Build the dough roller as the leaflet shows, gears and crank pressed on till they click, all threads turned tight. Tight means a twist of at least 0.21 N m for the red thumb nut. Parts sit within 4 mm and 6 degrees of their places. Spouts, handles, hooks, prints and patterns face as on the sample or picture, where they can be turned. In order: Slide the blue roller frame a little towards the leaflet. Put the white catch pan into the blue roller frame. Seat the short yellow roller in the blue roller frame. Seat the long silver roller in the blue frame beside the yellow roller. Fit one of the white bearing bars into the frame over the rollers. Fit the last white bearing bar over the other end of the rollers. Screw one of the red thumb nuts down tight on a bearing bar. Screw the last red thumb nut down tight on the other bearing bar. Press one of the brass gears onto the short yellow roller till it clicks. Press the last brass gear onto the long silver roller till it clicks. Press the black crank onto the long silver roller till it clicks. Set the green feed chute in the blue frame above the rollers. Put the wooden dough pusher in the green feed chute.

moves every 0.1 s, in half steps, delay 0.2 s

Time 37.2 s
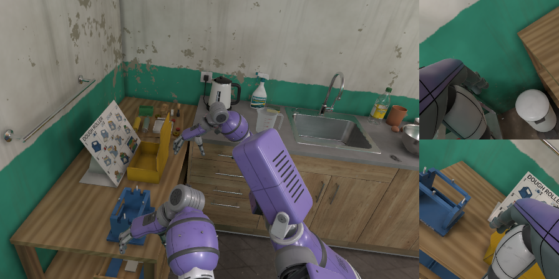C532 R499679503500600500400500499096t515488623i521606624m504606625r487607622e575681522 L474676383500600500600500501096t515512623i521394624m504394625r487393622e520649314

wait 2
Ri501500500r500489501
Ri502500500m501500500r500458494
Rm502500500r502437467
Rm502500500r503451448
Ri501500500r502480459
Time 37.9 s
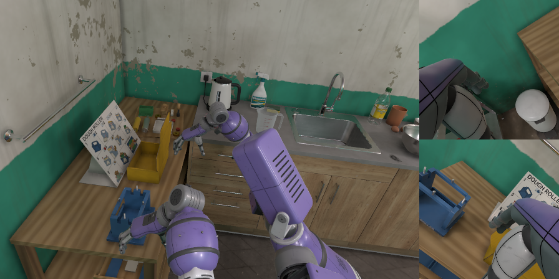C532 R499679503500600500400500499096t515488623i523605624m505606625r488560612e575681522 L474676383500600500600500501096t515512623i521394624m504394625r487393622e520649314

Rr501497481
Rr500499493
Ri500498501r500501495
R508508503499498509500t500505501i500492501m500495500
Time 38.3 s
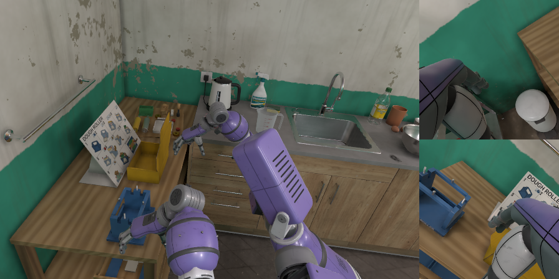C532 R499679503500600500400500499096t515488623i524605624m506606625r490539570e575681522 L474676383500600500600500501096t515512623i521394624m504394625r487393622e520649314

R522520507496494524500i500493501
R529532510493492536500t500504501i500495500m500495500e489648473
R531538511493492539500t500507501i500496500m500495500e499642461
R529540510495494537500t500506500i500496500m500495500e518624454
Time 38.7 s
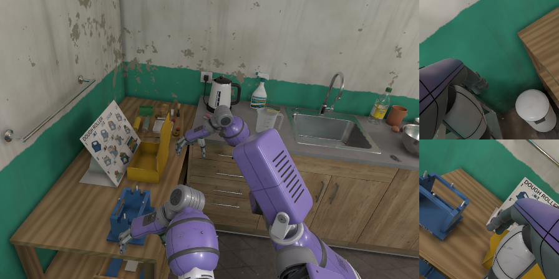C532 R502682504484599497401484496092t515493624i524598626m506601625r490541566e573700520 L474676383500600500600500501096t515512623i521394624m504394625r487393622e520649314

R528544509492494538500i500496500m500495500e531616446
R520558506492494538500t500503500i500496500m500495500
R508574503493492536500t500505500i500496500m500495500
R484586492495494533500t500505500i500496500m500495500
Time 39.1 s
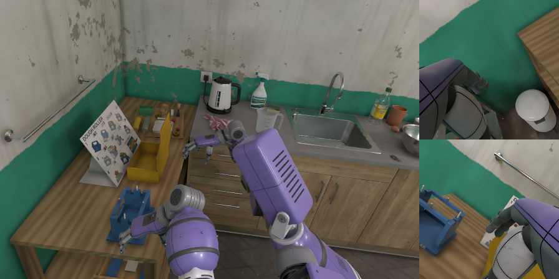C532 R506692506458590491410457493079t515499624i523592626m506595625r490541566e577726508 L474676383500600500600500501096t515512623i521394624m504394625r487393622e520649313

R461596479495500533500t500504500i500496500m500495500
R446594466497506529500t500505500i500496500m500495500
R438588456499510526500i500496500m500495500e494572371
R434578444502514518500t500504500i500496500m500495500e497554378
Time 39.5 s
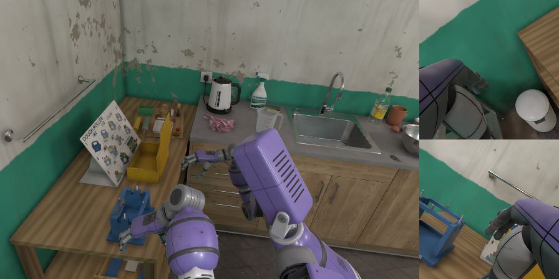C532 R499710502438577488423437494068t515505624i523587626m506588625r490541566e580748484 L474676383500600500600500501096t515512623i521394624m504394625r487393622e520649314

R433568434502518511500t500504500i500495500m500495500e519536402
R435562428504522505500t500504500i500495500m500495500e534522427
R436560424506524502500t500504500i500495500m500495500e528514437
R433556431506520502500t500504500i500495500m500495500e513508456
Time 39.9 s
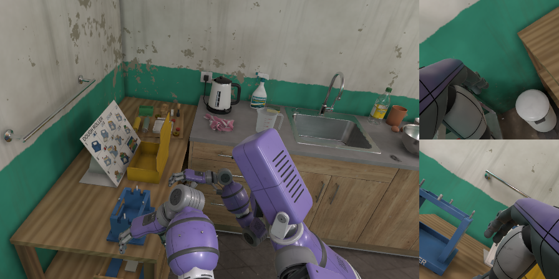C532 R485725490430571498429430502056t515510624i523581626m506582625r490541566e582756463 L474676383500600500600500501096t515512623i521394624m504394625r487393622e520649314

R431554452504516501500t500504500i500495500m500495500e499504483
R441546473t500504500i500495500m500495500e493500507
R459530490500504500500t500504500i500495500m500495500e494496523
R479516498t500504500i500494500m500495500e497496522
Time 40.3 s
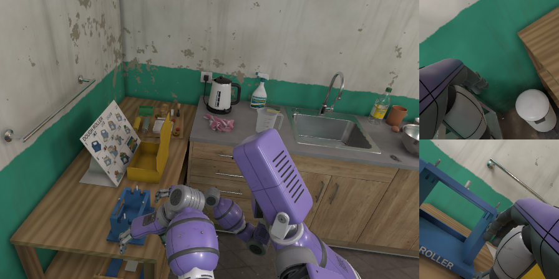C532 R471736479430571508430429508045t515515624i523575626m506575625r490541566e583757457 L474676383500600500600500501096t515512623i521394624m504394625r487393622e520649314

R492508502t500505500i500495500m500495500
Rt500505500i500494500m500495500
Rt500505500i500494500m500495500
Rt500505500i500494500m500495500
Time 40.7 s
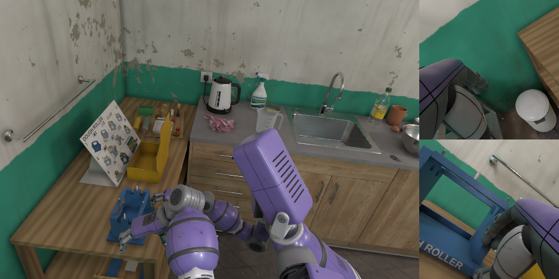C532 R468738479430571509430429509033t515520624i523568626m506569625r490541566e583757460 L474676383500600500600500501096t515512623i521394624m504394625r487393622e520649314

Rt500505500i500494500m500495500
Rt500505500i500494500m501495500
Rt500505500i500494500m501495500
Rt500505500i500494500m500495500
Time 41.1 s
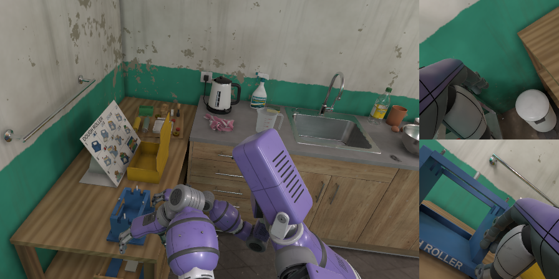C532 R468738479430571509430429509020t515526625i523560626m506563625r490541566e583757460 L474676383500600500600500501096t515512623i521394624m504394625r487393622e520649314

Rt500505500i500494500m500495500
Rt500505500i500494500m500495500
Rt500506500m500495500
Rt499506500m500494500
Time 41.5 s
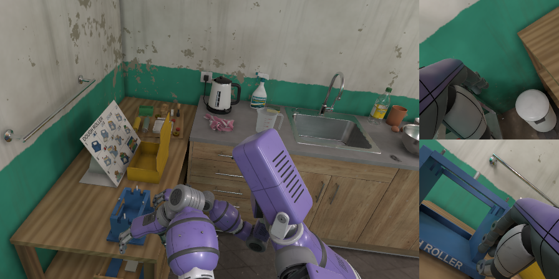C532 R468738479430571509430429509007t516532625i524553626m507556626r490541566e583757460 L474676383500600500600500501096t515512623i521394624m504394625r487393622e520649314

Rt499506500
R497500501t500506500e501496510
R494500501t500503499e499496519
R492500502t501511496i499495498m499495497r500500499e498496521
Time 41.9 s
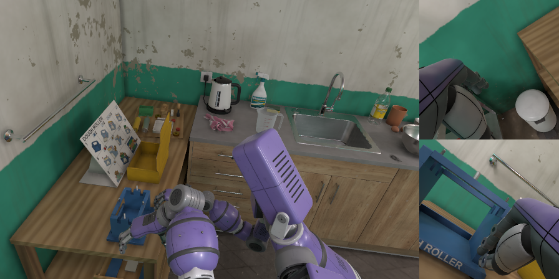C532 R468738479430571509430429509000t515539625i524551626m507551626r490541566e583757460 L474676383500600500600500501096t515512623i521394624m504394625r487393622e520649314

R492498502t503522491i497489495m499490494r500500497e496496514
R492498502t506539477i494480489m498481487
R493500503t504530483i495485492m498485491r500500497
R493500503t503521489i497490495m498490494r500500497
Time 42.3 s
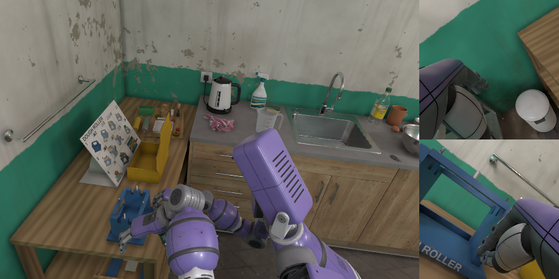C532 R467738480430571509430429509000t515544623i523549625m507549624r490541564e582756464 L474676383500600500600500501096t515512623i521394624m504394625r487393622e520649314

R492498502t501510495i498495498m499495498r500500497
R487496501t500502499i499499500m499499500r500500497
R484496502t500498500i500501500m498501501r500501497
R481496504500496500500r500501497
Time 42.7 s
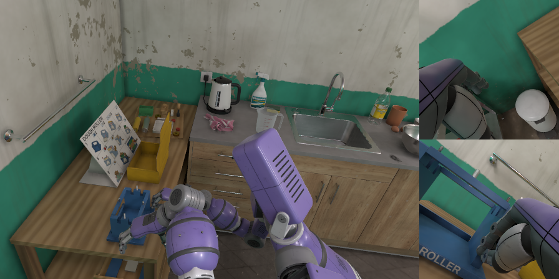C532 R465737480430571509430429509000t515544623i525550625m505549625r490541560e580756464 L474676383500600500600500501096t515512623i521394624m504394625r487393622e520649314

R478498507500492500500m500503501r500501499
R473500511501488498500t500502499i500499500r500500501
R468502515501486498500i500501501r500500502
R463504516500484500500m500510505
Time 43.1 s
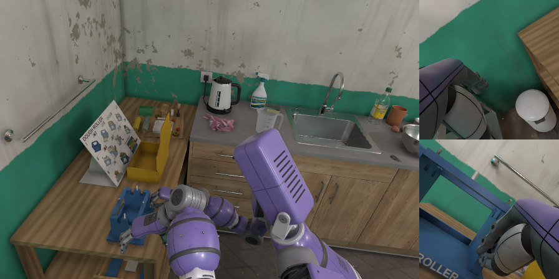C532 R462736480429571505430429505000t516539624i524547624m505540620r490542558e578754469 L475676383500600500600500501096t515512623i521394624m504394625r487393622e520649314

R459504518500484500500r500500501
R457504517501484498500m500512506
R457502514501484498500t500505498
R456502512501484498500
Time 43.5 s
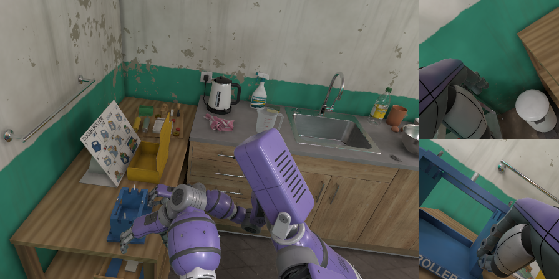C532 R458736483429570497430429497000t516537624i523545624m505539620r490542560e577749481 L475676383500600500600500501096t515512623i521394624m504394625r487393622e520649314

R456502509501484498500t500505498i502505502m499513506
R457502507501484498500t500505498
R456502504501484498500
R457502503501484498500t499504499
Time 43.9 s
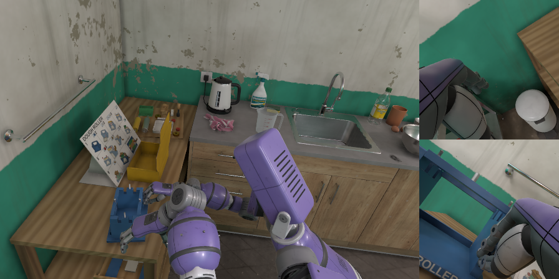C532 R453736485429570489431429489000t516537623i524548625m505537619r490542560e573741493 L475676383500600500600500501096t515512623i521394624m504394625r487393622e519649314

R460502502499484497500t499503499
R464502500501486496500i499500499
R475500498501490496500i499499499e477474521
R495498497
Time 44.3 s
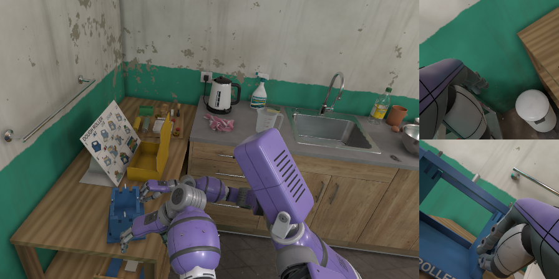C532 R448735486430569483433428483000t517539623i525550626m505536618r490542560e569734500 L475676384500600500600500501096t515512623i521394624m504394625r487393622e519649314

R511494495
R521490497
R524490499
R523492501501498498500
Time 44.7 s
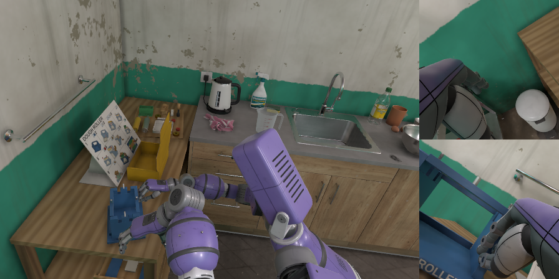C532 R450735485431570481432429482000t517540622i524550625m504546623r490542560e571732502 L474676383500600500600500501096t515512623i521394624m504394625r487393622e520649313

R516496501t502518492i497490496m499493495r500500501
Rt500493501i499500500m501502500r500499506
R503500499t500494502i500501501m502503502
Rt500493502r500499504
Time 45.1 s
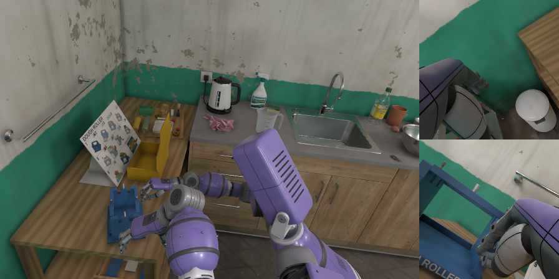C532 R453733486432571481432429481000t516543621i525550625m503548623r490541562e574731504 L474676383500600500600500501096t515512623i521394624m504394625r487393622e520649314

hold
R506494499t500500501m501499500
R517482499
R529468500t500501501
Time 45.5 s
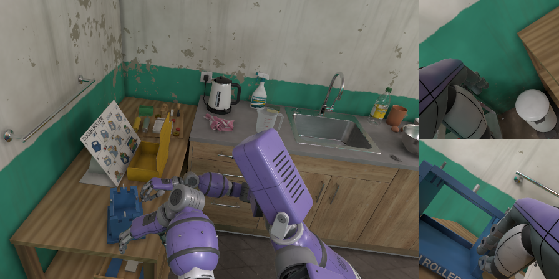C532 R454733486432571481432429481000t516536623i524551626m505552626r490540566e575731504 L474676383500600500600500501096t515512623i521394624m504394625r487393622e520649314

R534456499t500503500
R530444498t500504500i499500500
R518432498t499504500
R510420499t499504500
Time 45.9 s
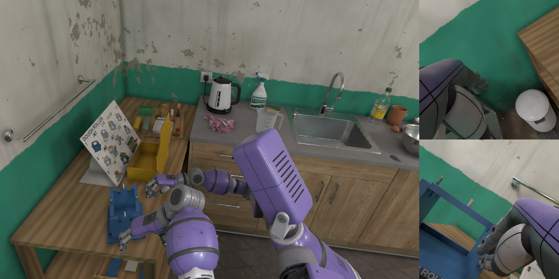C532 R460724486432571481432429481000t516539624i524551626m506551626r490540566e579728506 L474676383500600500600500501096t515512623i521394624m504394625r487393622e520649314

R503416499t501515494i498492496m500492495r500500499
R500414500t504532483i495483491m499484490r500500497
R500410500t507541472i493478487m498479485
R500416500t505532480i494483491m498484489r500500497
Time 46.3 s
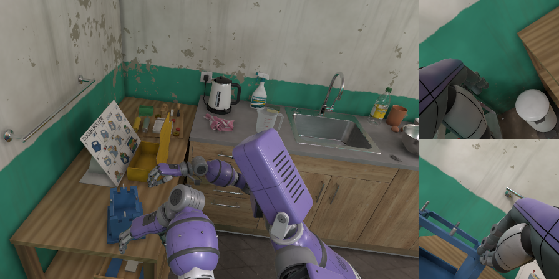C532 R461707486432571481432429481000t515544623i524549625m506549624r490540565e576722510 L474676383500600500600500501096t515512623i521394624m504394625r487393622e520649314

R500420500t503522488i496488495m499489494r500500497
R500438500t502513493i497492497m499493497r500500497
R500456500t500505497i497498499m499497499r500500497
R500476500t499496500i498502501m499501501r500501497
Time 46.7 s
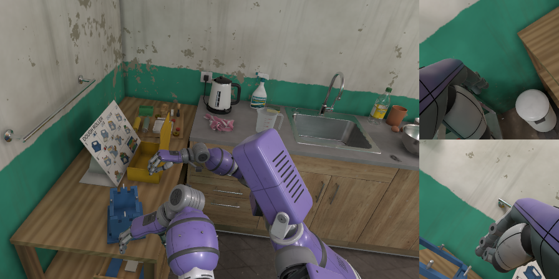C532 R461691485432571481432429481000t516548621i526547624m505548624r490540561e572713515 L474676383500600500600500501096t515512623i521394624m504394625r487393622e520649314

Rt500495501i499502501m501503502r500501497
Rr500501499
Rr500501501
hold
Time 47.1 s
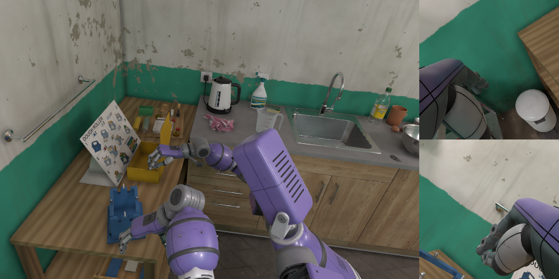C532 R461687485432571481432429481000t515544622i525551626m505548625r490541557e571710516 L474676383500600500600500501096t515512623i521394624m504394625r487393622e520649314

R500498500r500500502 L500498500
R500488500e498492499 L500488500e492506504
R500474500e500476500 L502474501e488506507
R500462500t500498500r500500501e502460501 L502462501e487496508
R502452501i500499500e503450502 L501454498499500502500e491486511
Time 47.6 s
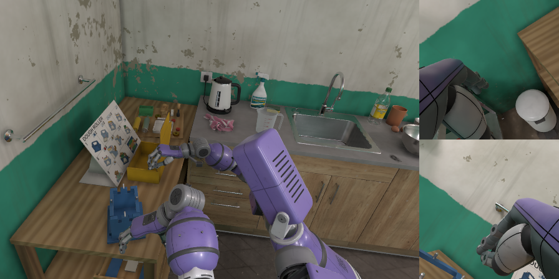C532 R461686485432571481432429481000t515544622i525551626m505548625r490542560e571708516 L474674383500600500600500501096t515512623i521394624m504394625r487393622e518650314

R502440501499500502500e502442504 L501442498e492476512
R500442500e502442504 L500442500e497472512
R500448500e502446504 L500448500e499468509
R500452500502500501500e502450501 L500454500e500470507
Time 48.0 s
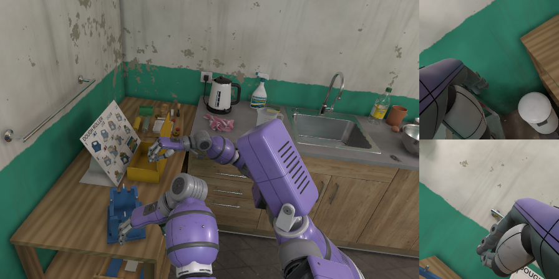C532 R462675485431570480433429481000t516543621i525550626m505549625r490542560e571697516 L475663383499600500600501501096t515512623i521394624m504394625r487393622e517645317

R500458500e503454499 L502458501500500500500e501470506
R500454500e503452499 L502454501e504466505
R502454501e503452499 L502454501e506466506
R502454501e503452499 L500454500e506466506
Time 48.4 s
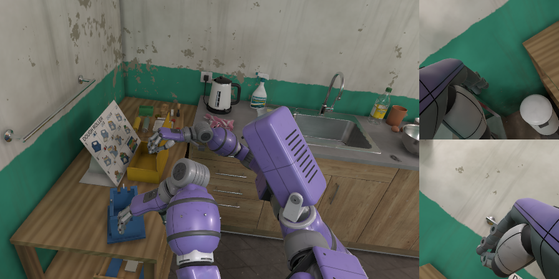C532 R462664486431570481433428480000t515543621i525550626m505550625r490542560e572686517 L475653383499600500600501501096t515512623i521394624m504394625r487393622e517638318

R500458500e504454498 L500460500e507468504
R500458500i500499500e506452499 L500458500501500503500e508466506
R501456498499500502500m500500499e507452497 L500456500e510466507
R500458500i499498499e505452496 L500458500500500500500e511468509
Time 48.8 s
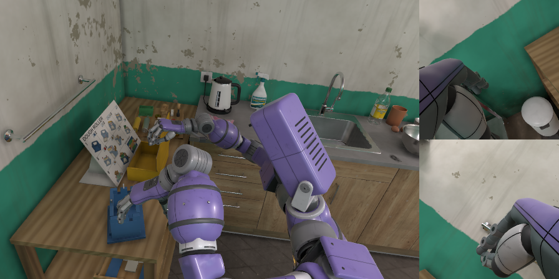C532 R462655486431570481433428480000t515543621i525550626m505550626r490542560e572676516 L475644383499600500600501501096t515512623i521394624m504394625r487393622e519631320

R500462500500500500500t500500501e503454495 L500460500e511470512
R497472501501500498500m500499500e504458493 L497472501e512478511
Re507464493 L496484499499500497500e513486509
R497502501501500496500 L496500499e506504509
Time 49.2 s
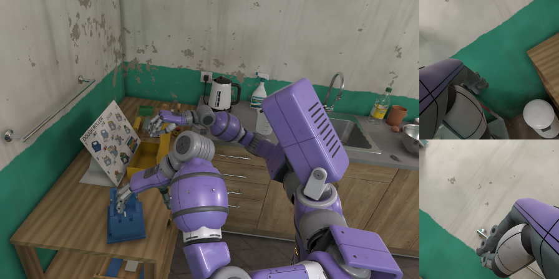C532 R462646486431569481433428481000t515541622i524548625m505550625r490542560e573667515 L475635383499600500600501501096t515512623i521394624m504394625r487393622e521625322

R497510501 L496510499e498514506
hold
Ri501501500
Rm501499499
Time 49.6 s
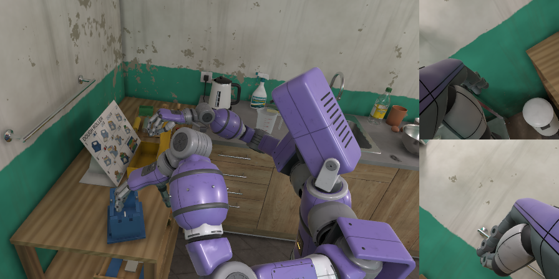C532 R461647486433571481432430480000t515541623i524548625m505549625r490542560e574664515 L474636383501600500600499501096t515512623i521394624m504394625r487393622e522626323

hold
B500499500
B500497501
R500498500t500501499i500502500 B501494503
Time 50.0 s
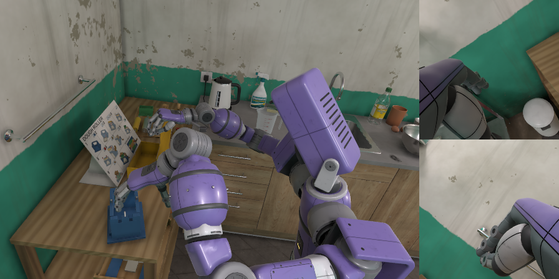C532 R461646486432571481432430480000t515541623i524548625m506549625r490542560e574664515 L474635383500600500600500501096t515512623i521394624m504394625r487393622e522626323

B502491504
B502488505
B502485505
Rt500501500 B502482507
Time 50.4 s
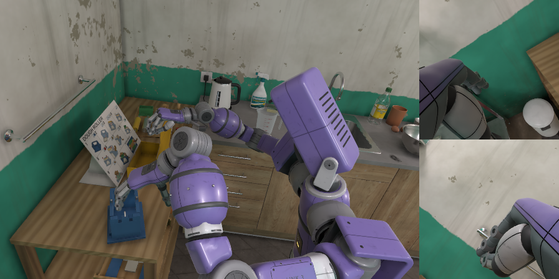C532 R460646487432571480432429480000t515541622i524548625m506549625r490542560e572664518 L474635385500600500600500502096t515512623i521394624m504394625r487393622e522626326

B503480508
B503478509
B503476509
B504473510
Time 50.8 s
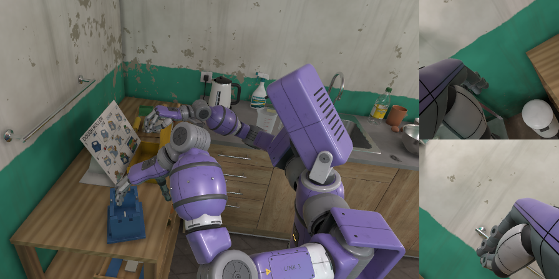C532 R457646492433571479433429478000t515541622i524548625m506549625r490542560e568664525 L473635390500600500600500504096t515512623i521394624m504394625r487393622e522626332

B504471511
B505469512
B505468513
Ri501502501 B505466514
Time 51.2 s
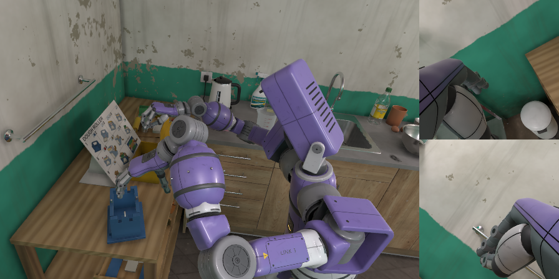C532 R452646499433571477433429476000t515541622i524548625m506549625r490542560e562664536 L471635397500600500600500507096t515512623i521394624m504394625r487393622e522626342

B505464514
B505462514
B506461515
B506461516
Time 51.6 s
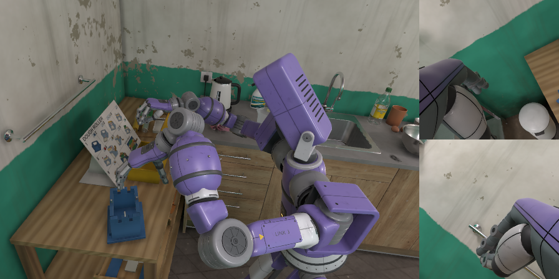C532 R446646507434571474434429474000t515541622i525550626m506549625r490542560e554664549 L469635406500600500599500511096t515512623i521394624m504394625r487393622e522626353

B506461516
B506459516
Ri499499500 B506459516
B506459516
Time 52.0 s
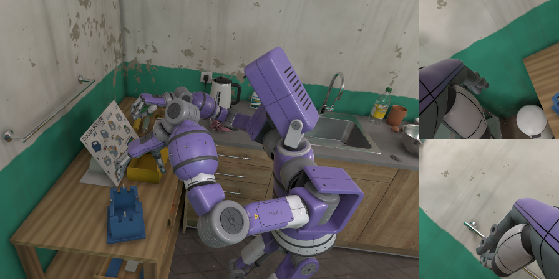C532 R438646516436571471435429471000t515542622i525550626m506549625r490542560e544664564 L466635417500600500599500516096t515512623i521394624m504394625r487393622e521626366

B506458516
L500500500 B506459516
B506460516
B506460516
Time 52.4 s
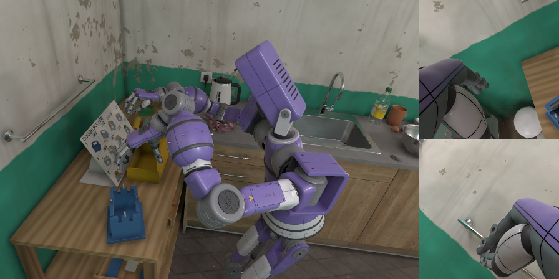C532 R430646526437571468437429468000t515542622i524550626m506549625r490542560e533664578 L462635428500600500598500520096t515512623i521394624m504394625r487393622e520626380

Ri500498500 B506461515
B506461515
Ri499498499 B505463514
B505464514
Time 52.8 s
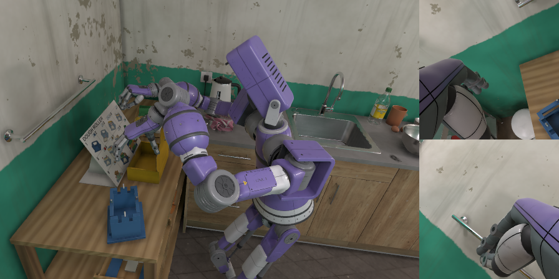C532 R421646535439571465438429465000t515541622i525549625m506549625r490542560e522664591 L458635438500600500597500525096t515512623i521394624m504394625r487393622e518626393

B505466514
B505468513
B505469512
B504470511
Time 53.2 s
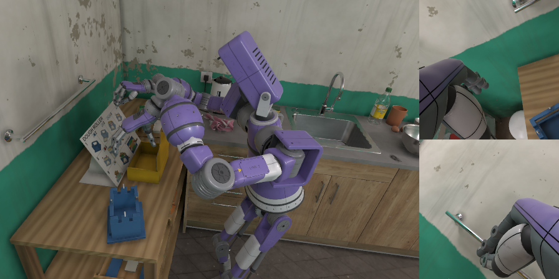C532 R413646542440571463440429462000t514540623i523547625m506549625r490542560e512664602 L454634447500600500596500529096t515512623i521394624m504394625r487393622e516626404

Rt500501499 B504472511
B503476510
B503478509
B503480508
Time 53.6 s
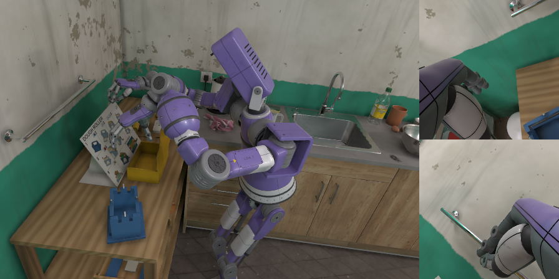C532 R406646548441571461441429461000t514540622i523547625m506549625r490542560e504664611 L450634455500600500595500532096t515512623i521394624m504394625r487393622e514626413

B503483506
Ri501502501 B502486505
B501488505
B501491504
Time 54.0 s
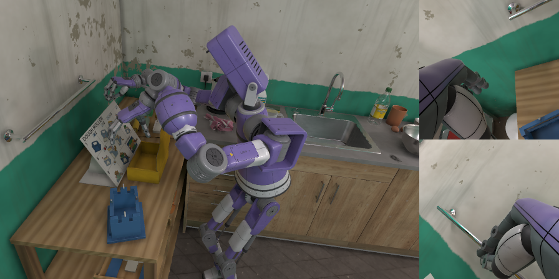C532 R402646552442571460442429459000t514540622i523547624m506549625r490542560e498664617 L448635459500600500594500534096t515512623i521394624m504394625r487393622e512626418

B501494502
Ri500499500 B501497501
hold
Rt499501500 B500499500
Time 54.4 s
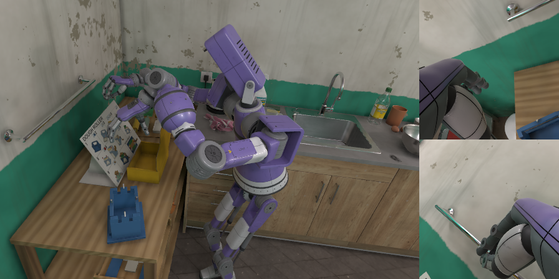C532 R400646553443571459443429459000t515541622i524549625m506549625r490542560e496664619 L447634461500600500594500535096t515512623i521394624m504394625r487393622e511626421

B500498501
B500497501
B500496501
B501495502
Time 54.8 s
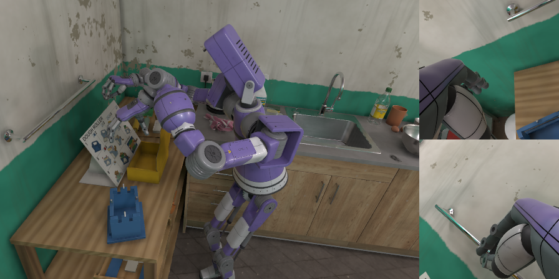C532 R400646553443571459443429459000t515541622i525549625m506549625r490542560e496664619 L447634461500600500594500535096t515512623i521394624m504394625r487393622e511626421

B501494503
B501494503
B501493502
B501492503
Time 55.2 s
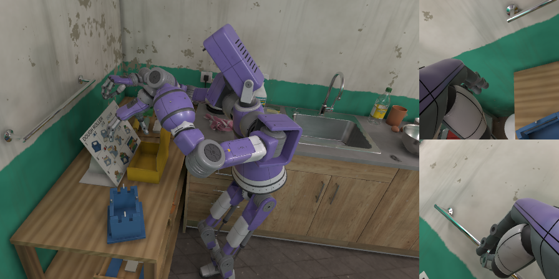C532 R398646554443571459443429458000t515541622i525549625m506549625r490542560e494664621 L446635462500600500593500536096t515512623i521394624m504394625r487393622e511626423

B501492503
B501491504
B501491504
B501490504
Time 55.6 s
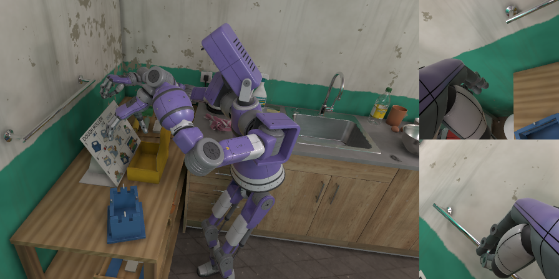C532 R397646556443571458443429458000t515541622i525549625m506549625r490542560e491664623 L445635464500600500593500536096t515512623i521394624m504394625r487393622e510626425

Rt499501500 B502490504
B502489504
B502489504
B501489504
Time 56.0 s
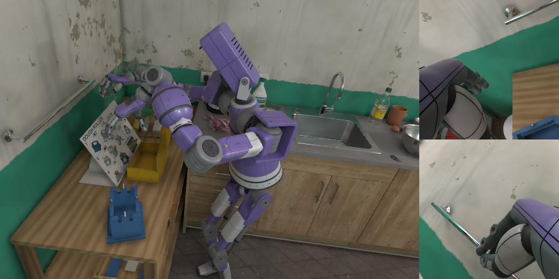C532 R394646557444571457444429457000t515541622i525549625m506549625r490542560e488664626 L443634467500600500593500537096t515512623i521394624m504394625r487393622e509626428

B501489504
B501489504
B502489504
B502489504
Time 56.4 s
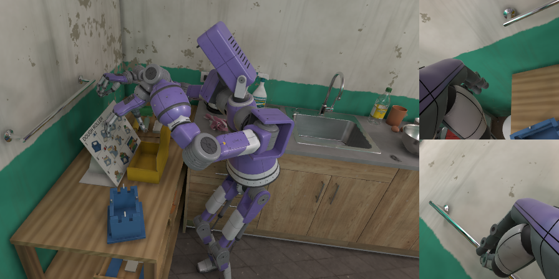C532 R392646559444571457444429456000t515541622i525549625m506549625r490542560e484664629 L442634469500600500592500539096t515512623i521394624m504394625r487393622e508626432

B502490504
B501490504
B501490504
B501491504
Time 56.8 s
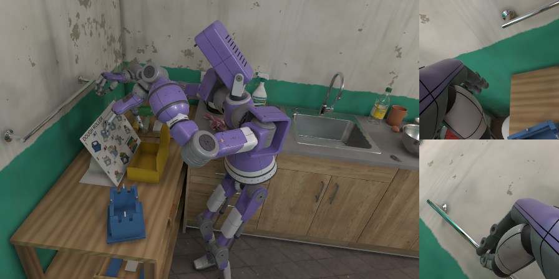C532 R389646561445571456445429456000t515541622i525549625m506549625r490542560e481664632 L440635472500600500592500540096t515512623i521394624m504394625r487393622e507626435

B501492504
Rt499501500 B501492503
B501493503
B501494502
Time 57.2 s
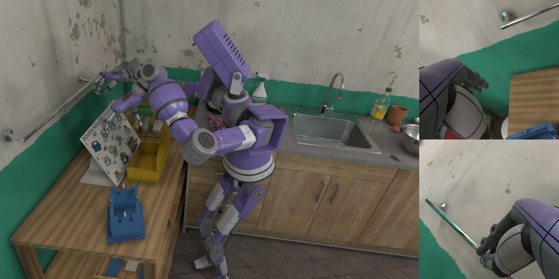C532 R386646563445571455445429455000t515541622i525549625m506549625r490542560e478664634 L439635474500600500591500541096t515512623i521394624m504394625r487393622e506626438

B501495502
B501495502
B500496502
B500497501
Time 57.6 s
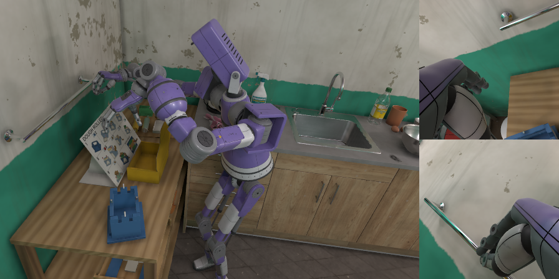C532 R385646564446571455446429455000t515541623i525549625m506549625r490542560e476664636 L438635475500600500591500541096t515512623i521394624m504394625r487393622e505626440

hold
hold
hold
hold
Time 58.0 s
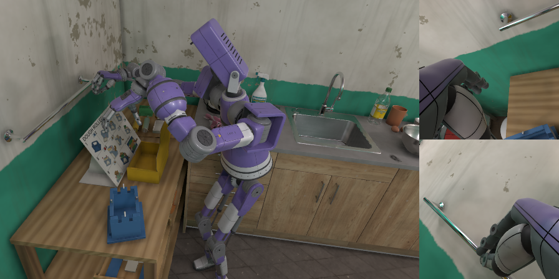C532 R384646564446571455446429455000t515541623i525549625m506549625r490542560e476664637 L438634476500600500591500541096t515512623i521394624m504394625r487393622e505626440

hold
hold
hold
hold
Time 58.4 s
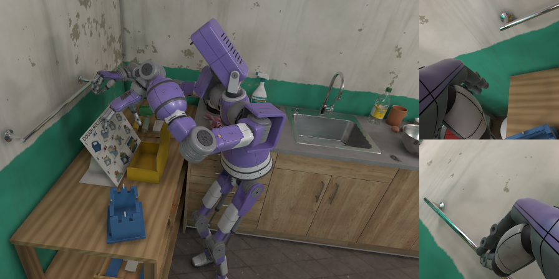C532 R384646564446571455446429455000t515541623i525549625m506549625r490542560e476664636 L438635476500600500591500541096t515512623i521394624m504394625r487393622e505626440

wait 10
R496488514508502488500 L502510479500510500500t500496501i500504501m500504500r500505500e522502478
R493478529518504476500t499497500i500503500m500504500r500499502 L505522456500520500500t500490501i500510501m500510500r500510500e543508457
R496470538523506469500t499491501i501510501m500509501r500499504 L510530435502530501500t500492502i500505501m500504500r500506500e555522446
R499474540523506469500t498489501i501513501m500511501r500499505 L510536427502534501500t500474502i500514502m500509500r500506500e557536447
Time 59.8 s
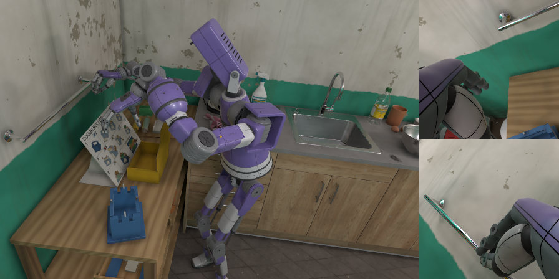C532 R384644567451577460440437451000t515541623i525550625m506550625r490541561e473659637 L438636472500600499594500535093t515507624i521400626m504399625r488399622e509626436

R500474543523508472500t499492501i500509500 L511534426502534501500t500497500i500503500m500504500
R502478547526510472500t500497501m500504500 L513536422500536500500t500490500i500506500m500504500r500503500
R508484549525512473500i499501500 L516536422500536500500t502471496i499517500m500510500
R516488552527514474500t501501500i499501500 L517538420500536500500t500501500i500499500m500502500
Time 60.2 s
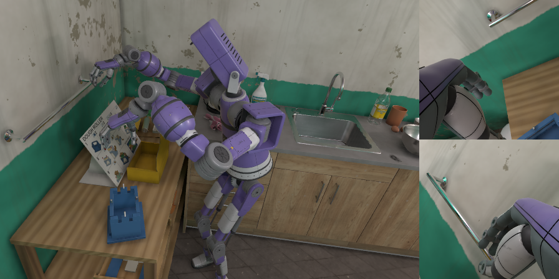C532 R384640577467592477426460446016t513530624i525561626m506561626r490540566e467650634 L440644457499600500599501511072t515494626i521408626m504405625r488404622e521634426

R526496555527516477500 L518536423500534500500t499517499i500492499m500498500
R534506561525520481500t502501500 L518536423498536499500t499523499m500495500
R548520568523524487500 L516538422498536499500
R559534573520528492500 L515538423500536500500
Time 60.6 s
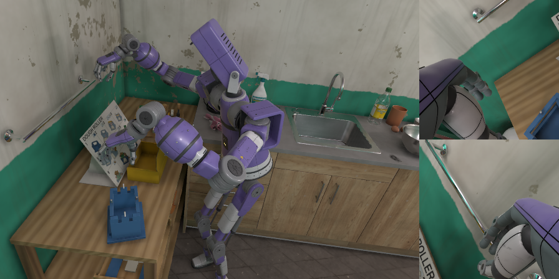C532 R390639589481598497415482451015t514531624i524562626m506562625r490540566e466644634 L444652440500600501599500485075t515497625i521407626m504407625r488405622e531640421

R564544569517526497500 L516536429500536500500
R565550565513522499500e628394578 L516534429497534501500
R566556560510520499500e637370558 L513534430497534501500
R566562560506520499500 L513532434498530499500
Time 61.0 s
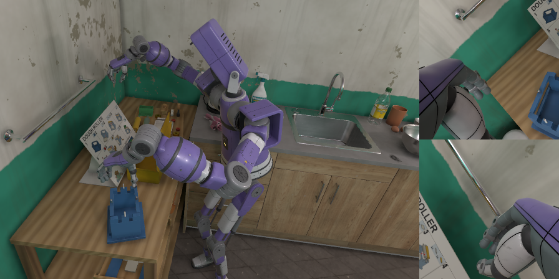C532 R403648604486598513407491466015t515532624i524562626m506562625r490540566e486631650 L447659424500600501592500460079t515500624i521406626m504406625r488405622e534643420

R566570560503518499500 L508528448500524500500
R562570558499514502500 L505516467500516500500
R562572558499512502500 L503506485498508499500
R562574555497512501500 L501500496
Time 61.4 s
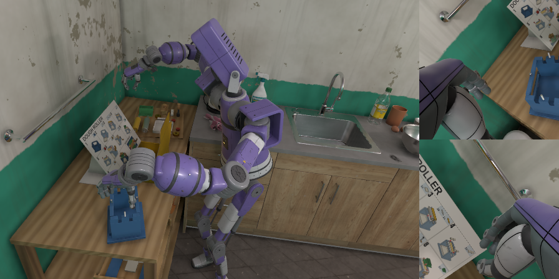C532 R416662617487598517403491478015t515532624i524562626m506562625r490540566e510612654 L449665413500600501583501444079t515500624i521406626m504406625r488405622e531643421

R560576554496510502500
R560576554496510502500
R562576555496510499500e558510500
R562576555496510499500
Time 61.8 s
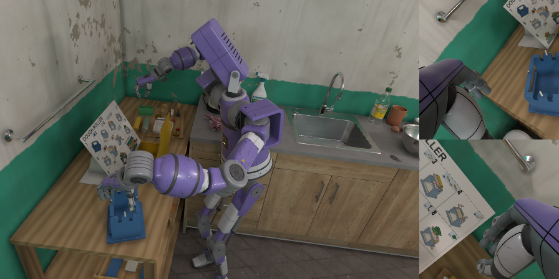C532 R429678628487598516402489486015t515532624i524562626m506562625r490540566e524609654 L449665413500600500582500443079t515500624i521406626m504406625r488405622e531642421

R561576557494508498500
R561574557494508498500
R561572557493508496500
R559572559492506494500 L500502500
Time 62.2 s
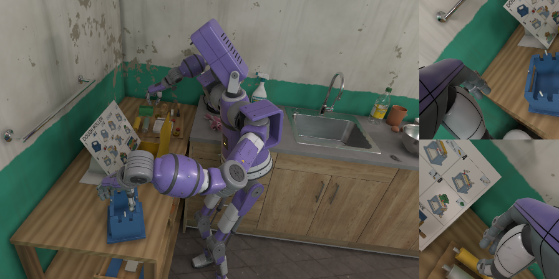C532 R442693640488598512401489492015t515532624i524562626m506562625r490540566e535613654 L449665413500600500583500444079t515500624i521406626m504406625r488405622e531643421

R562574563492506494500
R561574560492504494500
R558576558490504493500
R556580557490504493500
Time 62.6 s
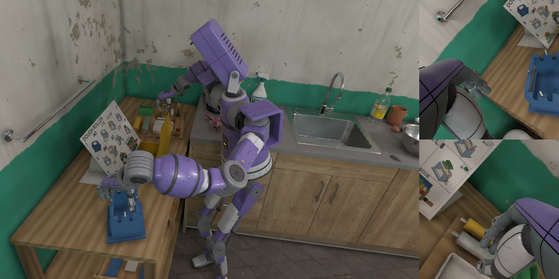C532 R455709652492599507400492497015t515532624i524562626m506562625r490540566e540615654 L449665413500600500583500444079t515500624i521406626m504406625r488405622e531643421

R547580548492504494500
R538576537493502496500
R523562523
R509540511
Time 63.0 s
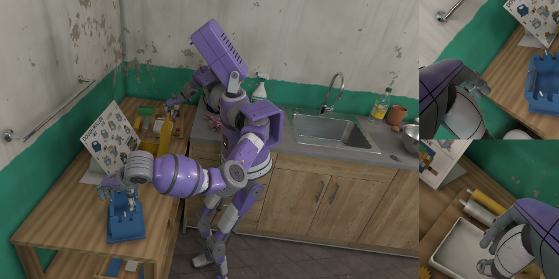C532 R465725662495600500400495499015t515532624i524562626m506562625r490540566e536621656 L449665413500600500583500444079t515500624i521406626m504406625r488405622e531643421

R504520505
R502506501
hold
hold
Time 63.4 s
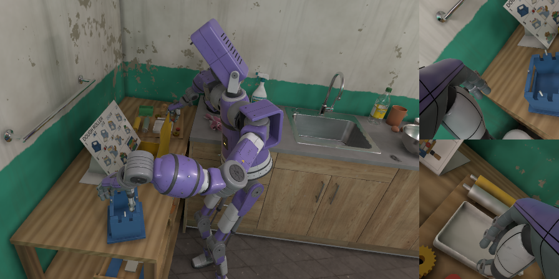C532 R467731664496600500400496499015t515532624i524562626m506562625r490540566e536625657 L449665413500600500583500444079t515500624i521406626m504406625r488405622e531643421

R498516496
R497530493
R497536493
R501536496501502498500
R501534496
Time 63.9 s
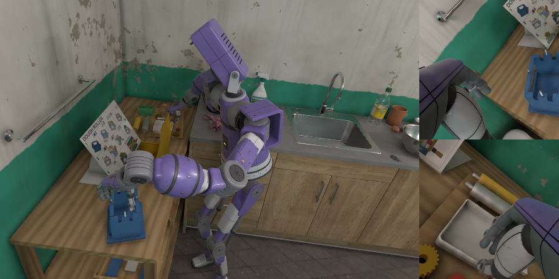C532 R466735663496600500400496499015t515532624i524562626m506562625r490540566e537630657 L449665413500600500583500444079t515500624i521406626m504406625r488405622e531643421

R501530498
R502524501
R500520500
hold
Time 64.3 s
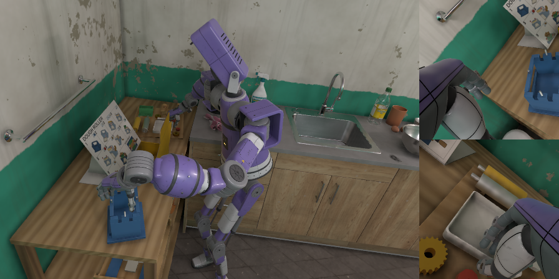C532 R466742662496600500400496500015t515532624i524562626m506562625r490540566e537637657 L449665413500600500583500444079t515500624i521406626m504406625r488405622e531643421

R500504500
Rm500501500
hold
Rt500502500i500498500m500497500
Rt500504500i500495500m500495500
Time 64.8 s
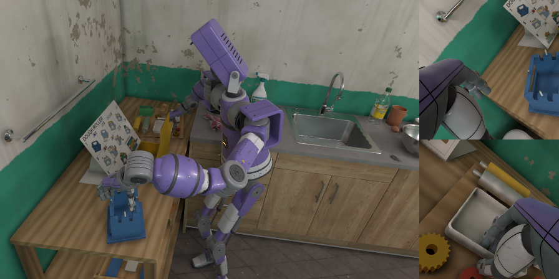C532 R466743662496600500400496500015t515532624i524561625m506562625r490540566e537638657 L449665413500600500583500444079t515500624i521406626m504406625r488405622e531643421

Rt500504500m500495500
Rt500504500i500495500m500495500
Rt500504500i500494500m500495500
Rt500504500i500494500m500495500
Rt499504500i500495500m500496500
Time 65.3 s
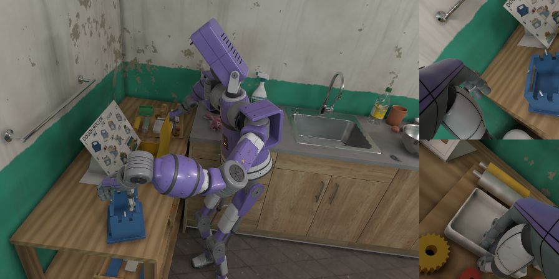C532 R466743662496600500400496500004t516537624i524557626m506555625r490540566e537638657 L449665413500600500583500444079t515500624i521406626m504406625r488405622e531643421

Rt500508497i499495498m500496498
Rt503527487i496488493m499488492r500500498
Rt506541475i494480489m498480487r500500497
Rt507543471i494478487m498479485r500500497
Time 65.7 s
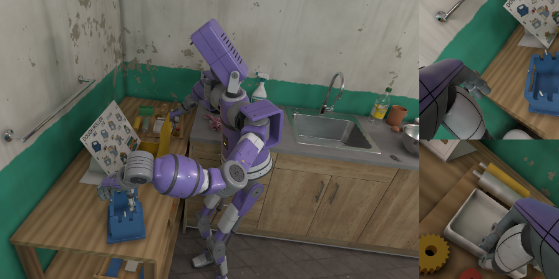C532 R466743662496600500400496500000t515539624i524552626m506553625r490540566e537638657 L449665413500600500583500444079t515500624i521406626m504406625r488405622e531643421

Rt507543472i495477488m497478486r500500497
Rr500500497
Rr500500497
Rm497478485r500501497
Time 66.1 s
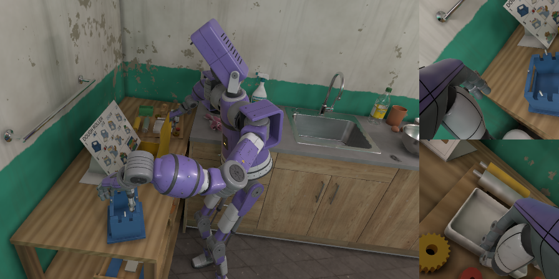C532 R466743662496600500400496500000t515541623i523552625m506552625r490540562e537638657 L449665413500600500583500444079t515500624i521406626m504406625r488405622e531643421

R502500501
R502490501r500501497
R502472501
R500450500
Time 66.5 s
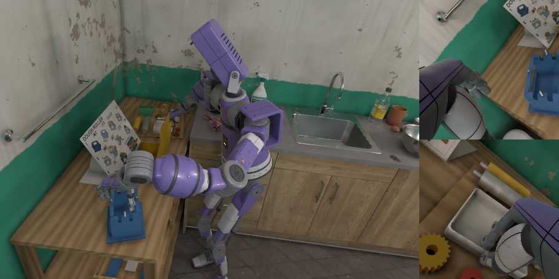C532 R466743662496600500400496500000t515541623i523552625m507552625r490541558e537637657 L449665413500600500583500444079t515500624i521406626m504406625r488405622e531643421

R496434492r500501499
R479428467498502499500
R461434436498504496500
R451442419
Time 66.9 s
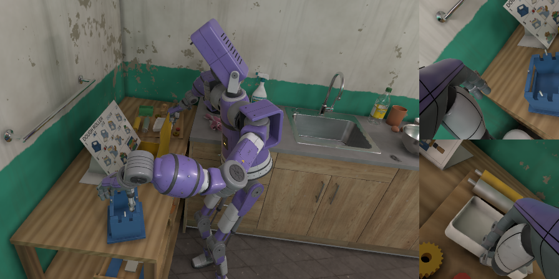C532 R466732661497600500400497500000t515541623i523553626m507552625r490542556e538627656 L449665413500600500583500444079t515500624i521406626m504406625r488405622e531643421

R447448414499504497500
R446452411499504497500
R444454410497504498500
R445456413497504498500e460532509
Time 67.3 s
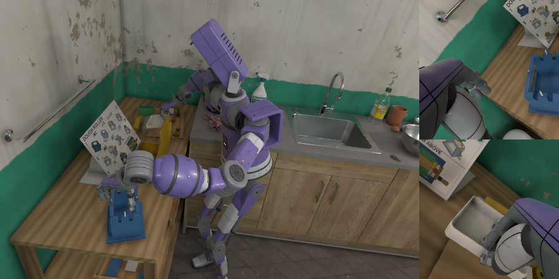C532 R455720644499600500400499504000t515541623i523553626m507552625r490543556e538629657 L449665413500600500583500444079t515500624i521406626m504406625r488405622e531643421

R444456410498504496500
R449454411499504497500
R450454409499504497500
R454450407499502497500
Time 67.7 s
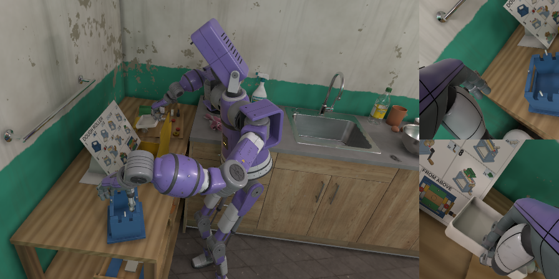C532 R444711626502600498400502506000t515541623i523553626m507552625r490543556e527634659 L449665413500600500583500444079t515500624i521406626m504406625r488405622e531642421

R458450407501502496500e406516493
R467446406501500496500
R471444406499498494500
R478440406500496493500
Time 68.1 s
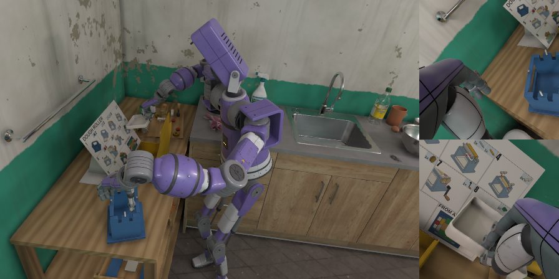C532 R435701606505600498400505509000t515541623i523553626m507552625r490543556e508637657 L449665413500600500583500444079t515500624i521406626m504406625r488405622e531643421

R484440408501494491500
R494436407503492492500t507541474i494476487m497477485
R502434410503492492500
R514432411501490491500
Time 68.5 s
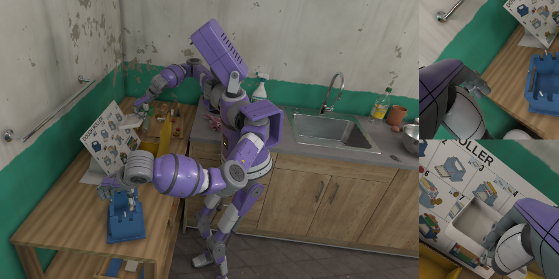C532 R432688587510599499401510505000t515541623i523553626m507552625r490543556e488636651 L449665413500600500583500444079t515500624i521406626m504406625r488405622e531643421

R523434412501488491500t507541473i493477488m497477484
R530440412500488493500e427468440
R537444412502490494500e429466434
R544448409502492494500e430464425
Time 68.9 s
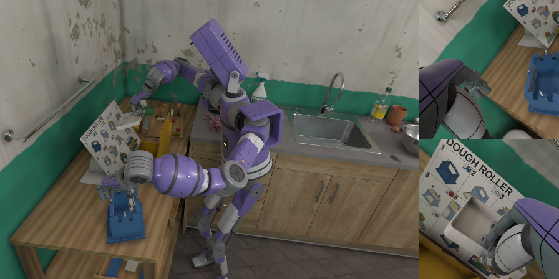C532 R435674568516599501401516498000t516541623i524552626m507552625r490543556e471632639 L449665413500600500583500444079t515500624i521406626m504406625r488405622e531643421

R551460409501492496500e436468419
R555466410499494497500e444462415
R561472411499496497500
R566478412499496497500
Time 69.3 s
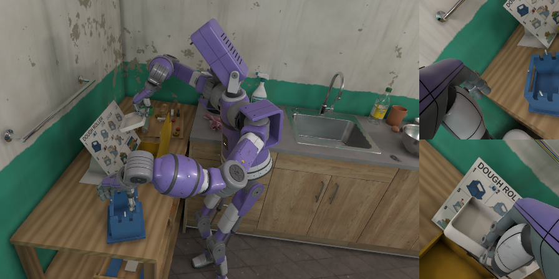C532 R445664549519598503402519492000t516542623i524553626m507553625r490543556e457624622 L449665413500600500583500444079t515500624i521406626m504406625r488405622e531642421

R569482411e469444395
R571490415500498500500e485428396
R571494418499500502500e497430390
R574504414499498504500e499444382
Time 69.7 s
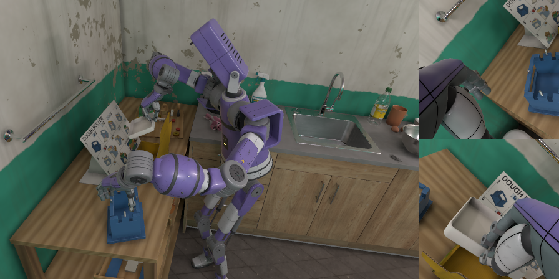C532 R459660531520598504403520490000t516542623i524553626m507553625r490543556e450613600 L449665413500600500583500444079t515500624i521406626m504406625r488405622e531643421

R571518415499498504500
R565532416497498508500
R559546419497496508500
R551562423496494509500
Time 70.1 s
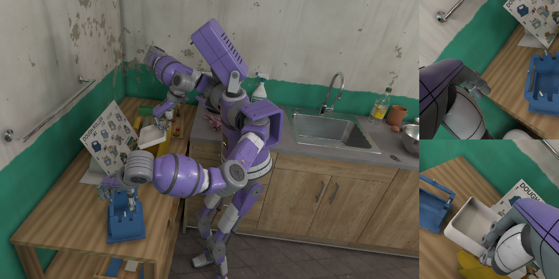C532 R474662513517599504402517489000t516542623i524553626m507553625r490543556e451605574 L449665413500600500583500444079t515500624i521406626m504406625r488405622e531642421

R542574429495494511500
R531586439496494514500e522534402
R524594446494494516500t506540474i493477487m497476483e528538408
R515602452494494516500e519566421
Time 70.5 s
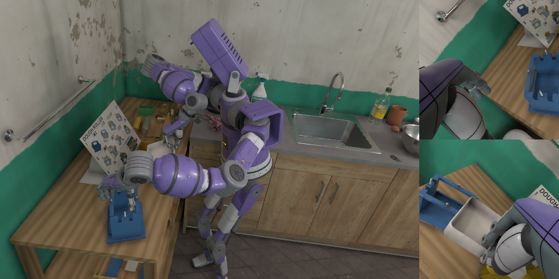C532 R484675497509600502402509485000t516542623i524553626m507553625r490543556e455610551 L449665413500600500583500444079t515500624i521406626m504406625r488405622e531643421

R509604461494492516500e510604437
R504608464496492514500e504630455
R501606467496494514500e512636467
R499606468497494515500e517634482
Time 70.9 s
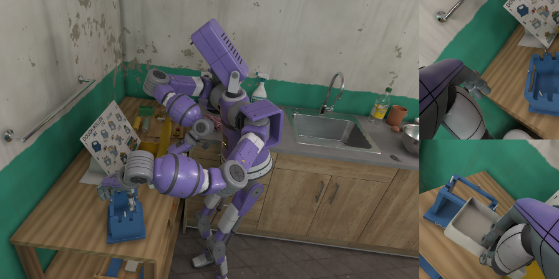C532 R487697487498600499402498480000t516541623i524552625m506552625r490543556e458629537 L449665413500600500583500444079t515500624i521406626m504406625r488405622e531643421

R498608470497494515500e524630492
R494608472497494512500e526622505
R491606474497494512500e529616514
R488586482e526592519
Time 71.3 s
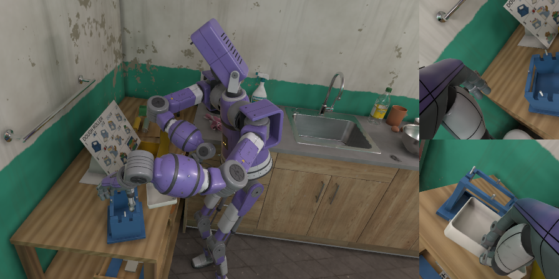C532 R487719480489599497403488477000t516541623i524552625m506552625r490543556e463656534 L449665413500600500583500444079t515500624i521406626m504406625r488405622e531643421

R487564491498498506500e518566519
R497500501499500502500 L499502502
hold
R497500501500500500500
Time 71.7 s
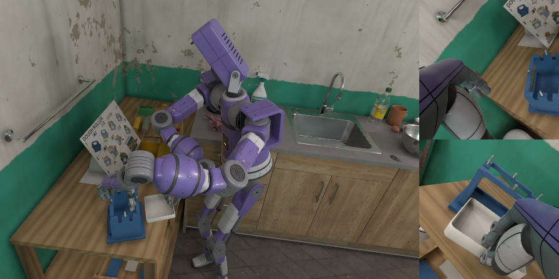C532 R486729477484599496405484475000t516541623i524553625m506552625r490543556e465664535 L450665412500600500583500444079t515500624i521406626m504406625r488405622e531642421

L498498499
hold
R497500501
Re499490494
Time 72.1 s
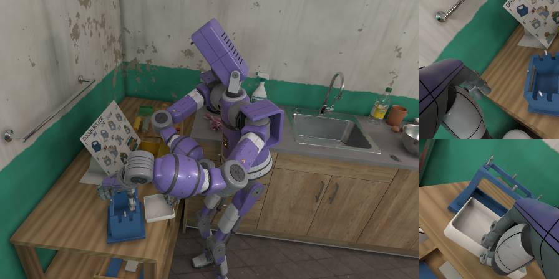C532 R486729477484599496405483475000t516541623i524553625m506552625r490543556e465664535 L450665413500600500583500444079t515500624i521406626m504406625r488405622e531642421

Re499482490
Re501478488
hold
hold
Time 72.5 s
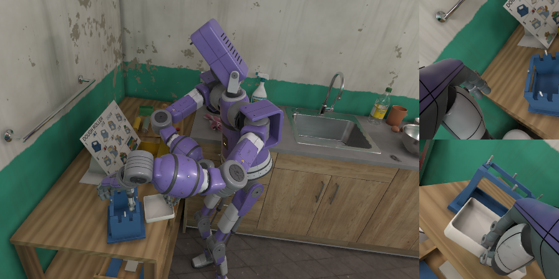C532 R485730477484599496405484475000t516541623i524553625m506552625r490543556e465661533 L449665413500600500582500443079t515500624i521406626m504406625r488405622e531642421

hold
R500500500
hold
Re501480488
Rt507539475i493476487m497475482e504456476
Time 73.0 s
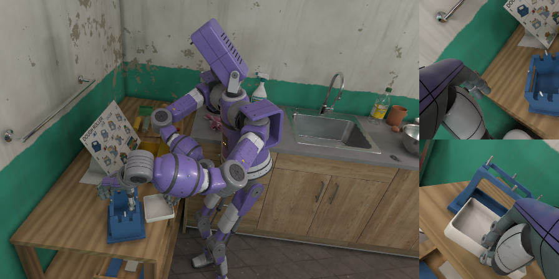C532 R485729477484599496405484475000t516541623i524553625m506552625r490543556e465661533 L449664413500600500583500444079t515500624i521406626m504406625r488405622e531642421

Re508442469
Re511444469
hold
Re503486492
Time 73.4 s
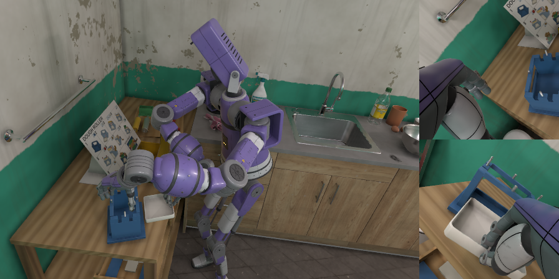C532 R485729477484599495405483475000t516541623i524552626m506552625r490543556e467651527 L449664413500600500583500444079t515500624i521406626m504406625r488405622e531642421

hold
hold
hold
hold
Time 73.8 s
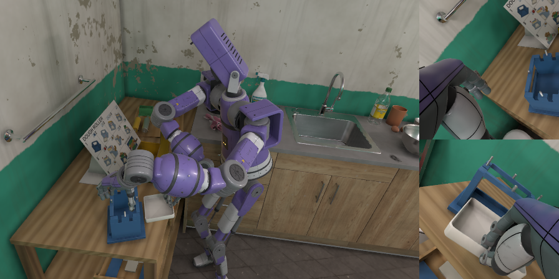C532 R485729477484599496405484475000t516541623i524552626m506552625r490543556e467649526 L449665413500600500583500444079t515500624i521406626m504406625r488405622e531642421

B498503501
B493508502
B488515503
B483522504
R504498498 B479527505
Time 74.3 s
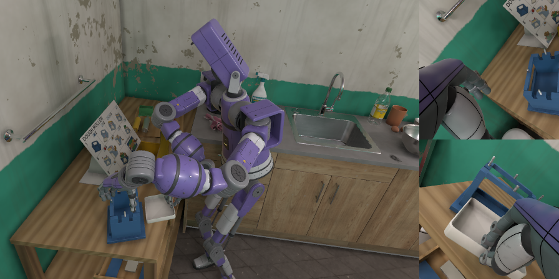C532 R489730475485599496405484474000t516541623i524552626m506552625r490543556e471649524 L453665411500600500583500444079t515500624i521406626m504406625r488405622e535642420

B476531506
B473534507
B472536508
B472535508
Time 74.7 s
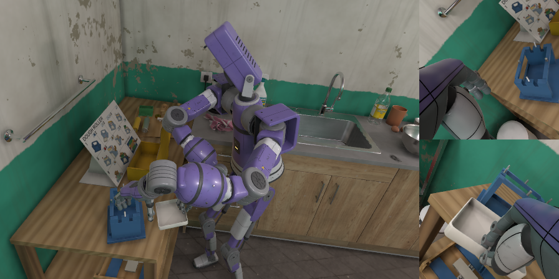C532 R504729466485599495405484473000t516541623i524552626m506552625r490543556e485649516 L470665402500600500584500445079t515500624i521406626m504406625r488405622e551642412

B472535507
B474533507
B478529506
B481524505
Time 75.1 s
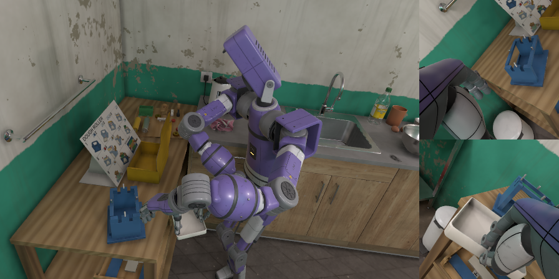C532 R523729457484599495406484470000t516541623i524552626m506552625r490543556e502649506 L490665391500600500585500447079t515500624i521406626m504406625r488405622e571642404

B485519504
B490513503
B495507502
hold
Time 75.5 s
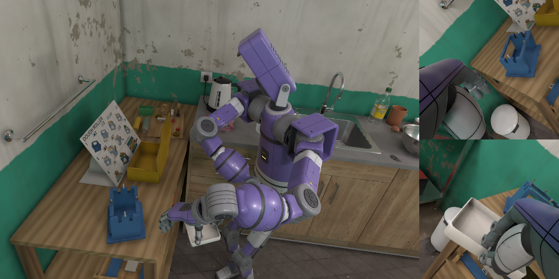C532 R534729451484599495406483469000t516541623i524552626m506552625r490543556e512649500 L502664385500600500586500448079t515500624i521406626m504406625r488405622e582642399

hold
hold
hold
hold
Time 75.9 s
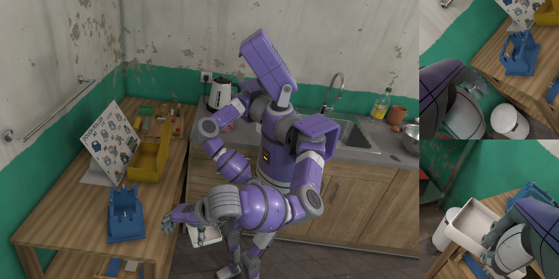C532 R534729451485599495406484469000t516541623i524552626m506552625r490543556e513649500 L501665385500600500586500448079t515500624i521406626m504406625r488405622e582642399

hold
hold
R486498510499500497500e478506522
R471496522498498492500t506539476e456514548
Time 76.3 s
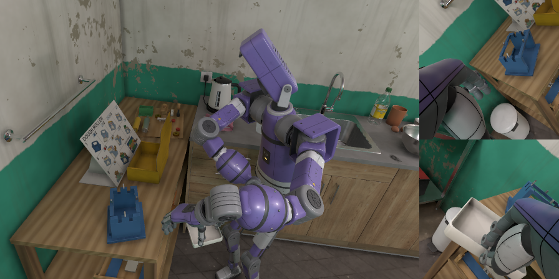C532 R534729451485599495406484469000t516541623i524552626m506552625r490543556e513649500 L502665385500600500586500448079t515500624i521406626m504406625r488405622e582642399

R451496537497498486500e435518579
R436496549495498482500e426520607
R421494561494496479500e421512633
R417492567496496478500e433508648
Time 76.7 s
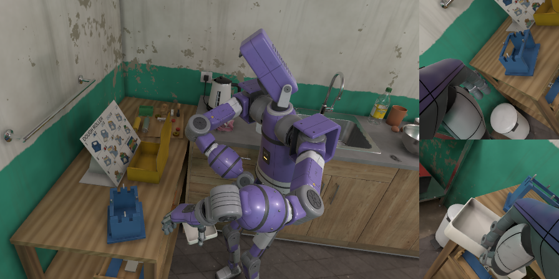C532 R525728458494600493406492468000t516541623i524553626m506552625r490543556e501652515 L502665385500600500586500448079t515500624i521406626m504406625r488405622e583642399

R410492570494496479500
R412492567494496484500
R416494564497498491500
R428494558498500499500e487474588
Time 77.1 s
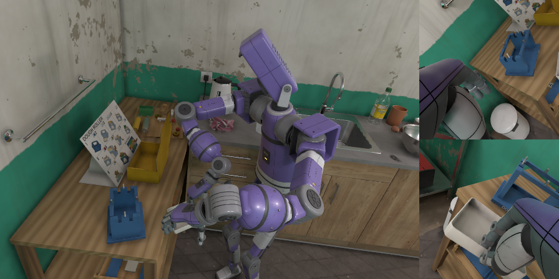C532 R507727472508599489406504465000t516541623i524553626m506552625r490543556e489651545 L502665385500600500586500448079t515500624i521406626m504406625r488405622e583642399

R449496541499502512500e495484544
R471500522501502524500
R486504507504504529500
R488514499504506529500
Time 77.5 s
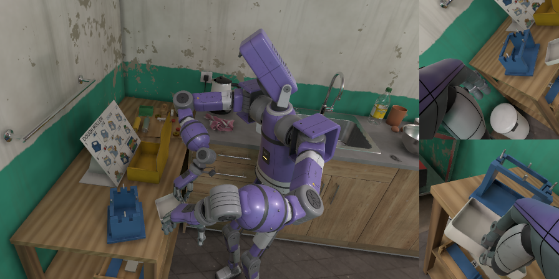C532 R496726481501599488406497466000t516541623i524553626m506552625r490543556e488648557 L502665385500600500586500448079t515500624i521406626m504406625r488405622e583643398

R482526491504508529500
R475538483504510527500
R467540481503508521500
R465538484500504514500e512522472
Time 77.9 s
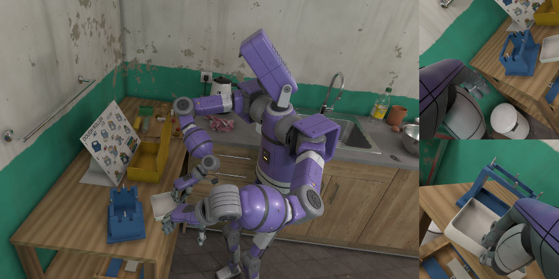C532 R491731479481598492407479470000t516541623i524552626m506552625r490543556e489655548 L502665385500600500586500448079t515500624i521406626m504406625r488405622e583643398

R471528490499502509500
R480520494
R489510498
hold
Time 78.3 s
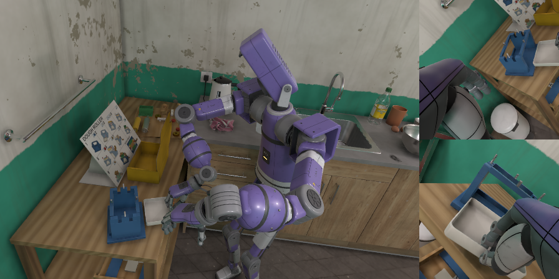C532 R485738477474596493408473472000t516541623i524552626m506552625r490543556e491658544 L502665385500600500586500448079t515500624i521406626m504406625r488405622e583642399

Rt506538477m497475481
hold
R498500499
R488500497
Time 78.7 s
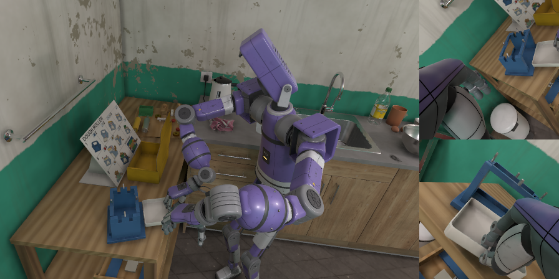C532 R484738477474596493408473472000t516541623i524552626m506552625r490543556e491658544 L502665385500600500586500448079t515500624i521406626m504406625r488405622e583642399

R480500494
R476500493
R476502493
R477502494
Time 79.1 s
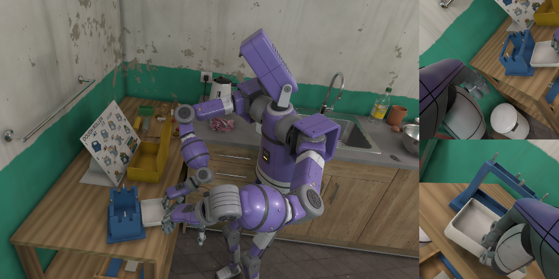C532 R481738476474596493408473472000t516541623i524552626m506552625r490543556e491658545 L502665385500600500586500448079t515500624i521406626m504406625r488405622e583642399

R482500495
R489498498
hold
R500500500
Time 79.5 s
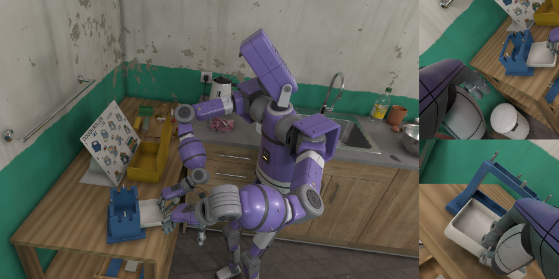C532 R477738475474596493408473472000t516541623i524552626m506552625r490543556e491658545 L502665385500600500586500448079t515500624i521406626m504406625r488405622e583642399

hold
R498500499
R486502496e497492493
R476504493
R469504492501500498500
R469504492501498498500
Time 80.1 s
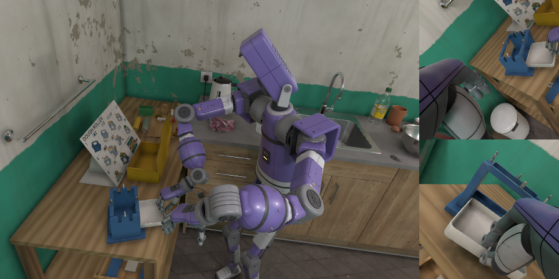C532 R475739474474596492408473472000t516541623i524552626m506552625r490543556e491657544 L502665385500600500586500448079t515500624i521406626m504406625r488405622e582643398

R469504492
R469506492
R471506490
R474506492
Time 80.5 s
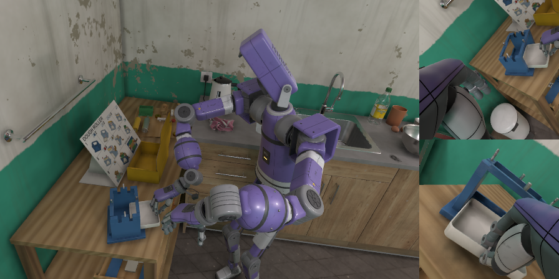C532 R469740472475596493408474472000t516541623i524552626m506552625r490543556e491657544 L502665385500600500586500448079t515500624i521406626m504406625r488405622e583643398

R480506494
R483506496e503498492
R491504496
hold
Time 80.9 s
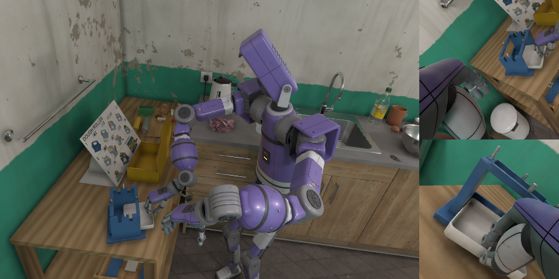C532 R464741471475597493408474471000t516541623i524552626m506552625r490543556e491658543 L502665385500600500586500448079t515500624i521406626m504406625r488405622e583642399

hold
hold
Rt504530485i495481491m498480487
Rt501511496i498493497m499493496
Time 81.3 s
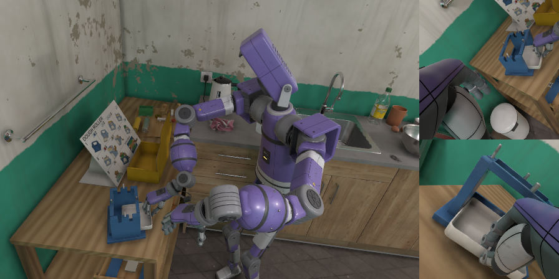C532 R463742471475596493408474471000t516541623i524552626m506552625r490543556e491657542 L502665385500600500586500448079t515500624i521406626m504406625r488405622e583642399

Rt500499500i501500500m500501500
Ri501501500
Rt500499500i500502500m500501500
Rt500499499i500502499m500502499
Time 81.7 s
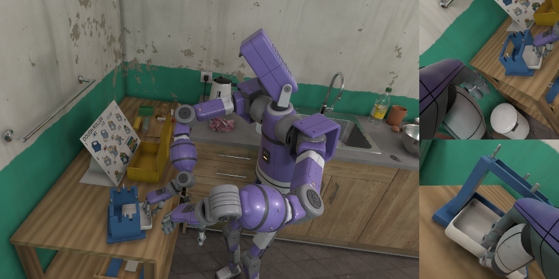C532 R463742471475596493408474471000t516539624i524554626m506554626r490543556e491657542 L502665385500600500586500448079t515500624i521406626m504406625r488405622e583642399

Rt500495499i500506499m500506499r500499502
Rt500491501i500507500m500508500r500499505
Rt500494501r500499505
Rr500499506
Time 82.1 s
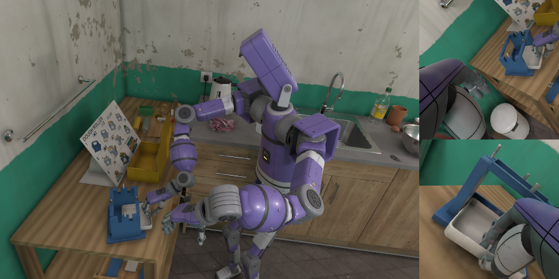C532 R463741471475596493408474471008t516536623i524558625m506558625r490542557e491657542 L502665385500600500586500448079t515500624i521406626m504406625r488405622e583642399

Rr500499505
Rr500499504
R499498502
R491494499497504505500t499500500
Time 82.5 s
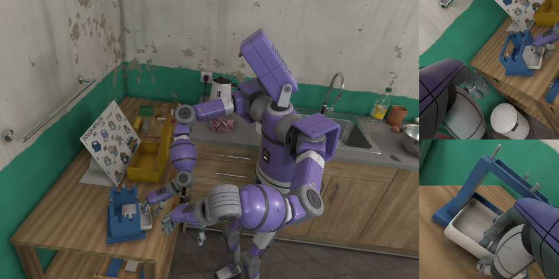C532 R463741471475596493408474471017t516531624i524562626m506563625r490540564e491657542 L502665385500600500586500448079t515500624i521406626m504406625r488405622e583642399

R485490497494506513500
R483492496491504525500
R481492497491502532500
R481496497492500531500
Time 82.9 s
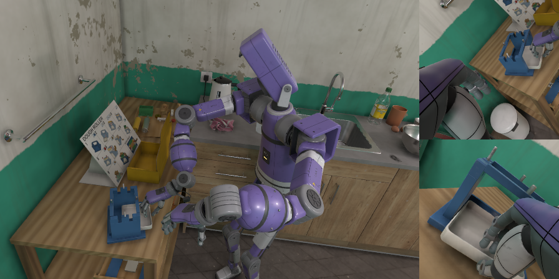C532 R460740470469594491409467475017t515531624i524562626m506563625r490540566e492659542 L502665385500600500586500448079t515500624i521406626m504406625r488405622e583642399

R480498494492500526500e508516484
R479500496496500517500
R480498494498500511500
R482498495498500506500
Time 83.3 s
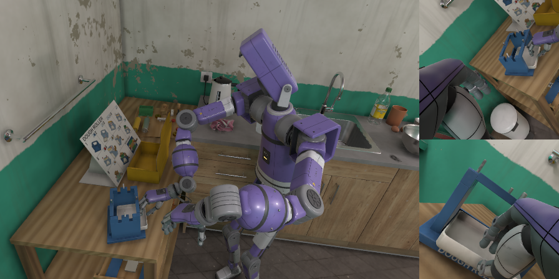C532 R456739469450585486418448478017t515531624i524562626m506563625r490540566e494663539 L502665385500600500586500448079t515500624i521406626m504406625r488405622e582643398

R488502497
hold
hold
hold
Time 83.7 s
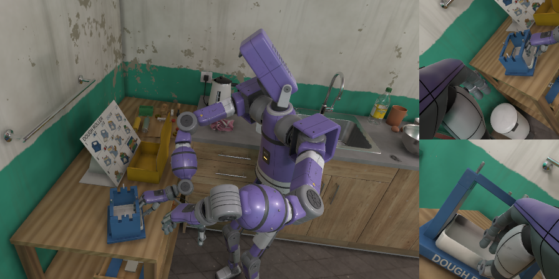C532 R452739468447583485420445478017t515531624i524562626m506563625r490540566e494664538 L502665385500600500586500448079t515500624i521406626m504406625r488405622e583643398

R512498503t500494500i499506500m500507500 L483500522500504500500
R526494508t500489501i499512500m500514500 L465502546500510500500
R546482514501500496500t500488501i500512500m500515500 L446502570500516500500
R557466519503500492500t500492500m500508500e487472520 L437502583500518500500
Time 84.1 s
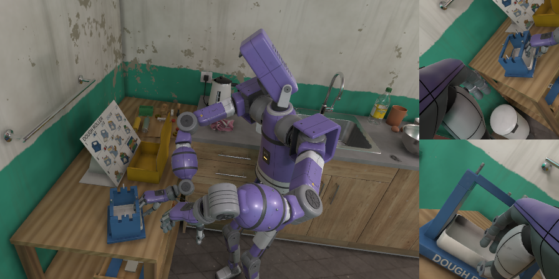C532 R455738469447583485420445478029t515525624i523568626m506569625r490540566e494664539 L499665390500600500584500446079t515500624i521406626m504406625r488405622e580643400

R548438525504502486500m500502500e477448531 L433502590500518500500
R531412533505504482500m500499500e472428546 L430502591500520500500
R512398539503506478500e473418562 L427504591500520500500
R498394542503506478500e479414568 L430502591500520500500
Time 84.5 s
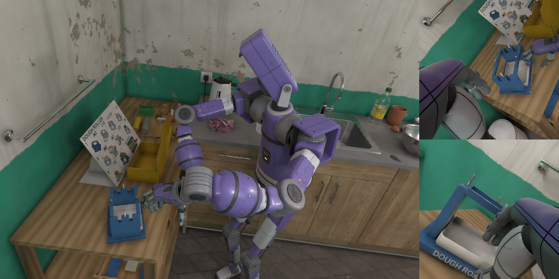C532 R465726474454588487415452478044t515518624i524576626m506577625r490540566e490654546 L485665407501600500576500435079t515500624i521406626m504406625r488405622e567642407

R490394544504506476500e488416569 L437500583500518500500
R487394544504506476500e496420572 L446502574500516500500
R487396549503508478500e503428574 L460498553499510502500
R488400557503508478500e512434580 L474502536499506502500
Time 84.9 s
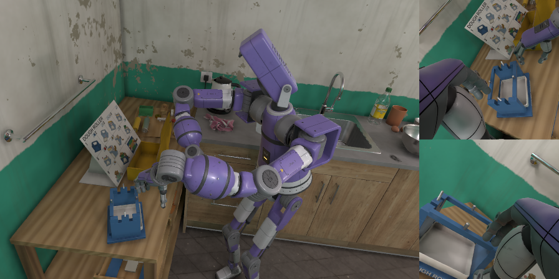C532 R464704483468594491408467481044t515518624i524576626m506577625r490540566e487637560 L471665425501600500566500425079t515500624i521406626m504406625r488405622e553639418

R489410567502508479500e518444584 L490500515
R491414575499508480500e527452590 L497498505
R493426582500508478500
R495428588499508480500
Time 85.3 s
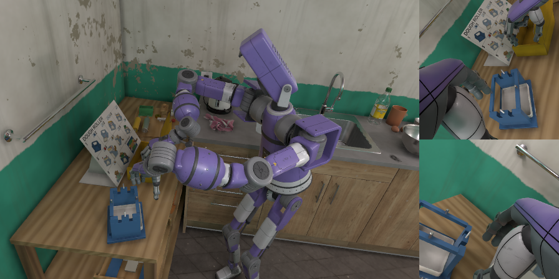C532 R462685497482598493403481487044t515518624i524576626m506577625r490540566e490625578 L468666430501600500564500423079t515500624i521406626m504406625r488405622e549638422

R496438596496508481500
R498444600496508481500
R501450604496508481500
R501456607496508481500
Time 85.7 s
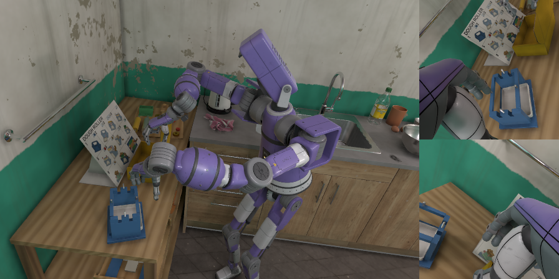C532 R462671517496599491400495492044t515518624i524576626m506577625r490540566e500623599 L468666430500600500564500423079t515500624i521406626m504406625r488405622e549638422

R502462609497508483500
R503466608497508483500
R505472609497506483500
R503476610498506484500
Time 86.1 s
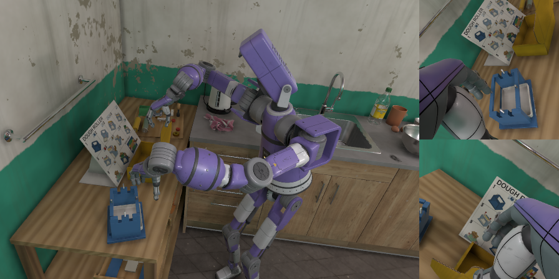C532 R463663539508599487400507498044t515518624i524576626m506577625r490540566e513628615 L468666430500600500564500423079t515500624i521406626m504406625r488405622e549638422

R502480612500506486500
R502486612503506485500
R504494613506506487500
R505502611508504488500
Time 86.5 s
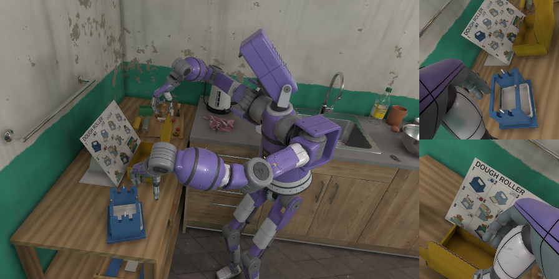C532 R464659563518597486402518502044t515518624i524576626m506577625r490540566e525635624 L468666430500600500564500423079t515500624i521406626m504406625r488405622e550638422

R506514607512504489500e534528518 Le502500501
R507524608516504491500
R509534602517502497500
R513542603516502498500
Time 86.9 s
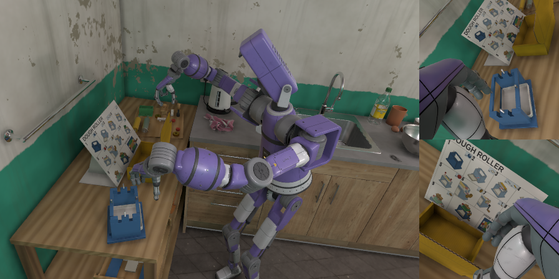C532 R466661586525597492403525507044t515518624i524576626m506577625r490540566e533640628 L468666430500600500564500423079t515500624i521406626m504406625r488405622e550638422

R519544601513504499500e555536515
R523544599509504501500e554538512
R526546601506504502500e560536511
R528544598504504501500e558534507
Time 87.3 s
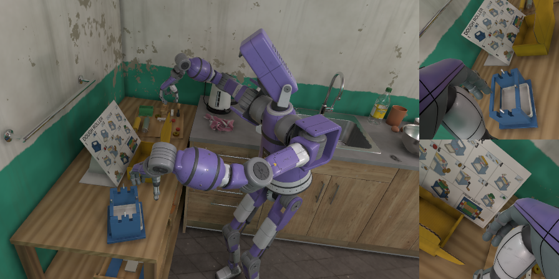C532 R469670608525597500404525511044t515518624i524576626m506577625r490540566e544648631 L468666430500600500564500423079t515500624i521406626m504406625r488405622e550638422

R530542599503506502500
R532544600502506504500
R533544599501504506500
R536546601499504504500e545528497
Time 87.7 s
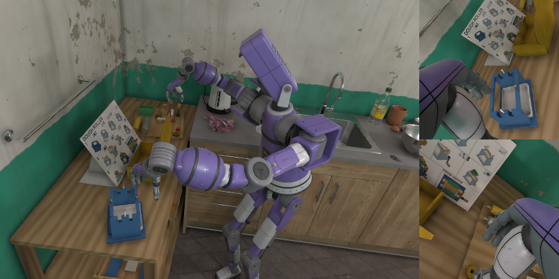C532 R475679629524597501404523515044t515518624i524576626m506577625r490540566e556654632 L468666430500600500564500423079t515500624i521406626m504406625r488405622e550638422

R536544598499504504500e538528494
R536546601498506503500
R536542598498506503500
R535544595498504503500
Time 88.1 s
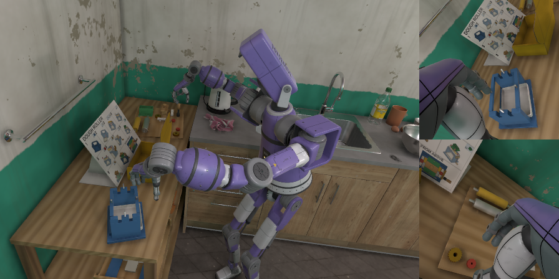C532 R483689650521598499404520518044t515518624i524576626m506577625r490540566e564659632 L468666430500600500564500423079t515500624i521406626m504406625r488405622e550638422

R534540590499504504500
R530534578499504504500
R519522551
R510512528499502502500e495508497
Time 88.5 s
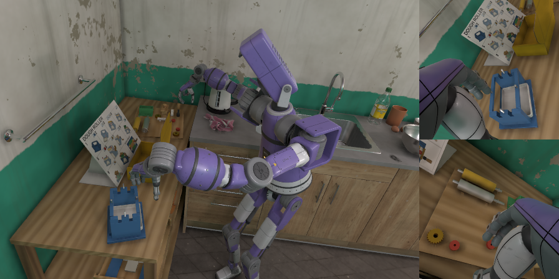C532 R490697669518598497404518520044t515518624i524576626m506577625r490540566e567660631 L468666430500600500564500423079t515500624i521406626m504406625r488405622e549638422

R506508516
R506506513
R503502509
hold
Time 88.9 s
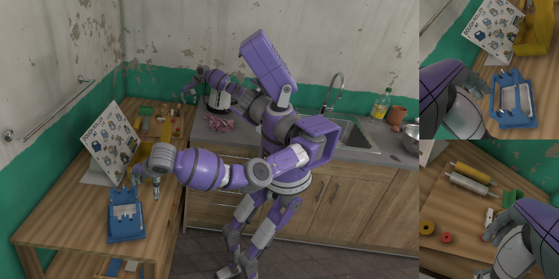C532 R491699674517598496404518521044t515518624i524576626m506577625r490540566e566661631 L468666430500600500564500423079t515500624i521406626m504406625r488405622e549638422

hold
hold
B501498501
B505494506
B510488512
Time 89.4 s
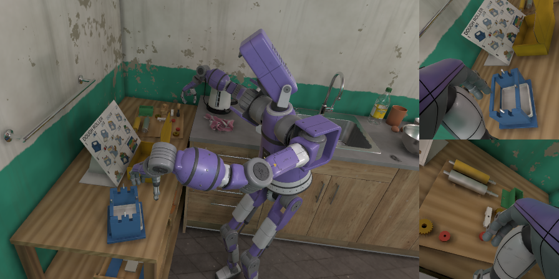C532 R491699674517598496404518521044t515518624i524576626m506577625r490540566e565661631 L468666430500600500564500423079t515500624i521406626m504406625r488405622e549638422

R494504501500500500500 B514481519
B519475525
B523471529
B525468532
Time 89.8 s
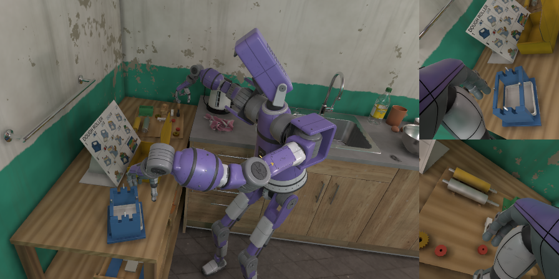C532 R475699672517598497403517516044t515518624i524576626m506577625r490540566e551661633 L465666427500600500568500427079t515500624i521406626m504406625r488405622e546638423

B527466534
B528466535
R500500500 B528466535
B527467534
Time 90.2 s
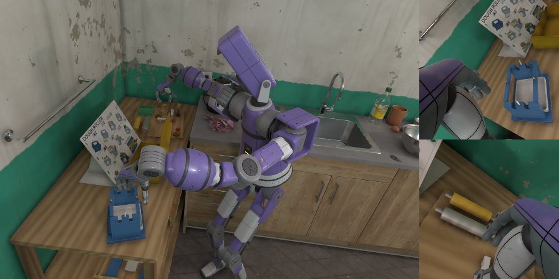C532 R444700667518598499402518507044t515518624i524576626m506577625r490540566e524661635 L457666422500600500575500434079t515500624i521406626m504406625r488405622e539638426

B524470531
B520474526
B516479521
B511485514
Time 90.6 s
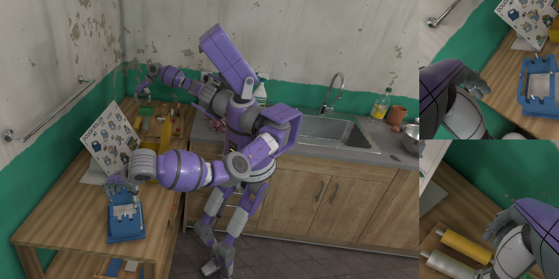C532 R416700659518598500402518498044t515518624i524576626m506577625r490540566e498661635 L451666416500600500581500441079t515500624i521406626m504406625r488405622e532638427

B506492508
hold
hold
hold
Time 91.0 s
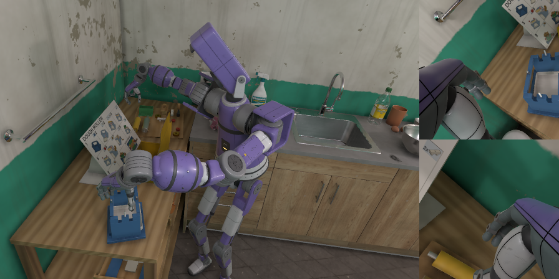C532 R407700656518598501402518495044t515518624i524576626m506577625r490540566e490661634 L449666414501600500582500443079t515500624i521406626m504406625r488405622e530638428

hold
hold
hold
hold
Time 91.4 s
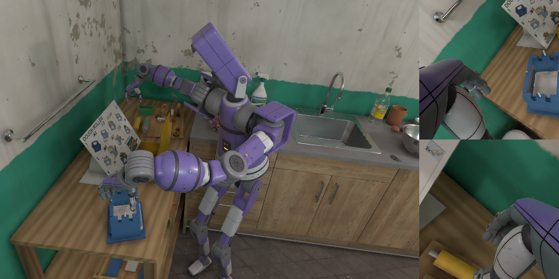C532 R408699656518598501402518495044t515518624i524576626m506577625r490540566e491661634 L450666414500600500582500443079t515500624i521406626m504406625r488405622e530638428

R502524511t500499500i500501500
R502552523
R501580534
R501594539
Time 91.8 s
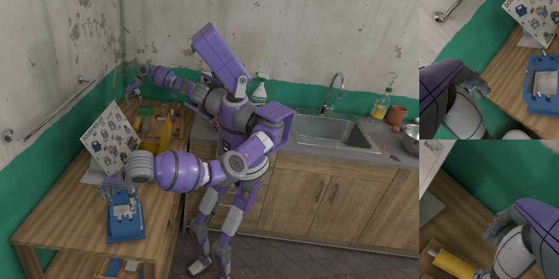C532 R408704658518598501402518495044t515517624i524576626m506577625r490540566e490662634 L450666414500600500582500443079t515500624i521406626m504406625r488405622e530638428

R501594532
R500588522
R501566510
R501544503
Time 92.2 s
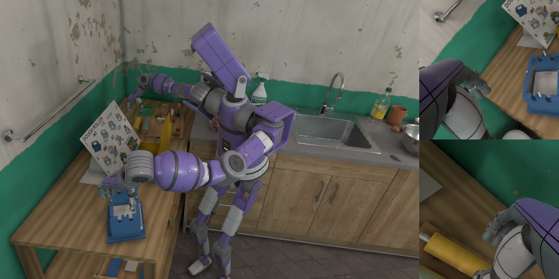C532 R408723665518598500402518495045t515517624i524577626m506577625r490540566e485666630 L450666414500600500582500443079t515500624i521406626m504406625r488405622e530638428

R500522500
hold
hold
hold
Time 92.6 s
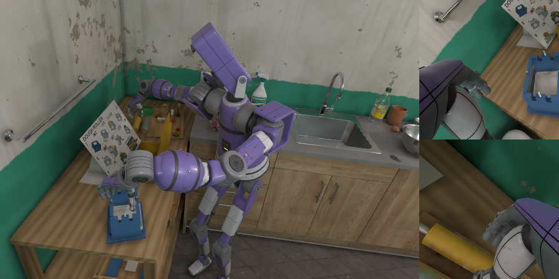C532 R408729665518598501402518495045t515517624i524577626m506577625r490540566e484668629 L450666414500600500582500443079t515500624i521406626m504406625r488405622e530638428

R502514501
R502530501500498500500
R500536500
R498534499
R501532498501500503500
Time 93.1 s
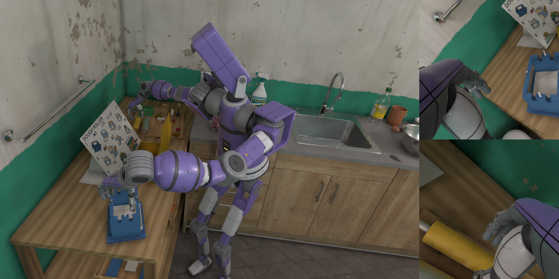C532 R408733665518598501402518494045t515517624i524577626m506577625r490540566e482670628 L450666414500600500582500443079t515500624i521406626m504406625r488405622e530638428

R500530500
R500526500
R498518499
R500512500
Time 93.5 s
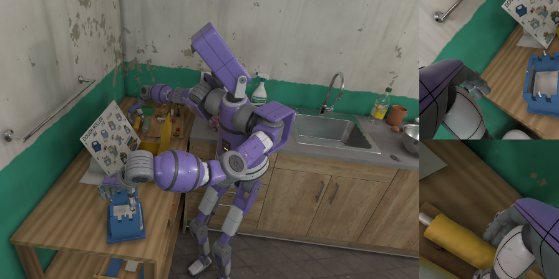C532 R408740665517599501402517494045t515517624i524577626m506577625r490540566e480672625 L450666414500600500582500443079t515500624i521406626m504406625r488405622e530638428

hold
hold
hold
Rt500505500i500494500m500495500
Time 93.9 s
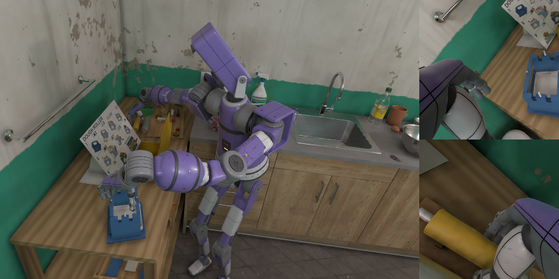C532 R408742665516599501402517494045t515517624i524577626m506577625r490540566e479672625 L450666414500600500582500443079t515500624i521406626m504406625r488405622e530638428

hold
Rt500505500i500494500m500495500
Rt500504500i500499500m500495500
Rt500499500m500495500
Rt501510498i499493498m500496498
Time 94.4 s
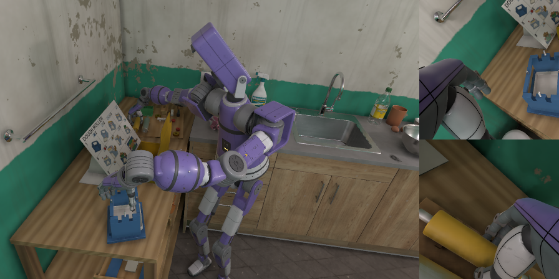C532 R408742665516599501402517494035t515521625i524571626m506571626r490540566e479672625 L450666414500600500582500443079t515500624i521406626m504406625r488405622e530638428

Rt503530490i498483495m499487494r500501498
Rt506546480i497475492m499478490r500500497
Rt506549476i497474491m499476489r500500497
Ri497472490m499475489r500500497
Rt506548475r500500497
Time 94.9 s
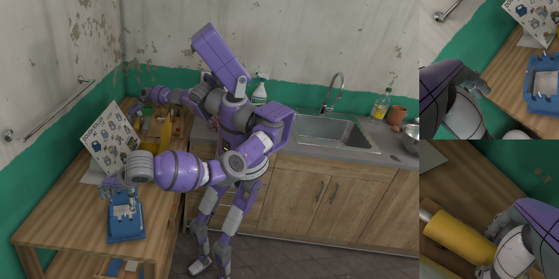C532 R408742665517599501402517494031t515524624i524570625m506570625r490540563e480672625 L450666414500600500582500443079t515500624i521406626m504406625r488405622e530638428

Rr500500497
Ri494473490r500501497
R503492499
R502478501r500501498
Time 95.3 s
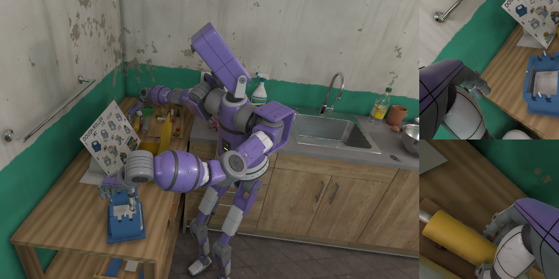C532 R408742665517599501402517495031t515524624i526569625m506570625r490541559e479672625 L450666414500600500582500443079t515500624i521406626m504406625r488405622e530638428

R498456499
R498434499500500500500i497471489r500501498
R504418483498498499500
R513410458499494497500
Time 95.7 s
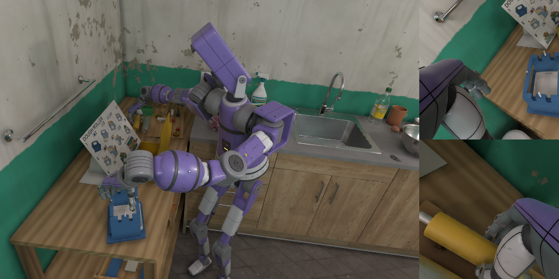C532 R408736665517599501402517494031t515524624i523570625m505570625r490542557e484670628 L449666414500600500582500443079t515500624i521406626m504406625r488405622e530638428

R522414435498492496500e562494519
R524422420497490498500
R521430411497490498500
R518442404498490496500
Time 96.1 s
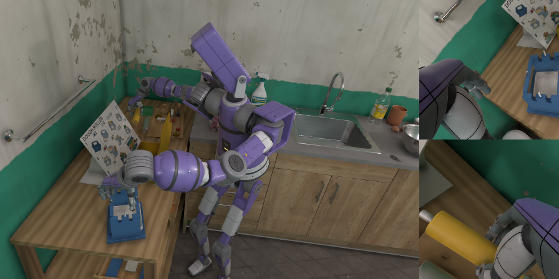C532 R411719655518598502402518490031t515524624i521570625m504570625r490543556e496668632 L450666414500600500582500443079t515500624i521406626m504406625r488405622e530638428

R513452398
R509458393498494499500e513506499
R504462390500496500500t505547476r500501500
R502464389500496500500
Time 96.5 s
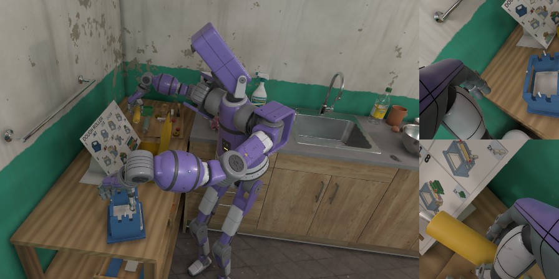C532 R415708635519598503403520485031t515524624i521570625m504570625r490543556e501668633 L450666414500600500582500443079t515500624i521406626m504406625r488405622e530638428

R502468389500496500500e483494501
R500470387500496500500e471496497
R499472389502498501500e460494495
R500474387502498501500e457492496
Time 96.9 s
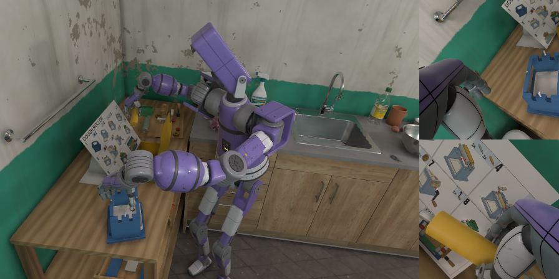C532 R416701612519598505404520482031t515524624i521570625m504570625r490543556e498667633 L450666414500600500582500443079t515500624i521406626m504406625r488405622e530638428

R502478389502496501500e450490493
R502480389501496503500t504547476
R504482390502496504500
R505484388501496506500e431472485
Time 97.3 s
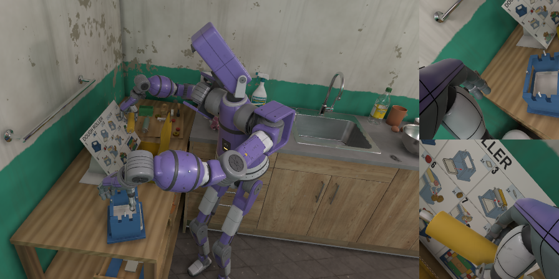C532 R416696588518598507404519480031t515524624i521570625m504570625r490544556e487664632 L450666414500600500582500443079t515500624i521406626m504406625r488405622e530638428

R506486386501494506500
R508488387500494507500e417438476
R509490386500494507500e410416469
R510494387500494507500e405410451
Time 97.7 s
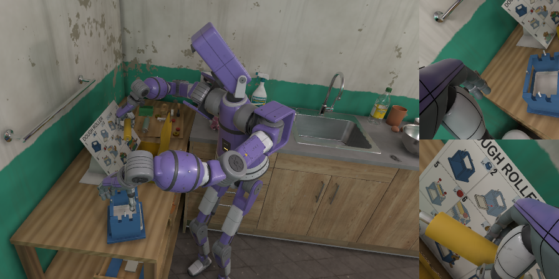C532 R417694565514599510404516477031t513524624i521570625m504570625r490544556e471655628 L450666414500600500582500443079t515500624i521406626m504406625r488405622e530638428

R511494385501494510500
R513496386501494510500
R516498386501494510500
R514498385499494512500
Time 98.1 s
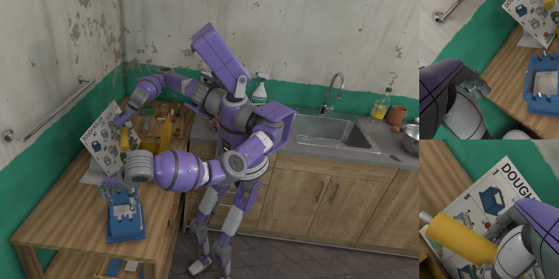C532 R419693541507599512404510473031t513524624i521570625m504570625r490544556e451637614 L449666414500600500582500443079t515500624i521406626m504406625r488405622e530638428

R516500386498494513500
R518500387498494513500t504547476m501475488
R518500390497494515500
R521500389498496518500e470476365
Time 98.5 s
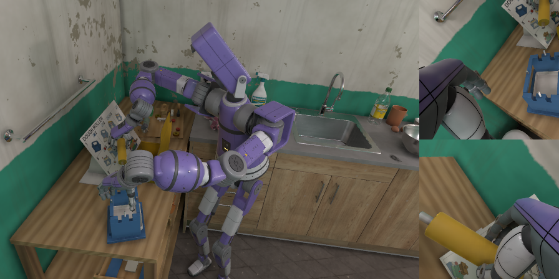C532 R422694517498599513405502469031t513524624i521570625m504570625r490544556e437627589 L449666414500600500582500443079t515500624i521406626m504406625r488405622e530638428

R524504388498496518500e482482361
R525506387498496521500i499473490e493492359
R525512387498494521500e505506366
R526520392498494521500e516516367
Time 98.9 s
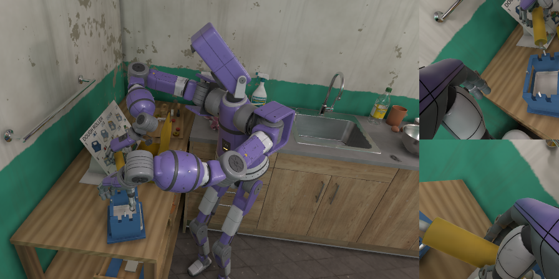C532 R426695494486598512407490466030t509524623i522569625m505570625r490544556e432623560 L450666414500600500582500443079t515500624i521406626m504406625r488405622e530638428

R523530407498496518500t511548477i498475491m499474488e521524389
R518542430498498513500e520532412
R510536456497498508500t513548477e515528448
R505530482e508522474
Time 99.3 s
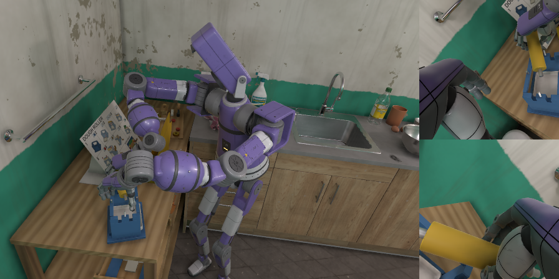C532 R431701473472595511410478463030t507524623i525567625m505570625r490544556e436628536 L450666414501600500582500443079t515500624i521406626m504406625r488405622e530638428

R499514494t513549476i494477491e503510492
R499508502
hold
Rt512549475i497474490
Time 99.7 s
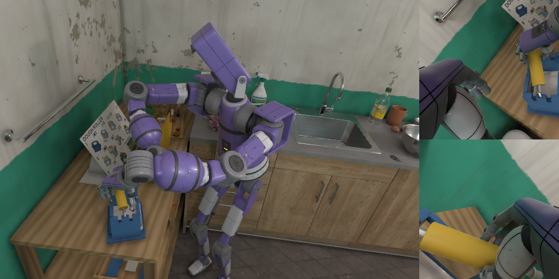C532 R431707468470595510410475463030t509523624i524568625m504570625r490544556e437631532 L450666414500600500582500443079t515500624i521406626m504406625r488405622e530638428

hold
R500498500493502500500
R499500497485508497500
R499500497479510496500
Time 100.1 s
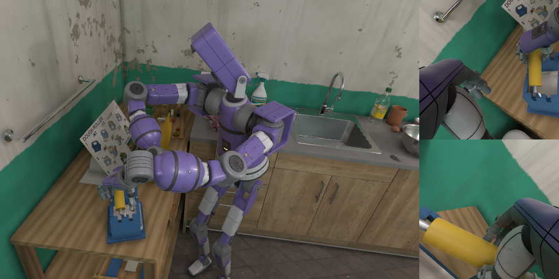C532 R431707469470595510410475463031t513523624i522568626m503568625r490544556e437632533 L450666414500600500582500443079t515500624i521406626m504406625r488405622e530638428

R500500500481508497500
R501500498487506498500
hold
R500496500498500499500
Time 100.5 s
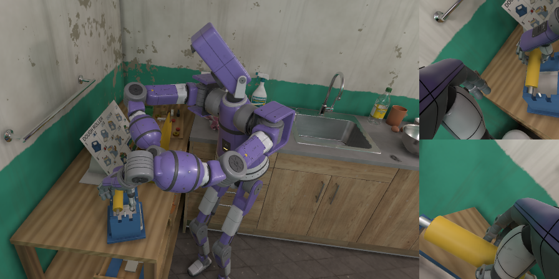C532 R431707468472596499408473472031t513523624i522569626m503568625r490544556e436634535 L449666414500600500582500443079t515500624i521406626m504406625r488405622e530638428

hold
hold
R502500501500496500500
R502504501504488498500
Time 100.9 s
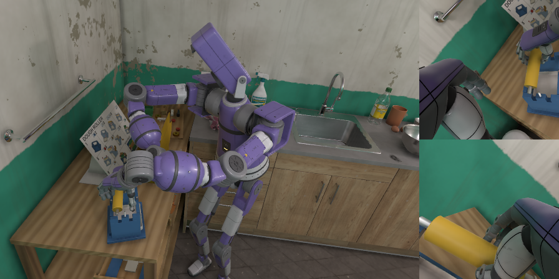C532 R431707468473596498408473472031t513523624i522569626m503568625r490544556e436634536 L450666414500600500582500443079t515500624i521406626m504406625r488405622e530638428

R500506500504486498500
R500506500
R500508500
R500508500
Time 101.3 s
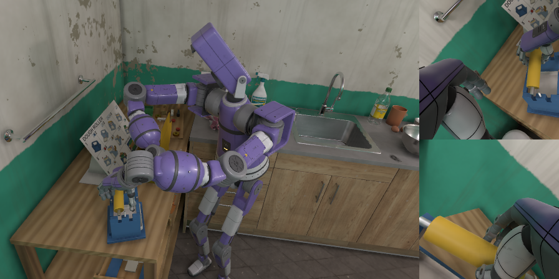C532 R431709468474597498410475465031t513523624i522569626m503568625r490544556e435634537 L450666414500600500582500443079t515500624i521406626m504406625r488405622e530638428

R500508500e502500497
R502506501t507550474m502477489e502498497
R502506501e502502497
R502508501e499506497
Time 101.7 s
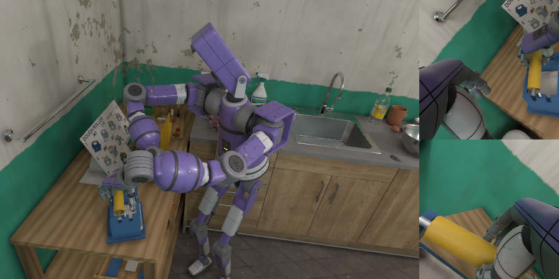C532 R431711468474597498410475465031t513523624i522569626m503568625r490544556e436635537 L450666414500600500582500443079t515500624i521406626m504406625r488405622e530638428

R501508498e499506497
R501508498e501504498
R502504501
R502506501
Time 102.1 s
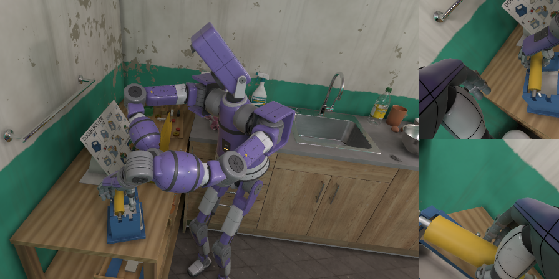C532 R431713468474597498410475466031t513523624i522569626m504568625r490544556e436636536 L449666414501600500582500443079t515500624i521406626m504406625r488405622e530638428

R502508501
hold
hold
hold
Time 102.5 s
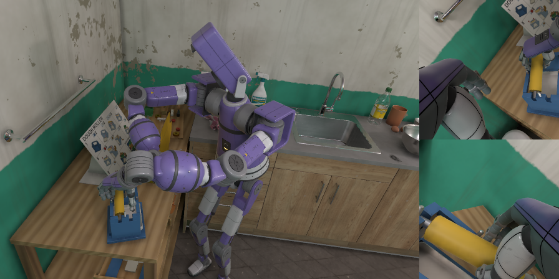C532 R431715468474597498410475466031t513523624i522569626m504568625r490544556e436637536 L449666414500600500582500443079t515500624i521406626m504406625r488405622e530638428

hold
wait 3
R502498501t503528492i499486496m501488496
Rt501500500i500499500m500499500
Rt500499500i500501500m500501500
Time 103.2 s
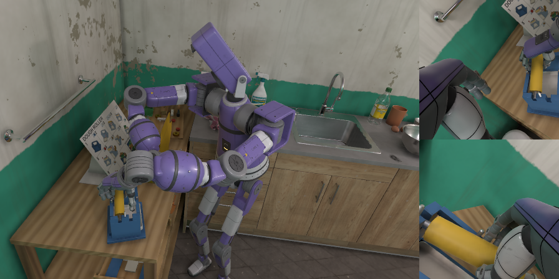C532 R431715468474597498410475466031t513523624i522569626m504568625r490544556e436637536 L450666414500600500582500443079t515500624i521406626m504406625r488405622e530638428

Rt500500499i500502500m500502500
Rt499500500i500502500m500502500
R500500500t499499500i499502500m500502500
Rt500494500i500506500m500507500r500498504
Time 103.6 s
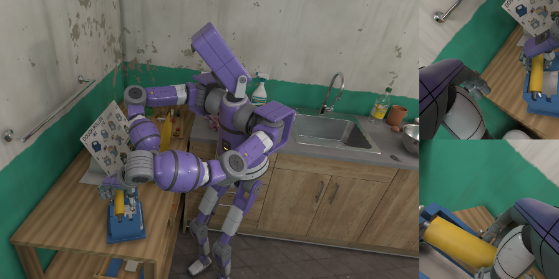C532 R431715468474597498410475465036t514520624i523571626m504571625r490544556e436637536 L450666414500600500582500443079t515500624i521406626m504406625r488405622e530638428

Rt501497500i501505500m501506500r500497506
Rt501499500i501502500m501503500r500497507
Rt501502500m501499500r500499505
Rm501498500r500500504
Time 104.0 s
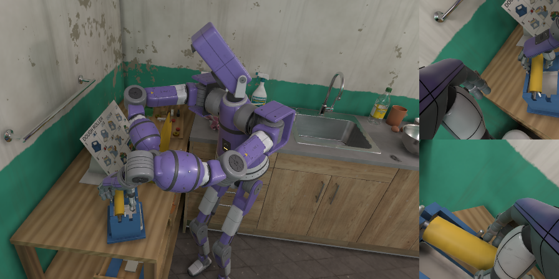C532 R431715468474597498410475465046t514516624i523577626m505577625r490541561e436637536 L450666414500600500582500443079t515500624i521406626m504406625r488405622e530638428

hold
hold
Ri501499499
R500490500
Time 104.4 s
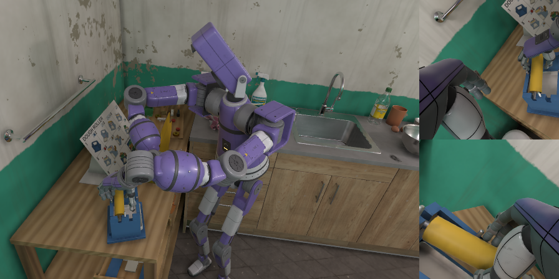C532 R431715468474597498410475465043t514518624i523576626m506575625r490540566e436637536 L450666414500600500582500443079t515500624i521406626m504406625r488405622e530638428

R500472500
R499456502501500498500
R497450508502502494500
R491456521504504486500e491464535
R486476536508508474500e488470547
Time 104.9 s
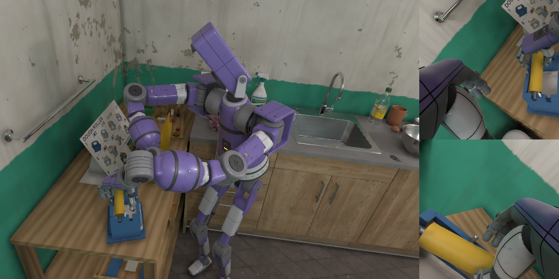C532 R431709468475597498409476465042t514518624i524575625m506575625r490540566e435633539 L450666414500600500582500443079t515500624i521406626m504406625r488405622e530638428

R482492546509510468500e488482554
R480498549508510467500e489492560
R480496549508512467500e492492559
R480502552509512465500e495496554
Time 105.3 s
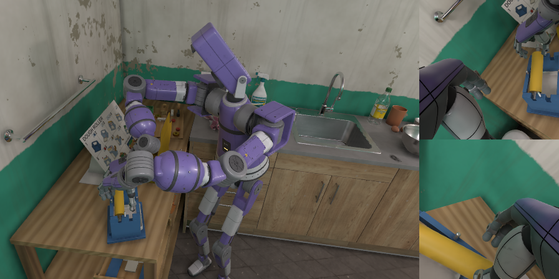C532 R429704476493600504405494470042t514518624i524575625m506575625r490540566e433629550 L450666414500600500582500443079t515500624i521406626m504406625r488405622e530638428

R482508546508510467500
R483518539507508471500
R490532529506506480500
R496532514
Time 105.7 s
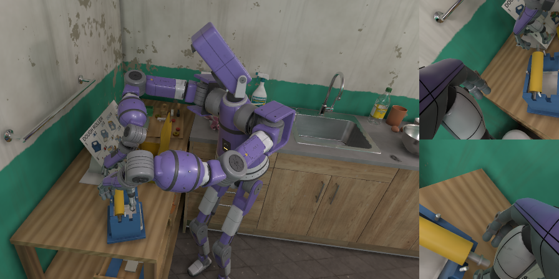C532 R426705486517598509404519478042t514518624i524575625m506575625r490540566e432629560 L450666414500600500582500443079t515500624i521406626m504406625r488405622e530638428

R498524503
R500512500500500500500
hold
hold
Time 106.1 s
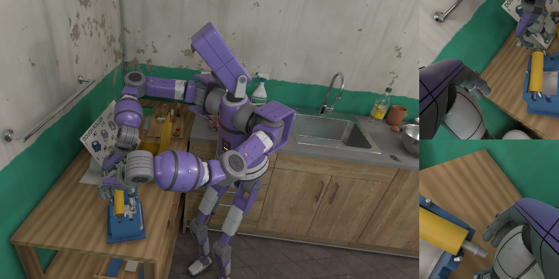C532 R425711489524597510405525480042t514518624i524575625m506575625r490540566e431632560 L450666414500600500582500443079t515500624i521406626m504406625r488405622e530638428

hold
Rt501505500i500496500m500495500
R499500497503500499500
Ri500496500m500495500
R501500498502500501500t500504500i500496500m500495500
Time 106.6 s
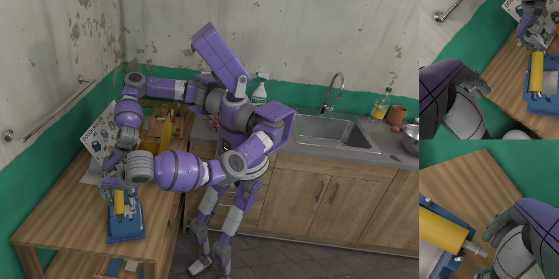C532 R425711489524596511405526480035t515521624i524572625m506571625r490540566e431632560 L450666414500600500582500443079t515500624i521406626m504406625r488405622e530638428

Rt500504500i500496500m500495500
R500500500t500504500i500496500m500495500
Rt500504500i500496500m500495500
Rt500504500i500496500m500495500
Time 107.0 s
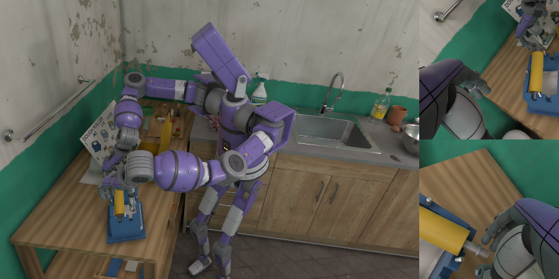C532 R425711489523596512405525480025t515526624i524567625m506565625r490540566e431632559 L450666414500600500582500443079t515500624i521406626m504406625r488405622e530638428

Rt500504500i500496500m500495500
Rt500504500i500496500m500495500
Rt500504500i500496500m500495500
Rt500504500i500496500m500495500
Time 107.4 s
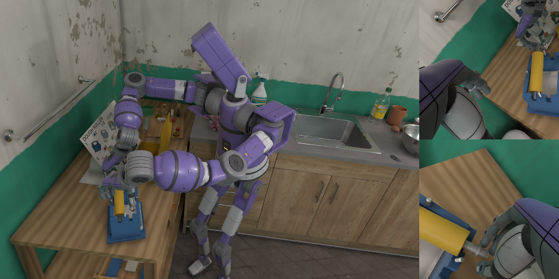C532 R425711488523596512405525480015t515531624i524562625m506559625r490540566e431632559 L450666414500600500582500443079t515500624i521406626m504406625r488405622e530638428

Rt500505500i499501500m500495500
Rt499505500m500495500
R501500498t500501500i500499500m500498500
R501500496t500505498i500495499m500498498
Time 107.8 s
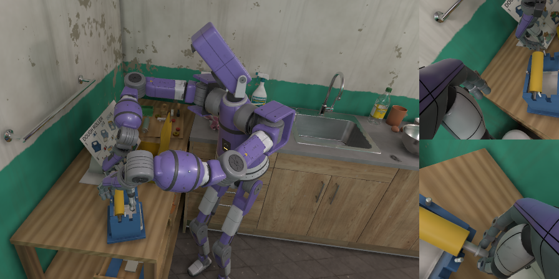C532 R425711488524596512405525480007t515535625i523562625m506553626r490540566e431632559 L450666414500600500582500443079t515500624i521406626m504406625r488405622e530638428

R501500491t501508497i499494499m500497498r500500497
R502500489m500498498
R502500489498500499500t501508497i499495498r500500497
R502502494496498499500t501509497i499493498m500498499r500500497
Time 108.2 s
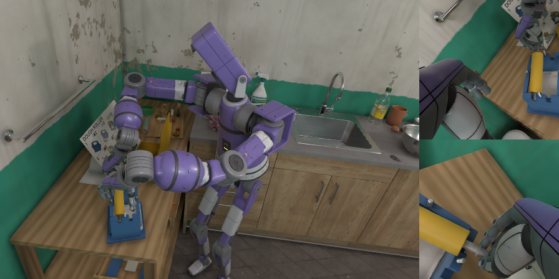C532 R425711487524596512405526480003t515537624i523561626m506550624r490540563e432632558 L450666414500600500582500443079t515500624i521406626m504406625r488405622e530638428

R501506498494498498500t501510497i499492497m500498499
R499514504492500497500t500509497i500495499m500496499r500500497
R498520506488500497500t500510496i500496499m499495498r500501497
R498522506488500497500t499497503i501500502m500501502r500500506
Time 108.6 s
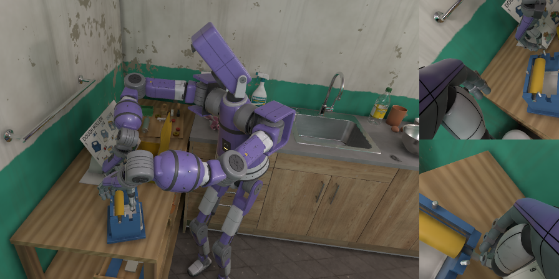C532 R426712487525597508406526479000t516543622i523554624m506550624r490540560e431633559 L450666414500600500582500443079t515500624i521406626m504406625r488405622e530638428

R498522506488500497500t499497503i501499502
R498522506488500497500t499500502i500497501
R499520504488500497500t499503499i500498499m500498499
R499520504489500498500t500512496i499494498m499495497r500500498e501506517
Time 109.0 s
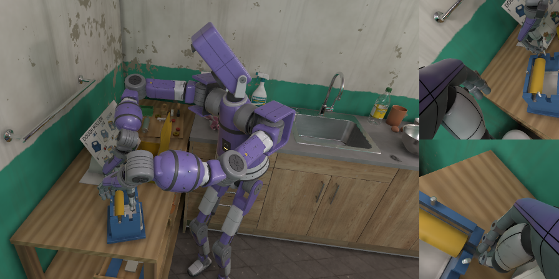C532 R425717487527596499406526476000t516541625i524553626m506551626r490540566e431636565 L450666414500600500582500443079t515500624i521406626m504406625r488405622e530638428

R501522506491500496500t500512495i499495498m499494497r500500497
R503526507491500496500t500504499i500499500m500499499r500500497
R504528508493500496500r500500497
Rm500497499r500500497
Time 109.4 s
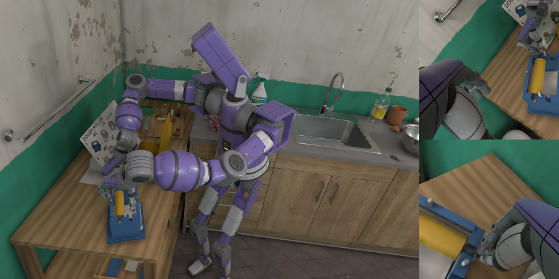C532 R424719487528595491407525474000t515543624i524552625m506549625r490540563e432637569 L450666414500600500582500443079t515500624i521406626m504406625r488405622e530638428

R507522504t500507498i499497499m500495499r500501498
Rr500501500
hold
R507520504r500500501
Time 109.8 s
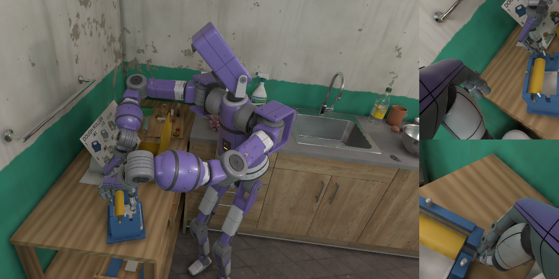C532 R424719488529595488407525474000t516542624i524552626m506549625r490541561e432638570 L450666414500600500582500443079t515500624i521406626m504406625r488405622e530638428

R507508504t500499499i500503500m500504500r500499501
R507490504t499485501i501515501m501518501r500499503
R505462511500500500500t498474501i500518500m500521500r500499504
R499442526494504501500t499476500i499520499m500522499r500500504
R494464563487508501500t500487499i499512499
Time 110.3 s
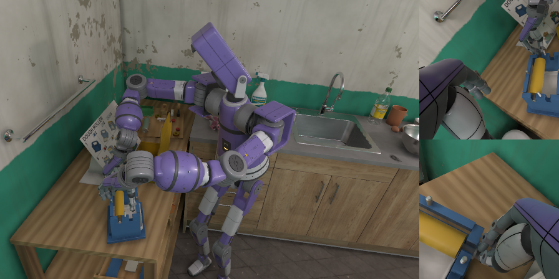C532 R425718488530595490407526474011t516535625i525562626m507560626r490540563e432637572 L449666414501600500582500443079t515500624i521406626m504406625r488405622e530638428

R490500599482514502500
R489522618479516503500
R491524619481516504500
R495520616486516503500
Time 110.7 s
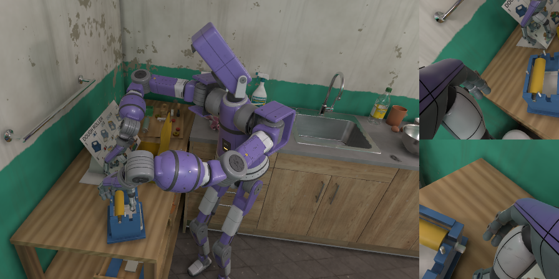C532 R423712503527594478405522478045t515517624i524577625m507577625r490540566e438638595 L450666414500600500582500443079t515500624i521406626m504406625r488405622e530638428

R495512616493518503500
R496502615499518504500
R496496615505516503500e584502583
R497490613508516503500e588506573 Le500502500
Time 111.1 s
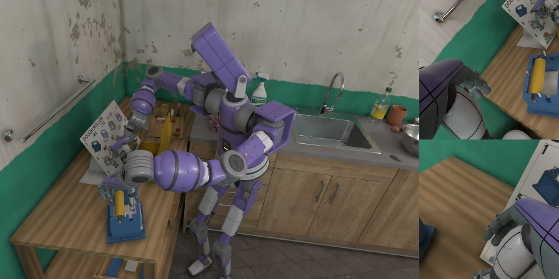C532 R421715527521592467402518489046t515516624i524577625m507577625r490540566e454639617 L450666414500600500582500443079t515500624i521406626m504406625r488405622e530638428

R498484611512516503500
R500480608514514504500
R503494615518512502500
R504498613519510503500
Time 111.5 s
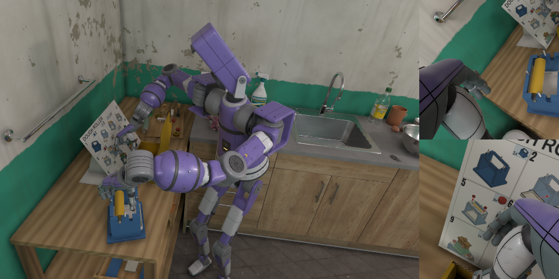C532 R421712551514594470401515501046t515516624i524577625m507577625r490540566e472639631 L450665414500600500582500443079t515500624i521406626m504406625r488405622e530638428

R507504613521508504500e572488529
R512514609521504504500e567486523
R513526610521500504500e563486518
R517538605521496504500
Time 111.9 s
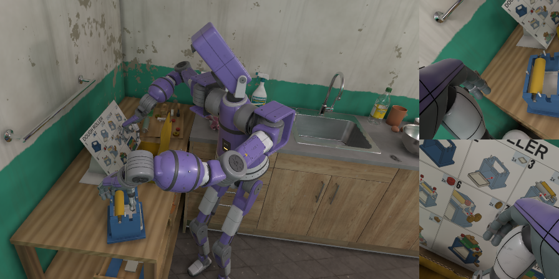C532 R421713575509598483401511510046t515516624i524577625m507577625r490540566e488637637 L450666414500600500582500443079t515500624i521406626m504406625r488405622e530638428

R519546601521494504500
R520548600520492506500
R519546601518490509500
R516536606514490512500
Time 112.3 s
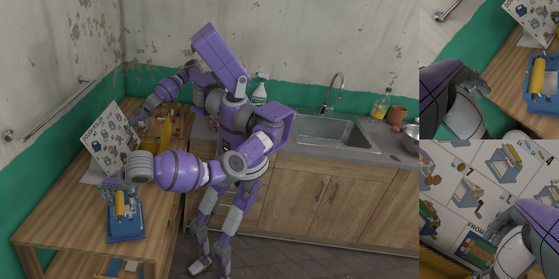C532 R425721598506600498401507508046t515516624i524577625m507577625r490540566e498634640 L450666414500600500582500443079t515500624i521406626m504406625r488405622e530638428

R512526609510492514500
R507516615506492516500
R504508613502494518500
R500498615498494521500
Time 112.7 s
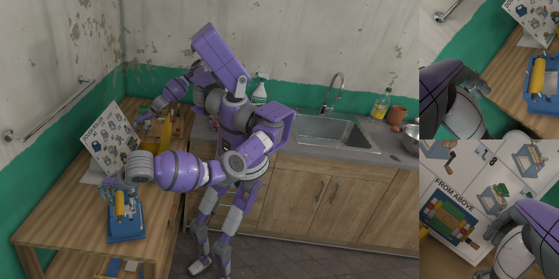C532 R427728621497600507400497501046t515516624i524577625m507577625r490540566e508634640 L450666414500600500582500443079t515500624i521406626m504406625r488405622e530638428

R497492613494494523500
R493490618493496524500
R492494613493496524500
R492508603493496522500
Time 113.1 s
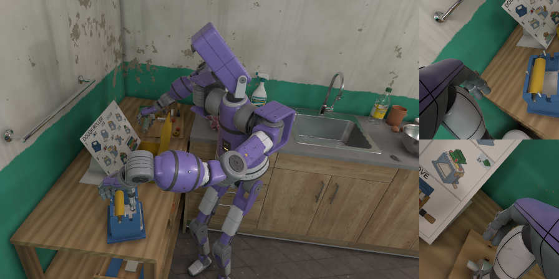C532 R427727645482598505402482497046t515516624i524577625m507577625r490540566e515636640 L450666414500600500582500443079t515500624i521406626m504406625r488405622e530638428

R494522585495496518500
R495528554498498511500
R498526525499500504500
R499516509
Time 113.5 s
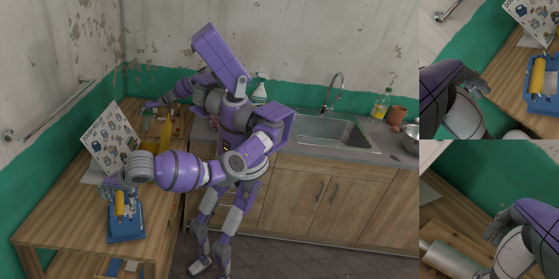C532 R425730665468595499405468495046t515516624i524577625m507577625r490540566e511646640 L450666414500600500582500443079t515500624i521406626m504406625r488405622e530638428

hold
R500500500
hold
R500502500
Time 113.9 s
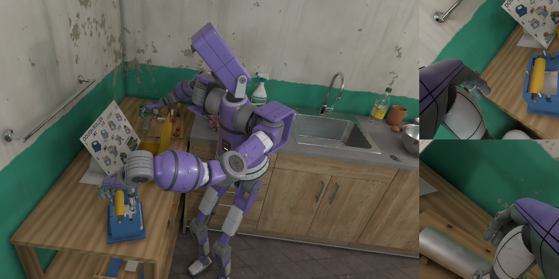C532 R425732667467594499406467495046t515516624i524577625m507577625r490540566e510649639 L450666414500600500582500443079t515500624i521406626m504406625r488405622e530638428

R497516498499500502500
R493528496
R492534497499500502500
R497532501
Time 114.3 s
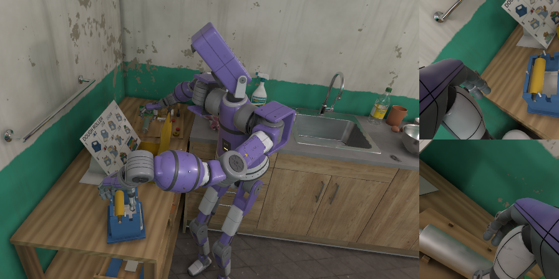C532 R424735666466594499406466495046t515516624i524577625m507577625r490540566e509652639 L450666414500600500582500443079t515500624i521406626m504406625r488405622e530638428

R500528500
R500522500
R498514499
hold
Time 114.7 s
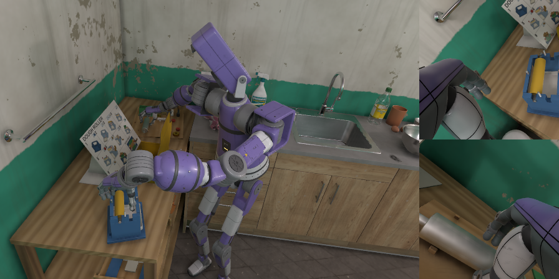C532 R423741666466594498406466495046t515516624i524577625m507577625r490540566e507657637 L450666414500600500582500443079t515500624i521406626m504406625r488405622e530638428

hold
hold
Rt500505500i500495500m500496500
hold
R500502500i500495500m500496500
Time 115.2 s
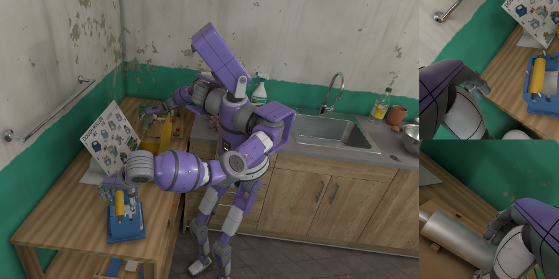C532 R423742666466594499406466495043t515518624i524576625m507576625r490540566e507657637 L450666414500600500582500443079t515500624i521406626m504406625r488405622e530638428

Rt500504500i500495500m500496500
Rt500498500i500495500m500496500
Rt500499500i500499500m499500500
Rt502520496i499492498m499493498r500500498
Rt504539486i498483495m499484494r500500497
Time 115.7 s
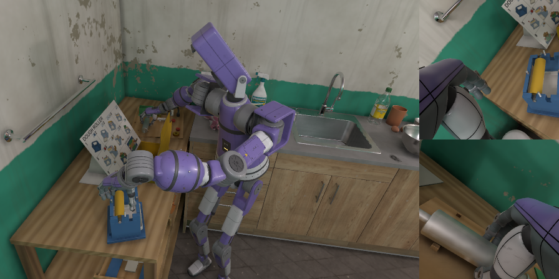C532 R423742666466594499406466495036t515520624i524570626m507571625r490540566e507658637 L450666414500600500582500443079t515500624i521406626m504406625r488405622e530638428

Rt506549476i497475491m499477490r500500497
Rr500500497
Rt506548476i496472490m499474489r500500497
Rr500500497
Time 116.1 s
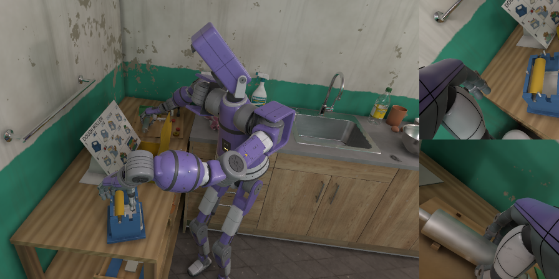C532 R423742666466594499406466495031t515525624i524570625m506571625r490541563e507658637 L450666414500600500582500443079t515500624i521406626m504406625r488405622e530638428

Rr500500497
hold
Rt507549475i499473490m501476489r500501497
R500492500
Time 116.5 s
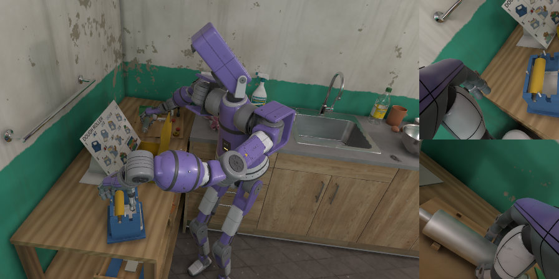C532 R423742666466594499406466495031t514524624i522570625m504570625r490541559e507658637 L450666414500600500582500443079t515500624i521406626m504406625r488405622e530638428

R498478499
R499456497i496474490r500501499
R501434496
R498424474501500496500
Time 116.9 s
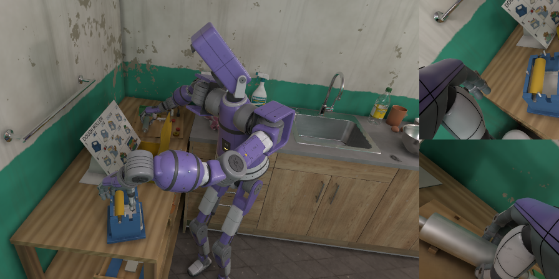C532 R423738666466594499406466495031t514523624i525569625m508570625r490542557e508654638 L449666414500600500582500443079t515500624i521406626m504406625r488405622e530638428

R494428436502500489500
R489442404504500486500
R488452389506502484500
R489462387504502483500
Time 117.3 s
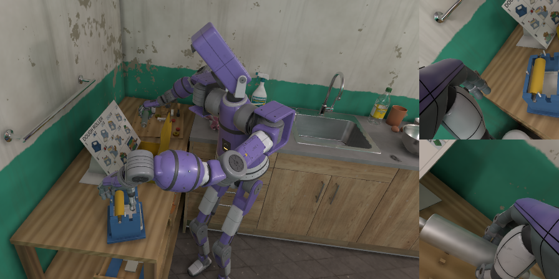C532 R422724655472596501404472495031t514523624i524569625m508570625r490542556e513638640 L450666414500600500582500443079t515500624i521406626m504406625r488405622e530638428

R487468386504500483500
R488474384503498485500
R489478382503498488500t508549474r500501500
R488480384503496488500
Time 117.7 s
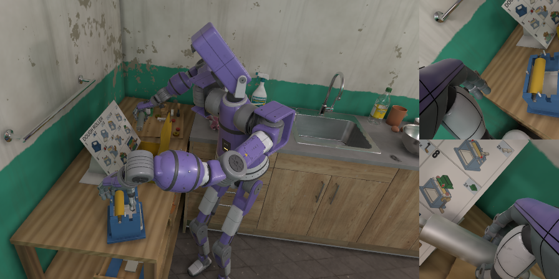C532 R420718631484599505401484495031t514524624i524569625m508570625r490542556e510628640 L450666414500600500582500443079t515500624i521406626m504406625r488405622e530638428

R490482385502496489500
R491484384501496488500
R491486384499494490500
R491488384500494493500
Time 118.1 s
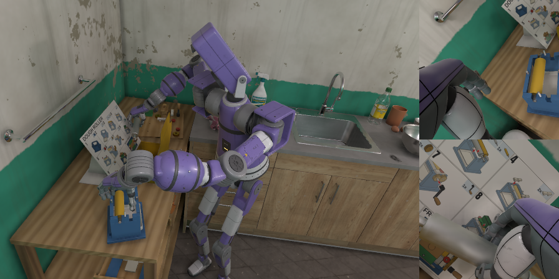C532 R418714607492599507401492493031t515524624i524569625m508570625r490543556e500627639 L450666414500600500582500443079t515500624i521406626m504406625r488405622e530638428

R490488385500494493500
R492486382500494493500
R494488386500494493500e416528471
R498486384499494494500e415532462
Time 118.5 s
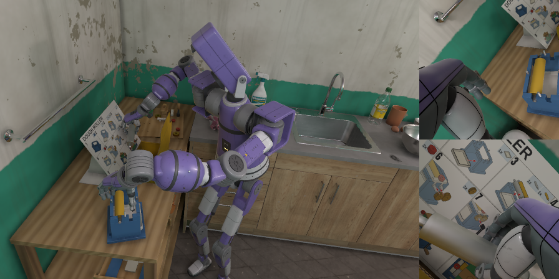C532 R417712582497600508401498488031t515524624i524569625m508570625r490543556e483630636 L450666414500600500582500443079t515500624i521406626m504406625r488405622e530638428

R501482383501494496500
R504480382501496496500t508549474
R505478384501496496500
R511476382501496496500
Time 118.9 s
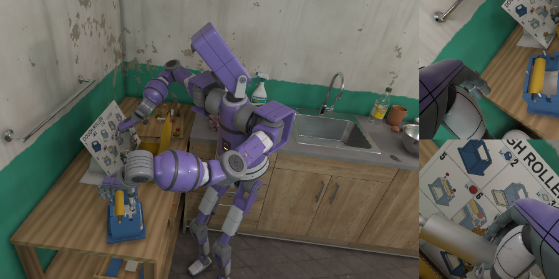C532 R417709558501600509401502485031t515524624i524569625m508570625r490543556e464636626 L450666414500600500582500443079t515500624i521406626m504406625r488405622e530638428

R515474387
R518472387499496497500
R520470386501496498500
R524470388501498498500e436500390
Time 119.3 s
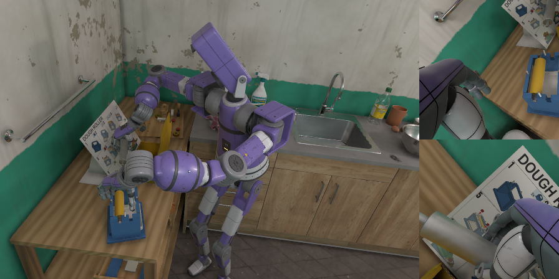C532 R420705534503599509402505482031t516524624i524569625m508569624r490543556e446639608 L450666414500600500582500443079t515500624i521406626m504406625r488405622e530638428

R526472388501498498500
R530474390503498499500
R534478388504498498500
R535482389506496499500
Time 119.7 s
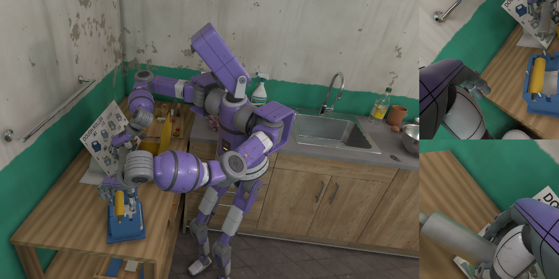C532 R426699511504599512402506481031t516524624i524569625m508569624r490543556e434640584 L450666414500600500582500443079t515500624i521406626m504406625r488405622e530638428

R538488388504496501500e488498370
R541494391504496501500e500498373
R544504390506496502500e511504371
R540518404506496502500e520512386
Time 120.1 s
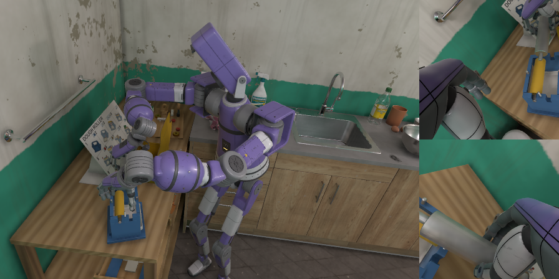C532 R433697488504599516403508479031t517524624i524569625m508569624r490543556e431640557 L450666414500600500582500443079t515500624i521406626m504406625r488405622e530638428

R532536427504496501500e520520415
R519538457e516520451
R508534481
R502518494
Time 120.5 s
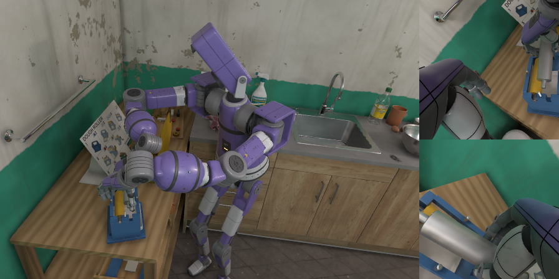C532 R440704472504598521403508477031t517524624i524569625m508569624r490543556e435643538 L450666414500600500582500443079t515500624i521406626m504406625r488405622e530638428

hold
hold
R500496500500500500500
hold
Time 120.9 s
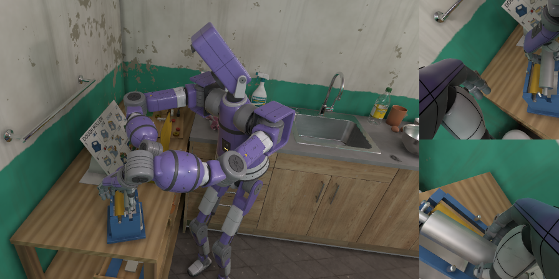C532 R440706471503598520403508477031t517524624i524569625m508569624r490543556e436645537 L450666414500600500582500443079t515500624i521406626m504406625r488405622e530638428

hold
R499500502498500499500
R501504503497498498500
R499508504497496498500
R499508504497496498500
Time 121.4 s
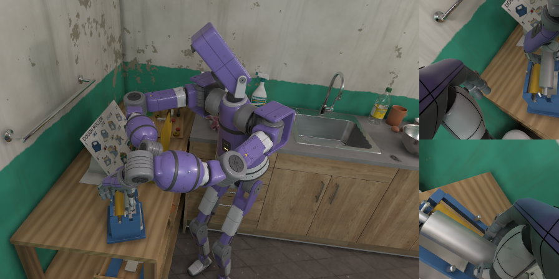C532 R440707471504598520403508477031t517524624i524569625m508569624r490543556e436645538 L450666414500600500582500443079t515500624i521406626m504406625r488405622e530638428

R501508503
R502508501498498499500
R501508498
R500508500
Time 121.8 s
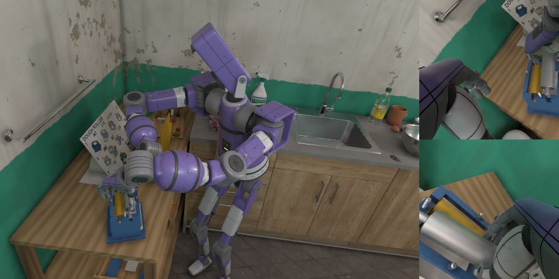C532 R440709472504598518404509475031t517524624i524569625m508569624r490543556e435646539 L450666414500600500582500443079t515500624i521406626m504406625r488405622e530638428

R500508500
R500510500
R500510500
R500508500t505549474i497474491m497476490
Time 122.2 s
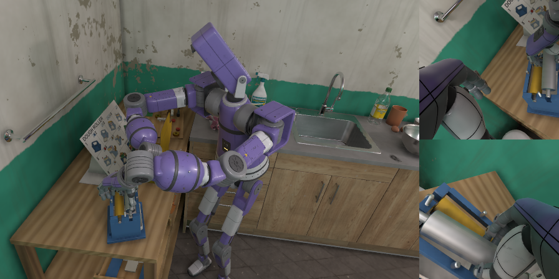C532 R440711472505598518404509474031t517524624i524569625m508569624r490543556e436648539 L450666414500600500582500443079t515500624i521406626m504406625r488405622e530638428

R500508500
R500508500
R500506500
hold
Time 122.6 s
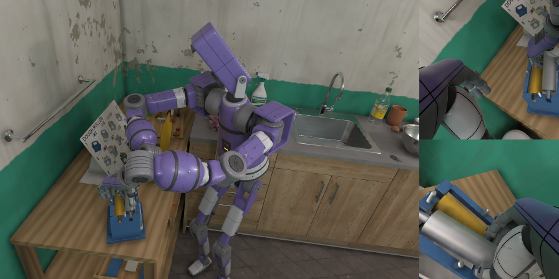C532 R440714472505598518404509474031t516524624i524570626m505570625r490543556e436649539 L450666414500600500582500443079t515500624i521406626m504406625r488405622e530638428

hold
hold
hold
hold
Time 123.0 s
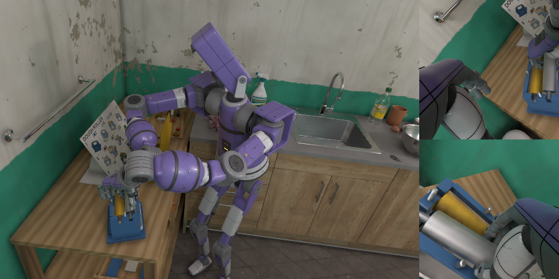C532 R440715472505598518404509474031t516524624i524570626m505570625r490543556e436649539 L450666414500600500582500443079t515500624i521406626m504406625r488405622e530638428

Rt505549474m500477490
R500502500t501527491i498486496m500488496
Rt500499500i500499500m500499500
Ri500501500m500501500
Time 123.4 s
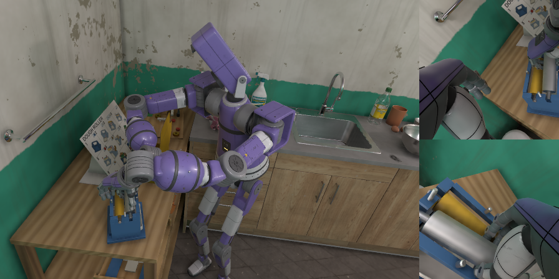C532 R440715472505598518404509474031t516524624i524570626m505570625r490543556e436649539 L450666414500600500582500443079t515500624i521406626m504406625r488405622e530638428

Rt501499500i500501500m500501500
Rt501499500i500502500m500501500
Rt501498500i500502500m500502500
Rt500492500i500506500m500507500r500498504
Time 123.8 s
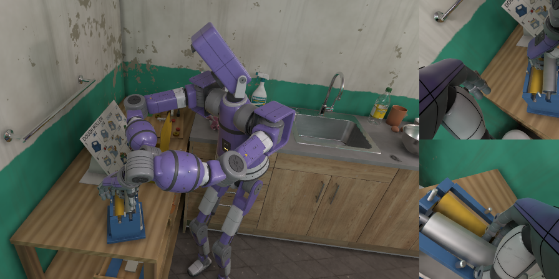C532 R440715472505598518404509474036t516522624i524572626m505572625r490543556e436649539 L450666414500600500582500443079t515500624i521406626m504406625r488405622e530638428

Rt500493500i499504500r500499505
Rt499495500i499502499m501503500r500499505
R500500500t499501500m501498500r500499505
Rt500503500m501497500r500499504
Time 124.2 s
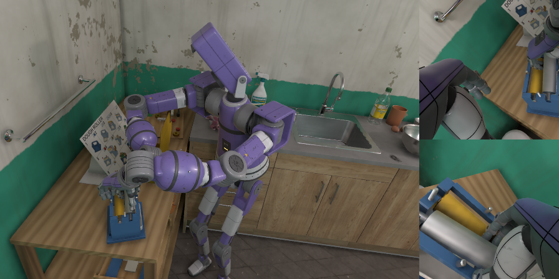C532 R440715472505598518404509474047t516515624i524575626m505579625r490542560e436649539 L450666414500600500582500443079t515500624i521406626m504406625r488405622e530638428

Rt500503500r500499503
Rm500499500r500499502
Rt500502500i500499500
R500490500
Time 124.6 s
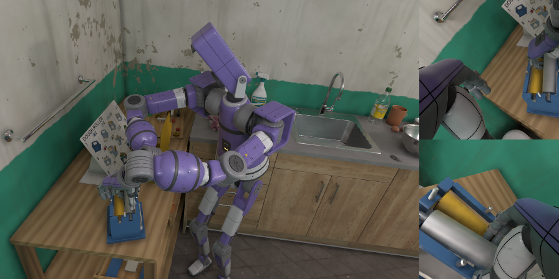C532 R440715472505598518404509474044t515517624i523576625m506576625r490540565e436649539 L450666414500600500582500443079t515500624i521406626m504406625r488405622e530638428

R500472500t500502500
R499456502t500501500e495472504
R497448508499500497500e493466510
R491456525498502492500
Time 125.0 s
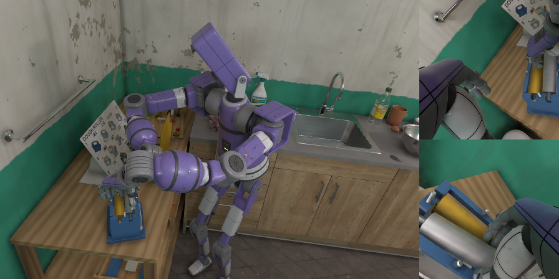C532 R440710472505598518404509474042t515519624i523575625m506576625r490540566e435647539 L450666414500600500582500443079t515500624i521406626m504406625r488405622e530638428

R483476551497506486500
R478492569496508481500
R476498575496508478500
R478506569496508478500
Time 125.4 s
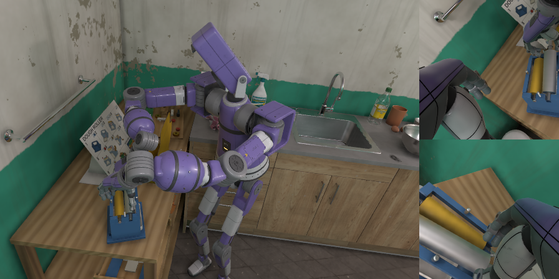C532 R438704481514598515404517477042t515519624i523575625m506576625r490540566e432643551 L450666414500600500582500443079t515500624i521406626m504406625r488405622e530638428

R482520555497506483500
R487530537499504490500
R495530518
R499522504
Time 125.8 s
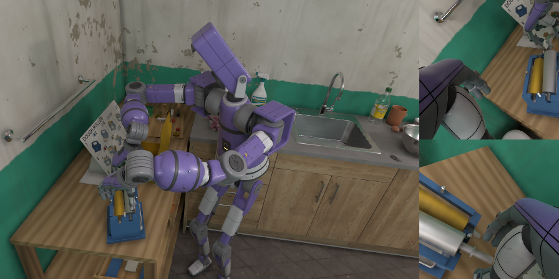C532 R434707493526596512406528481042t515519624i523575625m506576625r490540566e432645566 L450666414500600500582500443079t515500624i521406626m504406625r488405622e530638428

R500512500500500500500
hold
hold
hold
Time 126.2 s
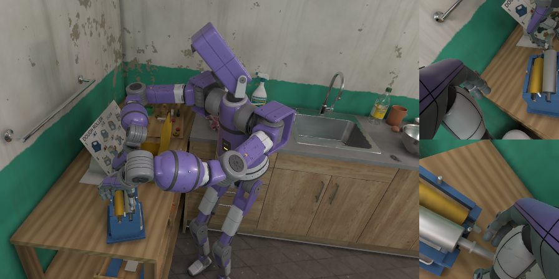C532 R434710493527596512406529481042t515519624i523575625m506576625r490540566e432646567 L450666414500600500582500443079t515500624i521406626m504406625r488405622e530638428

R499502497t500504500i500496500m500495500
hold
R499504497t500504500i500496500m500495500
Rt500504500i500496500m500495500
Rt500504500m500495500
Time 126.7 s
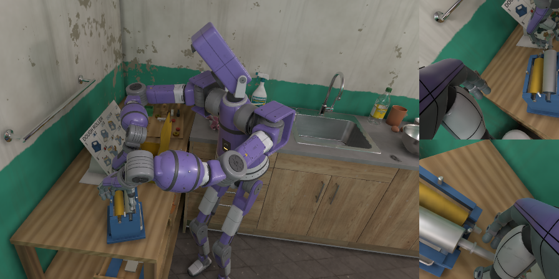C532 R434710493527596512406529481034t515522624i523571625m506571625r490540566e432647566 L450666414500600500582500443079t515500624i521406626m504406625r488405622e530638428

Rt500504500i500497500m500495500
Rt500504500i500496500m500495500
Rt500504500m500495500
Rt500504500i500496501m500495500
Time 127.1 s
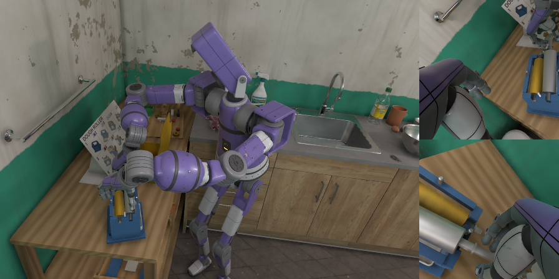C532 R434711493527596512406529481024t515527624i523567625m506564625r490540566e432647566 L450666414500600500582500443079t515500624i521406626m504406625r488405622e530638428

Rt499504500i500497501m500495500
Rt499504500i500495500m500495500
Rt500504500i500493500m500494500
Rt500505500i500494500m500499500
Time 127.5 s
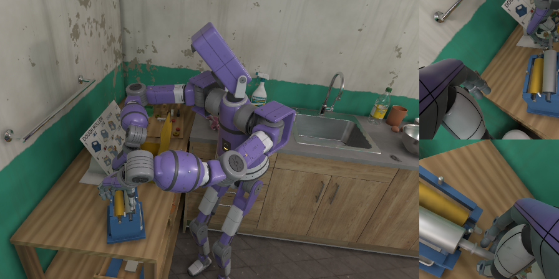C532 R434711493527596512406529481013t515532624i523562626m506558626r490540566e432647566 L450666414500600500582500443079t515500624i521406626m504406625r488405622e530638428

Rt500505500i500494500m500500499
R501500498t500501499i500498499m500497498
R502500494t501508497i499494497m500492497r500500499
R502500489t502516494i498491496m499489496r500500497
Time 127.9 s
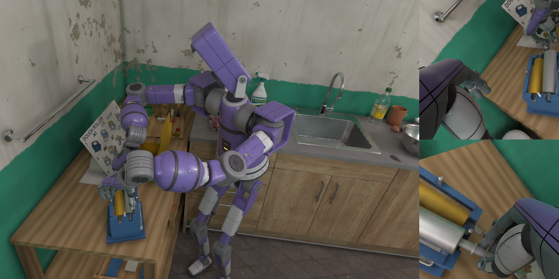C532 R434711493527596512406529481009t515534625i524558626m506558626r490540566e432647566 L450666414500600500582500443079t515500624i521406626m504406625r488405622e530638428

R503498488498500499500t502521492i498490496m499489495
R502498489r500500497e497492493
R502502494496500499500r500500497
R499506497494500498500r500500497
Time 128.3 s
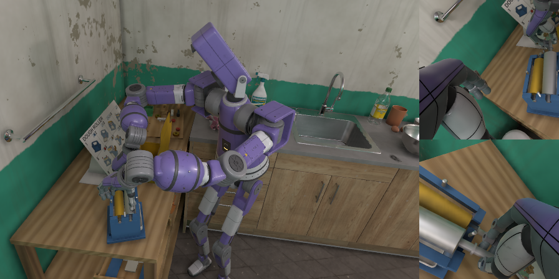C532 R434711491527595512406529481006t515535624i524556625m507555625r490540563e432646564 L450666414500600500582500443079t515500624i521406626m504406625r488405622e530638428

R500512500489500498500t503519493r500500497
R500518500488500497500
R499520502488500497500r500501497
R499520502488500497500
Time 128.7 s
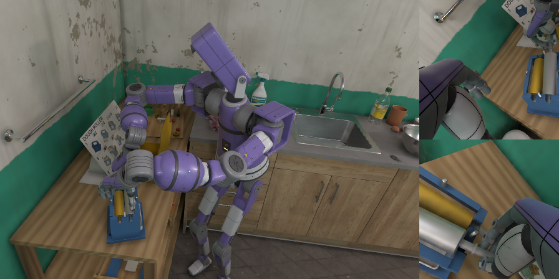C532 R434714491529596506407530479006t514535624i524556625m507555626r490540559e432648568 L450666414500600500582500443079t515500624i521406626m504406625r488405622e530638428

R499520502488500497500
R501518503487500498500t503519493r500501499
R501518503487500498500
R499518504488500497500
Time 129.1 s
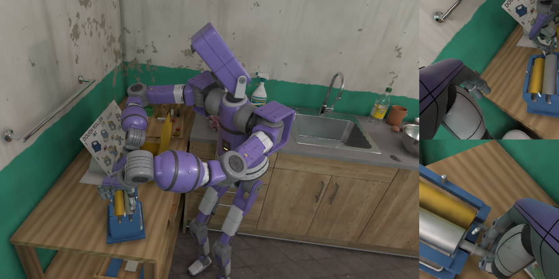C532 R434718492531595498407530477006t515535624i524556625m507555626r490541557e433650572 L450666414500600500582500443079t515500624i521406626m504406625r488405622e530638428

R498518503491500496500r499502499
R498514503492500497500
R499508502
hold
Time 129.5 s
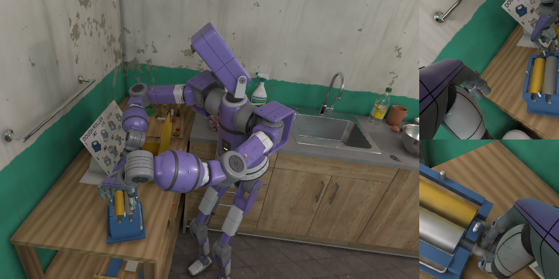C532 R434722492533594491408530475006t515535624i524556625m507555625r489543555e434652576 L450666414500600500582500443079t515500624i521406626m504406625r488405622e530638428

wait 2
Rt501510497i499495498m499495498
Rt501500500i500499500m500499500
Rt500499500i500501500m500501500
Rt500499500i500502500m500501500
Rt500499499m500502499
Rt500498500i500503500m500503500
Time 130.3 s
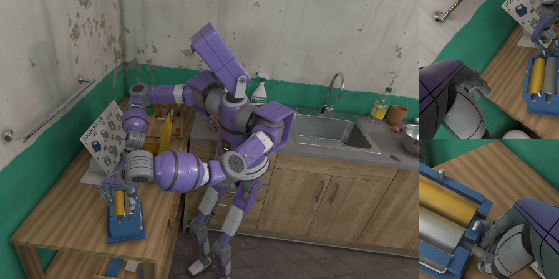C532 R434722492533594491408530474009t515533624i524558626m507557626r489544555e434652577 L450666414500600500582500443079t515500624i521406626m504406625r488405622e530638428

Rt500496500i500504500m500507499r500498504
Rt500497500m500505499r500499505
Rt500499500i500502500m500503500r501499505
Rt500501500r501499505
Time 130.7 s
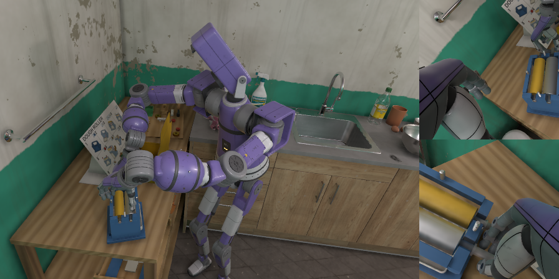C532 R434722492533594491408530474017t515530624i524562625m507562625r489542558e434652577 L450666414500600500582500443079t515500624i521406626m504406625r488405622e530638428

Rr500499505
Rr500499504
R500490500
R500468500r500499501
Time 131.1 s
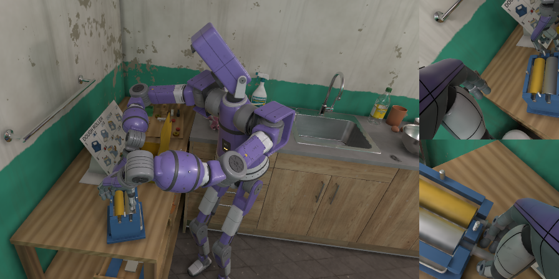C532 R434722492533594491408530474018t515530624i524563625m507564626r490541564e434652577 L450666414500600500582500443079t515500624i521406626m504406625r488405622e530638428

R500446500
R500434500
R500438500
R500454500e498476503
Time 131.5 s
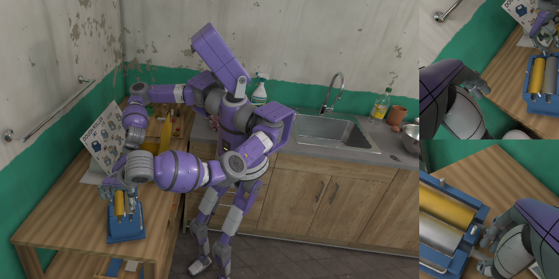C532 R434714492533594490408530475018t515530624i524563625m507564626r490540566e434648578 L450666414500600500582500443079t515500624i521406626m504406625r488405622e530638428

R500474500
hold
hold
hold
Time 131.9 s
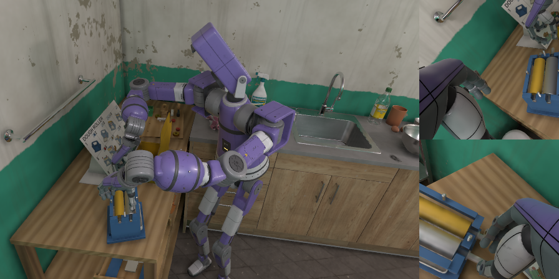C532 R434706492533594491408530474018t515530624i524563625m507564626r490540566e433645578 L450666414500600500582500443079t515500624i521406626m504406625r488405622e530638428

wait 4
R498502499
hold
R500500500
hold
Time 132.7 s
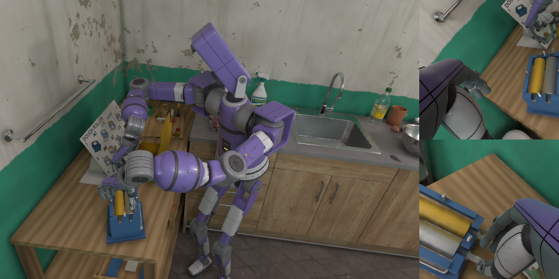C532 R434706492533594491408530474018t515530624i524563625m507564626r490540566e433645578 L450666414500600500582500443079t515500624i521406626m504406625r488405622e530638428

Ri500501500
Rt500495501i499507501m499496497
Rt500483503i498520503m498485485
Rt500469501i496532501m499482468
Rt500465498i493533497m501486459
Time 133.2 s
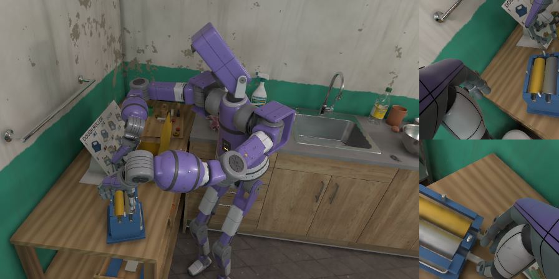C532 R434706492533594491408530474026t515524626i523572627m505557620r490540566e433645578 L450666414500600500582500443079t515500624i521406626m504406625r488405622e530638428

Rt501475496i494521495m501496468
Ri496509497
Rt500496499i498503499m500500494
hold
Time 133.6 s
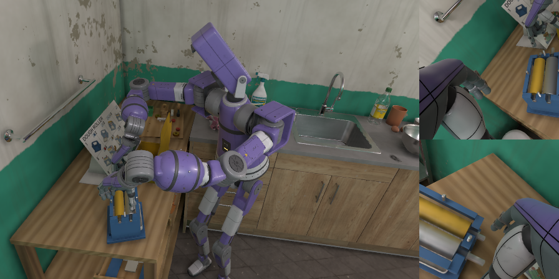C532 R434706492533594491408530474070t515489623i516605624m506544576r490540566e433645578 L450666414500600500582500443079t515500624i521406626m504406625r488405622e530638428

hold
R500496522503504499500t500507501i500497501
R498492547508510498500t500513502i500492502
R496486574512514496500t500515501i500489502
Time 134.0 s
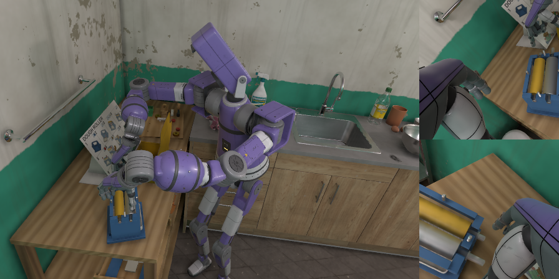C532 R434706494533594491408530476069t515490624i515605624m506543575r490540566e434645579 L450666414500600500582500443079t515500624i521406626m504406625r488405622e530638428

R495482595518518495500t500512500i500487501
R495482605519522496500t500509500i500489500
R497484609519522496500t500511499i500491499
R498484611517522497500t500513500i500491500
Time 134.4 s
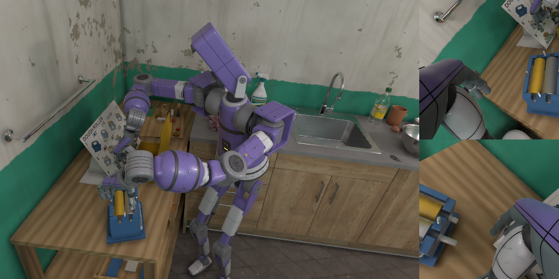C532 R433702512535594497406534491044t515507625i515589626m506543575r490540566e437642591 L450666414500600500582500443079t515500624i521406626m504406625r488405622e530638428

R498482611517524497500t500511500i500489500
R499484610517524497500t500509500i500488500
R500486613515524496500t500499500i500495500
R500488613512524496500t500504499i500494499m500500499r500500499
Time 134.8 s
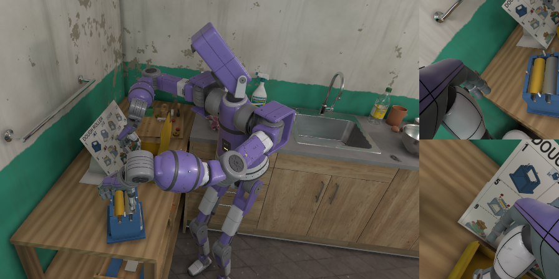C532 R433699535536593501407536511024t515520625i515576626m506543575r490540566e446639607 L450666414500600500582500443079t515500624i521406626m504406625r488405622e530638428

R501488611511524498500t500499500i500497500m500501500r500500501
R502490612508524498500t500503500i500496500r500500501e574488566
R504492613507526497500t500504499i500496499r500501500e581492563
R505494611505526496500t501513497i501488497m500500497r500500497
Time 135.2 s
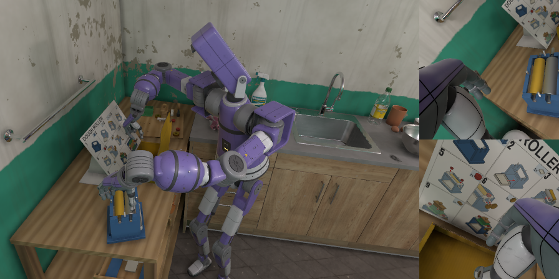C532 R433696559538592502412536530021t515522624i515571626m506544574r490540566e460635623 L450666414500600500582500443079t515500624i521406626m504406625r488405622e530638428

R504496613507526497500t500499500i500499500m500499500r500500499
R506502614508526498500t500504500i500495500m500500499
R508504611507526500500t499495502i499505502m500500502r500500502
R511506613507526500500i499504501e582490528
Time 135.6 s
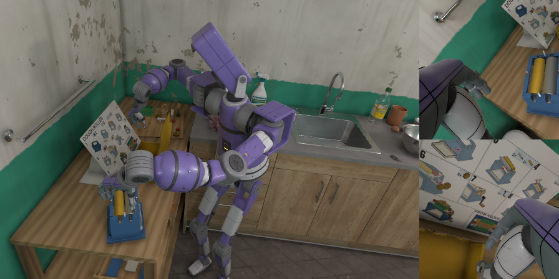C532 R434696582540592498420536547012t515527623i516565625m506543573r490540565e477633634 L450666414500600500582500443079t515500624i521406626m504406625r488405622e530638428

R511510610509524501500e574492523
R512514609511524502500e565492517
R513516610511524502500e563488513
R516522606511524502500e550492507
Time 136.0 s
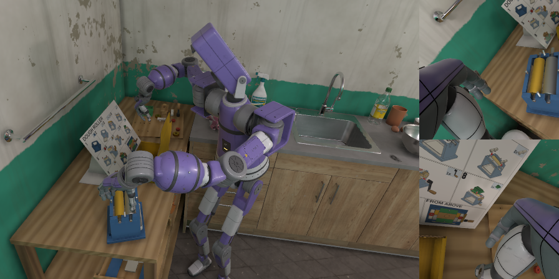C532 R436698606539592495430533564017t515524625i515569626m506544574r490540566e494630639 L450665414500600500582500443079t515500624i521406626m504406625r488405622e530638428

R516524606511524505500e549494506
R517524608511524505500e543496504
R518528610511526505500e537498503
R516528609514526504500e525502502
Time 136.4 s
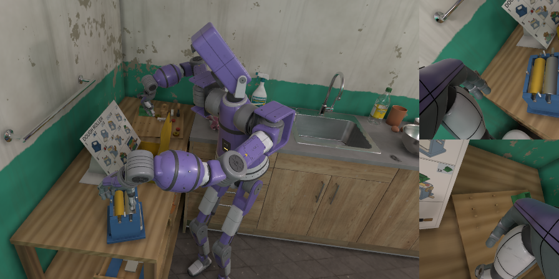C532 R439703628536593495442526577017t515524625i515569626m506544575r490540566e504629640 L450666414500600500582500443079t515500624i521406626m504406625r488405622e530638428

R515528604514526504500e514506500
R515530604512528503500e507510500
R515532604512528503500e499514502
R517534605515530503500e492516502
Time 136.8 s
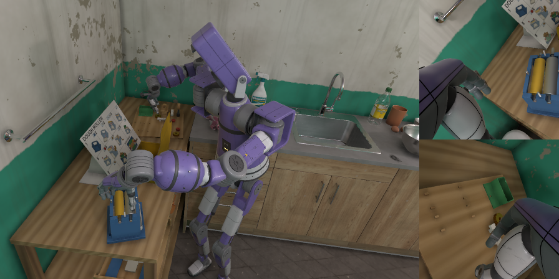C532 R442709651533595497458518589017t515524625i515569626m506544575r490540566e507630640 L450666414501600500582500443079t515500624i521406626m504406625r488405622e530639428

R516536602516530501500e480520501
R513542600516532501500e472530498
R512546597515532503500
R509554580513526502500
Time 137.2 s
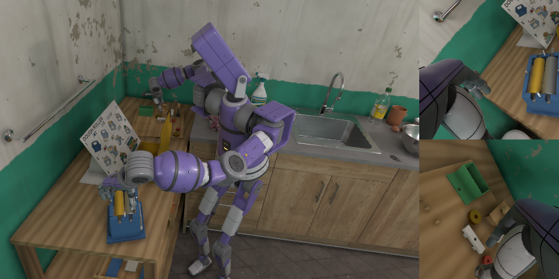C532 R446717673531595499479508597017t515524625i515569626m506544575r490540566e504635640 L450666414500600500582500443079t515500624i521406626m504406625r488405622e530638428

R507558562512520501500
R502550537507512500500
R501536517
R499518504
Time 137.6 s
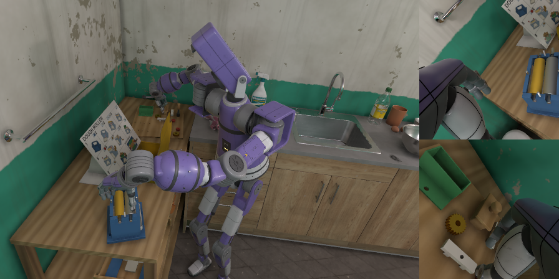C532 R448728687531595501494501600017t515524625i515569626m506544575r490540566e496643639 L450666414500600500582500443079t515500624i521406626m504406625r488405622e530638428

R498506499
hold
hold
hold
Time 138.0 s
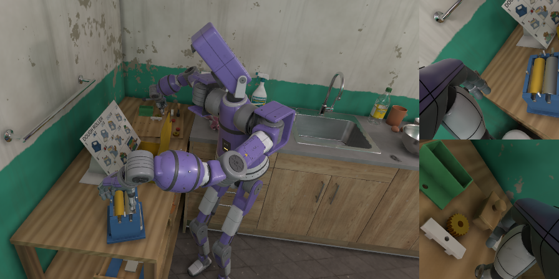C532 R448730688531595501495501600017t515524625i515569626m506544575r490540566e495644639 L450666414500600500582500443079t515500624i521406626m504406625r488405622e530638428

R488492511509508494500
R472484520518514488500
R458484516514508483500
R458488508505500482500
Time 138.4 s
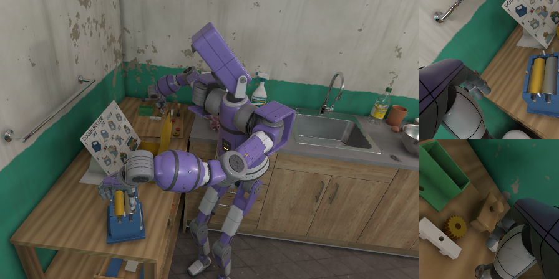C532 R445729690535594505500495600017t515524625i515569626m506544575r490540566e488645637 L450666414500600500582500443079t515500624i521406626m504406625r488405622e530638428

R470502502497498483500
R483514496494500487500e461534476 Le500500500
R488520497492502490500e478558476
R489524491491502492500e483564475
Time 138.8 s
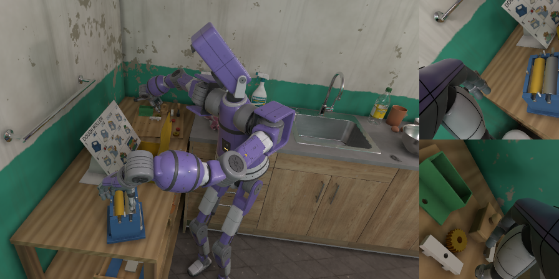C532 R439729691546589505499495600017t515524625i515569626m506544575r490540566e476650632 L450666414500600500582500443079t515500624i521406626m504406625r488405622e530638428

R483518486491498503500e505544489
R472502488495494518500
R472490496499494526500
R478486497500494522500
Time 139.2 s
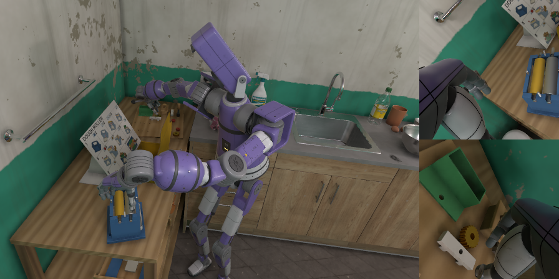C532 R435732689544590500498501600017t515524625i515569626m506544575r490540566e476659629 L449666414501600500582500443079t515500624i521406626m504406625r488405622e530638428

R487492498501496513500
hold
hold
R500500500
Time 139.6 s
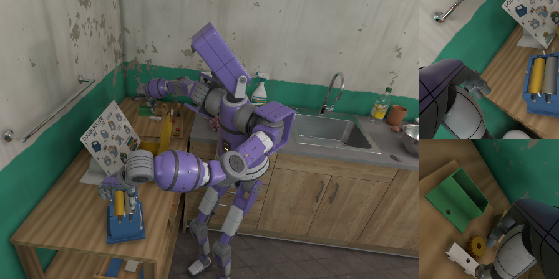C532 R432730688534594502495500600017t515524625i515569626m506544575r490540566e481657632 L450666414500600500582500443079t515500624i521406626m504406625r488405622e530638428

R502502501
R500514500
R499528502
R497532501
R497532501e489530483
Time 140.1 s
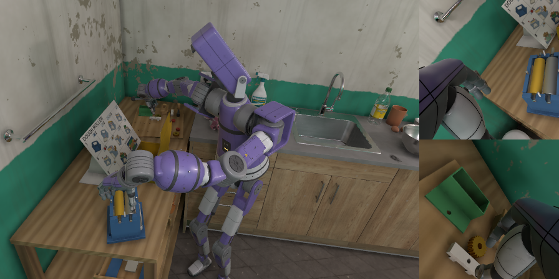C532 R432732688534594502495500600017t515524625i515569626m506544575r490540566e479659631 L450666414500600500582500443079t515500624i521406626m504406625r488405622e530638428

R500532500499500502500e494536484
R502532501e494530484
R500526500e490520486
R498518499e493516488
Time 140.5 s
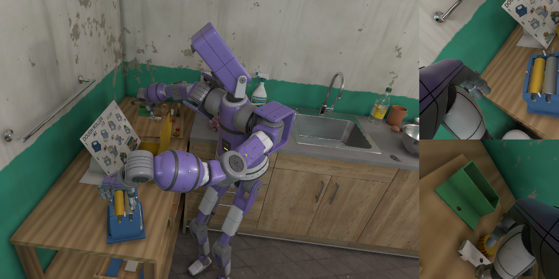C532 R432739689534594501496500600017t515524625i515569626m506544575r490540566e477665628 L450666414500600500582500443079t515500624i521406626m504406625r488405622e530638428

R500510500
hold
hold
R498500499500498500500
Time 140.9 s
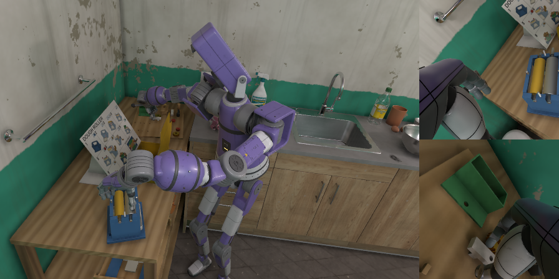C532 R432742689534594501496500600017t515524625i515569626m506544575r490540566e476667626 L450666414500600500582500443079t515500624i521406626m504406625r488405622e530638428

hold
R500500500
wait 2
Rt500507500i500494500
hold
Rt500506500i500493500
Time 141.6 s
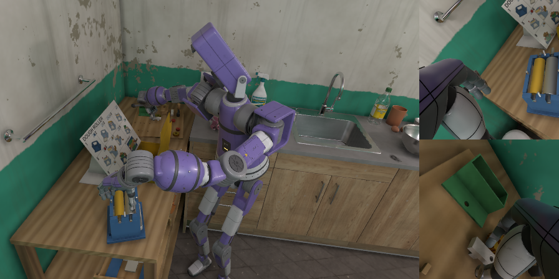C532 R432742689534594502495500600017t515524625i515569626m506544575r490540566e476667626 L450666414500600500582500443079t515500624i521406626m504406625r488405622e530638428

Rt500505500i501493500
Rt500505500i501493500
Rt501504499i501495499
Rt501510496i501490496m500500498r500500498
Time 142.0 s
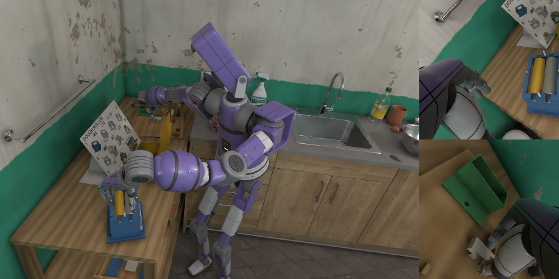C532 R432742689534594502495500600006t515531625i515562626m506544574r490540566e476667626 L450666414500600500582500443079t515500624i521406626m504406625r488405622e530638428

Rt502516494i503484493m500500497r500500497
Rt502518493i503483493m500500497r500500497
Rt502518494m500500497r500500497
Rm500500497r500500497
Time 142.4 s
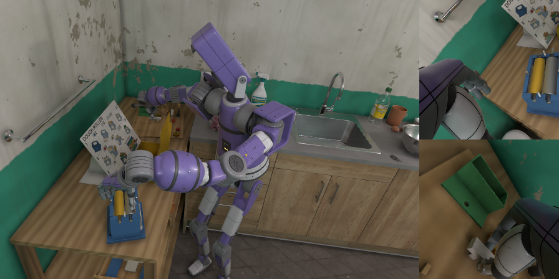C532 R432742689534594502495500600004t515532624i516560625m506544572r490540564e476667626 L450666414500600500582500443079t515500624i521406626m504406625r488405622e530638428

Rm500500497r500500497
hold
R500492500m500500497r500501497
R500480500
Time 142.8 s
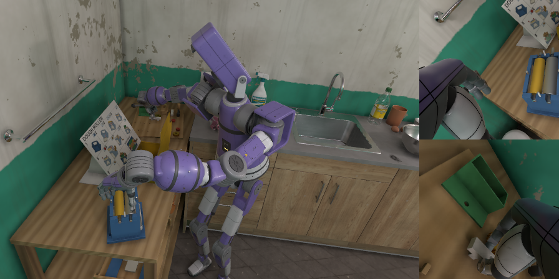C532 R432742689534594502495500600004t515532624i516560625m506544569r490540560e476667626 L450666414500600500582500443079t515500624i521406626m504406625r488405622e530638428

R500462500m500500497r500501497
R500442500
R497430483497498501500m500500497r500501499
R491426453493490503500
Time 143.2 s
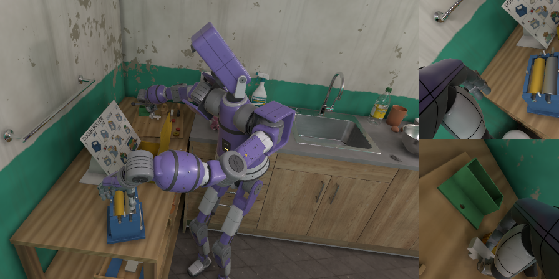C532 R431736689534594502495500600004t515532624i516560625m506544566r490542557e480663630 L450666414500600500582500443079t515500624i521406626m504406625r488405622e530638428

R484428427491484506500
R479432412488482507500
R479444409488482507500
R476448402487480508500e524500507
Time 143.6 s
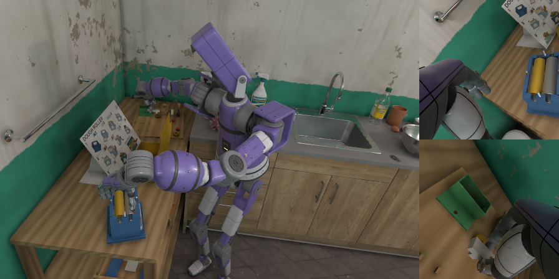C532 R429721678530595500487504599004t515532624i516560625m506544563r490542556e491657635 L450666414500600500582500443079t515500624i521406626m504406625r488405622e530638428

R477458401487482506500
R475464397488482504500
R473474393490482501500
R474482391491484499500
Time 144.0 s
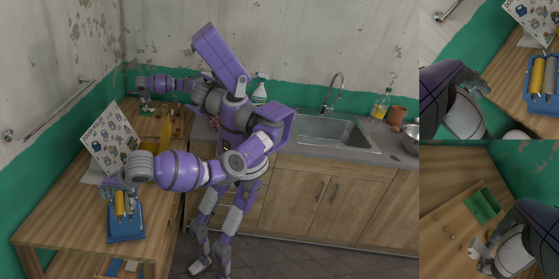C532 R424711657526597496473511596004t515532624i516560625m507544563r490542556e494656636 L450666414500600500582500443079t515500624i521406626m504406625r488405622e530638428

R475488390491486499500
R473492389492486497500e457480493
R474498391493488496500e443460491
R477504391494488494500e438464485
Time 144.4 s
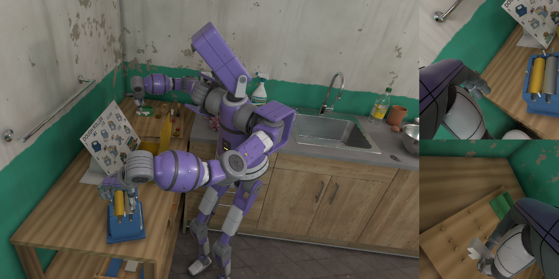C532 R419707635526596494462516591004t515532624i516560625m506544563r490542556e488654635 L450666414500600500582500443079t515500624i521406626m504406625r488405622e530638428

R478504389496490495500e432464479
R481502391496492495500e431468473
R484496391497494498500e430472468
R489498390498496496500e430480461
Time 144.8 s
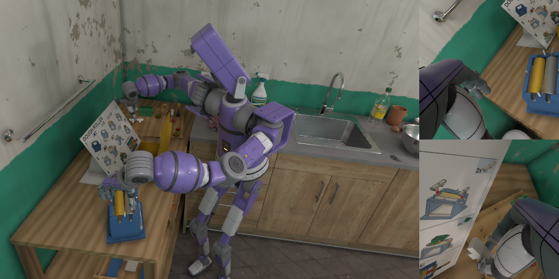C532 R414707611530595494455519587004t515532624i516560625m506544563r490542556e474646631 L450666414500600500582500443079t515500624i521406626m504406625r488405622e530638428

R493492387
R498488388499500497500
R500484387501502498500
R503484391503504499500
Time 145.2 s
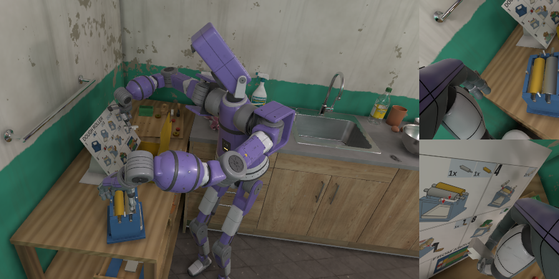C532 R413706588532594494454521586004t515532624i516560625m506544563r490542556e459641622 L450666414501600500582500443079t515500624i521406626m504406625r488405622e530638428

R507482392503504499500
R510480391503506499500
R513480391503508499500e442466411
R513480391504508501500e447464402
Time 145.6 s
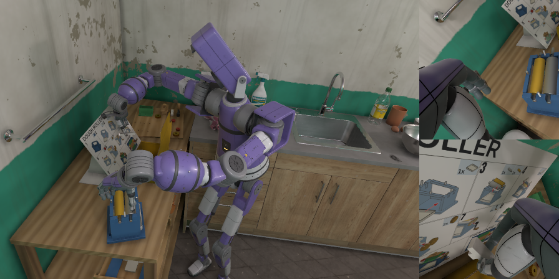C532 R414703565533594495456520588004t515532624i516560625m506544563r490542556e445635606 L450666414500600500582500443079t515500624i521406626m504406625r488405622e530638428

R514480389504508501500e455464398
R517484391506508499500e463472394
R517488391506506499500e470478389
R519490392507506500500
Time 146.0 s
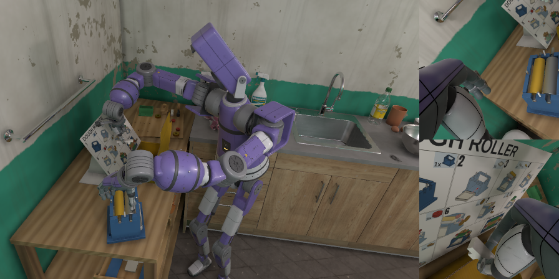C532 R417699542532595497461516591004t515532624i516560625m506544563r490542556e435628585 L450665414500600500582500443079t515500624i521406626m504406625r488405622e530638428

R521490389507506500500
R523496390507506500500
R521498392507506500500e507486377
R523500390509506501500e517488370
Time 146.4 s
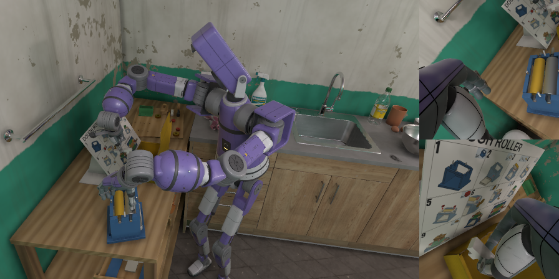C532 R421697519532595501466511593004t515532624i516560625m506544563r490542556e432626560 L450666414500600500582500443079t515500624i521406626m504406625r488405622e530638428

R523504390509506501500e526506373
R525514390510506499500e536528373
R523524405507506500500e541536388
R517536427506504502500
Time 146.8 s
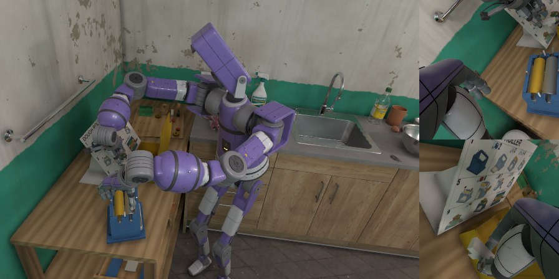C532 R426697496532594506470504595004t515532624i516560625m506544563r490542556e437627533 L450666414500600500582500443079t515500624i521406626m504406625r488405622e530638428

R510536456
R503530481502502501500
R500520493
Rt503518494m500501499r500501499
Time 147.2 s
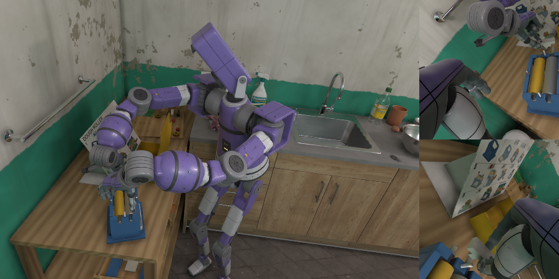C532 R429704483532594509472500596004t515532624i516560625m507544563r490542556e444635520 L450666414500600500582500443079t515500624i521406626m504406625r488405622e530638428

R500502500
hold
hold
R499502502
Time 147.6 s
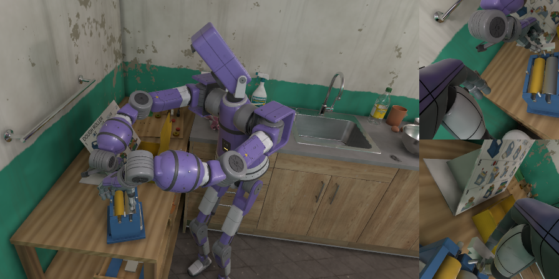C532 R429706482532594509473500596005t516532624i516560625m507545562r490543556e444636519 L450666414500600500582500443079t515500624i521406626m504406625r488405622e530638428

R500506500502500497500
R500510500503500495500
R500512500503500495500
R500512500502500497500
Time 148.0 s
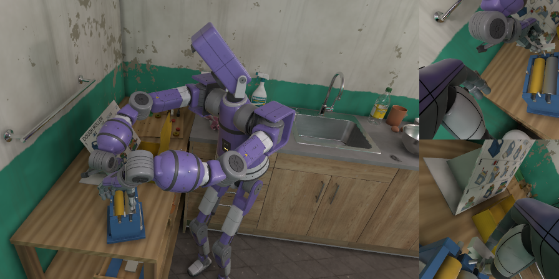C532 R429707482534593510473499596005t516532624i516560625m507545562r490543556e445637518 L450666414500600500582500443079t515500624i521406626m504406625r488405622e530638428

R500512500
R500510500
R498510499
R500512500
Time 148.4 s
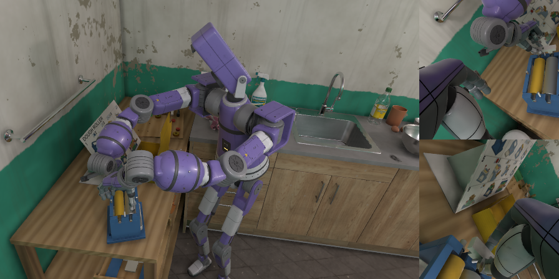C532 R429710482536593511473499596005t516532624i516560625m507545562r490543556e446639517 L450666414500600500582500443079t515500624i521406626m504406625r488405622e530638428

R499512502
R499512502
R500512500
R500512500
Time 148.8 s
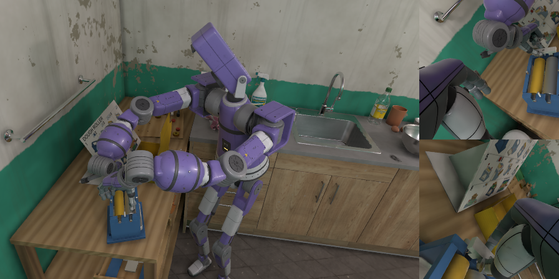C532 R429712483535593511473499596005t516532624i516560625m507545562r490543556e446641517 L450666414500600500582500443079t515500624i521406626m504406625r488405622e530638428

R500510500
R500510500
R500510500
R499508502
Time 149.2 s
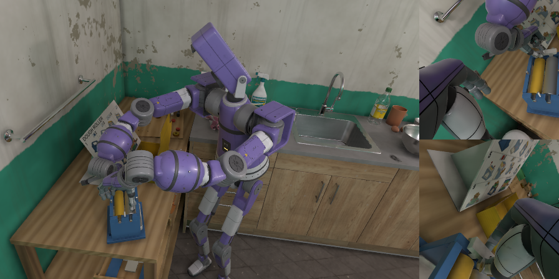C532 R429714482536593511473499596005t516532624i516560625m507545562r490543556e446643516 L450666414500600500582500443079t515500624i521406626m504406625r488405622e530638428

hold
R500502500
hold
hold
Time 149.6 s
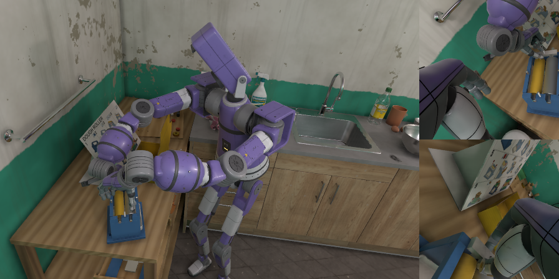C532 R429715483536593511473499596005t516532624i516560625m507545562r490543556e447643516 L450666414500600500582500443079t515500624i521406626m504406625r488405622e530638428

Rt501509498i501492498
Rt499500500i500499500
Rt500499500i500501500
Rt500498500i500501500
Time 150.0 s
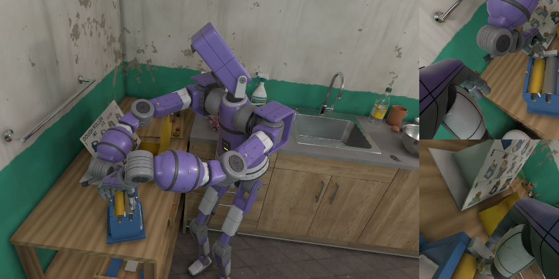C532 R429716483536593511473499596006t516532624i516561626m507545562r490543556e447643516 L450666414500600500582500443079t515500624i521406626m504406625r488405622e530638428

Ri500502500
Rt501498500i500502500
Rt500496500i499505500m500499504r500498504
Rr500497506
Rt499498500m500499507r500497507
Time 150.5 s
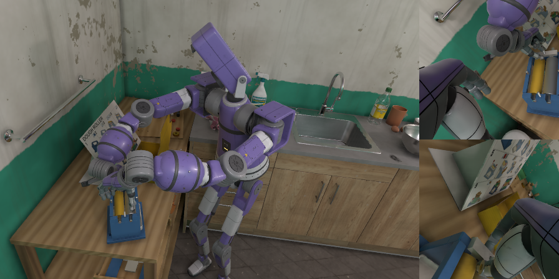C532 R429716483536593511473499596010t516529624i516564626m507545562r490543556e447643516 L450666414500600500582500443079t515500624i521406626m504406625r488405622e530638428

Rm500500504r500499506
Rm500500503r500500504
Rm500500502
Rm500500502r500500501
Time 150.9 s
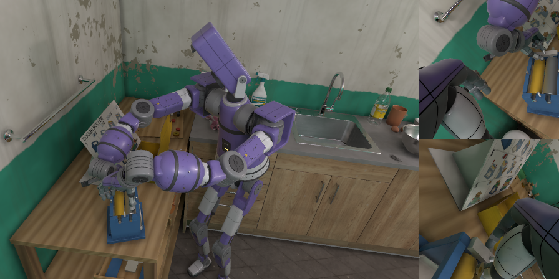C532 R429716483536593511473499596014t515526624i515568626m507544569r490540564e447643516 L450666414500600500582500443079t515500624i521406626m504406625r488405622e530638428

Rm500500502
R500492500m500500502
R500476500m500500502
R500456507498498499500m499500502
R499440519497496498500m499500502e474448536
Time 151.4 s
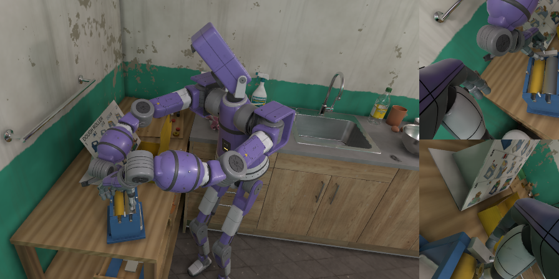C532 R429714483535593511473499596014t515526624i515568626m507543572r490540566e446642517 L450666414500600500582500443079t515500624i521406626m504406625r488405622e530638428

R498446547493494496500e460442567
R498472583488490492500e449452605
R498496607485488490500e449466632
R497506616485488490500
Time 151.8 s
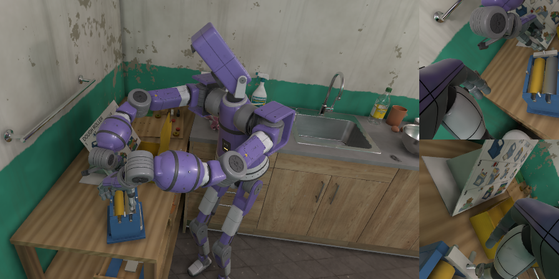C532 R429704489537593509469503595014t515526624i515568626m506543574r490540566e438631531 L450666414500600500582500443079t515500624i521406626m504406625r488405622e530638428

R499512617484486492500
R502510612486486493500
R502514612487486494500
R501514611491486496500
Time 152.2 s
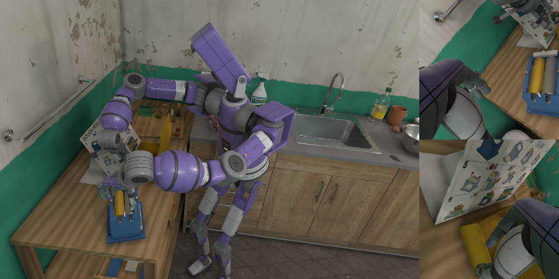C532 R429705513541591501461516591014t515526624i515568626m506543574r490540566e432628560 L450666414500600500582500443079t515500624i521406626m504406625r488405622e530638428

R502516612493486496500
R502516612497486498500e527510611
R502518612500486500500e532510603
R503518608503486499500e538520595
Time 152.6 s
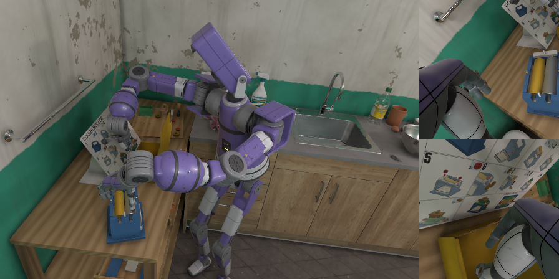C532 R429708537544590500453524585014t515526624i515568626m506543574r490540566e435631586 L450666414500600500582500443079t515500624i521406626m504406625r488405622e530638428

R506522610507486500500e546536598
R506518607508486503500
R507520608511486502500
R506520610512486503500
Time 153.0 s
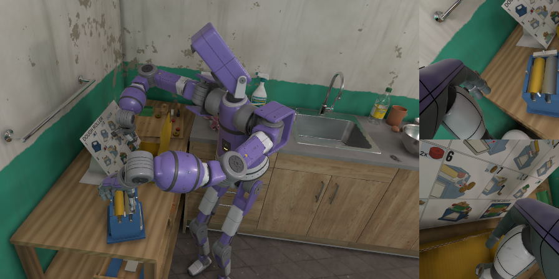C532 R430712560543590506444522580014t515526624i515568626m506543574r490540566e444636606 L450666414500600500582500443079t515500624i521406626m504406625r488405622e530638428

R503522608512486503500e560518569
R498522607511484502500e562510563
R496520608511484502500e566504553
R493522611509484501500e566500549
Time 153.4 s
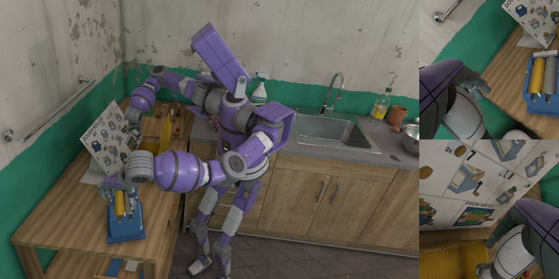C532 R431716583540590517436515575014t515526624i515568626m506543574r490540566e458640621 L450665414500600500582500443079t515500624i521406626m504406625r488405622e530638428

R490520606506484502500e563498542
R488522608507482500500e563492539
R487520607506482502500e558492532
R485522610506482502500e554492527
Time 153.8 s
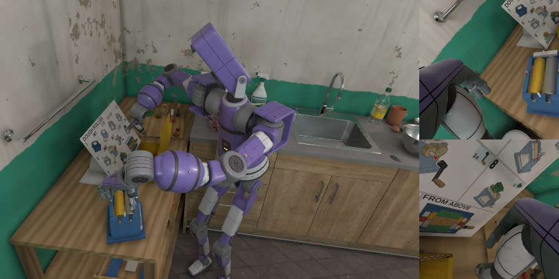C532 R429721606537589527427510568014t515526624i515568626m506543574r490540566e471640630 L450666414500600500582500443079t515500624i521406626m504406625r488405622e530638428

R481520608506482502500e546490521
R480520607504480501500e539492517
R481520605503480499500
R483520609503480499500
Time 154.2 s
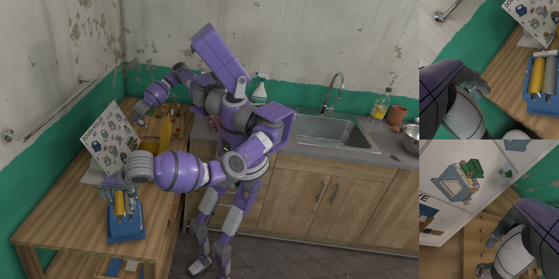C532 R425725629533587536419508558014t515526624i515568626m506543574r490540566e481638635 L450666414500600500582500443079t515500624i521406626m504406625r488405622e530638428

R487518609503480502500
R495514609502480504500
R505510609501478506500e536498512
R516508609501478506500e543500512
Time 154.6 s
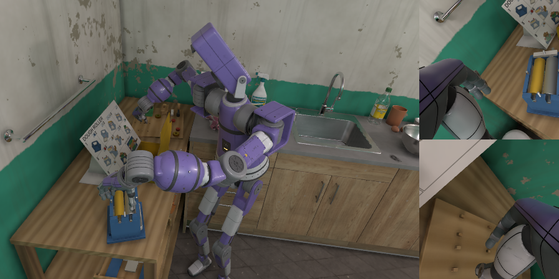C532 R421729653528586542411507545014t515526624i515568626m506543574r490540566e486636637 L450666414500600500582500443079t515500624i521406626m504406625r488405622e530638428

R528504605503478507500
R539498600502476508500
R551492596501476510500
R566488592501476513500
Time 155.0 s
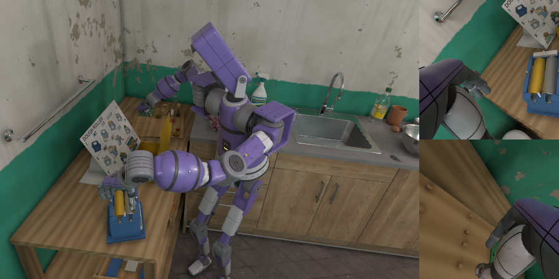C532 R425730676518586547405503530014t515526624i515568626m506543574r490540566e496636639 L450666414500600500582500443079t515500624i521406626m504406625r488405622e530638428

R574484583500476514500
R585482578500478514500
R587484572500478514500
R589490569501478513500
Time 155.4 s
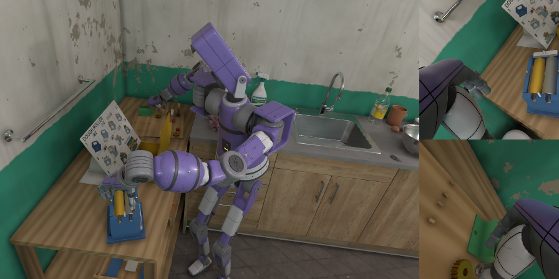C532 R439727695502587549401494513014t515526624i515568626m506543574r490540566e513638640 L450666414500600500582500443079t515500624i521406626m504406625r488405622e530638428

R586500566501478513500e539542492
R576512560501482513500e512552493
R549520542501486510500
R526524522
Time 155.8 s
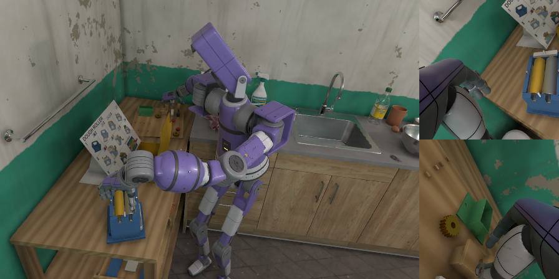C532 R456726709486586549401485498014t515526624i515568626m506543574r490540566e522647639 L450666414500600500582500443079t515500624i521406626m504406625r488405622e530638428

R509518508501498503500
hold
R500502500
hold
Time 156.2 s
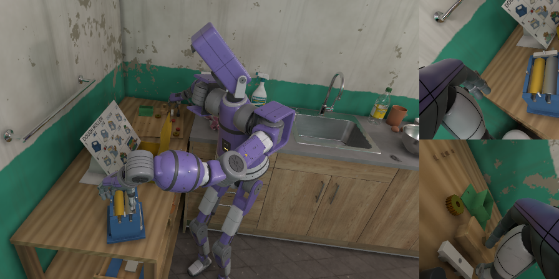C532 R462730714480585549402481493014t515526624i515568626m506543574r490540566e520654638 L450666414500600500582500443079t515500624i521406626m504406625r488405622e530638428

hold
R498516499
R497530498
R497536498500498500500
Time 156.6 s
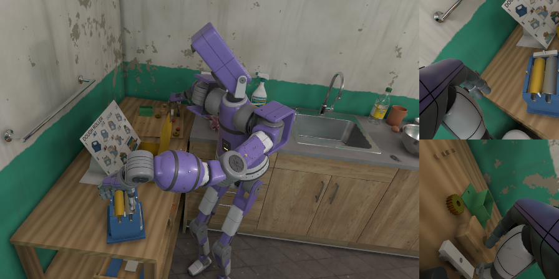C532 R462731713480585549402481493014t515526624i515568626m506543574r490540566e519655638 L450666414500600500582500443079t515500624i521406626m504406625r488405622e530638428

R498534499
R500532500
R500530500
R500524500
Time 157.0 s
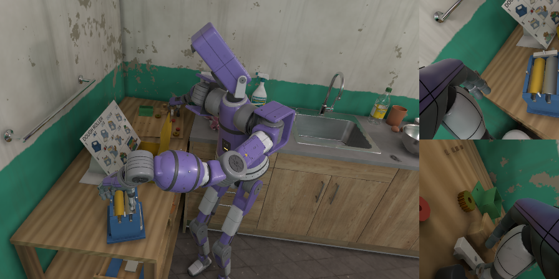C532 R461738713480585548402481492014t515526624i515568626m506543574r490540566e515662636 L450666414500600500582500443079t515500624i521406626m504406625r488405622e530638428

R498520499
hold
hold
Rt503498500
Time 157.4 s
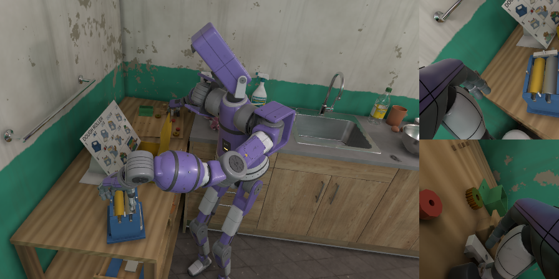C532 R461742713480585548402481492012t513528624i515568626m506543574r490540566e511667634 L450666414500600500582500443079t515500624i521406626m504406625r488405622e530638428

Rt503497500
Rt502501501i500495500
R503502499t501502501i500493500
Rt501503501i501492500
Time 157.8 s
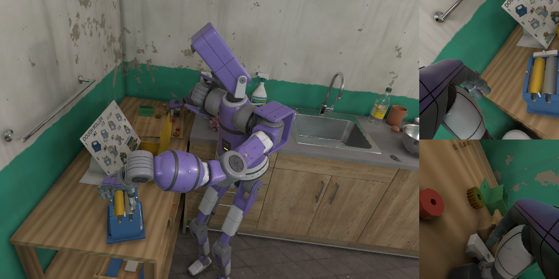C532 R461742713480585548402481492011t514529624i515567626m506543574r490540566e510667634 L450666414500600500582500443079t515500624i521406626m504406625r488405622e530638428

Rt500505500i501492499
Rt500502499i500496499
Rt501508497i501491497m500500499r500500499
Rt502515495i503485494m501500497r500500497
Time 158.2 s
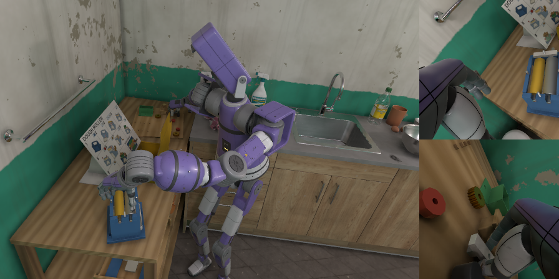C532 R461742713480585548402481492006t514531625i515561626m506543574r490540566e511667634 L450666414500600500582500443079t515500624i521406626m504406625r488405622e530638428

Rt502519494i503483493
Rm500500497r500500497
Ri502484494m500500497r500500497
Rm500500497
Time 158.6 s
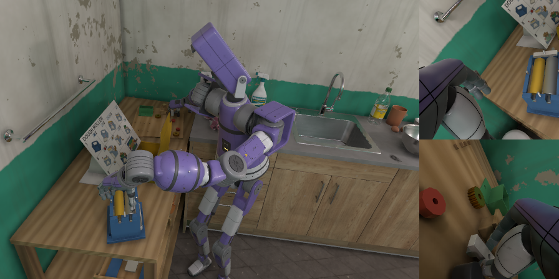C532 R461742713480585549402481492005t515531624i516559625m507543571r490540562e511667634 L450666414500600500582500443079t515500624i521406626m504406625r488405622e530638428

Rm500500497r500501497
hold
R500498500m500500497r500501497
R500486500
R502472501m500500497r500501498
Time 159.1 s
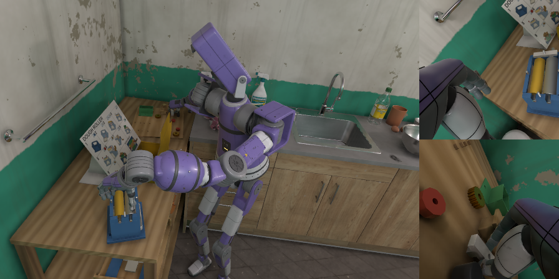C532 R461742713480585548402481492005t515531624i516559625m507544567r490541558e511667634 L450666414500600500582500443079t515500624i521406626m504406625r488405622e530638428

R500450500
R496432495498498499500
R477416480497492498500t503518494m500501498r500501499
R458410462493484496500
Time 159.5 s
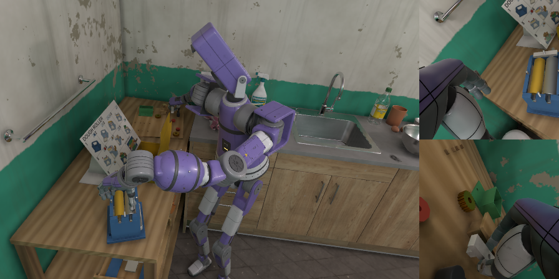C532 R461733713480585548402482492005t515531624i516559625m507544564r490542556e518656637 L450666414500600500582500443079t515500624i521406626m504406625r488405622e530638428

R444412451492478494500e499408512
R442418447489476495500
R440418446489476495500
R440420446489478495500
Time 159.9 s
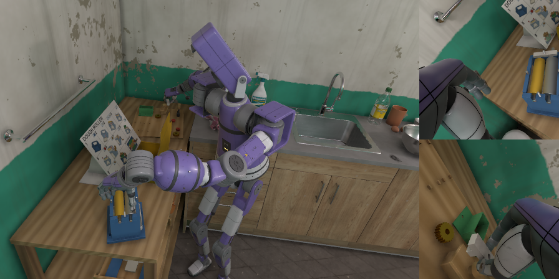C532 R450714703477589541403485479005t516532624i516559625m507545562r490543555e519636640 L450666414500600500582500443079t515500624i521406626m504406625r488405622e530638428

R437420444487476494500
R439422447487476494500
R437422446489476495500
R437424444489476495500
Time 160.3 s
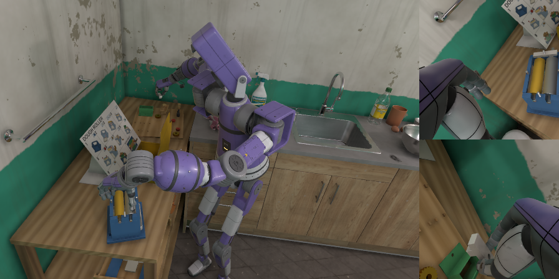C532 R437698691476593529407487465005t516532624i516559625m507545562r490543555e511620639 L450666414500600500582500443079t515500624i521406626m504406625r488405622e530638428

R438426437488476497500
R439430433489476498500
R443436426490476501500
R444442417489476502500
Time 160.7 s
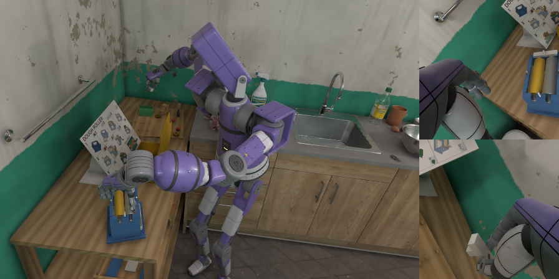C532 R425682678475595518414487450005t516532624i516559625m507545562r490543555e501610635 L450666414500600500582500443079t515500624i521406626m504406625r488405622e530638428

R449452411491478503500
R453460404492478504500
R458470397494480508500
R463482394496482509500
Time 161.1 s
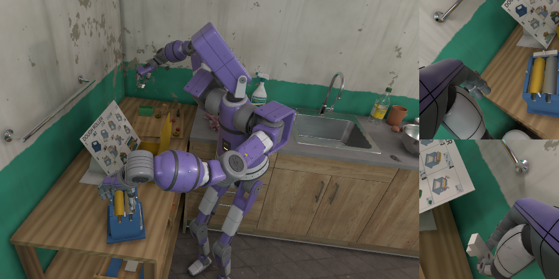C532 R414672659471596507424482438005t516532624i516559625m507545562r490543555e497603632 L450666414500600500582500443079t515500624i521406626m504406625r488405622e530638428

R470494394496482509500
R475502390498484511500
R480510389498486513500
R486518387500486514500t501518494e519516511
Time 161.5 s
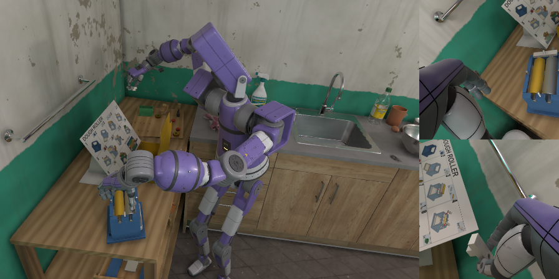C532 R407670636465593502434476429005t516532624i516559625m507545562r490543555e499599630 L450666414500600500582500443079t515500624i521406626m504406625r488405622e530638428

R491526391503488514500
R494532390504490515500
R498536391504490515500
R499536389504490515500
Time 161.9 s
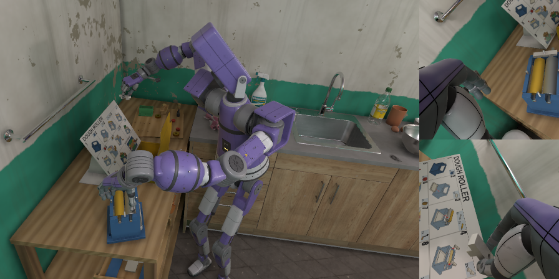C532 R404675612455589500443471423005t515532624i516559625m507545562r490543555e502603632 L450666414500600500582500443079t515500624i521406626m504406625r488405622e530638428

R500538387504490515500
R499536389504490512500
R501534390505490511500
R501532390505490511500
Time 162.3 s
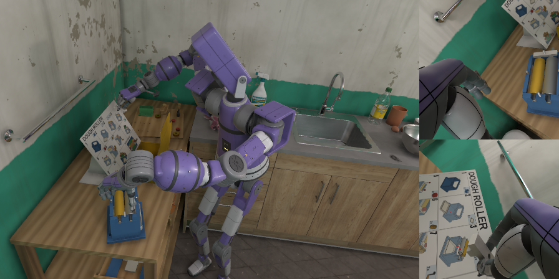C532 R403682588446584499452468418005t515532624i516559625m507545562r490543555e499613636 L450666414500600500582500443079t515500624i521406626m504406625r488405622e530638428

R502530389505490511500
R505528388505490511500
R505526388504490508500
R506526386504490505500
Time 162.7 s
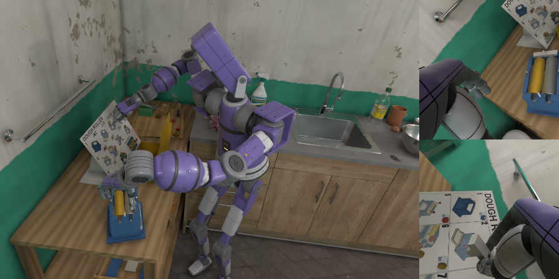C532 R404689565440580499460468414005t515532624i516559625m507545562r490543555e487626637 L450666414500600500582500443079t515500624i521406626m504406625r488405622e530638428

R508524387505490503500
R509520386505488503500
R510516387502488501500
R514512389500488500500
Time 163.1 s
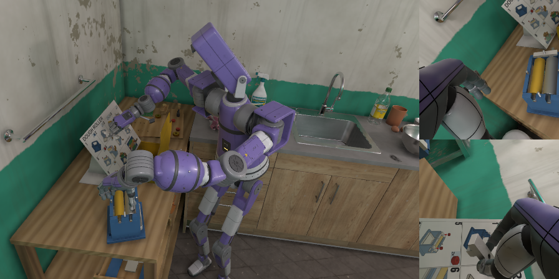C532 R405693541437578497468470410005t515532624i516559625m507545562r490543555e468634629 L450666414500600500582500443079t515500624i521406626m504406625r488405622e530638428

R517508384501486498500
R520508386502484497500
R524506388502484497500
R528506389502484497500
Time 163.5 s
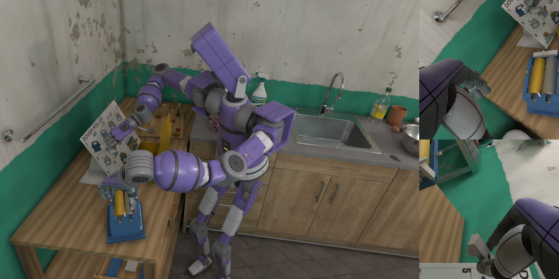C532 R409696517439579491476471407005t515532624i516559625m507545562r490543555e451639614 L450666414500600500582500443079t515500624i521406626m504406625r488405622e530638428

R534504388504482498500
R536502392504482498500
R542500393504480498500e457510406
R547500397504480498500e463504404
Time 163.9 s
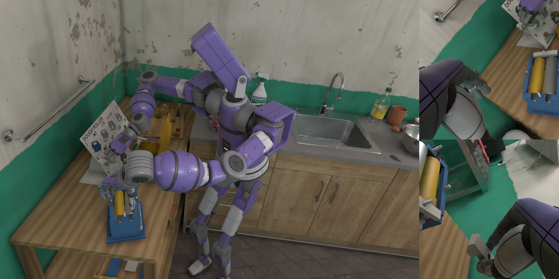C532 R415697493442580486487474404005t515532624i516559625m507545562r490543555e439644596 L450666414500600500582500443079t515500624i521406626m504406625r488405622e530638428

R553500398507478497500e470502401
R556500401507478497500e479502402
R560502403508476498500e484498401
R561504404509476497500e490496400
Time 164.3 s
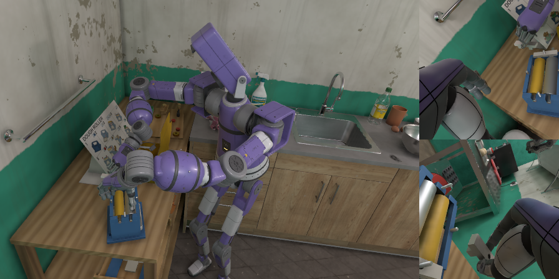C532 R426697472446582481502479402005t515532624i516559625m507545562r490543555e433645576 L450666414500600500582500443079t515500624i521406626m504406625r488405622e530638428

R560512406508476496500i503485495e497500404
R559518407507478497500e504502404
R547528430505482496500
R533534450504488498500
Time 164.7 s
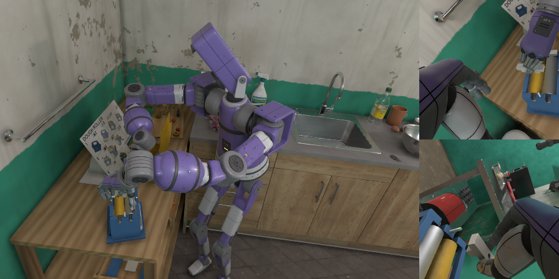C532 R439700452451584478518485403005t515532624i516560626m507545562r490543555e432645554 L450666414500600500582500443079t515500624i521406626m504406625r488405622e530638428

R517534475501494498500
R508524488500496500500
R501512498
hold
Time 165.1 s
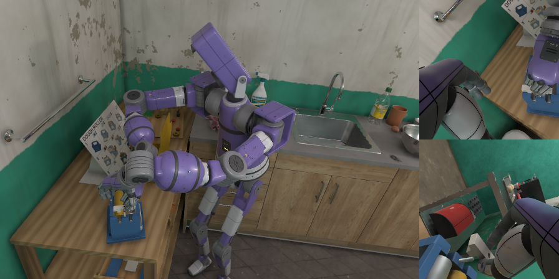C532 R444706444454585477524486404005t515532624i517560626m507545562r490543555e434648546 L450666414500600500582500443079t515500624i521406626m504406625r488405622e530638428

hold
hold
R499504502497500501500
R498508503493500500500
R499510504493500500500
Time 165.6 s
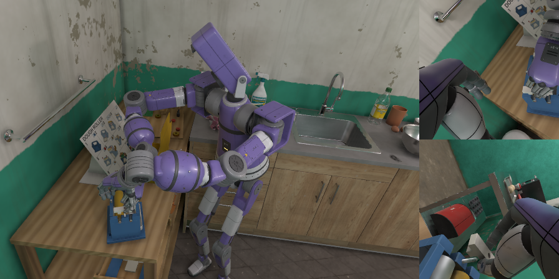C532 R444707444453585476524486404005t515532624i517560626m507545562r490543555e434649547 L450666414500600500582500443079t515500624i521406626m504406625r488405622e530638428

R501510503493500500500
R500510500
R498512499
R498512499
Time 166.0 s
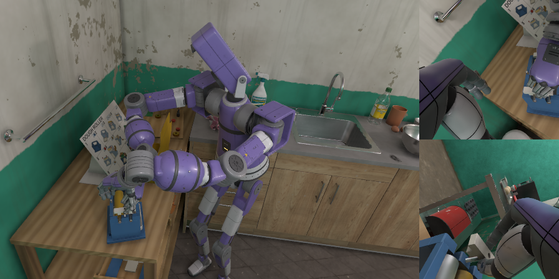C532 R444709445454584472524481405005t515532624i517560626m507545562r490543555e434652549 L450666414500600500582500443079t515500624i521406626m504406625r488405622e530638428

R500512500t503518494
R502512501
R501510498
R501510498
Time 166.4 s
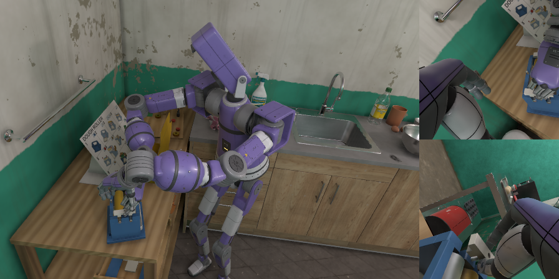C532 R444711445454584472524481405005t515533624i517560626m507545562r490543555e434654549 L450666414500600500582500443079t515500624i521406626m504406625r488405622e530638428

R500510500
R500512500
R500512500
R502512501
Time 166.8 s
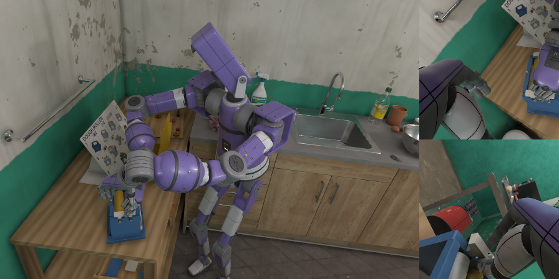C532 R444713445453584472524481405005t515533624i517560626m507545562r490543555e435656549 L450666414500600500582500443079t515500624i521406626m504406625r488405622e530638428

R501510498
R501508498
hold
R500502500
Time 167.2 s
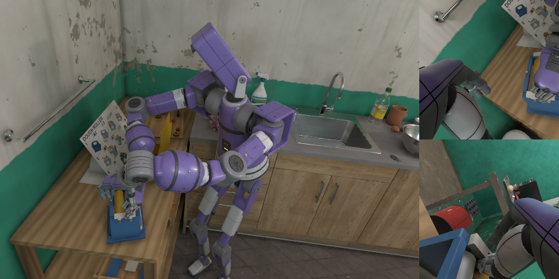C532 R444716444454584472524481405005t515532624i517560626m507545562r490543555e435657548 L450666414500600500582500443079t515500624i521406626m504406625r488405622e530638428

hold
hold
Rt502509497i500491497
Rt500499500i500499500
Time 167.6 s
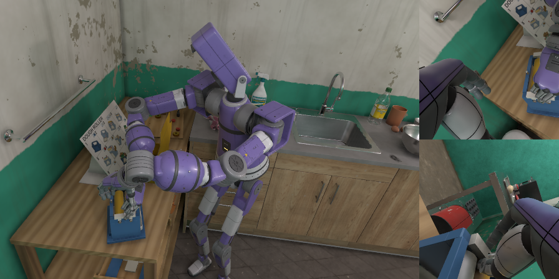C532 R444716444454584472524481405005t515533624i517560626m507545562r490543555e435657548 L450666414500600500582500443079t515500624i521406626m504406625r488405622e530638428

Ri500501500
Rt500499500i501502500
Rt500499500i500502500
Rt500498500i500502500
R500500500t500495500i499505500m500499504r500498504
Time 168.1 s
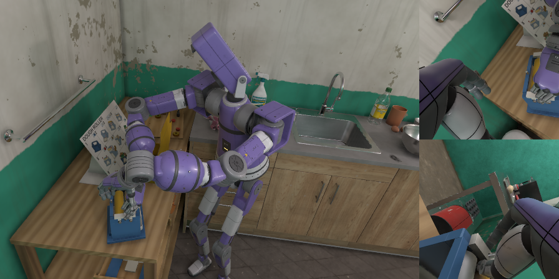C532 R444716444454584472524481405009t515530624i517563626m507545562r490543555e435657548 L450666414500600500582500443079t515500624i521406626m504406625r488405622e530638428

Rm500499506r500499505
Rt500498500i499503499m500500507r500499505
Rm500500503r500499506
Rm500500502r500499505
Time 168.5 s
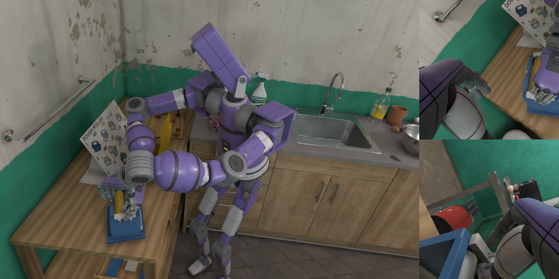C532 R444716444454584472524481405015t515526624i516567626m507544568r490542560e435657548 L450666414500600500582500443079t515500624i521406626m504406625r488405622e530638428

Rm499500502r500499504
R500492500
R500476500m500500502e494480498
R499452504500502500500m500500502e491462503
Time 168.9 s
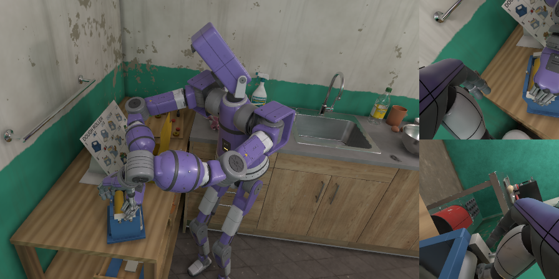C532 R444715445454584472524481405015t515526624i515568625m506544571r490540566e435657548 L450666414500600500582500443079t515500624i521406626m504406625r488405622e530638428

R497430515502502497500m500500502
R489424538508502491500m500500502
R482440570514502483500
R477454595517502478500
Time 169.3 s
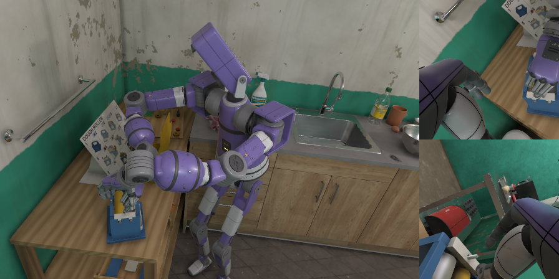C532 R443703448455586474522483404015t515526624i515568625m506543573r490540566e433647552 L450666414500600500582500443079t515500624i521406626m504406625r488405622e530638428

R478470605518500476500
R480480609516500477500e506454600
R485490613513498477500
R488498612511498481500
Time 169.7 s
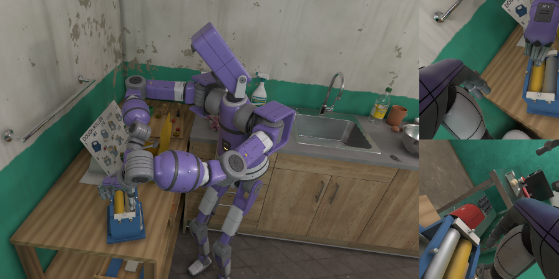C532 R439696470469594485520491402015t515526624i515568625m506543574r490540566e432635571 L450666414500600500582500443079t515500624i521406626m504406625r488405622e530638428

R490506616509496479500
R493510615508494481500
R496514615505494482500
R497518613504494483500
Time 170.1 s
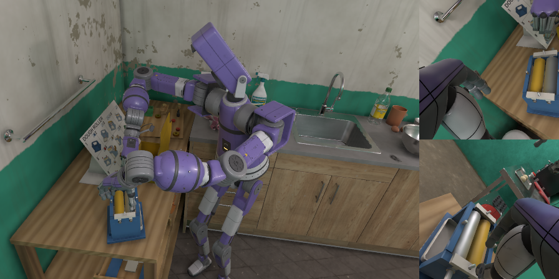C532 R438696494483598490521494403015t515526624i515568625m506543574r490540566e438635594 L450666414500600500582500443079t515500624i521406626m504406625r488405622e530638428

R498522614503494485500
R500522615503494488500
R500522615503494488500
R502522612502492489500e570514568
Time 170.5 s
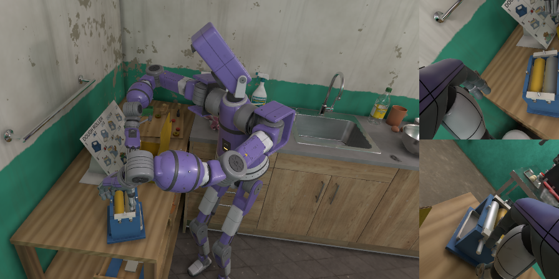C532 R438700517493599491525493403015t515526624i515568625m506543574r490540566e451638614 L450666414500600500582500443079t515500624i521406626m504406625r488405622e530638428

R505524611501492491500e573516563
R508524611503492492500e573516553
R507524613502492494500e571514545
R510528612502492494500
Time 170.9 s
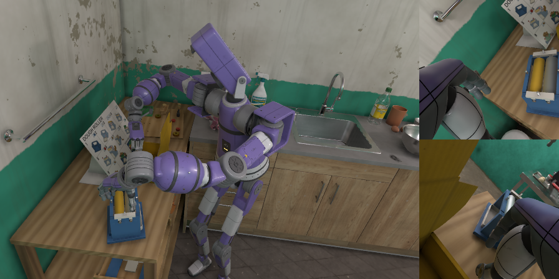C532 R439704541500600491529492405015t515526624i515568625m506543574r490540566e467641627 L450665414500600500582500443079t515500624i521406626m504406625r488405622e530638428

R511526610502492497500
R514526613502492497500
R514526613502490497500
R514526613502490497500
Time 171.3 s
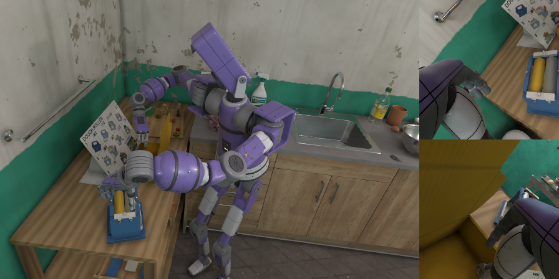C532 R441710564503600491535491407015t515526624i515568625m506543574r490540566e481643635 L450666414500600500582500443079t515500624i521406626m504406625r488405622e530638428

R516526609501492498500e550506514
R521526610503492499500e547508512
R523522606503492499500
R525520610503492499500
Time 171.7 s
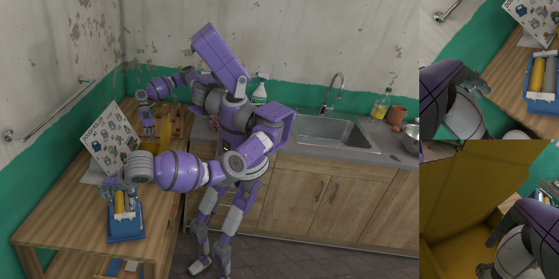C532 R445715587505600492540491409015t515526624i515568625m506543574r490540566e492644638 L450666414500600500582500443079t515500624i521406626m504406625r488405622e530638428

R529522608503492499500
R531518605504492501500
R536516605504494501500
R542514607503494502500
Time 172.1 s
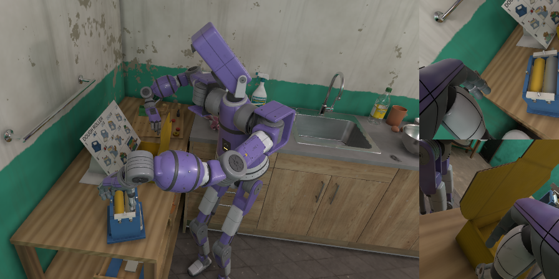C532 R451719610505600493545492411015t515526624i515568625m506543574r490540566e499643639 L450666414500600500582500443079t515500624i521406626m504406625r488405622e530638428

R546512605505494503500
R549508600505496503500
R553506598505498503500
R556510600505498503500
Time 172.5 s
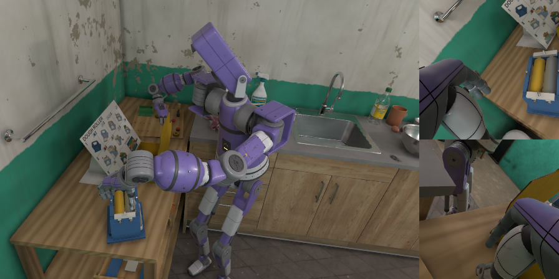C532 R460722632503600495548494413015t515526624i515568625m506543574r490540566e506642640 L450666414500600500582500443079t515500624i521406626m504406625r488405622e530638428

R557516598505496503500
R551524589505496503500
R544534575
R531538554504498501500
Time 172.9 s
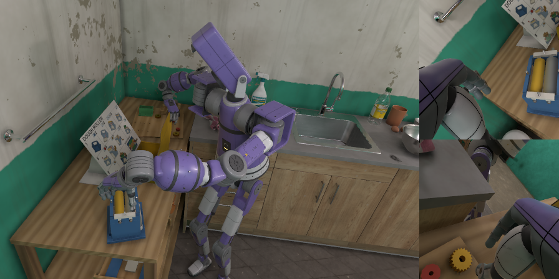C532 R472725652500600498550498414015t515526624i515568625m506543574r490540566e510644640 L450666414500600500582500443079t515500624i521406626m504406625r488405622e530638428

R514534529
R503522509
hold
R500502500
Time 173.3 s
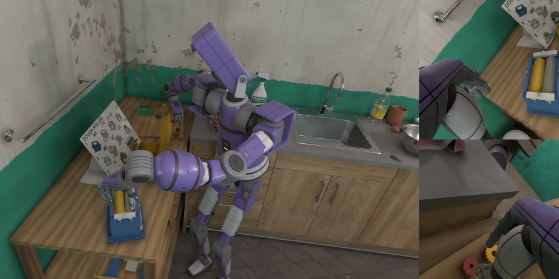C532 R476732660500600499551499414015t515526624i515568625m506543574r490540566e508648639 L450666414500600500582500443079t515500624i521406626m504406625r488405622e530638428

hold
hold
R497516501t500493500i499506500
R497530501i499507500
R496536499
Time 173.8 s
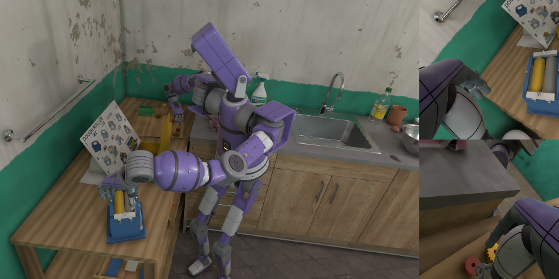C532 R476732660500600500551500414015t515526624i515568625m506543574r490540566e507649639 L450666414500600500582500443079t515500624i521406626m504406625r488405622e530638428

R498534499502500501500i500502500
R500532500
R500528500
R500524500
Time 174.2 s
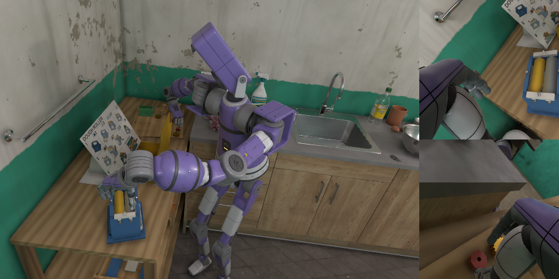C532 R476739660500600500551500414025t514519624i515575625m506544574r490540566e505655638 L450666414500600500582500443079t515500624i521406626m504406625r488405622e530638428

R500520500
R500512500
hold
hold
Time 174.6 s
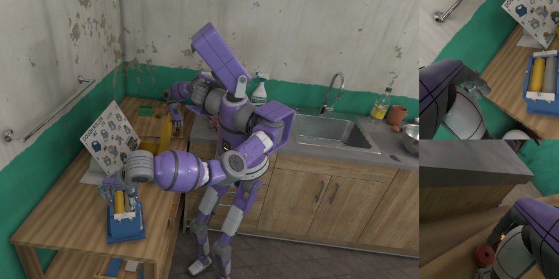C532 R476744660500600500551500414025t514519624i515575625m506544574r490540566e503658637 L450666414500600500582500443079t515500624i521406626m504406625r488405622e530638428

Rt500503500i500498500
Rt500505500i500496500
Ri500495500
Rt500504500i500495500
Rt500504500i500495500
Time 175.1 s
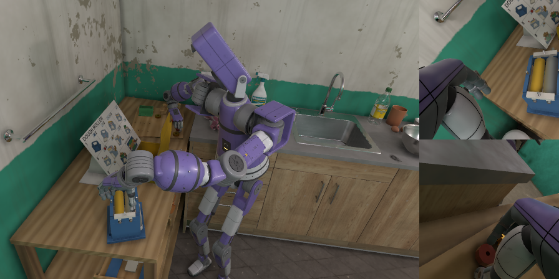C532 R476744660500600500551500414020t515523624i515573625m506544574r490540566e503658637 L450666414500600500582500443079t515500624i521406626m504406625r488405622e530638428

Ri500495500
Rt500503500i500495500
Rt500504500i500494500
Ri500494500
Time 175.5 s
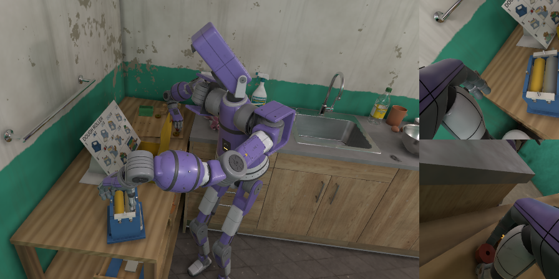C532 R476744660500600500551500414014t515527624i515568626m506543574r490540566e503658637 L450666414500600500582500443079t515500624i521406626m504406625r488405622e530638428

Ri501495499
Rt501507498i502490497m500500498r500500498
Rt501513496i502486495m500500497r500500497
Rt502514496i502486496m500500497r500500497
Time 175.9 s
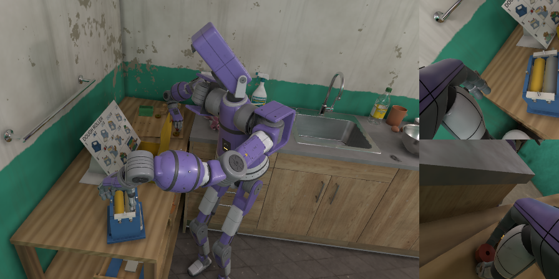C532 R476744660500600500551500414012t515528625i515566626m506544573r490540565e503658637 L450666414500600500582500443079t515500624i521406626m504406625r488405622e530638428

Rt502516496i502486496m500500497r500500497
Rm500500497r500500497
Rm500500497r500500497
Rt502515496m500500497r500501497
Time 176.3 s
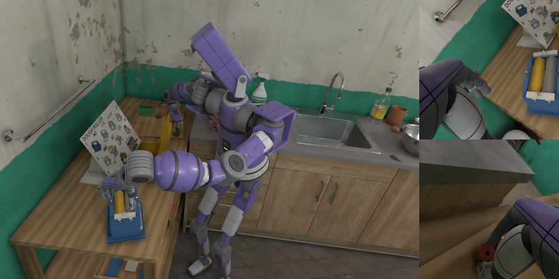C532 R476744660500600500551500414011t515528624i515565625m507544569r490540561e503658637 L450666414500600500582500443079t515500624i521406626m504406625r488405622e530638428

R500498500
R500486500m500500497r500501498
R500470500
R499448497m500500497r500501498
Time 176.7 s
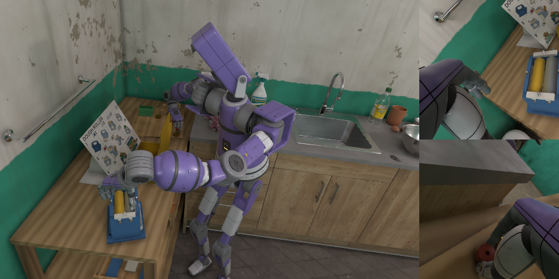C532 R476743660500600501551501414011t515528624i515565625m507544566r490541558e504657637 L450666414500600500582500443079t515500624i521406626m504406625r488405622e530638428

R497432491
R479432462498502499500
R459440432499506497500m500501499r500501499
R448454412501506496500
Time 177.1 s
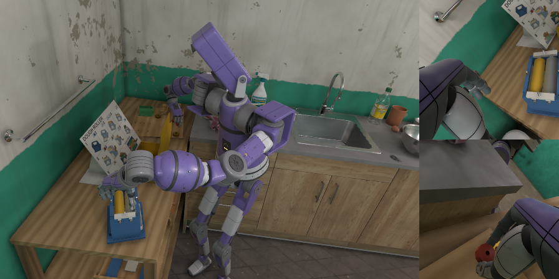C532 R474731657500600501551500414011t515528624i515565625m507544563r490542556e509648640 L450666414500600500582500443079t515500624i521406626m504406625r488405622e530638428

R444460403501506496500e493470503
R446466401501508496500e484476502
R450470402499508497500
R454472400499508497500
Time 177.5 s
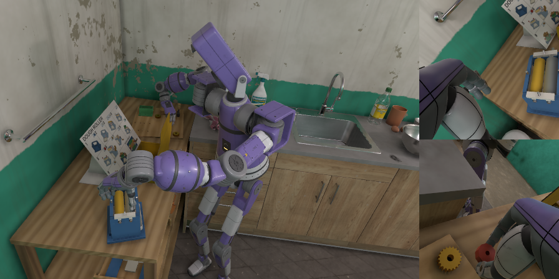C532 R463722637503600502546500411011t515528624i515565625m507545562r490543555e508641640 L450666414500600500582500443079t515500624i521406626m504406625r488405622e530638428

R457472395499508497500
R462474395500510500500
R465474393499512502500
R470476394497512501500
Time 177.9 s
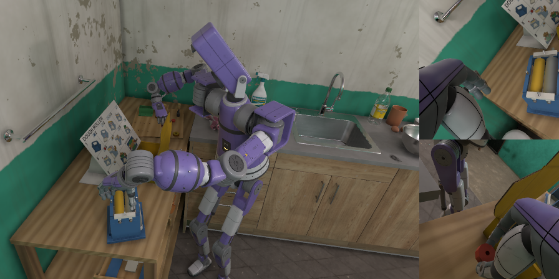C532 R454716616505600503541500409011t515528624i515565625m507545562r490543555e504639640 L450666414500600500582500443079t515500624i521406626m504406625r488405622e530638428

R472476390497510501500
R475478390499510502500
R477480391499512502500e463504495
R478480392499512502500e453504491
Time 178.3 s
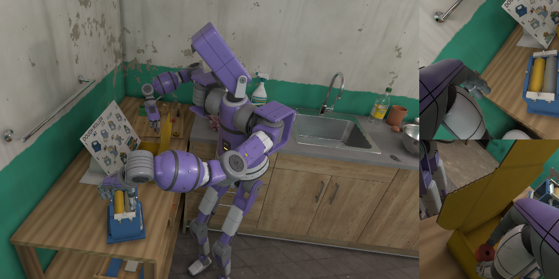C532 R448711593504600502534500406011t515528624i515565625m507545562r490543555e497638639 L450666414500600500582500443079t515500624i521406626m504406625r488405622e530638428

R477478391498510503500e446502488
R477478391499508504500e437502482
R476478388501508503500e427502476
R476480388501508503500
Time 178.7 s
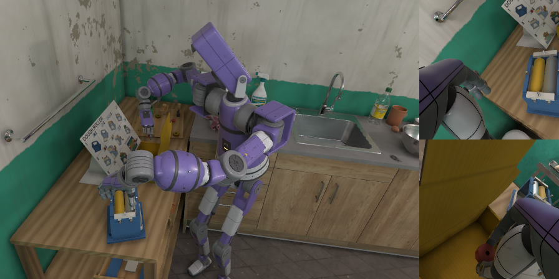C532 R444706570503600501527501404011t515528624i515565625m507545562r490543555e486638637 L450666414500600500582500443079t515500624i521406626m504406625r488405622e530638428

R477480391499508502500
R479480387499508502500
R479482387501508503500
R480484386501510503500
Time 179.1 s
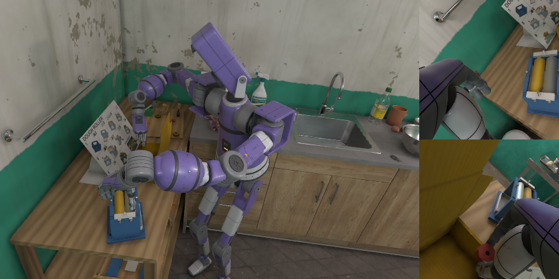C532 R439702546502600502522501402011t515528624i515565625m507545562r490543555e468638628 L450666414500600500582500443079t515500624i521406626m504406625r488405622e530638428

R482486390499510502500
R485488389499510502500
R485490389499512502500
R487490386498512503500
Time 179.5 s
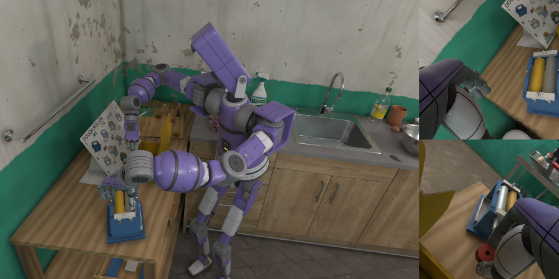C532 R435699522501600502515502401011t515528624i515565625m507545562r490543555e450638614 L450666414500600500582500443079t515500624i521406626m504406625r488405622e530638428

R489492387498512503500e443494409
R489498387499512502500e448492401
R488508391499512502500e457496402
R492524408499512502500e469504412
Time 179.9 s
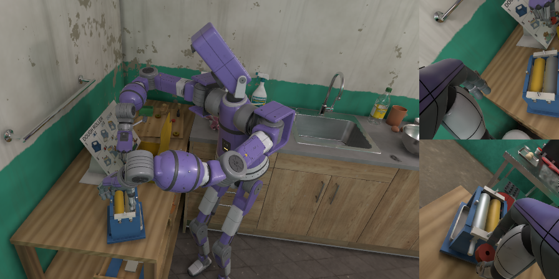C532 R433698498500600502507502400011t515528624i515565625m507545562r490543555e438637594 L450666414501600500582500443079t515500624i521406626m504406625r488405622e530638428

R494538433499508502500e480510432
R496534463
R496526488499502502500
R498516499
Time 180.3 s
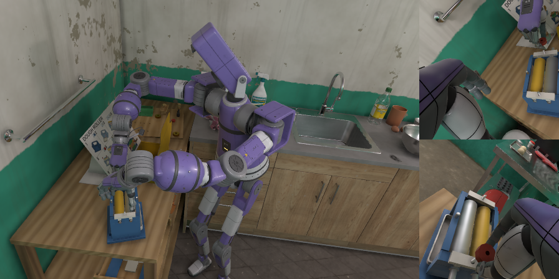C532 R432703483500600501501501400011t515528624i515565625m507545562r490543555e433638579 L450666414500600500582500443079t515500624i521406626m504406625r488405622e530638428

hold
hold
hold
R499502502
R501506503498500499500
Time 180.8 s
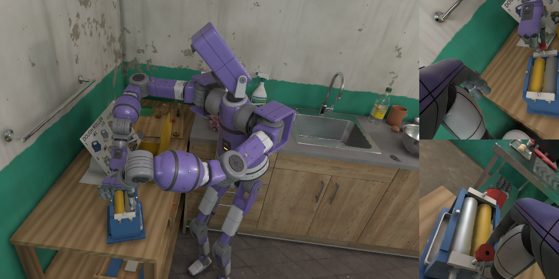C532 R431705482499600501501501400011t515528624i515565625m507545562r490543555e433639578 L450666414500600500582500443079t515500624i521406626m504406625r488405622e530638428

R501510503
R501512503498500499500
R499512502
R500512500
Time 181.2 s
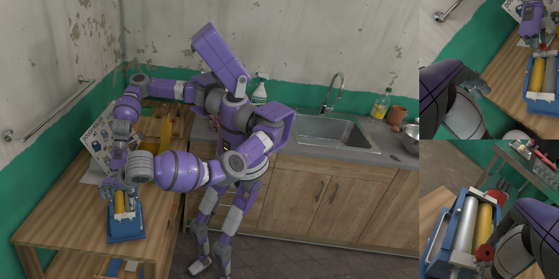C532 R431707483500600500501500400011t515528624i515565625m507545562r490543555e433640579 L450666414500600500582500443079t515500624i521406626m504406625r488405622e530638428

R500510500
R500512500
R500512500
R500512500
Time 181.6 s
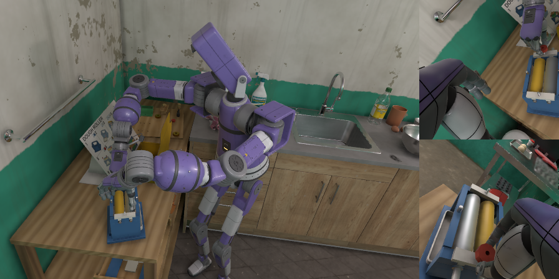C532 R431710483500600500501500400011t515528624i515565625m507545562r490543555e433641579 L450666414500600500582500443079t515500624i521406626m504406625r488405622e530638428

R500508500
hold
hold
R502502501500512500500
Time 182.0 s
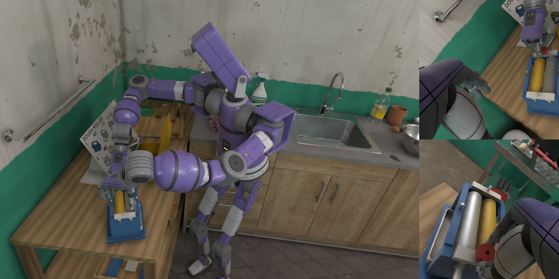C532 R431711483500600500501500400011t515529624i515565625m507545562r490543555e433642578 L450666414500600500582500443079t515500624i521406626m504406625r488405622e530638428

R502504501500534500500
R501504503500558500500
R501502503500576500500
R502502501500584500500
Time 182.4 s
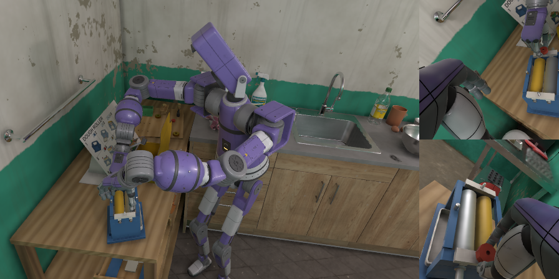C532 R432711483500600500479500402011t514529624i515565625m507545562r490543555e433642579 L450666414500600500582500443079t515500624i521406626m504406625r488405622e530638428

R502502501500588500500
R500502500499568502500
R500502500499536502500
hold
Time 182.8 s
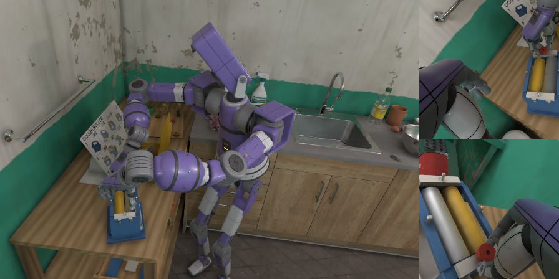C532 R432711483500600499430500429011t514529624i515565625m507545562r490543555e433647574 L450666414500600500582500443079t515500624i521406626m504406625r488405622e530638428

R500502500502502501500
hold
hold
Rt502507498i501493498
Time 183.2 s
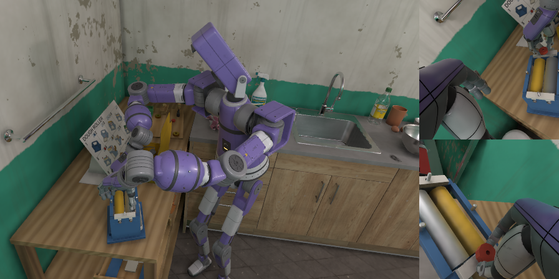C532 R432711483499600499426499433011t514529624i515565625m507545562r490543555e433648573 L450666414500600500582500443079t515500624i521406626m504406625r488405622e530638428

R502502501t501500500i500499500
R507502504t500499500i500501500
R510502507t500498500i500501500
R512502508i500501500
R511502509501496498500t500497500i500500499
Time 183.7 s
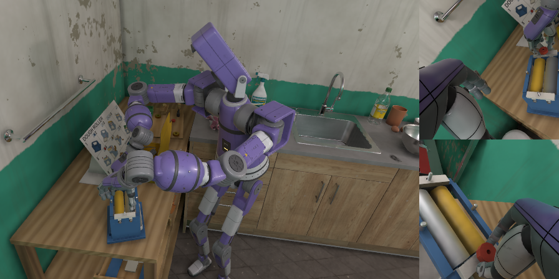C532 R433711484499600499426499433015t514528624i515570626m507545562r490543555e433648573 L450666414500600500582500443079t515500624i521406626m504406625r488405622e530638428

R502502518501486498500t501492500i501504499m500499504r500498504
R493502529501474498500i501502499m500499506r500499505
R491502535501468498500m500500507r500499505
R496500536500466500500i500496499m500500506r500499506
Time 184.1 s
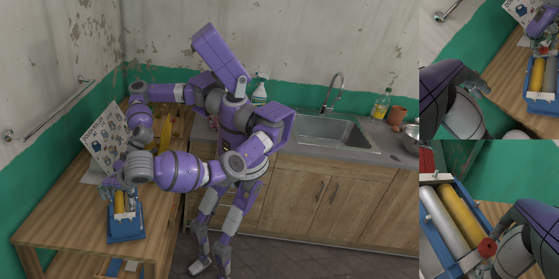C532 R433711487500600500433500426026t515521624i515579625m507544566r490541559e434647578 L450666414500600500582500443079t515500624i521406626m504406625r488405622e530638428

R506500531500466500500i500494499m500500505r500499505
R513500523500466500500i501493499m500500504r500499504
R520500513500464500500i501492500e506484523
R524500504501464498500
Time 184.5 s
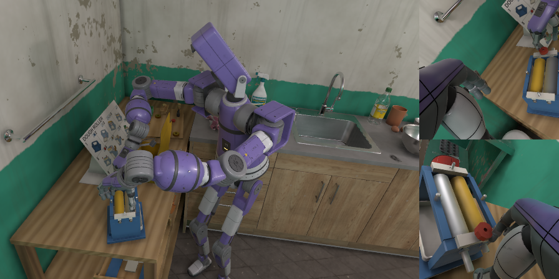C532 R433712493499600500452500412027t515519624i514579625m507544573r490540565e436645588 L449666414500600500582500443079t515500624i521406626m504406625r488405622e530638428

R526500493499462497500i502494500
R520502484501464498500i502500501
R510502478500464500500i501504501
R501502474500464500500i501506501
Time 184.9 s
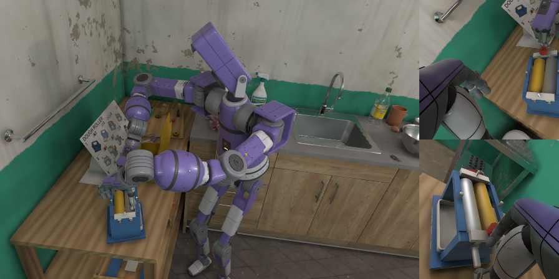C532 R437711493500600500475500403022t515519624i516568624m507544574r490540566e436643589 L450666414500600500582500443079t515500624i521406626m504406625r488405622e530638428

R489502473501466498500i500507501
R480500472500472500500i499507501
R474498478500482500500i499506501
R468498486i498506500
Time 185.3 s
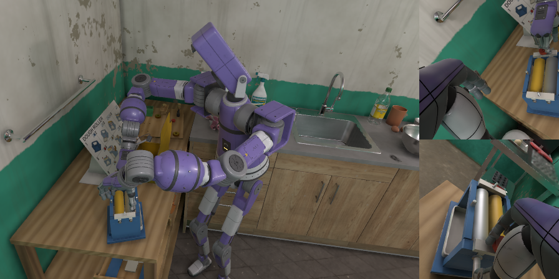C532 R436712488500600500498500400024t515519624i517572625m507544574r490540566e434642583 L450666414500600500582500443079t515500624i521406626m504406625r488405622e530638428

R463500497
R466500508i498499499
R475500519
R485500526i499496500
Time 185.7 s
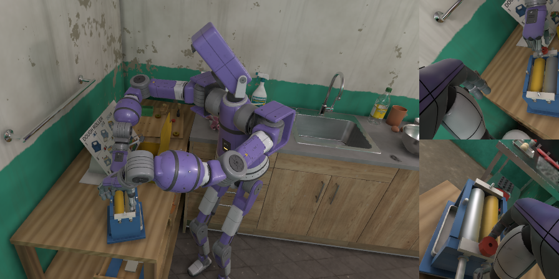C532 R429712487500600500502500400028t515519624i515580625m507544574r490540566e434642581 L450666414500600500582500443079t515500624i521406626m504406625r488405622e530638428

R497500529i500495500
R509500530i501494500
R521502523500500500500i502493500
R532502517i502492500
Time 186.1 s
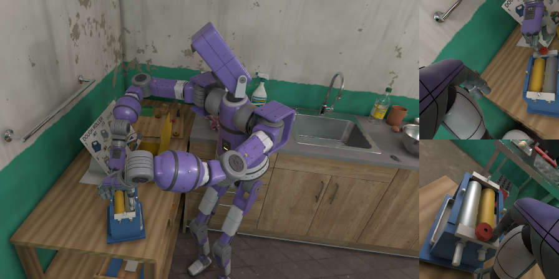C532 R428712492500600500501500400028t515519624i513580625m507544574r490540566e435642587 L449666414500600500582500443079t515500624i521406626m504406625r488405622e530638428

R540502505i502494500e501494506
R538502489
R527502477i501503500
R517504471i501505501
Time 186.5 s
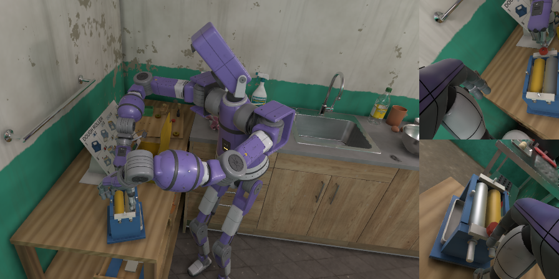C532 R434711494500600500500500400022t515519624i515568625m507544574r490540566e436641589 L450666414500600500582500443079t515500624i521406626m504406625r488405622e530638428

R503502466i500508501
R492502466i499509501
R479500474i499509500
R469498482i498509500
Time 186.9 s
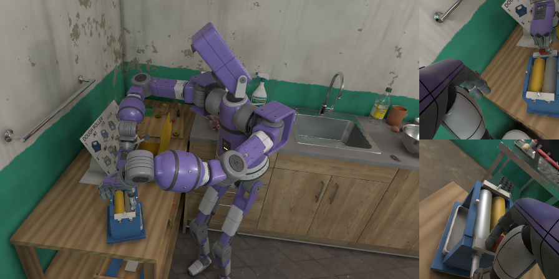C532 R436712488500600500501500400023t515519624i517570625m507544574r490540566e434642583 L450666414500600500582500443079t515500624i521406626m504406625r488405622e530638428

R463498495i498506500
R467500507i498501500
R475500519i498498500
R485500526i499497500
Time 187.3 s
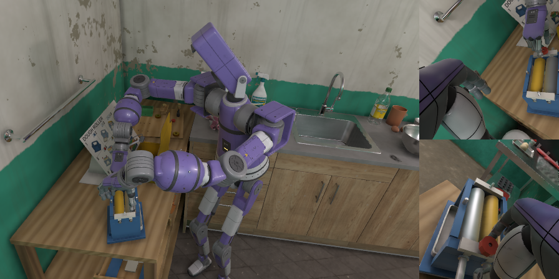C532 R430712487500600500501500400028t515519624i515581625m507544574r490540566e434642581 L449666414500600500582500443079t515500624i521406626m504406625r488405622e530638428

R497500529i500495500
R507500529
R521502523i502493500
R531502515i502492500
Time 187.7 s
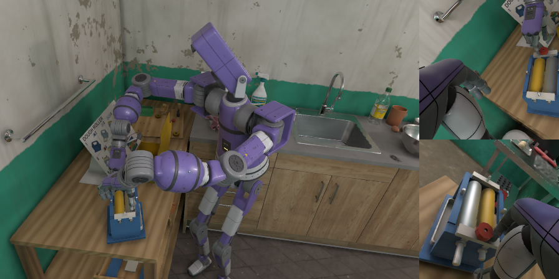C532 R428712492500600500501500400029t515519624i513581625m507544574r490540566e435642587 L449666414500600500582500443079t515500624i521406626m504406625r488405622e530638428

R541502503i502493500
R540502491
R530504477e492496480
R518504469i501505501
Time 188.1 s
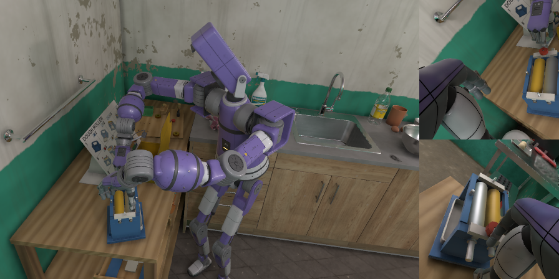C532 R434712494500600500500500400022t515519624i515568625m507544574r490540566e436642589 L450666414500600500582500443079t515500624i521406626m504406625r488405622e530638428

R505502467i500508501
R491500467i500510501
R479500470i499509500
R471500471i498510500
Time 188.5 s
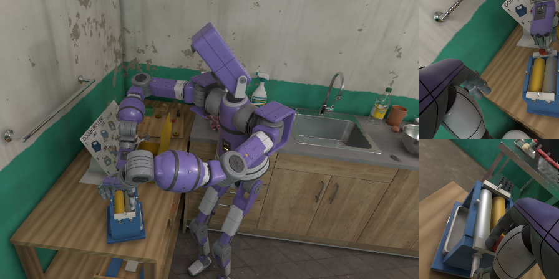C532 R436712488500600500501500400023t515519624i517569625m507544574r490540566e434642583 L450666414500600500582500443079t515500624i521406626m504406625r488405622e530638428

R474500481i498506500
Ri498501500
Ri500497500
Ri500496500
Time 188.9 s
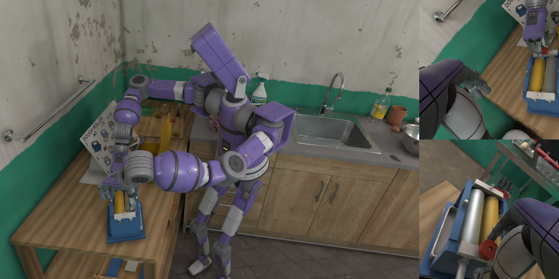C532 R431712484500600500501500400028t515519624i515579625m507544574r490540566e433642579 L449666414500600500582500443079t515500624i521406626m504406625r488405622e530638428

hold
Ri500498500
R501500503
R502500508
R495500511
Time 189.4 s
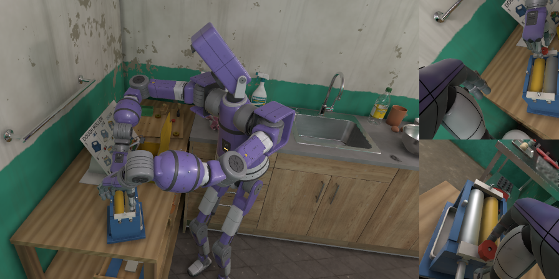C532 R432712485500600500501500400026t515519624i515575625m507544574r490540566e433642580 L450666414500600500582500443079t515500624i521406626m504406625r488405622e530638428

R482500512
R476502518
R478502526i500495499
R488502533i500493499
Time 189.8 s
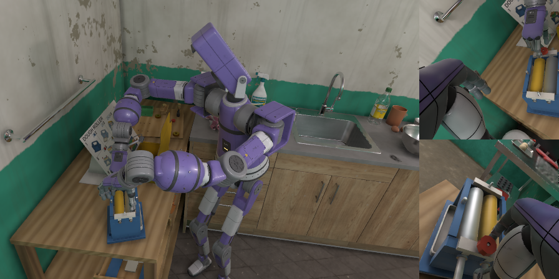C532 R429712487500600500501500400028t515519624i515579626m507544574r490540566e434642582 L450666414500600500582500443079t515500624i521406626m504406625r488405622e530638428

R502500533
R514500529i501492500
R526500522i502492500
R537502510
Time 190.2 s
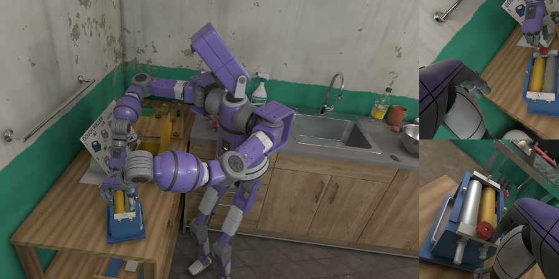C532 R428712493499600500500500400026t515519624i514576625m507544574r490540566e436642587 L449666414500600500582500443079t515500624i521406626m504406625r488405622e530638428

R538504497i502498500
R530502484i502502500
R521502476i501504501
R510502471i500507501e490494472
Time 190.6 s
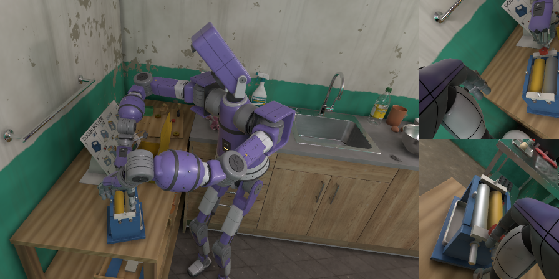C532 R434712493500600500501500400022t515519624i516567624m507544574r490540566e436642588 L450666414500600500582500443079t515500624i521406626m504406625r488405622e530638428

R498502467i499508501
R485500468i499507500
R474500471i498508501
R472500477i498508501
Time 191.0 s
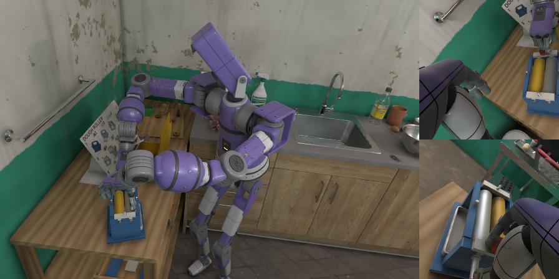C532 R436712487500600500501500400023t515519624i517570625m507544574r490540566e434641582 L450666414500600500582500443079t515500624i521406626m504406625r488405622e530638428

R483502489i498504500
Ri499499499
Ri500497499
Ri500497500
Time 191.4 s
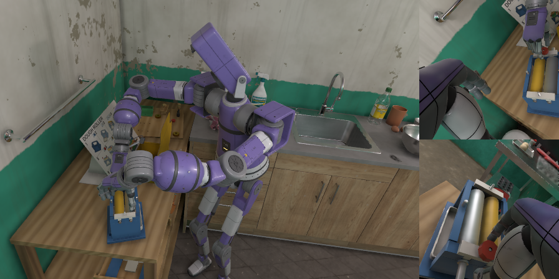C532 R432712484500600500501500400027t515519624i515578625m507544574r490540566e433642579 L449666414500600500582500443079t515500624i521406626m504406625r488405622e530638428

R499500502
R500500507
R498500511
R494502508
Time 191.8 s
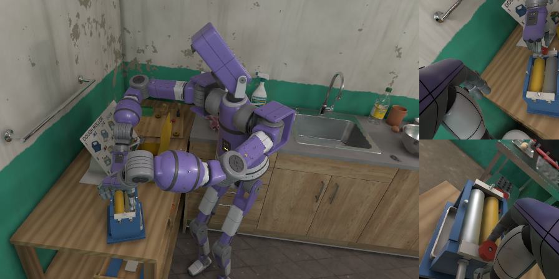C532 R432712485500600500501500400026t515519624i515575625m507544574r490540566e433642580 L450666414500600500582500443079t515500624i521406626m504406625r488405622e530638428

R489502505
R487502506i501496500
R486500507
R487500508i500495499
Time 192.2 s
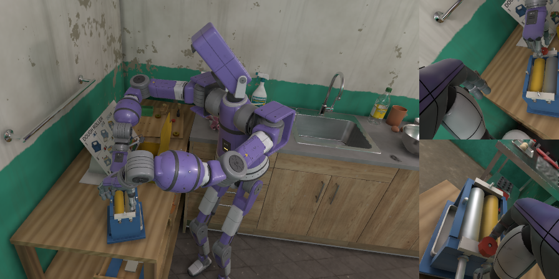C532 R430712486500600500501500400027t515519624i515578626m507544574r490540566e434642581 L450666414500600500582500443079t515500624i521406626m504406625r488405622e530638428

R489500509i500494499
R491500511i500493499
R494500513
R496500514i501492499
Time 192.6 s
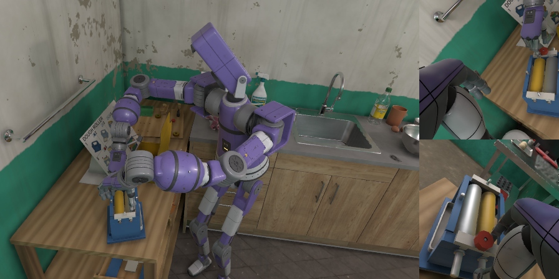C532 R428712487500600500501500400027t515519624i515578625m507544574r490540566e434642582 L450666414500600500582500443079t515500624i521406626m504406625r488405622e530638428

R497502515
R499502516i501491499
R502502516
R504502515i501492500
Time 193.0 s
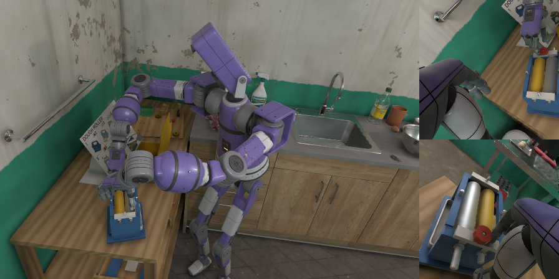C532 R427712490500600500501500400026t515519624i514576625m507544574r490540566e435642584 L450666414500600500582500443079t515500624i521406626m504406625r488405622e530638428

R507502514
R508502513
R511500509i501497500
R512500508i501499500
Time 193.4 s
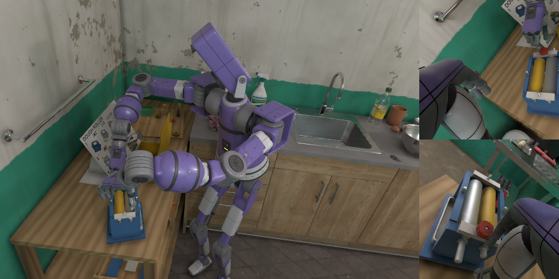C532 R428712493500600500501500400023t515519624i515570625m507544574r490540566e435642587 L450666414500600500582500443079t515500624i521406626m504406625r488405622e530638428

R512502508i501501500
R513502506i501503500
R515502503i501504500
R516502501i501505501
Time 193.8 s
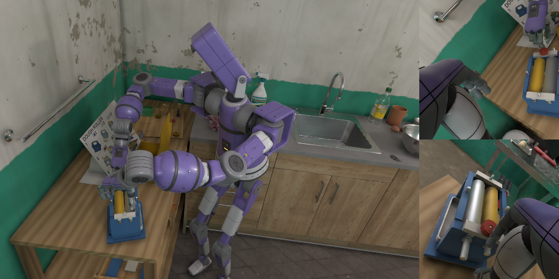C532 R429712494500600500500500400022t515519624i515569625m507544574r490540566e436642589 L450666414500600500582500443079t515500624i521406626m504406625r488405622e530638428

R517502499i501507501
R517502497i500507501
R515504496i500508501
R513502494i500509501
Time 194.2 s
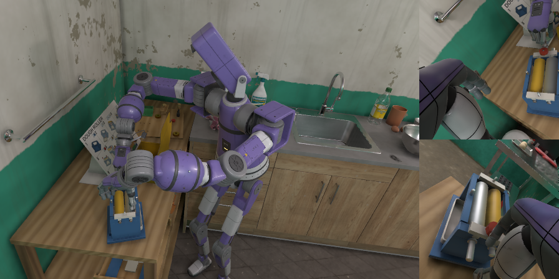C532 R432712495500600500501500400023t515519624i516570625m507544574r490540566e436642589 L450666414500600500582500443079t515500624i521406626m504406625r488405622e530638428

R513502492
R511502488i499509500
R509502487i499509500
R507502486i499510500
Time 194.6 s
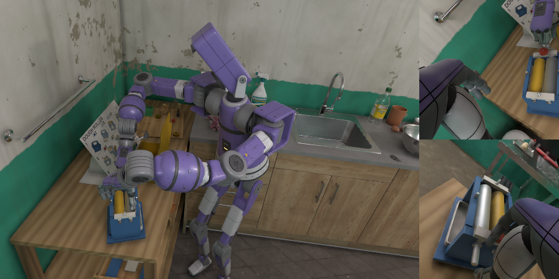C532 R435712494500600500501500400024t515519624i516572625m507544574r490540566e436642589 L450666414500600500582500443079t515500624i521406626m504406625r488405622e530638428

R503500485
R501500484i498510500
R502502482i498511501
R499502483i498509501
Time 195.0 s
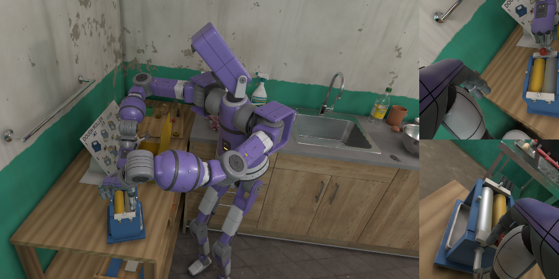C532 R436712492500600500501500400025t515519624i516574625m507544574r490540566e435642587 L450666414500600500582500443079t515500624i521406626m504406625r488405622e530638428

R496502485e494492487
R494502487
R493502486
R492500487i499503500
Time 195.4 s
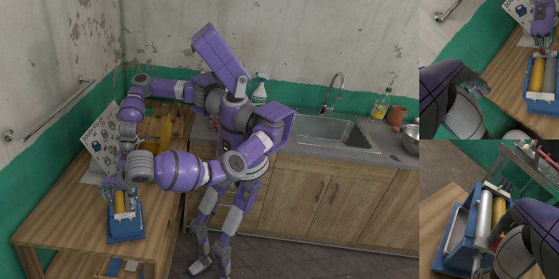C532 R436712489500600500501500400028t515519624i515579626m507544574r490540566e434641584 L450666414500600500582500443079t515500624i521406626m504406625r488405622e530638428

R491500492i499498500
R491500492i501494499
R491500492i501493499
R489500495i501494499
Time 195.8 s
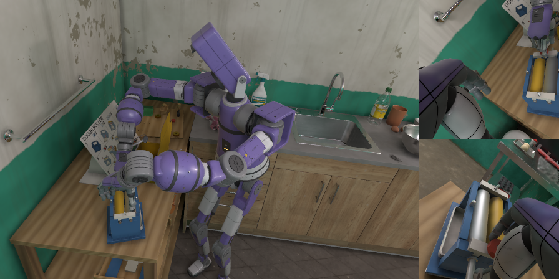C532 R434712487500600500501500400028t515519624i514580626m507544574r490540566e434642582 L450666414500600500582500443079t515500624i521406626m504406625r488405622e530638428

R487500498i500495500
R486500500
R484500502
R486500503i500495499
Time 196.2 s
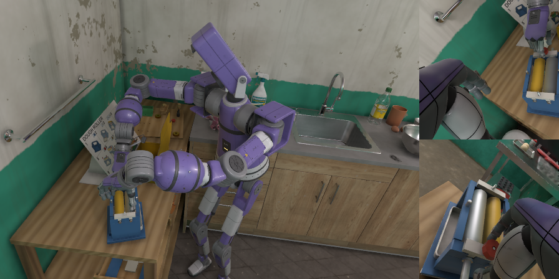C532 R432712486500600500501500400027t515519624i515577626m507544574r490540566e434642580 L450666414500600500582500443079t515500624i521406626m504406625r488405622e530638428

R487502506
R487502508i500494499
R488500511
R489500512i500493500
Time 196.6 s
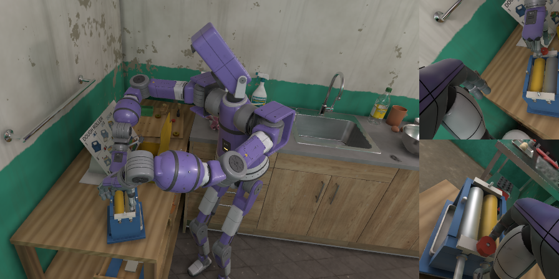C532 R430712486500600500501500400027t515519624i515577625m507544574r490540566e434642581 L450666414500600500582500443079t515500624i521406626m504406625r488405622e530638428

R491502513
R494502513
R496502514i501492499
R497502515
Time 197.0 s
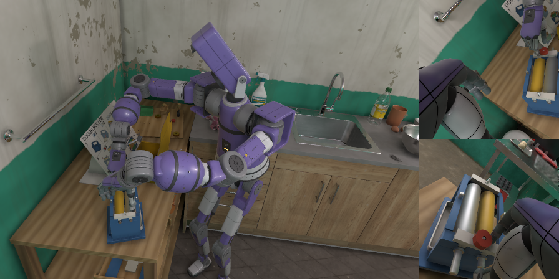C532 R428712488500600500501500400027t515519624i514577626m507544574r490540566e434642582 L450666414500600500582500443079t515500624i521406626m504406625r488405622e530638428

R499502516i501491499
R503502517i501492499
R506502516
R506502513i501498500
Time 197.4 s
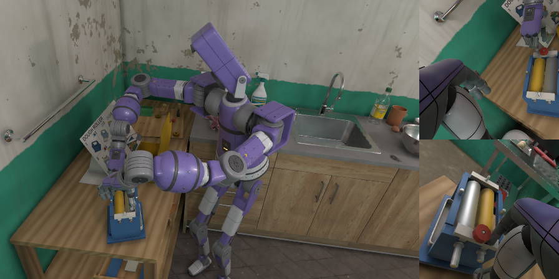C532 R427712491500600500501500400023t515519624i515571625m507544574r490540566e435642585 L449666414500600500582500443079t515500624i521406626m504406625r488405622e530638428

R507502512
R509502511i502499500
R512500511i501499500
R515500510i501500500
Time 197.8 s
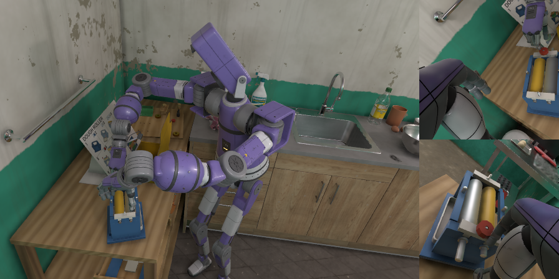C532 R428712493500600500500500400024t515519624i515571625m507544574r490540566e435642587 L449666414500600500582500443079t515500624i521406626m504406625r488405622e530638428

R517502507
R519502503i502501500
R516502501i501504500
R514502500i501506501
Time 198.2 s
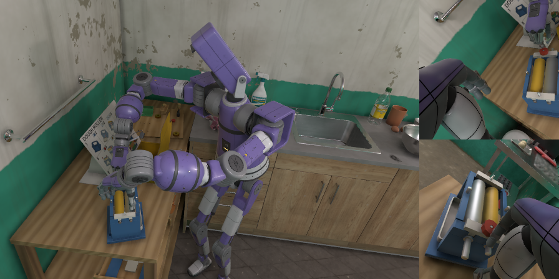C532 R430712494500600500500500400022t515519624i515569625m507544574r490540566e436641589 L450666414500600500582500443079t515500624i521406626m504406625r488405622e530638428

R514502497i501507501
R518502495i501508501
R500500500500500500500i501509501
R494502498i500510501
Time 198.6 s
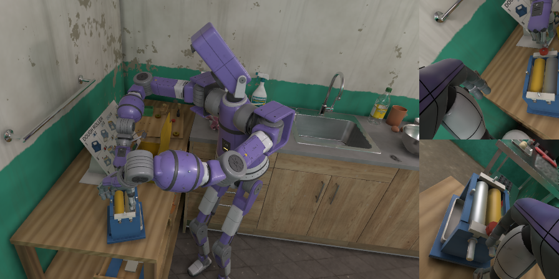C532 R432712495500600500500500400022t515519624i516569625m507544574r490540566e436641589 L449666414500600500582500443079t515500624i521406626m504406625r488405622e530638428

Ri499510501
Ri499510501
Ri498511501
Ri498512501
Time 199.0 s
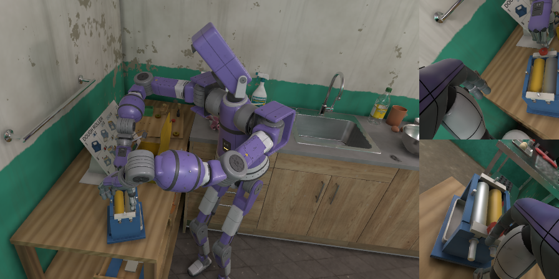C532 R432712495500600499501499400023t515519624i517571625m507544574r490540566e436642590 L450666414500600500582500443079t515500624i521406626m504406625r488405622e530638428

R499502494500500500500t500501500i497506500
R512502493t500502500i498503500
R525502488i498504500
R530502472503500499500
R523500458i499504500
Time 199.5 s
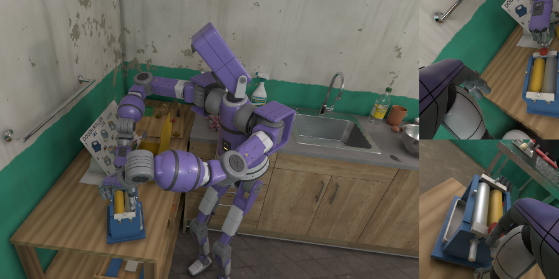C532 R433712495500600499501499400022t515520624i516571625m507544574r490540566e436642589 L450666414500600500582500443079t515500624i521406626m504406625r488405622e530638428

R502500451
R482502452
R471502461i500499500
R471500476i500498500
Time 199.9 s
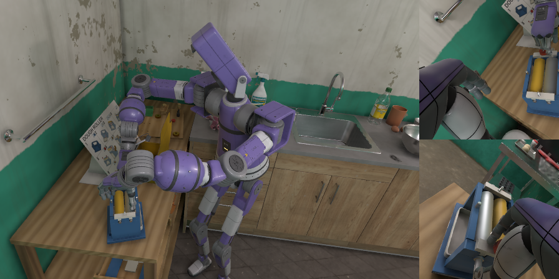C532 R436712486500600500501500400024t515521624i515575625m507544574r490540566e434643580 L450666414500600500582500443079t515500624i521406626m504406625r488405622e530638428

R481500489
hold
R498500499
hold
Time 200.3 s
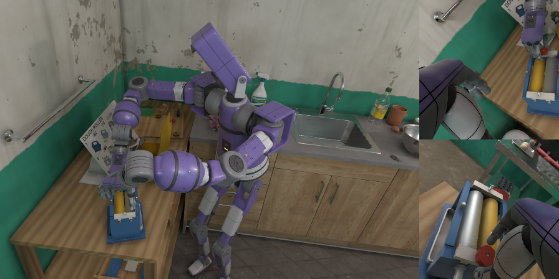C532 R431713482500600500501500400023t515521624i515574625m507544574r490540566e433643577 L450666414500600500582500443079t515500624i521406626m504406625r488405622e530638428

Rt499502500i500497500
Rt499504500i500495500
Rt500504500i500495500
Rt500499500i500495500
Ri500495500
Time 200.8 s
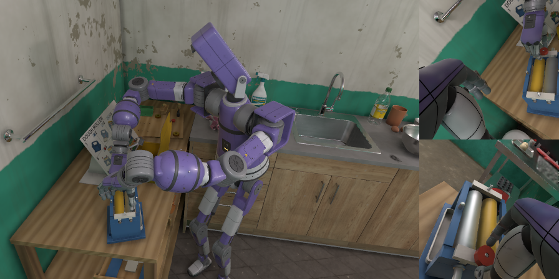C532 R431713482500600500501500400018t515523624i515569625m507544574r490540566e433643577 L450666414500600500582500443079t515500624i521406626m504406625r488405622e530638428

Ri500495500
Ri500495500
Ri501495500
Ri500497500
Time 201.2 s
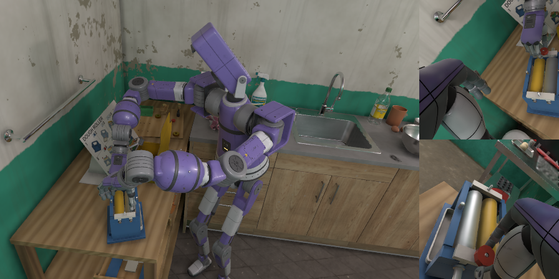C532 R431712482500600500501500400017t515522624i515564626m507544574r490540566e433643577 L450666414500600500582500443079t515500624i521406626m504406625r488405622e530638428

Rt501510498i501491497m500500499r500500499
Rt502524494i504478491m500500497r500500497
Rt504536487i507467482
Rt504537486i507465481m500500497r500500497
Rt505537485i507464481m500500497r500500497
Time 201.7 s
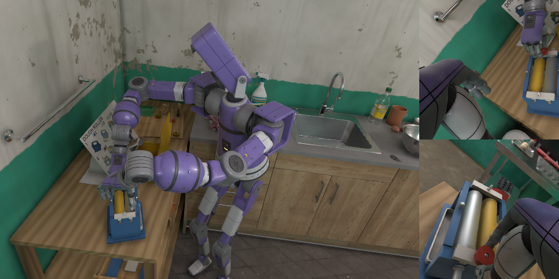C532 R431713482500600500501500400012t514525624i516561625m507544572r490540563e433643577 L450666414500600500582500443079t515500624i521406626m504406625r488405622e530638428

Rm500500497
Rm500500497r500500497
Ri507464480m500500497
Rm500500497r500501497
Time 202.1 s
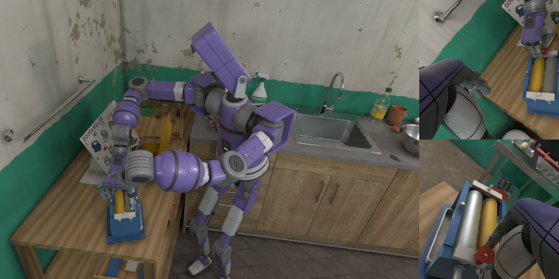C532 R431712482500600500501500400012t514525624i516561625m507544568r490540560e433643577 L450666414500600500582500443079t515500624i521406626m504406625r488405622e530638428

R500500500500502500500
R500500500500514500500m500500497
R500500500500526500500r500501499e501494503
R500500500500532500500
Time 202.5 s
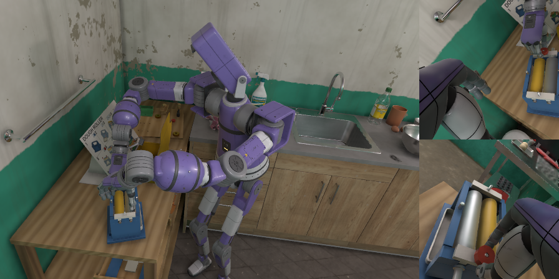C532 R431712482500600500497500400012t514525624i516561625m507544565r490541557e433643577 L450666414500600500582500443079t515500624i521406626m504406625r488405622e530638428

R500500500500534500500t508537484m500501499r500501499
R500500500500534500500
R499500502500534500500
R500500500500534500500t511537484r500501500
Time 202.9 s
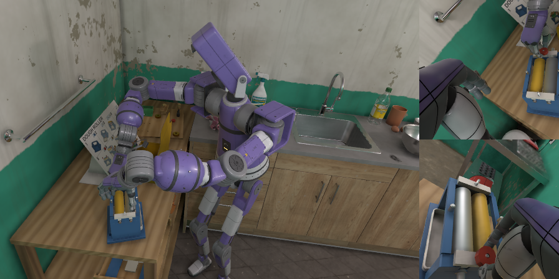C532 R431712482500600500474500403012t511526624i517560625m507545563r490542556e433644577 L450666414500600500582500443079t515500624i521406626m504406625r488405622e530638428

R503500499500534500500
R505500496500534500500
R504500498500534500500
R504500498500534500500t515536485
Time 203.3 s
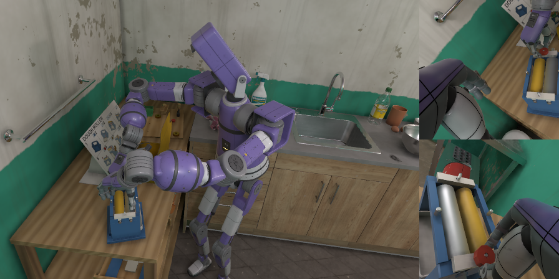C532 R431713482500600500451500413011t509527623i517560625m507545563r490543556e433646576 L449666414500600500582500443079t515500624i521406626m504406625r488405622e530638428

R503500499500532500500e496502481
R503500499500526500500t519537485i506466481
R503500499503518499500
R500500500500494500500t523537484
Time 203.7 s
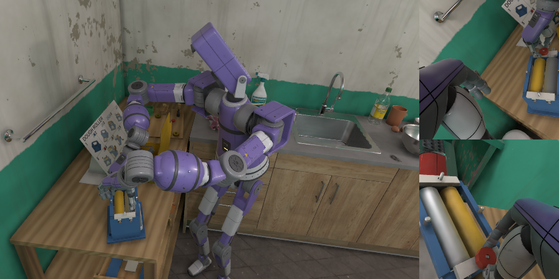C532 R431713482500600499434499425010t504527623i518559625m507545563r490543556e433647574 L450666414501600500582500443079t515500624i521406626m504406625r488405622e530638428

hold
Rt525538484i506467482
hold
hold
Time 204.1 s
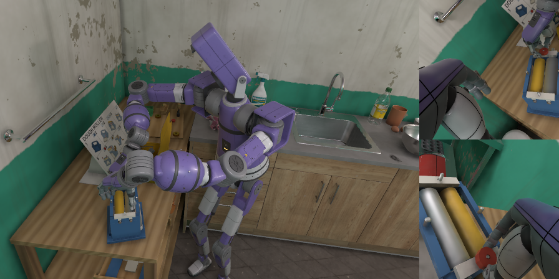C532 R431713482500600498437498422010t505527623i517559625m507545563r490543556e433647575 L450666414500600500582500443079t515500624i521406626m504406625r488405622e530638428

Rt516524493i502479491
Rt503504500i500496499
Rt501499500i501501500
Rt502499500i501502500
Rt502499500i501502500
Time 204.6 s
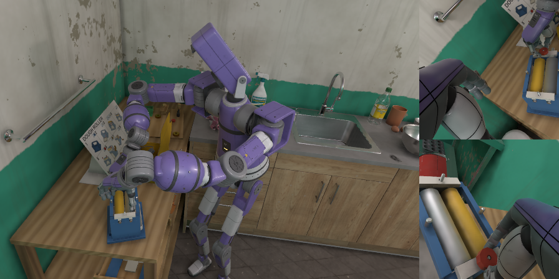C532 R431713482500600498437499422013t503525623i517560625m507545563r490543556e433647574 L450666414500600500582500443079t515500624i521406626m504406625r488405622e530638428

Rt501498500i500502500
Rt504494501i499508500m500499503r500499503
Rt509490501i499512500m500498507r500499505
Rt510493501i499510500m499498507r500499505
Rt506499501m499500506r500499505
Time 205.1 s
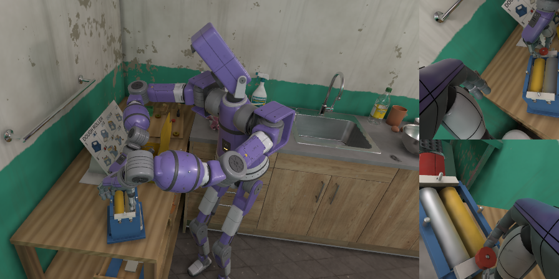C532 R431713482500600499436499423020t507521623i516567625m507544565r490542558e433647574 L450666414500600500582500443079t515500624i521406626m504406625r488405622e530638428

Rt502503500i499502500m500500505r500499504
Rr500499504
Rm500500502
hold
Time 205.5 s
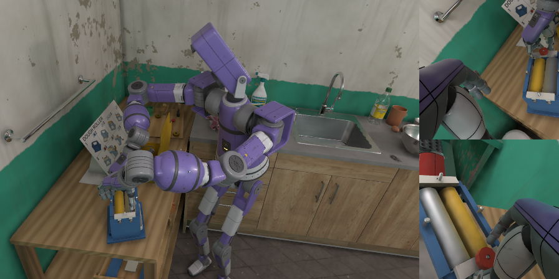C532 R431713482500600499436499423026t514518624i515574625m506543573r490541564e433647574 L450666414500600500582500443079t515500624i521406626m504406625r488405622e530638428

Rt501500500
hold
R500494500
R500482500
R498466503
R497450512499500497500
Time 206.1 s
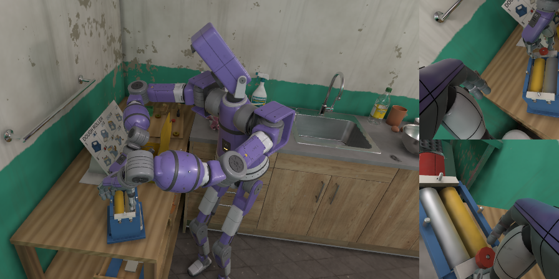C532 R431712482500600499436499423026t515518624i515575625m506543574r490541566e433646574 L450666414500600500582500443079t515500624i521406626m504406625r488405622e530638428

R490450534498500492500
R478472569494498484500
R469498597491496477500
R467512608491496474500
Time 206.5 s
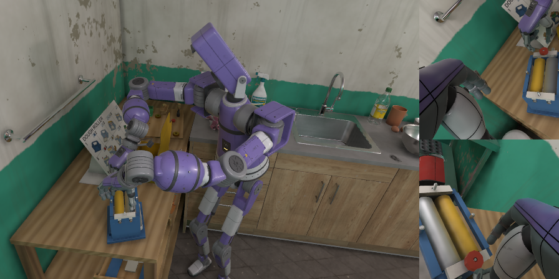C532 R430703487503600498436500423026t515518624i515575625m506543574r490541566e435642585 L450666414500600500582500443079t515500624i521406626m504406625r488405622e530638428

R467516608492496476500
R469520609491496477500
R474520608493496478500
R479520608494496479500
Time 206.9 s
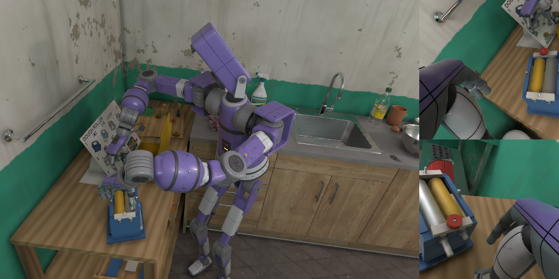C532 R423705509521597491439506421026t515518624i515575625m506543574r490541566e445640606 L450666414500600500582500443079t515500624i521406626m504406625r488405622e530638428

R484520612496494481500
R490518609496494485500
R496518608496496485500
R502518609496496488500e543496540
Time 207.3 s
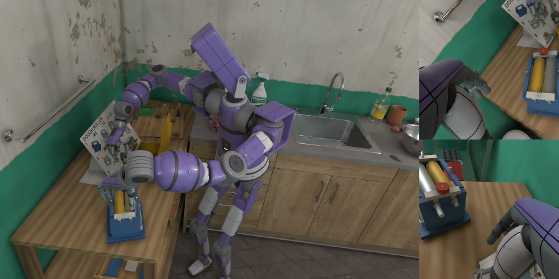C532 R419709532534593488443511419026t515518624i515575625m506543574r490541566e455638618 L450666414500600500582500443079t515500624i521406626m504406625r488405622e530638428

R505518611498496489500
R507518608497496491500
R512520611498496492500
R515516608499496494500
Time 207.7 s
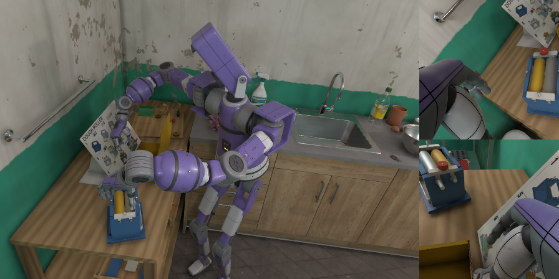C532 R420712555542590486445513417026t515518624i515575625m506543574r490541566e464636626 L450666414500600500582500443079t515500624i521406626m504406625r488405622e530638428

R516516609499496494500
R517518608
R518518610501500498500
R519518609501502498500
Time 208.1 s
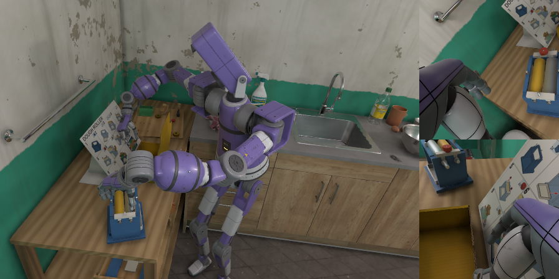C532 R423716578546587486448514416026t515518624i515575625m506543574r490541566e471636631 L450666414500600500582500443079t515500624i521406626m504406625r488405622e530638428

R519516609500504500500
R522516608502506501500e533512515
R523518606502508501500
R523518606502510504500
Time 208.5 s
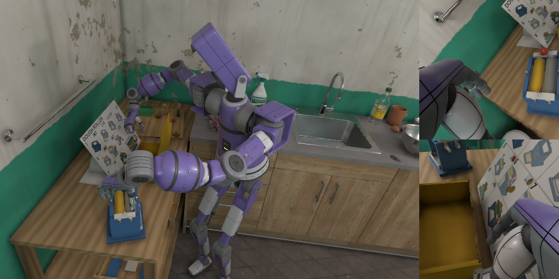C532 R427720601546587485446514417026t515518624i515575625m506543574r490541566e478637634 L450666414500600500582500443079t515500624i521406626m504406625r488405622e530638428

R525516608503512507500e534528513
R526516609503514507500e543544512
R530516606502516508500e547558509
R535516607505518511500e546552507
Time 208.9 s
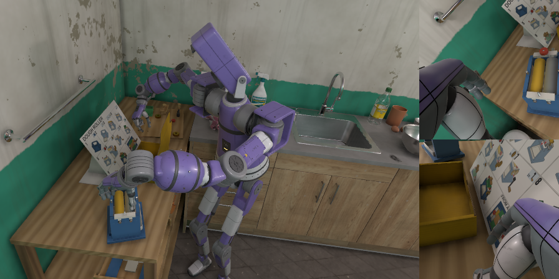C532 R432723624542589482439513422026t515518624i515575625m506543574r490541566e486643636 L450666414500600500582500443079t515500624i521406626m504406625r488405622e530638428

R539514608507522512500e543542504
R541510601509522511500e538524501
R546504600511524512500
R552500599514526514500
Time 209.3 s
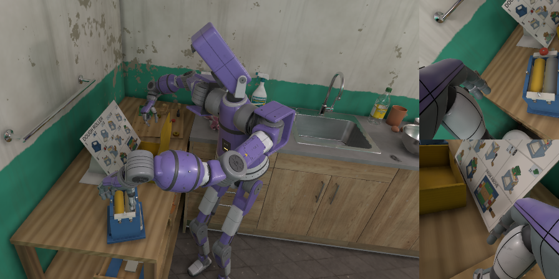C532 R439726646532592479427510432026t515518624i515575625m506543574r490541566e495652637 L450666414500600500582500443079t515500624i521406626m504406625r488405622e530638428

R557496595518528517500
R559492585519528515500
R562490580519528515500
R562494577521528516500e569490500
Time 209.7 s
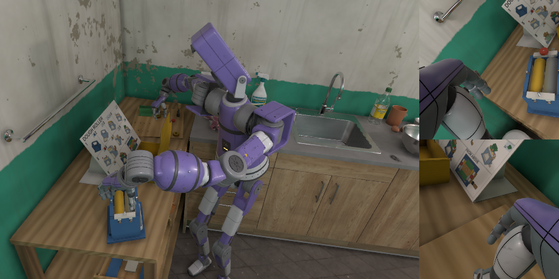C532 R450726666518597484415508448026t515518624i515575625m506543574r490541566e506653639 L450666414500600500582500443079t515500624i521406626m504406625r488405622e530638428

R559504570521526516500e559498498
R552518563517524514500e540514493
R541528551514520512500e524520492
R521530526507512507500e509520494
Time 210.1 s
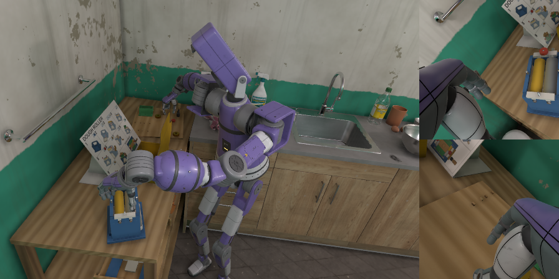C532 R462726683505600496406503467026t515518624i515575625m506543574r490541566e518653638 L450666414500600500582500443079t515500624i521406626m504406625r488405622e530638428

R508524510503504502500e499516494
R502514501e493508500
R500504500
hold
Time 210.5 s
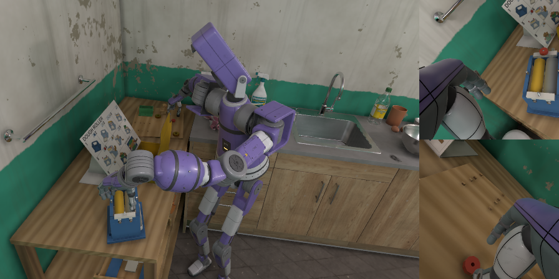C532 R466732688500600500403500474026t515518624i515575625m506543574r490541566e518656637 L450666414500600500582500443079t515500624i521406626m504406625r488405622e530638428

hold
hold
R499514502
R499530502
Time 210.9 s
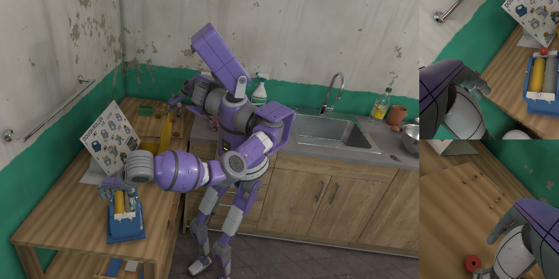C532 R466732688501600500403501474026t515518624i515575625m506543574r490541566e518656637 L450666414500600500582500443079t515500624i521406626m504406625r488405622e530638428

R497536501499498502500
R500536500
R500532500
R500530500
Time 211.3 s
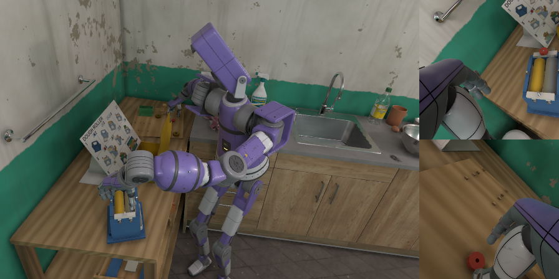C532 R466738688500600500404500473026t515518624i515575625m506543574r490541566e512662636 L450666414500600500582500443079t515500624i521406626m504406625r488405622e530638428

R499524502
R500520500
hold
R500504500
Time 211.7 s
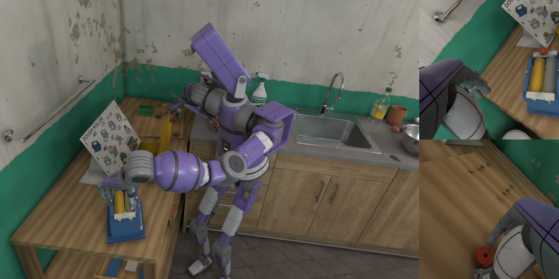C532 R466743688500600500404500473026t515518624i515575625m506543574r490541566e505666634 L450666414500600500582500443079t515500624i521406626m504406625r488405622e530638428

hold
hold
Rt500502500i500497500
Rt500504500i500495500
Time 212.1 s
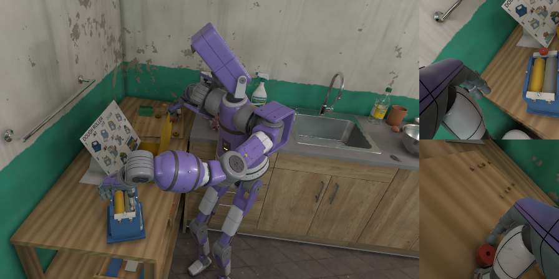C532 R466744688500600500404500473025t515518624i515575625m506543574r490541566e503667634 L450666414500600500582500443079t515500624i521406626m504406625r488405622e530638428

Ri500495500
Rt500504500i500495500
Ri500495500
Rt500503501i500495500
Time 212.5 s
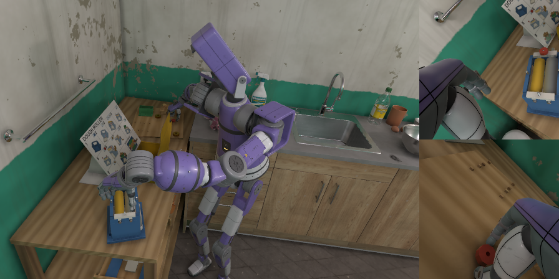C532 R465744688500600500404500473019t515522624i515570626m506543574r490541566e503667634 L450666414500600500582500443079t515500624i521406626m504406625r488405622e530638428

Rt500503501i500494500
Rt499504500i500494500
Rt499506500i500493500
Rt500505499i501495499
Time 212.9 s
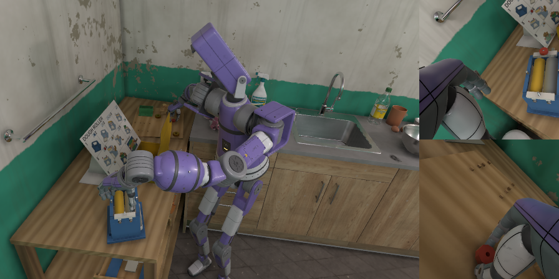C532 R465744688500600500404500473014t515525625i515566626m506543574r490541566e503667634 L450666414500600500582500443079t515500624i521406626m504406625r488405622e530638428

Rt501510497i501490496m500500498r500500498
Rt502516495i503485494m500500497r500500497
Ri502485495m500500497r500500497
Rm500500497r500500497
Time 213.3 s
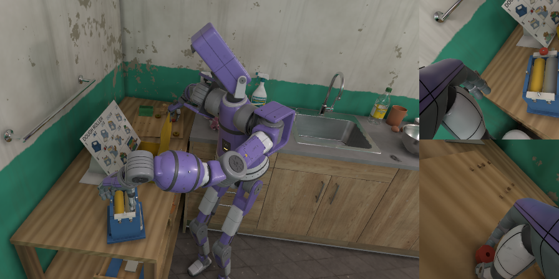C532 R466744688500600500404500473012t515527624i515564625m506544572r490541564e503667634 L450666414500600500582500443079t515500624i521406626m504406625r488405622e530638428

Rm500500497r500500497
Rm500500497r500500497
hold
R500498500t500515496m500500497r500501497
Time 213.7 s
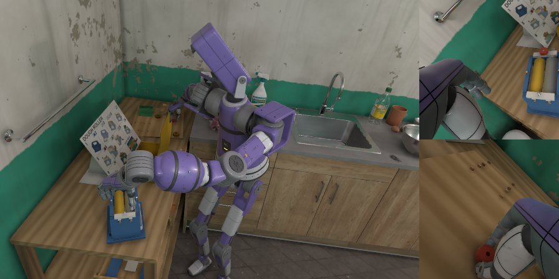C532 R466744688500600500404500473012t516527624i515564625m506544569r490541560e503667634 L450666414500600500582500443079t515500624i521406626m504406625r488405622e530638428

R500488500
R500472500m500500497r500501498
R500450500
R496434495498498499500m500501498r500501498
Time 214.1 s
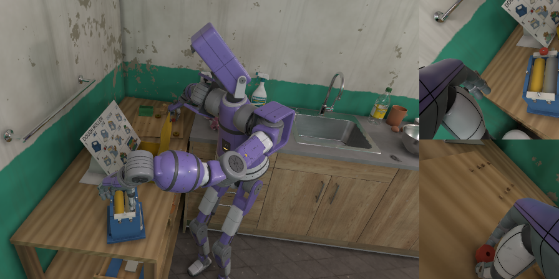C532 R466741688500600500404500473012t515527624i515564625m506544565r490542557e509664635 L449666414500600500582500443079t515500624i521406626m504406625r488405622e530638428

R473434480493486496500
R447448460487476491500e463460512
R432466447484470487500
R432478440483466486500
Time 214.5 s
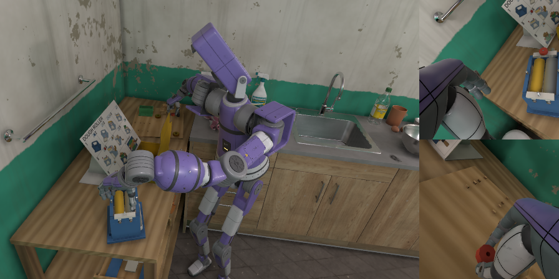C532 R460729684504600496407502465012t515527624i515564625m507545563r490543556e512655638 L450666414500600500582500443079t515500624i521406626m504406625r488405622e530638428

R440484424485466490500
R447484410487470494500
R459484396491472496500
R465484390491476499500e524470507
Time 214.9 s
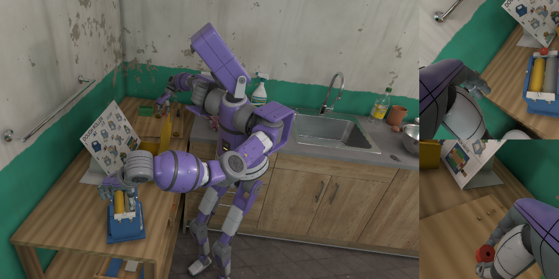C532 R448725668513598488418504443012t515527624i515564625m507545563r490543555e503652638 L449666414500600500582500443079t515500624i521406626m504406625r488405622e530638428

R469486388494478501500
R474488387496480502500
R478488389498480503500
R480488386498482503500
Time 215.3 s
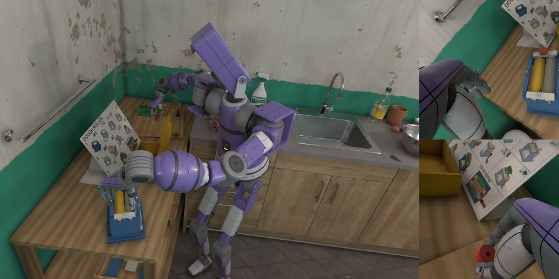C532 R441722645516598487428502430012t515527624i515564625m507545563r490543555e508647640 L450666414500600500582500443079t515500624i521406626m504406625r488405622e530638428

R483488388499484504500
R483488388499484504500
R484488386499482504500
R484486386499482504500
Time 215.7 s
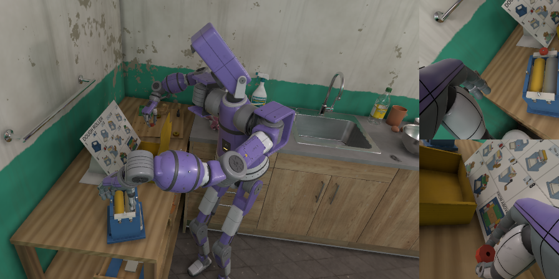C532 R438720621515598489438501421012t515527624i515564625m507545563r490543555e509643640 L450666414500600500582500443079t515500624i521406626m504406625r488405622e530638428

R486486387499484504500
R488486389499484504500
R490486385499482504500
R490484385499482504500
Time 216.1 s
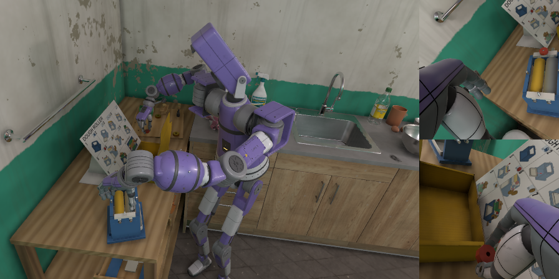C532 R435717597514599491448500414012t515527624i515564625m507545563r490543555e502639640 L450666414500600500582500443079t515500624i521406626m504406625r488405622e530638428

R490484385501482503500
R492482386499482502500
R493480387498482503500
R495480389498484503500
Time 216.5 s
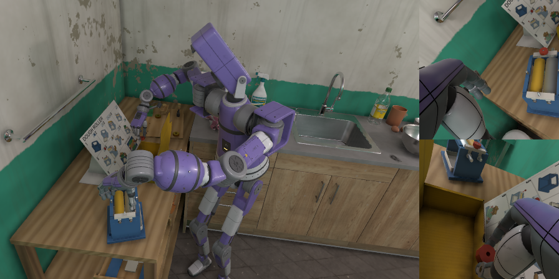C532 R433713573513599493461499408012t515527624i515564625m507545563r490543555e489636638 L450666414500600500582500443079t515500624i521406626m504406625r488405622e530638428

R497476385499482504500
R499476386499482504500
R502476386498484503500
R504478385499484502500
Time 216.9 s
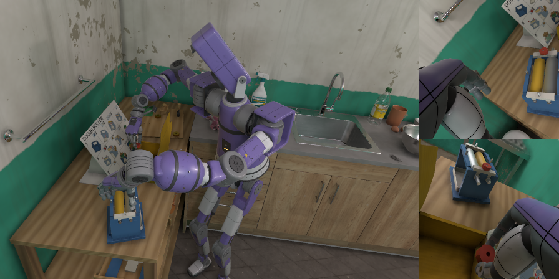C532 R432709550511599495473498404012t515527624i515564625m507545563r490543555e472635631 L450666414500600500582500443079t515500624i521406626m504406625r488405622e530638428

R505478388501486503500
R506480386499488504500
R507484389499490504500
R509484388499490504500
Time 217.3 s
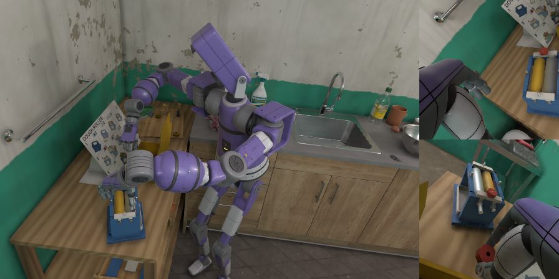C532 R433704525509599495483497402012t515527624i515564625m507545563r490543555e455638619 L450666414500600500582500443079t515500624i521406626m504406625r488405622e530638428

R510484384499490504500
R513486383499492504500e437502400
R512488388501494506500e446500397
R512486388501494506500e454500395
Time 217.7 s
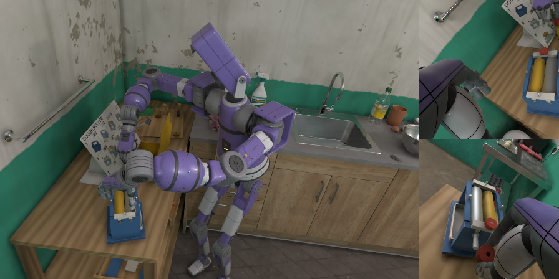C532 R435701501507600496490497401012t515527624i515564625m507545563r490543555e441640600 L450666414500600500582500443079t515500624i521406626m504406625r488405622e530638428

R515490387501494503500e462504391
R515490387501494506500e472502387
R514492385501494506500e480502386
R514496385501494506500e489500382
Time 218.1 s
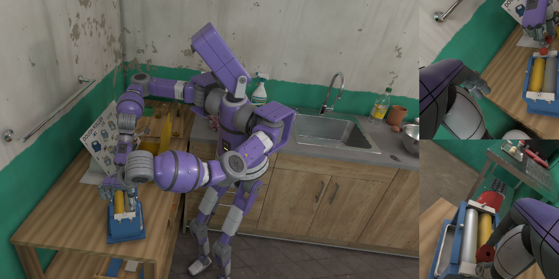C532 R438699478504600498495498400012t515527624i515564625m507545563r490543555e433640576 L450666414500600500582500443079t515500624i521406626m504406625r488405622e530638428

R515506387501494506500e498504384
R513510393501494506500e508506390
R511520411e513512408
R507526435501498503500
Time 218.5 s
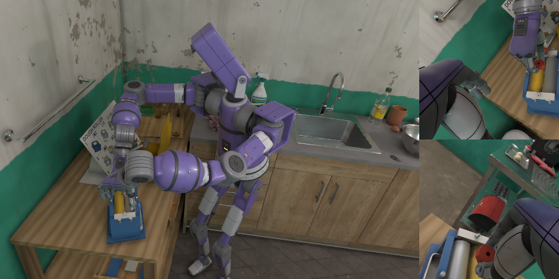C532 R441700454501600500499500400012t515527624i515564625m507545563r490543555e432641551 L450666414500600500582500443079t515500624i521406626m504406625r488405622e530638428

R504530462499498502500
R500522486
R499514497
hold
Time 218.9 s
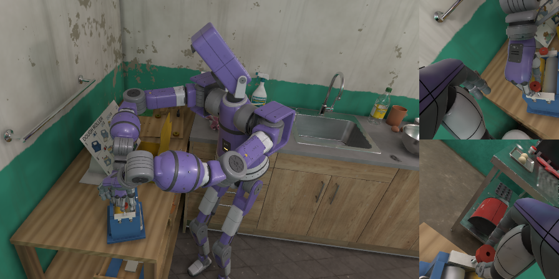C532 R442705444500600500501500400012t515527624i515564625m507545563r490543555e434644542 L450666414500600500582500443079t515500624i521406626m504406625r488405622e530638428

hold
hold
R500502500
R500506500
R500510500
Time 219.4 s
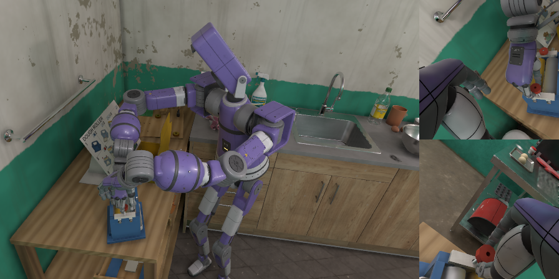C532 R442706444500600500501500400012t515527624i515564625m507545563r490543555e434644542 L450666414500600500582500443079t515500624i521406626m504406625r488405622e530638428

R500512500502498501500
R500512500
R500512500
R500512500
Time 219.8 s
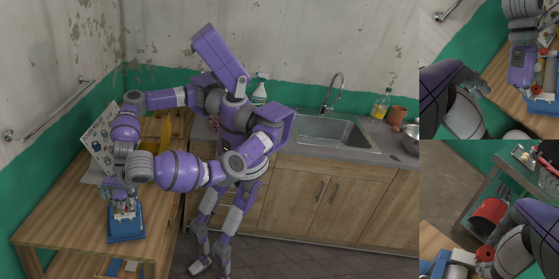C532 R442708444500600500501500400012t515527624i515564625m507545563r490543555e435646541 L450666414500600500582500443079t515500624i521406626m504406625r488405622e530638428

R500512500
R500512500
R500512500
R500510500
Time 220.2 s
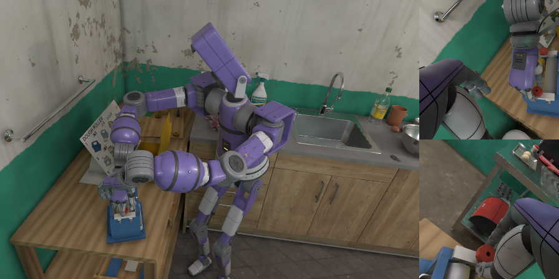C532 R442710444500600500501500400012t515527624i515564625m507545563r490543555e435647541 L450666414500600500582500443079t515500624i521406626m504406625r488405622e530638428

hold
R500500500
hold
hold
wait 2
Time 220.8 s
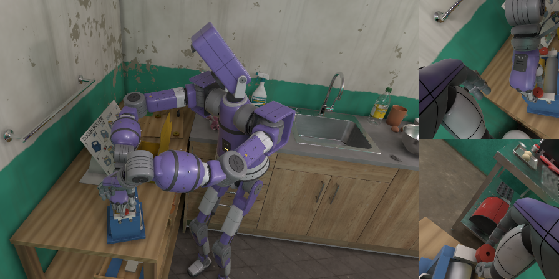C532 R442711444500600500501500400012t515527624i515564625m507545563r490543555e435647541 L450666414500600500582500443079t515500624i521406626m504406625r488405622e530638428

hold
R500500500500502500500
R499502502500520500500
R499502502500542500500
R501502503500564500500
R501502503500578500500
R499502502500586500500
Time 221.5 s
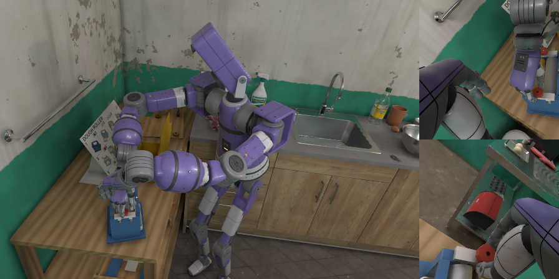C532 R442711444500600500481500402012t515528624i515564625m507545563r490543555e435648540 L450666414500600500582500443079t515500624i521406626m504406625r488405622e530638428

R499504502500586500500
R500502500499560502500
hold
R500502500502506501500
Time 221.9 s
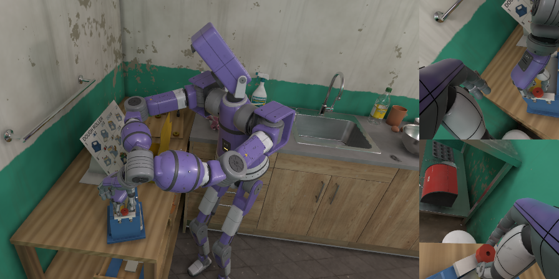C532 R442711444500600500430500428012t515528624i515564625m507545563r490543555e438652534 L450666414500600500582500443079t515500624i521406626m504406625r488405622e530638428

hold
Rt503514496m500500499
Rt502512497i502487496
R501502503t501505499i501494499
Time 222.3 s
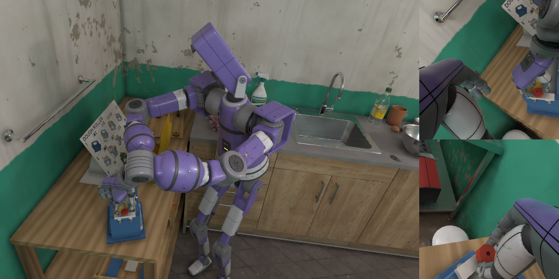C532 R442711444499600500426500432012t514528624i515564625m507545563r490543555e438652533 L450666414500600500582500443079t515500624i521406626m504406625r488405622e530638428

Rt499500500i500501500m500500501
R507502504t499499500i500501500
R509502508t499498500i500501500
R511502509499500497500t500497500i500501500
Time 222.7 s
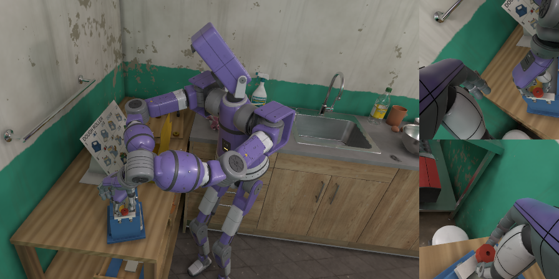C532 R442711444499600500426500432014t515527624i515566626m507545563r490543555e438652533 L450666414500600500582500443079t515500624i521406626m504406625r488405622e530638428

R512502511499498497500t500495500i500502499r500500501
R505502518501488498500t500493500i500504499m500499505r500498505
R494502527501476498500i501502499m500500506r500499505e485488538
R491502535500468500500t501497500m500500506r500499505
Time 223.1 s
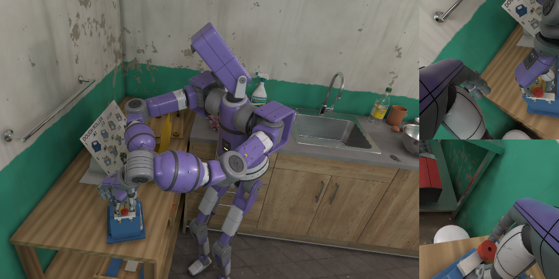C532 R444711446500600500427500431022t514523624i514576626m507545564r490543556e437652536 L450666414500600500582500443079t515500624i521406626m504406625r488405622e530638428

R496500536500466500500i501496499m500500506r500499505
R506500528501466498500i501494499r500499505
R512500522501466498500i501494499
R519500515500466500500i501493500
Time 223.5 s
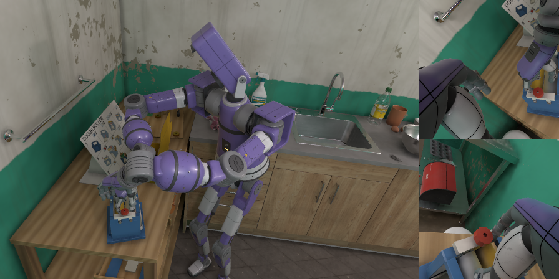C532 R443712453500600500444500417027t515519624i515579625m507544572r490540563e434650546 L449666414500600500582500443079t515500624i521406626m504406625r488405622e530638428

R522500507500466500500
R525500495499464497500i502495500
R519502486501464498500i502500501e499486494
R512504479501464498500
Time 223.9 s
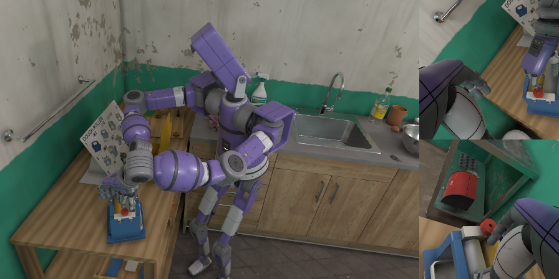C532 R446711456500600500465500406023t515519624i515571624m507544574r490540566e433649550 L449666414500600500582500443079t515500624i521406626m504406625r488405622e530638428

R502504475500466500500i501504501
R492504473500468500500i500506501
R483500472502470501500i499507501m500500501
R475498476500480500500
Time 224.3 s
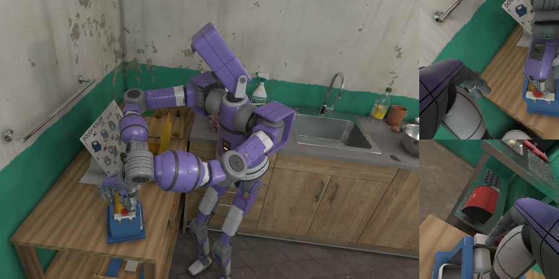C532 R448712452500600500489500401023t515519624i517570625m507544574r490540566e433647547 L450666414500600500582500443079t515500624i521406626m504406625r488405622e530638428

R469498482i498505500
R463500495i498505500
R462500506i498501499
R471502519i498498499
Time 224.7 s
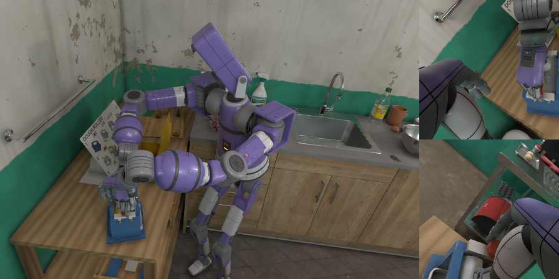C532 R444712447500600500502500400027t515519624i516578626m507544574r490540566e434646544 L450666414500600500582500443079t515500624i521406626m504406625r488405622e530638428

R480502527i499495500
R494500530i500495500e494492527
R506500531i501493500
R519500525i501493500
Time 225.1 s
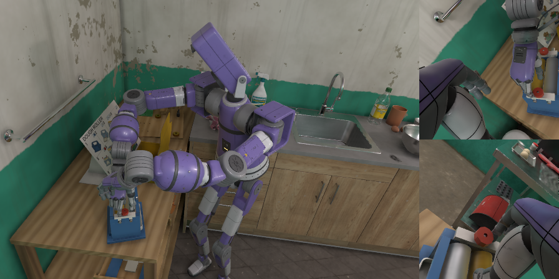C532 R438712451500600500501500400028t515519624i513580625m507544575r490540566e433646549 L450666414500600500582500443079t515500624i521406626m504406625r488405622e530638428

R527500518
R534502506i502496500
R536502493
R529502481
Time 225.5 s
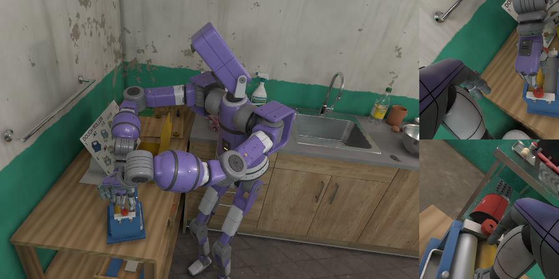C532 R441712456500600500500500400024t515519624i514572625m507544574r490540566e432645552 L449666414500600500582500443079t515500624i521406626m504406625r488405622e530638428

R519504472i501504500
R507504468i500506500
R495502468i500508501
R480500472i499508501
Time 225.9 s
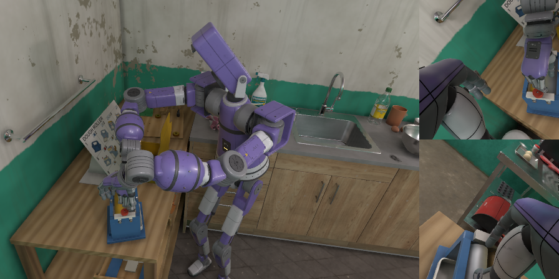C532 R447712453500600500501500400022t515519624i516568625m507544574r490540566e433646548 L450666414500600500582500443079t515500624i521406626m504406625r488405622e530638428

R471500478i498508501
R462500492
R462502506
R469500518i498498500e494492516
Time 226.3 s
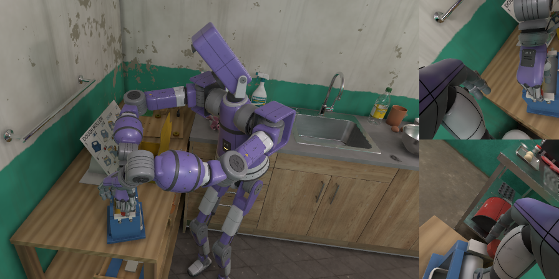C532 R444712448500600500502500400027t515519624i516579626m507544575r490540566e434647544 L450666414500600500582500443079t515500624i521406626m504406625r488405622e530638428

R481500526i499496500
R496500528i500494499
R506500531i501494499
R519500525i501494499
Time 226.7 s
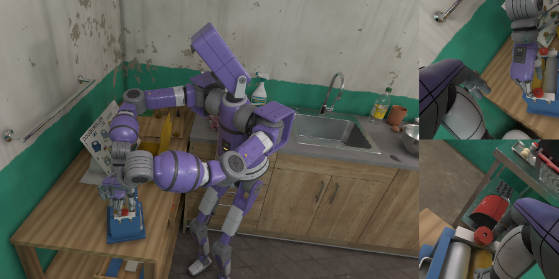C532 R438712452500600500501500400028t515519624i513580626m507544575r490540566e433646549 L450666414500600500582500443079t515500624i521406626m504406625r488405622e530638428

R529500517i502493500
R538502504
R539502492
R530504479
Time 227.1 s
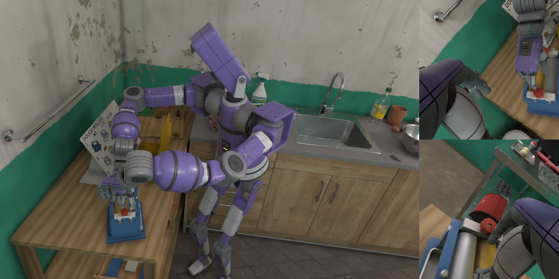C532 R441712456500600500500500400024t515519624i514572625m507544574r490540566e432645552 L449666414500600500582500443079t515500624i521406626m504406625r488405622e530638428

R520504470i501504501
R507504468i500507501
R493502467i500509501
R481500468i499509501
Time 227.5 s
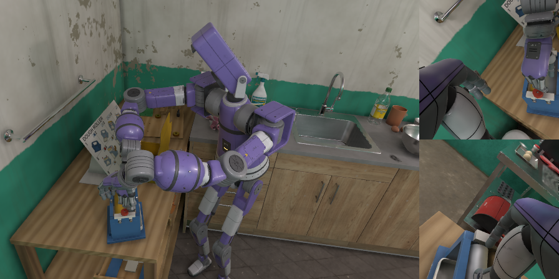C532 R447712453500600500501500400022t515519624i516568625m507544574r490540566e433646547 L450666414500600500582500443079t515500624i521406626m504406625r488405622e530638428

R472500470i498510501
R473500480i498508500
R487502491i498503499
R497500498500500500500i500498500
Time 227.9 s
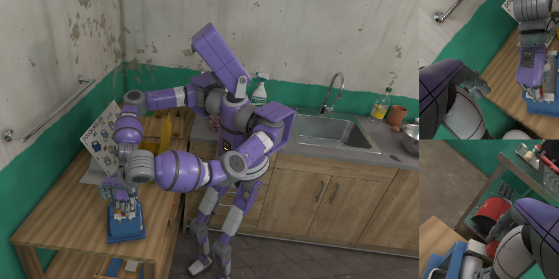C532 R443712447500600500501500400027t515519624i516578626m507544575r490540566e434647543 L450666414500600500582500443079t515500624i521406626m504406625r488405622e530638428

Ri500496500
Ri500496500
hold
R501500503
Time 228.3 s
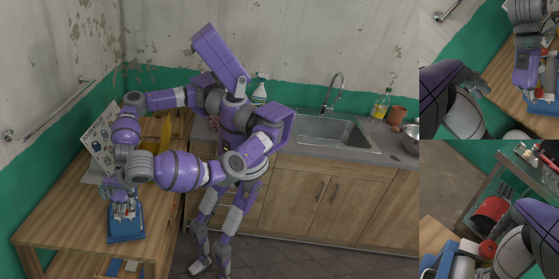C532 R442712446500600500501500400026t515519624i515576625m507544575r490540566e434647542 L450666414500600500582500443079t515500624i521406626m504406625r488405622e530638428

R501500510e497492508
R491500513
R478500514i500498500
R475500519
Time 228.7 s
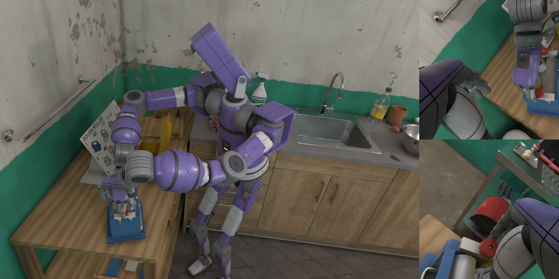C532 R442712447500600500501500400027t515519624i515578626m507544575r490540566e434646544 L450666414500600500582500443079t515500624i521406626m504406625r488405622e530638428

R480500527i501494499
R493502532i501493499
R507502533i501491499
R520502528
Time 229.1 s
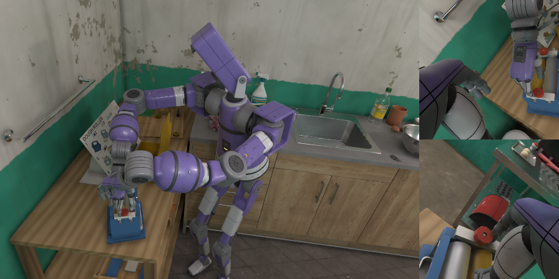C532 R438712452500600500501500400027t515519624i514579625m507544575r490540566e433646548 L449666414500600500582500443079t515500624i521406626m504406625r488405622e530638428

R530502520i502493500
R537502505i502496500
R536502493
R529504481i501503501
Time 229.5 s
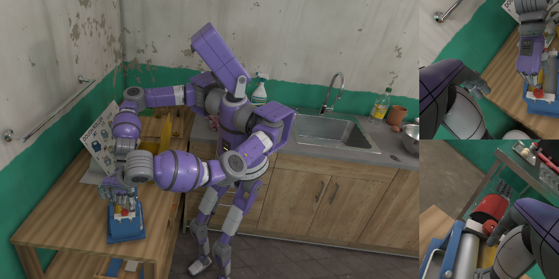C532 R442712456500600500500500400022t515519624i515569624m507544574r490540566e432646552 L450666414500600500582500443079t515500624i521406626m504406625r488405622e530638428

R519504474i500505501
R507502468i500507501e505496467
R494502469i499508501
R480500472i499509501
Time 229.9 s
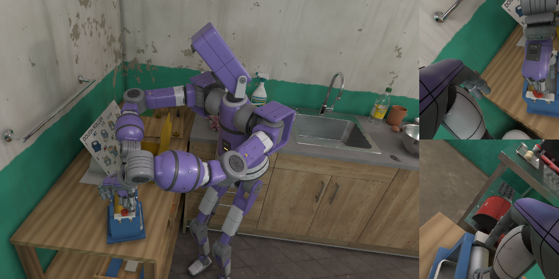C532 R447712452500600500501500400022t515519624i517568625m507544574r490540566e433646547 L450666414500600500582500443079t515500624i521406626m504406625r488405622e530638428

R470500480i498509501
R461502493i498510501
R462502506i497503500
R471502519i498499499
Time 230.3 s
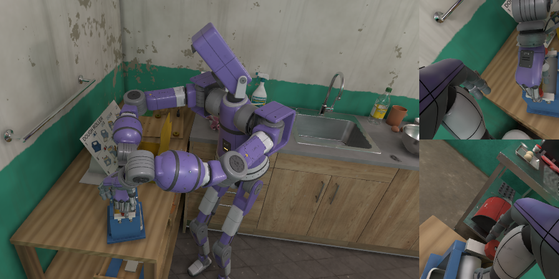C532 R443712447500600500502500400028t515519624i516580626m507544575r490540566e434646544 L450666414500600500582500443079t515500624i521406626m504406625r488405622e530638428

R482500527i499497499
R496500531i500496499
R504502529i501493500
R519502525i501492500
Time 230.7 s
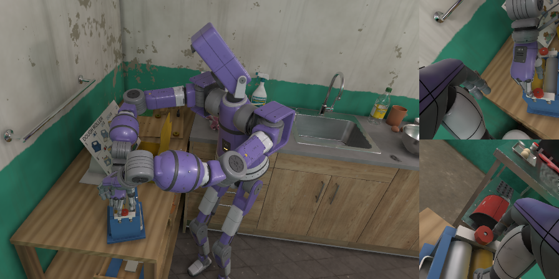C532 R438712452500600500501500400029t515519624i513582625m507544575r490540566e433646549 L450666414500600500582500443079t515500624i521406626m504406625r488405622e530638428

R528502519i502491500
R539502507i502492500
R540502493i502497500
R532504481e504496476
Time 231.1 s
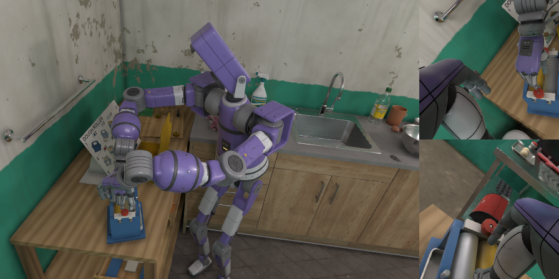C532 R442712456500600500500500400023t515519624i514571625m507544574r490540566e432646552 L449666414500600500582500443079t515500624i521406626m504406625r488405622e530638428

R520504473i501504501
R508504467i500506501
R496502466i499508501
R482502469i499510501
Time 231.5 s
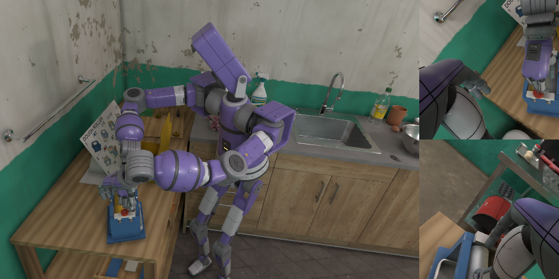C532 R447712452500600500501500400021t515519624i517567625m507544574r490540566e433646547 L450666414500600500582500443079t515500624i521406626m504406625r488405622e530638428

R471502471i498511501
R471502478i497513501
Ri497506500
Ri499499500
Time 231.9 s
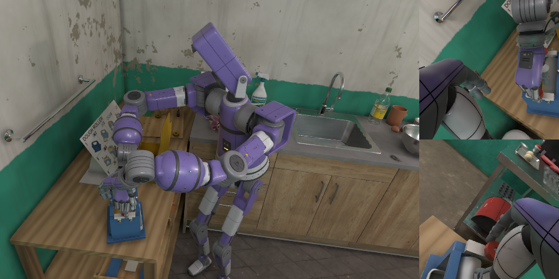C532 R443713446500600500501500400027t515519624i515578626m507544575r490540566e434647542 L450666414500600500582500443079t515500624i521406626m504406625r488405622e530638428

R500498500i501496500
Ri501495500
hold
R499500504
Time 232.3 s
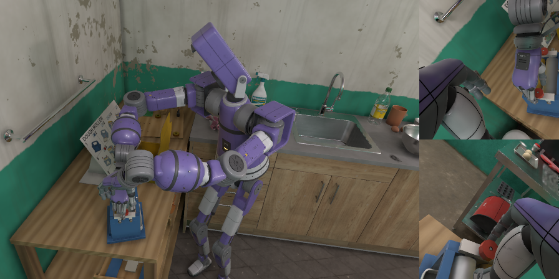C532 R443712446500600500501500400026t515519624i515576626m507544575r490540566e435647542 L450666414500600500582500443079t515500624i521406626m504406625r488405622e530638428

R501500510
R498502511
R493502507
R488502504i500496499
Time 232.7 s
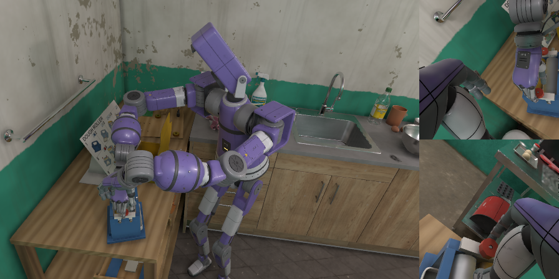C532 R442712447500600500501500400027t515519624i515578626m507544575r490540566e434647544 L450666414500600500582500443079t515500624i521406626m504406625r488405622e530638428

R487502506i500495499
R487502508i500494499
R489500509i500494499
R491500511i501493499
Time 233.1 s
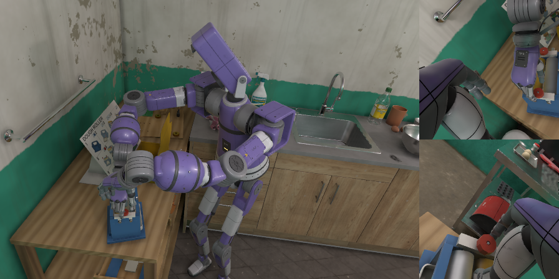C532 R440713448500600500501500400027t515519624i515578625m507544575r490540566e434647544 L450666414500600500582500443079t515500624i521406626m504406625r488405622e530638428

R492500512i501492499
R494500513i501492500
R496502514i501491500
R497502515i501490499
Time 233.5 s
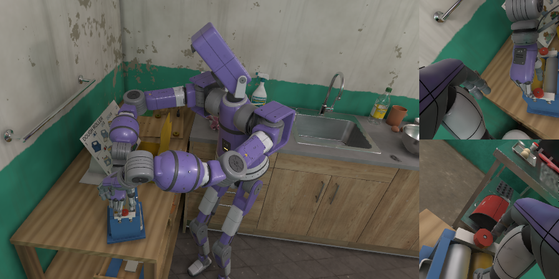C532 R439712450500600500501500400027t515519624i515579625m507544575r490540566e434647546 L450666414500600500582500443079t515500624i521406626m504406625r488405622e530638428

R498504518i501488499
R502504516
R507504514
R507504514
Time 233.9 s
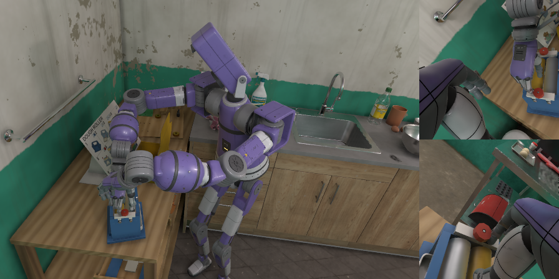C532 R438712452500600500501500400024t515519624i515572625m507544575r490540566e433647549 L449666414500600500582500443079t515500624i521406626m504406625r488405622e530638428

R508502513
R511502509i501499500
R512500508i501501500
R513500506i501502500e498492503
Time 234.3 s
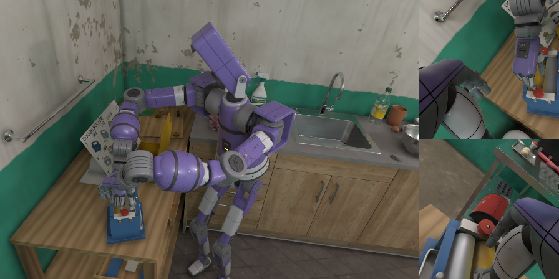C532 R439712455500600500501500400022t515519624i515569625m507544574r490540566e433647551 L449666414500600500582500443079t515500624i521406626m504406625r488405622e530638428

R516502506i501503500
R517502504i501504500
R516502501i501505501
R517502499i501506501
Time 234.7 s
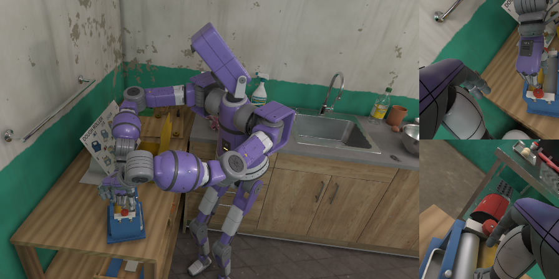C532 R441712456500600500500500400023t515519624i515569624m507544575r490540566e432646552 L449666414500600500582500443079t515500624i521406626m504406625r488405622e530638428

R518504495i501507501
R514504493i500507501
R514504493i500508501
R496500499500500500500i500509501
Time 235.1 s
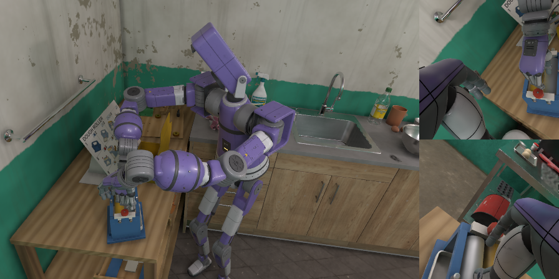C532 R444712456500600500501500400023t515519624i516570625m507544575r490540566e432646552 L450666414500600500582500443079t515500624i521406626m504406625r488405622e530638428

Ri500510501
Ri499510500
Ri498509500
Ri498510500
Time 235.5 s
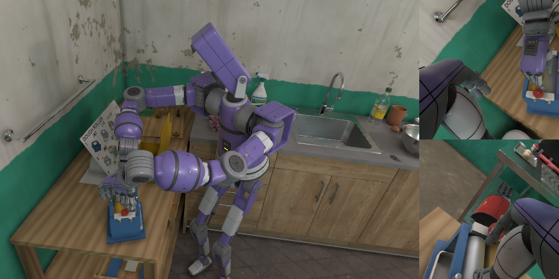C532 R443712457500600500501500400024t515519624i517573625m507544575r490540566e432646553 L450666414500600500582500443079t515500624i521406626m504406625r488405622e530638428

Ri497510500
R497500498
R497500501i497510500
R496500502i497510500
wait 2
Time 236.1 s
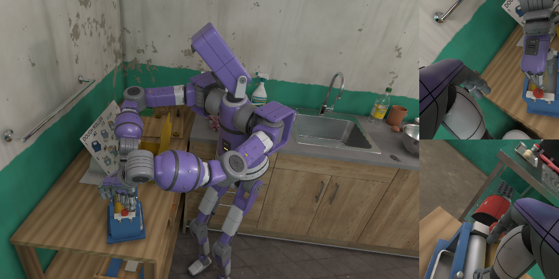C532 R444712457500600500501500400026t515519624i515576625m507544575r490540566e432646553 L450666414500600500582500443079t515500624i521406626m504406625r488405622e530638428

R497500498i498506500
hold
R496500495i498505500
R495500489
R494500487i499504500
R496500485
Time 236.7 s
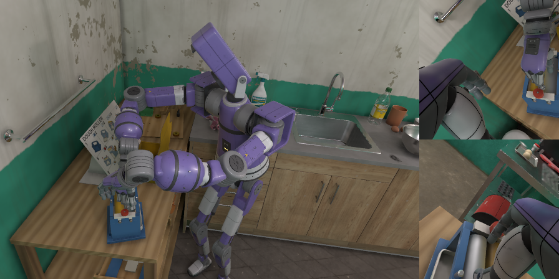C532 R444712457500600500501500400026t515519624i515576625m507544575r490540566e432646553 L450666414500600500582500443079t515500624i521406626m504406625r488405622e530638428

R500500486i498507501
R504502486
R508502488i498512501
R511502488
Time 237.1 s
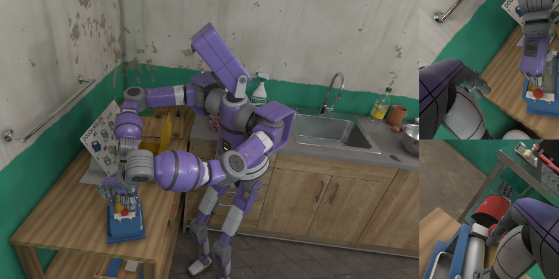C532 R444712456500600500501500400023t515519624i515569625m507544575r490540566e432646552 L450666414500600500582500443079t515500624i521406626m504406625r488405622e530638428

R511502483i499515500
R498500499i499516500
Ri499519501
R496502499i499518500
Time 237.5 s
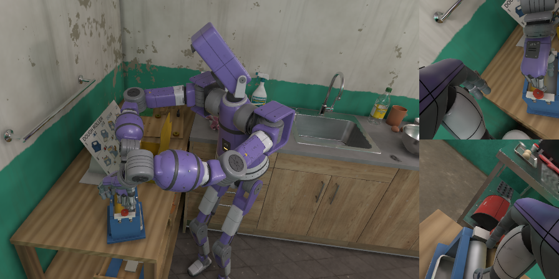C532 R445712455500600500501500400023t515519624i515570625m507544575r490540566e433646551 L450666414500600500582500443079t515500624i521406626m504406625r488405622e530638428

Ri499516500
hold
Ri499516500
R500502493t500501500i499508500
R511502488t500505500i500498500m500500499
R522502481502500501500t500510499i500492499m500500497r500500497
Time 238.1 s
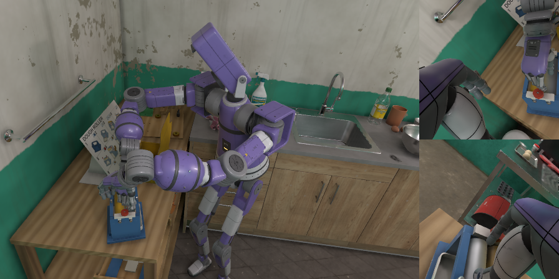C532 R445712456500600500501500400025t515519624i516573625m507544575r490540566e432646552 L450666414500600500582500443079t515500624i521406626m504406625r488405622e530638428

R522502467t500515497i501487497
R512500457t500497500i500503500m500500501r500500501
R493498457
R478500461i499509502
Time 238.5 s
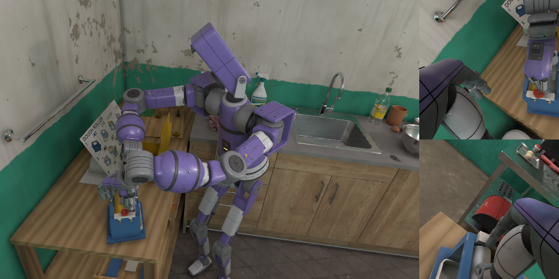C532 R448712451499600500501500400008t515531623i516563623m507544572r490540563e434647546 L450666414500600500582500443079t515500624i521406626m504406625r488405622e530638428

R469502470
R471502478
R483500489
hold
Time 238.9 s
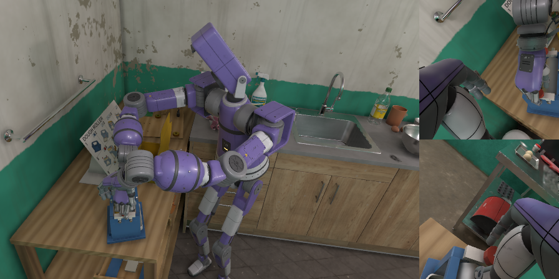C532 R444712444500600501501501400022t515521624i515573626m507544574r490540566e435648540 L450666414500600500582500443079t515500624i521406626m504406625r488405622e530638428

hold
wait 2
Rt500505500i500494500
hold
Rt499500500i500494500
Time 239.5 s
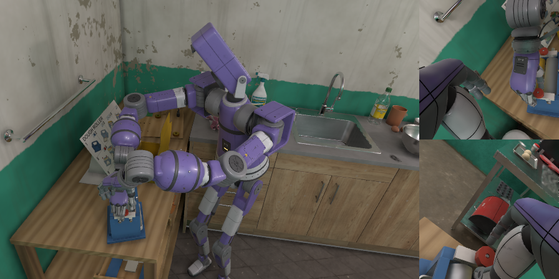C532 R442712443500600500501500400023t515521624i515573626m507544574r490540566e435648540 L450666414500600500582500443079t515500624i521406626m504406625r488405622e530638428

Rt500499500i500494500
Ri500494500
Ri500494500
Ri501493500
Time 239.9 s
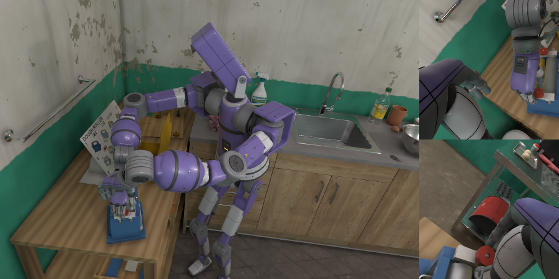C532 R442712443499600500501500400018t515521624i515565626m507544574r490540566e435648540 L450666414500600500582500443079t515500624i521406626m504406625r488405622e530638428

Rt501515497i503486495m500500499r500500499
Rt502530491i505473487m500500497r500500497
Rt504540484i507464479
Rt505538485m500500497r500500497
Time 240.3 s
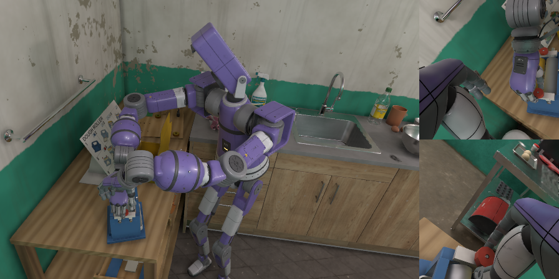C532 R442712443499600500501500400015t515523624i516561626m507544573r490540565e435648540 L450666414500600500582500443079t515500624i521406626m504406625r488405622e530638428

Rt506538485i506464480m500500497r500500497
Rm500500497
Rm500500497r500500497
R497500501500508500500
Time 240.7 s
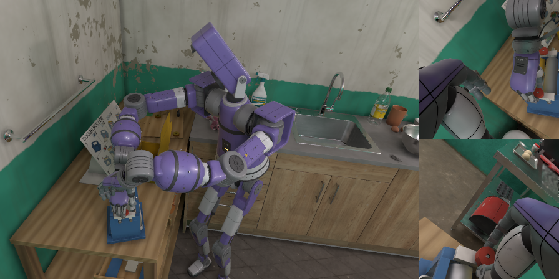C532 R442712443500600500501500400013t513524624i516560625m507544569r490540561e435648540 L450666414500600500582500443079t515500624i521406626m504406625r488405622e530638428

R497500501500520500500t507538484m500500497r500501497e498490499
R499500502500530500500
R499500502500534500500m500500497r500501498
R499500502500534500500
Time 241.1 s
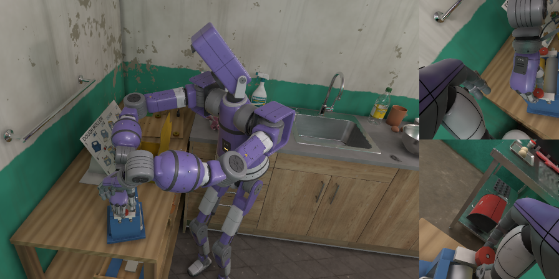C532 R442712443500600500492500400013t513524624i516560625m507544566r490541558e435647539 L450666414500600500582500443079t515500624i521406626m504406625r488405622e530638428

R500500500500534500500
R500500500500534500500t509538484m500501499r500502499
R503500499500534500500
R504500498500534500500
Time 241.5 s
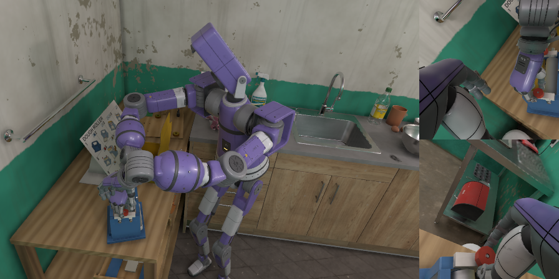C532 R442712443500600500468500405012t512525624i516560625m507544564r490542556e436648539 L450666414500600500582500443079t515500624i521406626m504406625r488405622e530638428

R505500496500534500500
R504500498500532500500t513537485i507465481e508500481
R506500499500534500500
R504500498500530500500t517538484
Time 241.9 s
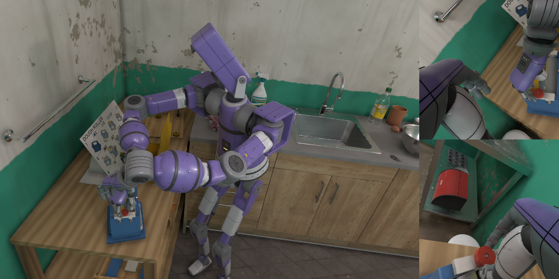C532 R442712443500600500446500416012t508525623i517559625m507545563r490544555e437649536 L450666414500600500582500443079t515500624i521406626m504406625r488405622e530638428

R507500497501520498500
R506500499501514498500
R504500498500512500500
R504500498500512500500t517539483i507467481
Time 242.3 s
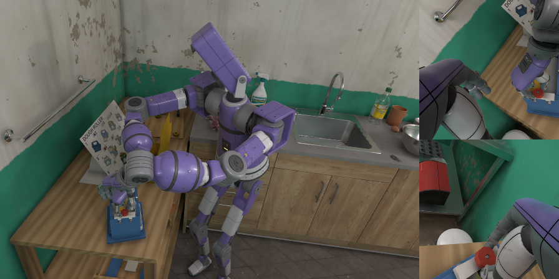C532 R442712443500600500432500427012t509525624i516559625m507545563r490544555e438650533 L450666414500600500582500443079t515500624i521406626m504406625r488405622e530638428

R504500498501512498500
R504500498501512498500
R503500499500512500500
R503500499500512500500t519539483i507467482
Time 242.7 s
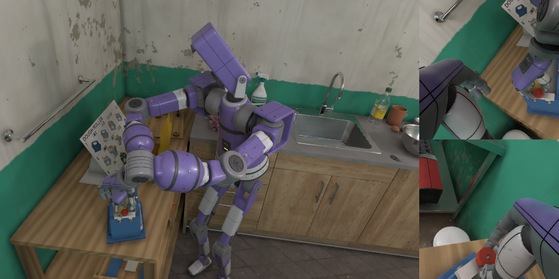C532 R442712443500600500426500433012t509525624i516559625m507545563r490544555e439650532 L450666414500600500582500443079t515500624i521406626m504406625r488405622e530638428

R503500499503512499500
R503500499501512498500
R503500499500512500500
R504500501500512500500
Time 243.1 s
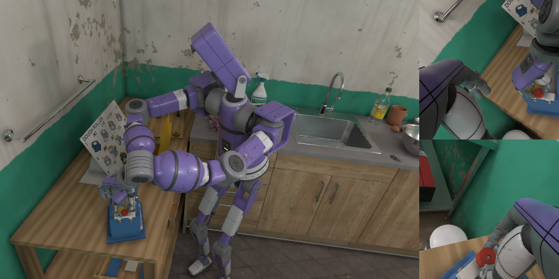C532 R442712443500600500421500439012t510525624i516559625m507545563r490544555e440651530 L450666414500600500582500443079t515500624i521406626m504406625r488405622e530638428

R503500499500514500500t519540482i507468483
R504500498501514498500
R503500499501512498500
R503500499500512500500
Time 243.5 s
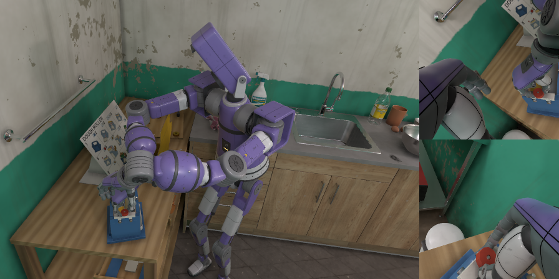C532 R442712443500600500416500445012t511525624i516559625m507545563r490544555e440652529 L450666414500600500582500443079t515500624i521406626m504406625r488405622e530638428

R500500500500498500500
hold
hold
hold
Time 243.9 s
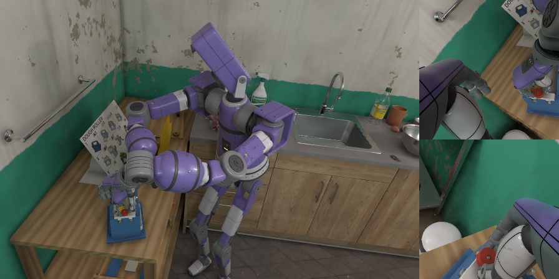C532 R442712443500600500416500446013t513524624i516559625m507545563r490544555e440652529 L450666414500600500582500443079t515500624i521406626m504406625r488405622e530638428

hold
Rt512526492i504480492
Rt502504499i500496499
Rt500499500i499501500
Rt500498500i498501500
Rt501499500i499501500
Rt501498500i499502500
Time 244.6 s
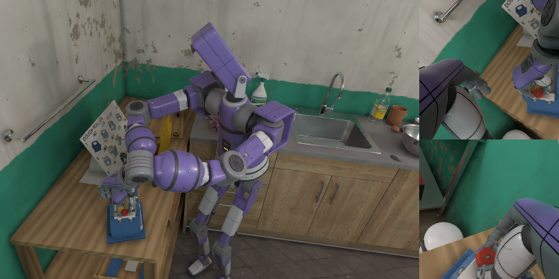C532 R442712443500600500416500447016t512522624i516561626m507545563r490544555e440652529 L450666414500600500582500443079t515500624i521406626m504406625r488405622e530638428

Rt501495500i499510500m500499503r500499503
Rt502492500i500517499m500498504r500497506
Rt502491500i500522498m499499507r500497506
Rt501495500i500513499m499499507r500498506
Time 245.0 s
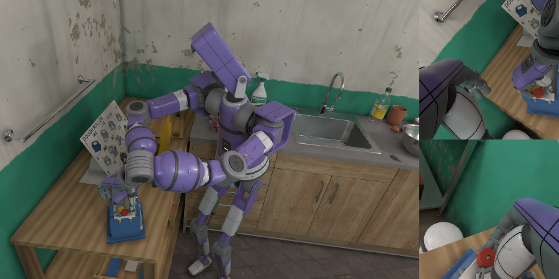C532 R442712443500600500415500447023t513518624i515567626m507544565r490543557e440652528 L450666414500600500582500443079t515500624i521406626m504406625r488405622e530638428

Rt501499500i500503500m500500506r500500504
Rr500500503
Rt500501500i500497501r500500502
Rm500500501
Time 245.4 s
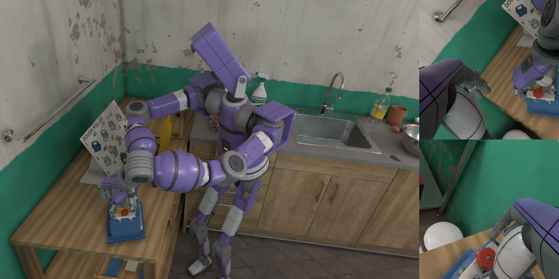C532 R442712443500600500415500447036t515512624i515583625m506543573r490540564e440652528 L450666414500600500582500443079t515500624i521406626m504406625r488405622e530638428

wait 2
R500494500
R500482500
R501464503
R499444512501504498500
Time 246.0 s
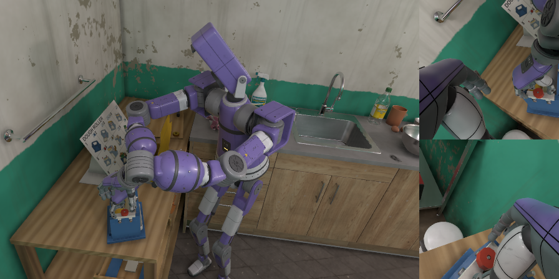C532 R442711443500600500415500447034t515513624i515581625m506543574r490540566e440651529 L450666414500600500582500443079t515500624i521406626m504406625r488405622e530638428

R498438532503512495500
R496450564507522490500e480470537
R493466589508530484500e476476554
R493478601509534482500e476484561
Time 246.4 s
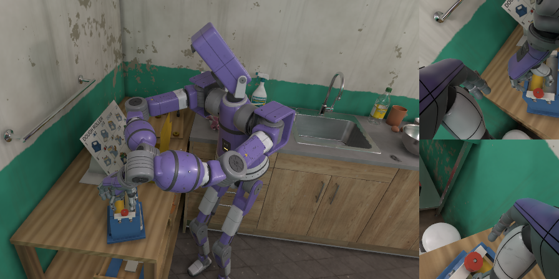C532 R442701448503600501412503452034t515513624i515581625m506543574r490540566e437646533 L450666414500600500582500443079t515500624i521406626m504406625r488405622e530638428

R493484604512536482500
R496490608512536482500
R497494609512534482500
R498502614514536483500
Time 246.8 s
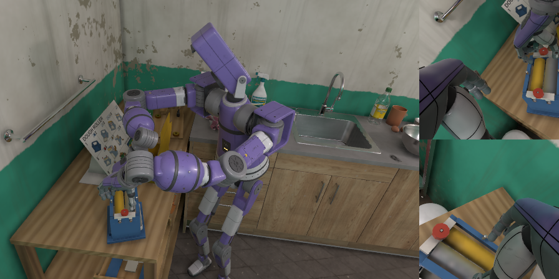C532 R441696469516599505405516475034t515513624i515581625m506543574r490540566e433644547 L450666414500600500582500443079t515500624i521406626m504406625r488405622e530638428

R499506617514536486500
R501508618514534486500e498496585
R501512618513532484500e504494592
R502514616512532486500
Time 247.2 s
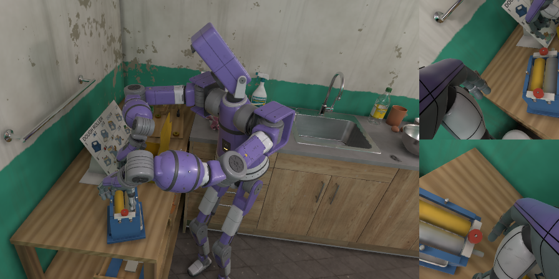C532 R441696493528596508404528501034t515513624i515581625m506543574r490540566e432644564 L450666414500600500582500443079t515500624i521406626m504406625r488405622e530638428

R505518619512532486500
R505518616513530487500
R506518614513530487500
R506518614515532488500
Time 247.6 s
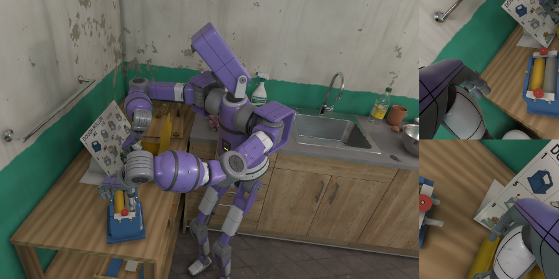C532 R442699517539592507410536525034t515513624i515581625m506543574r490540566e435643584 L450666414500600500582500443079t515500624i521406626m504406625r488405622e530638428

R506520617516534491500
R508520618516534491500
R509518616516534491500
R511518610517534492500
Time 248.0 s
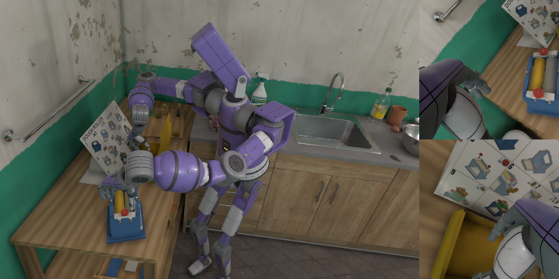C532 R444703541547588506422539549034t515513624i515581625m506543574r490540566e443641603 L450666414500600500582500443079t515500624i521406626m504406625r488405622e530638428

R512520609518534495500
R512520609518534495500
R513518607517536497500
R515518604518536498500e553482547
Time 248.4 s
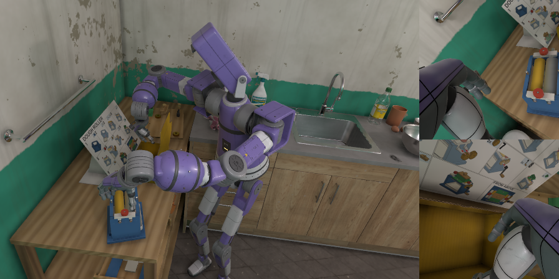C532 R446707565553585503439535571034t515513624i515581625m506543574r490540566e454637618 L450666414500600500582500443079t515500624i521406626m504406625r488405622e530638428

R517518605518536498500
R518518603517536497500
R523518606517536497500
R530520606517534497500
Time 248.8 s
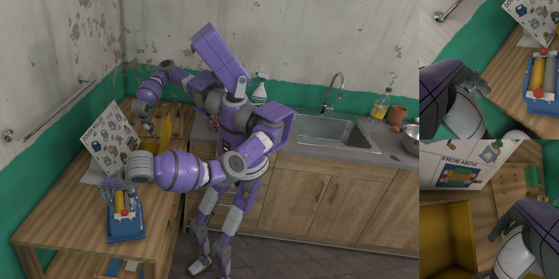C532 R449710587555583499461527588034t515513624i515581625m506543574r490540566e466632627 L450666414500600500582500443079t515500624i521406626m504406625r488405622e530638428

R533522609516536498500
R537522606516534498500e546478521
R545522606517534497500e543484519
R547524603515532496500e536484514
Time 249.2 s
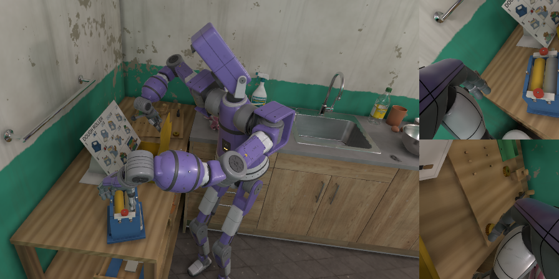C532 R456715609556583493486517598034t515513624i515581625m506543574r490540566e476626632 L450666414500600500582500443079t515500624i521406626m504406625r488405622e530638428

R551526601514530497500e529486510
R553532600514530497500e522492507
R549538593514526497500e509500504
R541546580511522498500e494512498
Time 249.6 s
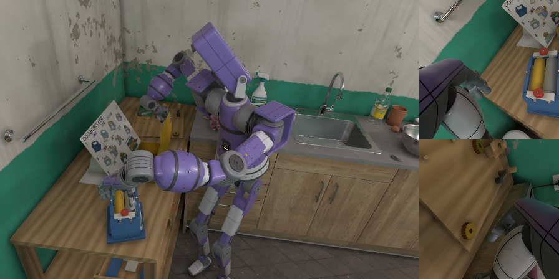C532 R466720630556582489509507599034t515513624i515581625m506543574r490540566e482624635 L450666414500600500582500443079t515500624i521406626m504406625r488405622e530638428

R529548558508516498500e485520497
R514538529504508501500
R505526511502504501500
hold
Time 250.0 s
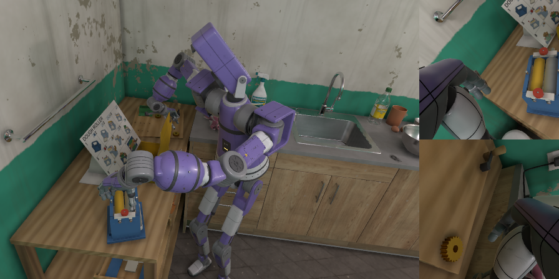C532 R474730645556582486524500597034t515513624i515581625m506543574r490540566e480627634 L450666414500600500582500443079t515500624i521406626m504406625r488405622e530638428

hold
R500500500
hold
R500506500
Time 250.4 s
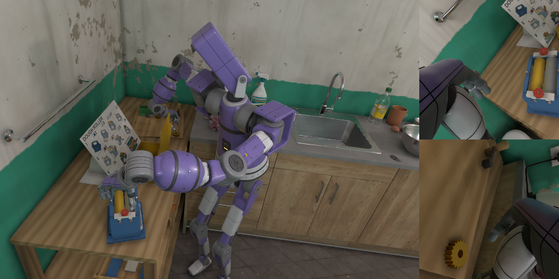C532 R474732646555582485525500597034t515513624i515581625m506543574r490540566e479628634 L450666414500600500582500443079t515500624i521406626m504406625r488405622e530638428

R498520499
R498532499500498500500
R498534499
R498534499
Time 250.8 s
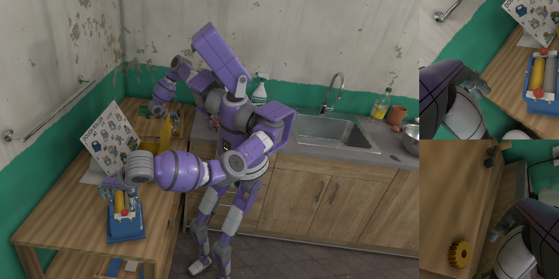C532 R474736646556582486525500597034t515513624i515581625m506543574r490540566e476630633 L450666414500600500582500443079t515500624i521406626m504406625r488405622e530638428

R500532500e461512479
R500528500e456512476
R500524500e467510481
R498516499e483506489
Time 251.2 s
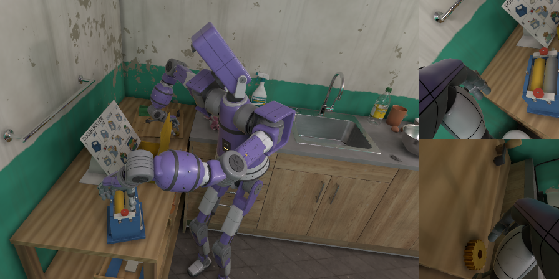C532 R474743646556582486524500597034t515513624i515581625m506543574r490540566e469633629 L450666414501600500582500443079t515500624i521406626m504406625r488405622e530638428

Re490504493
R500502500
hold
hold
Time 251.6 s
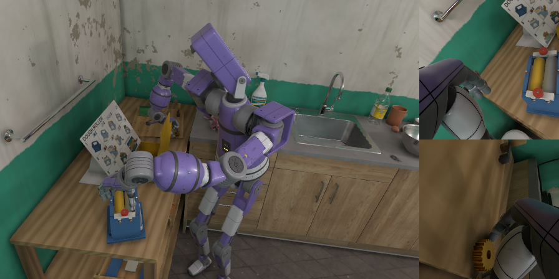C532 R474745646556582486525500597034t515513624i515581625m506543574r490540566e466634627 L450665414500600500582500443079t515500624i521406626m504406625r488405622e530638428

Rt500504500i500496500
Rt500505500i500495500
Ri500495500
Rt500504500i500495500
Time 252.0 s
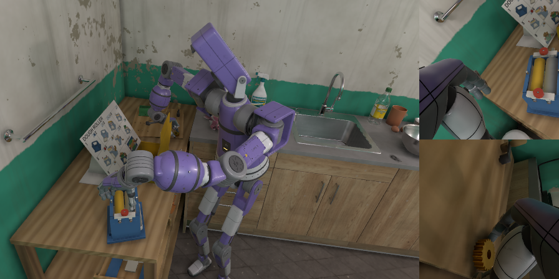C532 R474745646556582486525500597030t515516624i515577625m506543574r490540566e466634627 L450666414500600500582500443079t515500624i521406626m504406625r488405622e530638428

Rt500503500i500495500
Rt500504500i500495500
Rt500499500i500499500
Rt501509499i501491498m500500499r500500499
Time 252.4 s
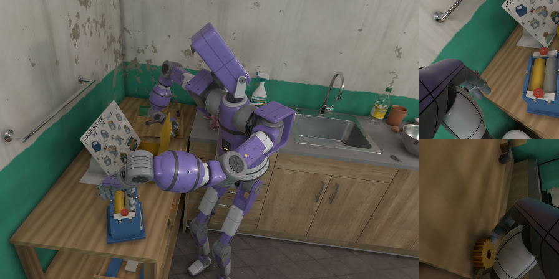C532 R474745646556582486525500597025t515518624i515572626m506543574r490540566e466634627 L450666414500600500582500443079t515500624i521406626m504406625r488405622e530638428

Rt501520496i502481495m500500497r500500497
Rt503530492i504472491m500500497
Ri504476492m500500497r500500497
Rt503531491i504476491m500500497r500500497
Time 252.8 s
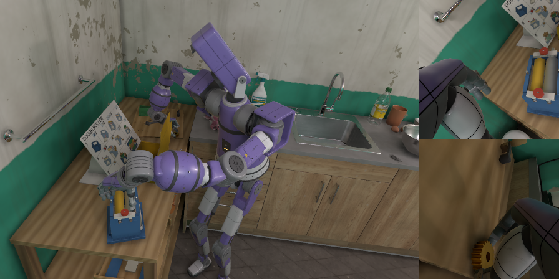C532 R474745645556582486525500597021t515519624i515567625m507543571r490540563e466634627 L450666414500600500582500443079t515500624i521406626m504406625r488405622e530638428

R501500503m500500497r500500497
Rm500500497r500500497
Rt503528492i502477492m500500497r500501497
R500496500t502520496i501485496m500500497r500501497 L497506508500496500500
R500482500t501514498i500490498m500500497 L491518528501486498500
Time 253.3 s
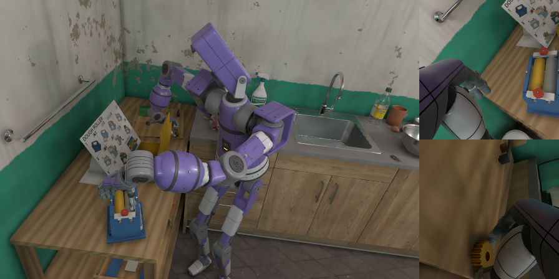C532 R474745646556582486525500597020t515520624i517567625m507543567r490540559e466634627 L450666414500600500582500443079t515500624i521406626m504406625r488405622e530638428

R501462498r500501498e519470511 L486532546502476497500
R501440498i501488497m500501498 L482542560502468497500
R493428486496494502500t501514497i502487496r500501499 L480546566504464498500
R476428453491482506500t501517496i502484495m500502499r500501500 L481548569504462498500
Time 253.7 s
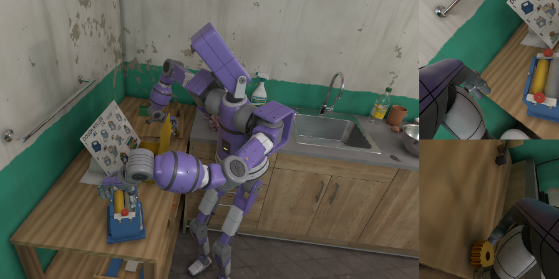C532 R474739646556582486524500597021t515520625i515569625m507543564r490542556e470628629 L447670421502600501589499454079t515500624i521406626m504406625r488405622e534645426

R460436423487472508500t502520495i503481494 L481550569502460497500
R453452409484468509500t501523494i503478493e523480506 L479552568501462498500
R450462402482468509500t502526493i504476492e512494503 L481556569500462500500
R449470399482468509500t502528491i504473490e499502502 L484556564499462502500
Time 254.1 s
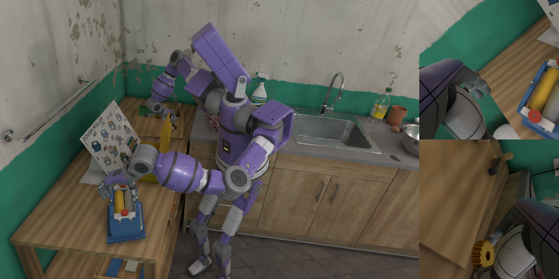C532 R468725635553584489510507599021t516521624i515569625m507545563r490543556e478620632 L443680435504600503598497480079t515500624i521406626m504406625r488405622e535654427

R450474397482470509500e488510497 L487554556498462503500
R452480399480472508500e480516494 L486554550498462503500
R452484396480472508500t501527492e474522492 L488562547496464502500
R453484394480472508500e469526492 L489564538496470502500
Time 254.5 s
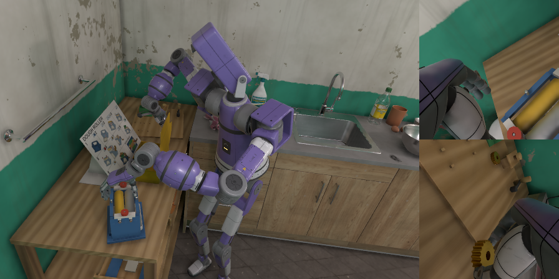C532 R457719614550586490486519597020t516522624i515569625m507545563r490543556e476621631 L440692448502600502600498507079t515500624i521406626m504406625r488405622e534661430

R454486395480472508500 L494570527499480502500
R454486392479472510500 L498554513499488502500
R455488394479472510500 L501532503
R458492393481472511500 L500514500
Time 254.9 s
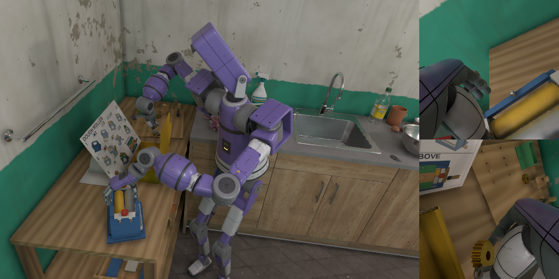C532 R447716591547588488465531588021t516521624i515569625m507545563r490543556e468627628 L438706455500600501597500526079t515500624i521406626m504406625r488405622e532668435

R461494392481472511500
R461494392479474510500
R465498397474474509500
R472502402472476510500
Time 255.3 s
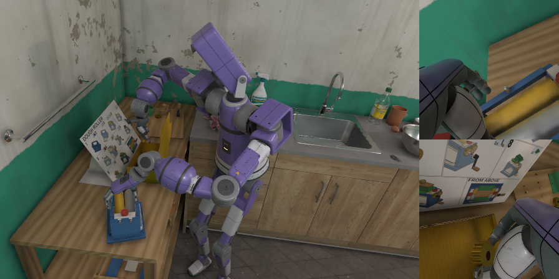C532 R439714569543589484445539574020t515521624i515569625m507545563r490543556e458634621 L438708455500600500596500527079t515500624i521406626m504406625r488405622e532669435

R478504411468478508500
R482506416466478508500
R483508424464480507500
R485510428464482507500
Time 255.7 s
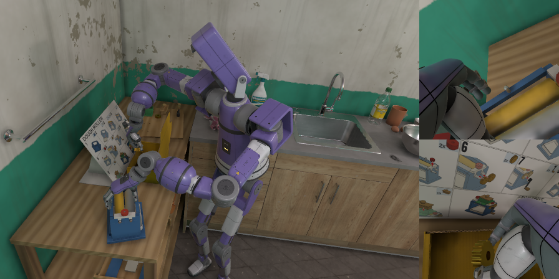C532 R433714548541587473432549554020t515522624i515569625m507545563r490543556e452638616 L438708455500600500596500527079t515500624i521406626m504406625r488405622e532669435

R488510435465484506500
R492512437463484504500
R490512438462484506500
R492512440462484506500t501527492
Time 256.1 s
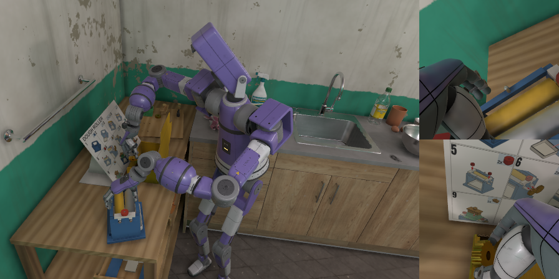C532 R430716532542580458423556531020t515522624i515569625m507545563r490543556e450640613 L438708455500600500596500527079t515500624i521406626m504406625r488405622e532669435

R492514440462486506500
R490514438462486506500
R489516433462486506500
R486518431464486507500
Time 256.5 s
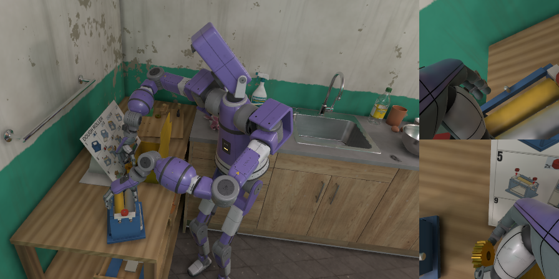C532 R428718518545568442419558506020t514522624i514569625m507545563r490543556e448643610 L438708455500600500596500527079t515500624i521406626m504406625r488405622e532669435

R482520426467488507500e476530457
R480518429472490506500
R479512438478494504500
R483512460488498504500
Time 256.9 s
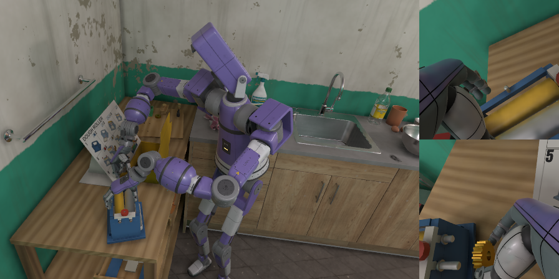C532 R426721502549555432417553483020t514522624i514569625m507545563r490543556e443650602 L438708455500600500596500527079t515500624i521406626m504406625r488405622e532669436

R487506479496500502500
hold
R498500499
hold
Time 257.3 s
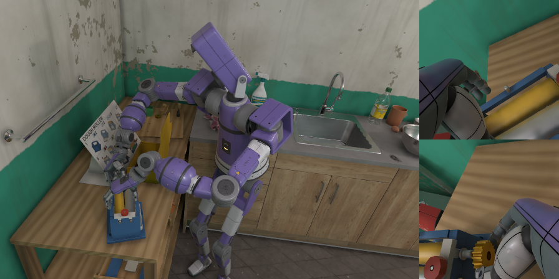C532 R423723494549550429416550477020t514522624i514569625m507545563r490543556e442653597 L438708455500600500596500527079t515500624i521406626m504406625r488405622e532669436

hold
R501500498498500499500
R502500497496500499500
R504498493496502499500
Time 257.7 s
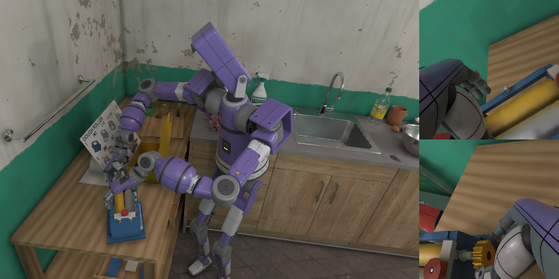C532 R423723494549550429416550478020t514522624i514569625m507545563r490543556e442653597 L438708455500600500596500527079t515500624i521406626m504406625r488405622e532669436

R504498491497502498500
R504498491497502498500
R503500492
R504498491498500499500
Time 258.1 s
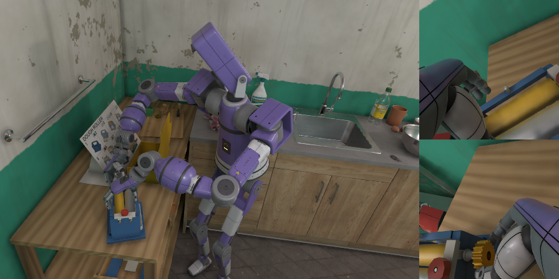C532 R423723492549548427417550477020t514522624i514569625m507545563r490543556e441654596 L438708455500600500596500527079t515500624i521406626m504406625r488405622e532669436

R502498489
R502500489
R502500489
R502500489
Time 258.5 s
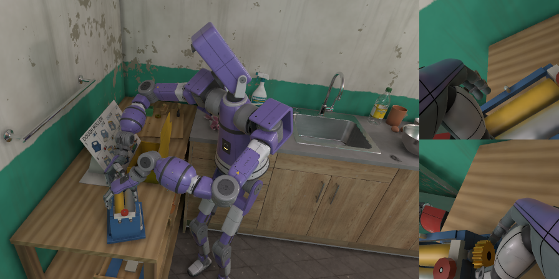C532 R424722490549547426417550476020t513522624i514569625m507545563r490543556e441655595 L438708455500600500596500527079t515500624i521406626m504406625r488405622e532669436

R502498489
R503500492
hold
hold
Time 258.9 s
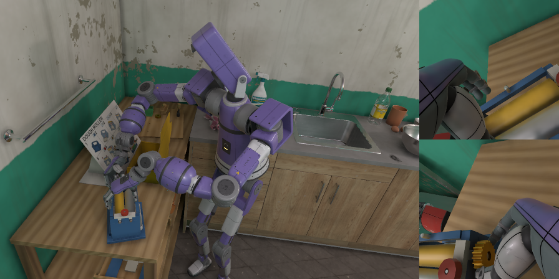C532 R424722488549547427417551476020t513522624i514569625m507545563r490543556e441655594 L438708455500600500596500527079t515500624i521406626m504406625r488405622e532669436

hold
Rt502517496i503483495 L502514501
Rt500503500i500497500 L503528502
Rt500499500i500501500 L503534502
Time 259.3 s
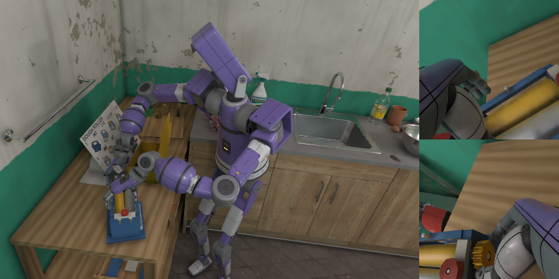C532 R424723488549547426417550476020t513522624i515569625m507545563r490543556e441656594 L438708455500600500596500527079t515500624i521406626m504406625r488405622e532669436

Rt500499500i500501500 L502528504
Rt500499500i500501500 L501526503e500506500
Rt500498500i500502500 L500524500
Rt501496500i501505500m500499503r500499503 L503530499
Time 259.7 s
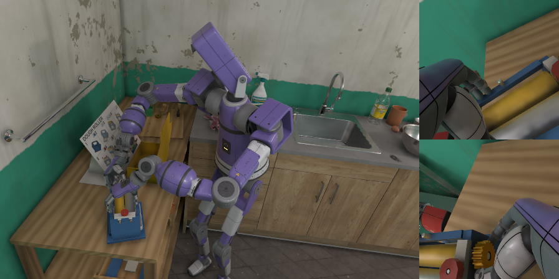C532 R424722488549547426417550476024t513519624i514571625m507545563r490543556e441656594 L438714456499600500596501527079t515500624i521406626m504406625r488405622e533672436

R497500501t501497500i501505500m500498507r500498506 L503536499m500498501
R494502508t501499500m500498507r500498506 L504538501
R492500519t501500500i500501500m500499507r500499505 Lm501496502
R489500519m500500505r500499504 Lt501497501
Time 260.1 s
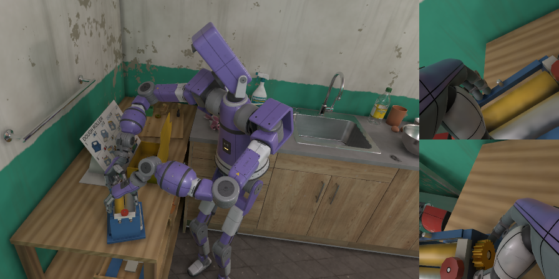C532 R425722488549547426417550476029t514516624i515577625m507544568r490541560e441655594 L438715456499600500596501527081t514503624i521406626m503408624r488405622e533671437

R492498512 Lm501495502
R494498506r500500502 Lt501496501
Lt502496501m501494502
hold
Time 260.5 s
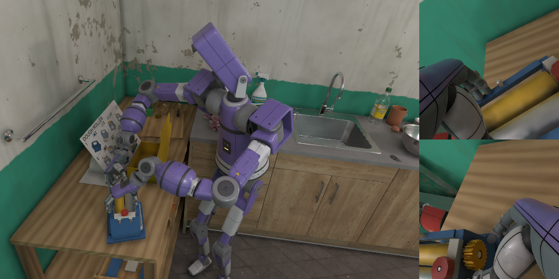C532 R424723492549547426417550477029t515516624i515577625m507543574r490540565e441654596 L438715456499600500596501527080t514502624i521406626m503408624r488405622e533671436

Lt502496501m502493502
Lt502496501
Lm502493502
R495500497 Lt502496501m502492502
R492500497 Lt502495501
hold
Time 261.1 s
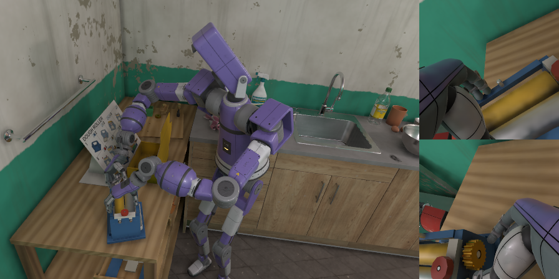C532 R424722492549547426417550477029t515516624i515577625m507543574r490540566e441654597 L438714456499600500596501527080t515502624i521406626m504408625r488405622e533671436

Lm501491502
hold
Lm501490501
Rt500505500i500495500
R497500498t500511500i500489500
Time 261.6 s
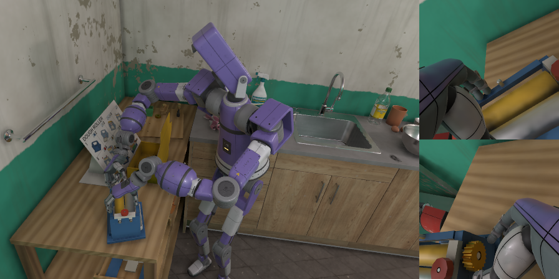C532 R423722492549547426417550476029t515516624i515577625m507543574r490540566e441654596 L438714456498600500596502527080t515501624i521406626m504407626r488405622e533671436

R497500498502498501500t500512500i500488500
R498500496t500502500i500498500 Lt502494501i500501500m500499501
Rt501505499i501494499r500500499 Lt501488501i500505500m500504500
R498500496503500499500t500503500i500496500r499500500 Lt502479501i500510501m500508500
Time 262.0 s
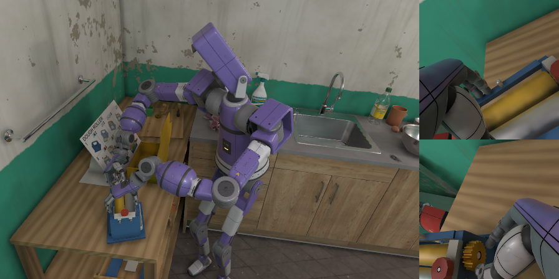C532 R423722492549548427417550476013t515527624i515566625m507543574r490540566e441654596 L438714456499600500596501527082t514501624i521406626m504403625r488405622e533671436

Rr500500501 Lt502476500i500510500m500509500
R498500496502498501500t500499500i499500500r500500501 Lt502479501i500508501m500507501
R499500494t501506498i501493498m500500499r500500499 L504538498499500497500t502484501i500506501m500503501
R499500490t500501500i500498500m500500501r500500499 Lt502490500i500502500
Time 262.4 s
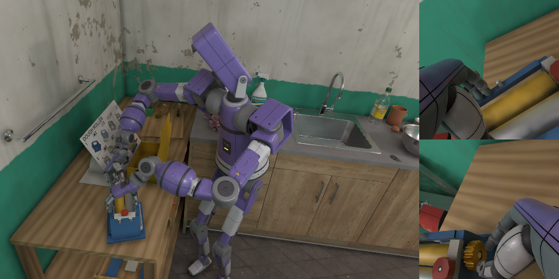C532 R424722492550549428417550476009t515529624i515563625m507543574r490540566e441654596 L438714456499600500596501527074t513498625i520411626m504409625r488405622e533671436

R501502484t500505499i501495499m500500499r500500499 Lt502495500i501500500m500499500
R502502479t500509498i501492498m500500497r500500497 Lt501497500i500498500m500498500
R505500474t501511497i502491497 Lt501499501i500497500
R506500473t501510498i501493498m500500497r500500497 Lt502500501m500497501
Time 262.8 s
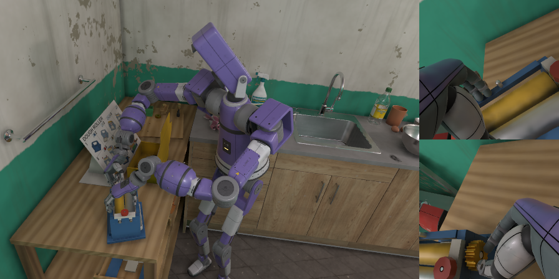C532 R424722491549549428417550477005t515531624i516558624m507543572r490540565e441654595 L438714456499600500596501526071t513497624i520411626m504409625r488405622e532671436

R507500471t502507498i501496499m500500497r500500497 Lt502501501i501496500
Rt501506499i500499500m500500497 Lt502501500m500498500
Rt501504499i500501500m500500497r500501497
Rt501504499r500501499 Lt502502500
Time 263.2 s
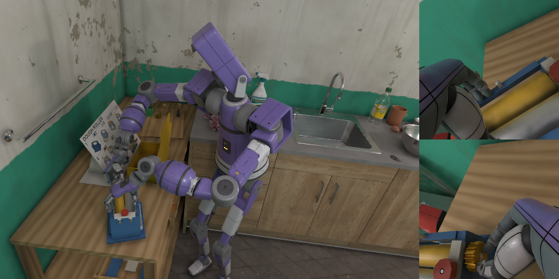C532 R423722491549550428416550478006t515530624i516557624m507544568r490540560e441655595 L437714456500600500596500526073t513497625i520409626m504409625r488405622e532671437

Rt501503499i500502501m499500500r500501500
R507498478t501502499i500504501r500500501 Li501497500m500498501
R503496492t501495500i499511502m500500502r500499503 Lt502505501i501495500m500496501r500498500
R497488512498498499500t500487500i499520502m500498504r500499505 L508532496t502507500i501493499m500494500r500496500
R491474539500498500500t500484501i499521502m500498504r500499505 L508516496t502509499i500495499m500492500r500496500
R485466569508498503500t500488500i500515500m500499503 L509500497t501510499m500492501
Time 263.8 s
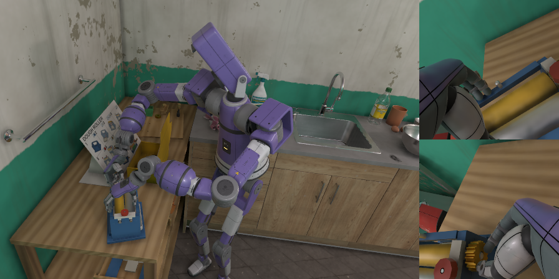C532 R424721491549549428417550477010t515527624i516561624m506544568r490541561e441654596 L437714456500600500596500526075t513497625i521405626m504408625r488404622e532671437

R486466594520496506500i500506500m500502503r500500502 L507482497t501507499i500498500m499493501
R491474604529492507500 L501468498t501501500m499495501
R496484610532492509500m500501502 L500468500t500499500m499500500
R502492612534492510500 L500480500t500498500m500502500
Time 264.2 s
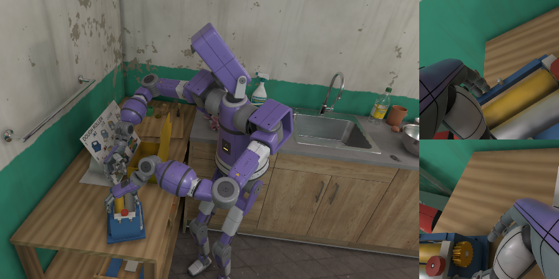C532 R421715506549557434415549480034t515513624i515581625m506543573r490540566e447645608 L439712456500600500596500527093t515508624i521401625m504399625r488401622e533670435

R507498613533492512500
R510502612532494514500
R515504608530494513500e548466544
R516506609529496514500e553470543
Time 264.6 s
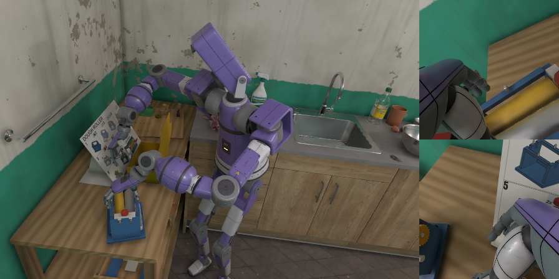C532 R421714531546575452412546487035t515512624i515581626m506543574r490540566e456635619 L439708456500600500596500527090t515505624i521400625m504400625r488401622e532669435

R518506610527496513500
R519508609527496513500
R517510608527496513500
R516512606527496513500
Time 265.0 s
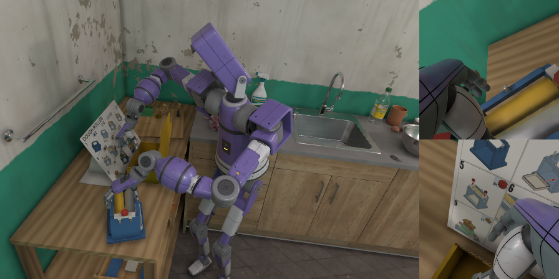C532 R424715555538587470408538493035t515512624i515581626m506543574r490540566e468628628 L439708456500600500596500527090t515505624i521400625m504400625r488401622e532669435

R515512611528496512500e549468520
R512512611527496511500e547472517
R510514612525496509500e543474514
R507516608525496509500
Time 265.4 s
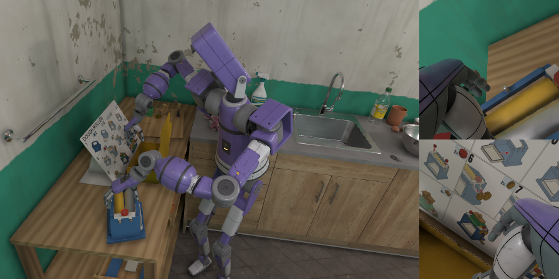C532 R427717578530595489405530497035t515512624i515581626m506543574r490540566e478621632 L439708456500600500596500527090t515505624i521400625m504400625r488401622e532669435

R506516610525496509500
R506518610525494509500
R505518609522494510500
R506518610521496509500
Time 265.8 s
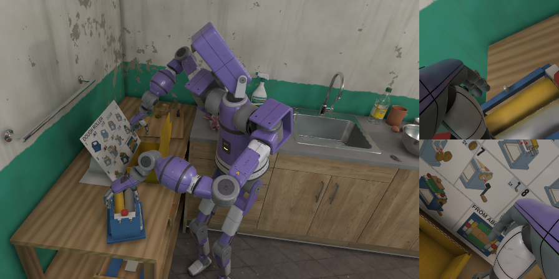C532 R428720602523597507403523499035t515512624i515581626m506543574r490540566e485616634 L439708456500600500596500527090t515505624i521400625m504400625r488401622e532669435

R506516610522494507500
R506512610522492507500
R508510611521492509500
R510508612521492509500
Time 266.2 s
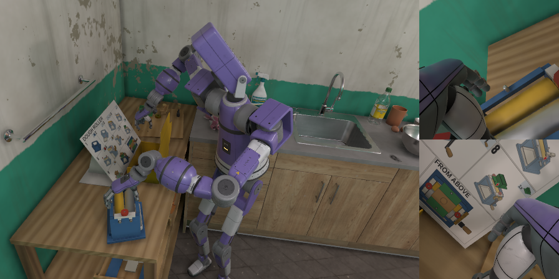C532 R429724626517596523402518497035t515512624i515581626m506543574r490540566e490616635 L439708456500600500596500527090t515505624i521400625m504400625r488401622e532669435

R512506609518490509500
R514504613518488509500
R516502614518488509500
R516500614518486509500
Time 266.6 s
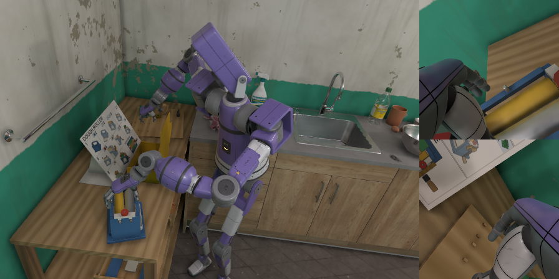C532 R431725650508593536401512492035t515512624i515581626m506543574r490540566e498619638 L439708456500600500596500527090t515505624i521400625m504400625r488401622e532669435

R517498612515486510500
R518498610512486511500
R520502611514484512500
R518512603513486509500
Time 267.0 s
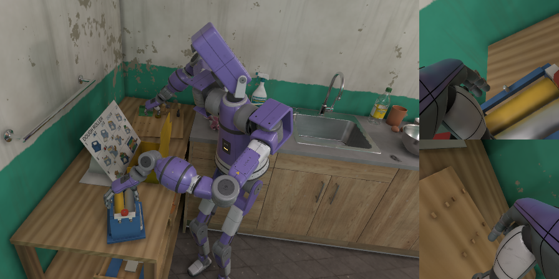C532 R434725674498588547402506484035t515512624i515581626m506543574r490540566e507627640 L439708456500600500596500527090t515505624i521400625m504400625r488401622e532669435

R517526593512488508500
R511532570510492507500
R508532539507496504500
R504522515
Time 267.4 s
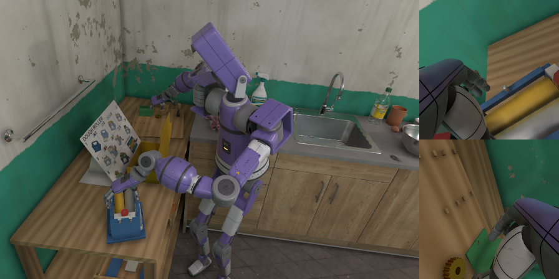C532 R437728695487584553403502474035t515512624i515581626m506543574r490540566e510643640 L439708456500600500596500527090t515505624i521400625m504400625r488401622e532669435

R501510506
R499502502500500500500
hold
hold
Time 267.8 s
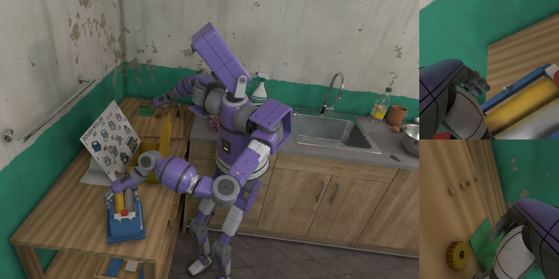C532 R438732699485582555404501473035t515512624i515581626m506543574r490540566e509647640 L439708456500600500596500527090t515505624i521400625m504400625r488401622e532669435

R500514500
R501530498502500501500
R503536499
R502534501
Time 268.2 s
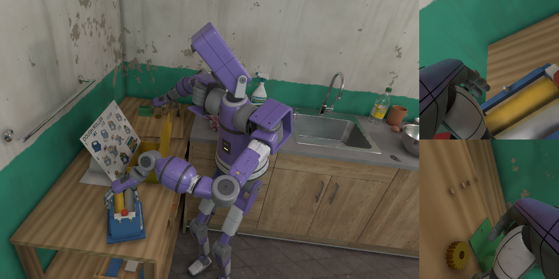C532 R438734699485582555404501473035t515512624i515581626m506543574r490540566e509650639 L439708456500600500596500527090t515505624i521400625m504400625r488401622e532669435

R502532501
R500528500
R500522500
R500518500
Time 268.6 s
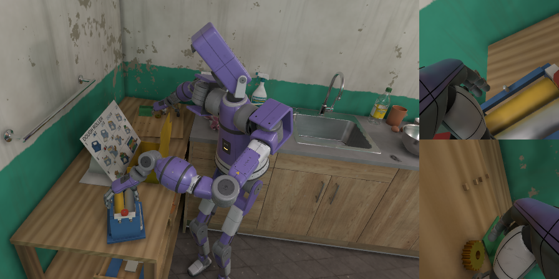C532 R438741699485582555404500473035t515512624i515581626m506543574r490540566e507657638 L439708456500600500596500527090t515505624i521400625m504400625r488401622e532669435

R500510500
R500504500
hold
hold
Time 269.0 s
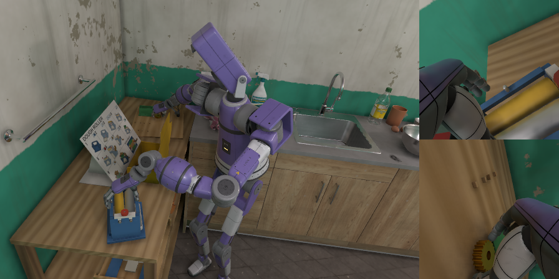C532 R438744699485582555404500473035t515512624i515581626m506543574r490540566e506659637 L439708456500600500596500527090t515505624i521400625m504400625r488401622e532669435

hold
hold
R503500502
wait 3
Rt500505500i500496500
Ri500495500
Rt500505500i500495500
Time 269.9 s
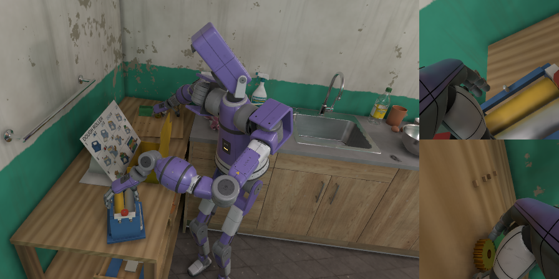C532 R438744699485582555404500473035t515513624i515581626m506543574r490540566e507659637 L439708456500600500596500527090t515505624i521400625m504400625r488401622e532669435

Rt500504500i500495500
Rt500503500i500494500
Rt500503500i500494500
Rt500504500i500499500
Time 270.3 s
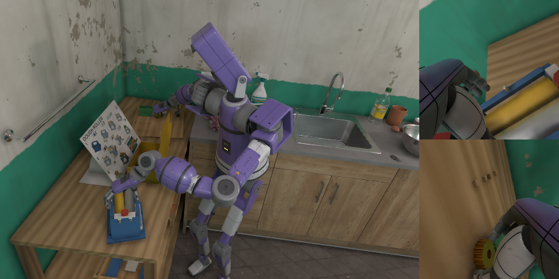C532 R438744699485582555404500473025t515519624i515575626m506543574r490540566e507659637 L439708456500600500596500527090t515505624i521400625m504400625r488401622e532669435

hold
Ri501494499
Rt501512497i502482496m500500497r500500498
Rt501523494i503473492r500500497
Rt502528491i504471490m500500497r500500497
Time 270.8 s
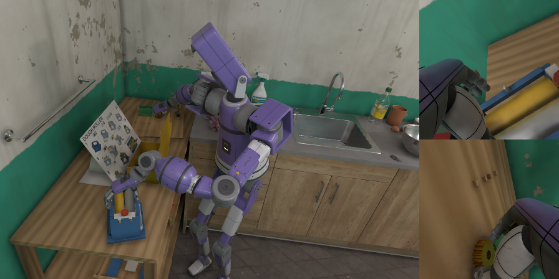C532 R438744699485582555404500473021t515521624i515572626m506543574r490540566e507659637 L439708456500600500596500527090t515505624i521400625m504400625r488401622e532669435

Rt502529491m500500497r500500497
Rm500500497r500500497
Ri504472490m500500497r500500497
Rm500500497r500501497
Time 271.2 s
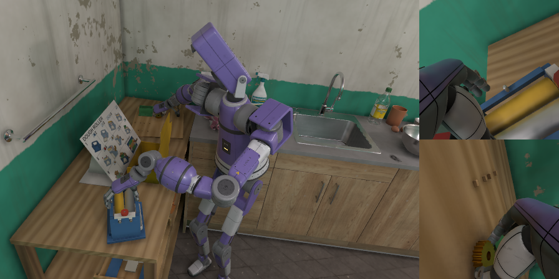C532 R438744699485582555404500473019t515522624i515569625m506543570r490540562e507659637 L439708456500600500596500527090t515505624i521400625m504400625r488401622e532669435

hold
R500496500t502523494i503477493m500500497r500501497
R500482500t502514497i502486497m500500497
R500462500t502513497i502487497r500501498
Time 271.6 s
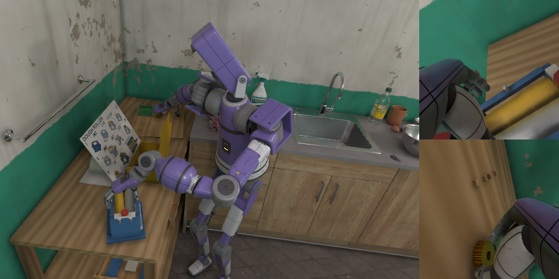C532 R438744699485582555404500473020t515522624i515569625m507543566r490541558e507659637 L439708456500600500596500527090t515505624i521400625m504400625r488401622e532669435

R500440500m500501498
R496430485498502499500t500514497i501485496r500501499
R483434450496506495500t501517496i502482495m500501499
R473450415496512492500t501521495i503479494
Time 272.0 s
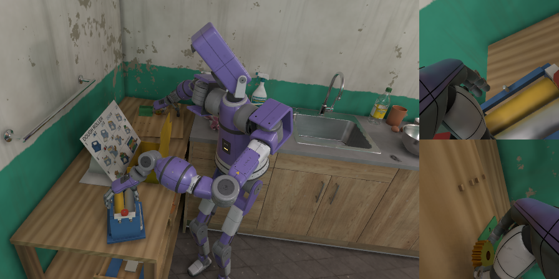C532 R438733698485582555404501473021t516521624i515570625m507544563r490542556e510648640 L439708456500600500596500527090t515505624i521400625m504400625r488401622e532669435

R470468396494514491500t502524494i504477493
R475482390491514492500t502526493i504474492
R479488387488512492500t502529491i503472490
R483488388487512494500i503472490
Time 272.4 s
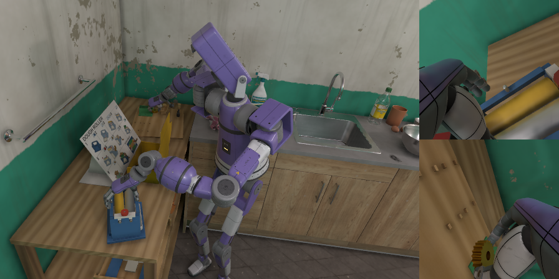C532 R433726678495585552402506482020t516522624i517569626m506545563r490543556e507630640 L439708456500600500596500527090t515505624i521400625m504400625r488401622e532669435

R485488389488512497500
R485490385488512497500
R486490387486512496500
R488490389486510496500
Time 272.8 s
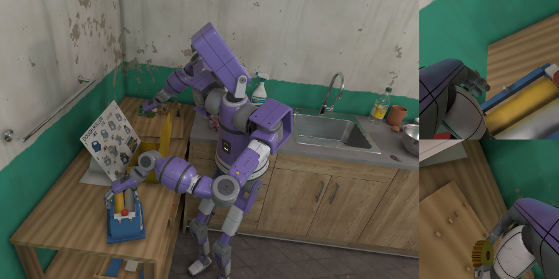C532 R430723654503589545401508491020t515522624i517569626m506545563r490543556e502623639 L439708456500600500596500527090t515505624i521400625m504400625r488401622e532669435

R487490390486510496500
R488488389487510494500
R484486386486510493500t505529491e461508493
R483484388486510493500
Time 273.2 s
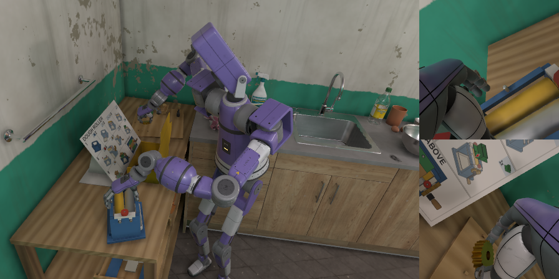C532 R428721630509593535401511498020t514522624i518569626m506545563r490543556e496621638 L439708456500600500596500527090t515505624i521400625m504400625r488401622e532669435

R482482390486508493500
R484482391487508491500
R483482392487508491500
R482480390485508490500e442530483
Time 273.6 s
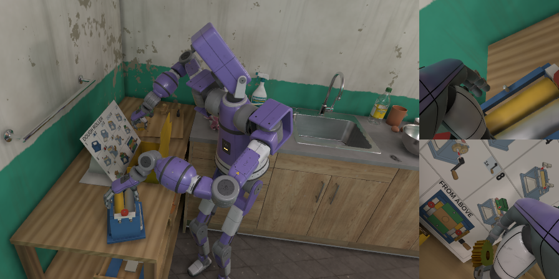C532 R424718606517595525401516503020t516522624i518569626m506545563r490543556e486624636 L439708456500600500596500527090t515505624i521400625m504400625r488401622e532669435

R484482391482508488500e441532477
R487486390478508486500e440530475
R490492388475510483500
R494494393472510484500
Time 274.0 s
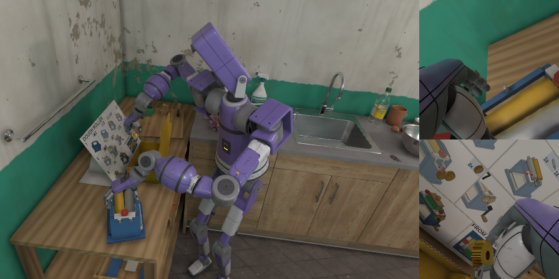C532 R422715582527596511404526506020t516522624i518569626m506545563r490543556e473630631 L439708456500600500596500527090t515505624i521400625m504400625r488401622e532669435

R499500396468508483500t505529491
R503502401464508481500
R504506407464510481500
R507508413466508482500
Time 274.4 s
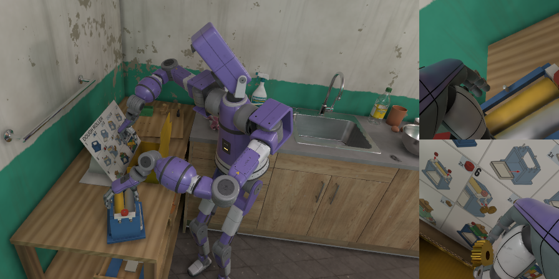C532 R422714559539591488408539505020t517522624i517569626m506545563r490543556e463634625 L439708456500600500596500527090t515505624i521400625m504400625r488401622e532669435

R510510416464508481500
R510512420466508482500
R510514420466508482500
R513516420466508482500
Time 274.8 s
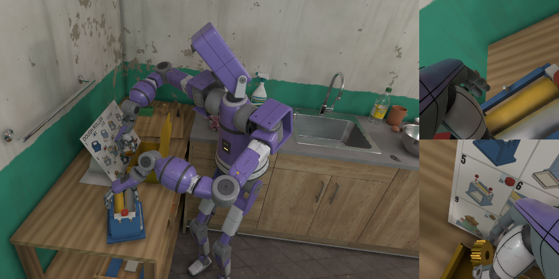C532 R424716540549580465415552499020t517522624i517569626m506545563r490543556e456637620 L439708456500600500596500527090t515505624i521400625m504400625r488401622e532669435

R514516418466508482500
R514518413464508481500
R517520410466508482500
R518522408469506485500
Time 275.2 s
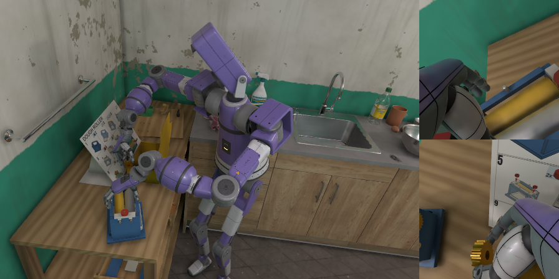C532 R427718522556561444422562489020t517522624i517569626m506545563r490543556e450641612 L439708456500600500596500527090t515505624i521400625m504400625r488401622e532669435

R515518419477506487500
R512514438484504492500e476518460
R510510459
R506506477497500498500
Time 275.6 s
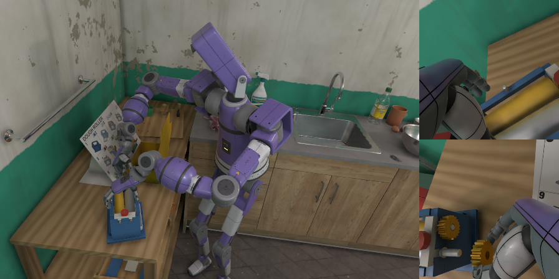C532 R431722505559544433428567481020t517522624i517569626m506545563r490543556e443647603 L439708456500600500596500527090t515505624i521400625m504400625r488401622e532669435

R503502492
hold
hold
hold
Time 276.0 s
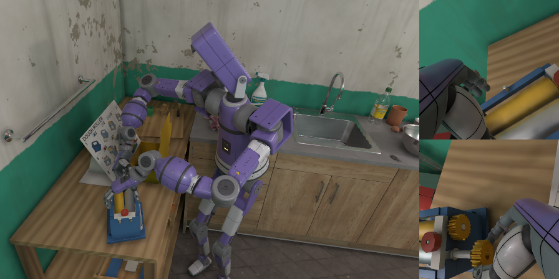C532 R432722502560543432429567480020t517522624i517569626m506545563r490543556e442647600 L439708456500600500596500527090t515505624i521400625m504400625r488401622e532669435

R501500498
R502500494501500503500
R501500491502498501500
R502500489502498501500
R502500487502498501500
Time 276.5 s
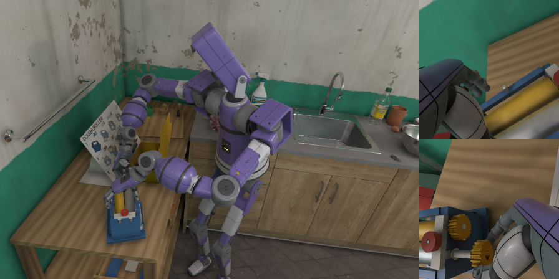C532 R432723501560543433428567480020t517522624i517569626m506545563r490543556e442648600 L439708456500600500596500527090t515505624i521400625m504400625r488401622e532669435

R503500488
R502498489
R502498489
R502498489
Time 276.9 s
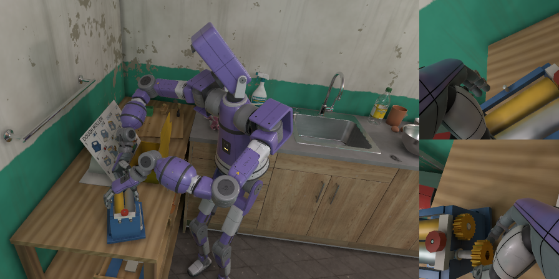C532 R432723498560544433428567480020t517522624i517569626m506545563r490543556e441648598 L439708456500600500596500527090t515505624i521400625m504400625r488401622e532669435

R503500488
R503500488
R502500489
R503500492
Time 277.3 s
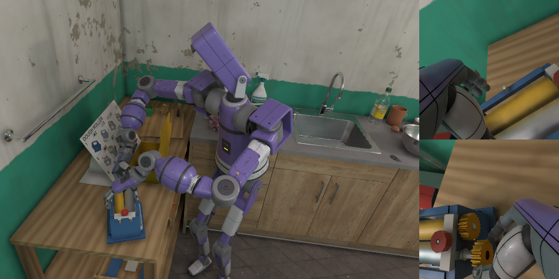C532 R433723496560544433428567480020t517522624i517569626m506545563r490543556e440648596 L439708456500600500596500527090t515505624i521400625m504400625r488401622e532669435

hold
hold
hold
Rt503518496i501483495 L500514500t500495500i500505500m500504500r500504500
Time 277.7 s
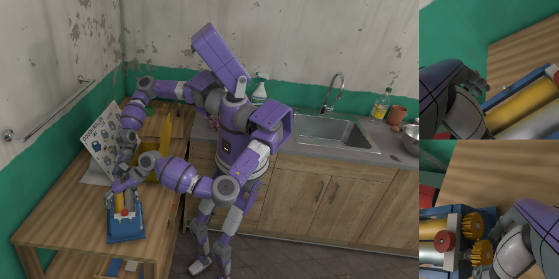C532 R433723495560544433428567480020t517522624i517569626m506545563r490543556e440649595 L439708456500600500596500527090t515505624i521400625m504400625r488401622e532669435

Rt501503500i500497500 L500528500m500505500
Rt500499500i500501500 L500534500t500494501i500503501m500502500
Rt499499500i500501500 L500530500500498500500t500479501i500512501m500506500
Rt500498500i501501500 L502526501t500501500i500501500m500501500r500501500
Rt500498500i501502500 L500522500
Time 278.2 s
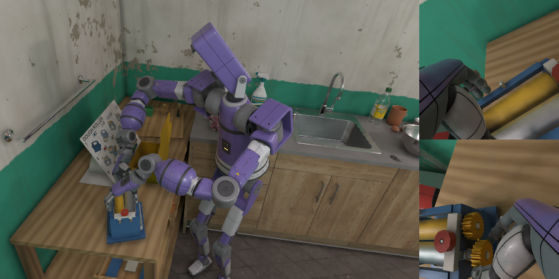C532 R433723495560544433428567480023t518520625i517572626m506545563r490543556e440649595 L438713456500600500596500527079t515499625i521405626m504404625r488404622e533672436

Rt499496500i499505500m500499503r500499503 L503530499i500494499
Ri498505499m500499506r500498506 L503534499i500495499
R494502508t498499500i498503500m500500506r500498506 L504536501t500508499i500495499m500497501
R491500518i499500500m500500506r500499506 Lt500509498m500496501
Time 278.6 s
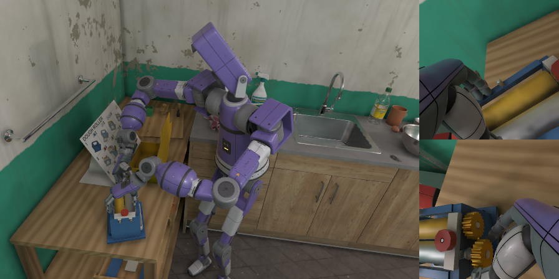C532 R434723495560544433428567480028t517517625i517576626m506544564r490542558e440649595 L438715456497600500596503527072t515495625i521408626m504408624r488405622e534673437

R489500519i499499500m500500506r500500504 Lt500510498m500495502
R493498514r500500503 Lt500511498m500493503
Lm501493504
Lt500512498i500500501m501492504
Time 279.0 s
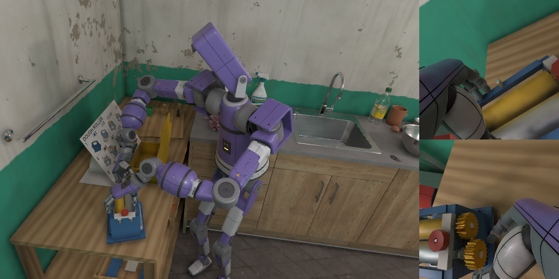C532 R433723498560544433428567480029t516517625i515577626m506544573r490540565e441648598 L437715456496600499596504527074t515496624i521404625m504409623r488405622e534673437

Lt500513499i500501501m501491505
Lt500514498m501489504
Lt500514498m501488504
Lt500515497i500501500m501487503
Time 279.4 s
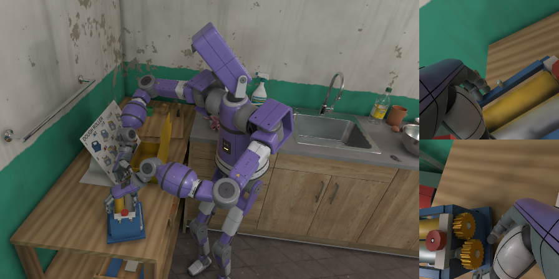C532 R433723499560544433428567480029t515517625i515577626m506544574r490540566e441648598 L437715456496600498596505528074t515497625i521404626m504410624r488405622e534673437

Lt500516497m501486503
R494500498 Lm500485503
Lt499517497m500484503
Lt500517496m500483502
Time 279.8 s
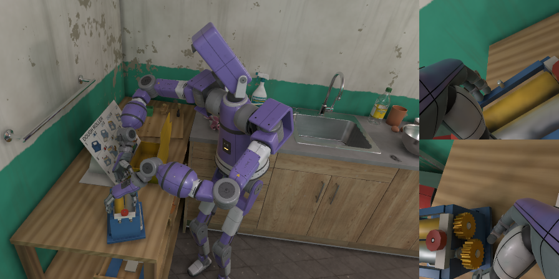C532 R433723499560544433428567480029t515517625i515577626m506544574r490540566e441648598 L437715456495600498596505528074t515497625i521405626m504410625r488405622e534673437

Lm501482502
Lt500517496m501483501
Rt499506500i500494500
R498498496t499511500i500488500 Lt500511499m500495499
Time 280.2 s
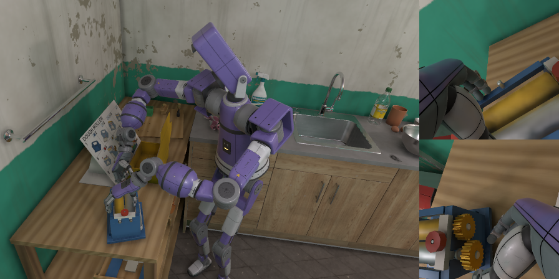C532 R432723499560544433428567480029t515517625i515577626m506544574r490540566e441648598 L437715456495600498596505528077t515498624i521405626m504406626r488405622e534673437

Rt500512500i500488500 Lt500498501i500504501m499508499r500502500
R504498498497502501500t500503499i500496499 Lt500496501m499509499
Rt501508498i501491498m500500499r500500499 Lm500507499
R500500500t500503500i500498500m500500501r500500501
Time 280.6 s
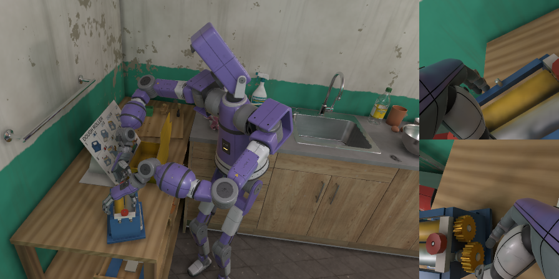C532 R432722498560544433428567480012t515527625i515565626m507544574r490540566e441648598 L437716456498600499596502527081t515496625i521400625m504398626r488404621e533673437

R498500499500502500500t500503500i500496500m499500500r501500500 Lm500504500
R499498497t500507498i501492498m500500497r500500498 Lr500504501
R502500494498502499500t500499500i500499500m500500501r500500501
R503500488t500498501i500504501m500500501r500500501
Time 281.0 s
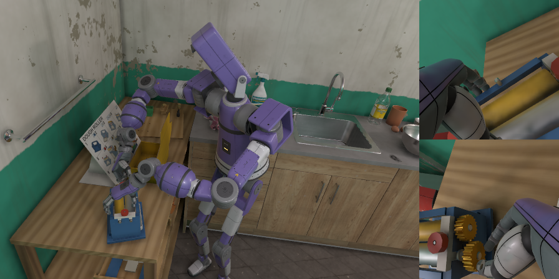C532 R432722498559543432428566480006t515531624i516561625m506544574r490540566e441648598 L437716456499600499596501527081t515495625i521400625m504399625r488403621e533673437

R506500484i499506501
R505500482i499504501
R505500482
R505502482
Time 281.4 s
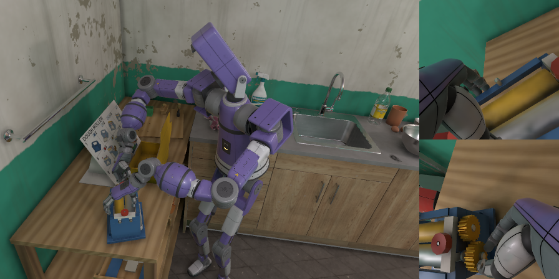C532 R433722496559543431428567480007t515531624i516562625m506544574r490540566e440649596 L437716456499600499596501527081t515495625i521400625m504399625r487403621e533673437

R504502483
R505500482
R507500478
R508500477t500502500
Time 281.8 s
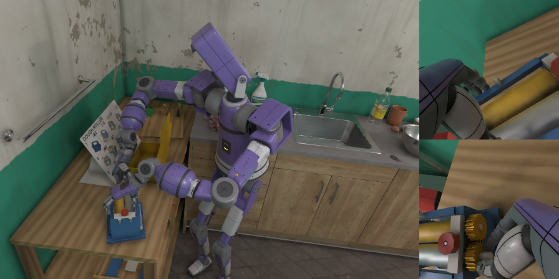C532 R433722493558543431428567481008t515529625i515562625m506544574r490540566e439649595 L437716456499600499596501527081t514495625i521400625m504399625r487403621e533673437

R508498477
R508498477t501503499i500503500
Rt502504499
hold
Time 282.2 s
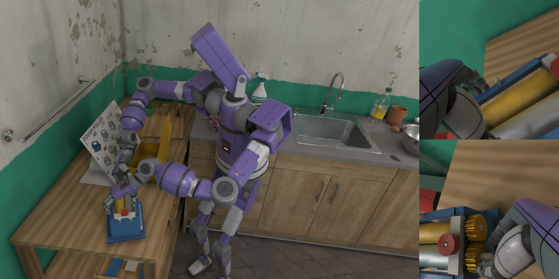C532 R433722493558544431428567481009t514529625i515561625m506544574r490540566e439649594 L437716456499600499596501528081t514495625i520400625m504399625r487403621e533673437

hold
R511498473t502509498i500497500m500500499r500500499
R510498471t502514496i501491498m500500497r500500497
R512498467t503517495i502489497
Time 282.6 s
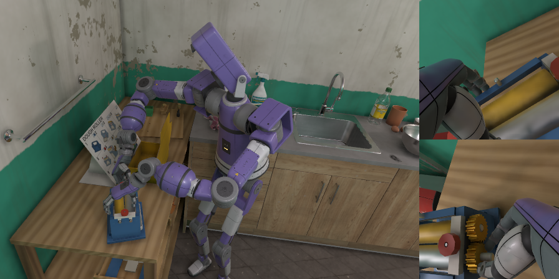C532 R433722493558544431428567481009t513529625i515562624m506544574r490540566e439649594 L437716456499600499596501528081t514495625i520400625m504399625r487403621e533673437

R513498466m500500497r500500497
Rm500500497r500500497
Rm500500497r500500497
hold
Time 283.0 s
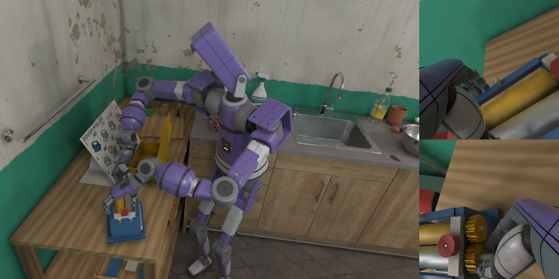C532 R433723493557544431428567483010t514527625i516560624m506544571r490540562e439649593 L437716456499600499596501528081t513495625i520400625m504399625r487403621e533673437

Rm500500497r500500497
R514496468t503517495m500500498 Li500506501m500503500r500503501
R511496481t502512497i501496499m500499500r499500500 Lt500499500i500502500m500501500r500501500
R506496499t502501499i500505501m500500502r500500505 L510518499t500501500i500499500m500499500r500499500
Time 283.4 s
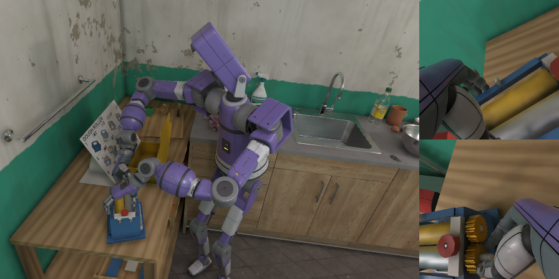C532 R433723493557544431428567483010t514528625i516561624m506544567r490540558e439649593 L437716456499600499596501528081t513495625i520400624m504399625r487403621e533673437

R494492530t501493500i499511501m500498505r500500507 L510504499t500502500i500499500m500499500r500499500
R486488565500498500500t501490500i500511501r500500506 L508488498t500504500i500499500m500499500r500499501e501488491
R483478594510500499500t500492500m500499504 L506472499t499506500i500500501r500499501
R488468608519502501500t500497500 L504462501t499507500r500499500
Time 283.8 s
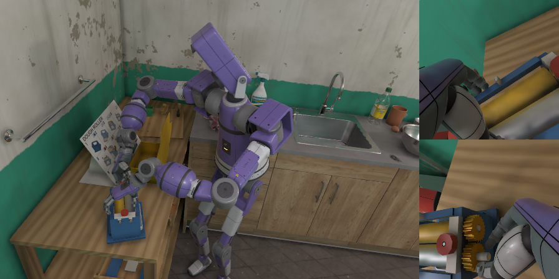C532 R432721499558544431428567481018t515523624i515571625m507542571r490540565e442648599 L438716455500600500596500527082t515492625i520396624m504396625r487401621e533672436

R493464608526504501500m500501502 L503466499t499506500i500502501r500499500
R496466608532504499500 L500476500t500506499i500504500m500502500
R499472610534504499500 L498486499t501505499i500503500m500504500
R502478609536504500500 Lt501504499i501502500m500504500r500501500
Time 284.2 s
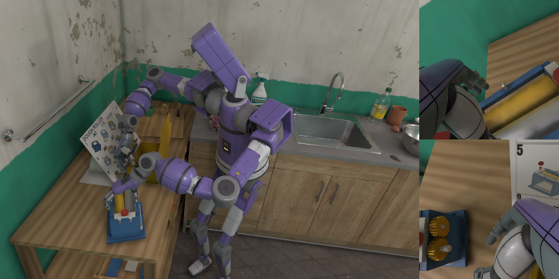C532 R430714522556555438427568495023t515520624i515574625m507543574r490540566e451640615 L439709456500600500596500528088t513501625i520399625m504397625r487399621e532669435

R504486613536504500500e552482549
R508492611536504500500
R510498612538502501500 Lt501501500
R511504613538502501500
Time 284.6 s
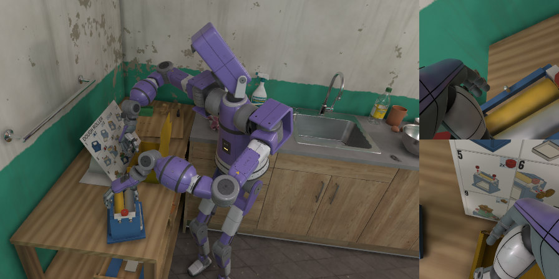C532 R430711545554569452427567514023t515520624i515574625m507543574r490540566e462635625 L438708456500600500596500527089t514505624i521400625m504400625r487400621e532668435

R514508613537502503500
R515510611535502502500
R515512611535502502500
R516514609534502503500e540484519
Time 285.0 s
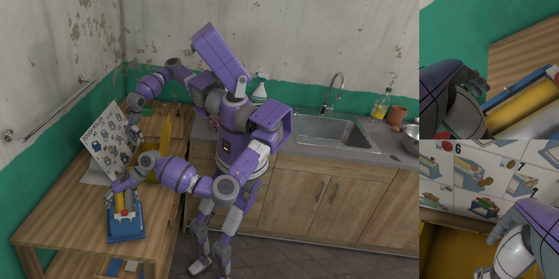C532 R433713569552580470426560532023t515520624i515574625m507543574r490540566e471631630 L438708456500600500596500527090t515506624i521400625m504400625r487400621e532668435

R516514609534500503500
R518514606531500504500
R519518609531500504500
R520520607531502504500
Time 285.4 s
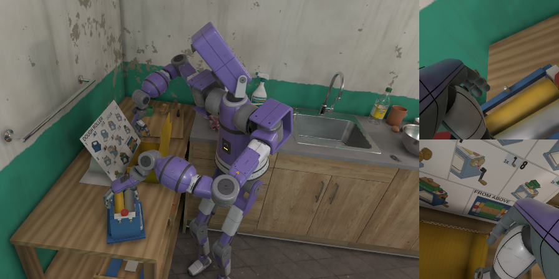C532 R436716593550586489425549545023t515520624i515574625m507543574r490540566e480627634 L438708456500600500596500527090t515506624i521400625m504400625r487400621e532668435

R520520607528502504500e527484506
R521522605527500506500e527488506
R522522608527500506500e524488504
R521522605527500506500e515488503
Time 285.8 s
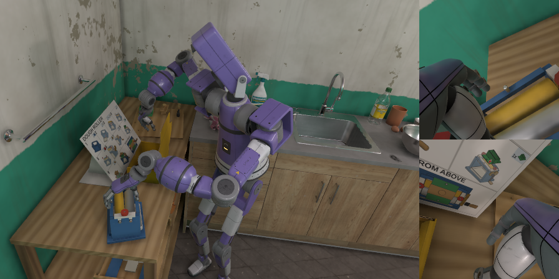C532 R440720617547588507424536555023t515520624i515574625m507543574r490540566e486623635 L438708456500600500596500527090t515506624i521400625m504400625r487400621e532669435

R524520605526500505500e517490504
R527518604523498506500e519492503
R532516608523498506500e519494503 L502504501
R532512608520496506500e526494505
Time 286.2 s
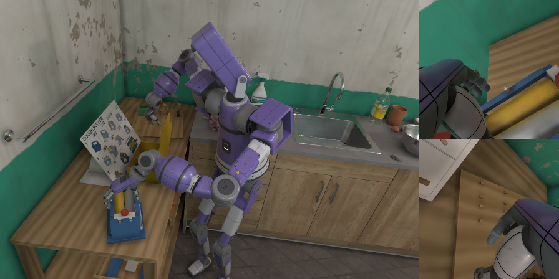C532 R445724640543587523423522560023t515520624i515574625m507543574r490540566e490620636 L438708456500600500596500527090t515506624i521400625m504400625r487400621e532669435

R536508605517494507500e530496506
R538504605516492506500e534496506
R543498605514490504500e539496507
R545494606512488503500e546498507
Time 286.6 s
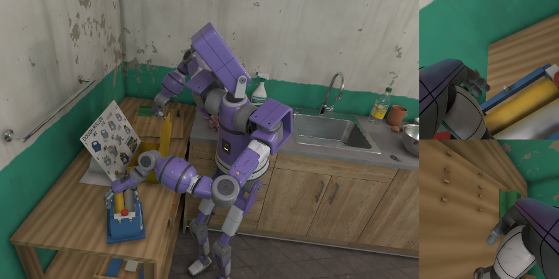C532 R452726662538585536420511559023t515520624i515574625m507543574r490540566e495619637 L439708456500600500596500527090t515506624i521400625m504400625r487400621e532669435

R547492603509486504500
R546490600507486504500
R550492603507486504500
R549498600506486506500
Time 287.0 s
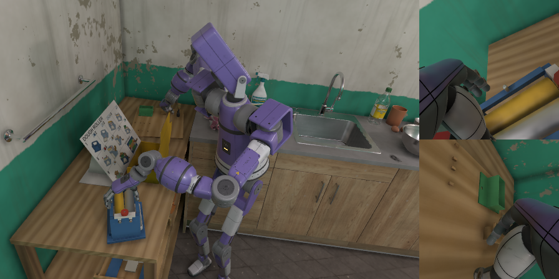C532 R462724685532583545415505552023t515520624i515574625m507543574r490540566e506619638 L439708456500600500596500527090t515506624i521400625m504400625r487400621e532669435

R546512590506486506500
R536524572505488503500
R523530544
R511526519502498501500
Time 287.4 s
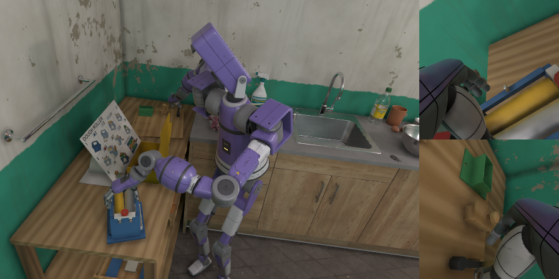C532 R471727704525582551410501543023t515520624i515574625m507543574r490540566e517628640 L439708456500600500596500527090t515506624i521400625m504400625r487400621e532669435

R501514506
hold
R498500499
hold
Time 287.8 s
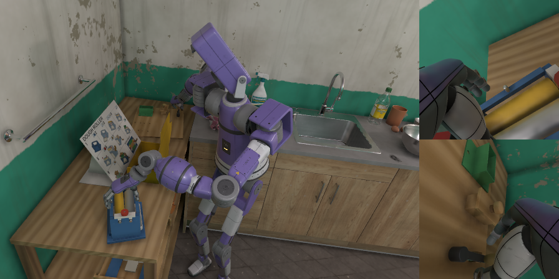C532 R472730707524582552409500542023t515520624i515574625m507543574r490540566e518633640 L439708456500600500596500527090t515506624i521400625m504400625r487400621e532669435

R500500500
hold
R502500501
R503500502
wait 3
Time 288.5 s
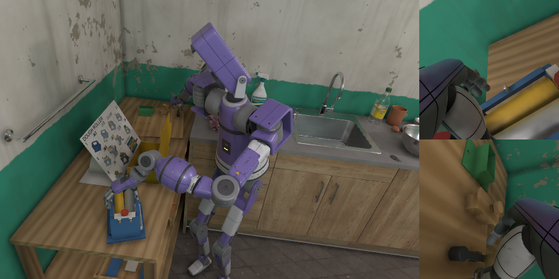C532 R472730707524582552409500543023t515520624i515574625m507543574r490540566e519633640 L439708456500600500596500527090t515506624i521400625m504400625r487400621e532669435

R498514499
R497528501
R497536501500502500500
R500534500
R498532499
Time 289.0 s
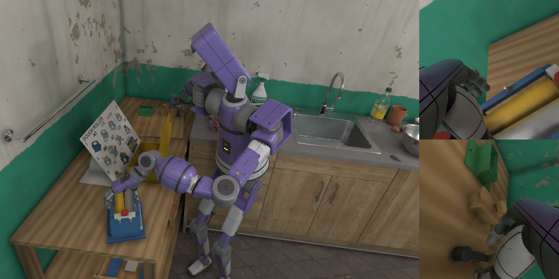C532 R472734707524582552410500543023t515520624i515574625m507543574r490540566e518638640 L439708456500600500596500527090t515506624i521400625m504400625r487400621e532669435

R500530500
R498526499
R500518500
R501510498
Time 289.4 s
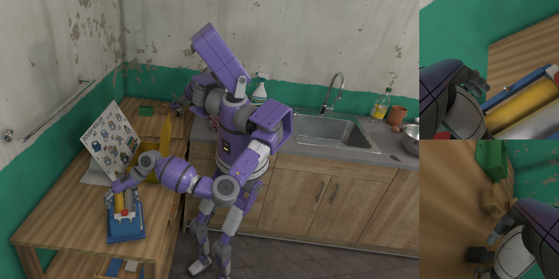C532 R472741707525582551410500543023t515520624i515574625m507543574r490540566e518644640 L439708456500600500596500527090t515506624i521400625m504400625r487400621e532669435

hold
hold
hold
Rt500505500i500495500
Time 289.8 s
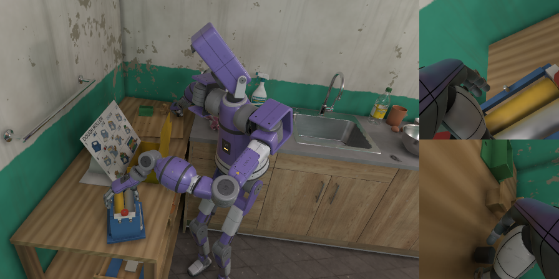C532 R472742707525582551410500543023t515520624i515574625m507543574r490540566e518646639 L439708456500600500596500527090t515506624i521400625m504400625r487400621e532669435

hold
Rt500505500i500495500
Rt500504500i500495500
Rt500504500i500495500
Rt500504500i500495500
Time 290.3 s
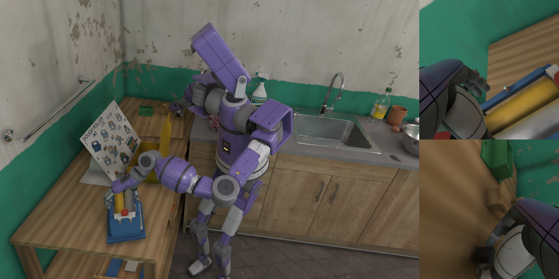C532 R472742707525582551410500543014t515526624i516568625m507543574r490540566e518646639 L439708456500600500596500527090t515506624i521400625m504400625r487400621e532669435

Rt500504500i500495500
Rt500504500i499500500
Rt500507498i501492497
Rt502521492i504478491m500500498r500500497
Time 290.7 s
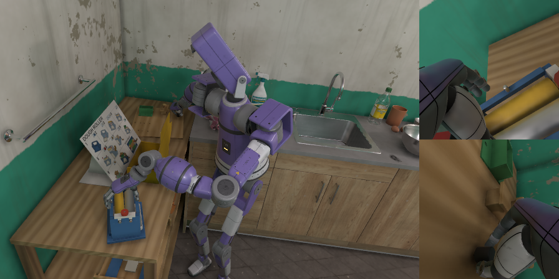C532 R472742707525582551410500543009t515529625i515564626m507543574r490540566e518645639 L439708456500600500596500527090t515506624i521400625m504400625r487400621e532669435

Rt504533485i507466483m500500497
Rt504535483i507464481m500500497r500500497
R500500500m500500497r500500497
Rm500500497
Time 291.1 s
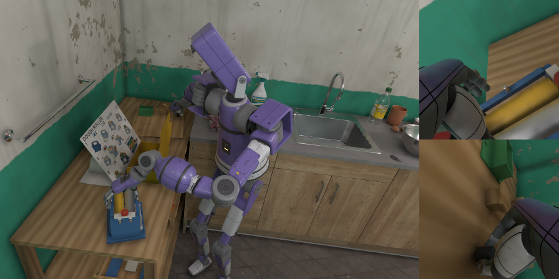C532 R472742707525582551410500543006t515532624i515563625m507543571r490540563e518646639 L439708456500600500596500527090t515506624i521400625m504400625r487400621e532669435

Rm500500497r500500497
Rm500500497r500501497
hold
R500492500m500500497r500501498
R500478500
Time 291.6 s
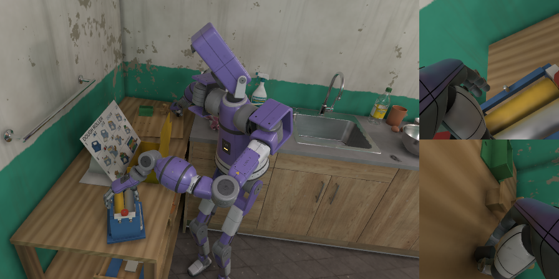C532 R472742707525582551410500543006t515532623i515563625m507543567r490541558e518646639 L439708456500600500596500527090t515506624i521400625m504400625r487400621e532669435

R500458500m500500497r500501498
R498440496
R488434475498502499500
R471446440497502498500m500502499r500501499
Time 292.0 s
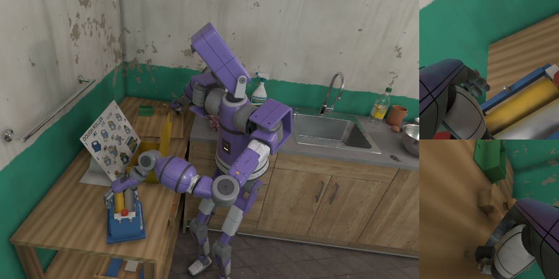C532 R472734707525582551410500543006t515533623i515563625m507543564r490542556e518637640 L439708456500600500596500527090t515506624i521400625m504400625r487400621e532669435

R454460410494502498500
R449472399494504498500
R450478397495504497500
R450480397495504497500
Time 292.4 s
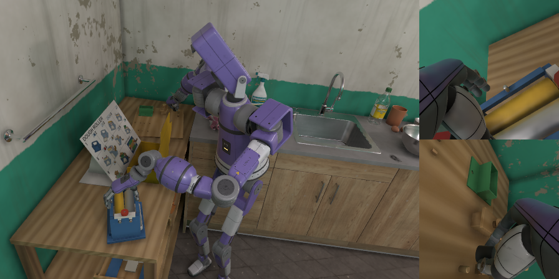C532 R464725691526584548411502545006t515533623i515563625m507545562r490543555e513623639 L439708456500600500596500527090t515506624i521400625m504400625r487400621e532669435

R450482397494504498500
R449484399494504498500
R450484397494504498500
R452484399494504498500
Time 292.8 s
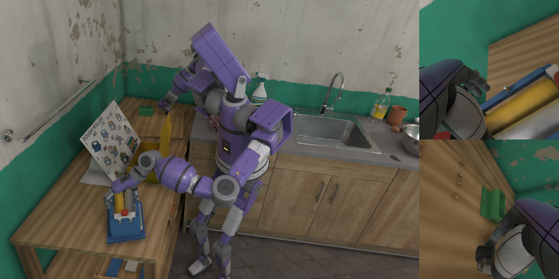C532 R454721668529585544412506547006t515533623i515563625m507545562r490543555e505617638 L439708456500600500596500527090t515506624i521400625m504400625r487400621e532669435

R452484399494504498500
R453482397492502497500
R454480395491500499500
R457480395490500501500
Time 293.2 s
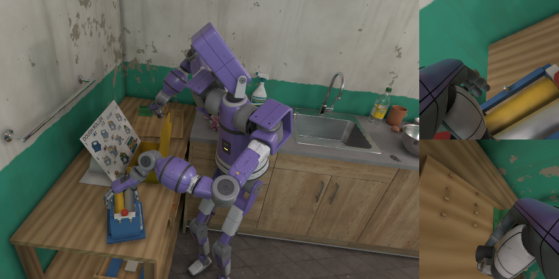C532 R444718647531587539413509549006t515533623i515563625m507545562r490543555e496616636 L439708456500600500596500527090t515506624i521400625m504400625r487400621e532669435

R460480397488500499500
R461478392487498498500e460522495
R463476396488496499500e463526495
R467476394486496500500
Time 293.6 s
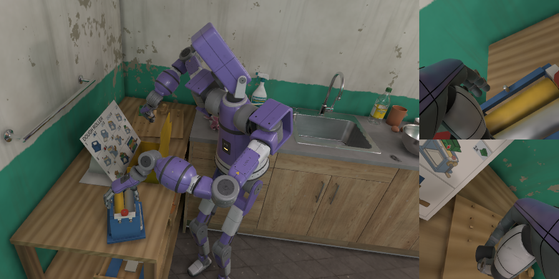C532 R435714624531589532413513548006t515533623i515563625m507545562r490543555e487619635 L439708456500600500596500527090t515506624i521400625m504400625r487400621e532669435

R470474394484494499500
R474472394483492501500
R478472392481490499500
R479474390480490501500
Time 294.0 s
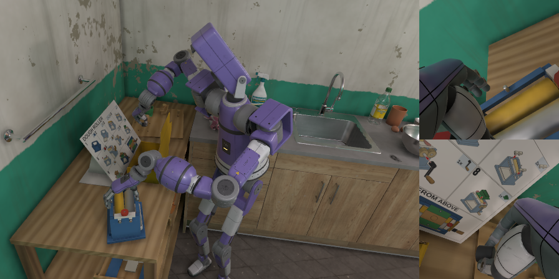C532 R429708602530592523411518542006t515533623i515563625m507545562r490543555e479624633 L439708456500600500596500527090t515506624i521400625m504400625r487400621e532669435

R478478392480492501500
R481480391480492501500
R482482390482492502500
R484484391482494502500
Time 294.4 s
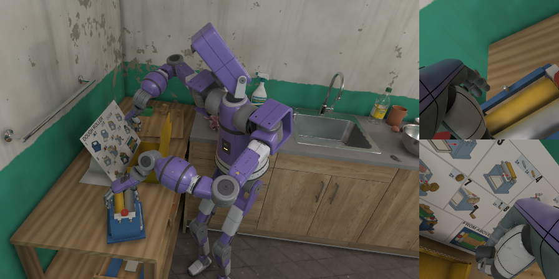C532 R425703578528595512409523533006t515533623i515563625m507545562r490543555e468629628 L439708456500600500596500527090t515506624i521400625m504400625r487400621e532669435

R483486388482494502500
R485488389482494502500
R485490389482494502500
R485490389482494502500
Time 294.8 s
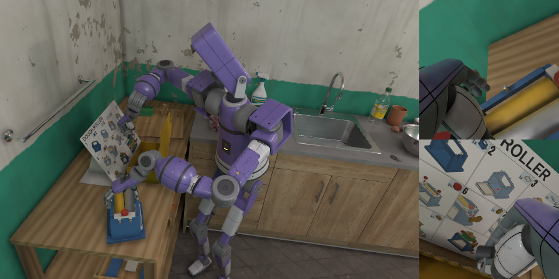C532 R422700554527596501407525526006t515533623i515563625m507545562r490543555e456635619 L439708456500600500596500527090t515506624i521400625m504400625r487400621e532669435

R487494390481494504500
R490498388476494503500e456516440
R493506395473492501500
R497510404467492499500
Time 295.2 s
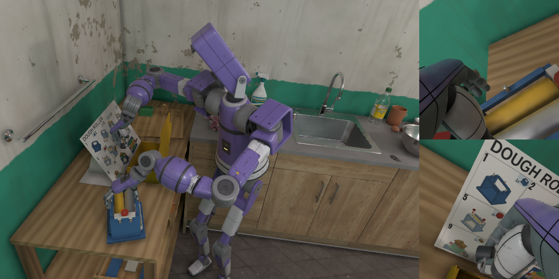C532 R419699530525596487405527518006t515533623i515563625m507545562r490543555e445640606 L439708456500600500596500527090t515506624i521400625m504400625r487400621e532669435

R503522423463492495500
R510528442461492493500
R512534467461494493500
R517538485461494491500
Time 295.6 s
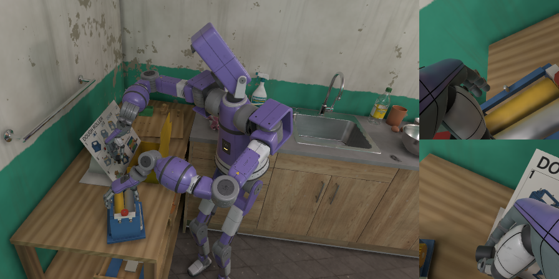C532 R420703512529589466406533504006t515533623i515563625m507545562r490543555e442643601 L439708456500600500596500527090t515506624i521400625m504400625r487400621e532669435

R520542499460494488500
R522546507460496488500
R524548507462496489500
R528550502462496489500
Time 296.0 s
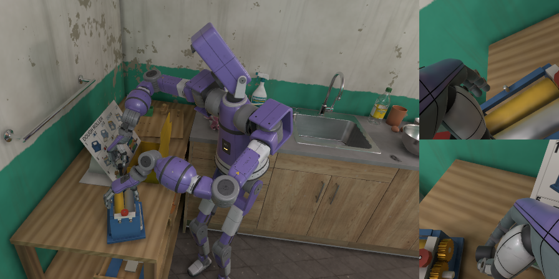C532 R424710509538574444409539490006t515533623i515563625m507545562r490543555e446643608 L439708456500600500596500527090t515506624i521400625m504400625r487400621e532669435

R527546492465496491500
R525542481471498493500
R519530474482498495500
R513518477
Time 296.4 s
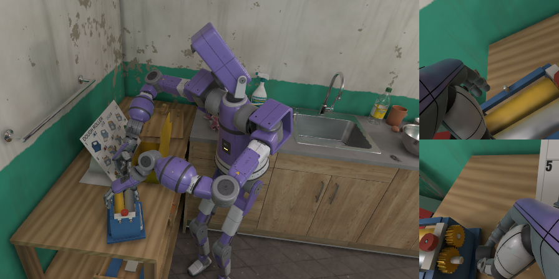C532 R429719506544555429412541478006t515533623i515563625m507545562r490543555e447647609 L439708456500600500596500527090t515506624i521400625m504400625r487400621e532669435

R508508484498500499500
hold
hold
hold
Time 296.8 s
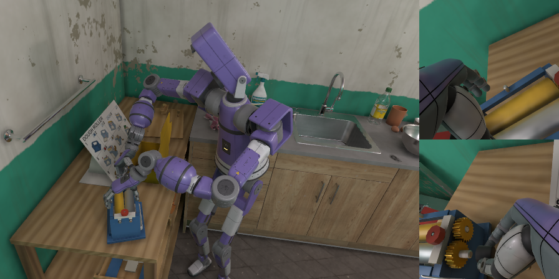C532 R432722502545552427413542476006t515533623i515563625m507545562r490543555e446650606 L439708456500600500596500527090t515506624i521400625m504400625r487400621e532669435

R499500497
R500500493498500499500
R502500489
R502500489
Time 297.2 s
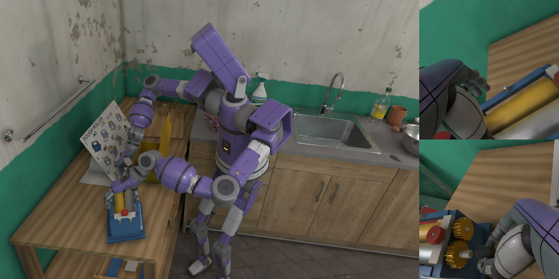C532 R432722502545552427413542476006t515533623i515563625m507545562r490543555e446650606 L439708456500600500596500527090t515506624i521400625m504400625r487400621e532669435

R503500488499500502500
R502500489
R504500491498502499500
R502498489
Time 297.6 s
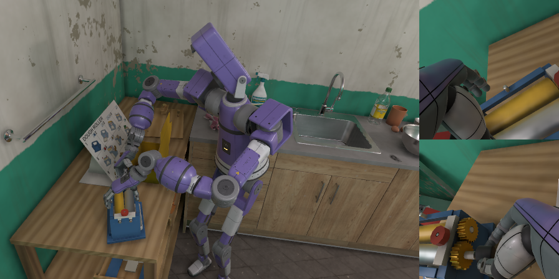C532 R432722499545551427412542475006t515533623i515563625m507545562r490543555e446652605 L439708456500600500596500527090t515506624i521400625m504400625r487400621e532669435

R505500489500500500500
R504500486
R502500501
hold
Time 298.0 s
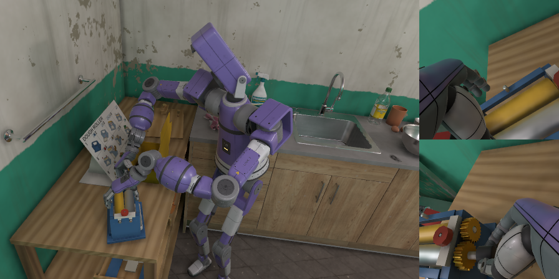C532 R433722498545551426412542476006t514533623i515563625m507545562r490543555e445653604 L439708456500600500596500527090t515506624i521400625m504400625r487400621e532669435

hold
hold
hold
hold
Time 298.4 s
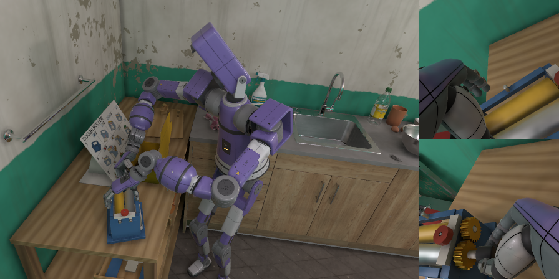C532 R433722499545551426412542476006t514533623i515563625m507545562r490543555e446652604 L439708456500600500596500527090t515506624i521400625m504400625r487400621e532669435

R498498506
R497498512
hold
hold
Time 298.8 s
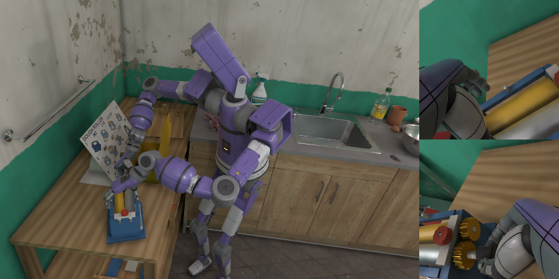C532 R432722500545551426413542476006t514533623i515563625m507545562r490543555e446652605 L439708456500600500596500527090t515506624i521400625m504400625r487400621e532669435

hold
hold
hold
R501500498504500501500
R502500494516500501500
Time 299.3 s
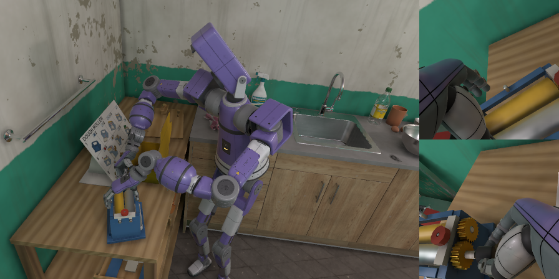C532 R432722500545551426412542476006t514533623i515563625m507545562r490543555e446651605 L439708456500600500596500527090t515506624i521400625m504400625r487400621e532669435

R504500491519500501500
R504498491
R504500491
R502500489
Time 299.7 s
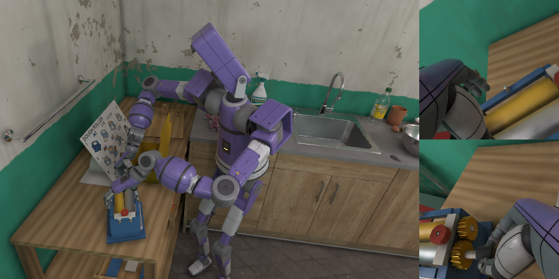C532 R433722499545558431412544480006t514533623i515563625m507545562r490543555e445651603 L439708456500600500596500527090t515506624i521400625m504400625r487400621e532669435

R502500489
R503500492
R503498492
R502500489
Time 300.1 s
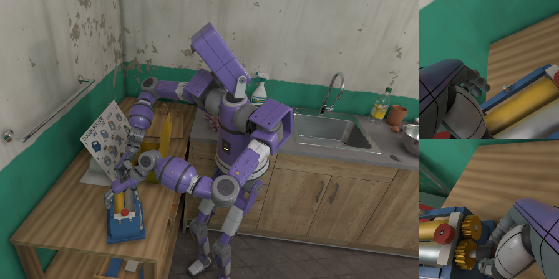C532 R433722497545558431412544480006t514533623i515563625m507545562r490543555e444652602 L439708456500600500596500527090t515506624i521400625m504400625r487400621e532669435

R501500491
R501500496
hold
hold
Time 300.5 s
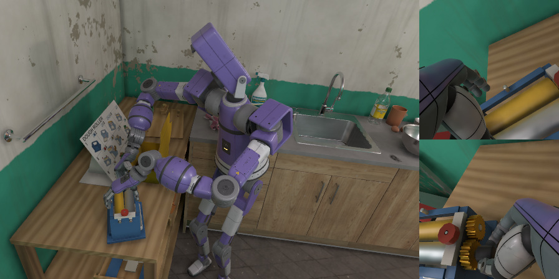C532 R433722495544558431412543480006t514533623i515563625m507545562r490543555e444653601 L439708456500600500596500527090t515506624i521400625m504400625r487400621e532669435

hold
Rt506533484m499499506
Rm499500508
Rm499500508
Rm500501508
Rm500500506
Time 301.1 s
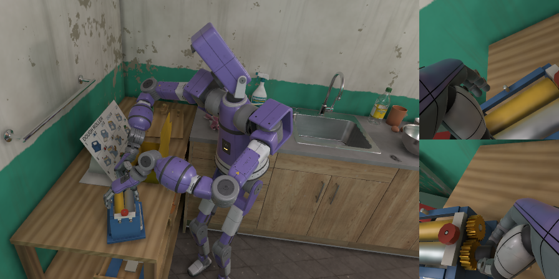C532 R433722495545558431412544480006t515533623i515563625m506545570r490543555e444653601 L439708456500600500596500527090t515506624i521400625m504400625r487400621e532669435

Rm500499505
Rm500498504
Rm500498504
hold
hold
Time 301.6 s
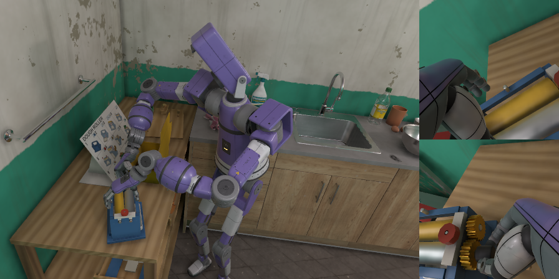C532 R433722495545558431412543480005t515532623i515563625m506542580r490543555e444653601 L439708456500600500596500527090t515506624i521400625m504400625r487400621e532669435

Rm500497503
Rm500498504
Rm500499505
Rm499499505
Rm499499505
Rm500499505
Rm500499505
hold
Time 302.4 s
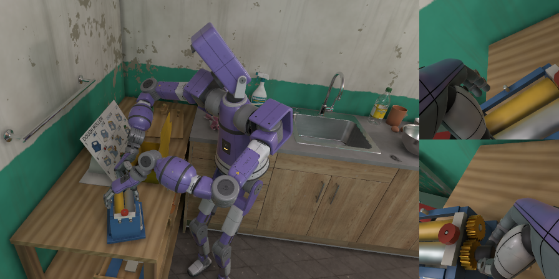C532 R433722495545558431412544480003t515532623i515563625m506539590r490543555e444653601 L439708456500600500596500527090t515506624i521400625m504400625r487400621e532669435

hold
L500514500t500497500i500503500m500501500r500505501
L500528500t500484502i499510502m500505501
L500534500t500497500i500503500m500503500r500503500
L500530500t500491501i500506501m500503501r500501500
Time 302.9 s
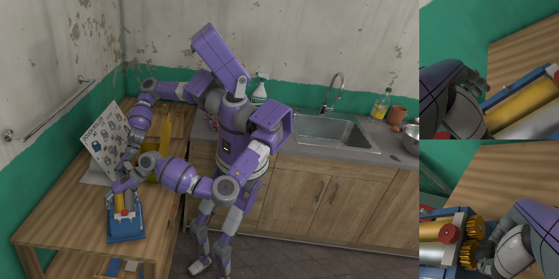C532 R433722495545558431412544480003t515532623i515563625m506539593r490543555e444653601 L439711456500600500596500527082t515500625i521405626m504402625r487404622e533670436

R503498495 L500526500t501474498i500515500m500508500
R504498491502502501500 L500524500t500504499i500499500m500502500
R504500486 L503530499i500493499
R505500482 L506536499i500490499
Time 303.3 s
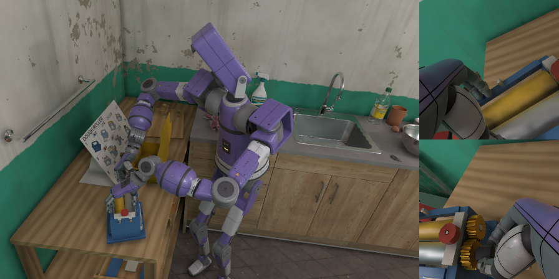C532 R434722495544558431412543481003t515533623i515563625m506539593r490543555e443653601 L438714456499600500596501527059t515484625i521414626m504408625r487405622e533672437

R506500477501500498500 L504536498i501489499m501498500
R507500476 Lt500508500i501491499
R508500474498500499500 L506532499501502491500t500508499
R509500472 Lt500509499i501499500m501496503
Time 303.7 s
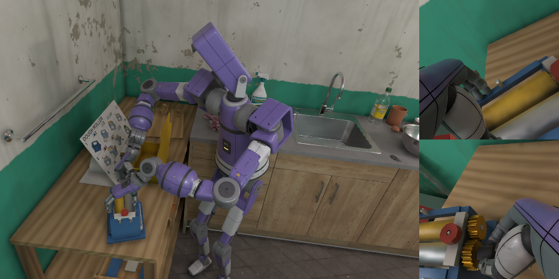C532 R434722494543559432412544482003t513532623i515562625m506539593r490543555e443654599 L437715456496600499596504528075t515495625i521403625m504408623r487405622e534673437

Lt500510498i500502500m501495503
Rm500501505 Lt499511498i500504500m501494503
R508498477m500501506 Lt499512498m501493504
Lt499513498i500503500
Rt506526490i505473488m499502503 Lt499514498i500502501m502491504
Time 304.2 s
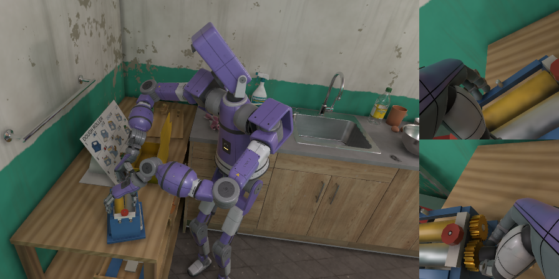C532 R434722494542559432412544483003t512532623i515562624m506538594r490543555e443655599 L437715456496600498596505527074t515496625i521405625m503409623r487405622e534673437

Rt502509497i502490497m500501501 L508532498t500520497i500496501m502485504r500495500
Rt500499500i500501500m500501499 Lt500522496m502483503
Rt500499500 Lt499523495m502480502
Rt501499500i500502500m500500501 Lt499524494m502480501
Rt501499500i500502500m500500502 Lt499527492m500492499
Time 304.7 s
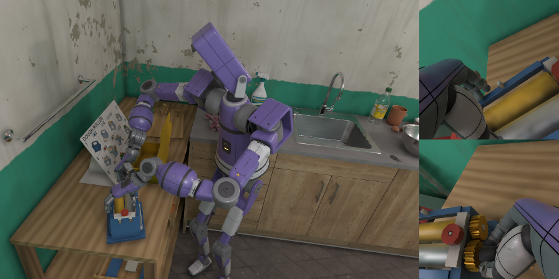C532 R434722493543559431412544483007t512529623i516563625m506538591r490543555e443655599 L437716456496600498596505527081t515496626i521401626m505399627r487400622e534673437

Rt502495500i500507500m500502498r500499503 Lt501505499i500504501m499502499r500502500
Rt502491500i499508500m500503493r500497506 Lt501501500m498506499
Rt502492501i499506501m500504490r500498507 L514520500501500498500t501500500
Rt502496501i500503501m500503490r500499506 Lr500501500
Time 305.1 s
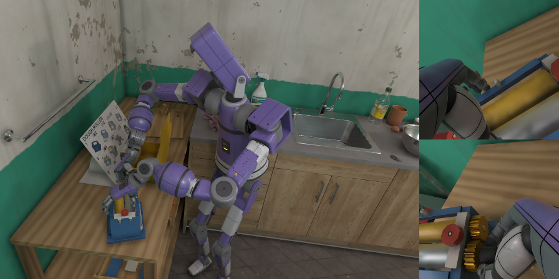C532 R434723493543559431412544483016t513523624i516569625m506540585r490542558e443655599 L437717456500600500596500527084t515496626i521400626m505394626r487400622e532673437

R507494486t501500500i500502500m499502492r500500504 L511518498i499505501
R503494499t501501500m499503492r500500503 L511504498
R496496517 L511486498i499506501
R488496543m500500499 L508452498t499505499
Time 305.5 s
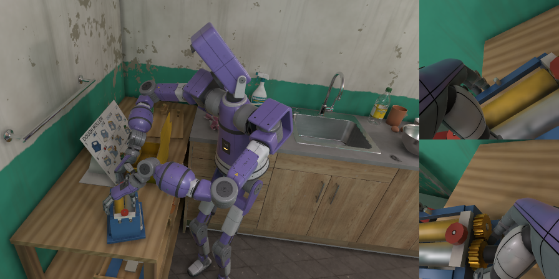C532 R435722492543558431412544482024t515520624i514574625m506544573r490541565e443655599 L438716456501600500596499527082t515493626i522398625m504396625r487399621e533673437

R483494568502500501500m501498503 L507420497t499503499i499508501m500502500e496462481
R477482588506502502500 L512404482500508500500t499510499i500498500m500505500r500499500e506450470
R472468597511504502500 L523408458500518500500t500509499e524450461
R471458598515508503500m500500501 L535422432502526501500
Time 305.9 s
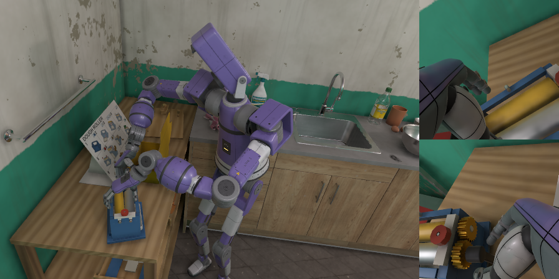C532 R431720505542560432412543483024t515520624i515574625m506544573r490541566e447648607 L440702454500600500597500525083t515499625i521404626m504398625r487401622e533666433

R475454596519510503500 L545440417503530499500
R474452593521510504500 L550452411501528498500
R470448595521510504500 L550452403500528500500
R473452595521510504500e554456541 L550458403500528500500
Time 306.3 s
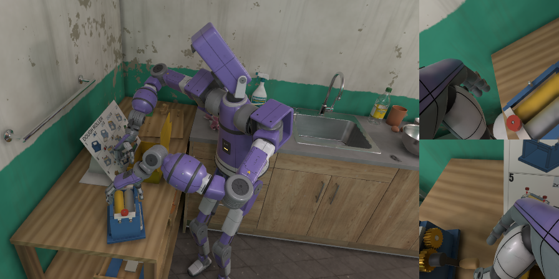C532 R425710525536569437409542495024t515520624i515574625m506543574r490541566e456635619 L448688438500600500600500506090t515506624i521401626m504400625r487400622e543658424

R473452595523510506500 L551460405501528498500
R472450592523510506500 L550460406501528498500
R470450595523512506500 L551456405501528498500
R472452597522512507500 L551456405500528500500
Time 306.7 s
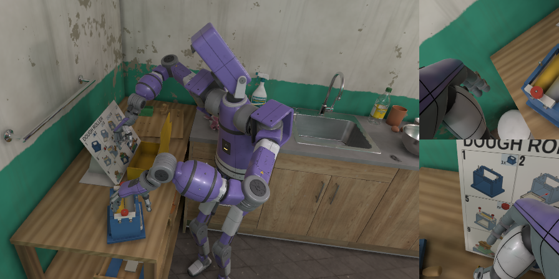C532 R419700545528580447408538508024t515520624i515574625m506543574r490541566e468625627 L459679419500600501599500485090t515506624i521401626m504400625r487400622e552653419

R474454598521510509500 L551456409498528499500
R475456599521510509500e551470517 L546458416498528499500
R478460598519510508500e549476516 L539464430498524499500
R481464600516512508500 L528476451498516499500
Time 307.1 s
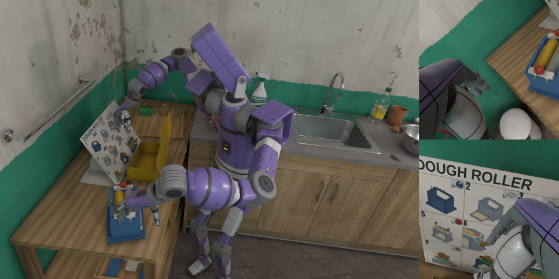C532 R413690566519588457407530521024t515520624i515574625m506543574r490541566e479618632 L470670399500600501594500466090t515506624i521401626m504400625r487400622e553646417

R485466605514512512500 L518484469498510499500
R491476607510510514500 L509496487
R498486611507510514500
R506504610500510514500
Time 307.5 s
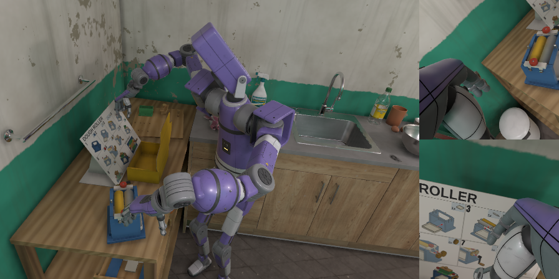C532 R409684588509593465407520531024t515520624i515574625m506543574r490541566e491612634 L474666392501600501591500458090t515506624i521401626m504400625r487400622e551641418

R511522610496512517500e567516515
R505536604497512519500
R499544603500512522500
R490550602504514522500
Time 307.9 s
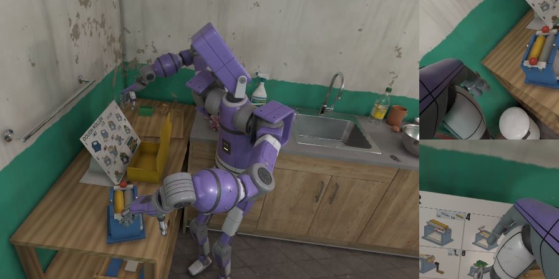C532 R410687611495593464408510538024t515520624i515574625m506543574r490541566e503614637 L474666392501600500591499458090t515506624i521401626m504400625r487400622e551641418

R485554598507514522500
R481554593509514523500e511566512
R477556593511514524500e516592513
R475556589509516523500
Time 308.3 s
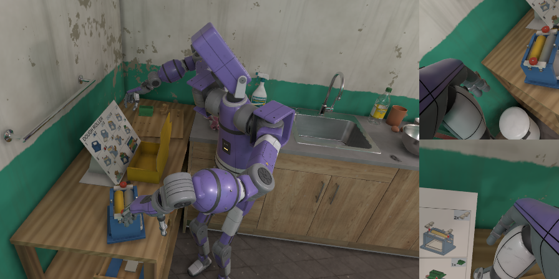C532 R406698632476592469412493547024t515520624i515574625m506543574r490541566e507624639 L474666392501600500591499458090t515506624i521401626m504400625r487400622e551641418

R475556589507520522500
R471552591505528518500
R470546588503532514500
R472536582499536509500
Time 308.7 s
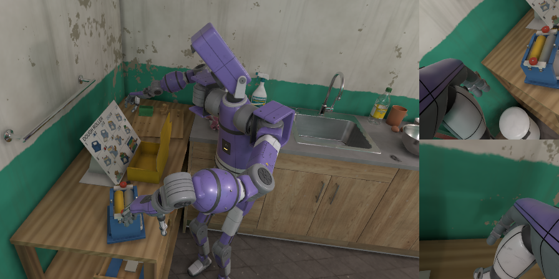C532 R400710651459588478422478558024t515520624i515574625m506543574r490541566e508645640 L474666392501600500591499458090t515506624i521401626m504400625r487400622e551641418

R475526574498540503500
R478514562496540499500
R480508556495540497500
R480502549496540492500
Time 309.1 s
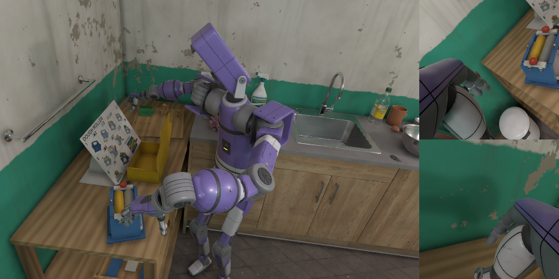C532 R395716667451587488440477577024t515520624i515574625m506543574r490541566e503661636 L474666392501600500591499458090t515506624i521401626m504400625r487400622e551641418

R482498546495540489500
R483494539493538488500
R484494535493536488500
R486494529496532488500
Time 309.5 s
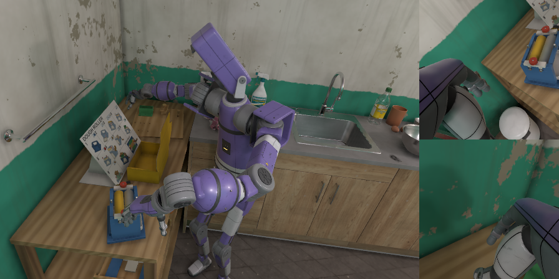C532 R391716677455589497462484591024t515520624i515574625m506543574r490541566e493664634 L474666392501600500591499458090t515506624i521401626m504400625r487400622e551641418

R489494524498526489500
hold
R498498503499506497500
hold
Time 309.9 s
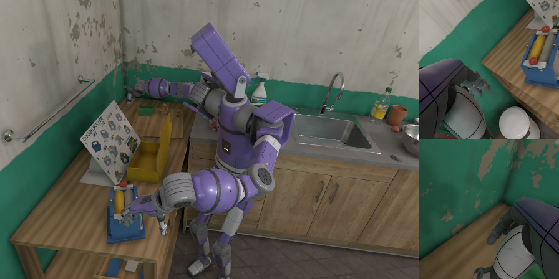C532 R389716682461592502478489597024t515520624i515574625m506543574r490541566e484662631 L474666392501600500591499458090t515506624i521401626m504400625r487400622e551641418

hold
hold
B500499497
B499498493
B498497489
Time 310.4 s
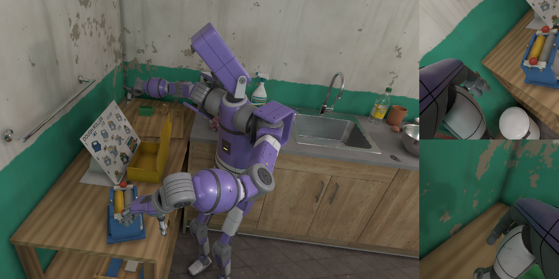C532 R389715682462592502479489597024t515520624i515574625m506543574r490541566e483662632 L474666392501600500591499458090t515506624i521401626m504401625r487400622e550641418

B497497486
B497497486
B498497487
B499497491
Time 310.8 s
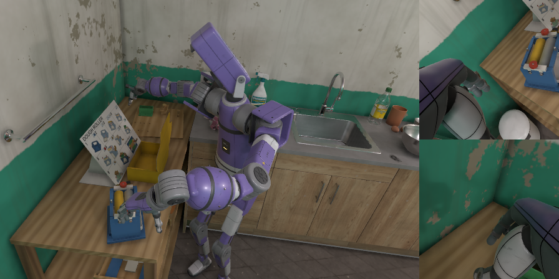C532 R394716689462592503482489598024t515520624i515574625m506543574r490541566e487662636 L469666396501600500589499455090t515506624i521401626m504400625r487400622e546641419

L498500499
R500500500
B500501503
B502503513
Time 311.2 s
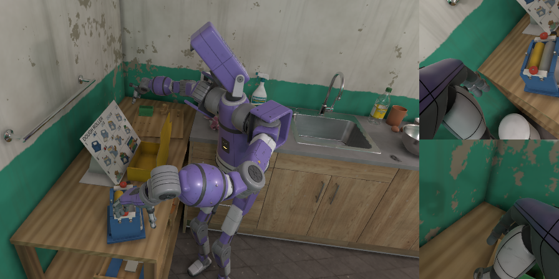C532 R397716693462592504484489598024t515520624i515574625m506543574r490541566e488662637 L466666399501600500588499453090t515506624i521401626m504400625r487400622e544641420

B503505518
R498498496
hold
hold
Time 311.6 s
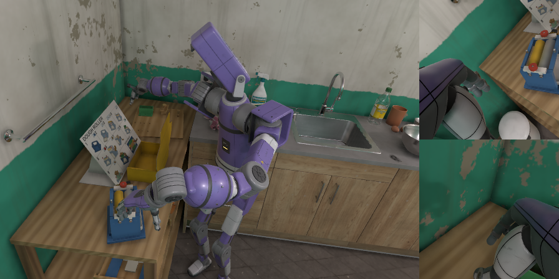C532 R392716687462592503481489598024t515520624i515574625m506543574r490541566e485662633 L471666394501600500590499456090t515506624i521401626m504401625r487400622e548641418

hold
hold
hold
hold
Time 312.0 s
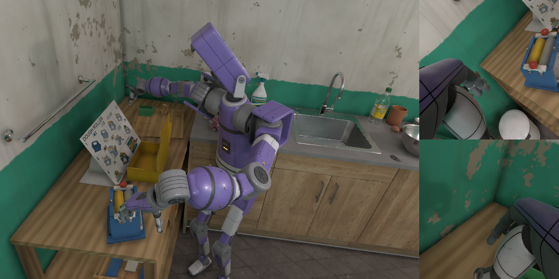C532 R392716687462592503481489598024t515520624i515574625m506543574r490541566e485662634 L471666395501600500590499456090t515506624i521401626m504400625r487400622e548641419

hold
hold
hold
hold
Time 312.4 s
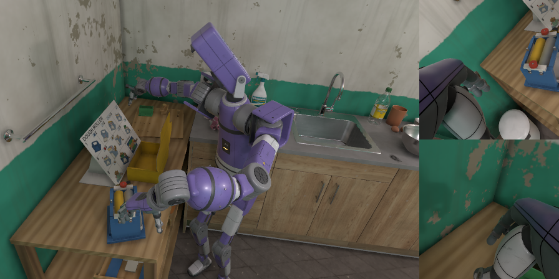C532 R392716687462592503481489598024t515520624i515574625m506543574r490541566e485662634 L471666394501600500590499456090t515506624i521401626m504400625r487400622e548641419

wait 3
R516502516502502501500t500498500i500502500
R533502534504506501500t500492500i500508500
R548504551507508500500t500490500i500510500
R555504558509508501500t500492500
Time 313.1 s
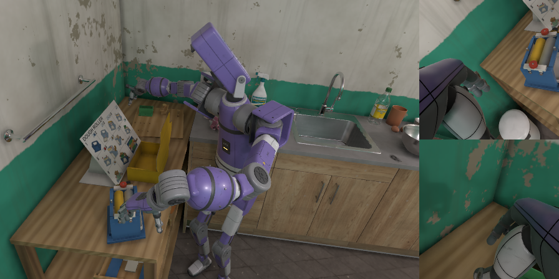C532 R394716689462592504482488598025t515519624i515575625m506543574r490541566e487662634 L471666394501600500590499456090t515506624i521401626m504400625r487400622e548641418

R558506560508508503500
R559506563508510503500
R559508563509510501500
R555510558507508500500
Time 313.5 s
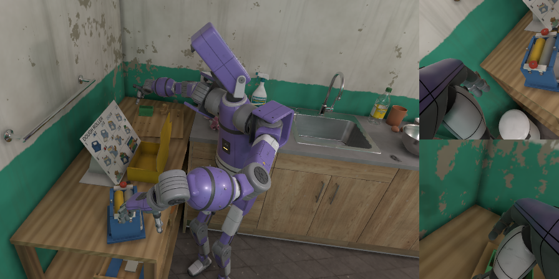C532 R406717701461591511488483598039t515510624i515584625m506543574r490541566e493663636 L471666394501600500590499456090t515506624i521401626m504400625r487400622e548641418

R544524546507506500500
R531540533504506501500
R515544517
R504534505
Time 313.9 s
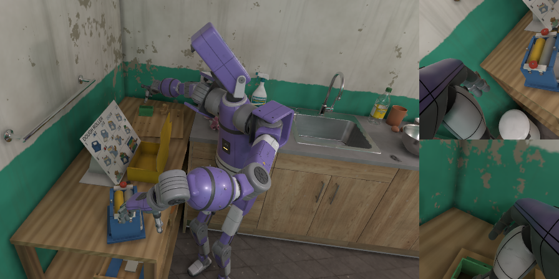C532 R416720712462591518493478597039t515509624i515584625m506543574r490541566e494665635 L471666394501600500590499456090t515506624i521401626m504400625r487400622e548641418

R500518500
R500506500
hold
hold
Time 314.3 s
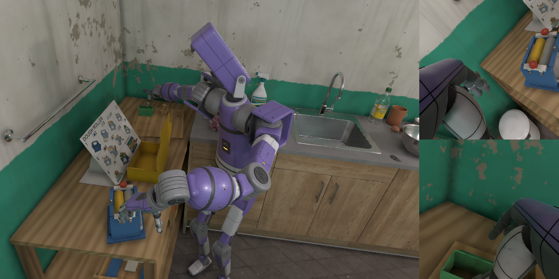C532 R417726714462590519495478597039t515509624i515584625m506543574r490541566e492667633 L471666394501600500590499456090t515506624i521401626m504400625r487400622e548641418

R498514499
R498530499502500501500
R500536500
R500534500
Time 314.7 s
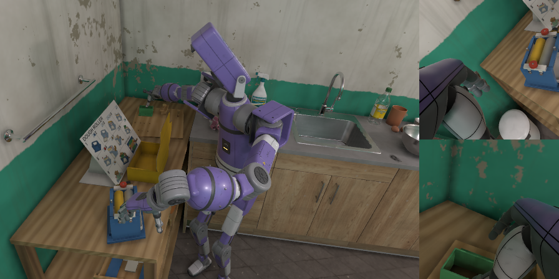C532 R417729714461590519495477597039t515509624i515584625m506543574r490541566e490669632 L471666394501600500590499456090t515506624i521401626m504400625r487400622e548641418

R500532500
R500530500
R500524500
R500518500
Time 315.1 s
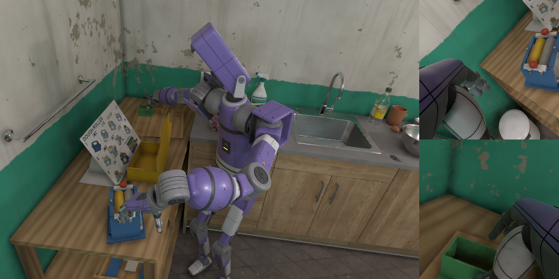C532 R417736714461590519495477597039t515509624i515584625m506543574r490541566e484672629 L471666394501600500590499456090t515506624i521401626m504400625r487400622e548641418

R500510500
hold
R500500500
hold
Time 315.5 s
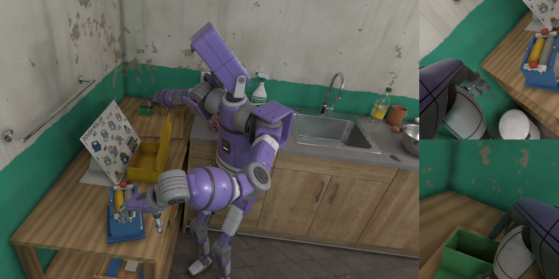C532 R417739714461590519495477597039t515509624i515584625m506543574r490541566e481672627 L471666394501600500590499456090t515506624i521401626m504400625r487400622e548641418

Rt500504500i500496500
Rt500506500i500494500
Ri500494500
Rt500504500i500495500
Rt500503500i500495500
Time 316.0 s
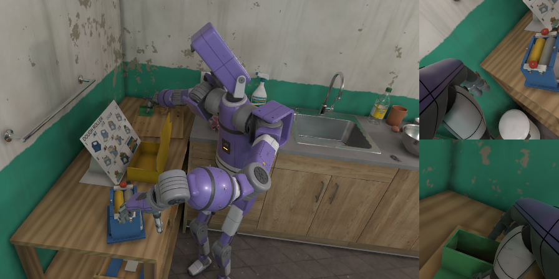C532 R417739714461590519495477597032t515514624i515578625m506543574r490541566e481672627 L471666394501600500590499456090t515506624i521401626m504400625r487400622e548641418

Rt500503500
Rt500502500i500498500
Rt501508499i501492499m500500498r500500499
Rt501515498i501486498m500500497r500500497
Rt501517497i502484497m500500497
Rt501518497i502482497m500500497r500500497
Rt501518497m500500497r500500497
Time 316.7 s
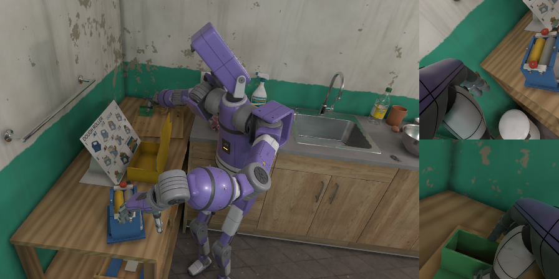C532 R417739714461590519495477597027t515517624i515575625m506544572r490541564e481672627 L471666394501600500590499456090t515506624i521401626m504400625r487400622e548641418

Ri502482496m500500497
Rm500500497r500500497
hold
R500498500i502483496m500500497r500501497
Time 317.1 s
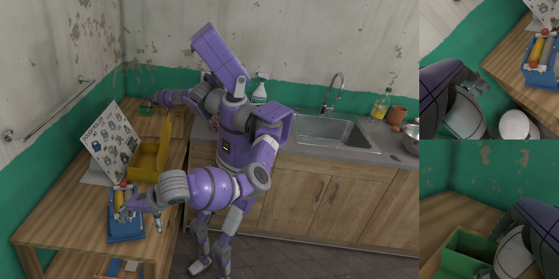C532 R417739714461590519495477597026t515517624i515574625m507544568r490541560e481672627 L471666394501600500590499456090t515506624i521401626m504400625r487400622e548641418

R500488500
R502472501t501519496m500500497r500501498
R500450500
R500436493
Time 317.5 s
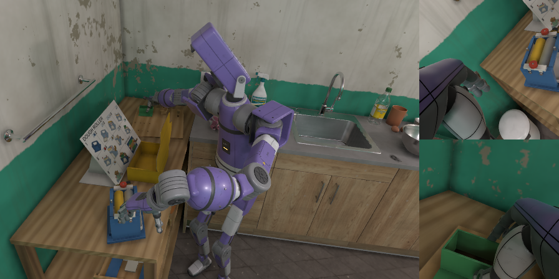C532 R417737714461590519495477597027t515517624i516574625m507544565r490542557e485672629 L471666394501600500590499456090t515506624i521401626m504400625r487400622e548641418

R496432466500502500500m500501499r500501499e568474531
R493434438499504497500
R490438414499504497500
R488442403498504499500
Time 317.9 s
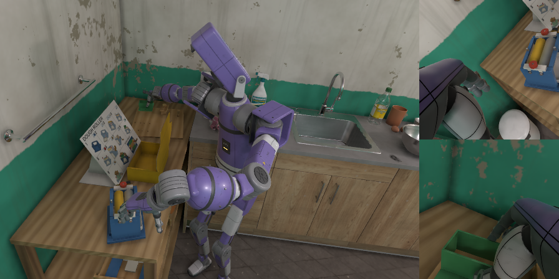C532 R417724709462590520496477597027t514517624i516574625m507544563r490543556e498667635 L471666394501600500590499456090t515506624i521401626m504400625r487400622e548641419

R488446399498506499500
R488448396497506498500
R488450396498504496500
R488452396497504498500
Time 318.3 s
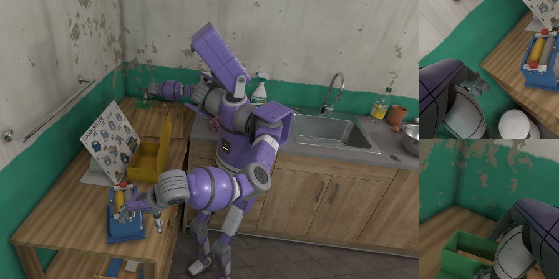C532 R415712689464591521500477597027t514517624i516574625m507545563r490543556e506665636 L471666394501600500590499456090t515506624i521401626m504400625r487400622e548641419

R488452396495502497500
R490452392493498496500
R492454394493494493500
R495456396492492494500
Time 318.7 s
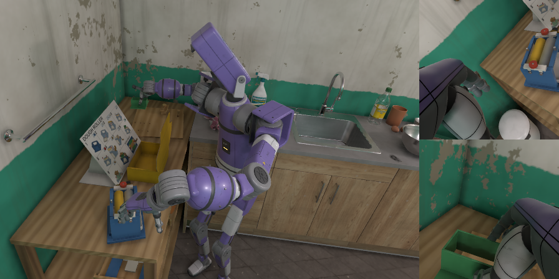C532 R413701668466592520501479598027t514517624i516574625m507545563r490543556e505664637 L471666394501600500590499456090t515506624i521401626m504400625r487400622e548641419

R496456394490486493500
R499458393488482492500t503519496
R502458396486476493500e479478503
R505460398483472493500e486468507
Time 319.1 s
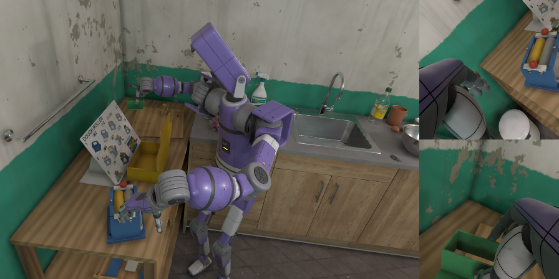C532 R413692646469594513493484599027t514517624i516574625m507545563r490543556e501661637 L471666394501600500590499456090t515506624i521401626m504400625r487400622e548641419

R507464403481468492500e493466510
R507468411481464492500e491466506
R507476411481462492500e494470506
R504478407479464496500
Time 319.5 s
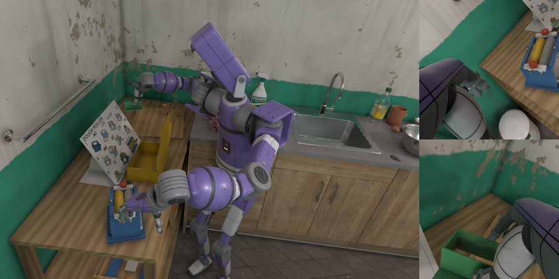C532 R415684625472596496473496596027t516517624i516574625m507545563r490543555e499654639 L471666394501600500590499456090t515506624i521401626m504400625r487400622e548641419

R502484403481466497500
R498488395482464498500
R495496391484464499500
R495502389486466500500e455500489
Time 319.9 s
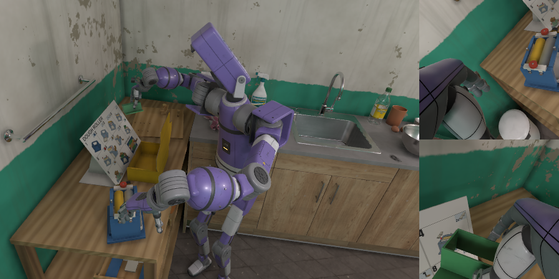C532 R416680604479595478449509586027t516517624i516574625m507545563r490543555e495652639 L471666394501600500590499456090t515506624i521401626m504400625r487400622e548641418

R490506388488468499500e446498488
R488510389488470499500e439490483
R485514392490472501500e435482478
R485518389491474503500e430478475
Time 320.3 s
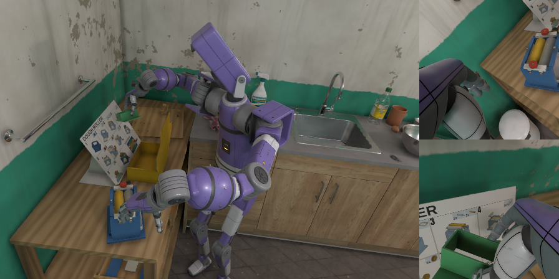C532 R415681580487593465430516570027t516517624i516574625m507545563r490543555e484651636 L471666394501600500590499456090t515506624i521401626m504400625r487400622e548641419

R485520389492474504500e427472468
R484520391494476506500e429468462
R488524391496476507500
R492518389496474507500
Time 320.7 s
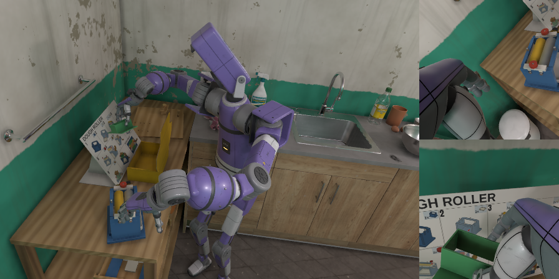C532 R412685557492590458418518554027t516517624i516574625m507545563r490543555e468645629 L471666394501600500590499456090t515506624i521401626m504400625r487400622e548641418

R499518389496474509500
R505516388497474512500
R513516391497472512500t501518496
R518512390498472513500e438470420
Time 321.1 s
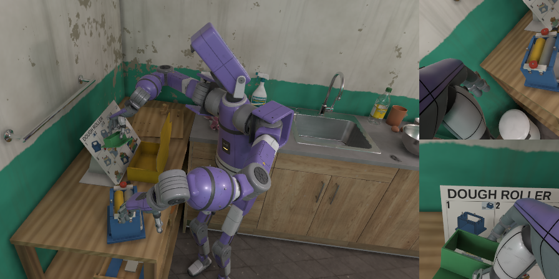C532 R411689533495589455409514538027t516517624i516574625m507545563r490543555e453638617 L471666394501600500590499456090t515506624i521401626m504400625r487400622e548641418

R524510391500472514500e442470414
R530506390501470517500e447476402
R539506394502470518500e454482402
R546502394504470519500e460486394
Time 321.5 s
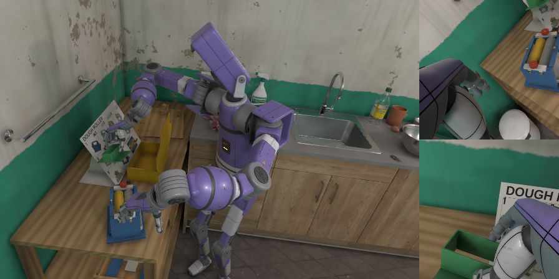C532 R416691510496588453402505518027t515517624i516574625m507545563r490543555e440632599 L471666394501600500590499456090t515506624i521401626m504400625r487400622e548641419

R549502398506472521500e467488391
R550506399506472521500e475494390
R550512399506470521500e484498386
R548518402505470518500e494504390
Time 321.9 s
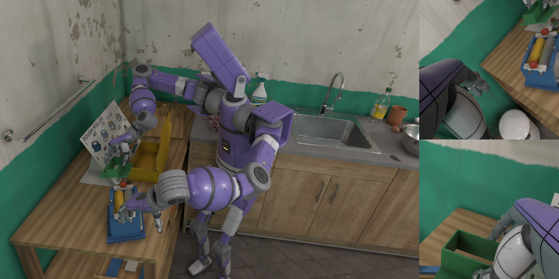C532 R425692487493589456401491496027t515517624i516574625m507545563r490543555e433629575 L471666394501600500590499456090t515506624i521401626m504400625r487400622e548641418

R541530420504476515500e498512405
R530534441504482512500
R517532468503490507500
R508524484
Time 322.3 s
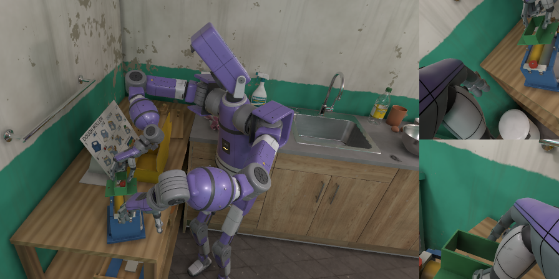C532 R435697469490590458405479477027t515517624i516574625m507545563r490543555e432631556 L471666394501600500590499456090t515506624i521401626m504400625r487400622e548641418

R502514497
hold
hold
hold
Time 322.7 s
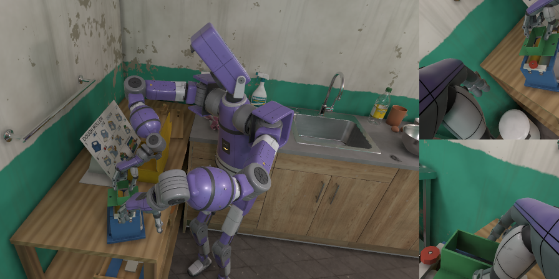C532 R437702466490590458406478474027t515517624i516574625m507545563r490543556e432634553 L471666394501600500590499456090t515506624i521401626m504400625r487400622e548641418

hold
R500502500
R502508501
R502510501
R501510503
R500510500
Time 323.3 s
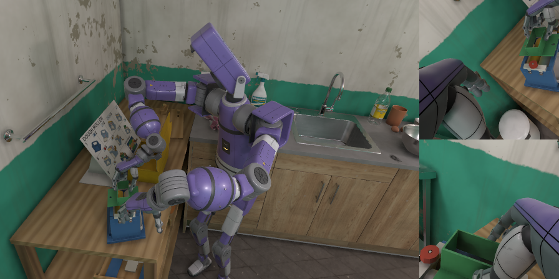C532 R437703466490590458406478474027t515517624i516574625m507545563r490543555e432635553 L471666394501600500590499456090t515506624i521401626m504400625r487400622e548641418

R500512500
R500510500
R500510500
R500510500
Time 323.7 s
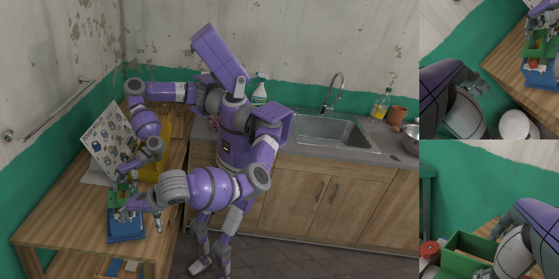C532 R437705466490590458406478474027t515517624i516574625m507545563r490543556e432636552 L471666394501600500590499456090t515506624i521401626m504400625r487400622e548641418

R500512500
R500510500
R500510500e502498494
Re502496497
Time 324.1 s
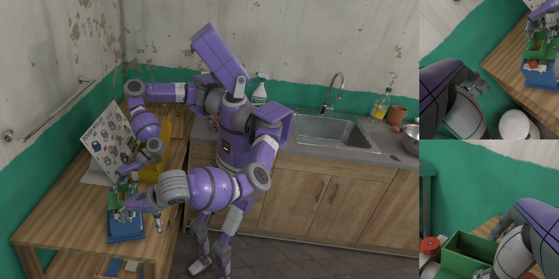C532 R437707466490590458406478474027t515517624i516574625m507545563r490543555e432638552 L471666394501600500590499456090t515506624i521401626m504400625r487400622e548641418

R500502500
hold
hold
Rt501516498i501486497
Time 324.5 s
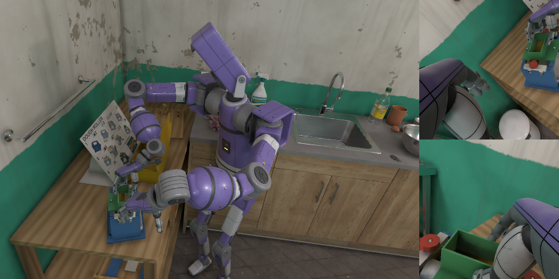C532 R436709466490590458406478474027t515517624i516574625m507545563r490543555e433637552 L471666394501600500590499456090t515506624i521401626m504400625r487400622e548641419

Rt500507499i500494499
Rt500499500i500501500
Rt500499500
Rt500498500i500501500
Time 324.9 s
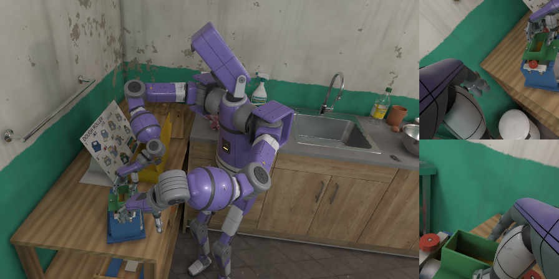C532 R437709466490590458406478474029t515516624i515575625m507545563r490543556e433637552 L471666394501600500590499456090t515506624i521401626m504400625r487400622e548641419

Rt500498500i500502500
Rt500496500i500505500m500500501r500500501
Rt500497500m500499505r500498505
Rt500499500m500499506r500497506
Rm500500506r500498506
Rm500500506r500499505
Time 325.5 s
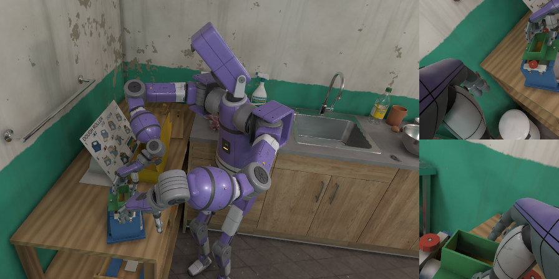C532 R437709466490590458406478474035t515512624i515580625m507544566r490541559e433637552 L471666394501600500590499456090t515506624i521401626m504400625r487400622e548641419

Rm500500505r500500504
hold
R500486500
R500470500m500500501
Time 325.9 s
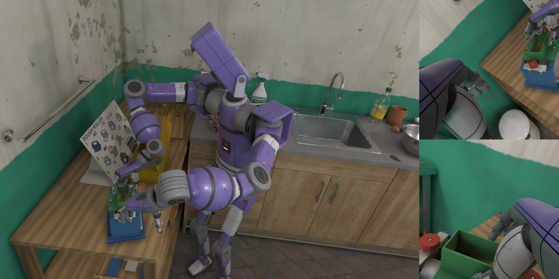C532 R437709466490590458406478474035t515512624i515581625m507544573r490540565e433637552 L471666394501600500590499456090t515506624i521401626m504400625r487400622e548641419

R497448508501500498500
R494432520503500495500e497454537
R483436551505504489500e498450568
R472456582508506484500e501462599
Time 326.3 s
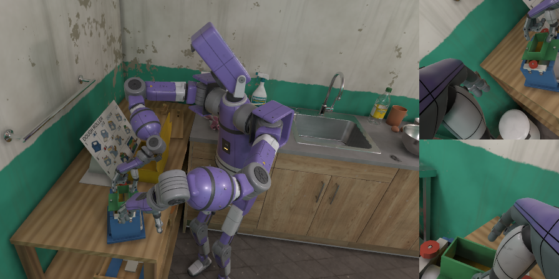C532 R436701467491591459406479474035t515512624i515581625m506544574r490540566e432632556 L471666394501600500590499456090t515506624i521401626m504401625r487400622e548641419

R465474599511506481500e509478616
R465480604512506479500e518488620
R470486607512506482500e527498621
R476492609512508482500e535508614
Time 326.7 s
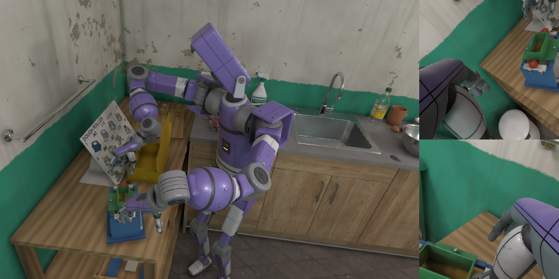C532 R431692484500593464403491477035t515512624i515581625m506544574r490540566e434626579 L471666394501600500590499456090t515506624i521401626m504400625r487400622e548641418

R480496609514508483500
R484500607514508486500
R487502609513508487500
R489504610513508487500
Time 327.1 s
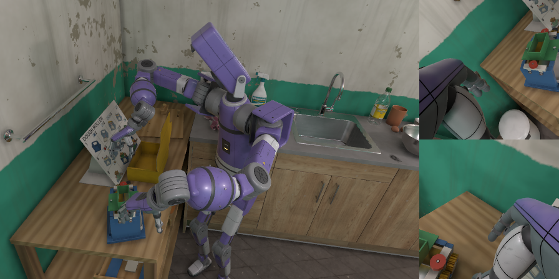C532 R426690508510596472402505482035t515512624i515581625m506544574r490540566e442630603 L471666394501600500590499456090t515506624i521401626m504400625r487400622e548641419

R491506612515508488500
R492508613515508488500
R495508609514508490500
R495510612514510490500
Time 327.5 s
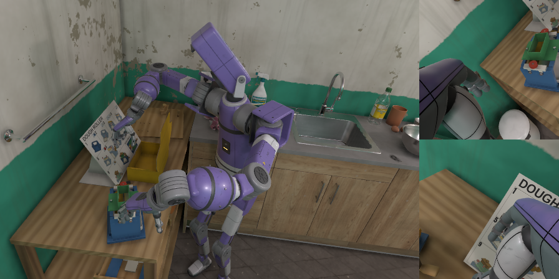C532 R424691531517597481402515489035t515512624i515581625m506544574r490540566e456639620 L471666394501600500590499456090t515506624i521401626m504400625r487400622e548641419

R496510610516508491500
R497510609513508492500
R499512610513508492500
R501512611513508492500e569528529
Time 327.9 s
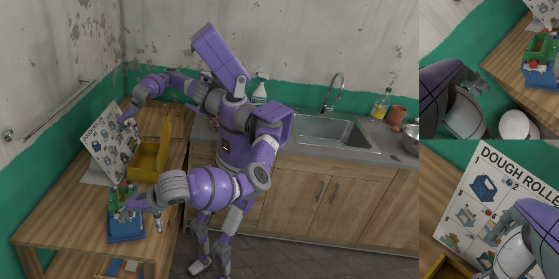C532 R423693555523597489403523496035t515512624i515581625m506544574r490540566e471647631 L471666394501600500590499456090t515506624i521401626m504400625r487400622e548641419

R500512613512506493500e568526524
R499512610511504495500e566522520
R501514611511504495500e563512518
R501514611511506495500e556510513
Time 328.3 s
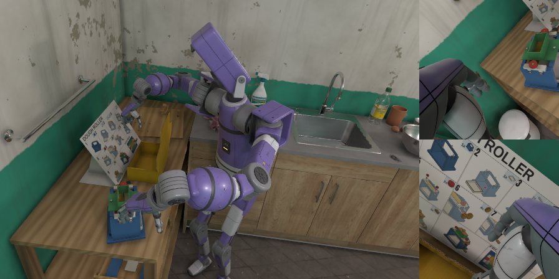C532 R423696579528596495404528503035t515512624i515581625m506544574r490540566e486653637 L471666394501600500590499456090t515506624i521401626m504400625r487400622e548641419

R500512613508506496500
R502514612508504496500
R502512609507502497500e543500507
R502514612506502499500e538504504
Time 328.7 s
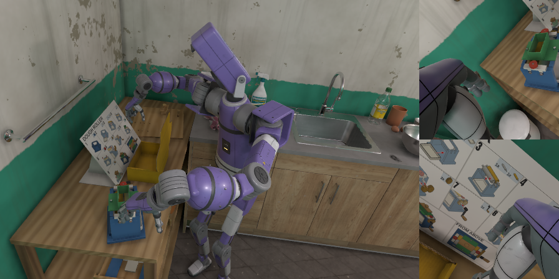C532 R424699602531595499405531509035t515512624i515581625m506544574r490540566e498654639 L471666394501600500590499456090t515506624i521401626m504400625r487400622e548641419

R502514612506504499500e534502503
R502514612e529500503
R505514611504502501500e521500502
R506514610506502502500e514504500
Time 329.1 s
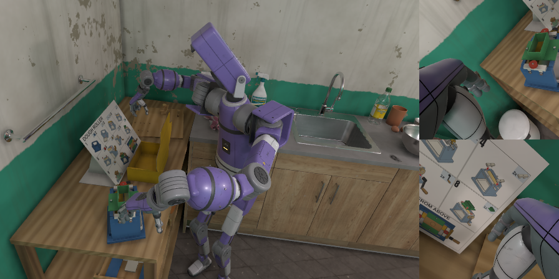C532 R424701626532595502406532512035t515512624i515581625m506544574r490540566e505654640 L471666394501600500590499456090t515506624i521401626m504400625r487400622e548641418

R508514611506502502500
R508514611506502502500
R511512610507502504500
R513512610508502506500
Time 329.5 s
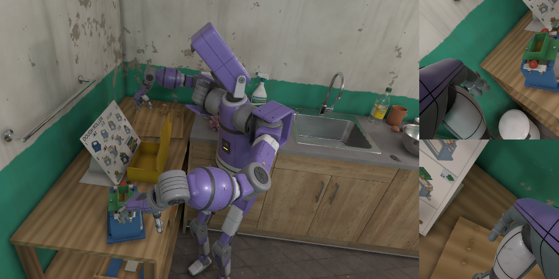C532 R426704650532595504406531514035t515512624i515581625m506544574r490540566e507654640 L471666394501600500590499456090t515506624i521401626m504400625r487400622e548641418

R517512608508502506500
R519512609511502505500
R525512608512502508500e494508498
R528510605515502510500e497512498
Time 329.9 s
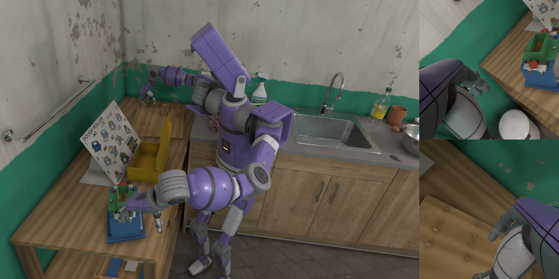C532 R429707673529595508405527517035t515512624i515581625m506544574r490540566e506654640 L471666394501600500590499456090t515506624i521401626m504400625r487400622e548641418

R536510605517504511500
R542510603519504515500
R547514599519504518500
R549518600522506517500
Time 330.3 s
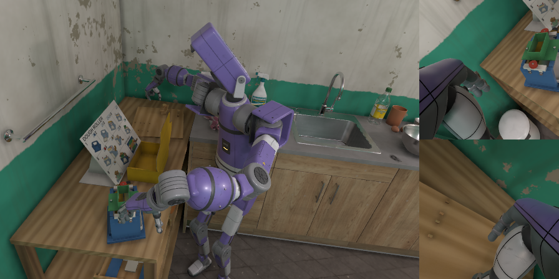C532 R435709696523596517404519521035t515512624i515581625m506544574r490540566e506656639 L471666394501600500590499456090t515506624i521401626m504400625r487400622e548641418

R542530585519506515500
R532540567516504513500
R520540542511502509500
R508532520
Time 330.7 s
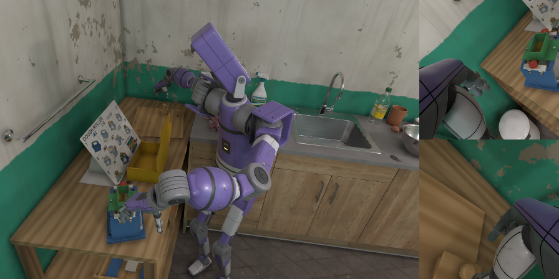C532 R444714715512595529404504527035t515512624i515581625m506544574r490540566e504660638 L471666394501600500590499456090t515506624i521401626m504400625r487400622e548641418

R501516506
hold
R498500499
R498500499
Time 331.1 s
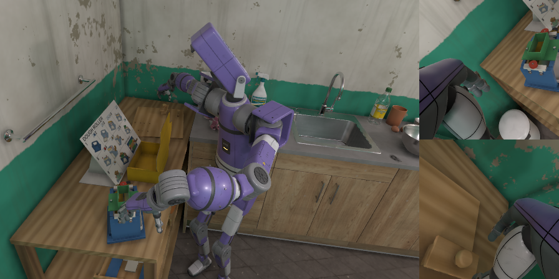C532 R446720720510594532404501527035t515512624i515581625m506544574r490540566e502662637 L471666394501600500590499456090t515506624i521401626m504400625r487400622e548641418

Rt500502500i500498500
R498512499t500505500i500495500
R499526502503500499500
R499536502t500501500i500499500
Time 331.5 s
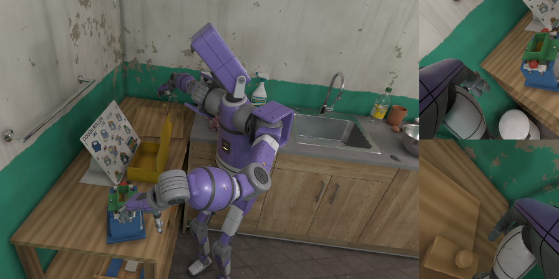C532 R446720720510594532404501527033t515513624i515580625m506544574r490540566e501662637 L471666394501600500590499456090t515506624i521401626m504400625r487400622e548641418

R500536500t500506499i500494499m500500499
R500532500t500502500i500499500m499500500
R500530500t500505500i500494500m500500499
R500526500500502500500t500499501i500502501m500500501
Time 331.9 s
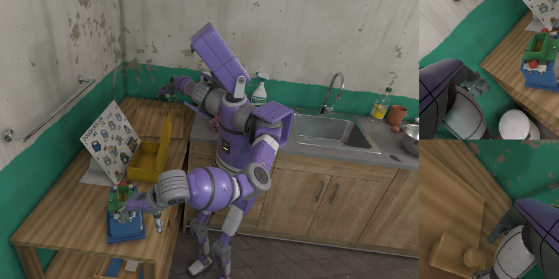C532 R446727720510594533404501527025t515519624i515574625m506544574r490540566e496664636 L471666394501600500590499456090t515506624i521401626m504400625r487400622e548641418

R498520499i500502500
R500512500
Rt500499500
hold
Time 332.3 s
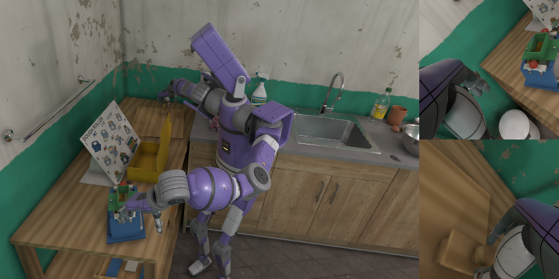C532 R446732720510594533404500528026t515519625i515575625m506544575r490540566e491664635 L471666394501600500590499456090t515506624i521401626m504400625r487400622e548641418

hold
Rt500506500i500496500
hold
Rt500506500i500496500
Rt500505500i500496500
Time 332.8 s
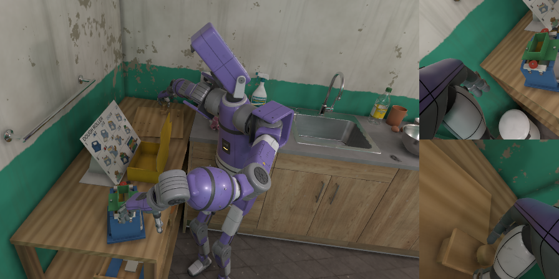C532 R446732720510594533404501528022t515521625i515573625m506544575r490540566e490663635 L471666394501600500590499456090t515506624i521401626m504400625r487400622e548641418

Rt500505500i500496500
Rt500505500i500496500
Rt500505500i500496500
Rt500500499i500496500
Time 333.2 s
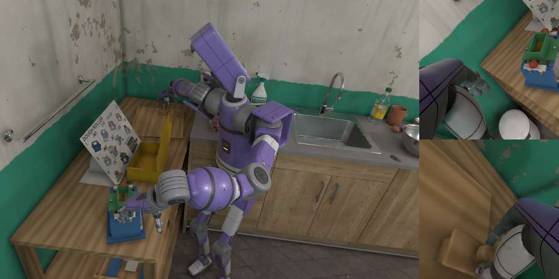C532 R446732720510594533404501528014t515527625i516569625m506544575r490540566e490663635 L471666394501600500590499456090t515506624i521401626m504400625r487400622e548641418

Rt500507498i500494499m500500499
Rt501516495i502486496m500500497r500501498
Rt502525491i503478492r500500497
Ri503478492m500500497r500500497
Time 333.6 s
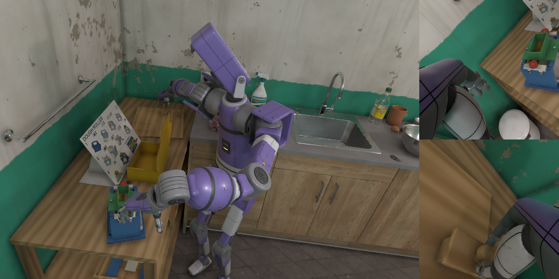C532 R446732720510594533404501528011t515529624i515567626m506544574r490540565e490663635 L471666394501600500590499456090t515506624i521401626m504400625r487400622e548641418

Rt502524492i503477492m500500497r500500497
Rm500500497r500500497
Rm500500497r500500497
Rm500500497r500501497
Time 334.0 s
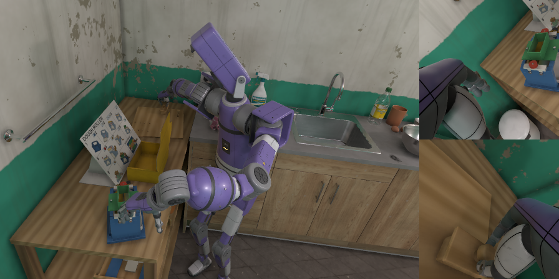C532 R446732720510594533404501528009t515530624i515566625m506544570r490541561e490663635 L471666394501600500590499456090t515506624i521401626m504400625r487400622e548641418

hold
R499496502m500500497r500501498
R500482500
R498464499m500500497r500501498
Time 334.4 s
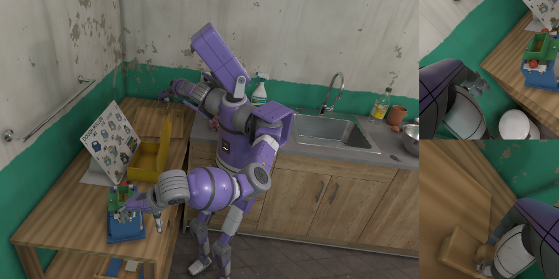C532 R446732720510594533404501528009t515531624i515566625m507544567r490542558e490663635 L471666394501600500590499456090t515506624i521401626m504400625r487400622e548641418

R501446498
R491432489498498499500
R468430462495496497500m500501499r500501500
R448438437491494492500
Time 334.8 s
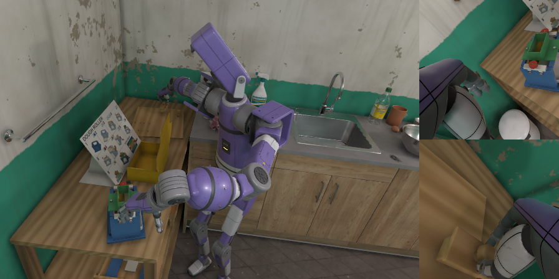C532 R446723720510594533404501528009t515531624i515566625m507544563r490543556e501663637 L471666394501600500590499456090t515506624i521401626m504400625r487400622e548641418

R437448425489492491500
R430454417488492492500
R432460414488492492500
R441462412488492492500
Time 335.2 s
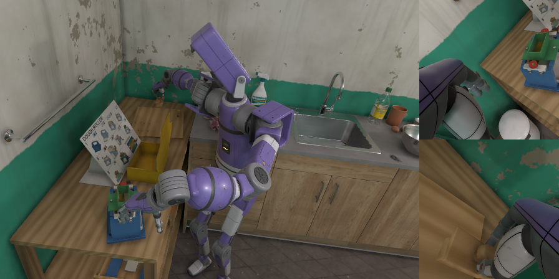C532 R435711706514595528403507523010t515531624i515566625m507545562r490543556e505659639 L471666394501600500590499456090t515506624i521401626m504400625r487400622e548641418

R449466406490492493500
R457468399492494494500
R464470395492494494500
R470472394493494496500e502496501
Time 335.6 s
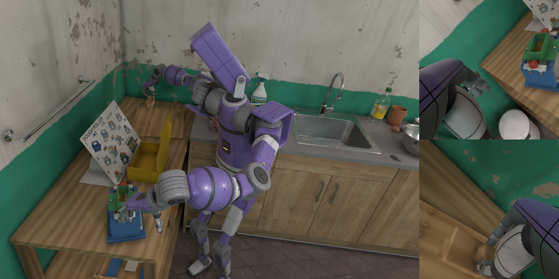C532 R423704687518596522402514517010t515531624i515566625m507545562r490543556e503655639 L471666394501600500590499456090t515506624i521401626m504400625r487400622e548641418

R477474391495496497500e503502499
R482476390494496498500
R489478387
R492478389497498498500t501523492i504477491
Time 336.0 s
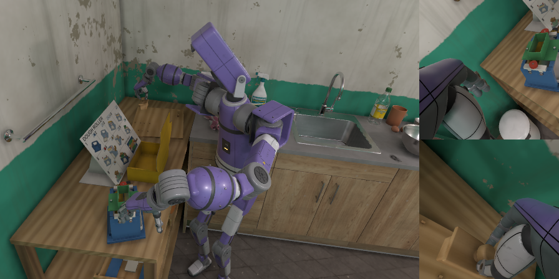C532 R417698664520596520402517513010t515531624i515566625m507545562r490543556e504654640 L471666394501600500590499456090t515506624i521401626m504400625r487400622e548641419

R496480387498496499500
R496482387e484498499
R498484388e478504497
R499484386497498501500e469498496
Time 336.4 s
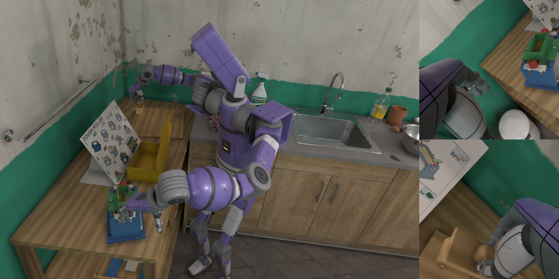C532 R416694640520596519402518510010t515531624i515566625m507545562r490543556e503653640 L471666394501600500590499456090t515506624i521401626m504400625r487400622e548641418

R500486385e466496497
R503490384500496500500e452492492
R502488386e448492492
R502492386500498500500
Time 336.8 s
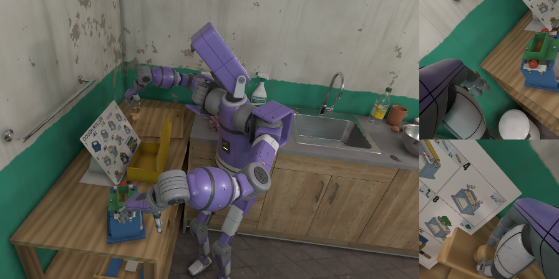C532 R416691616519596519402518509010t515531624i515566625m507545562r490543556e495652639 L471666394501600500590499456090t515506624i521401626m504400625r487400622e548641418

R503494387499498502500
R504494385501498503500
R505496384502498501500
R503498384502498501500
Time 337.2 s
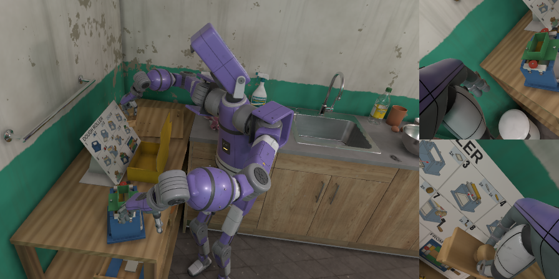C532 R417689592517597520402516507010t515531624i515566625m507545562r490543556e481648635 L471666394501600500590499456090t515506624i521401626m504400625r487400622e548641418

R504500382502496504500
R506502386
R509500386502498504500
R510500387502498504500
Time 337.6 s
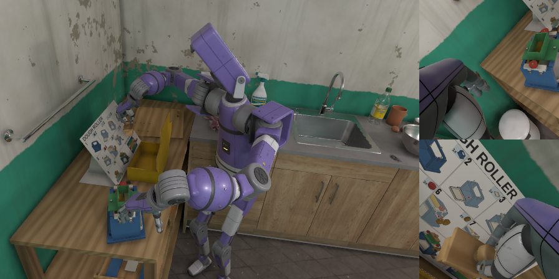C532 R417689568515596522401514506010t515531624i515566625m507545562r490543556e461640624 L471666394501600500590499456090t515506624i521401626m504400625r487400622e548641418

R510500384502498504500e414456397
R510498387502498504500e426454391
R513494383504496505500e434456382
R517496384505496503500e445468372
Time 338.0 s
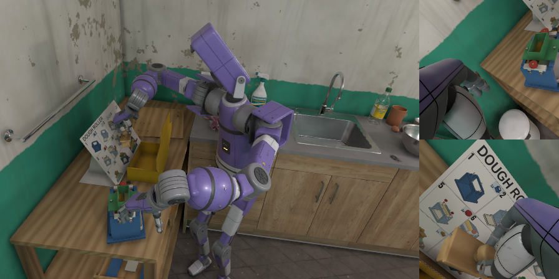C532 R419689544512596524401511505010t515531624i515566625m507545562r490543556e443631604 L471666394501600500590499456090t515506624i521401626m504400625r487400622e548641419

R519490385502496504500e460472372
R520488386502496504500
R524488388502494504500
R525486387502494504500
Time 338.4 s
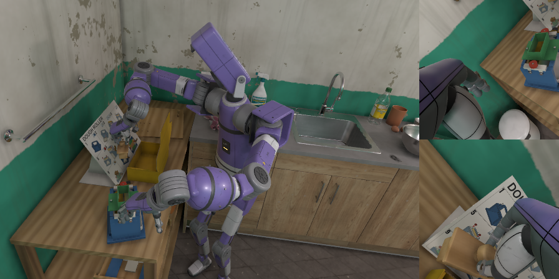C532 R423688520509596527400508502010t515531624i515566625m507545562r490543556e434625577 L471666394501600500590499456090t515506624i521401626m504400625r487400622e548641418

R528484386504494505500e508468373
R529482387504496505500e519462374
R530482390504496505500e530464383
R530488390504494505500e540472382
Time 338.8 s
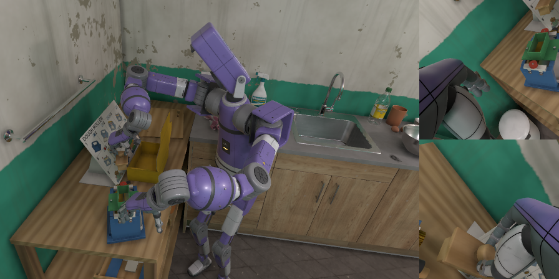C532 R428685496505595531400505499010t515531624i515566625m507545562r490543556e435620551 L471666394501600500590499456090t515506624i521401626m504400625r487400622e548641418

R530492390504494505500e546486387
R529504399502494504500e545504400
R523516419501496503500
R515526445501498503500
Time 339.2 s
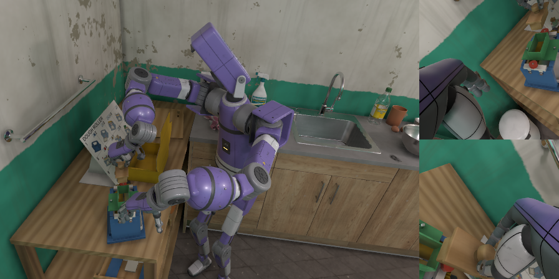C532 R434683473501594534400502496010t515531624i515566625m507545562r490543556e444617527 L471666394501600500590499456090t515506624i521401626m504400625r487400622e548641419

R507524471
R502520489
hold
R502502501500498500500
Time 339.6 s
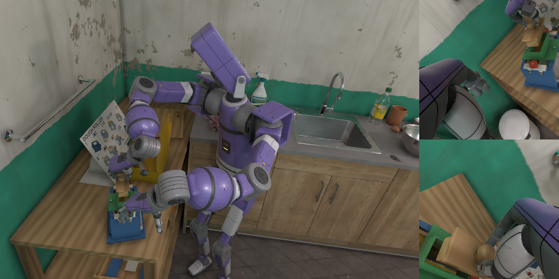C532 R437688463499594535400501495010t515531624i515566625m507545562r490543556e448621519 L471666394501600500590499456090t515506624i521401626m504400625r487400622e548641418

R502500501
hold
hold
R500506500
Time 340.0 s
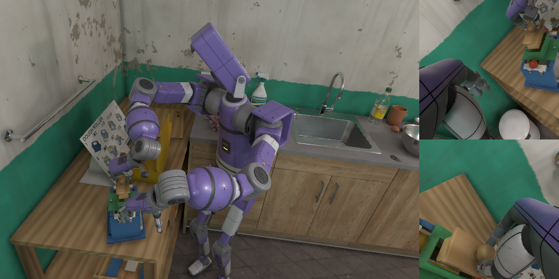C532 R437689463499594535400501494010t515531624i515566625m507545562r490543556e448621519 L471666394501600500590499456090t515506624i521401626m504400625r487400622e548641418

R500510500
R500512500497502501500
R500510500
R500510500500500500500
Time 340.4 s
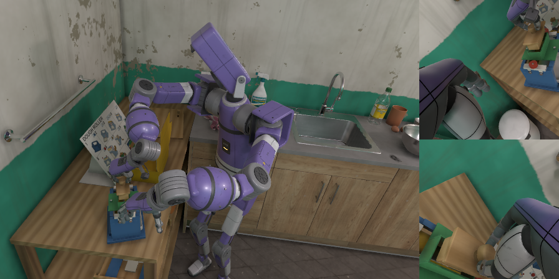C532 R437690463499594534400501494010t515531624i515566625m507545562r490543556e447622519 L471666394501600500590499456090t515506624i521401626m504400625r487400622e548641418

R500512500
R501512498
R501512498
R500510500
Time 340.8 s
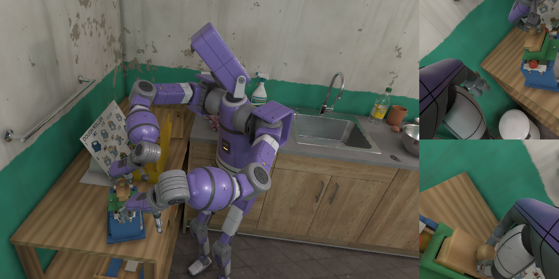C532 R437693463499594534400501494010t515531624i515566625m507545562r490543556e447624518 L471666394501600500590499456090t515506624i521401626m504400625r487400622e548641418

R500510500
R500512500
R500512500
R502512501
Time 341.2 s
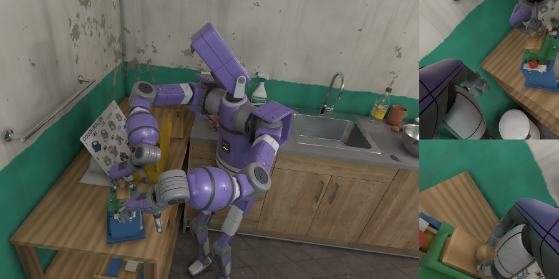C532 R437695463499594534400501494010t515531624i515566625m507545562r490543556e447625518 L471666394501600500590499456090t515506624i521401626m504400625r487400622e548641418

R502510501
R500512500
R500512500
R500512500
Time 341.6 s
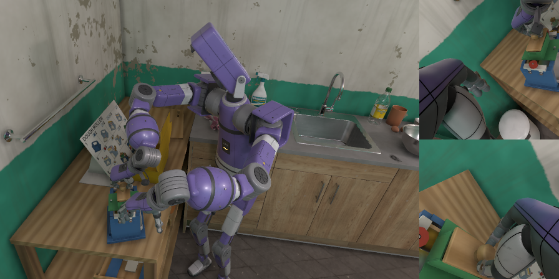C532 R438698463499594534400501494010t515531624i515566625m507545562r490543556e447627518 L471666394501600500590499456090t515506624i521401626m504400625r487400622e548641418

R500508500t500523492i504477491
hold
hold
Rt501514496i503485496
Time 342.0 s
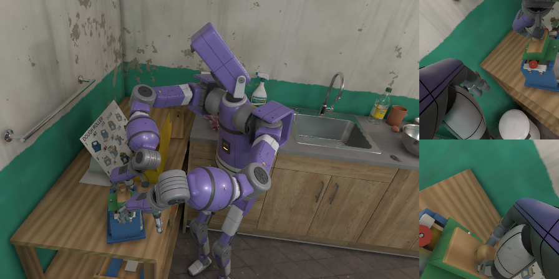C532 R437700463499594534400501494010t514531624i515566625m507545562r490543556e447628518 L471666394501600500590499456090t515506624i521401626m504400625r487400622e548641418

Rt500502500i500497500
Rt500499500i500501500
R500502500t500499500i500501500
Rt500498500i500501500
Rt500498500i500502500
Rt500490500i500508500m500499503r500499503
Rt501491500i500509500m500499506r500498506
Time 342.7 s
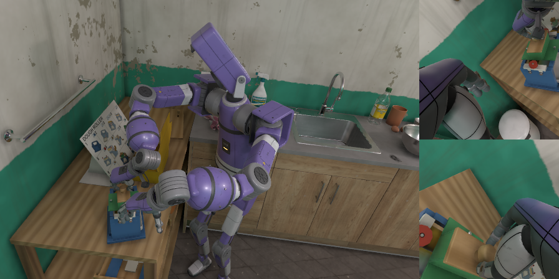C532 R437700463499594534400501494014t514528625i515569625m507545562r490543556e447628517 L471666394501600500590499456090t515506624i521401626m504400625r487400622e548641418

Ri500505500m500500506r500497507
Ri501500500m500500506r500498506
Ri500498500m500500506
Ri500499500r500500502
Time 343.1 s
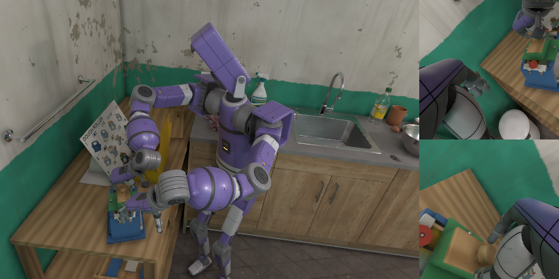C532 R438700463499594534400501494027t515519625i515577625m507544569r490541563e447628518 L471666394501600500590499456090t515506624i521401626m504400625r487400622e548641418

R500494500
R500480500r500500501e502482501
R500462500e502472504
R500440500e502464508
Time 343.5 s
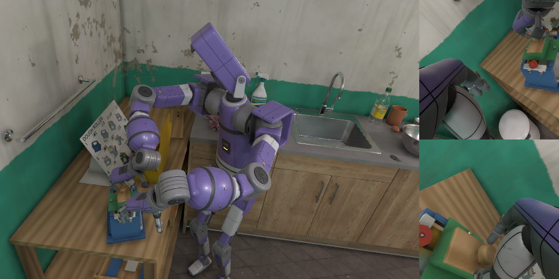C532 R438699463499594534400501494026t515518625i515575625m507544574r490540565e447627518 L471666394501600500590499456090t515506624i521401626m504400625r487400622e548641418

R502422504e499456516
R506412516498500499500e496446528
R512420537497498498500e493434543
R521446567495496497500e482438567
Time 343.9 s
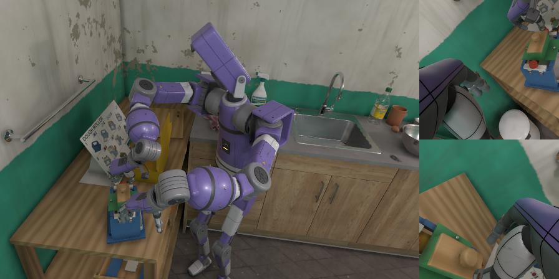C532 R438686464499594534400501494026t515518625i515575625m507544574r490540566e447618521 L471666394501600500590499456090t515506624i521401626m504400625r487400622e548641418

R532482589495496497500e475462574
R542498595498498496500e474478572
R544502585e493468550
R543506569504504501500e504468527
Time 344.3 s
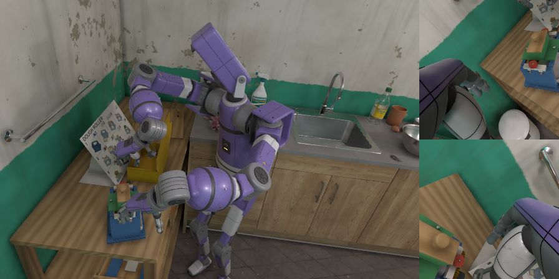C532 R443677478499595530400502491026t515518625i515575625m507544574r490540566e443608536 L471666394501600500590499456090t515506624i521401626m504400625r487400622e548641419

R535502552508506503500e508476510
R523504534508504503500
R511502519
R504502508503502499500
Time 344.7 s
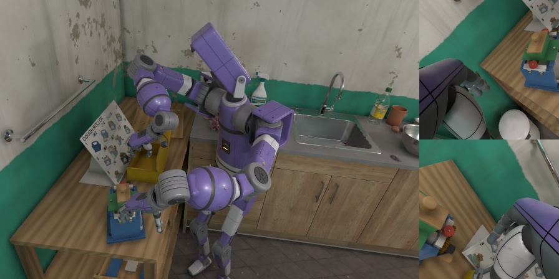C532 R451677492499595533400501493026t515518625i515575625m507544574r490540566e443603539 L471666394501600500590499456090t515506624i521401626m504400625r487400622e548641419

hold
hold
hold
hold
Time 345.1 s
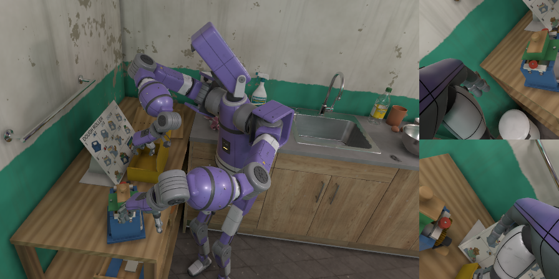C532 R452677493499594534400501494026t515518625i515575625m507544574r490540566e443603539 L471666394501600500590499456090t515506624i521401626m504400625r487400622e548641419

hold
hold
hold
hold
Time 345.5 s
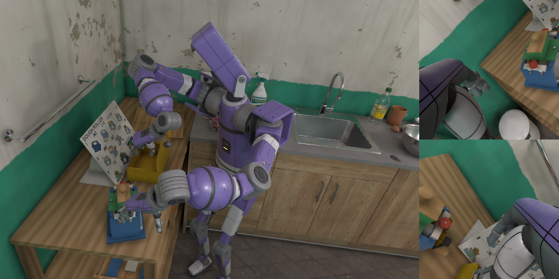C532 R452677493499594534400501494026t515518625i515575625m507544574r490540566e443603539 L471666394501600500590499456090t515506624i521401626m504400625r487400622e548641419

hold
hold
hold
hold
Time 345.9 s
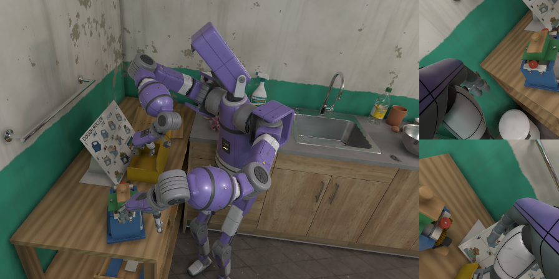C532 R452677493499594534400501494026t515518625i515575625m507544574r490540566e443603539 L471666394501600500590499456090t515506624i521401626m504400625r487400622e548641419

done
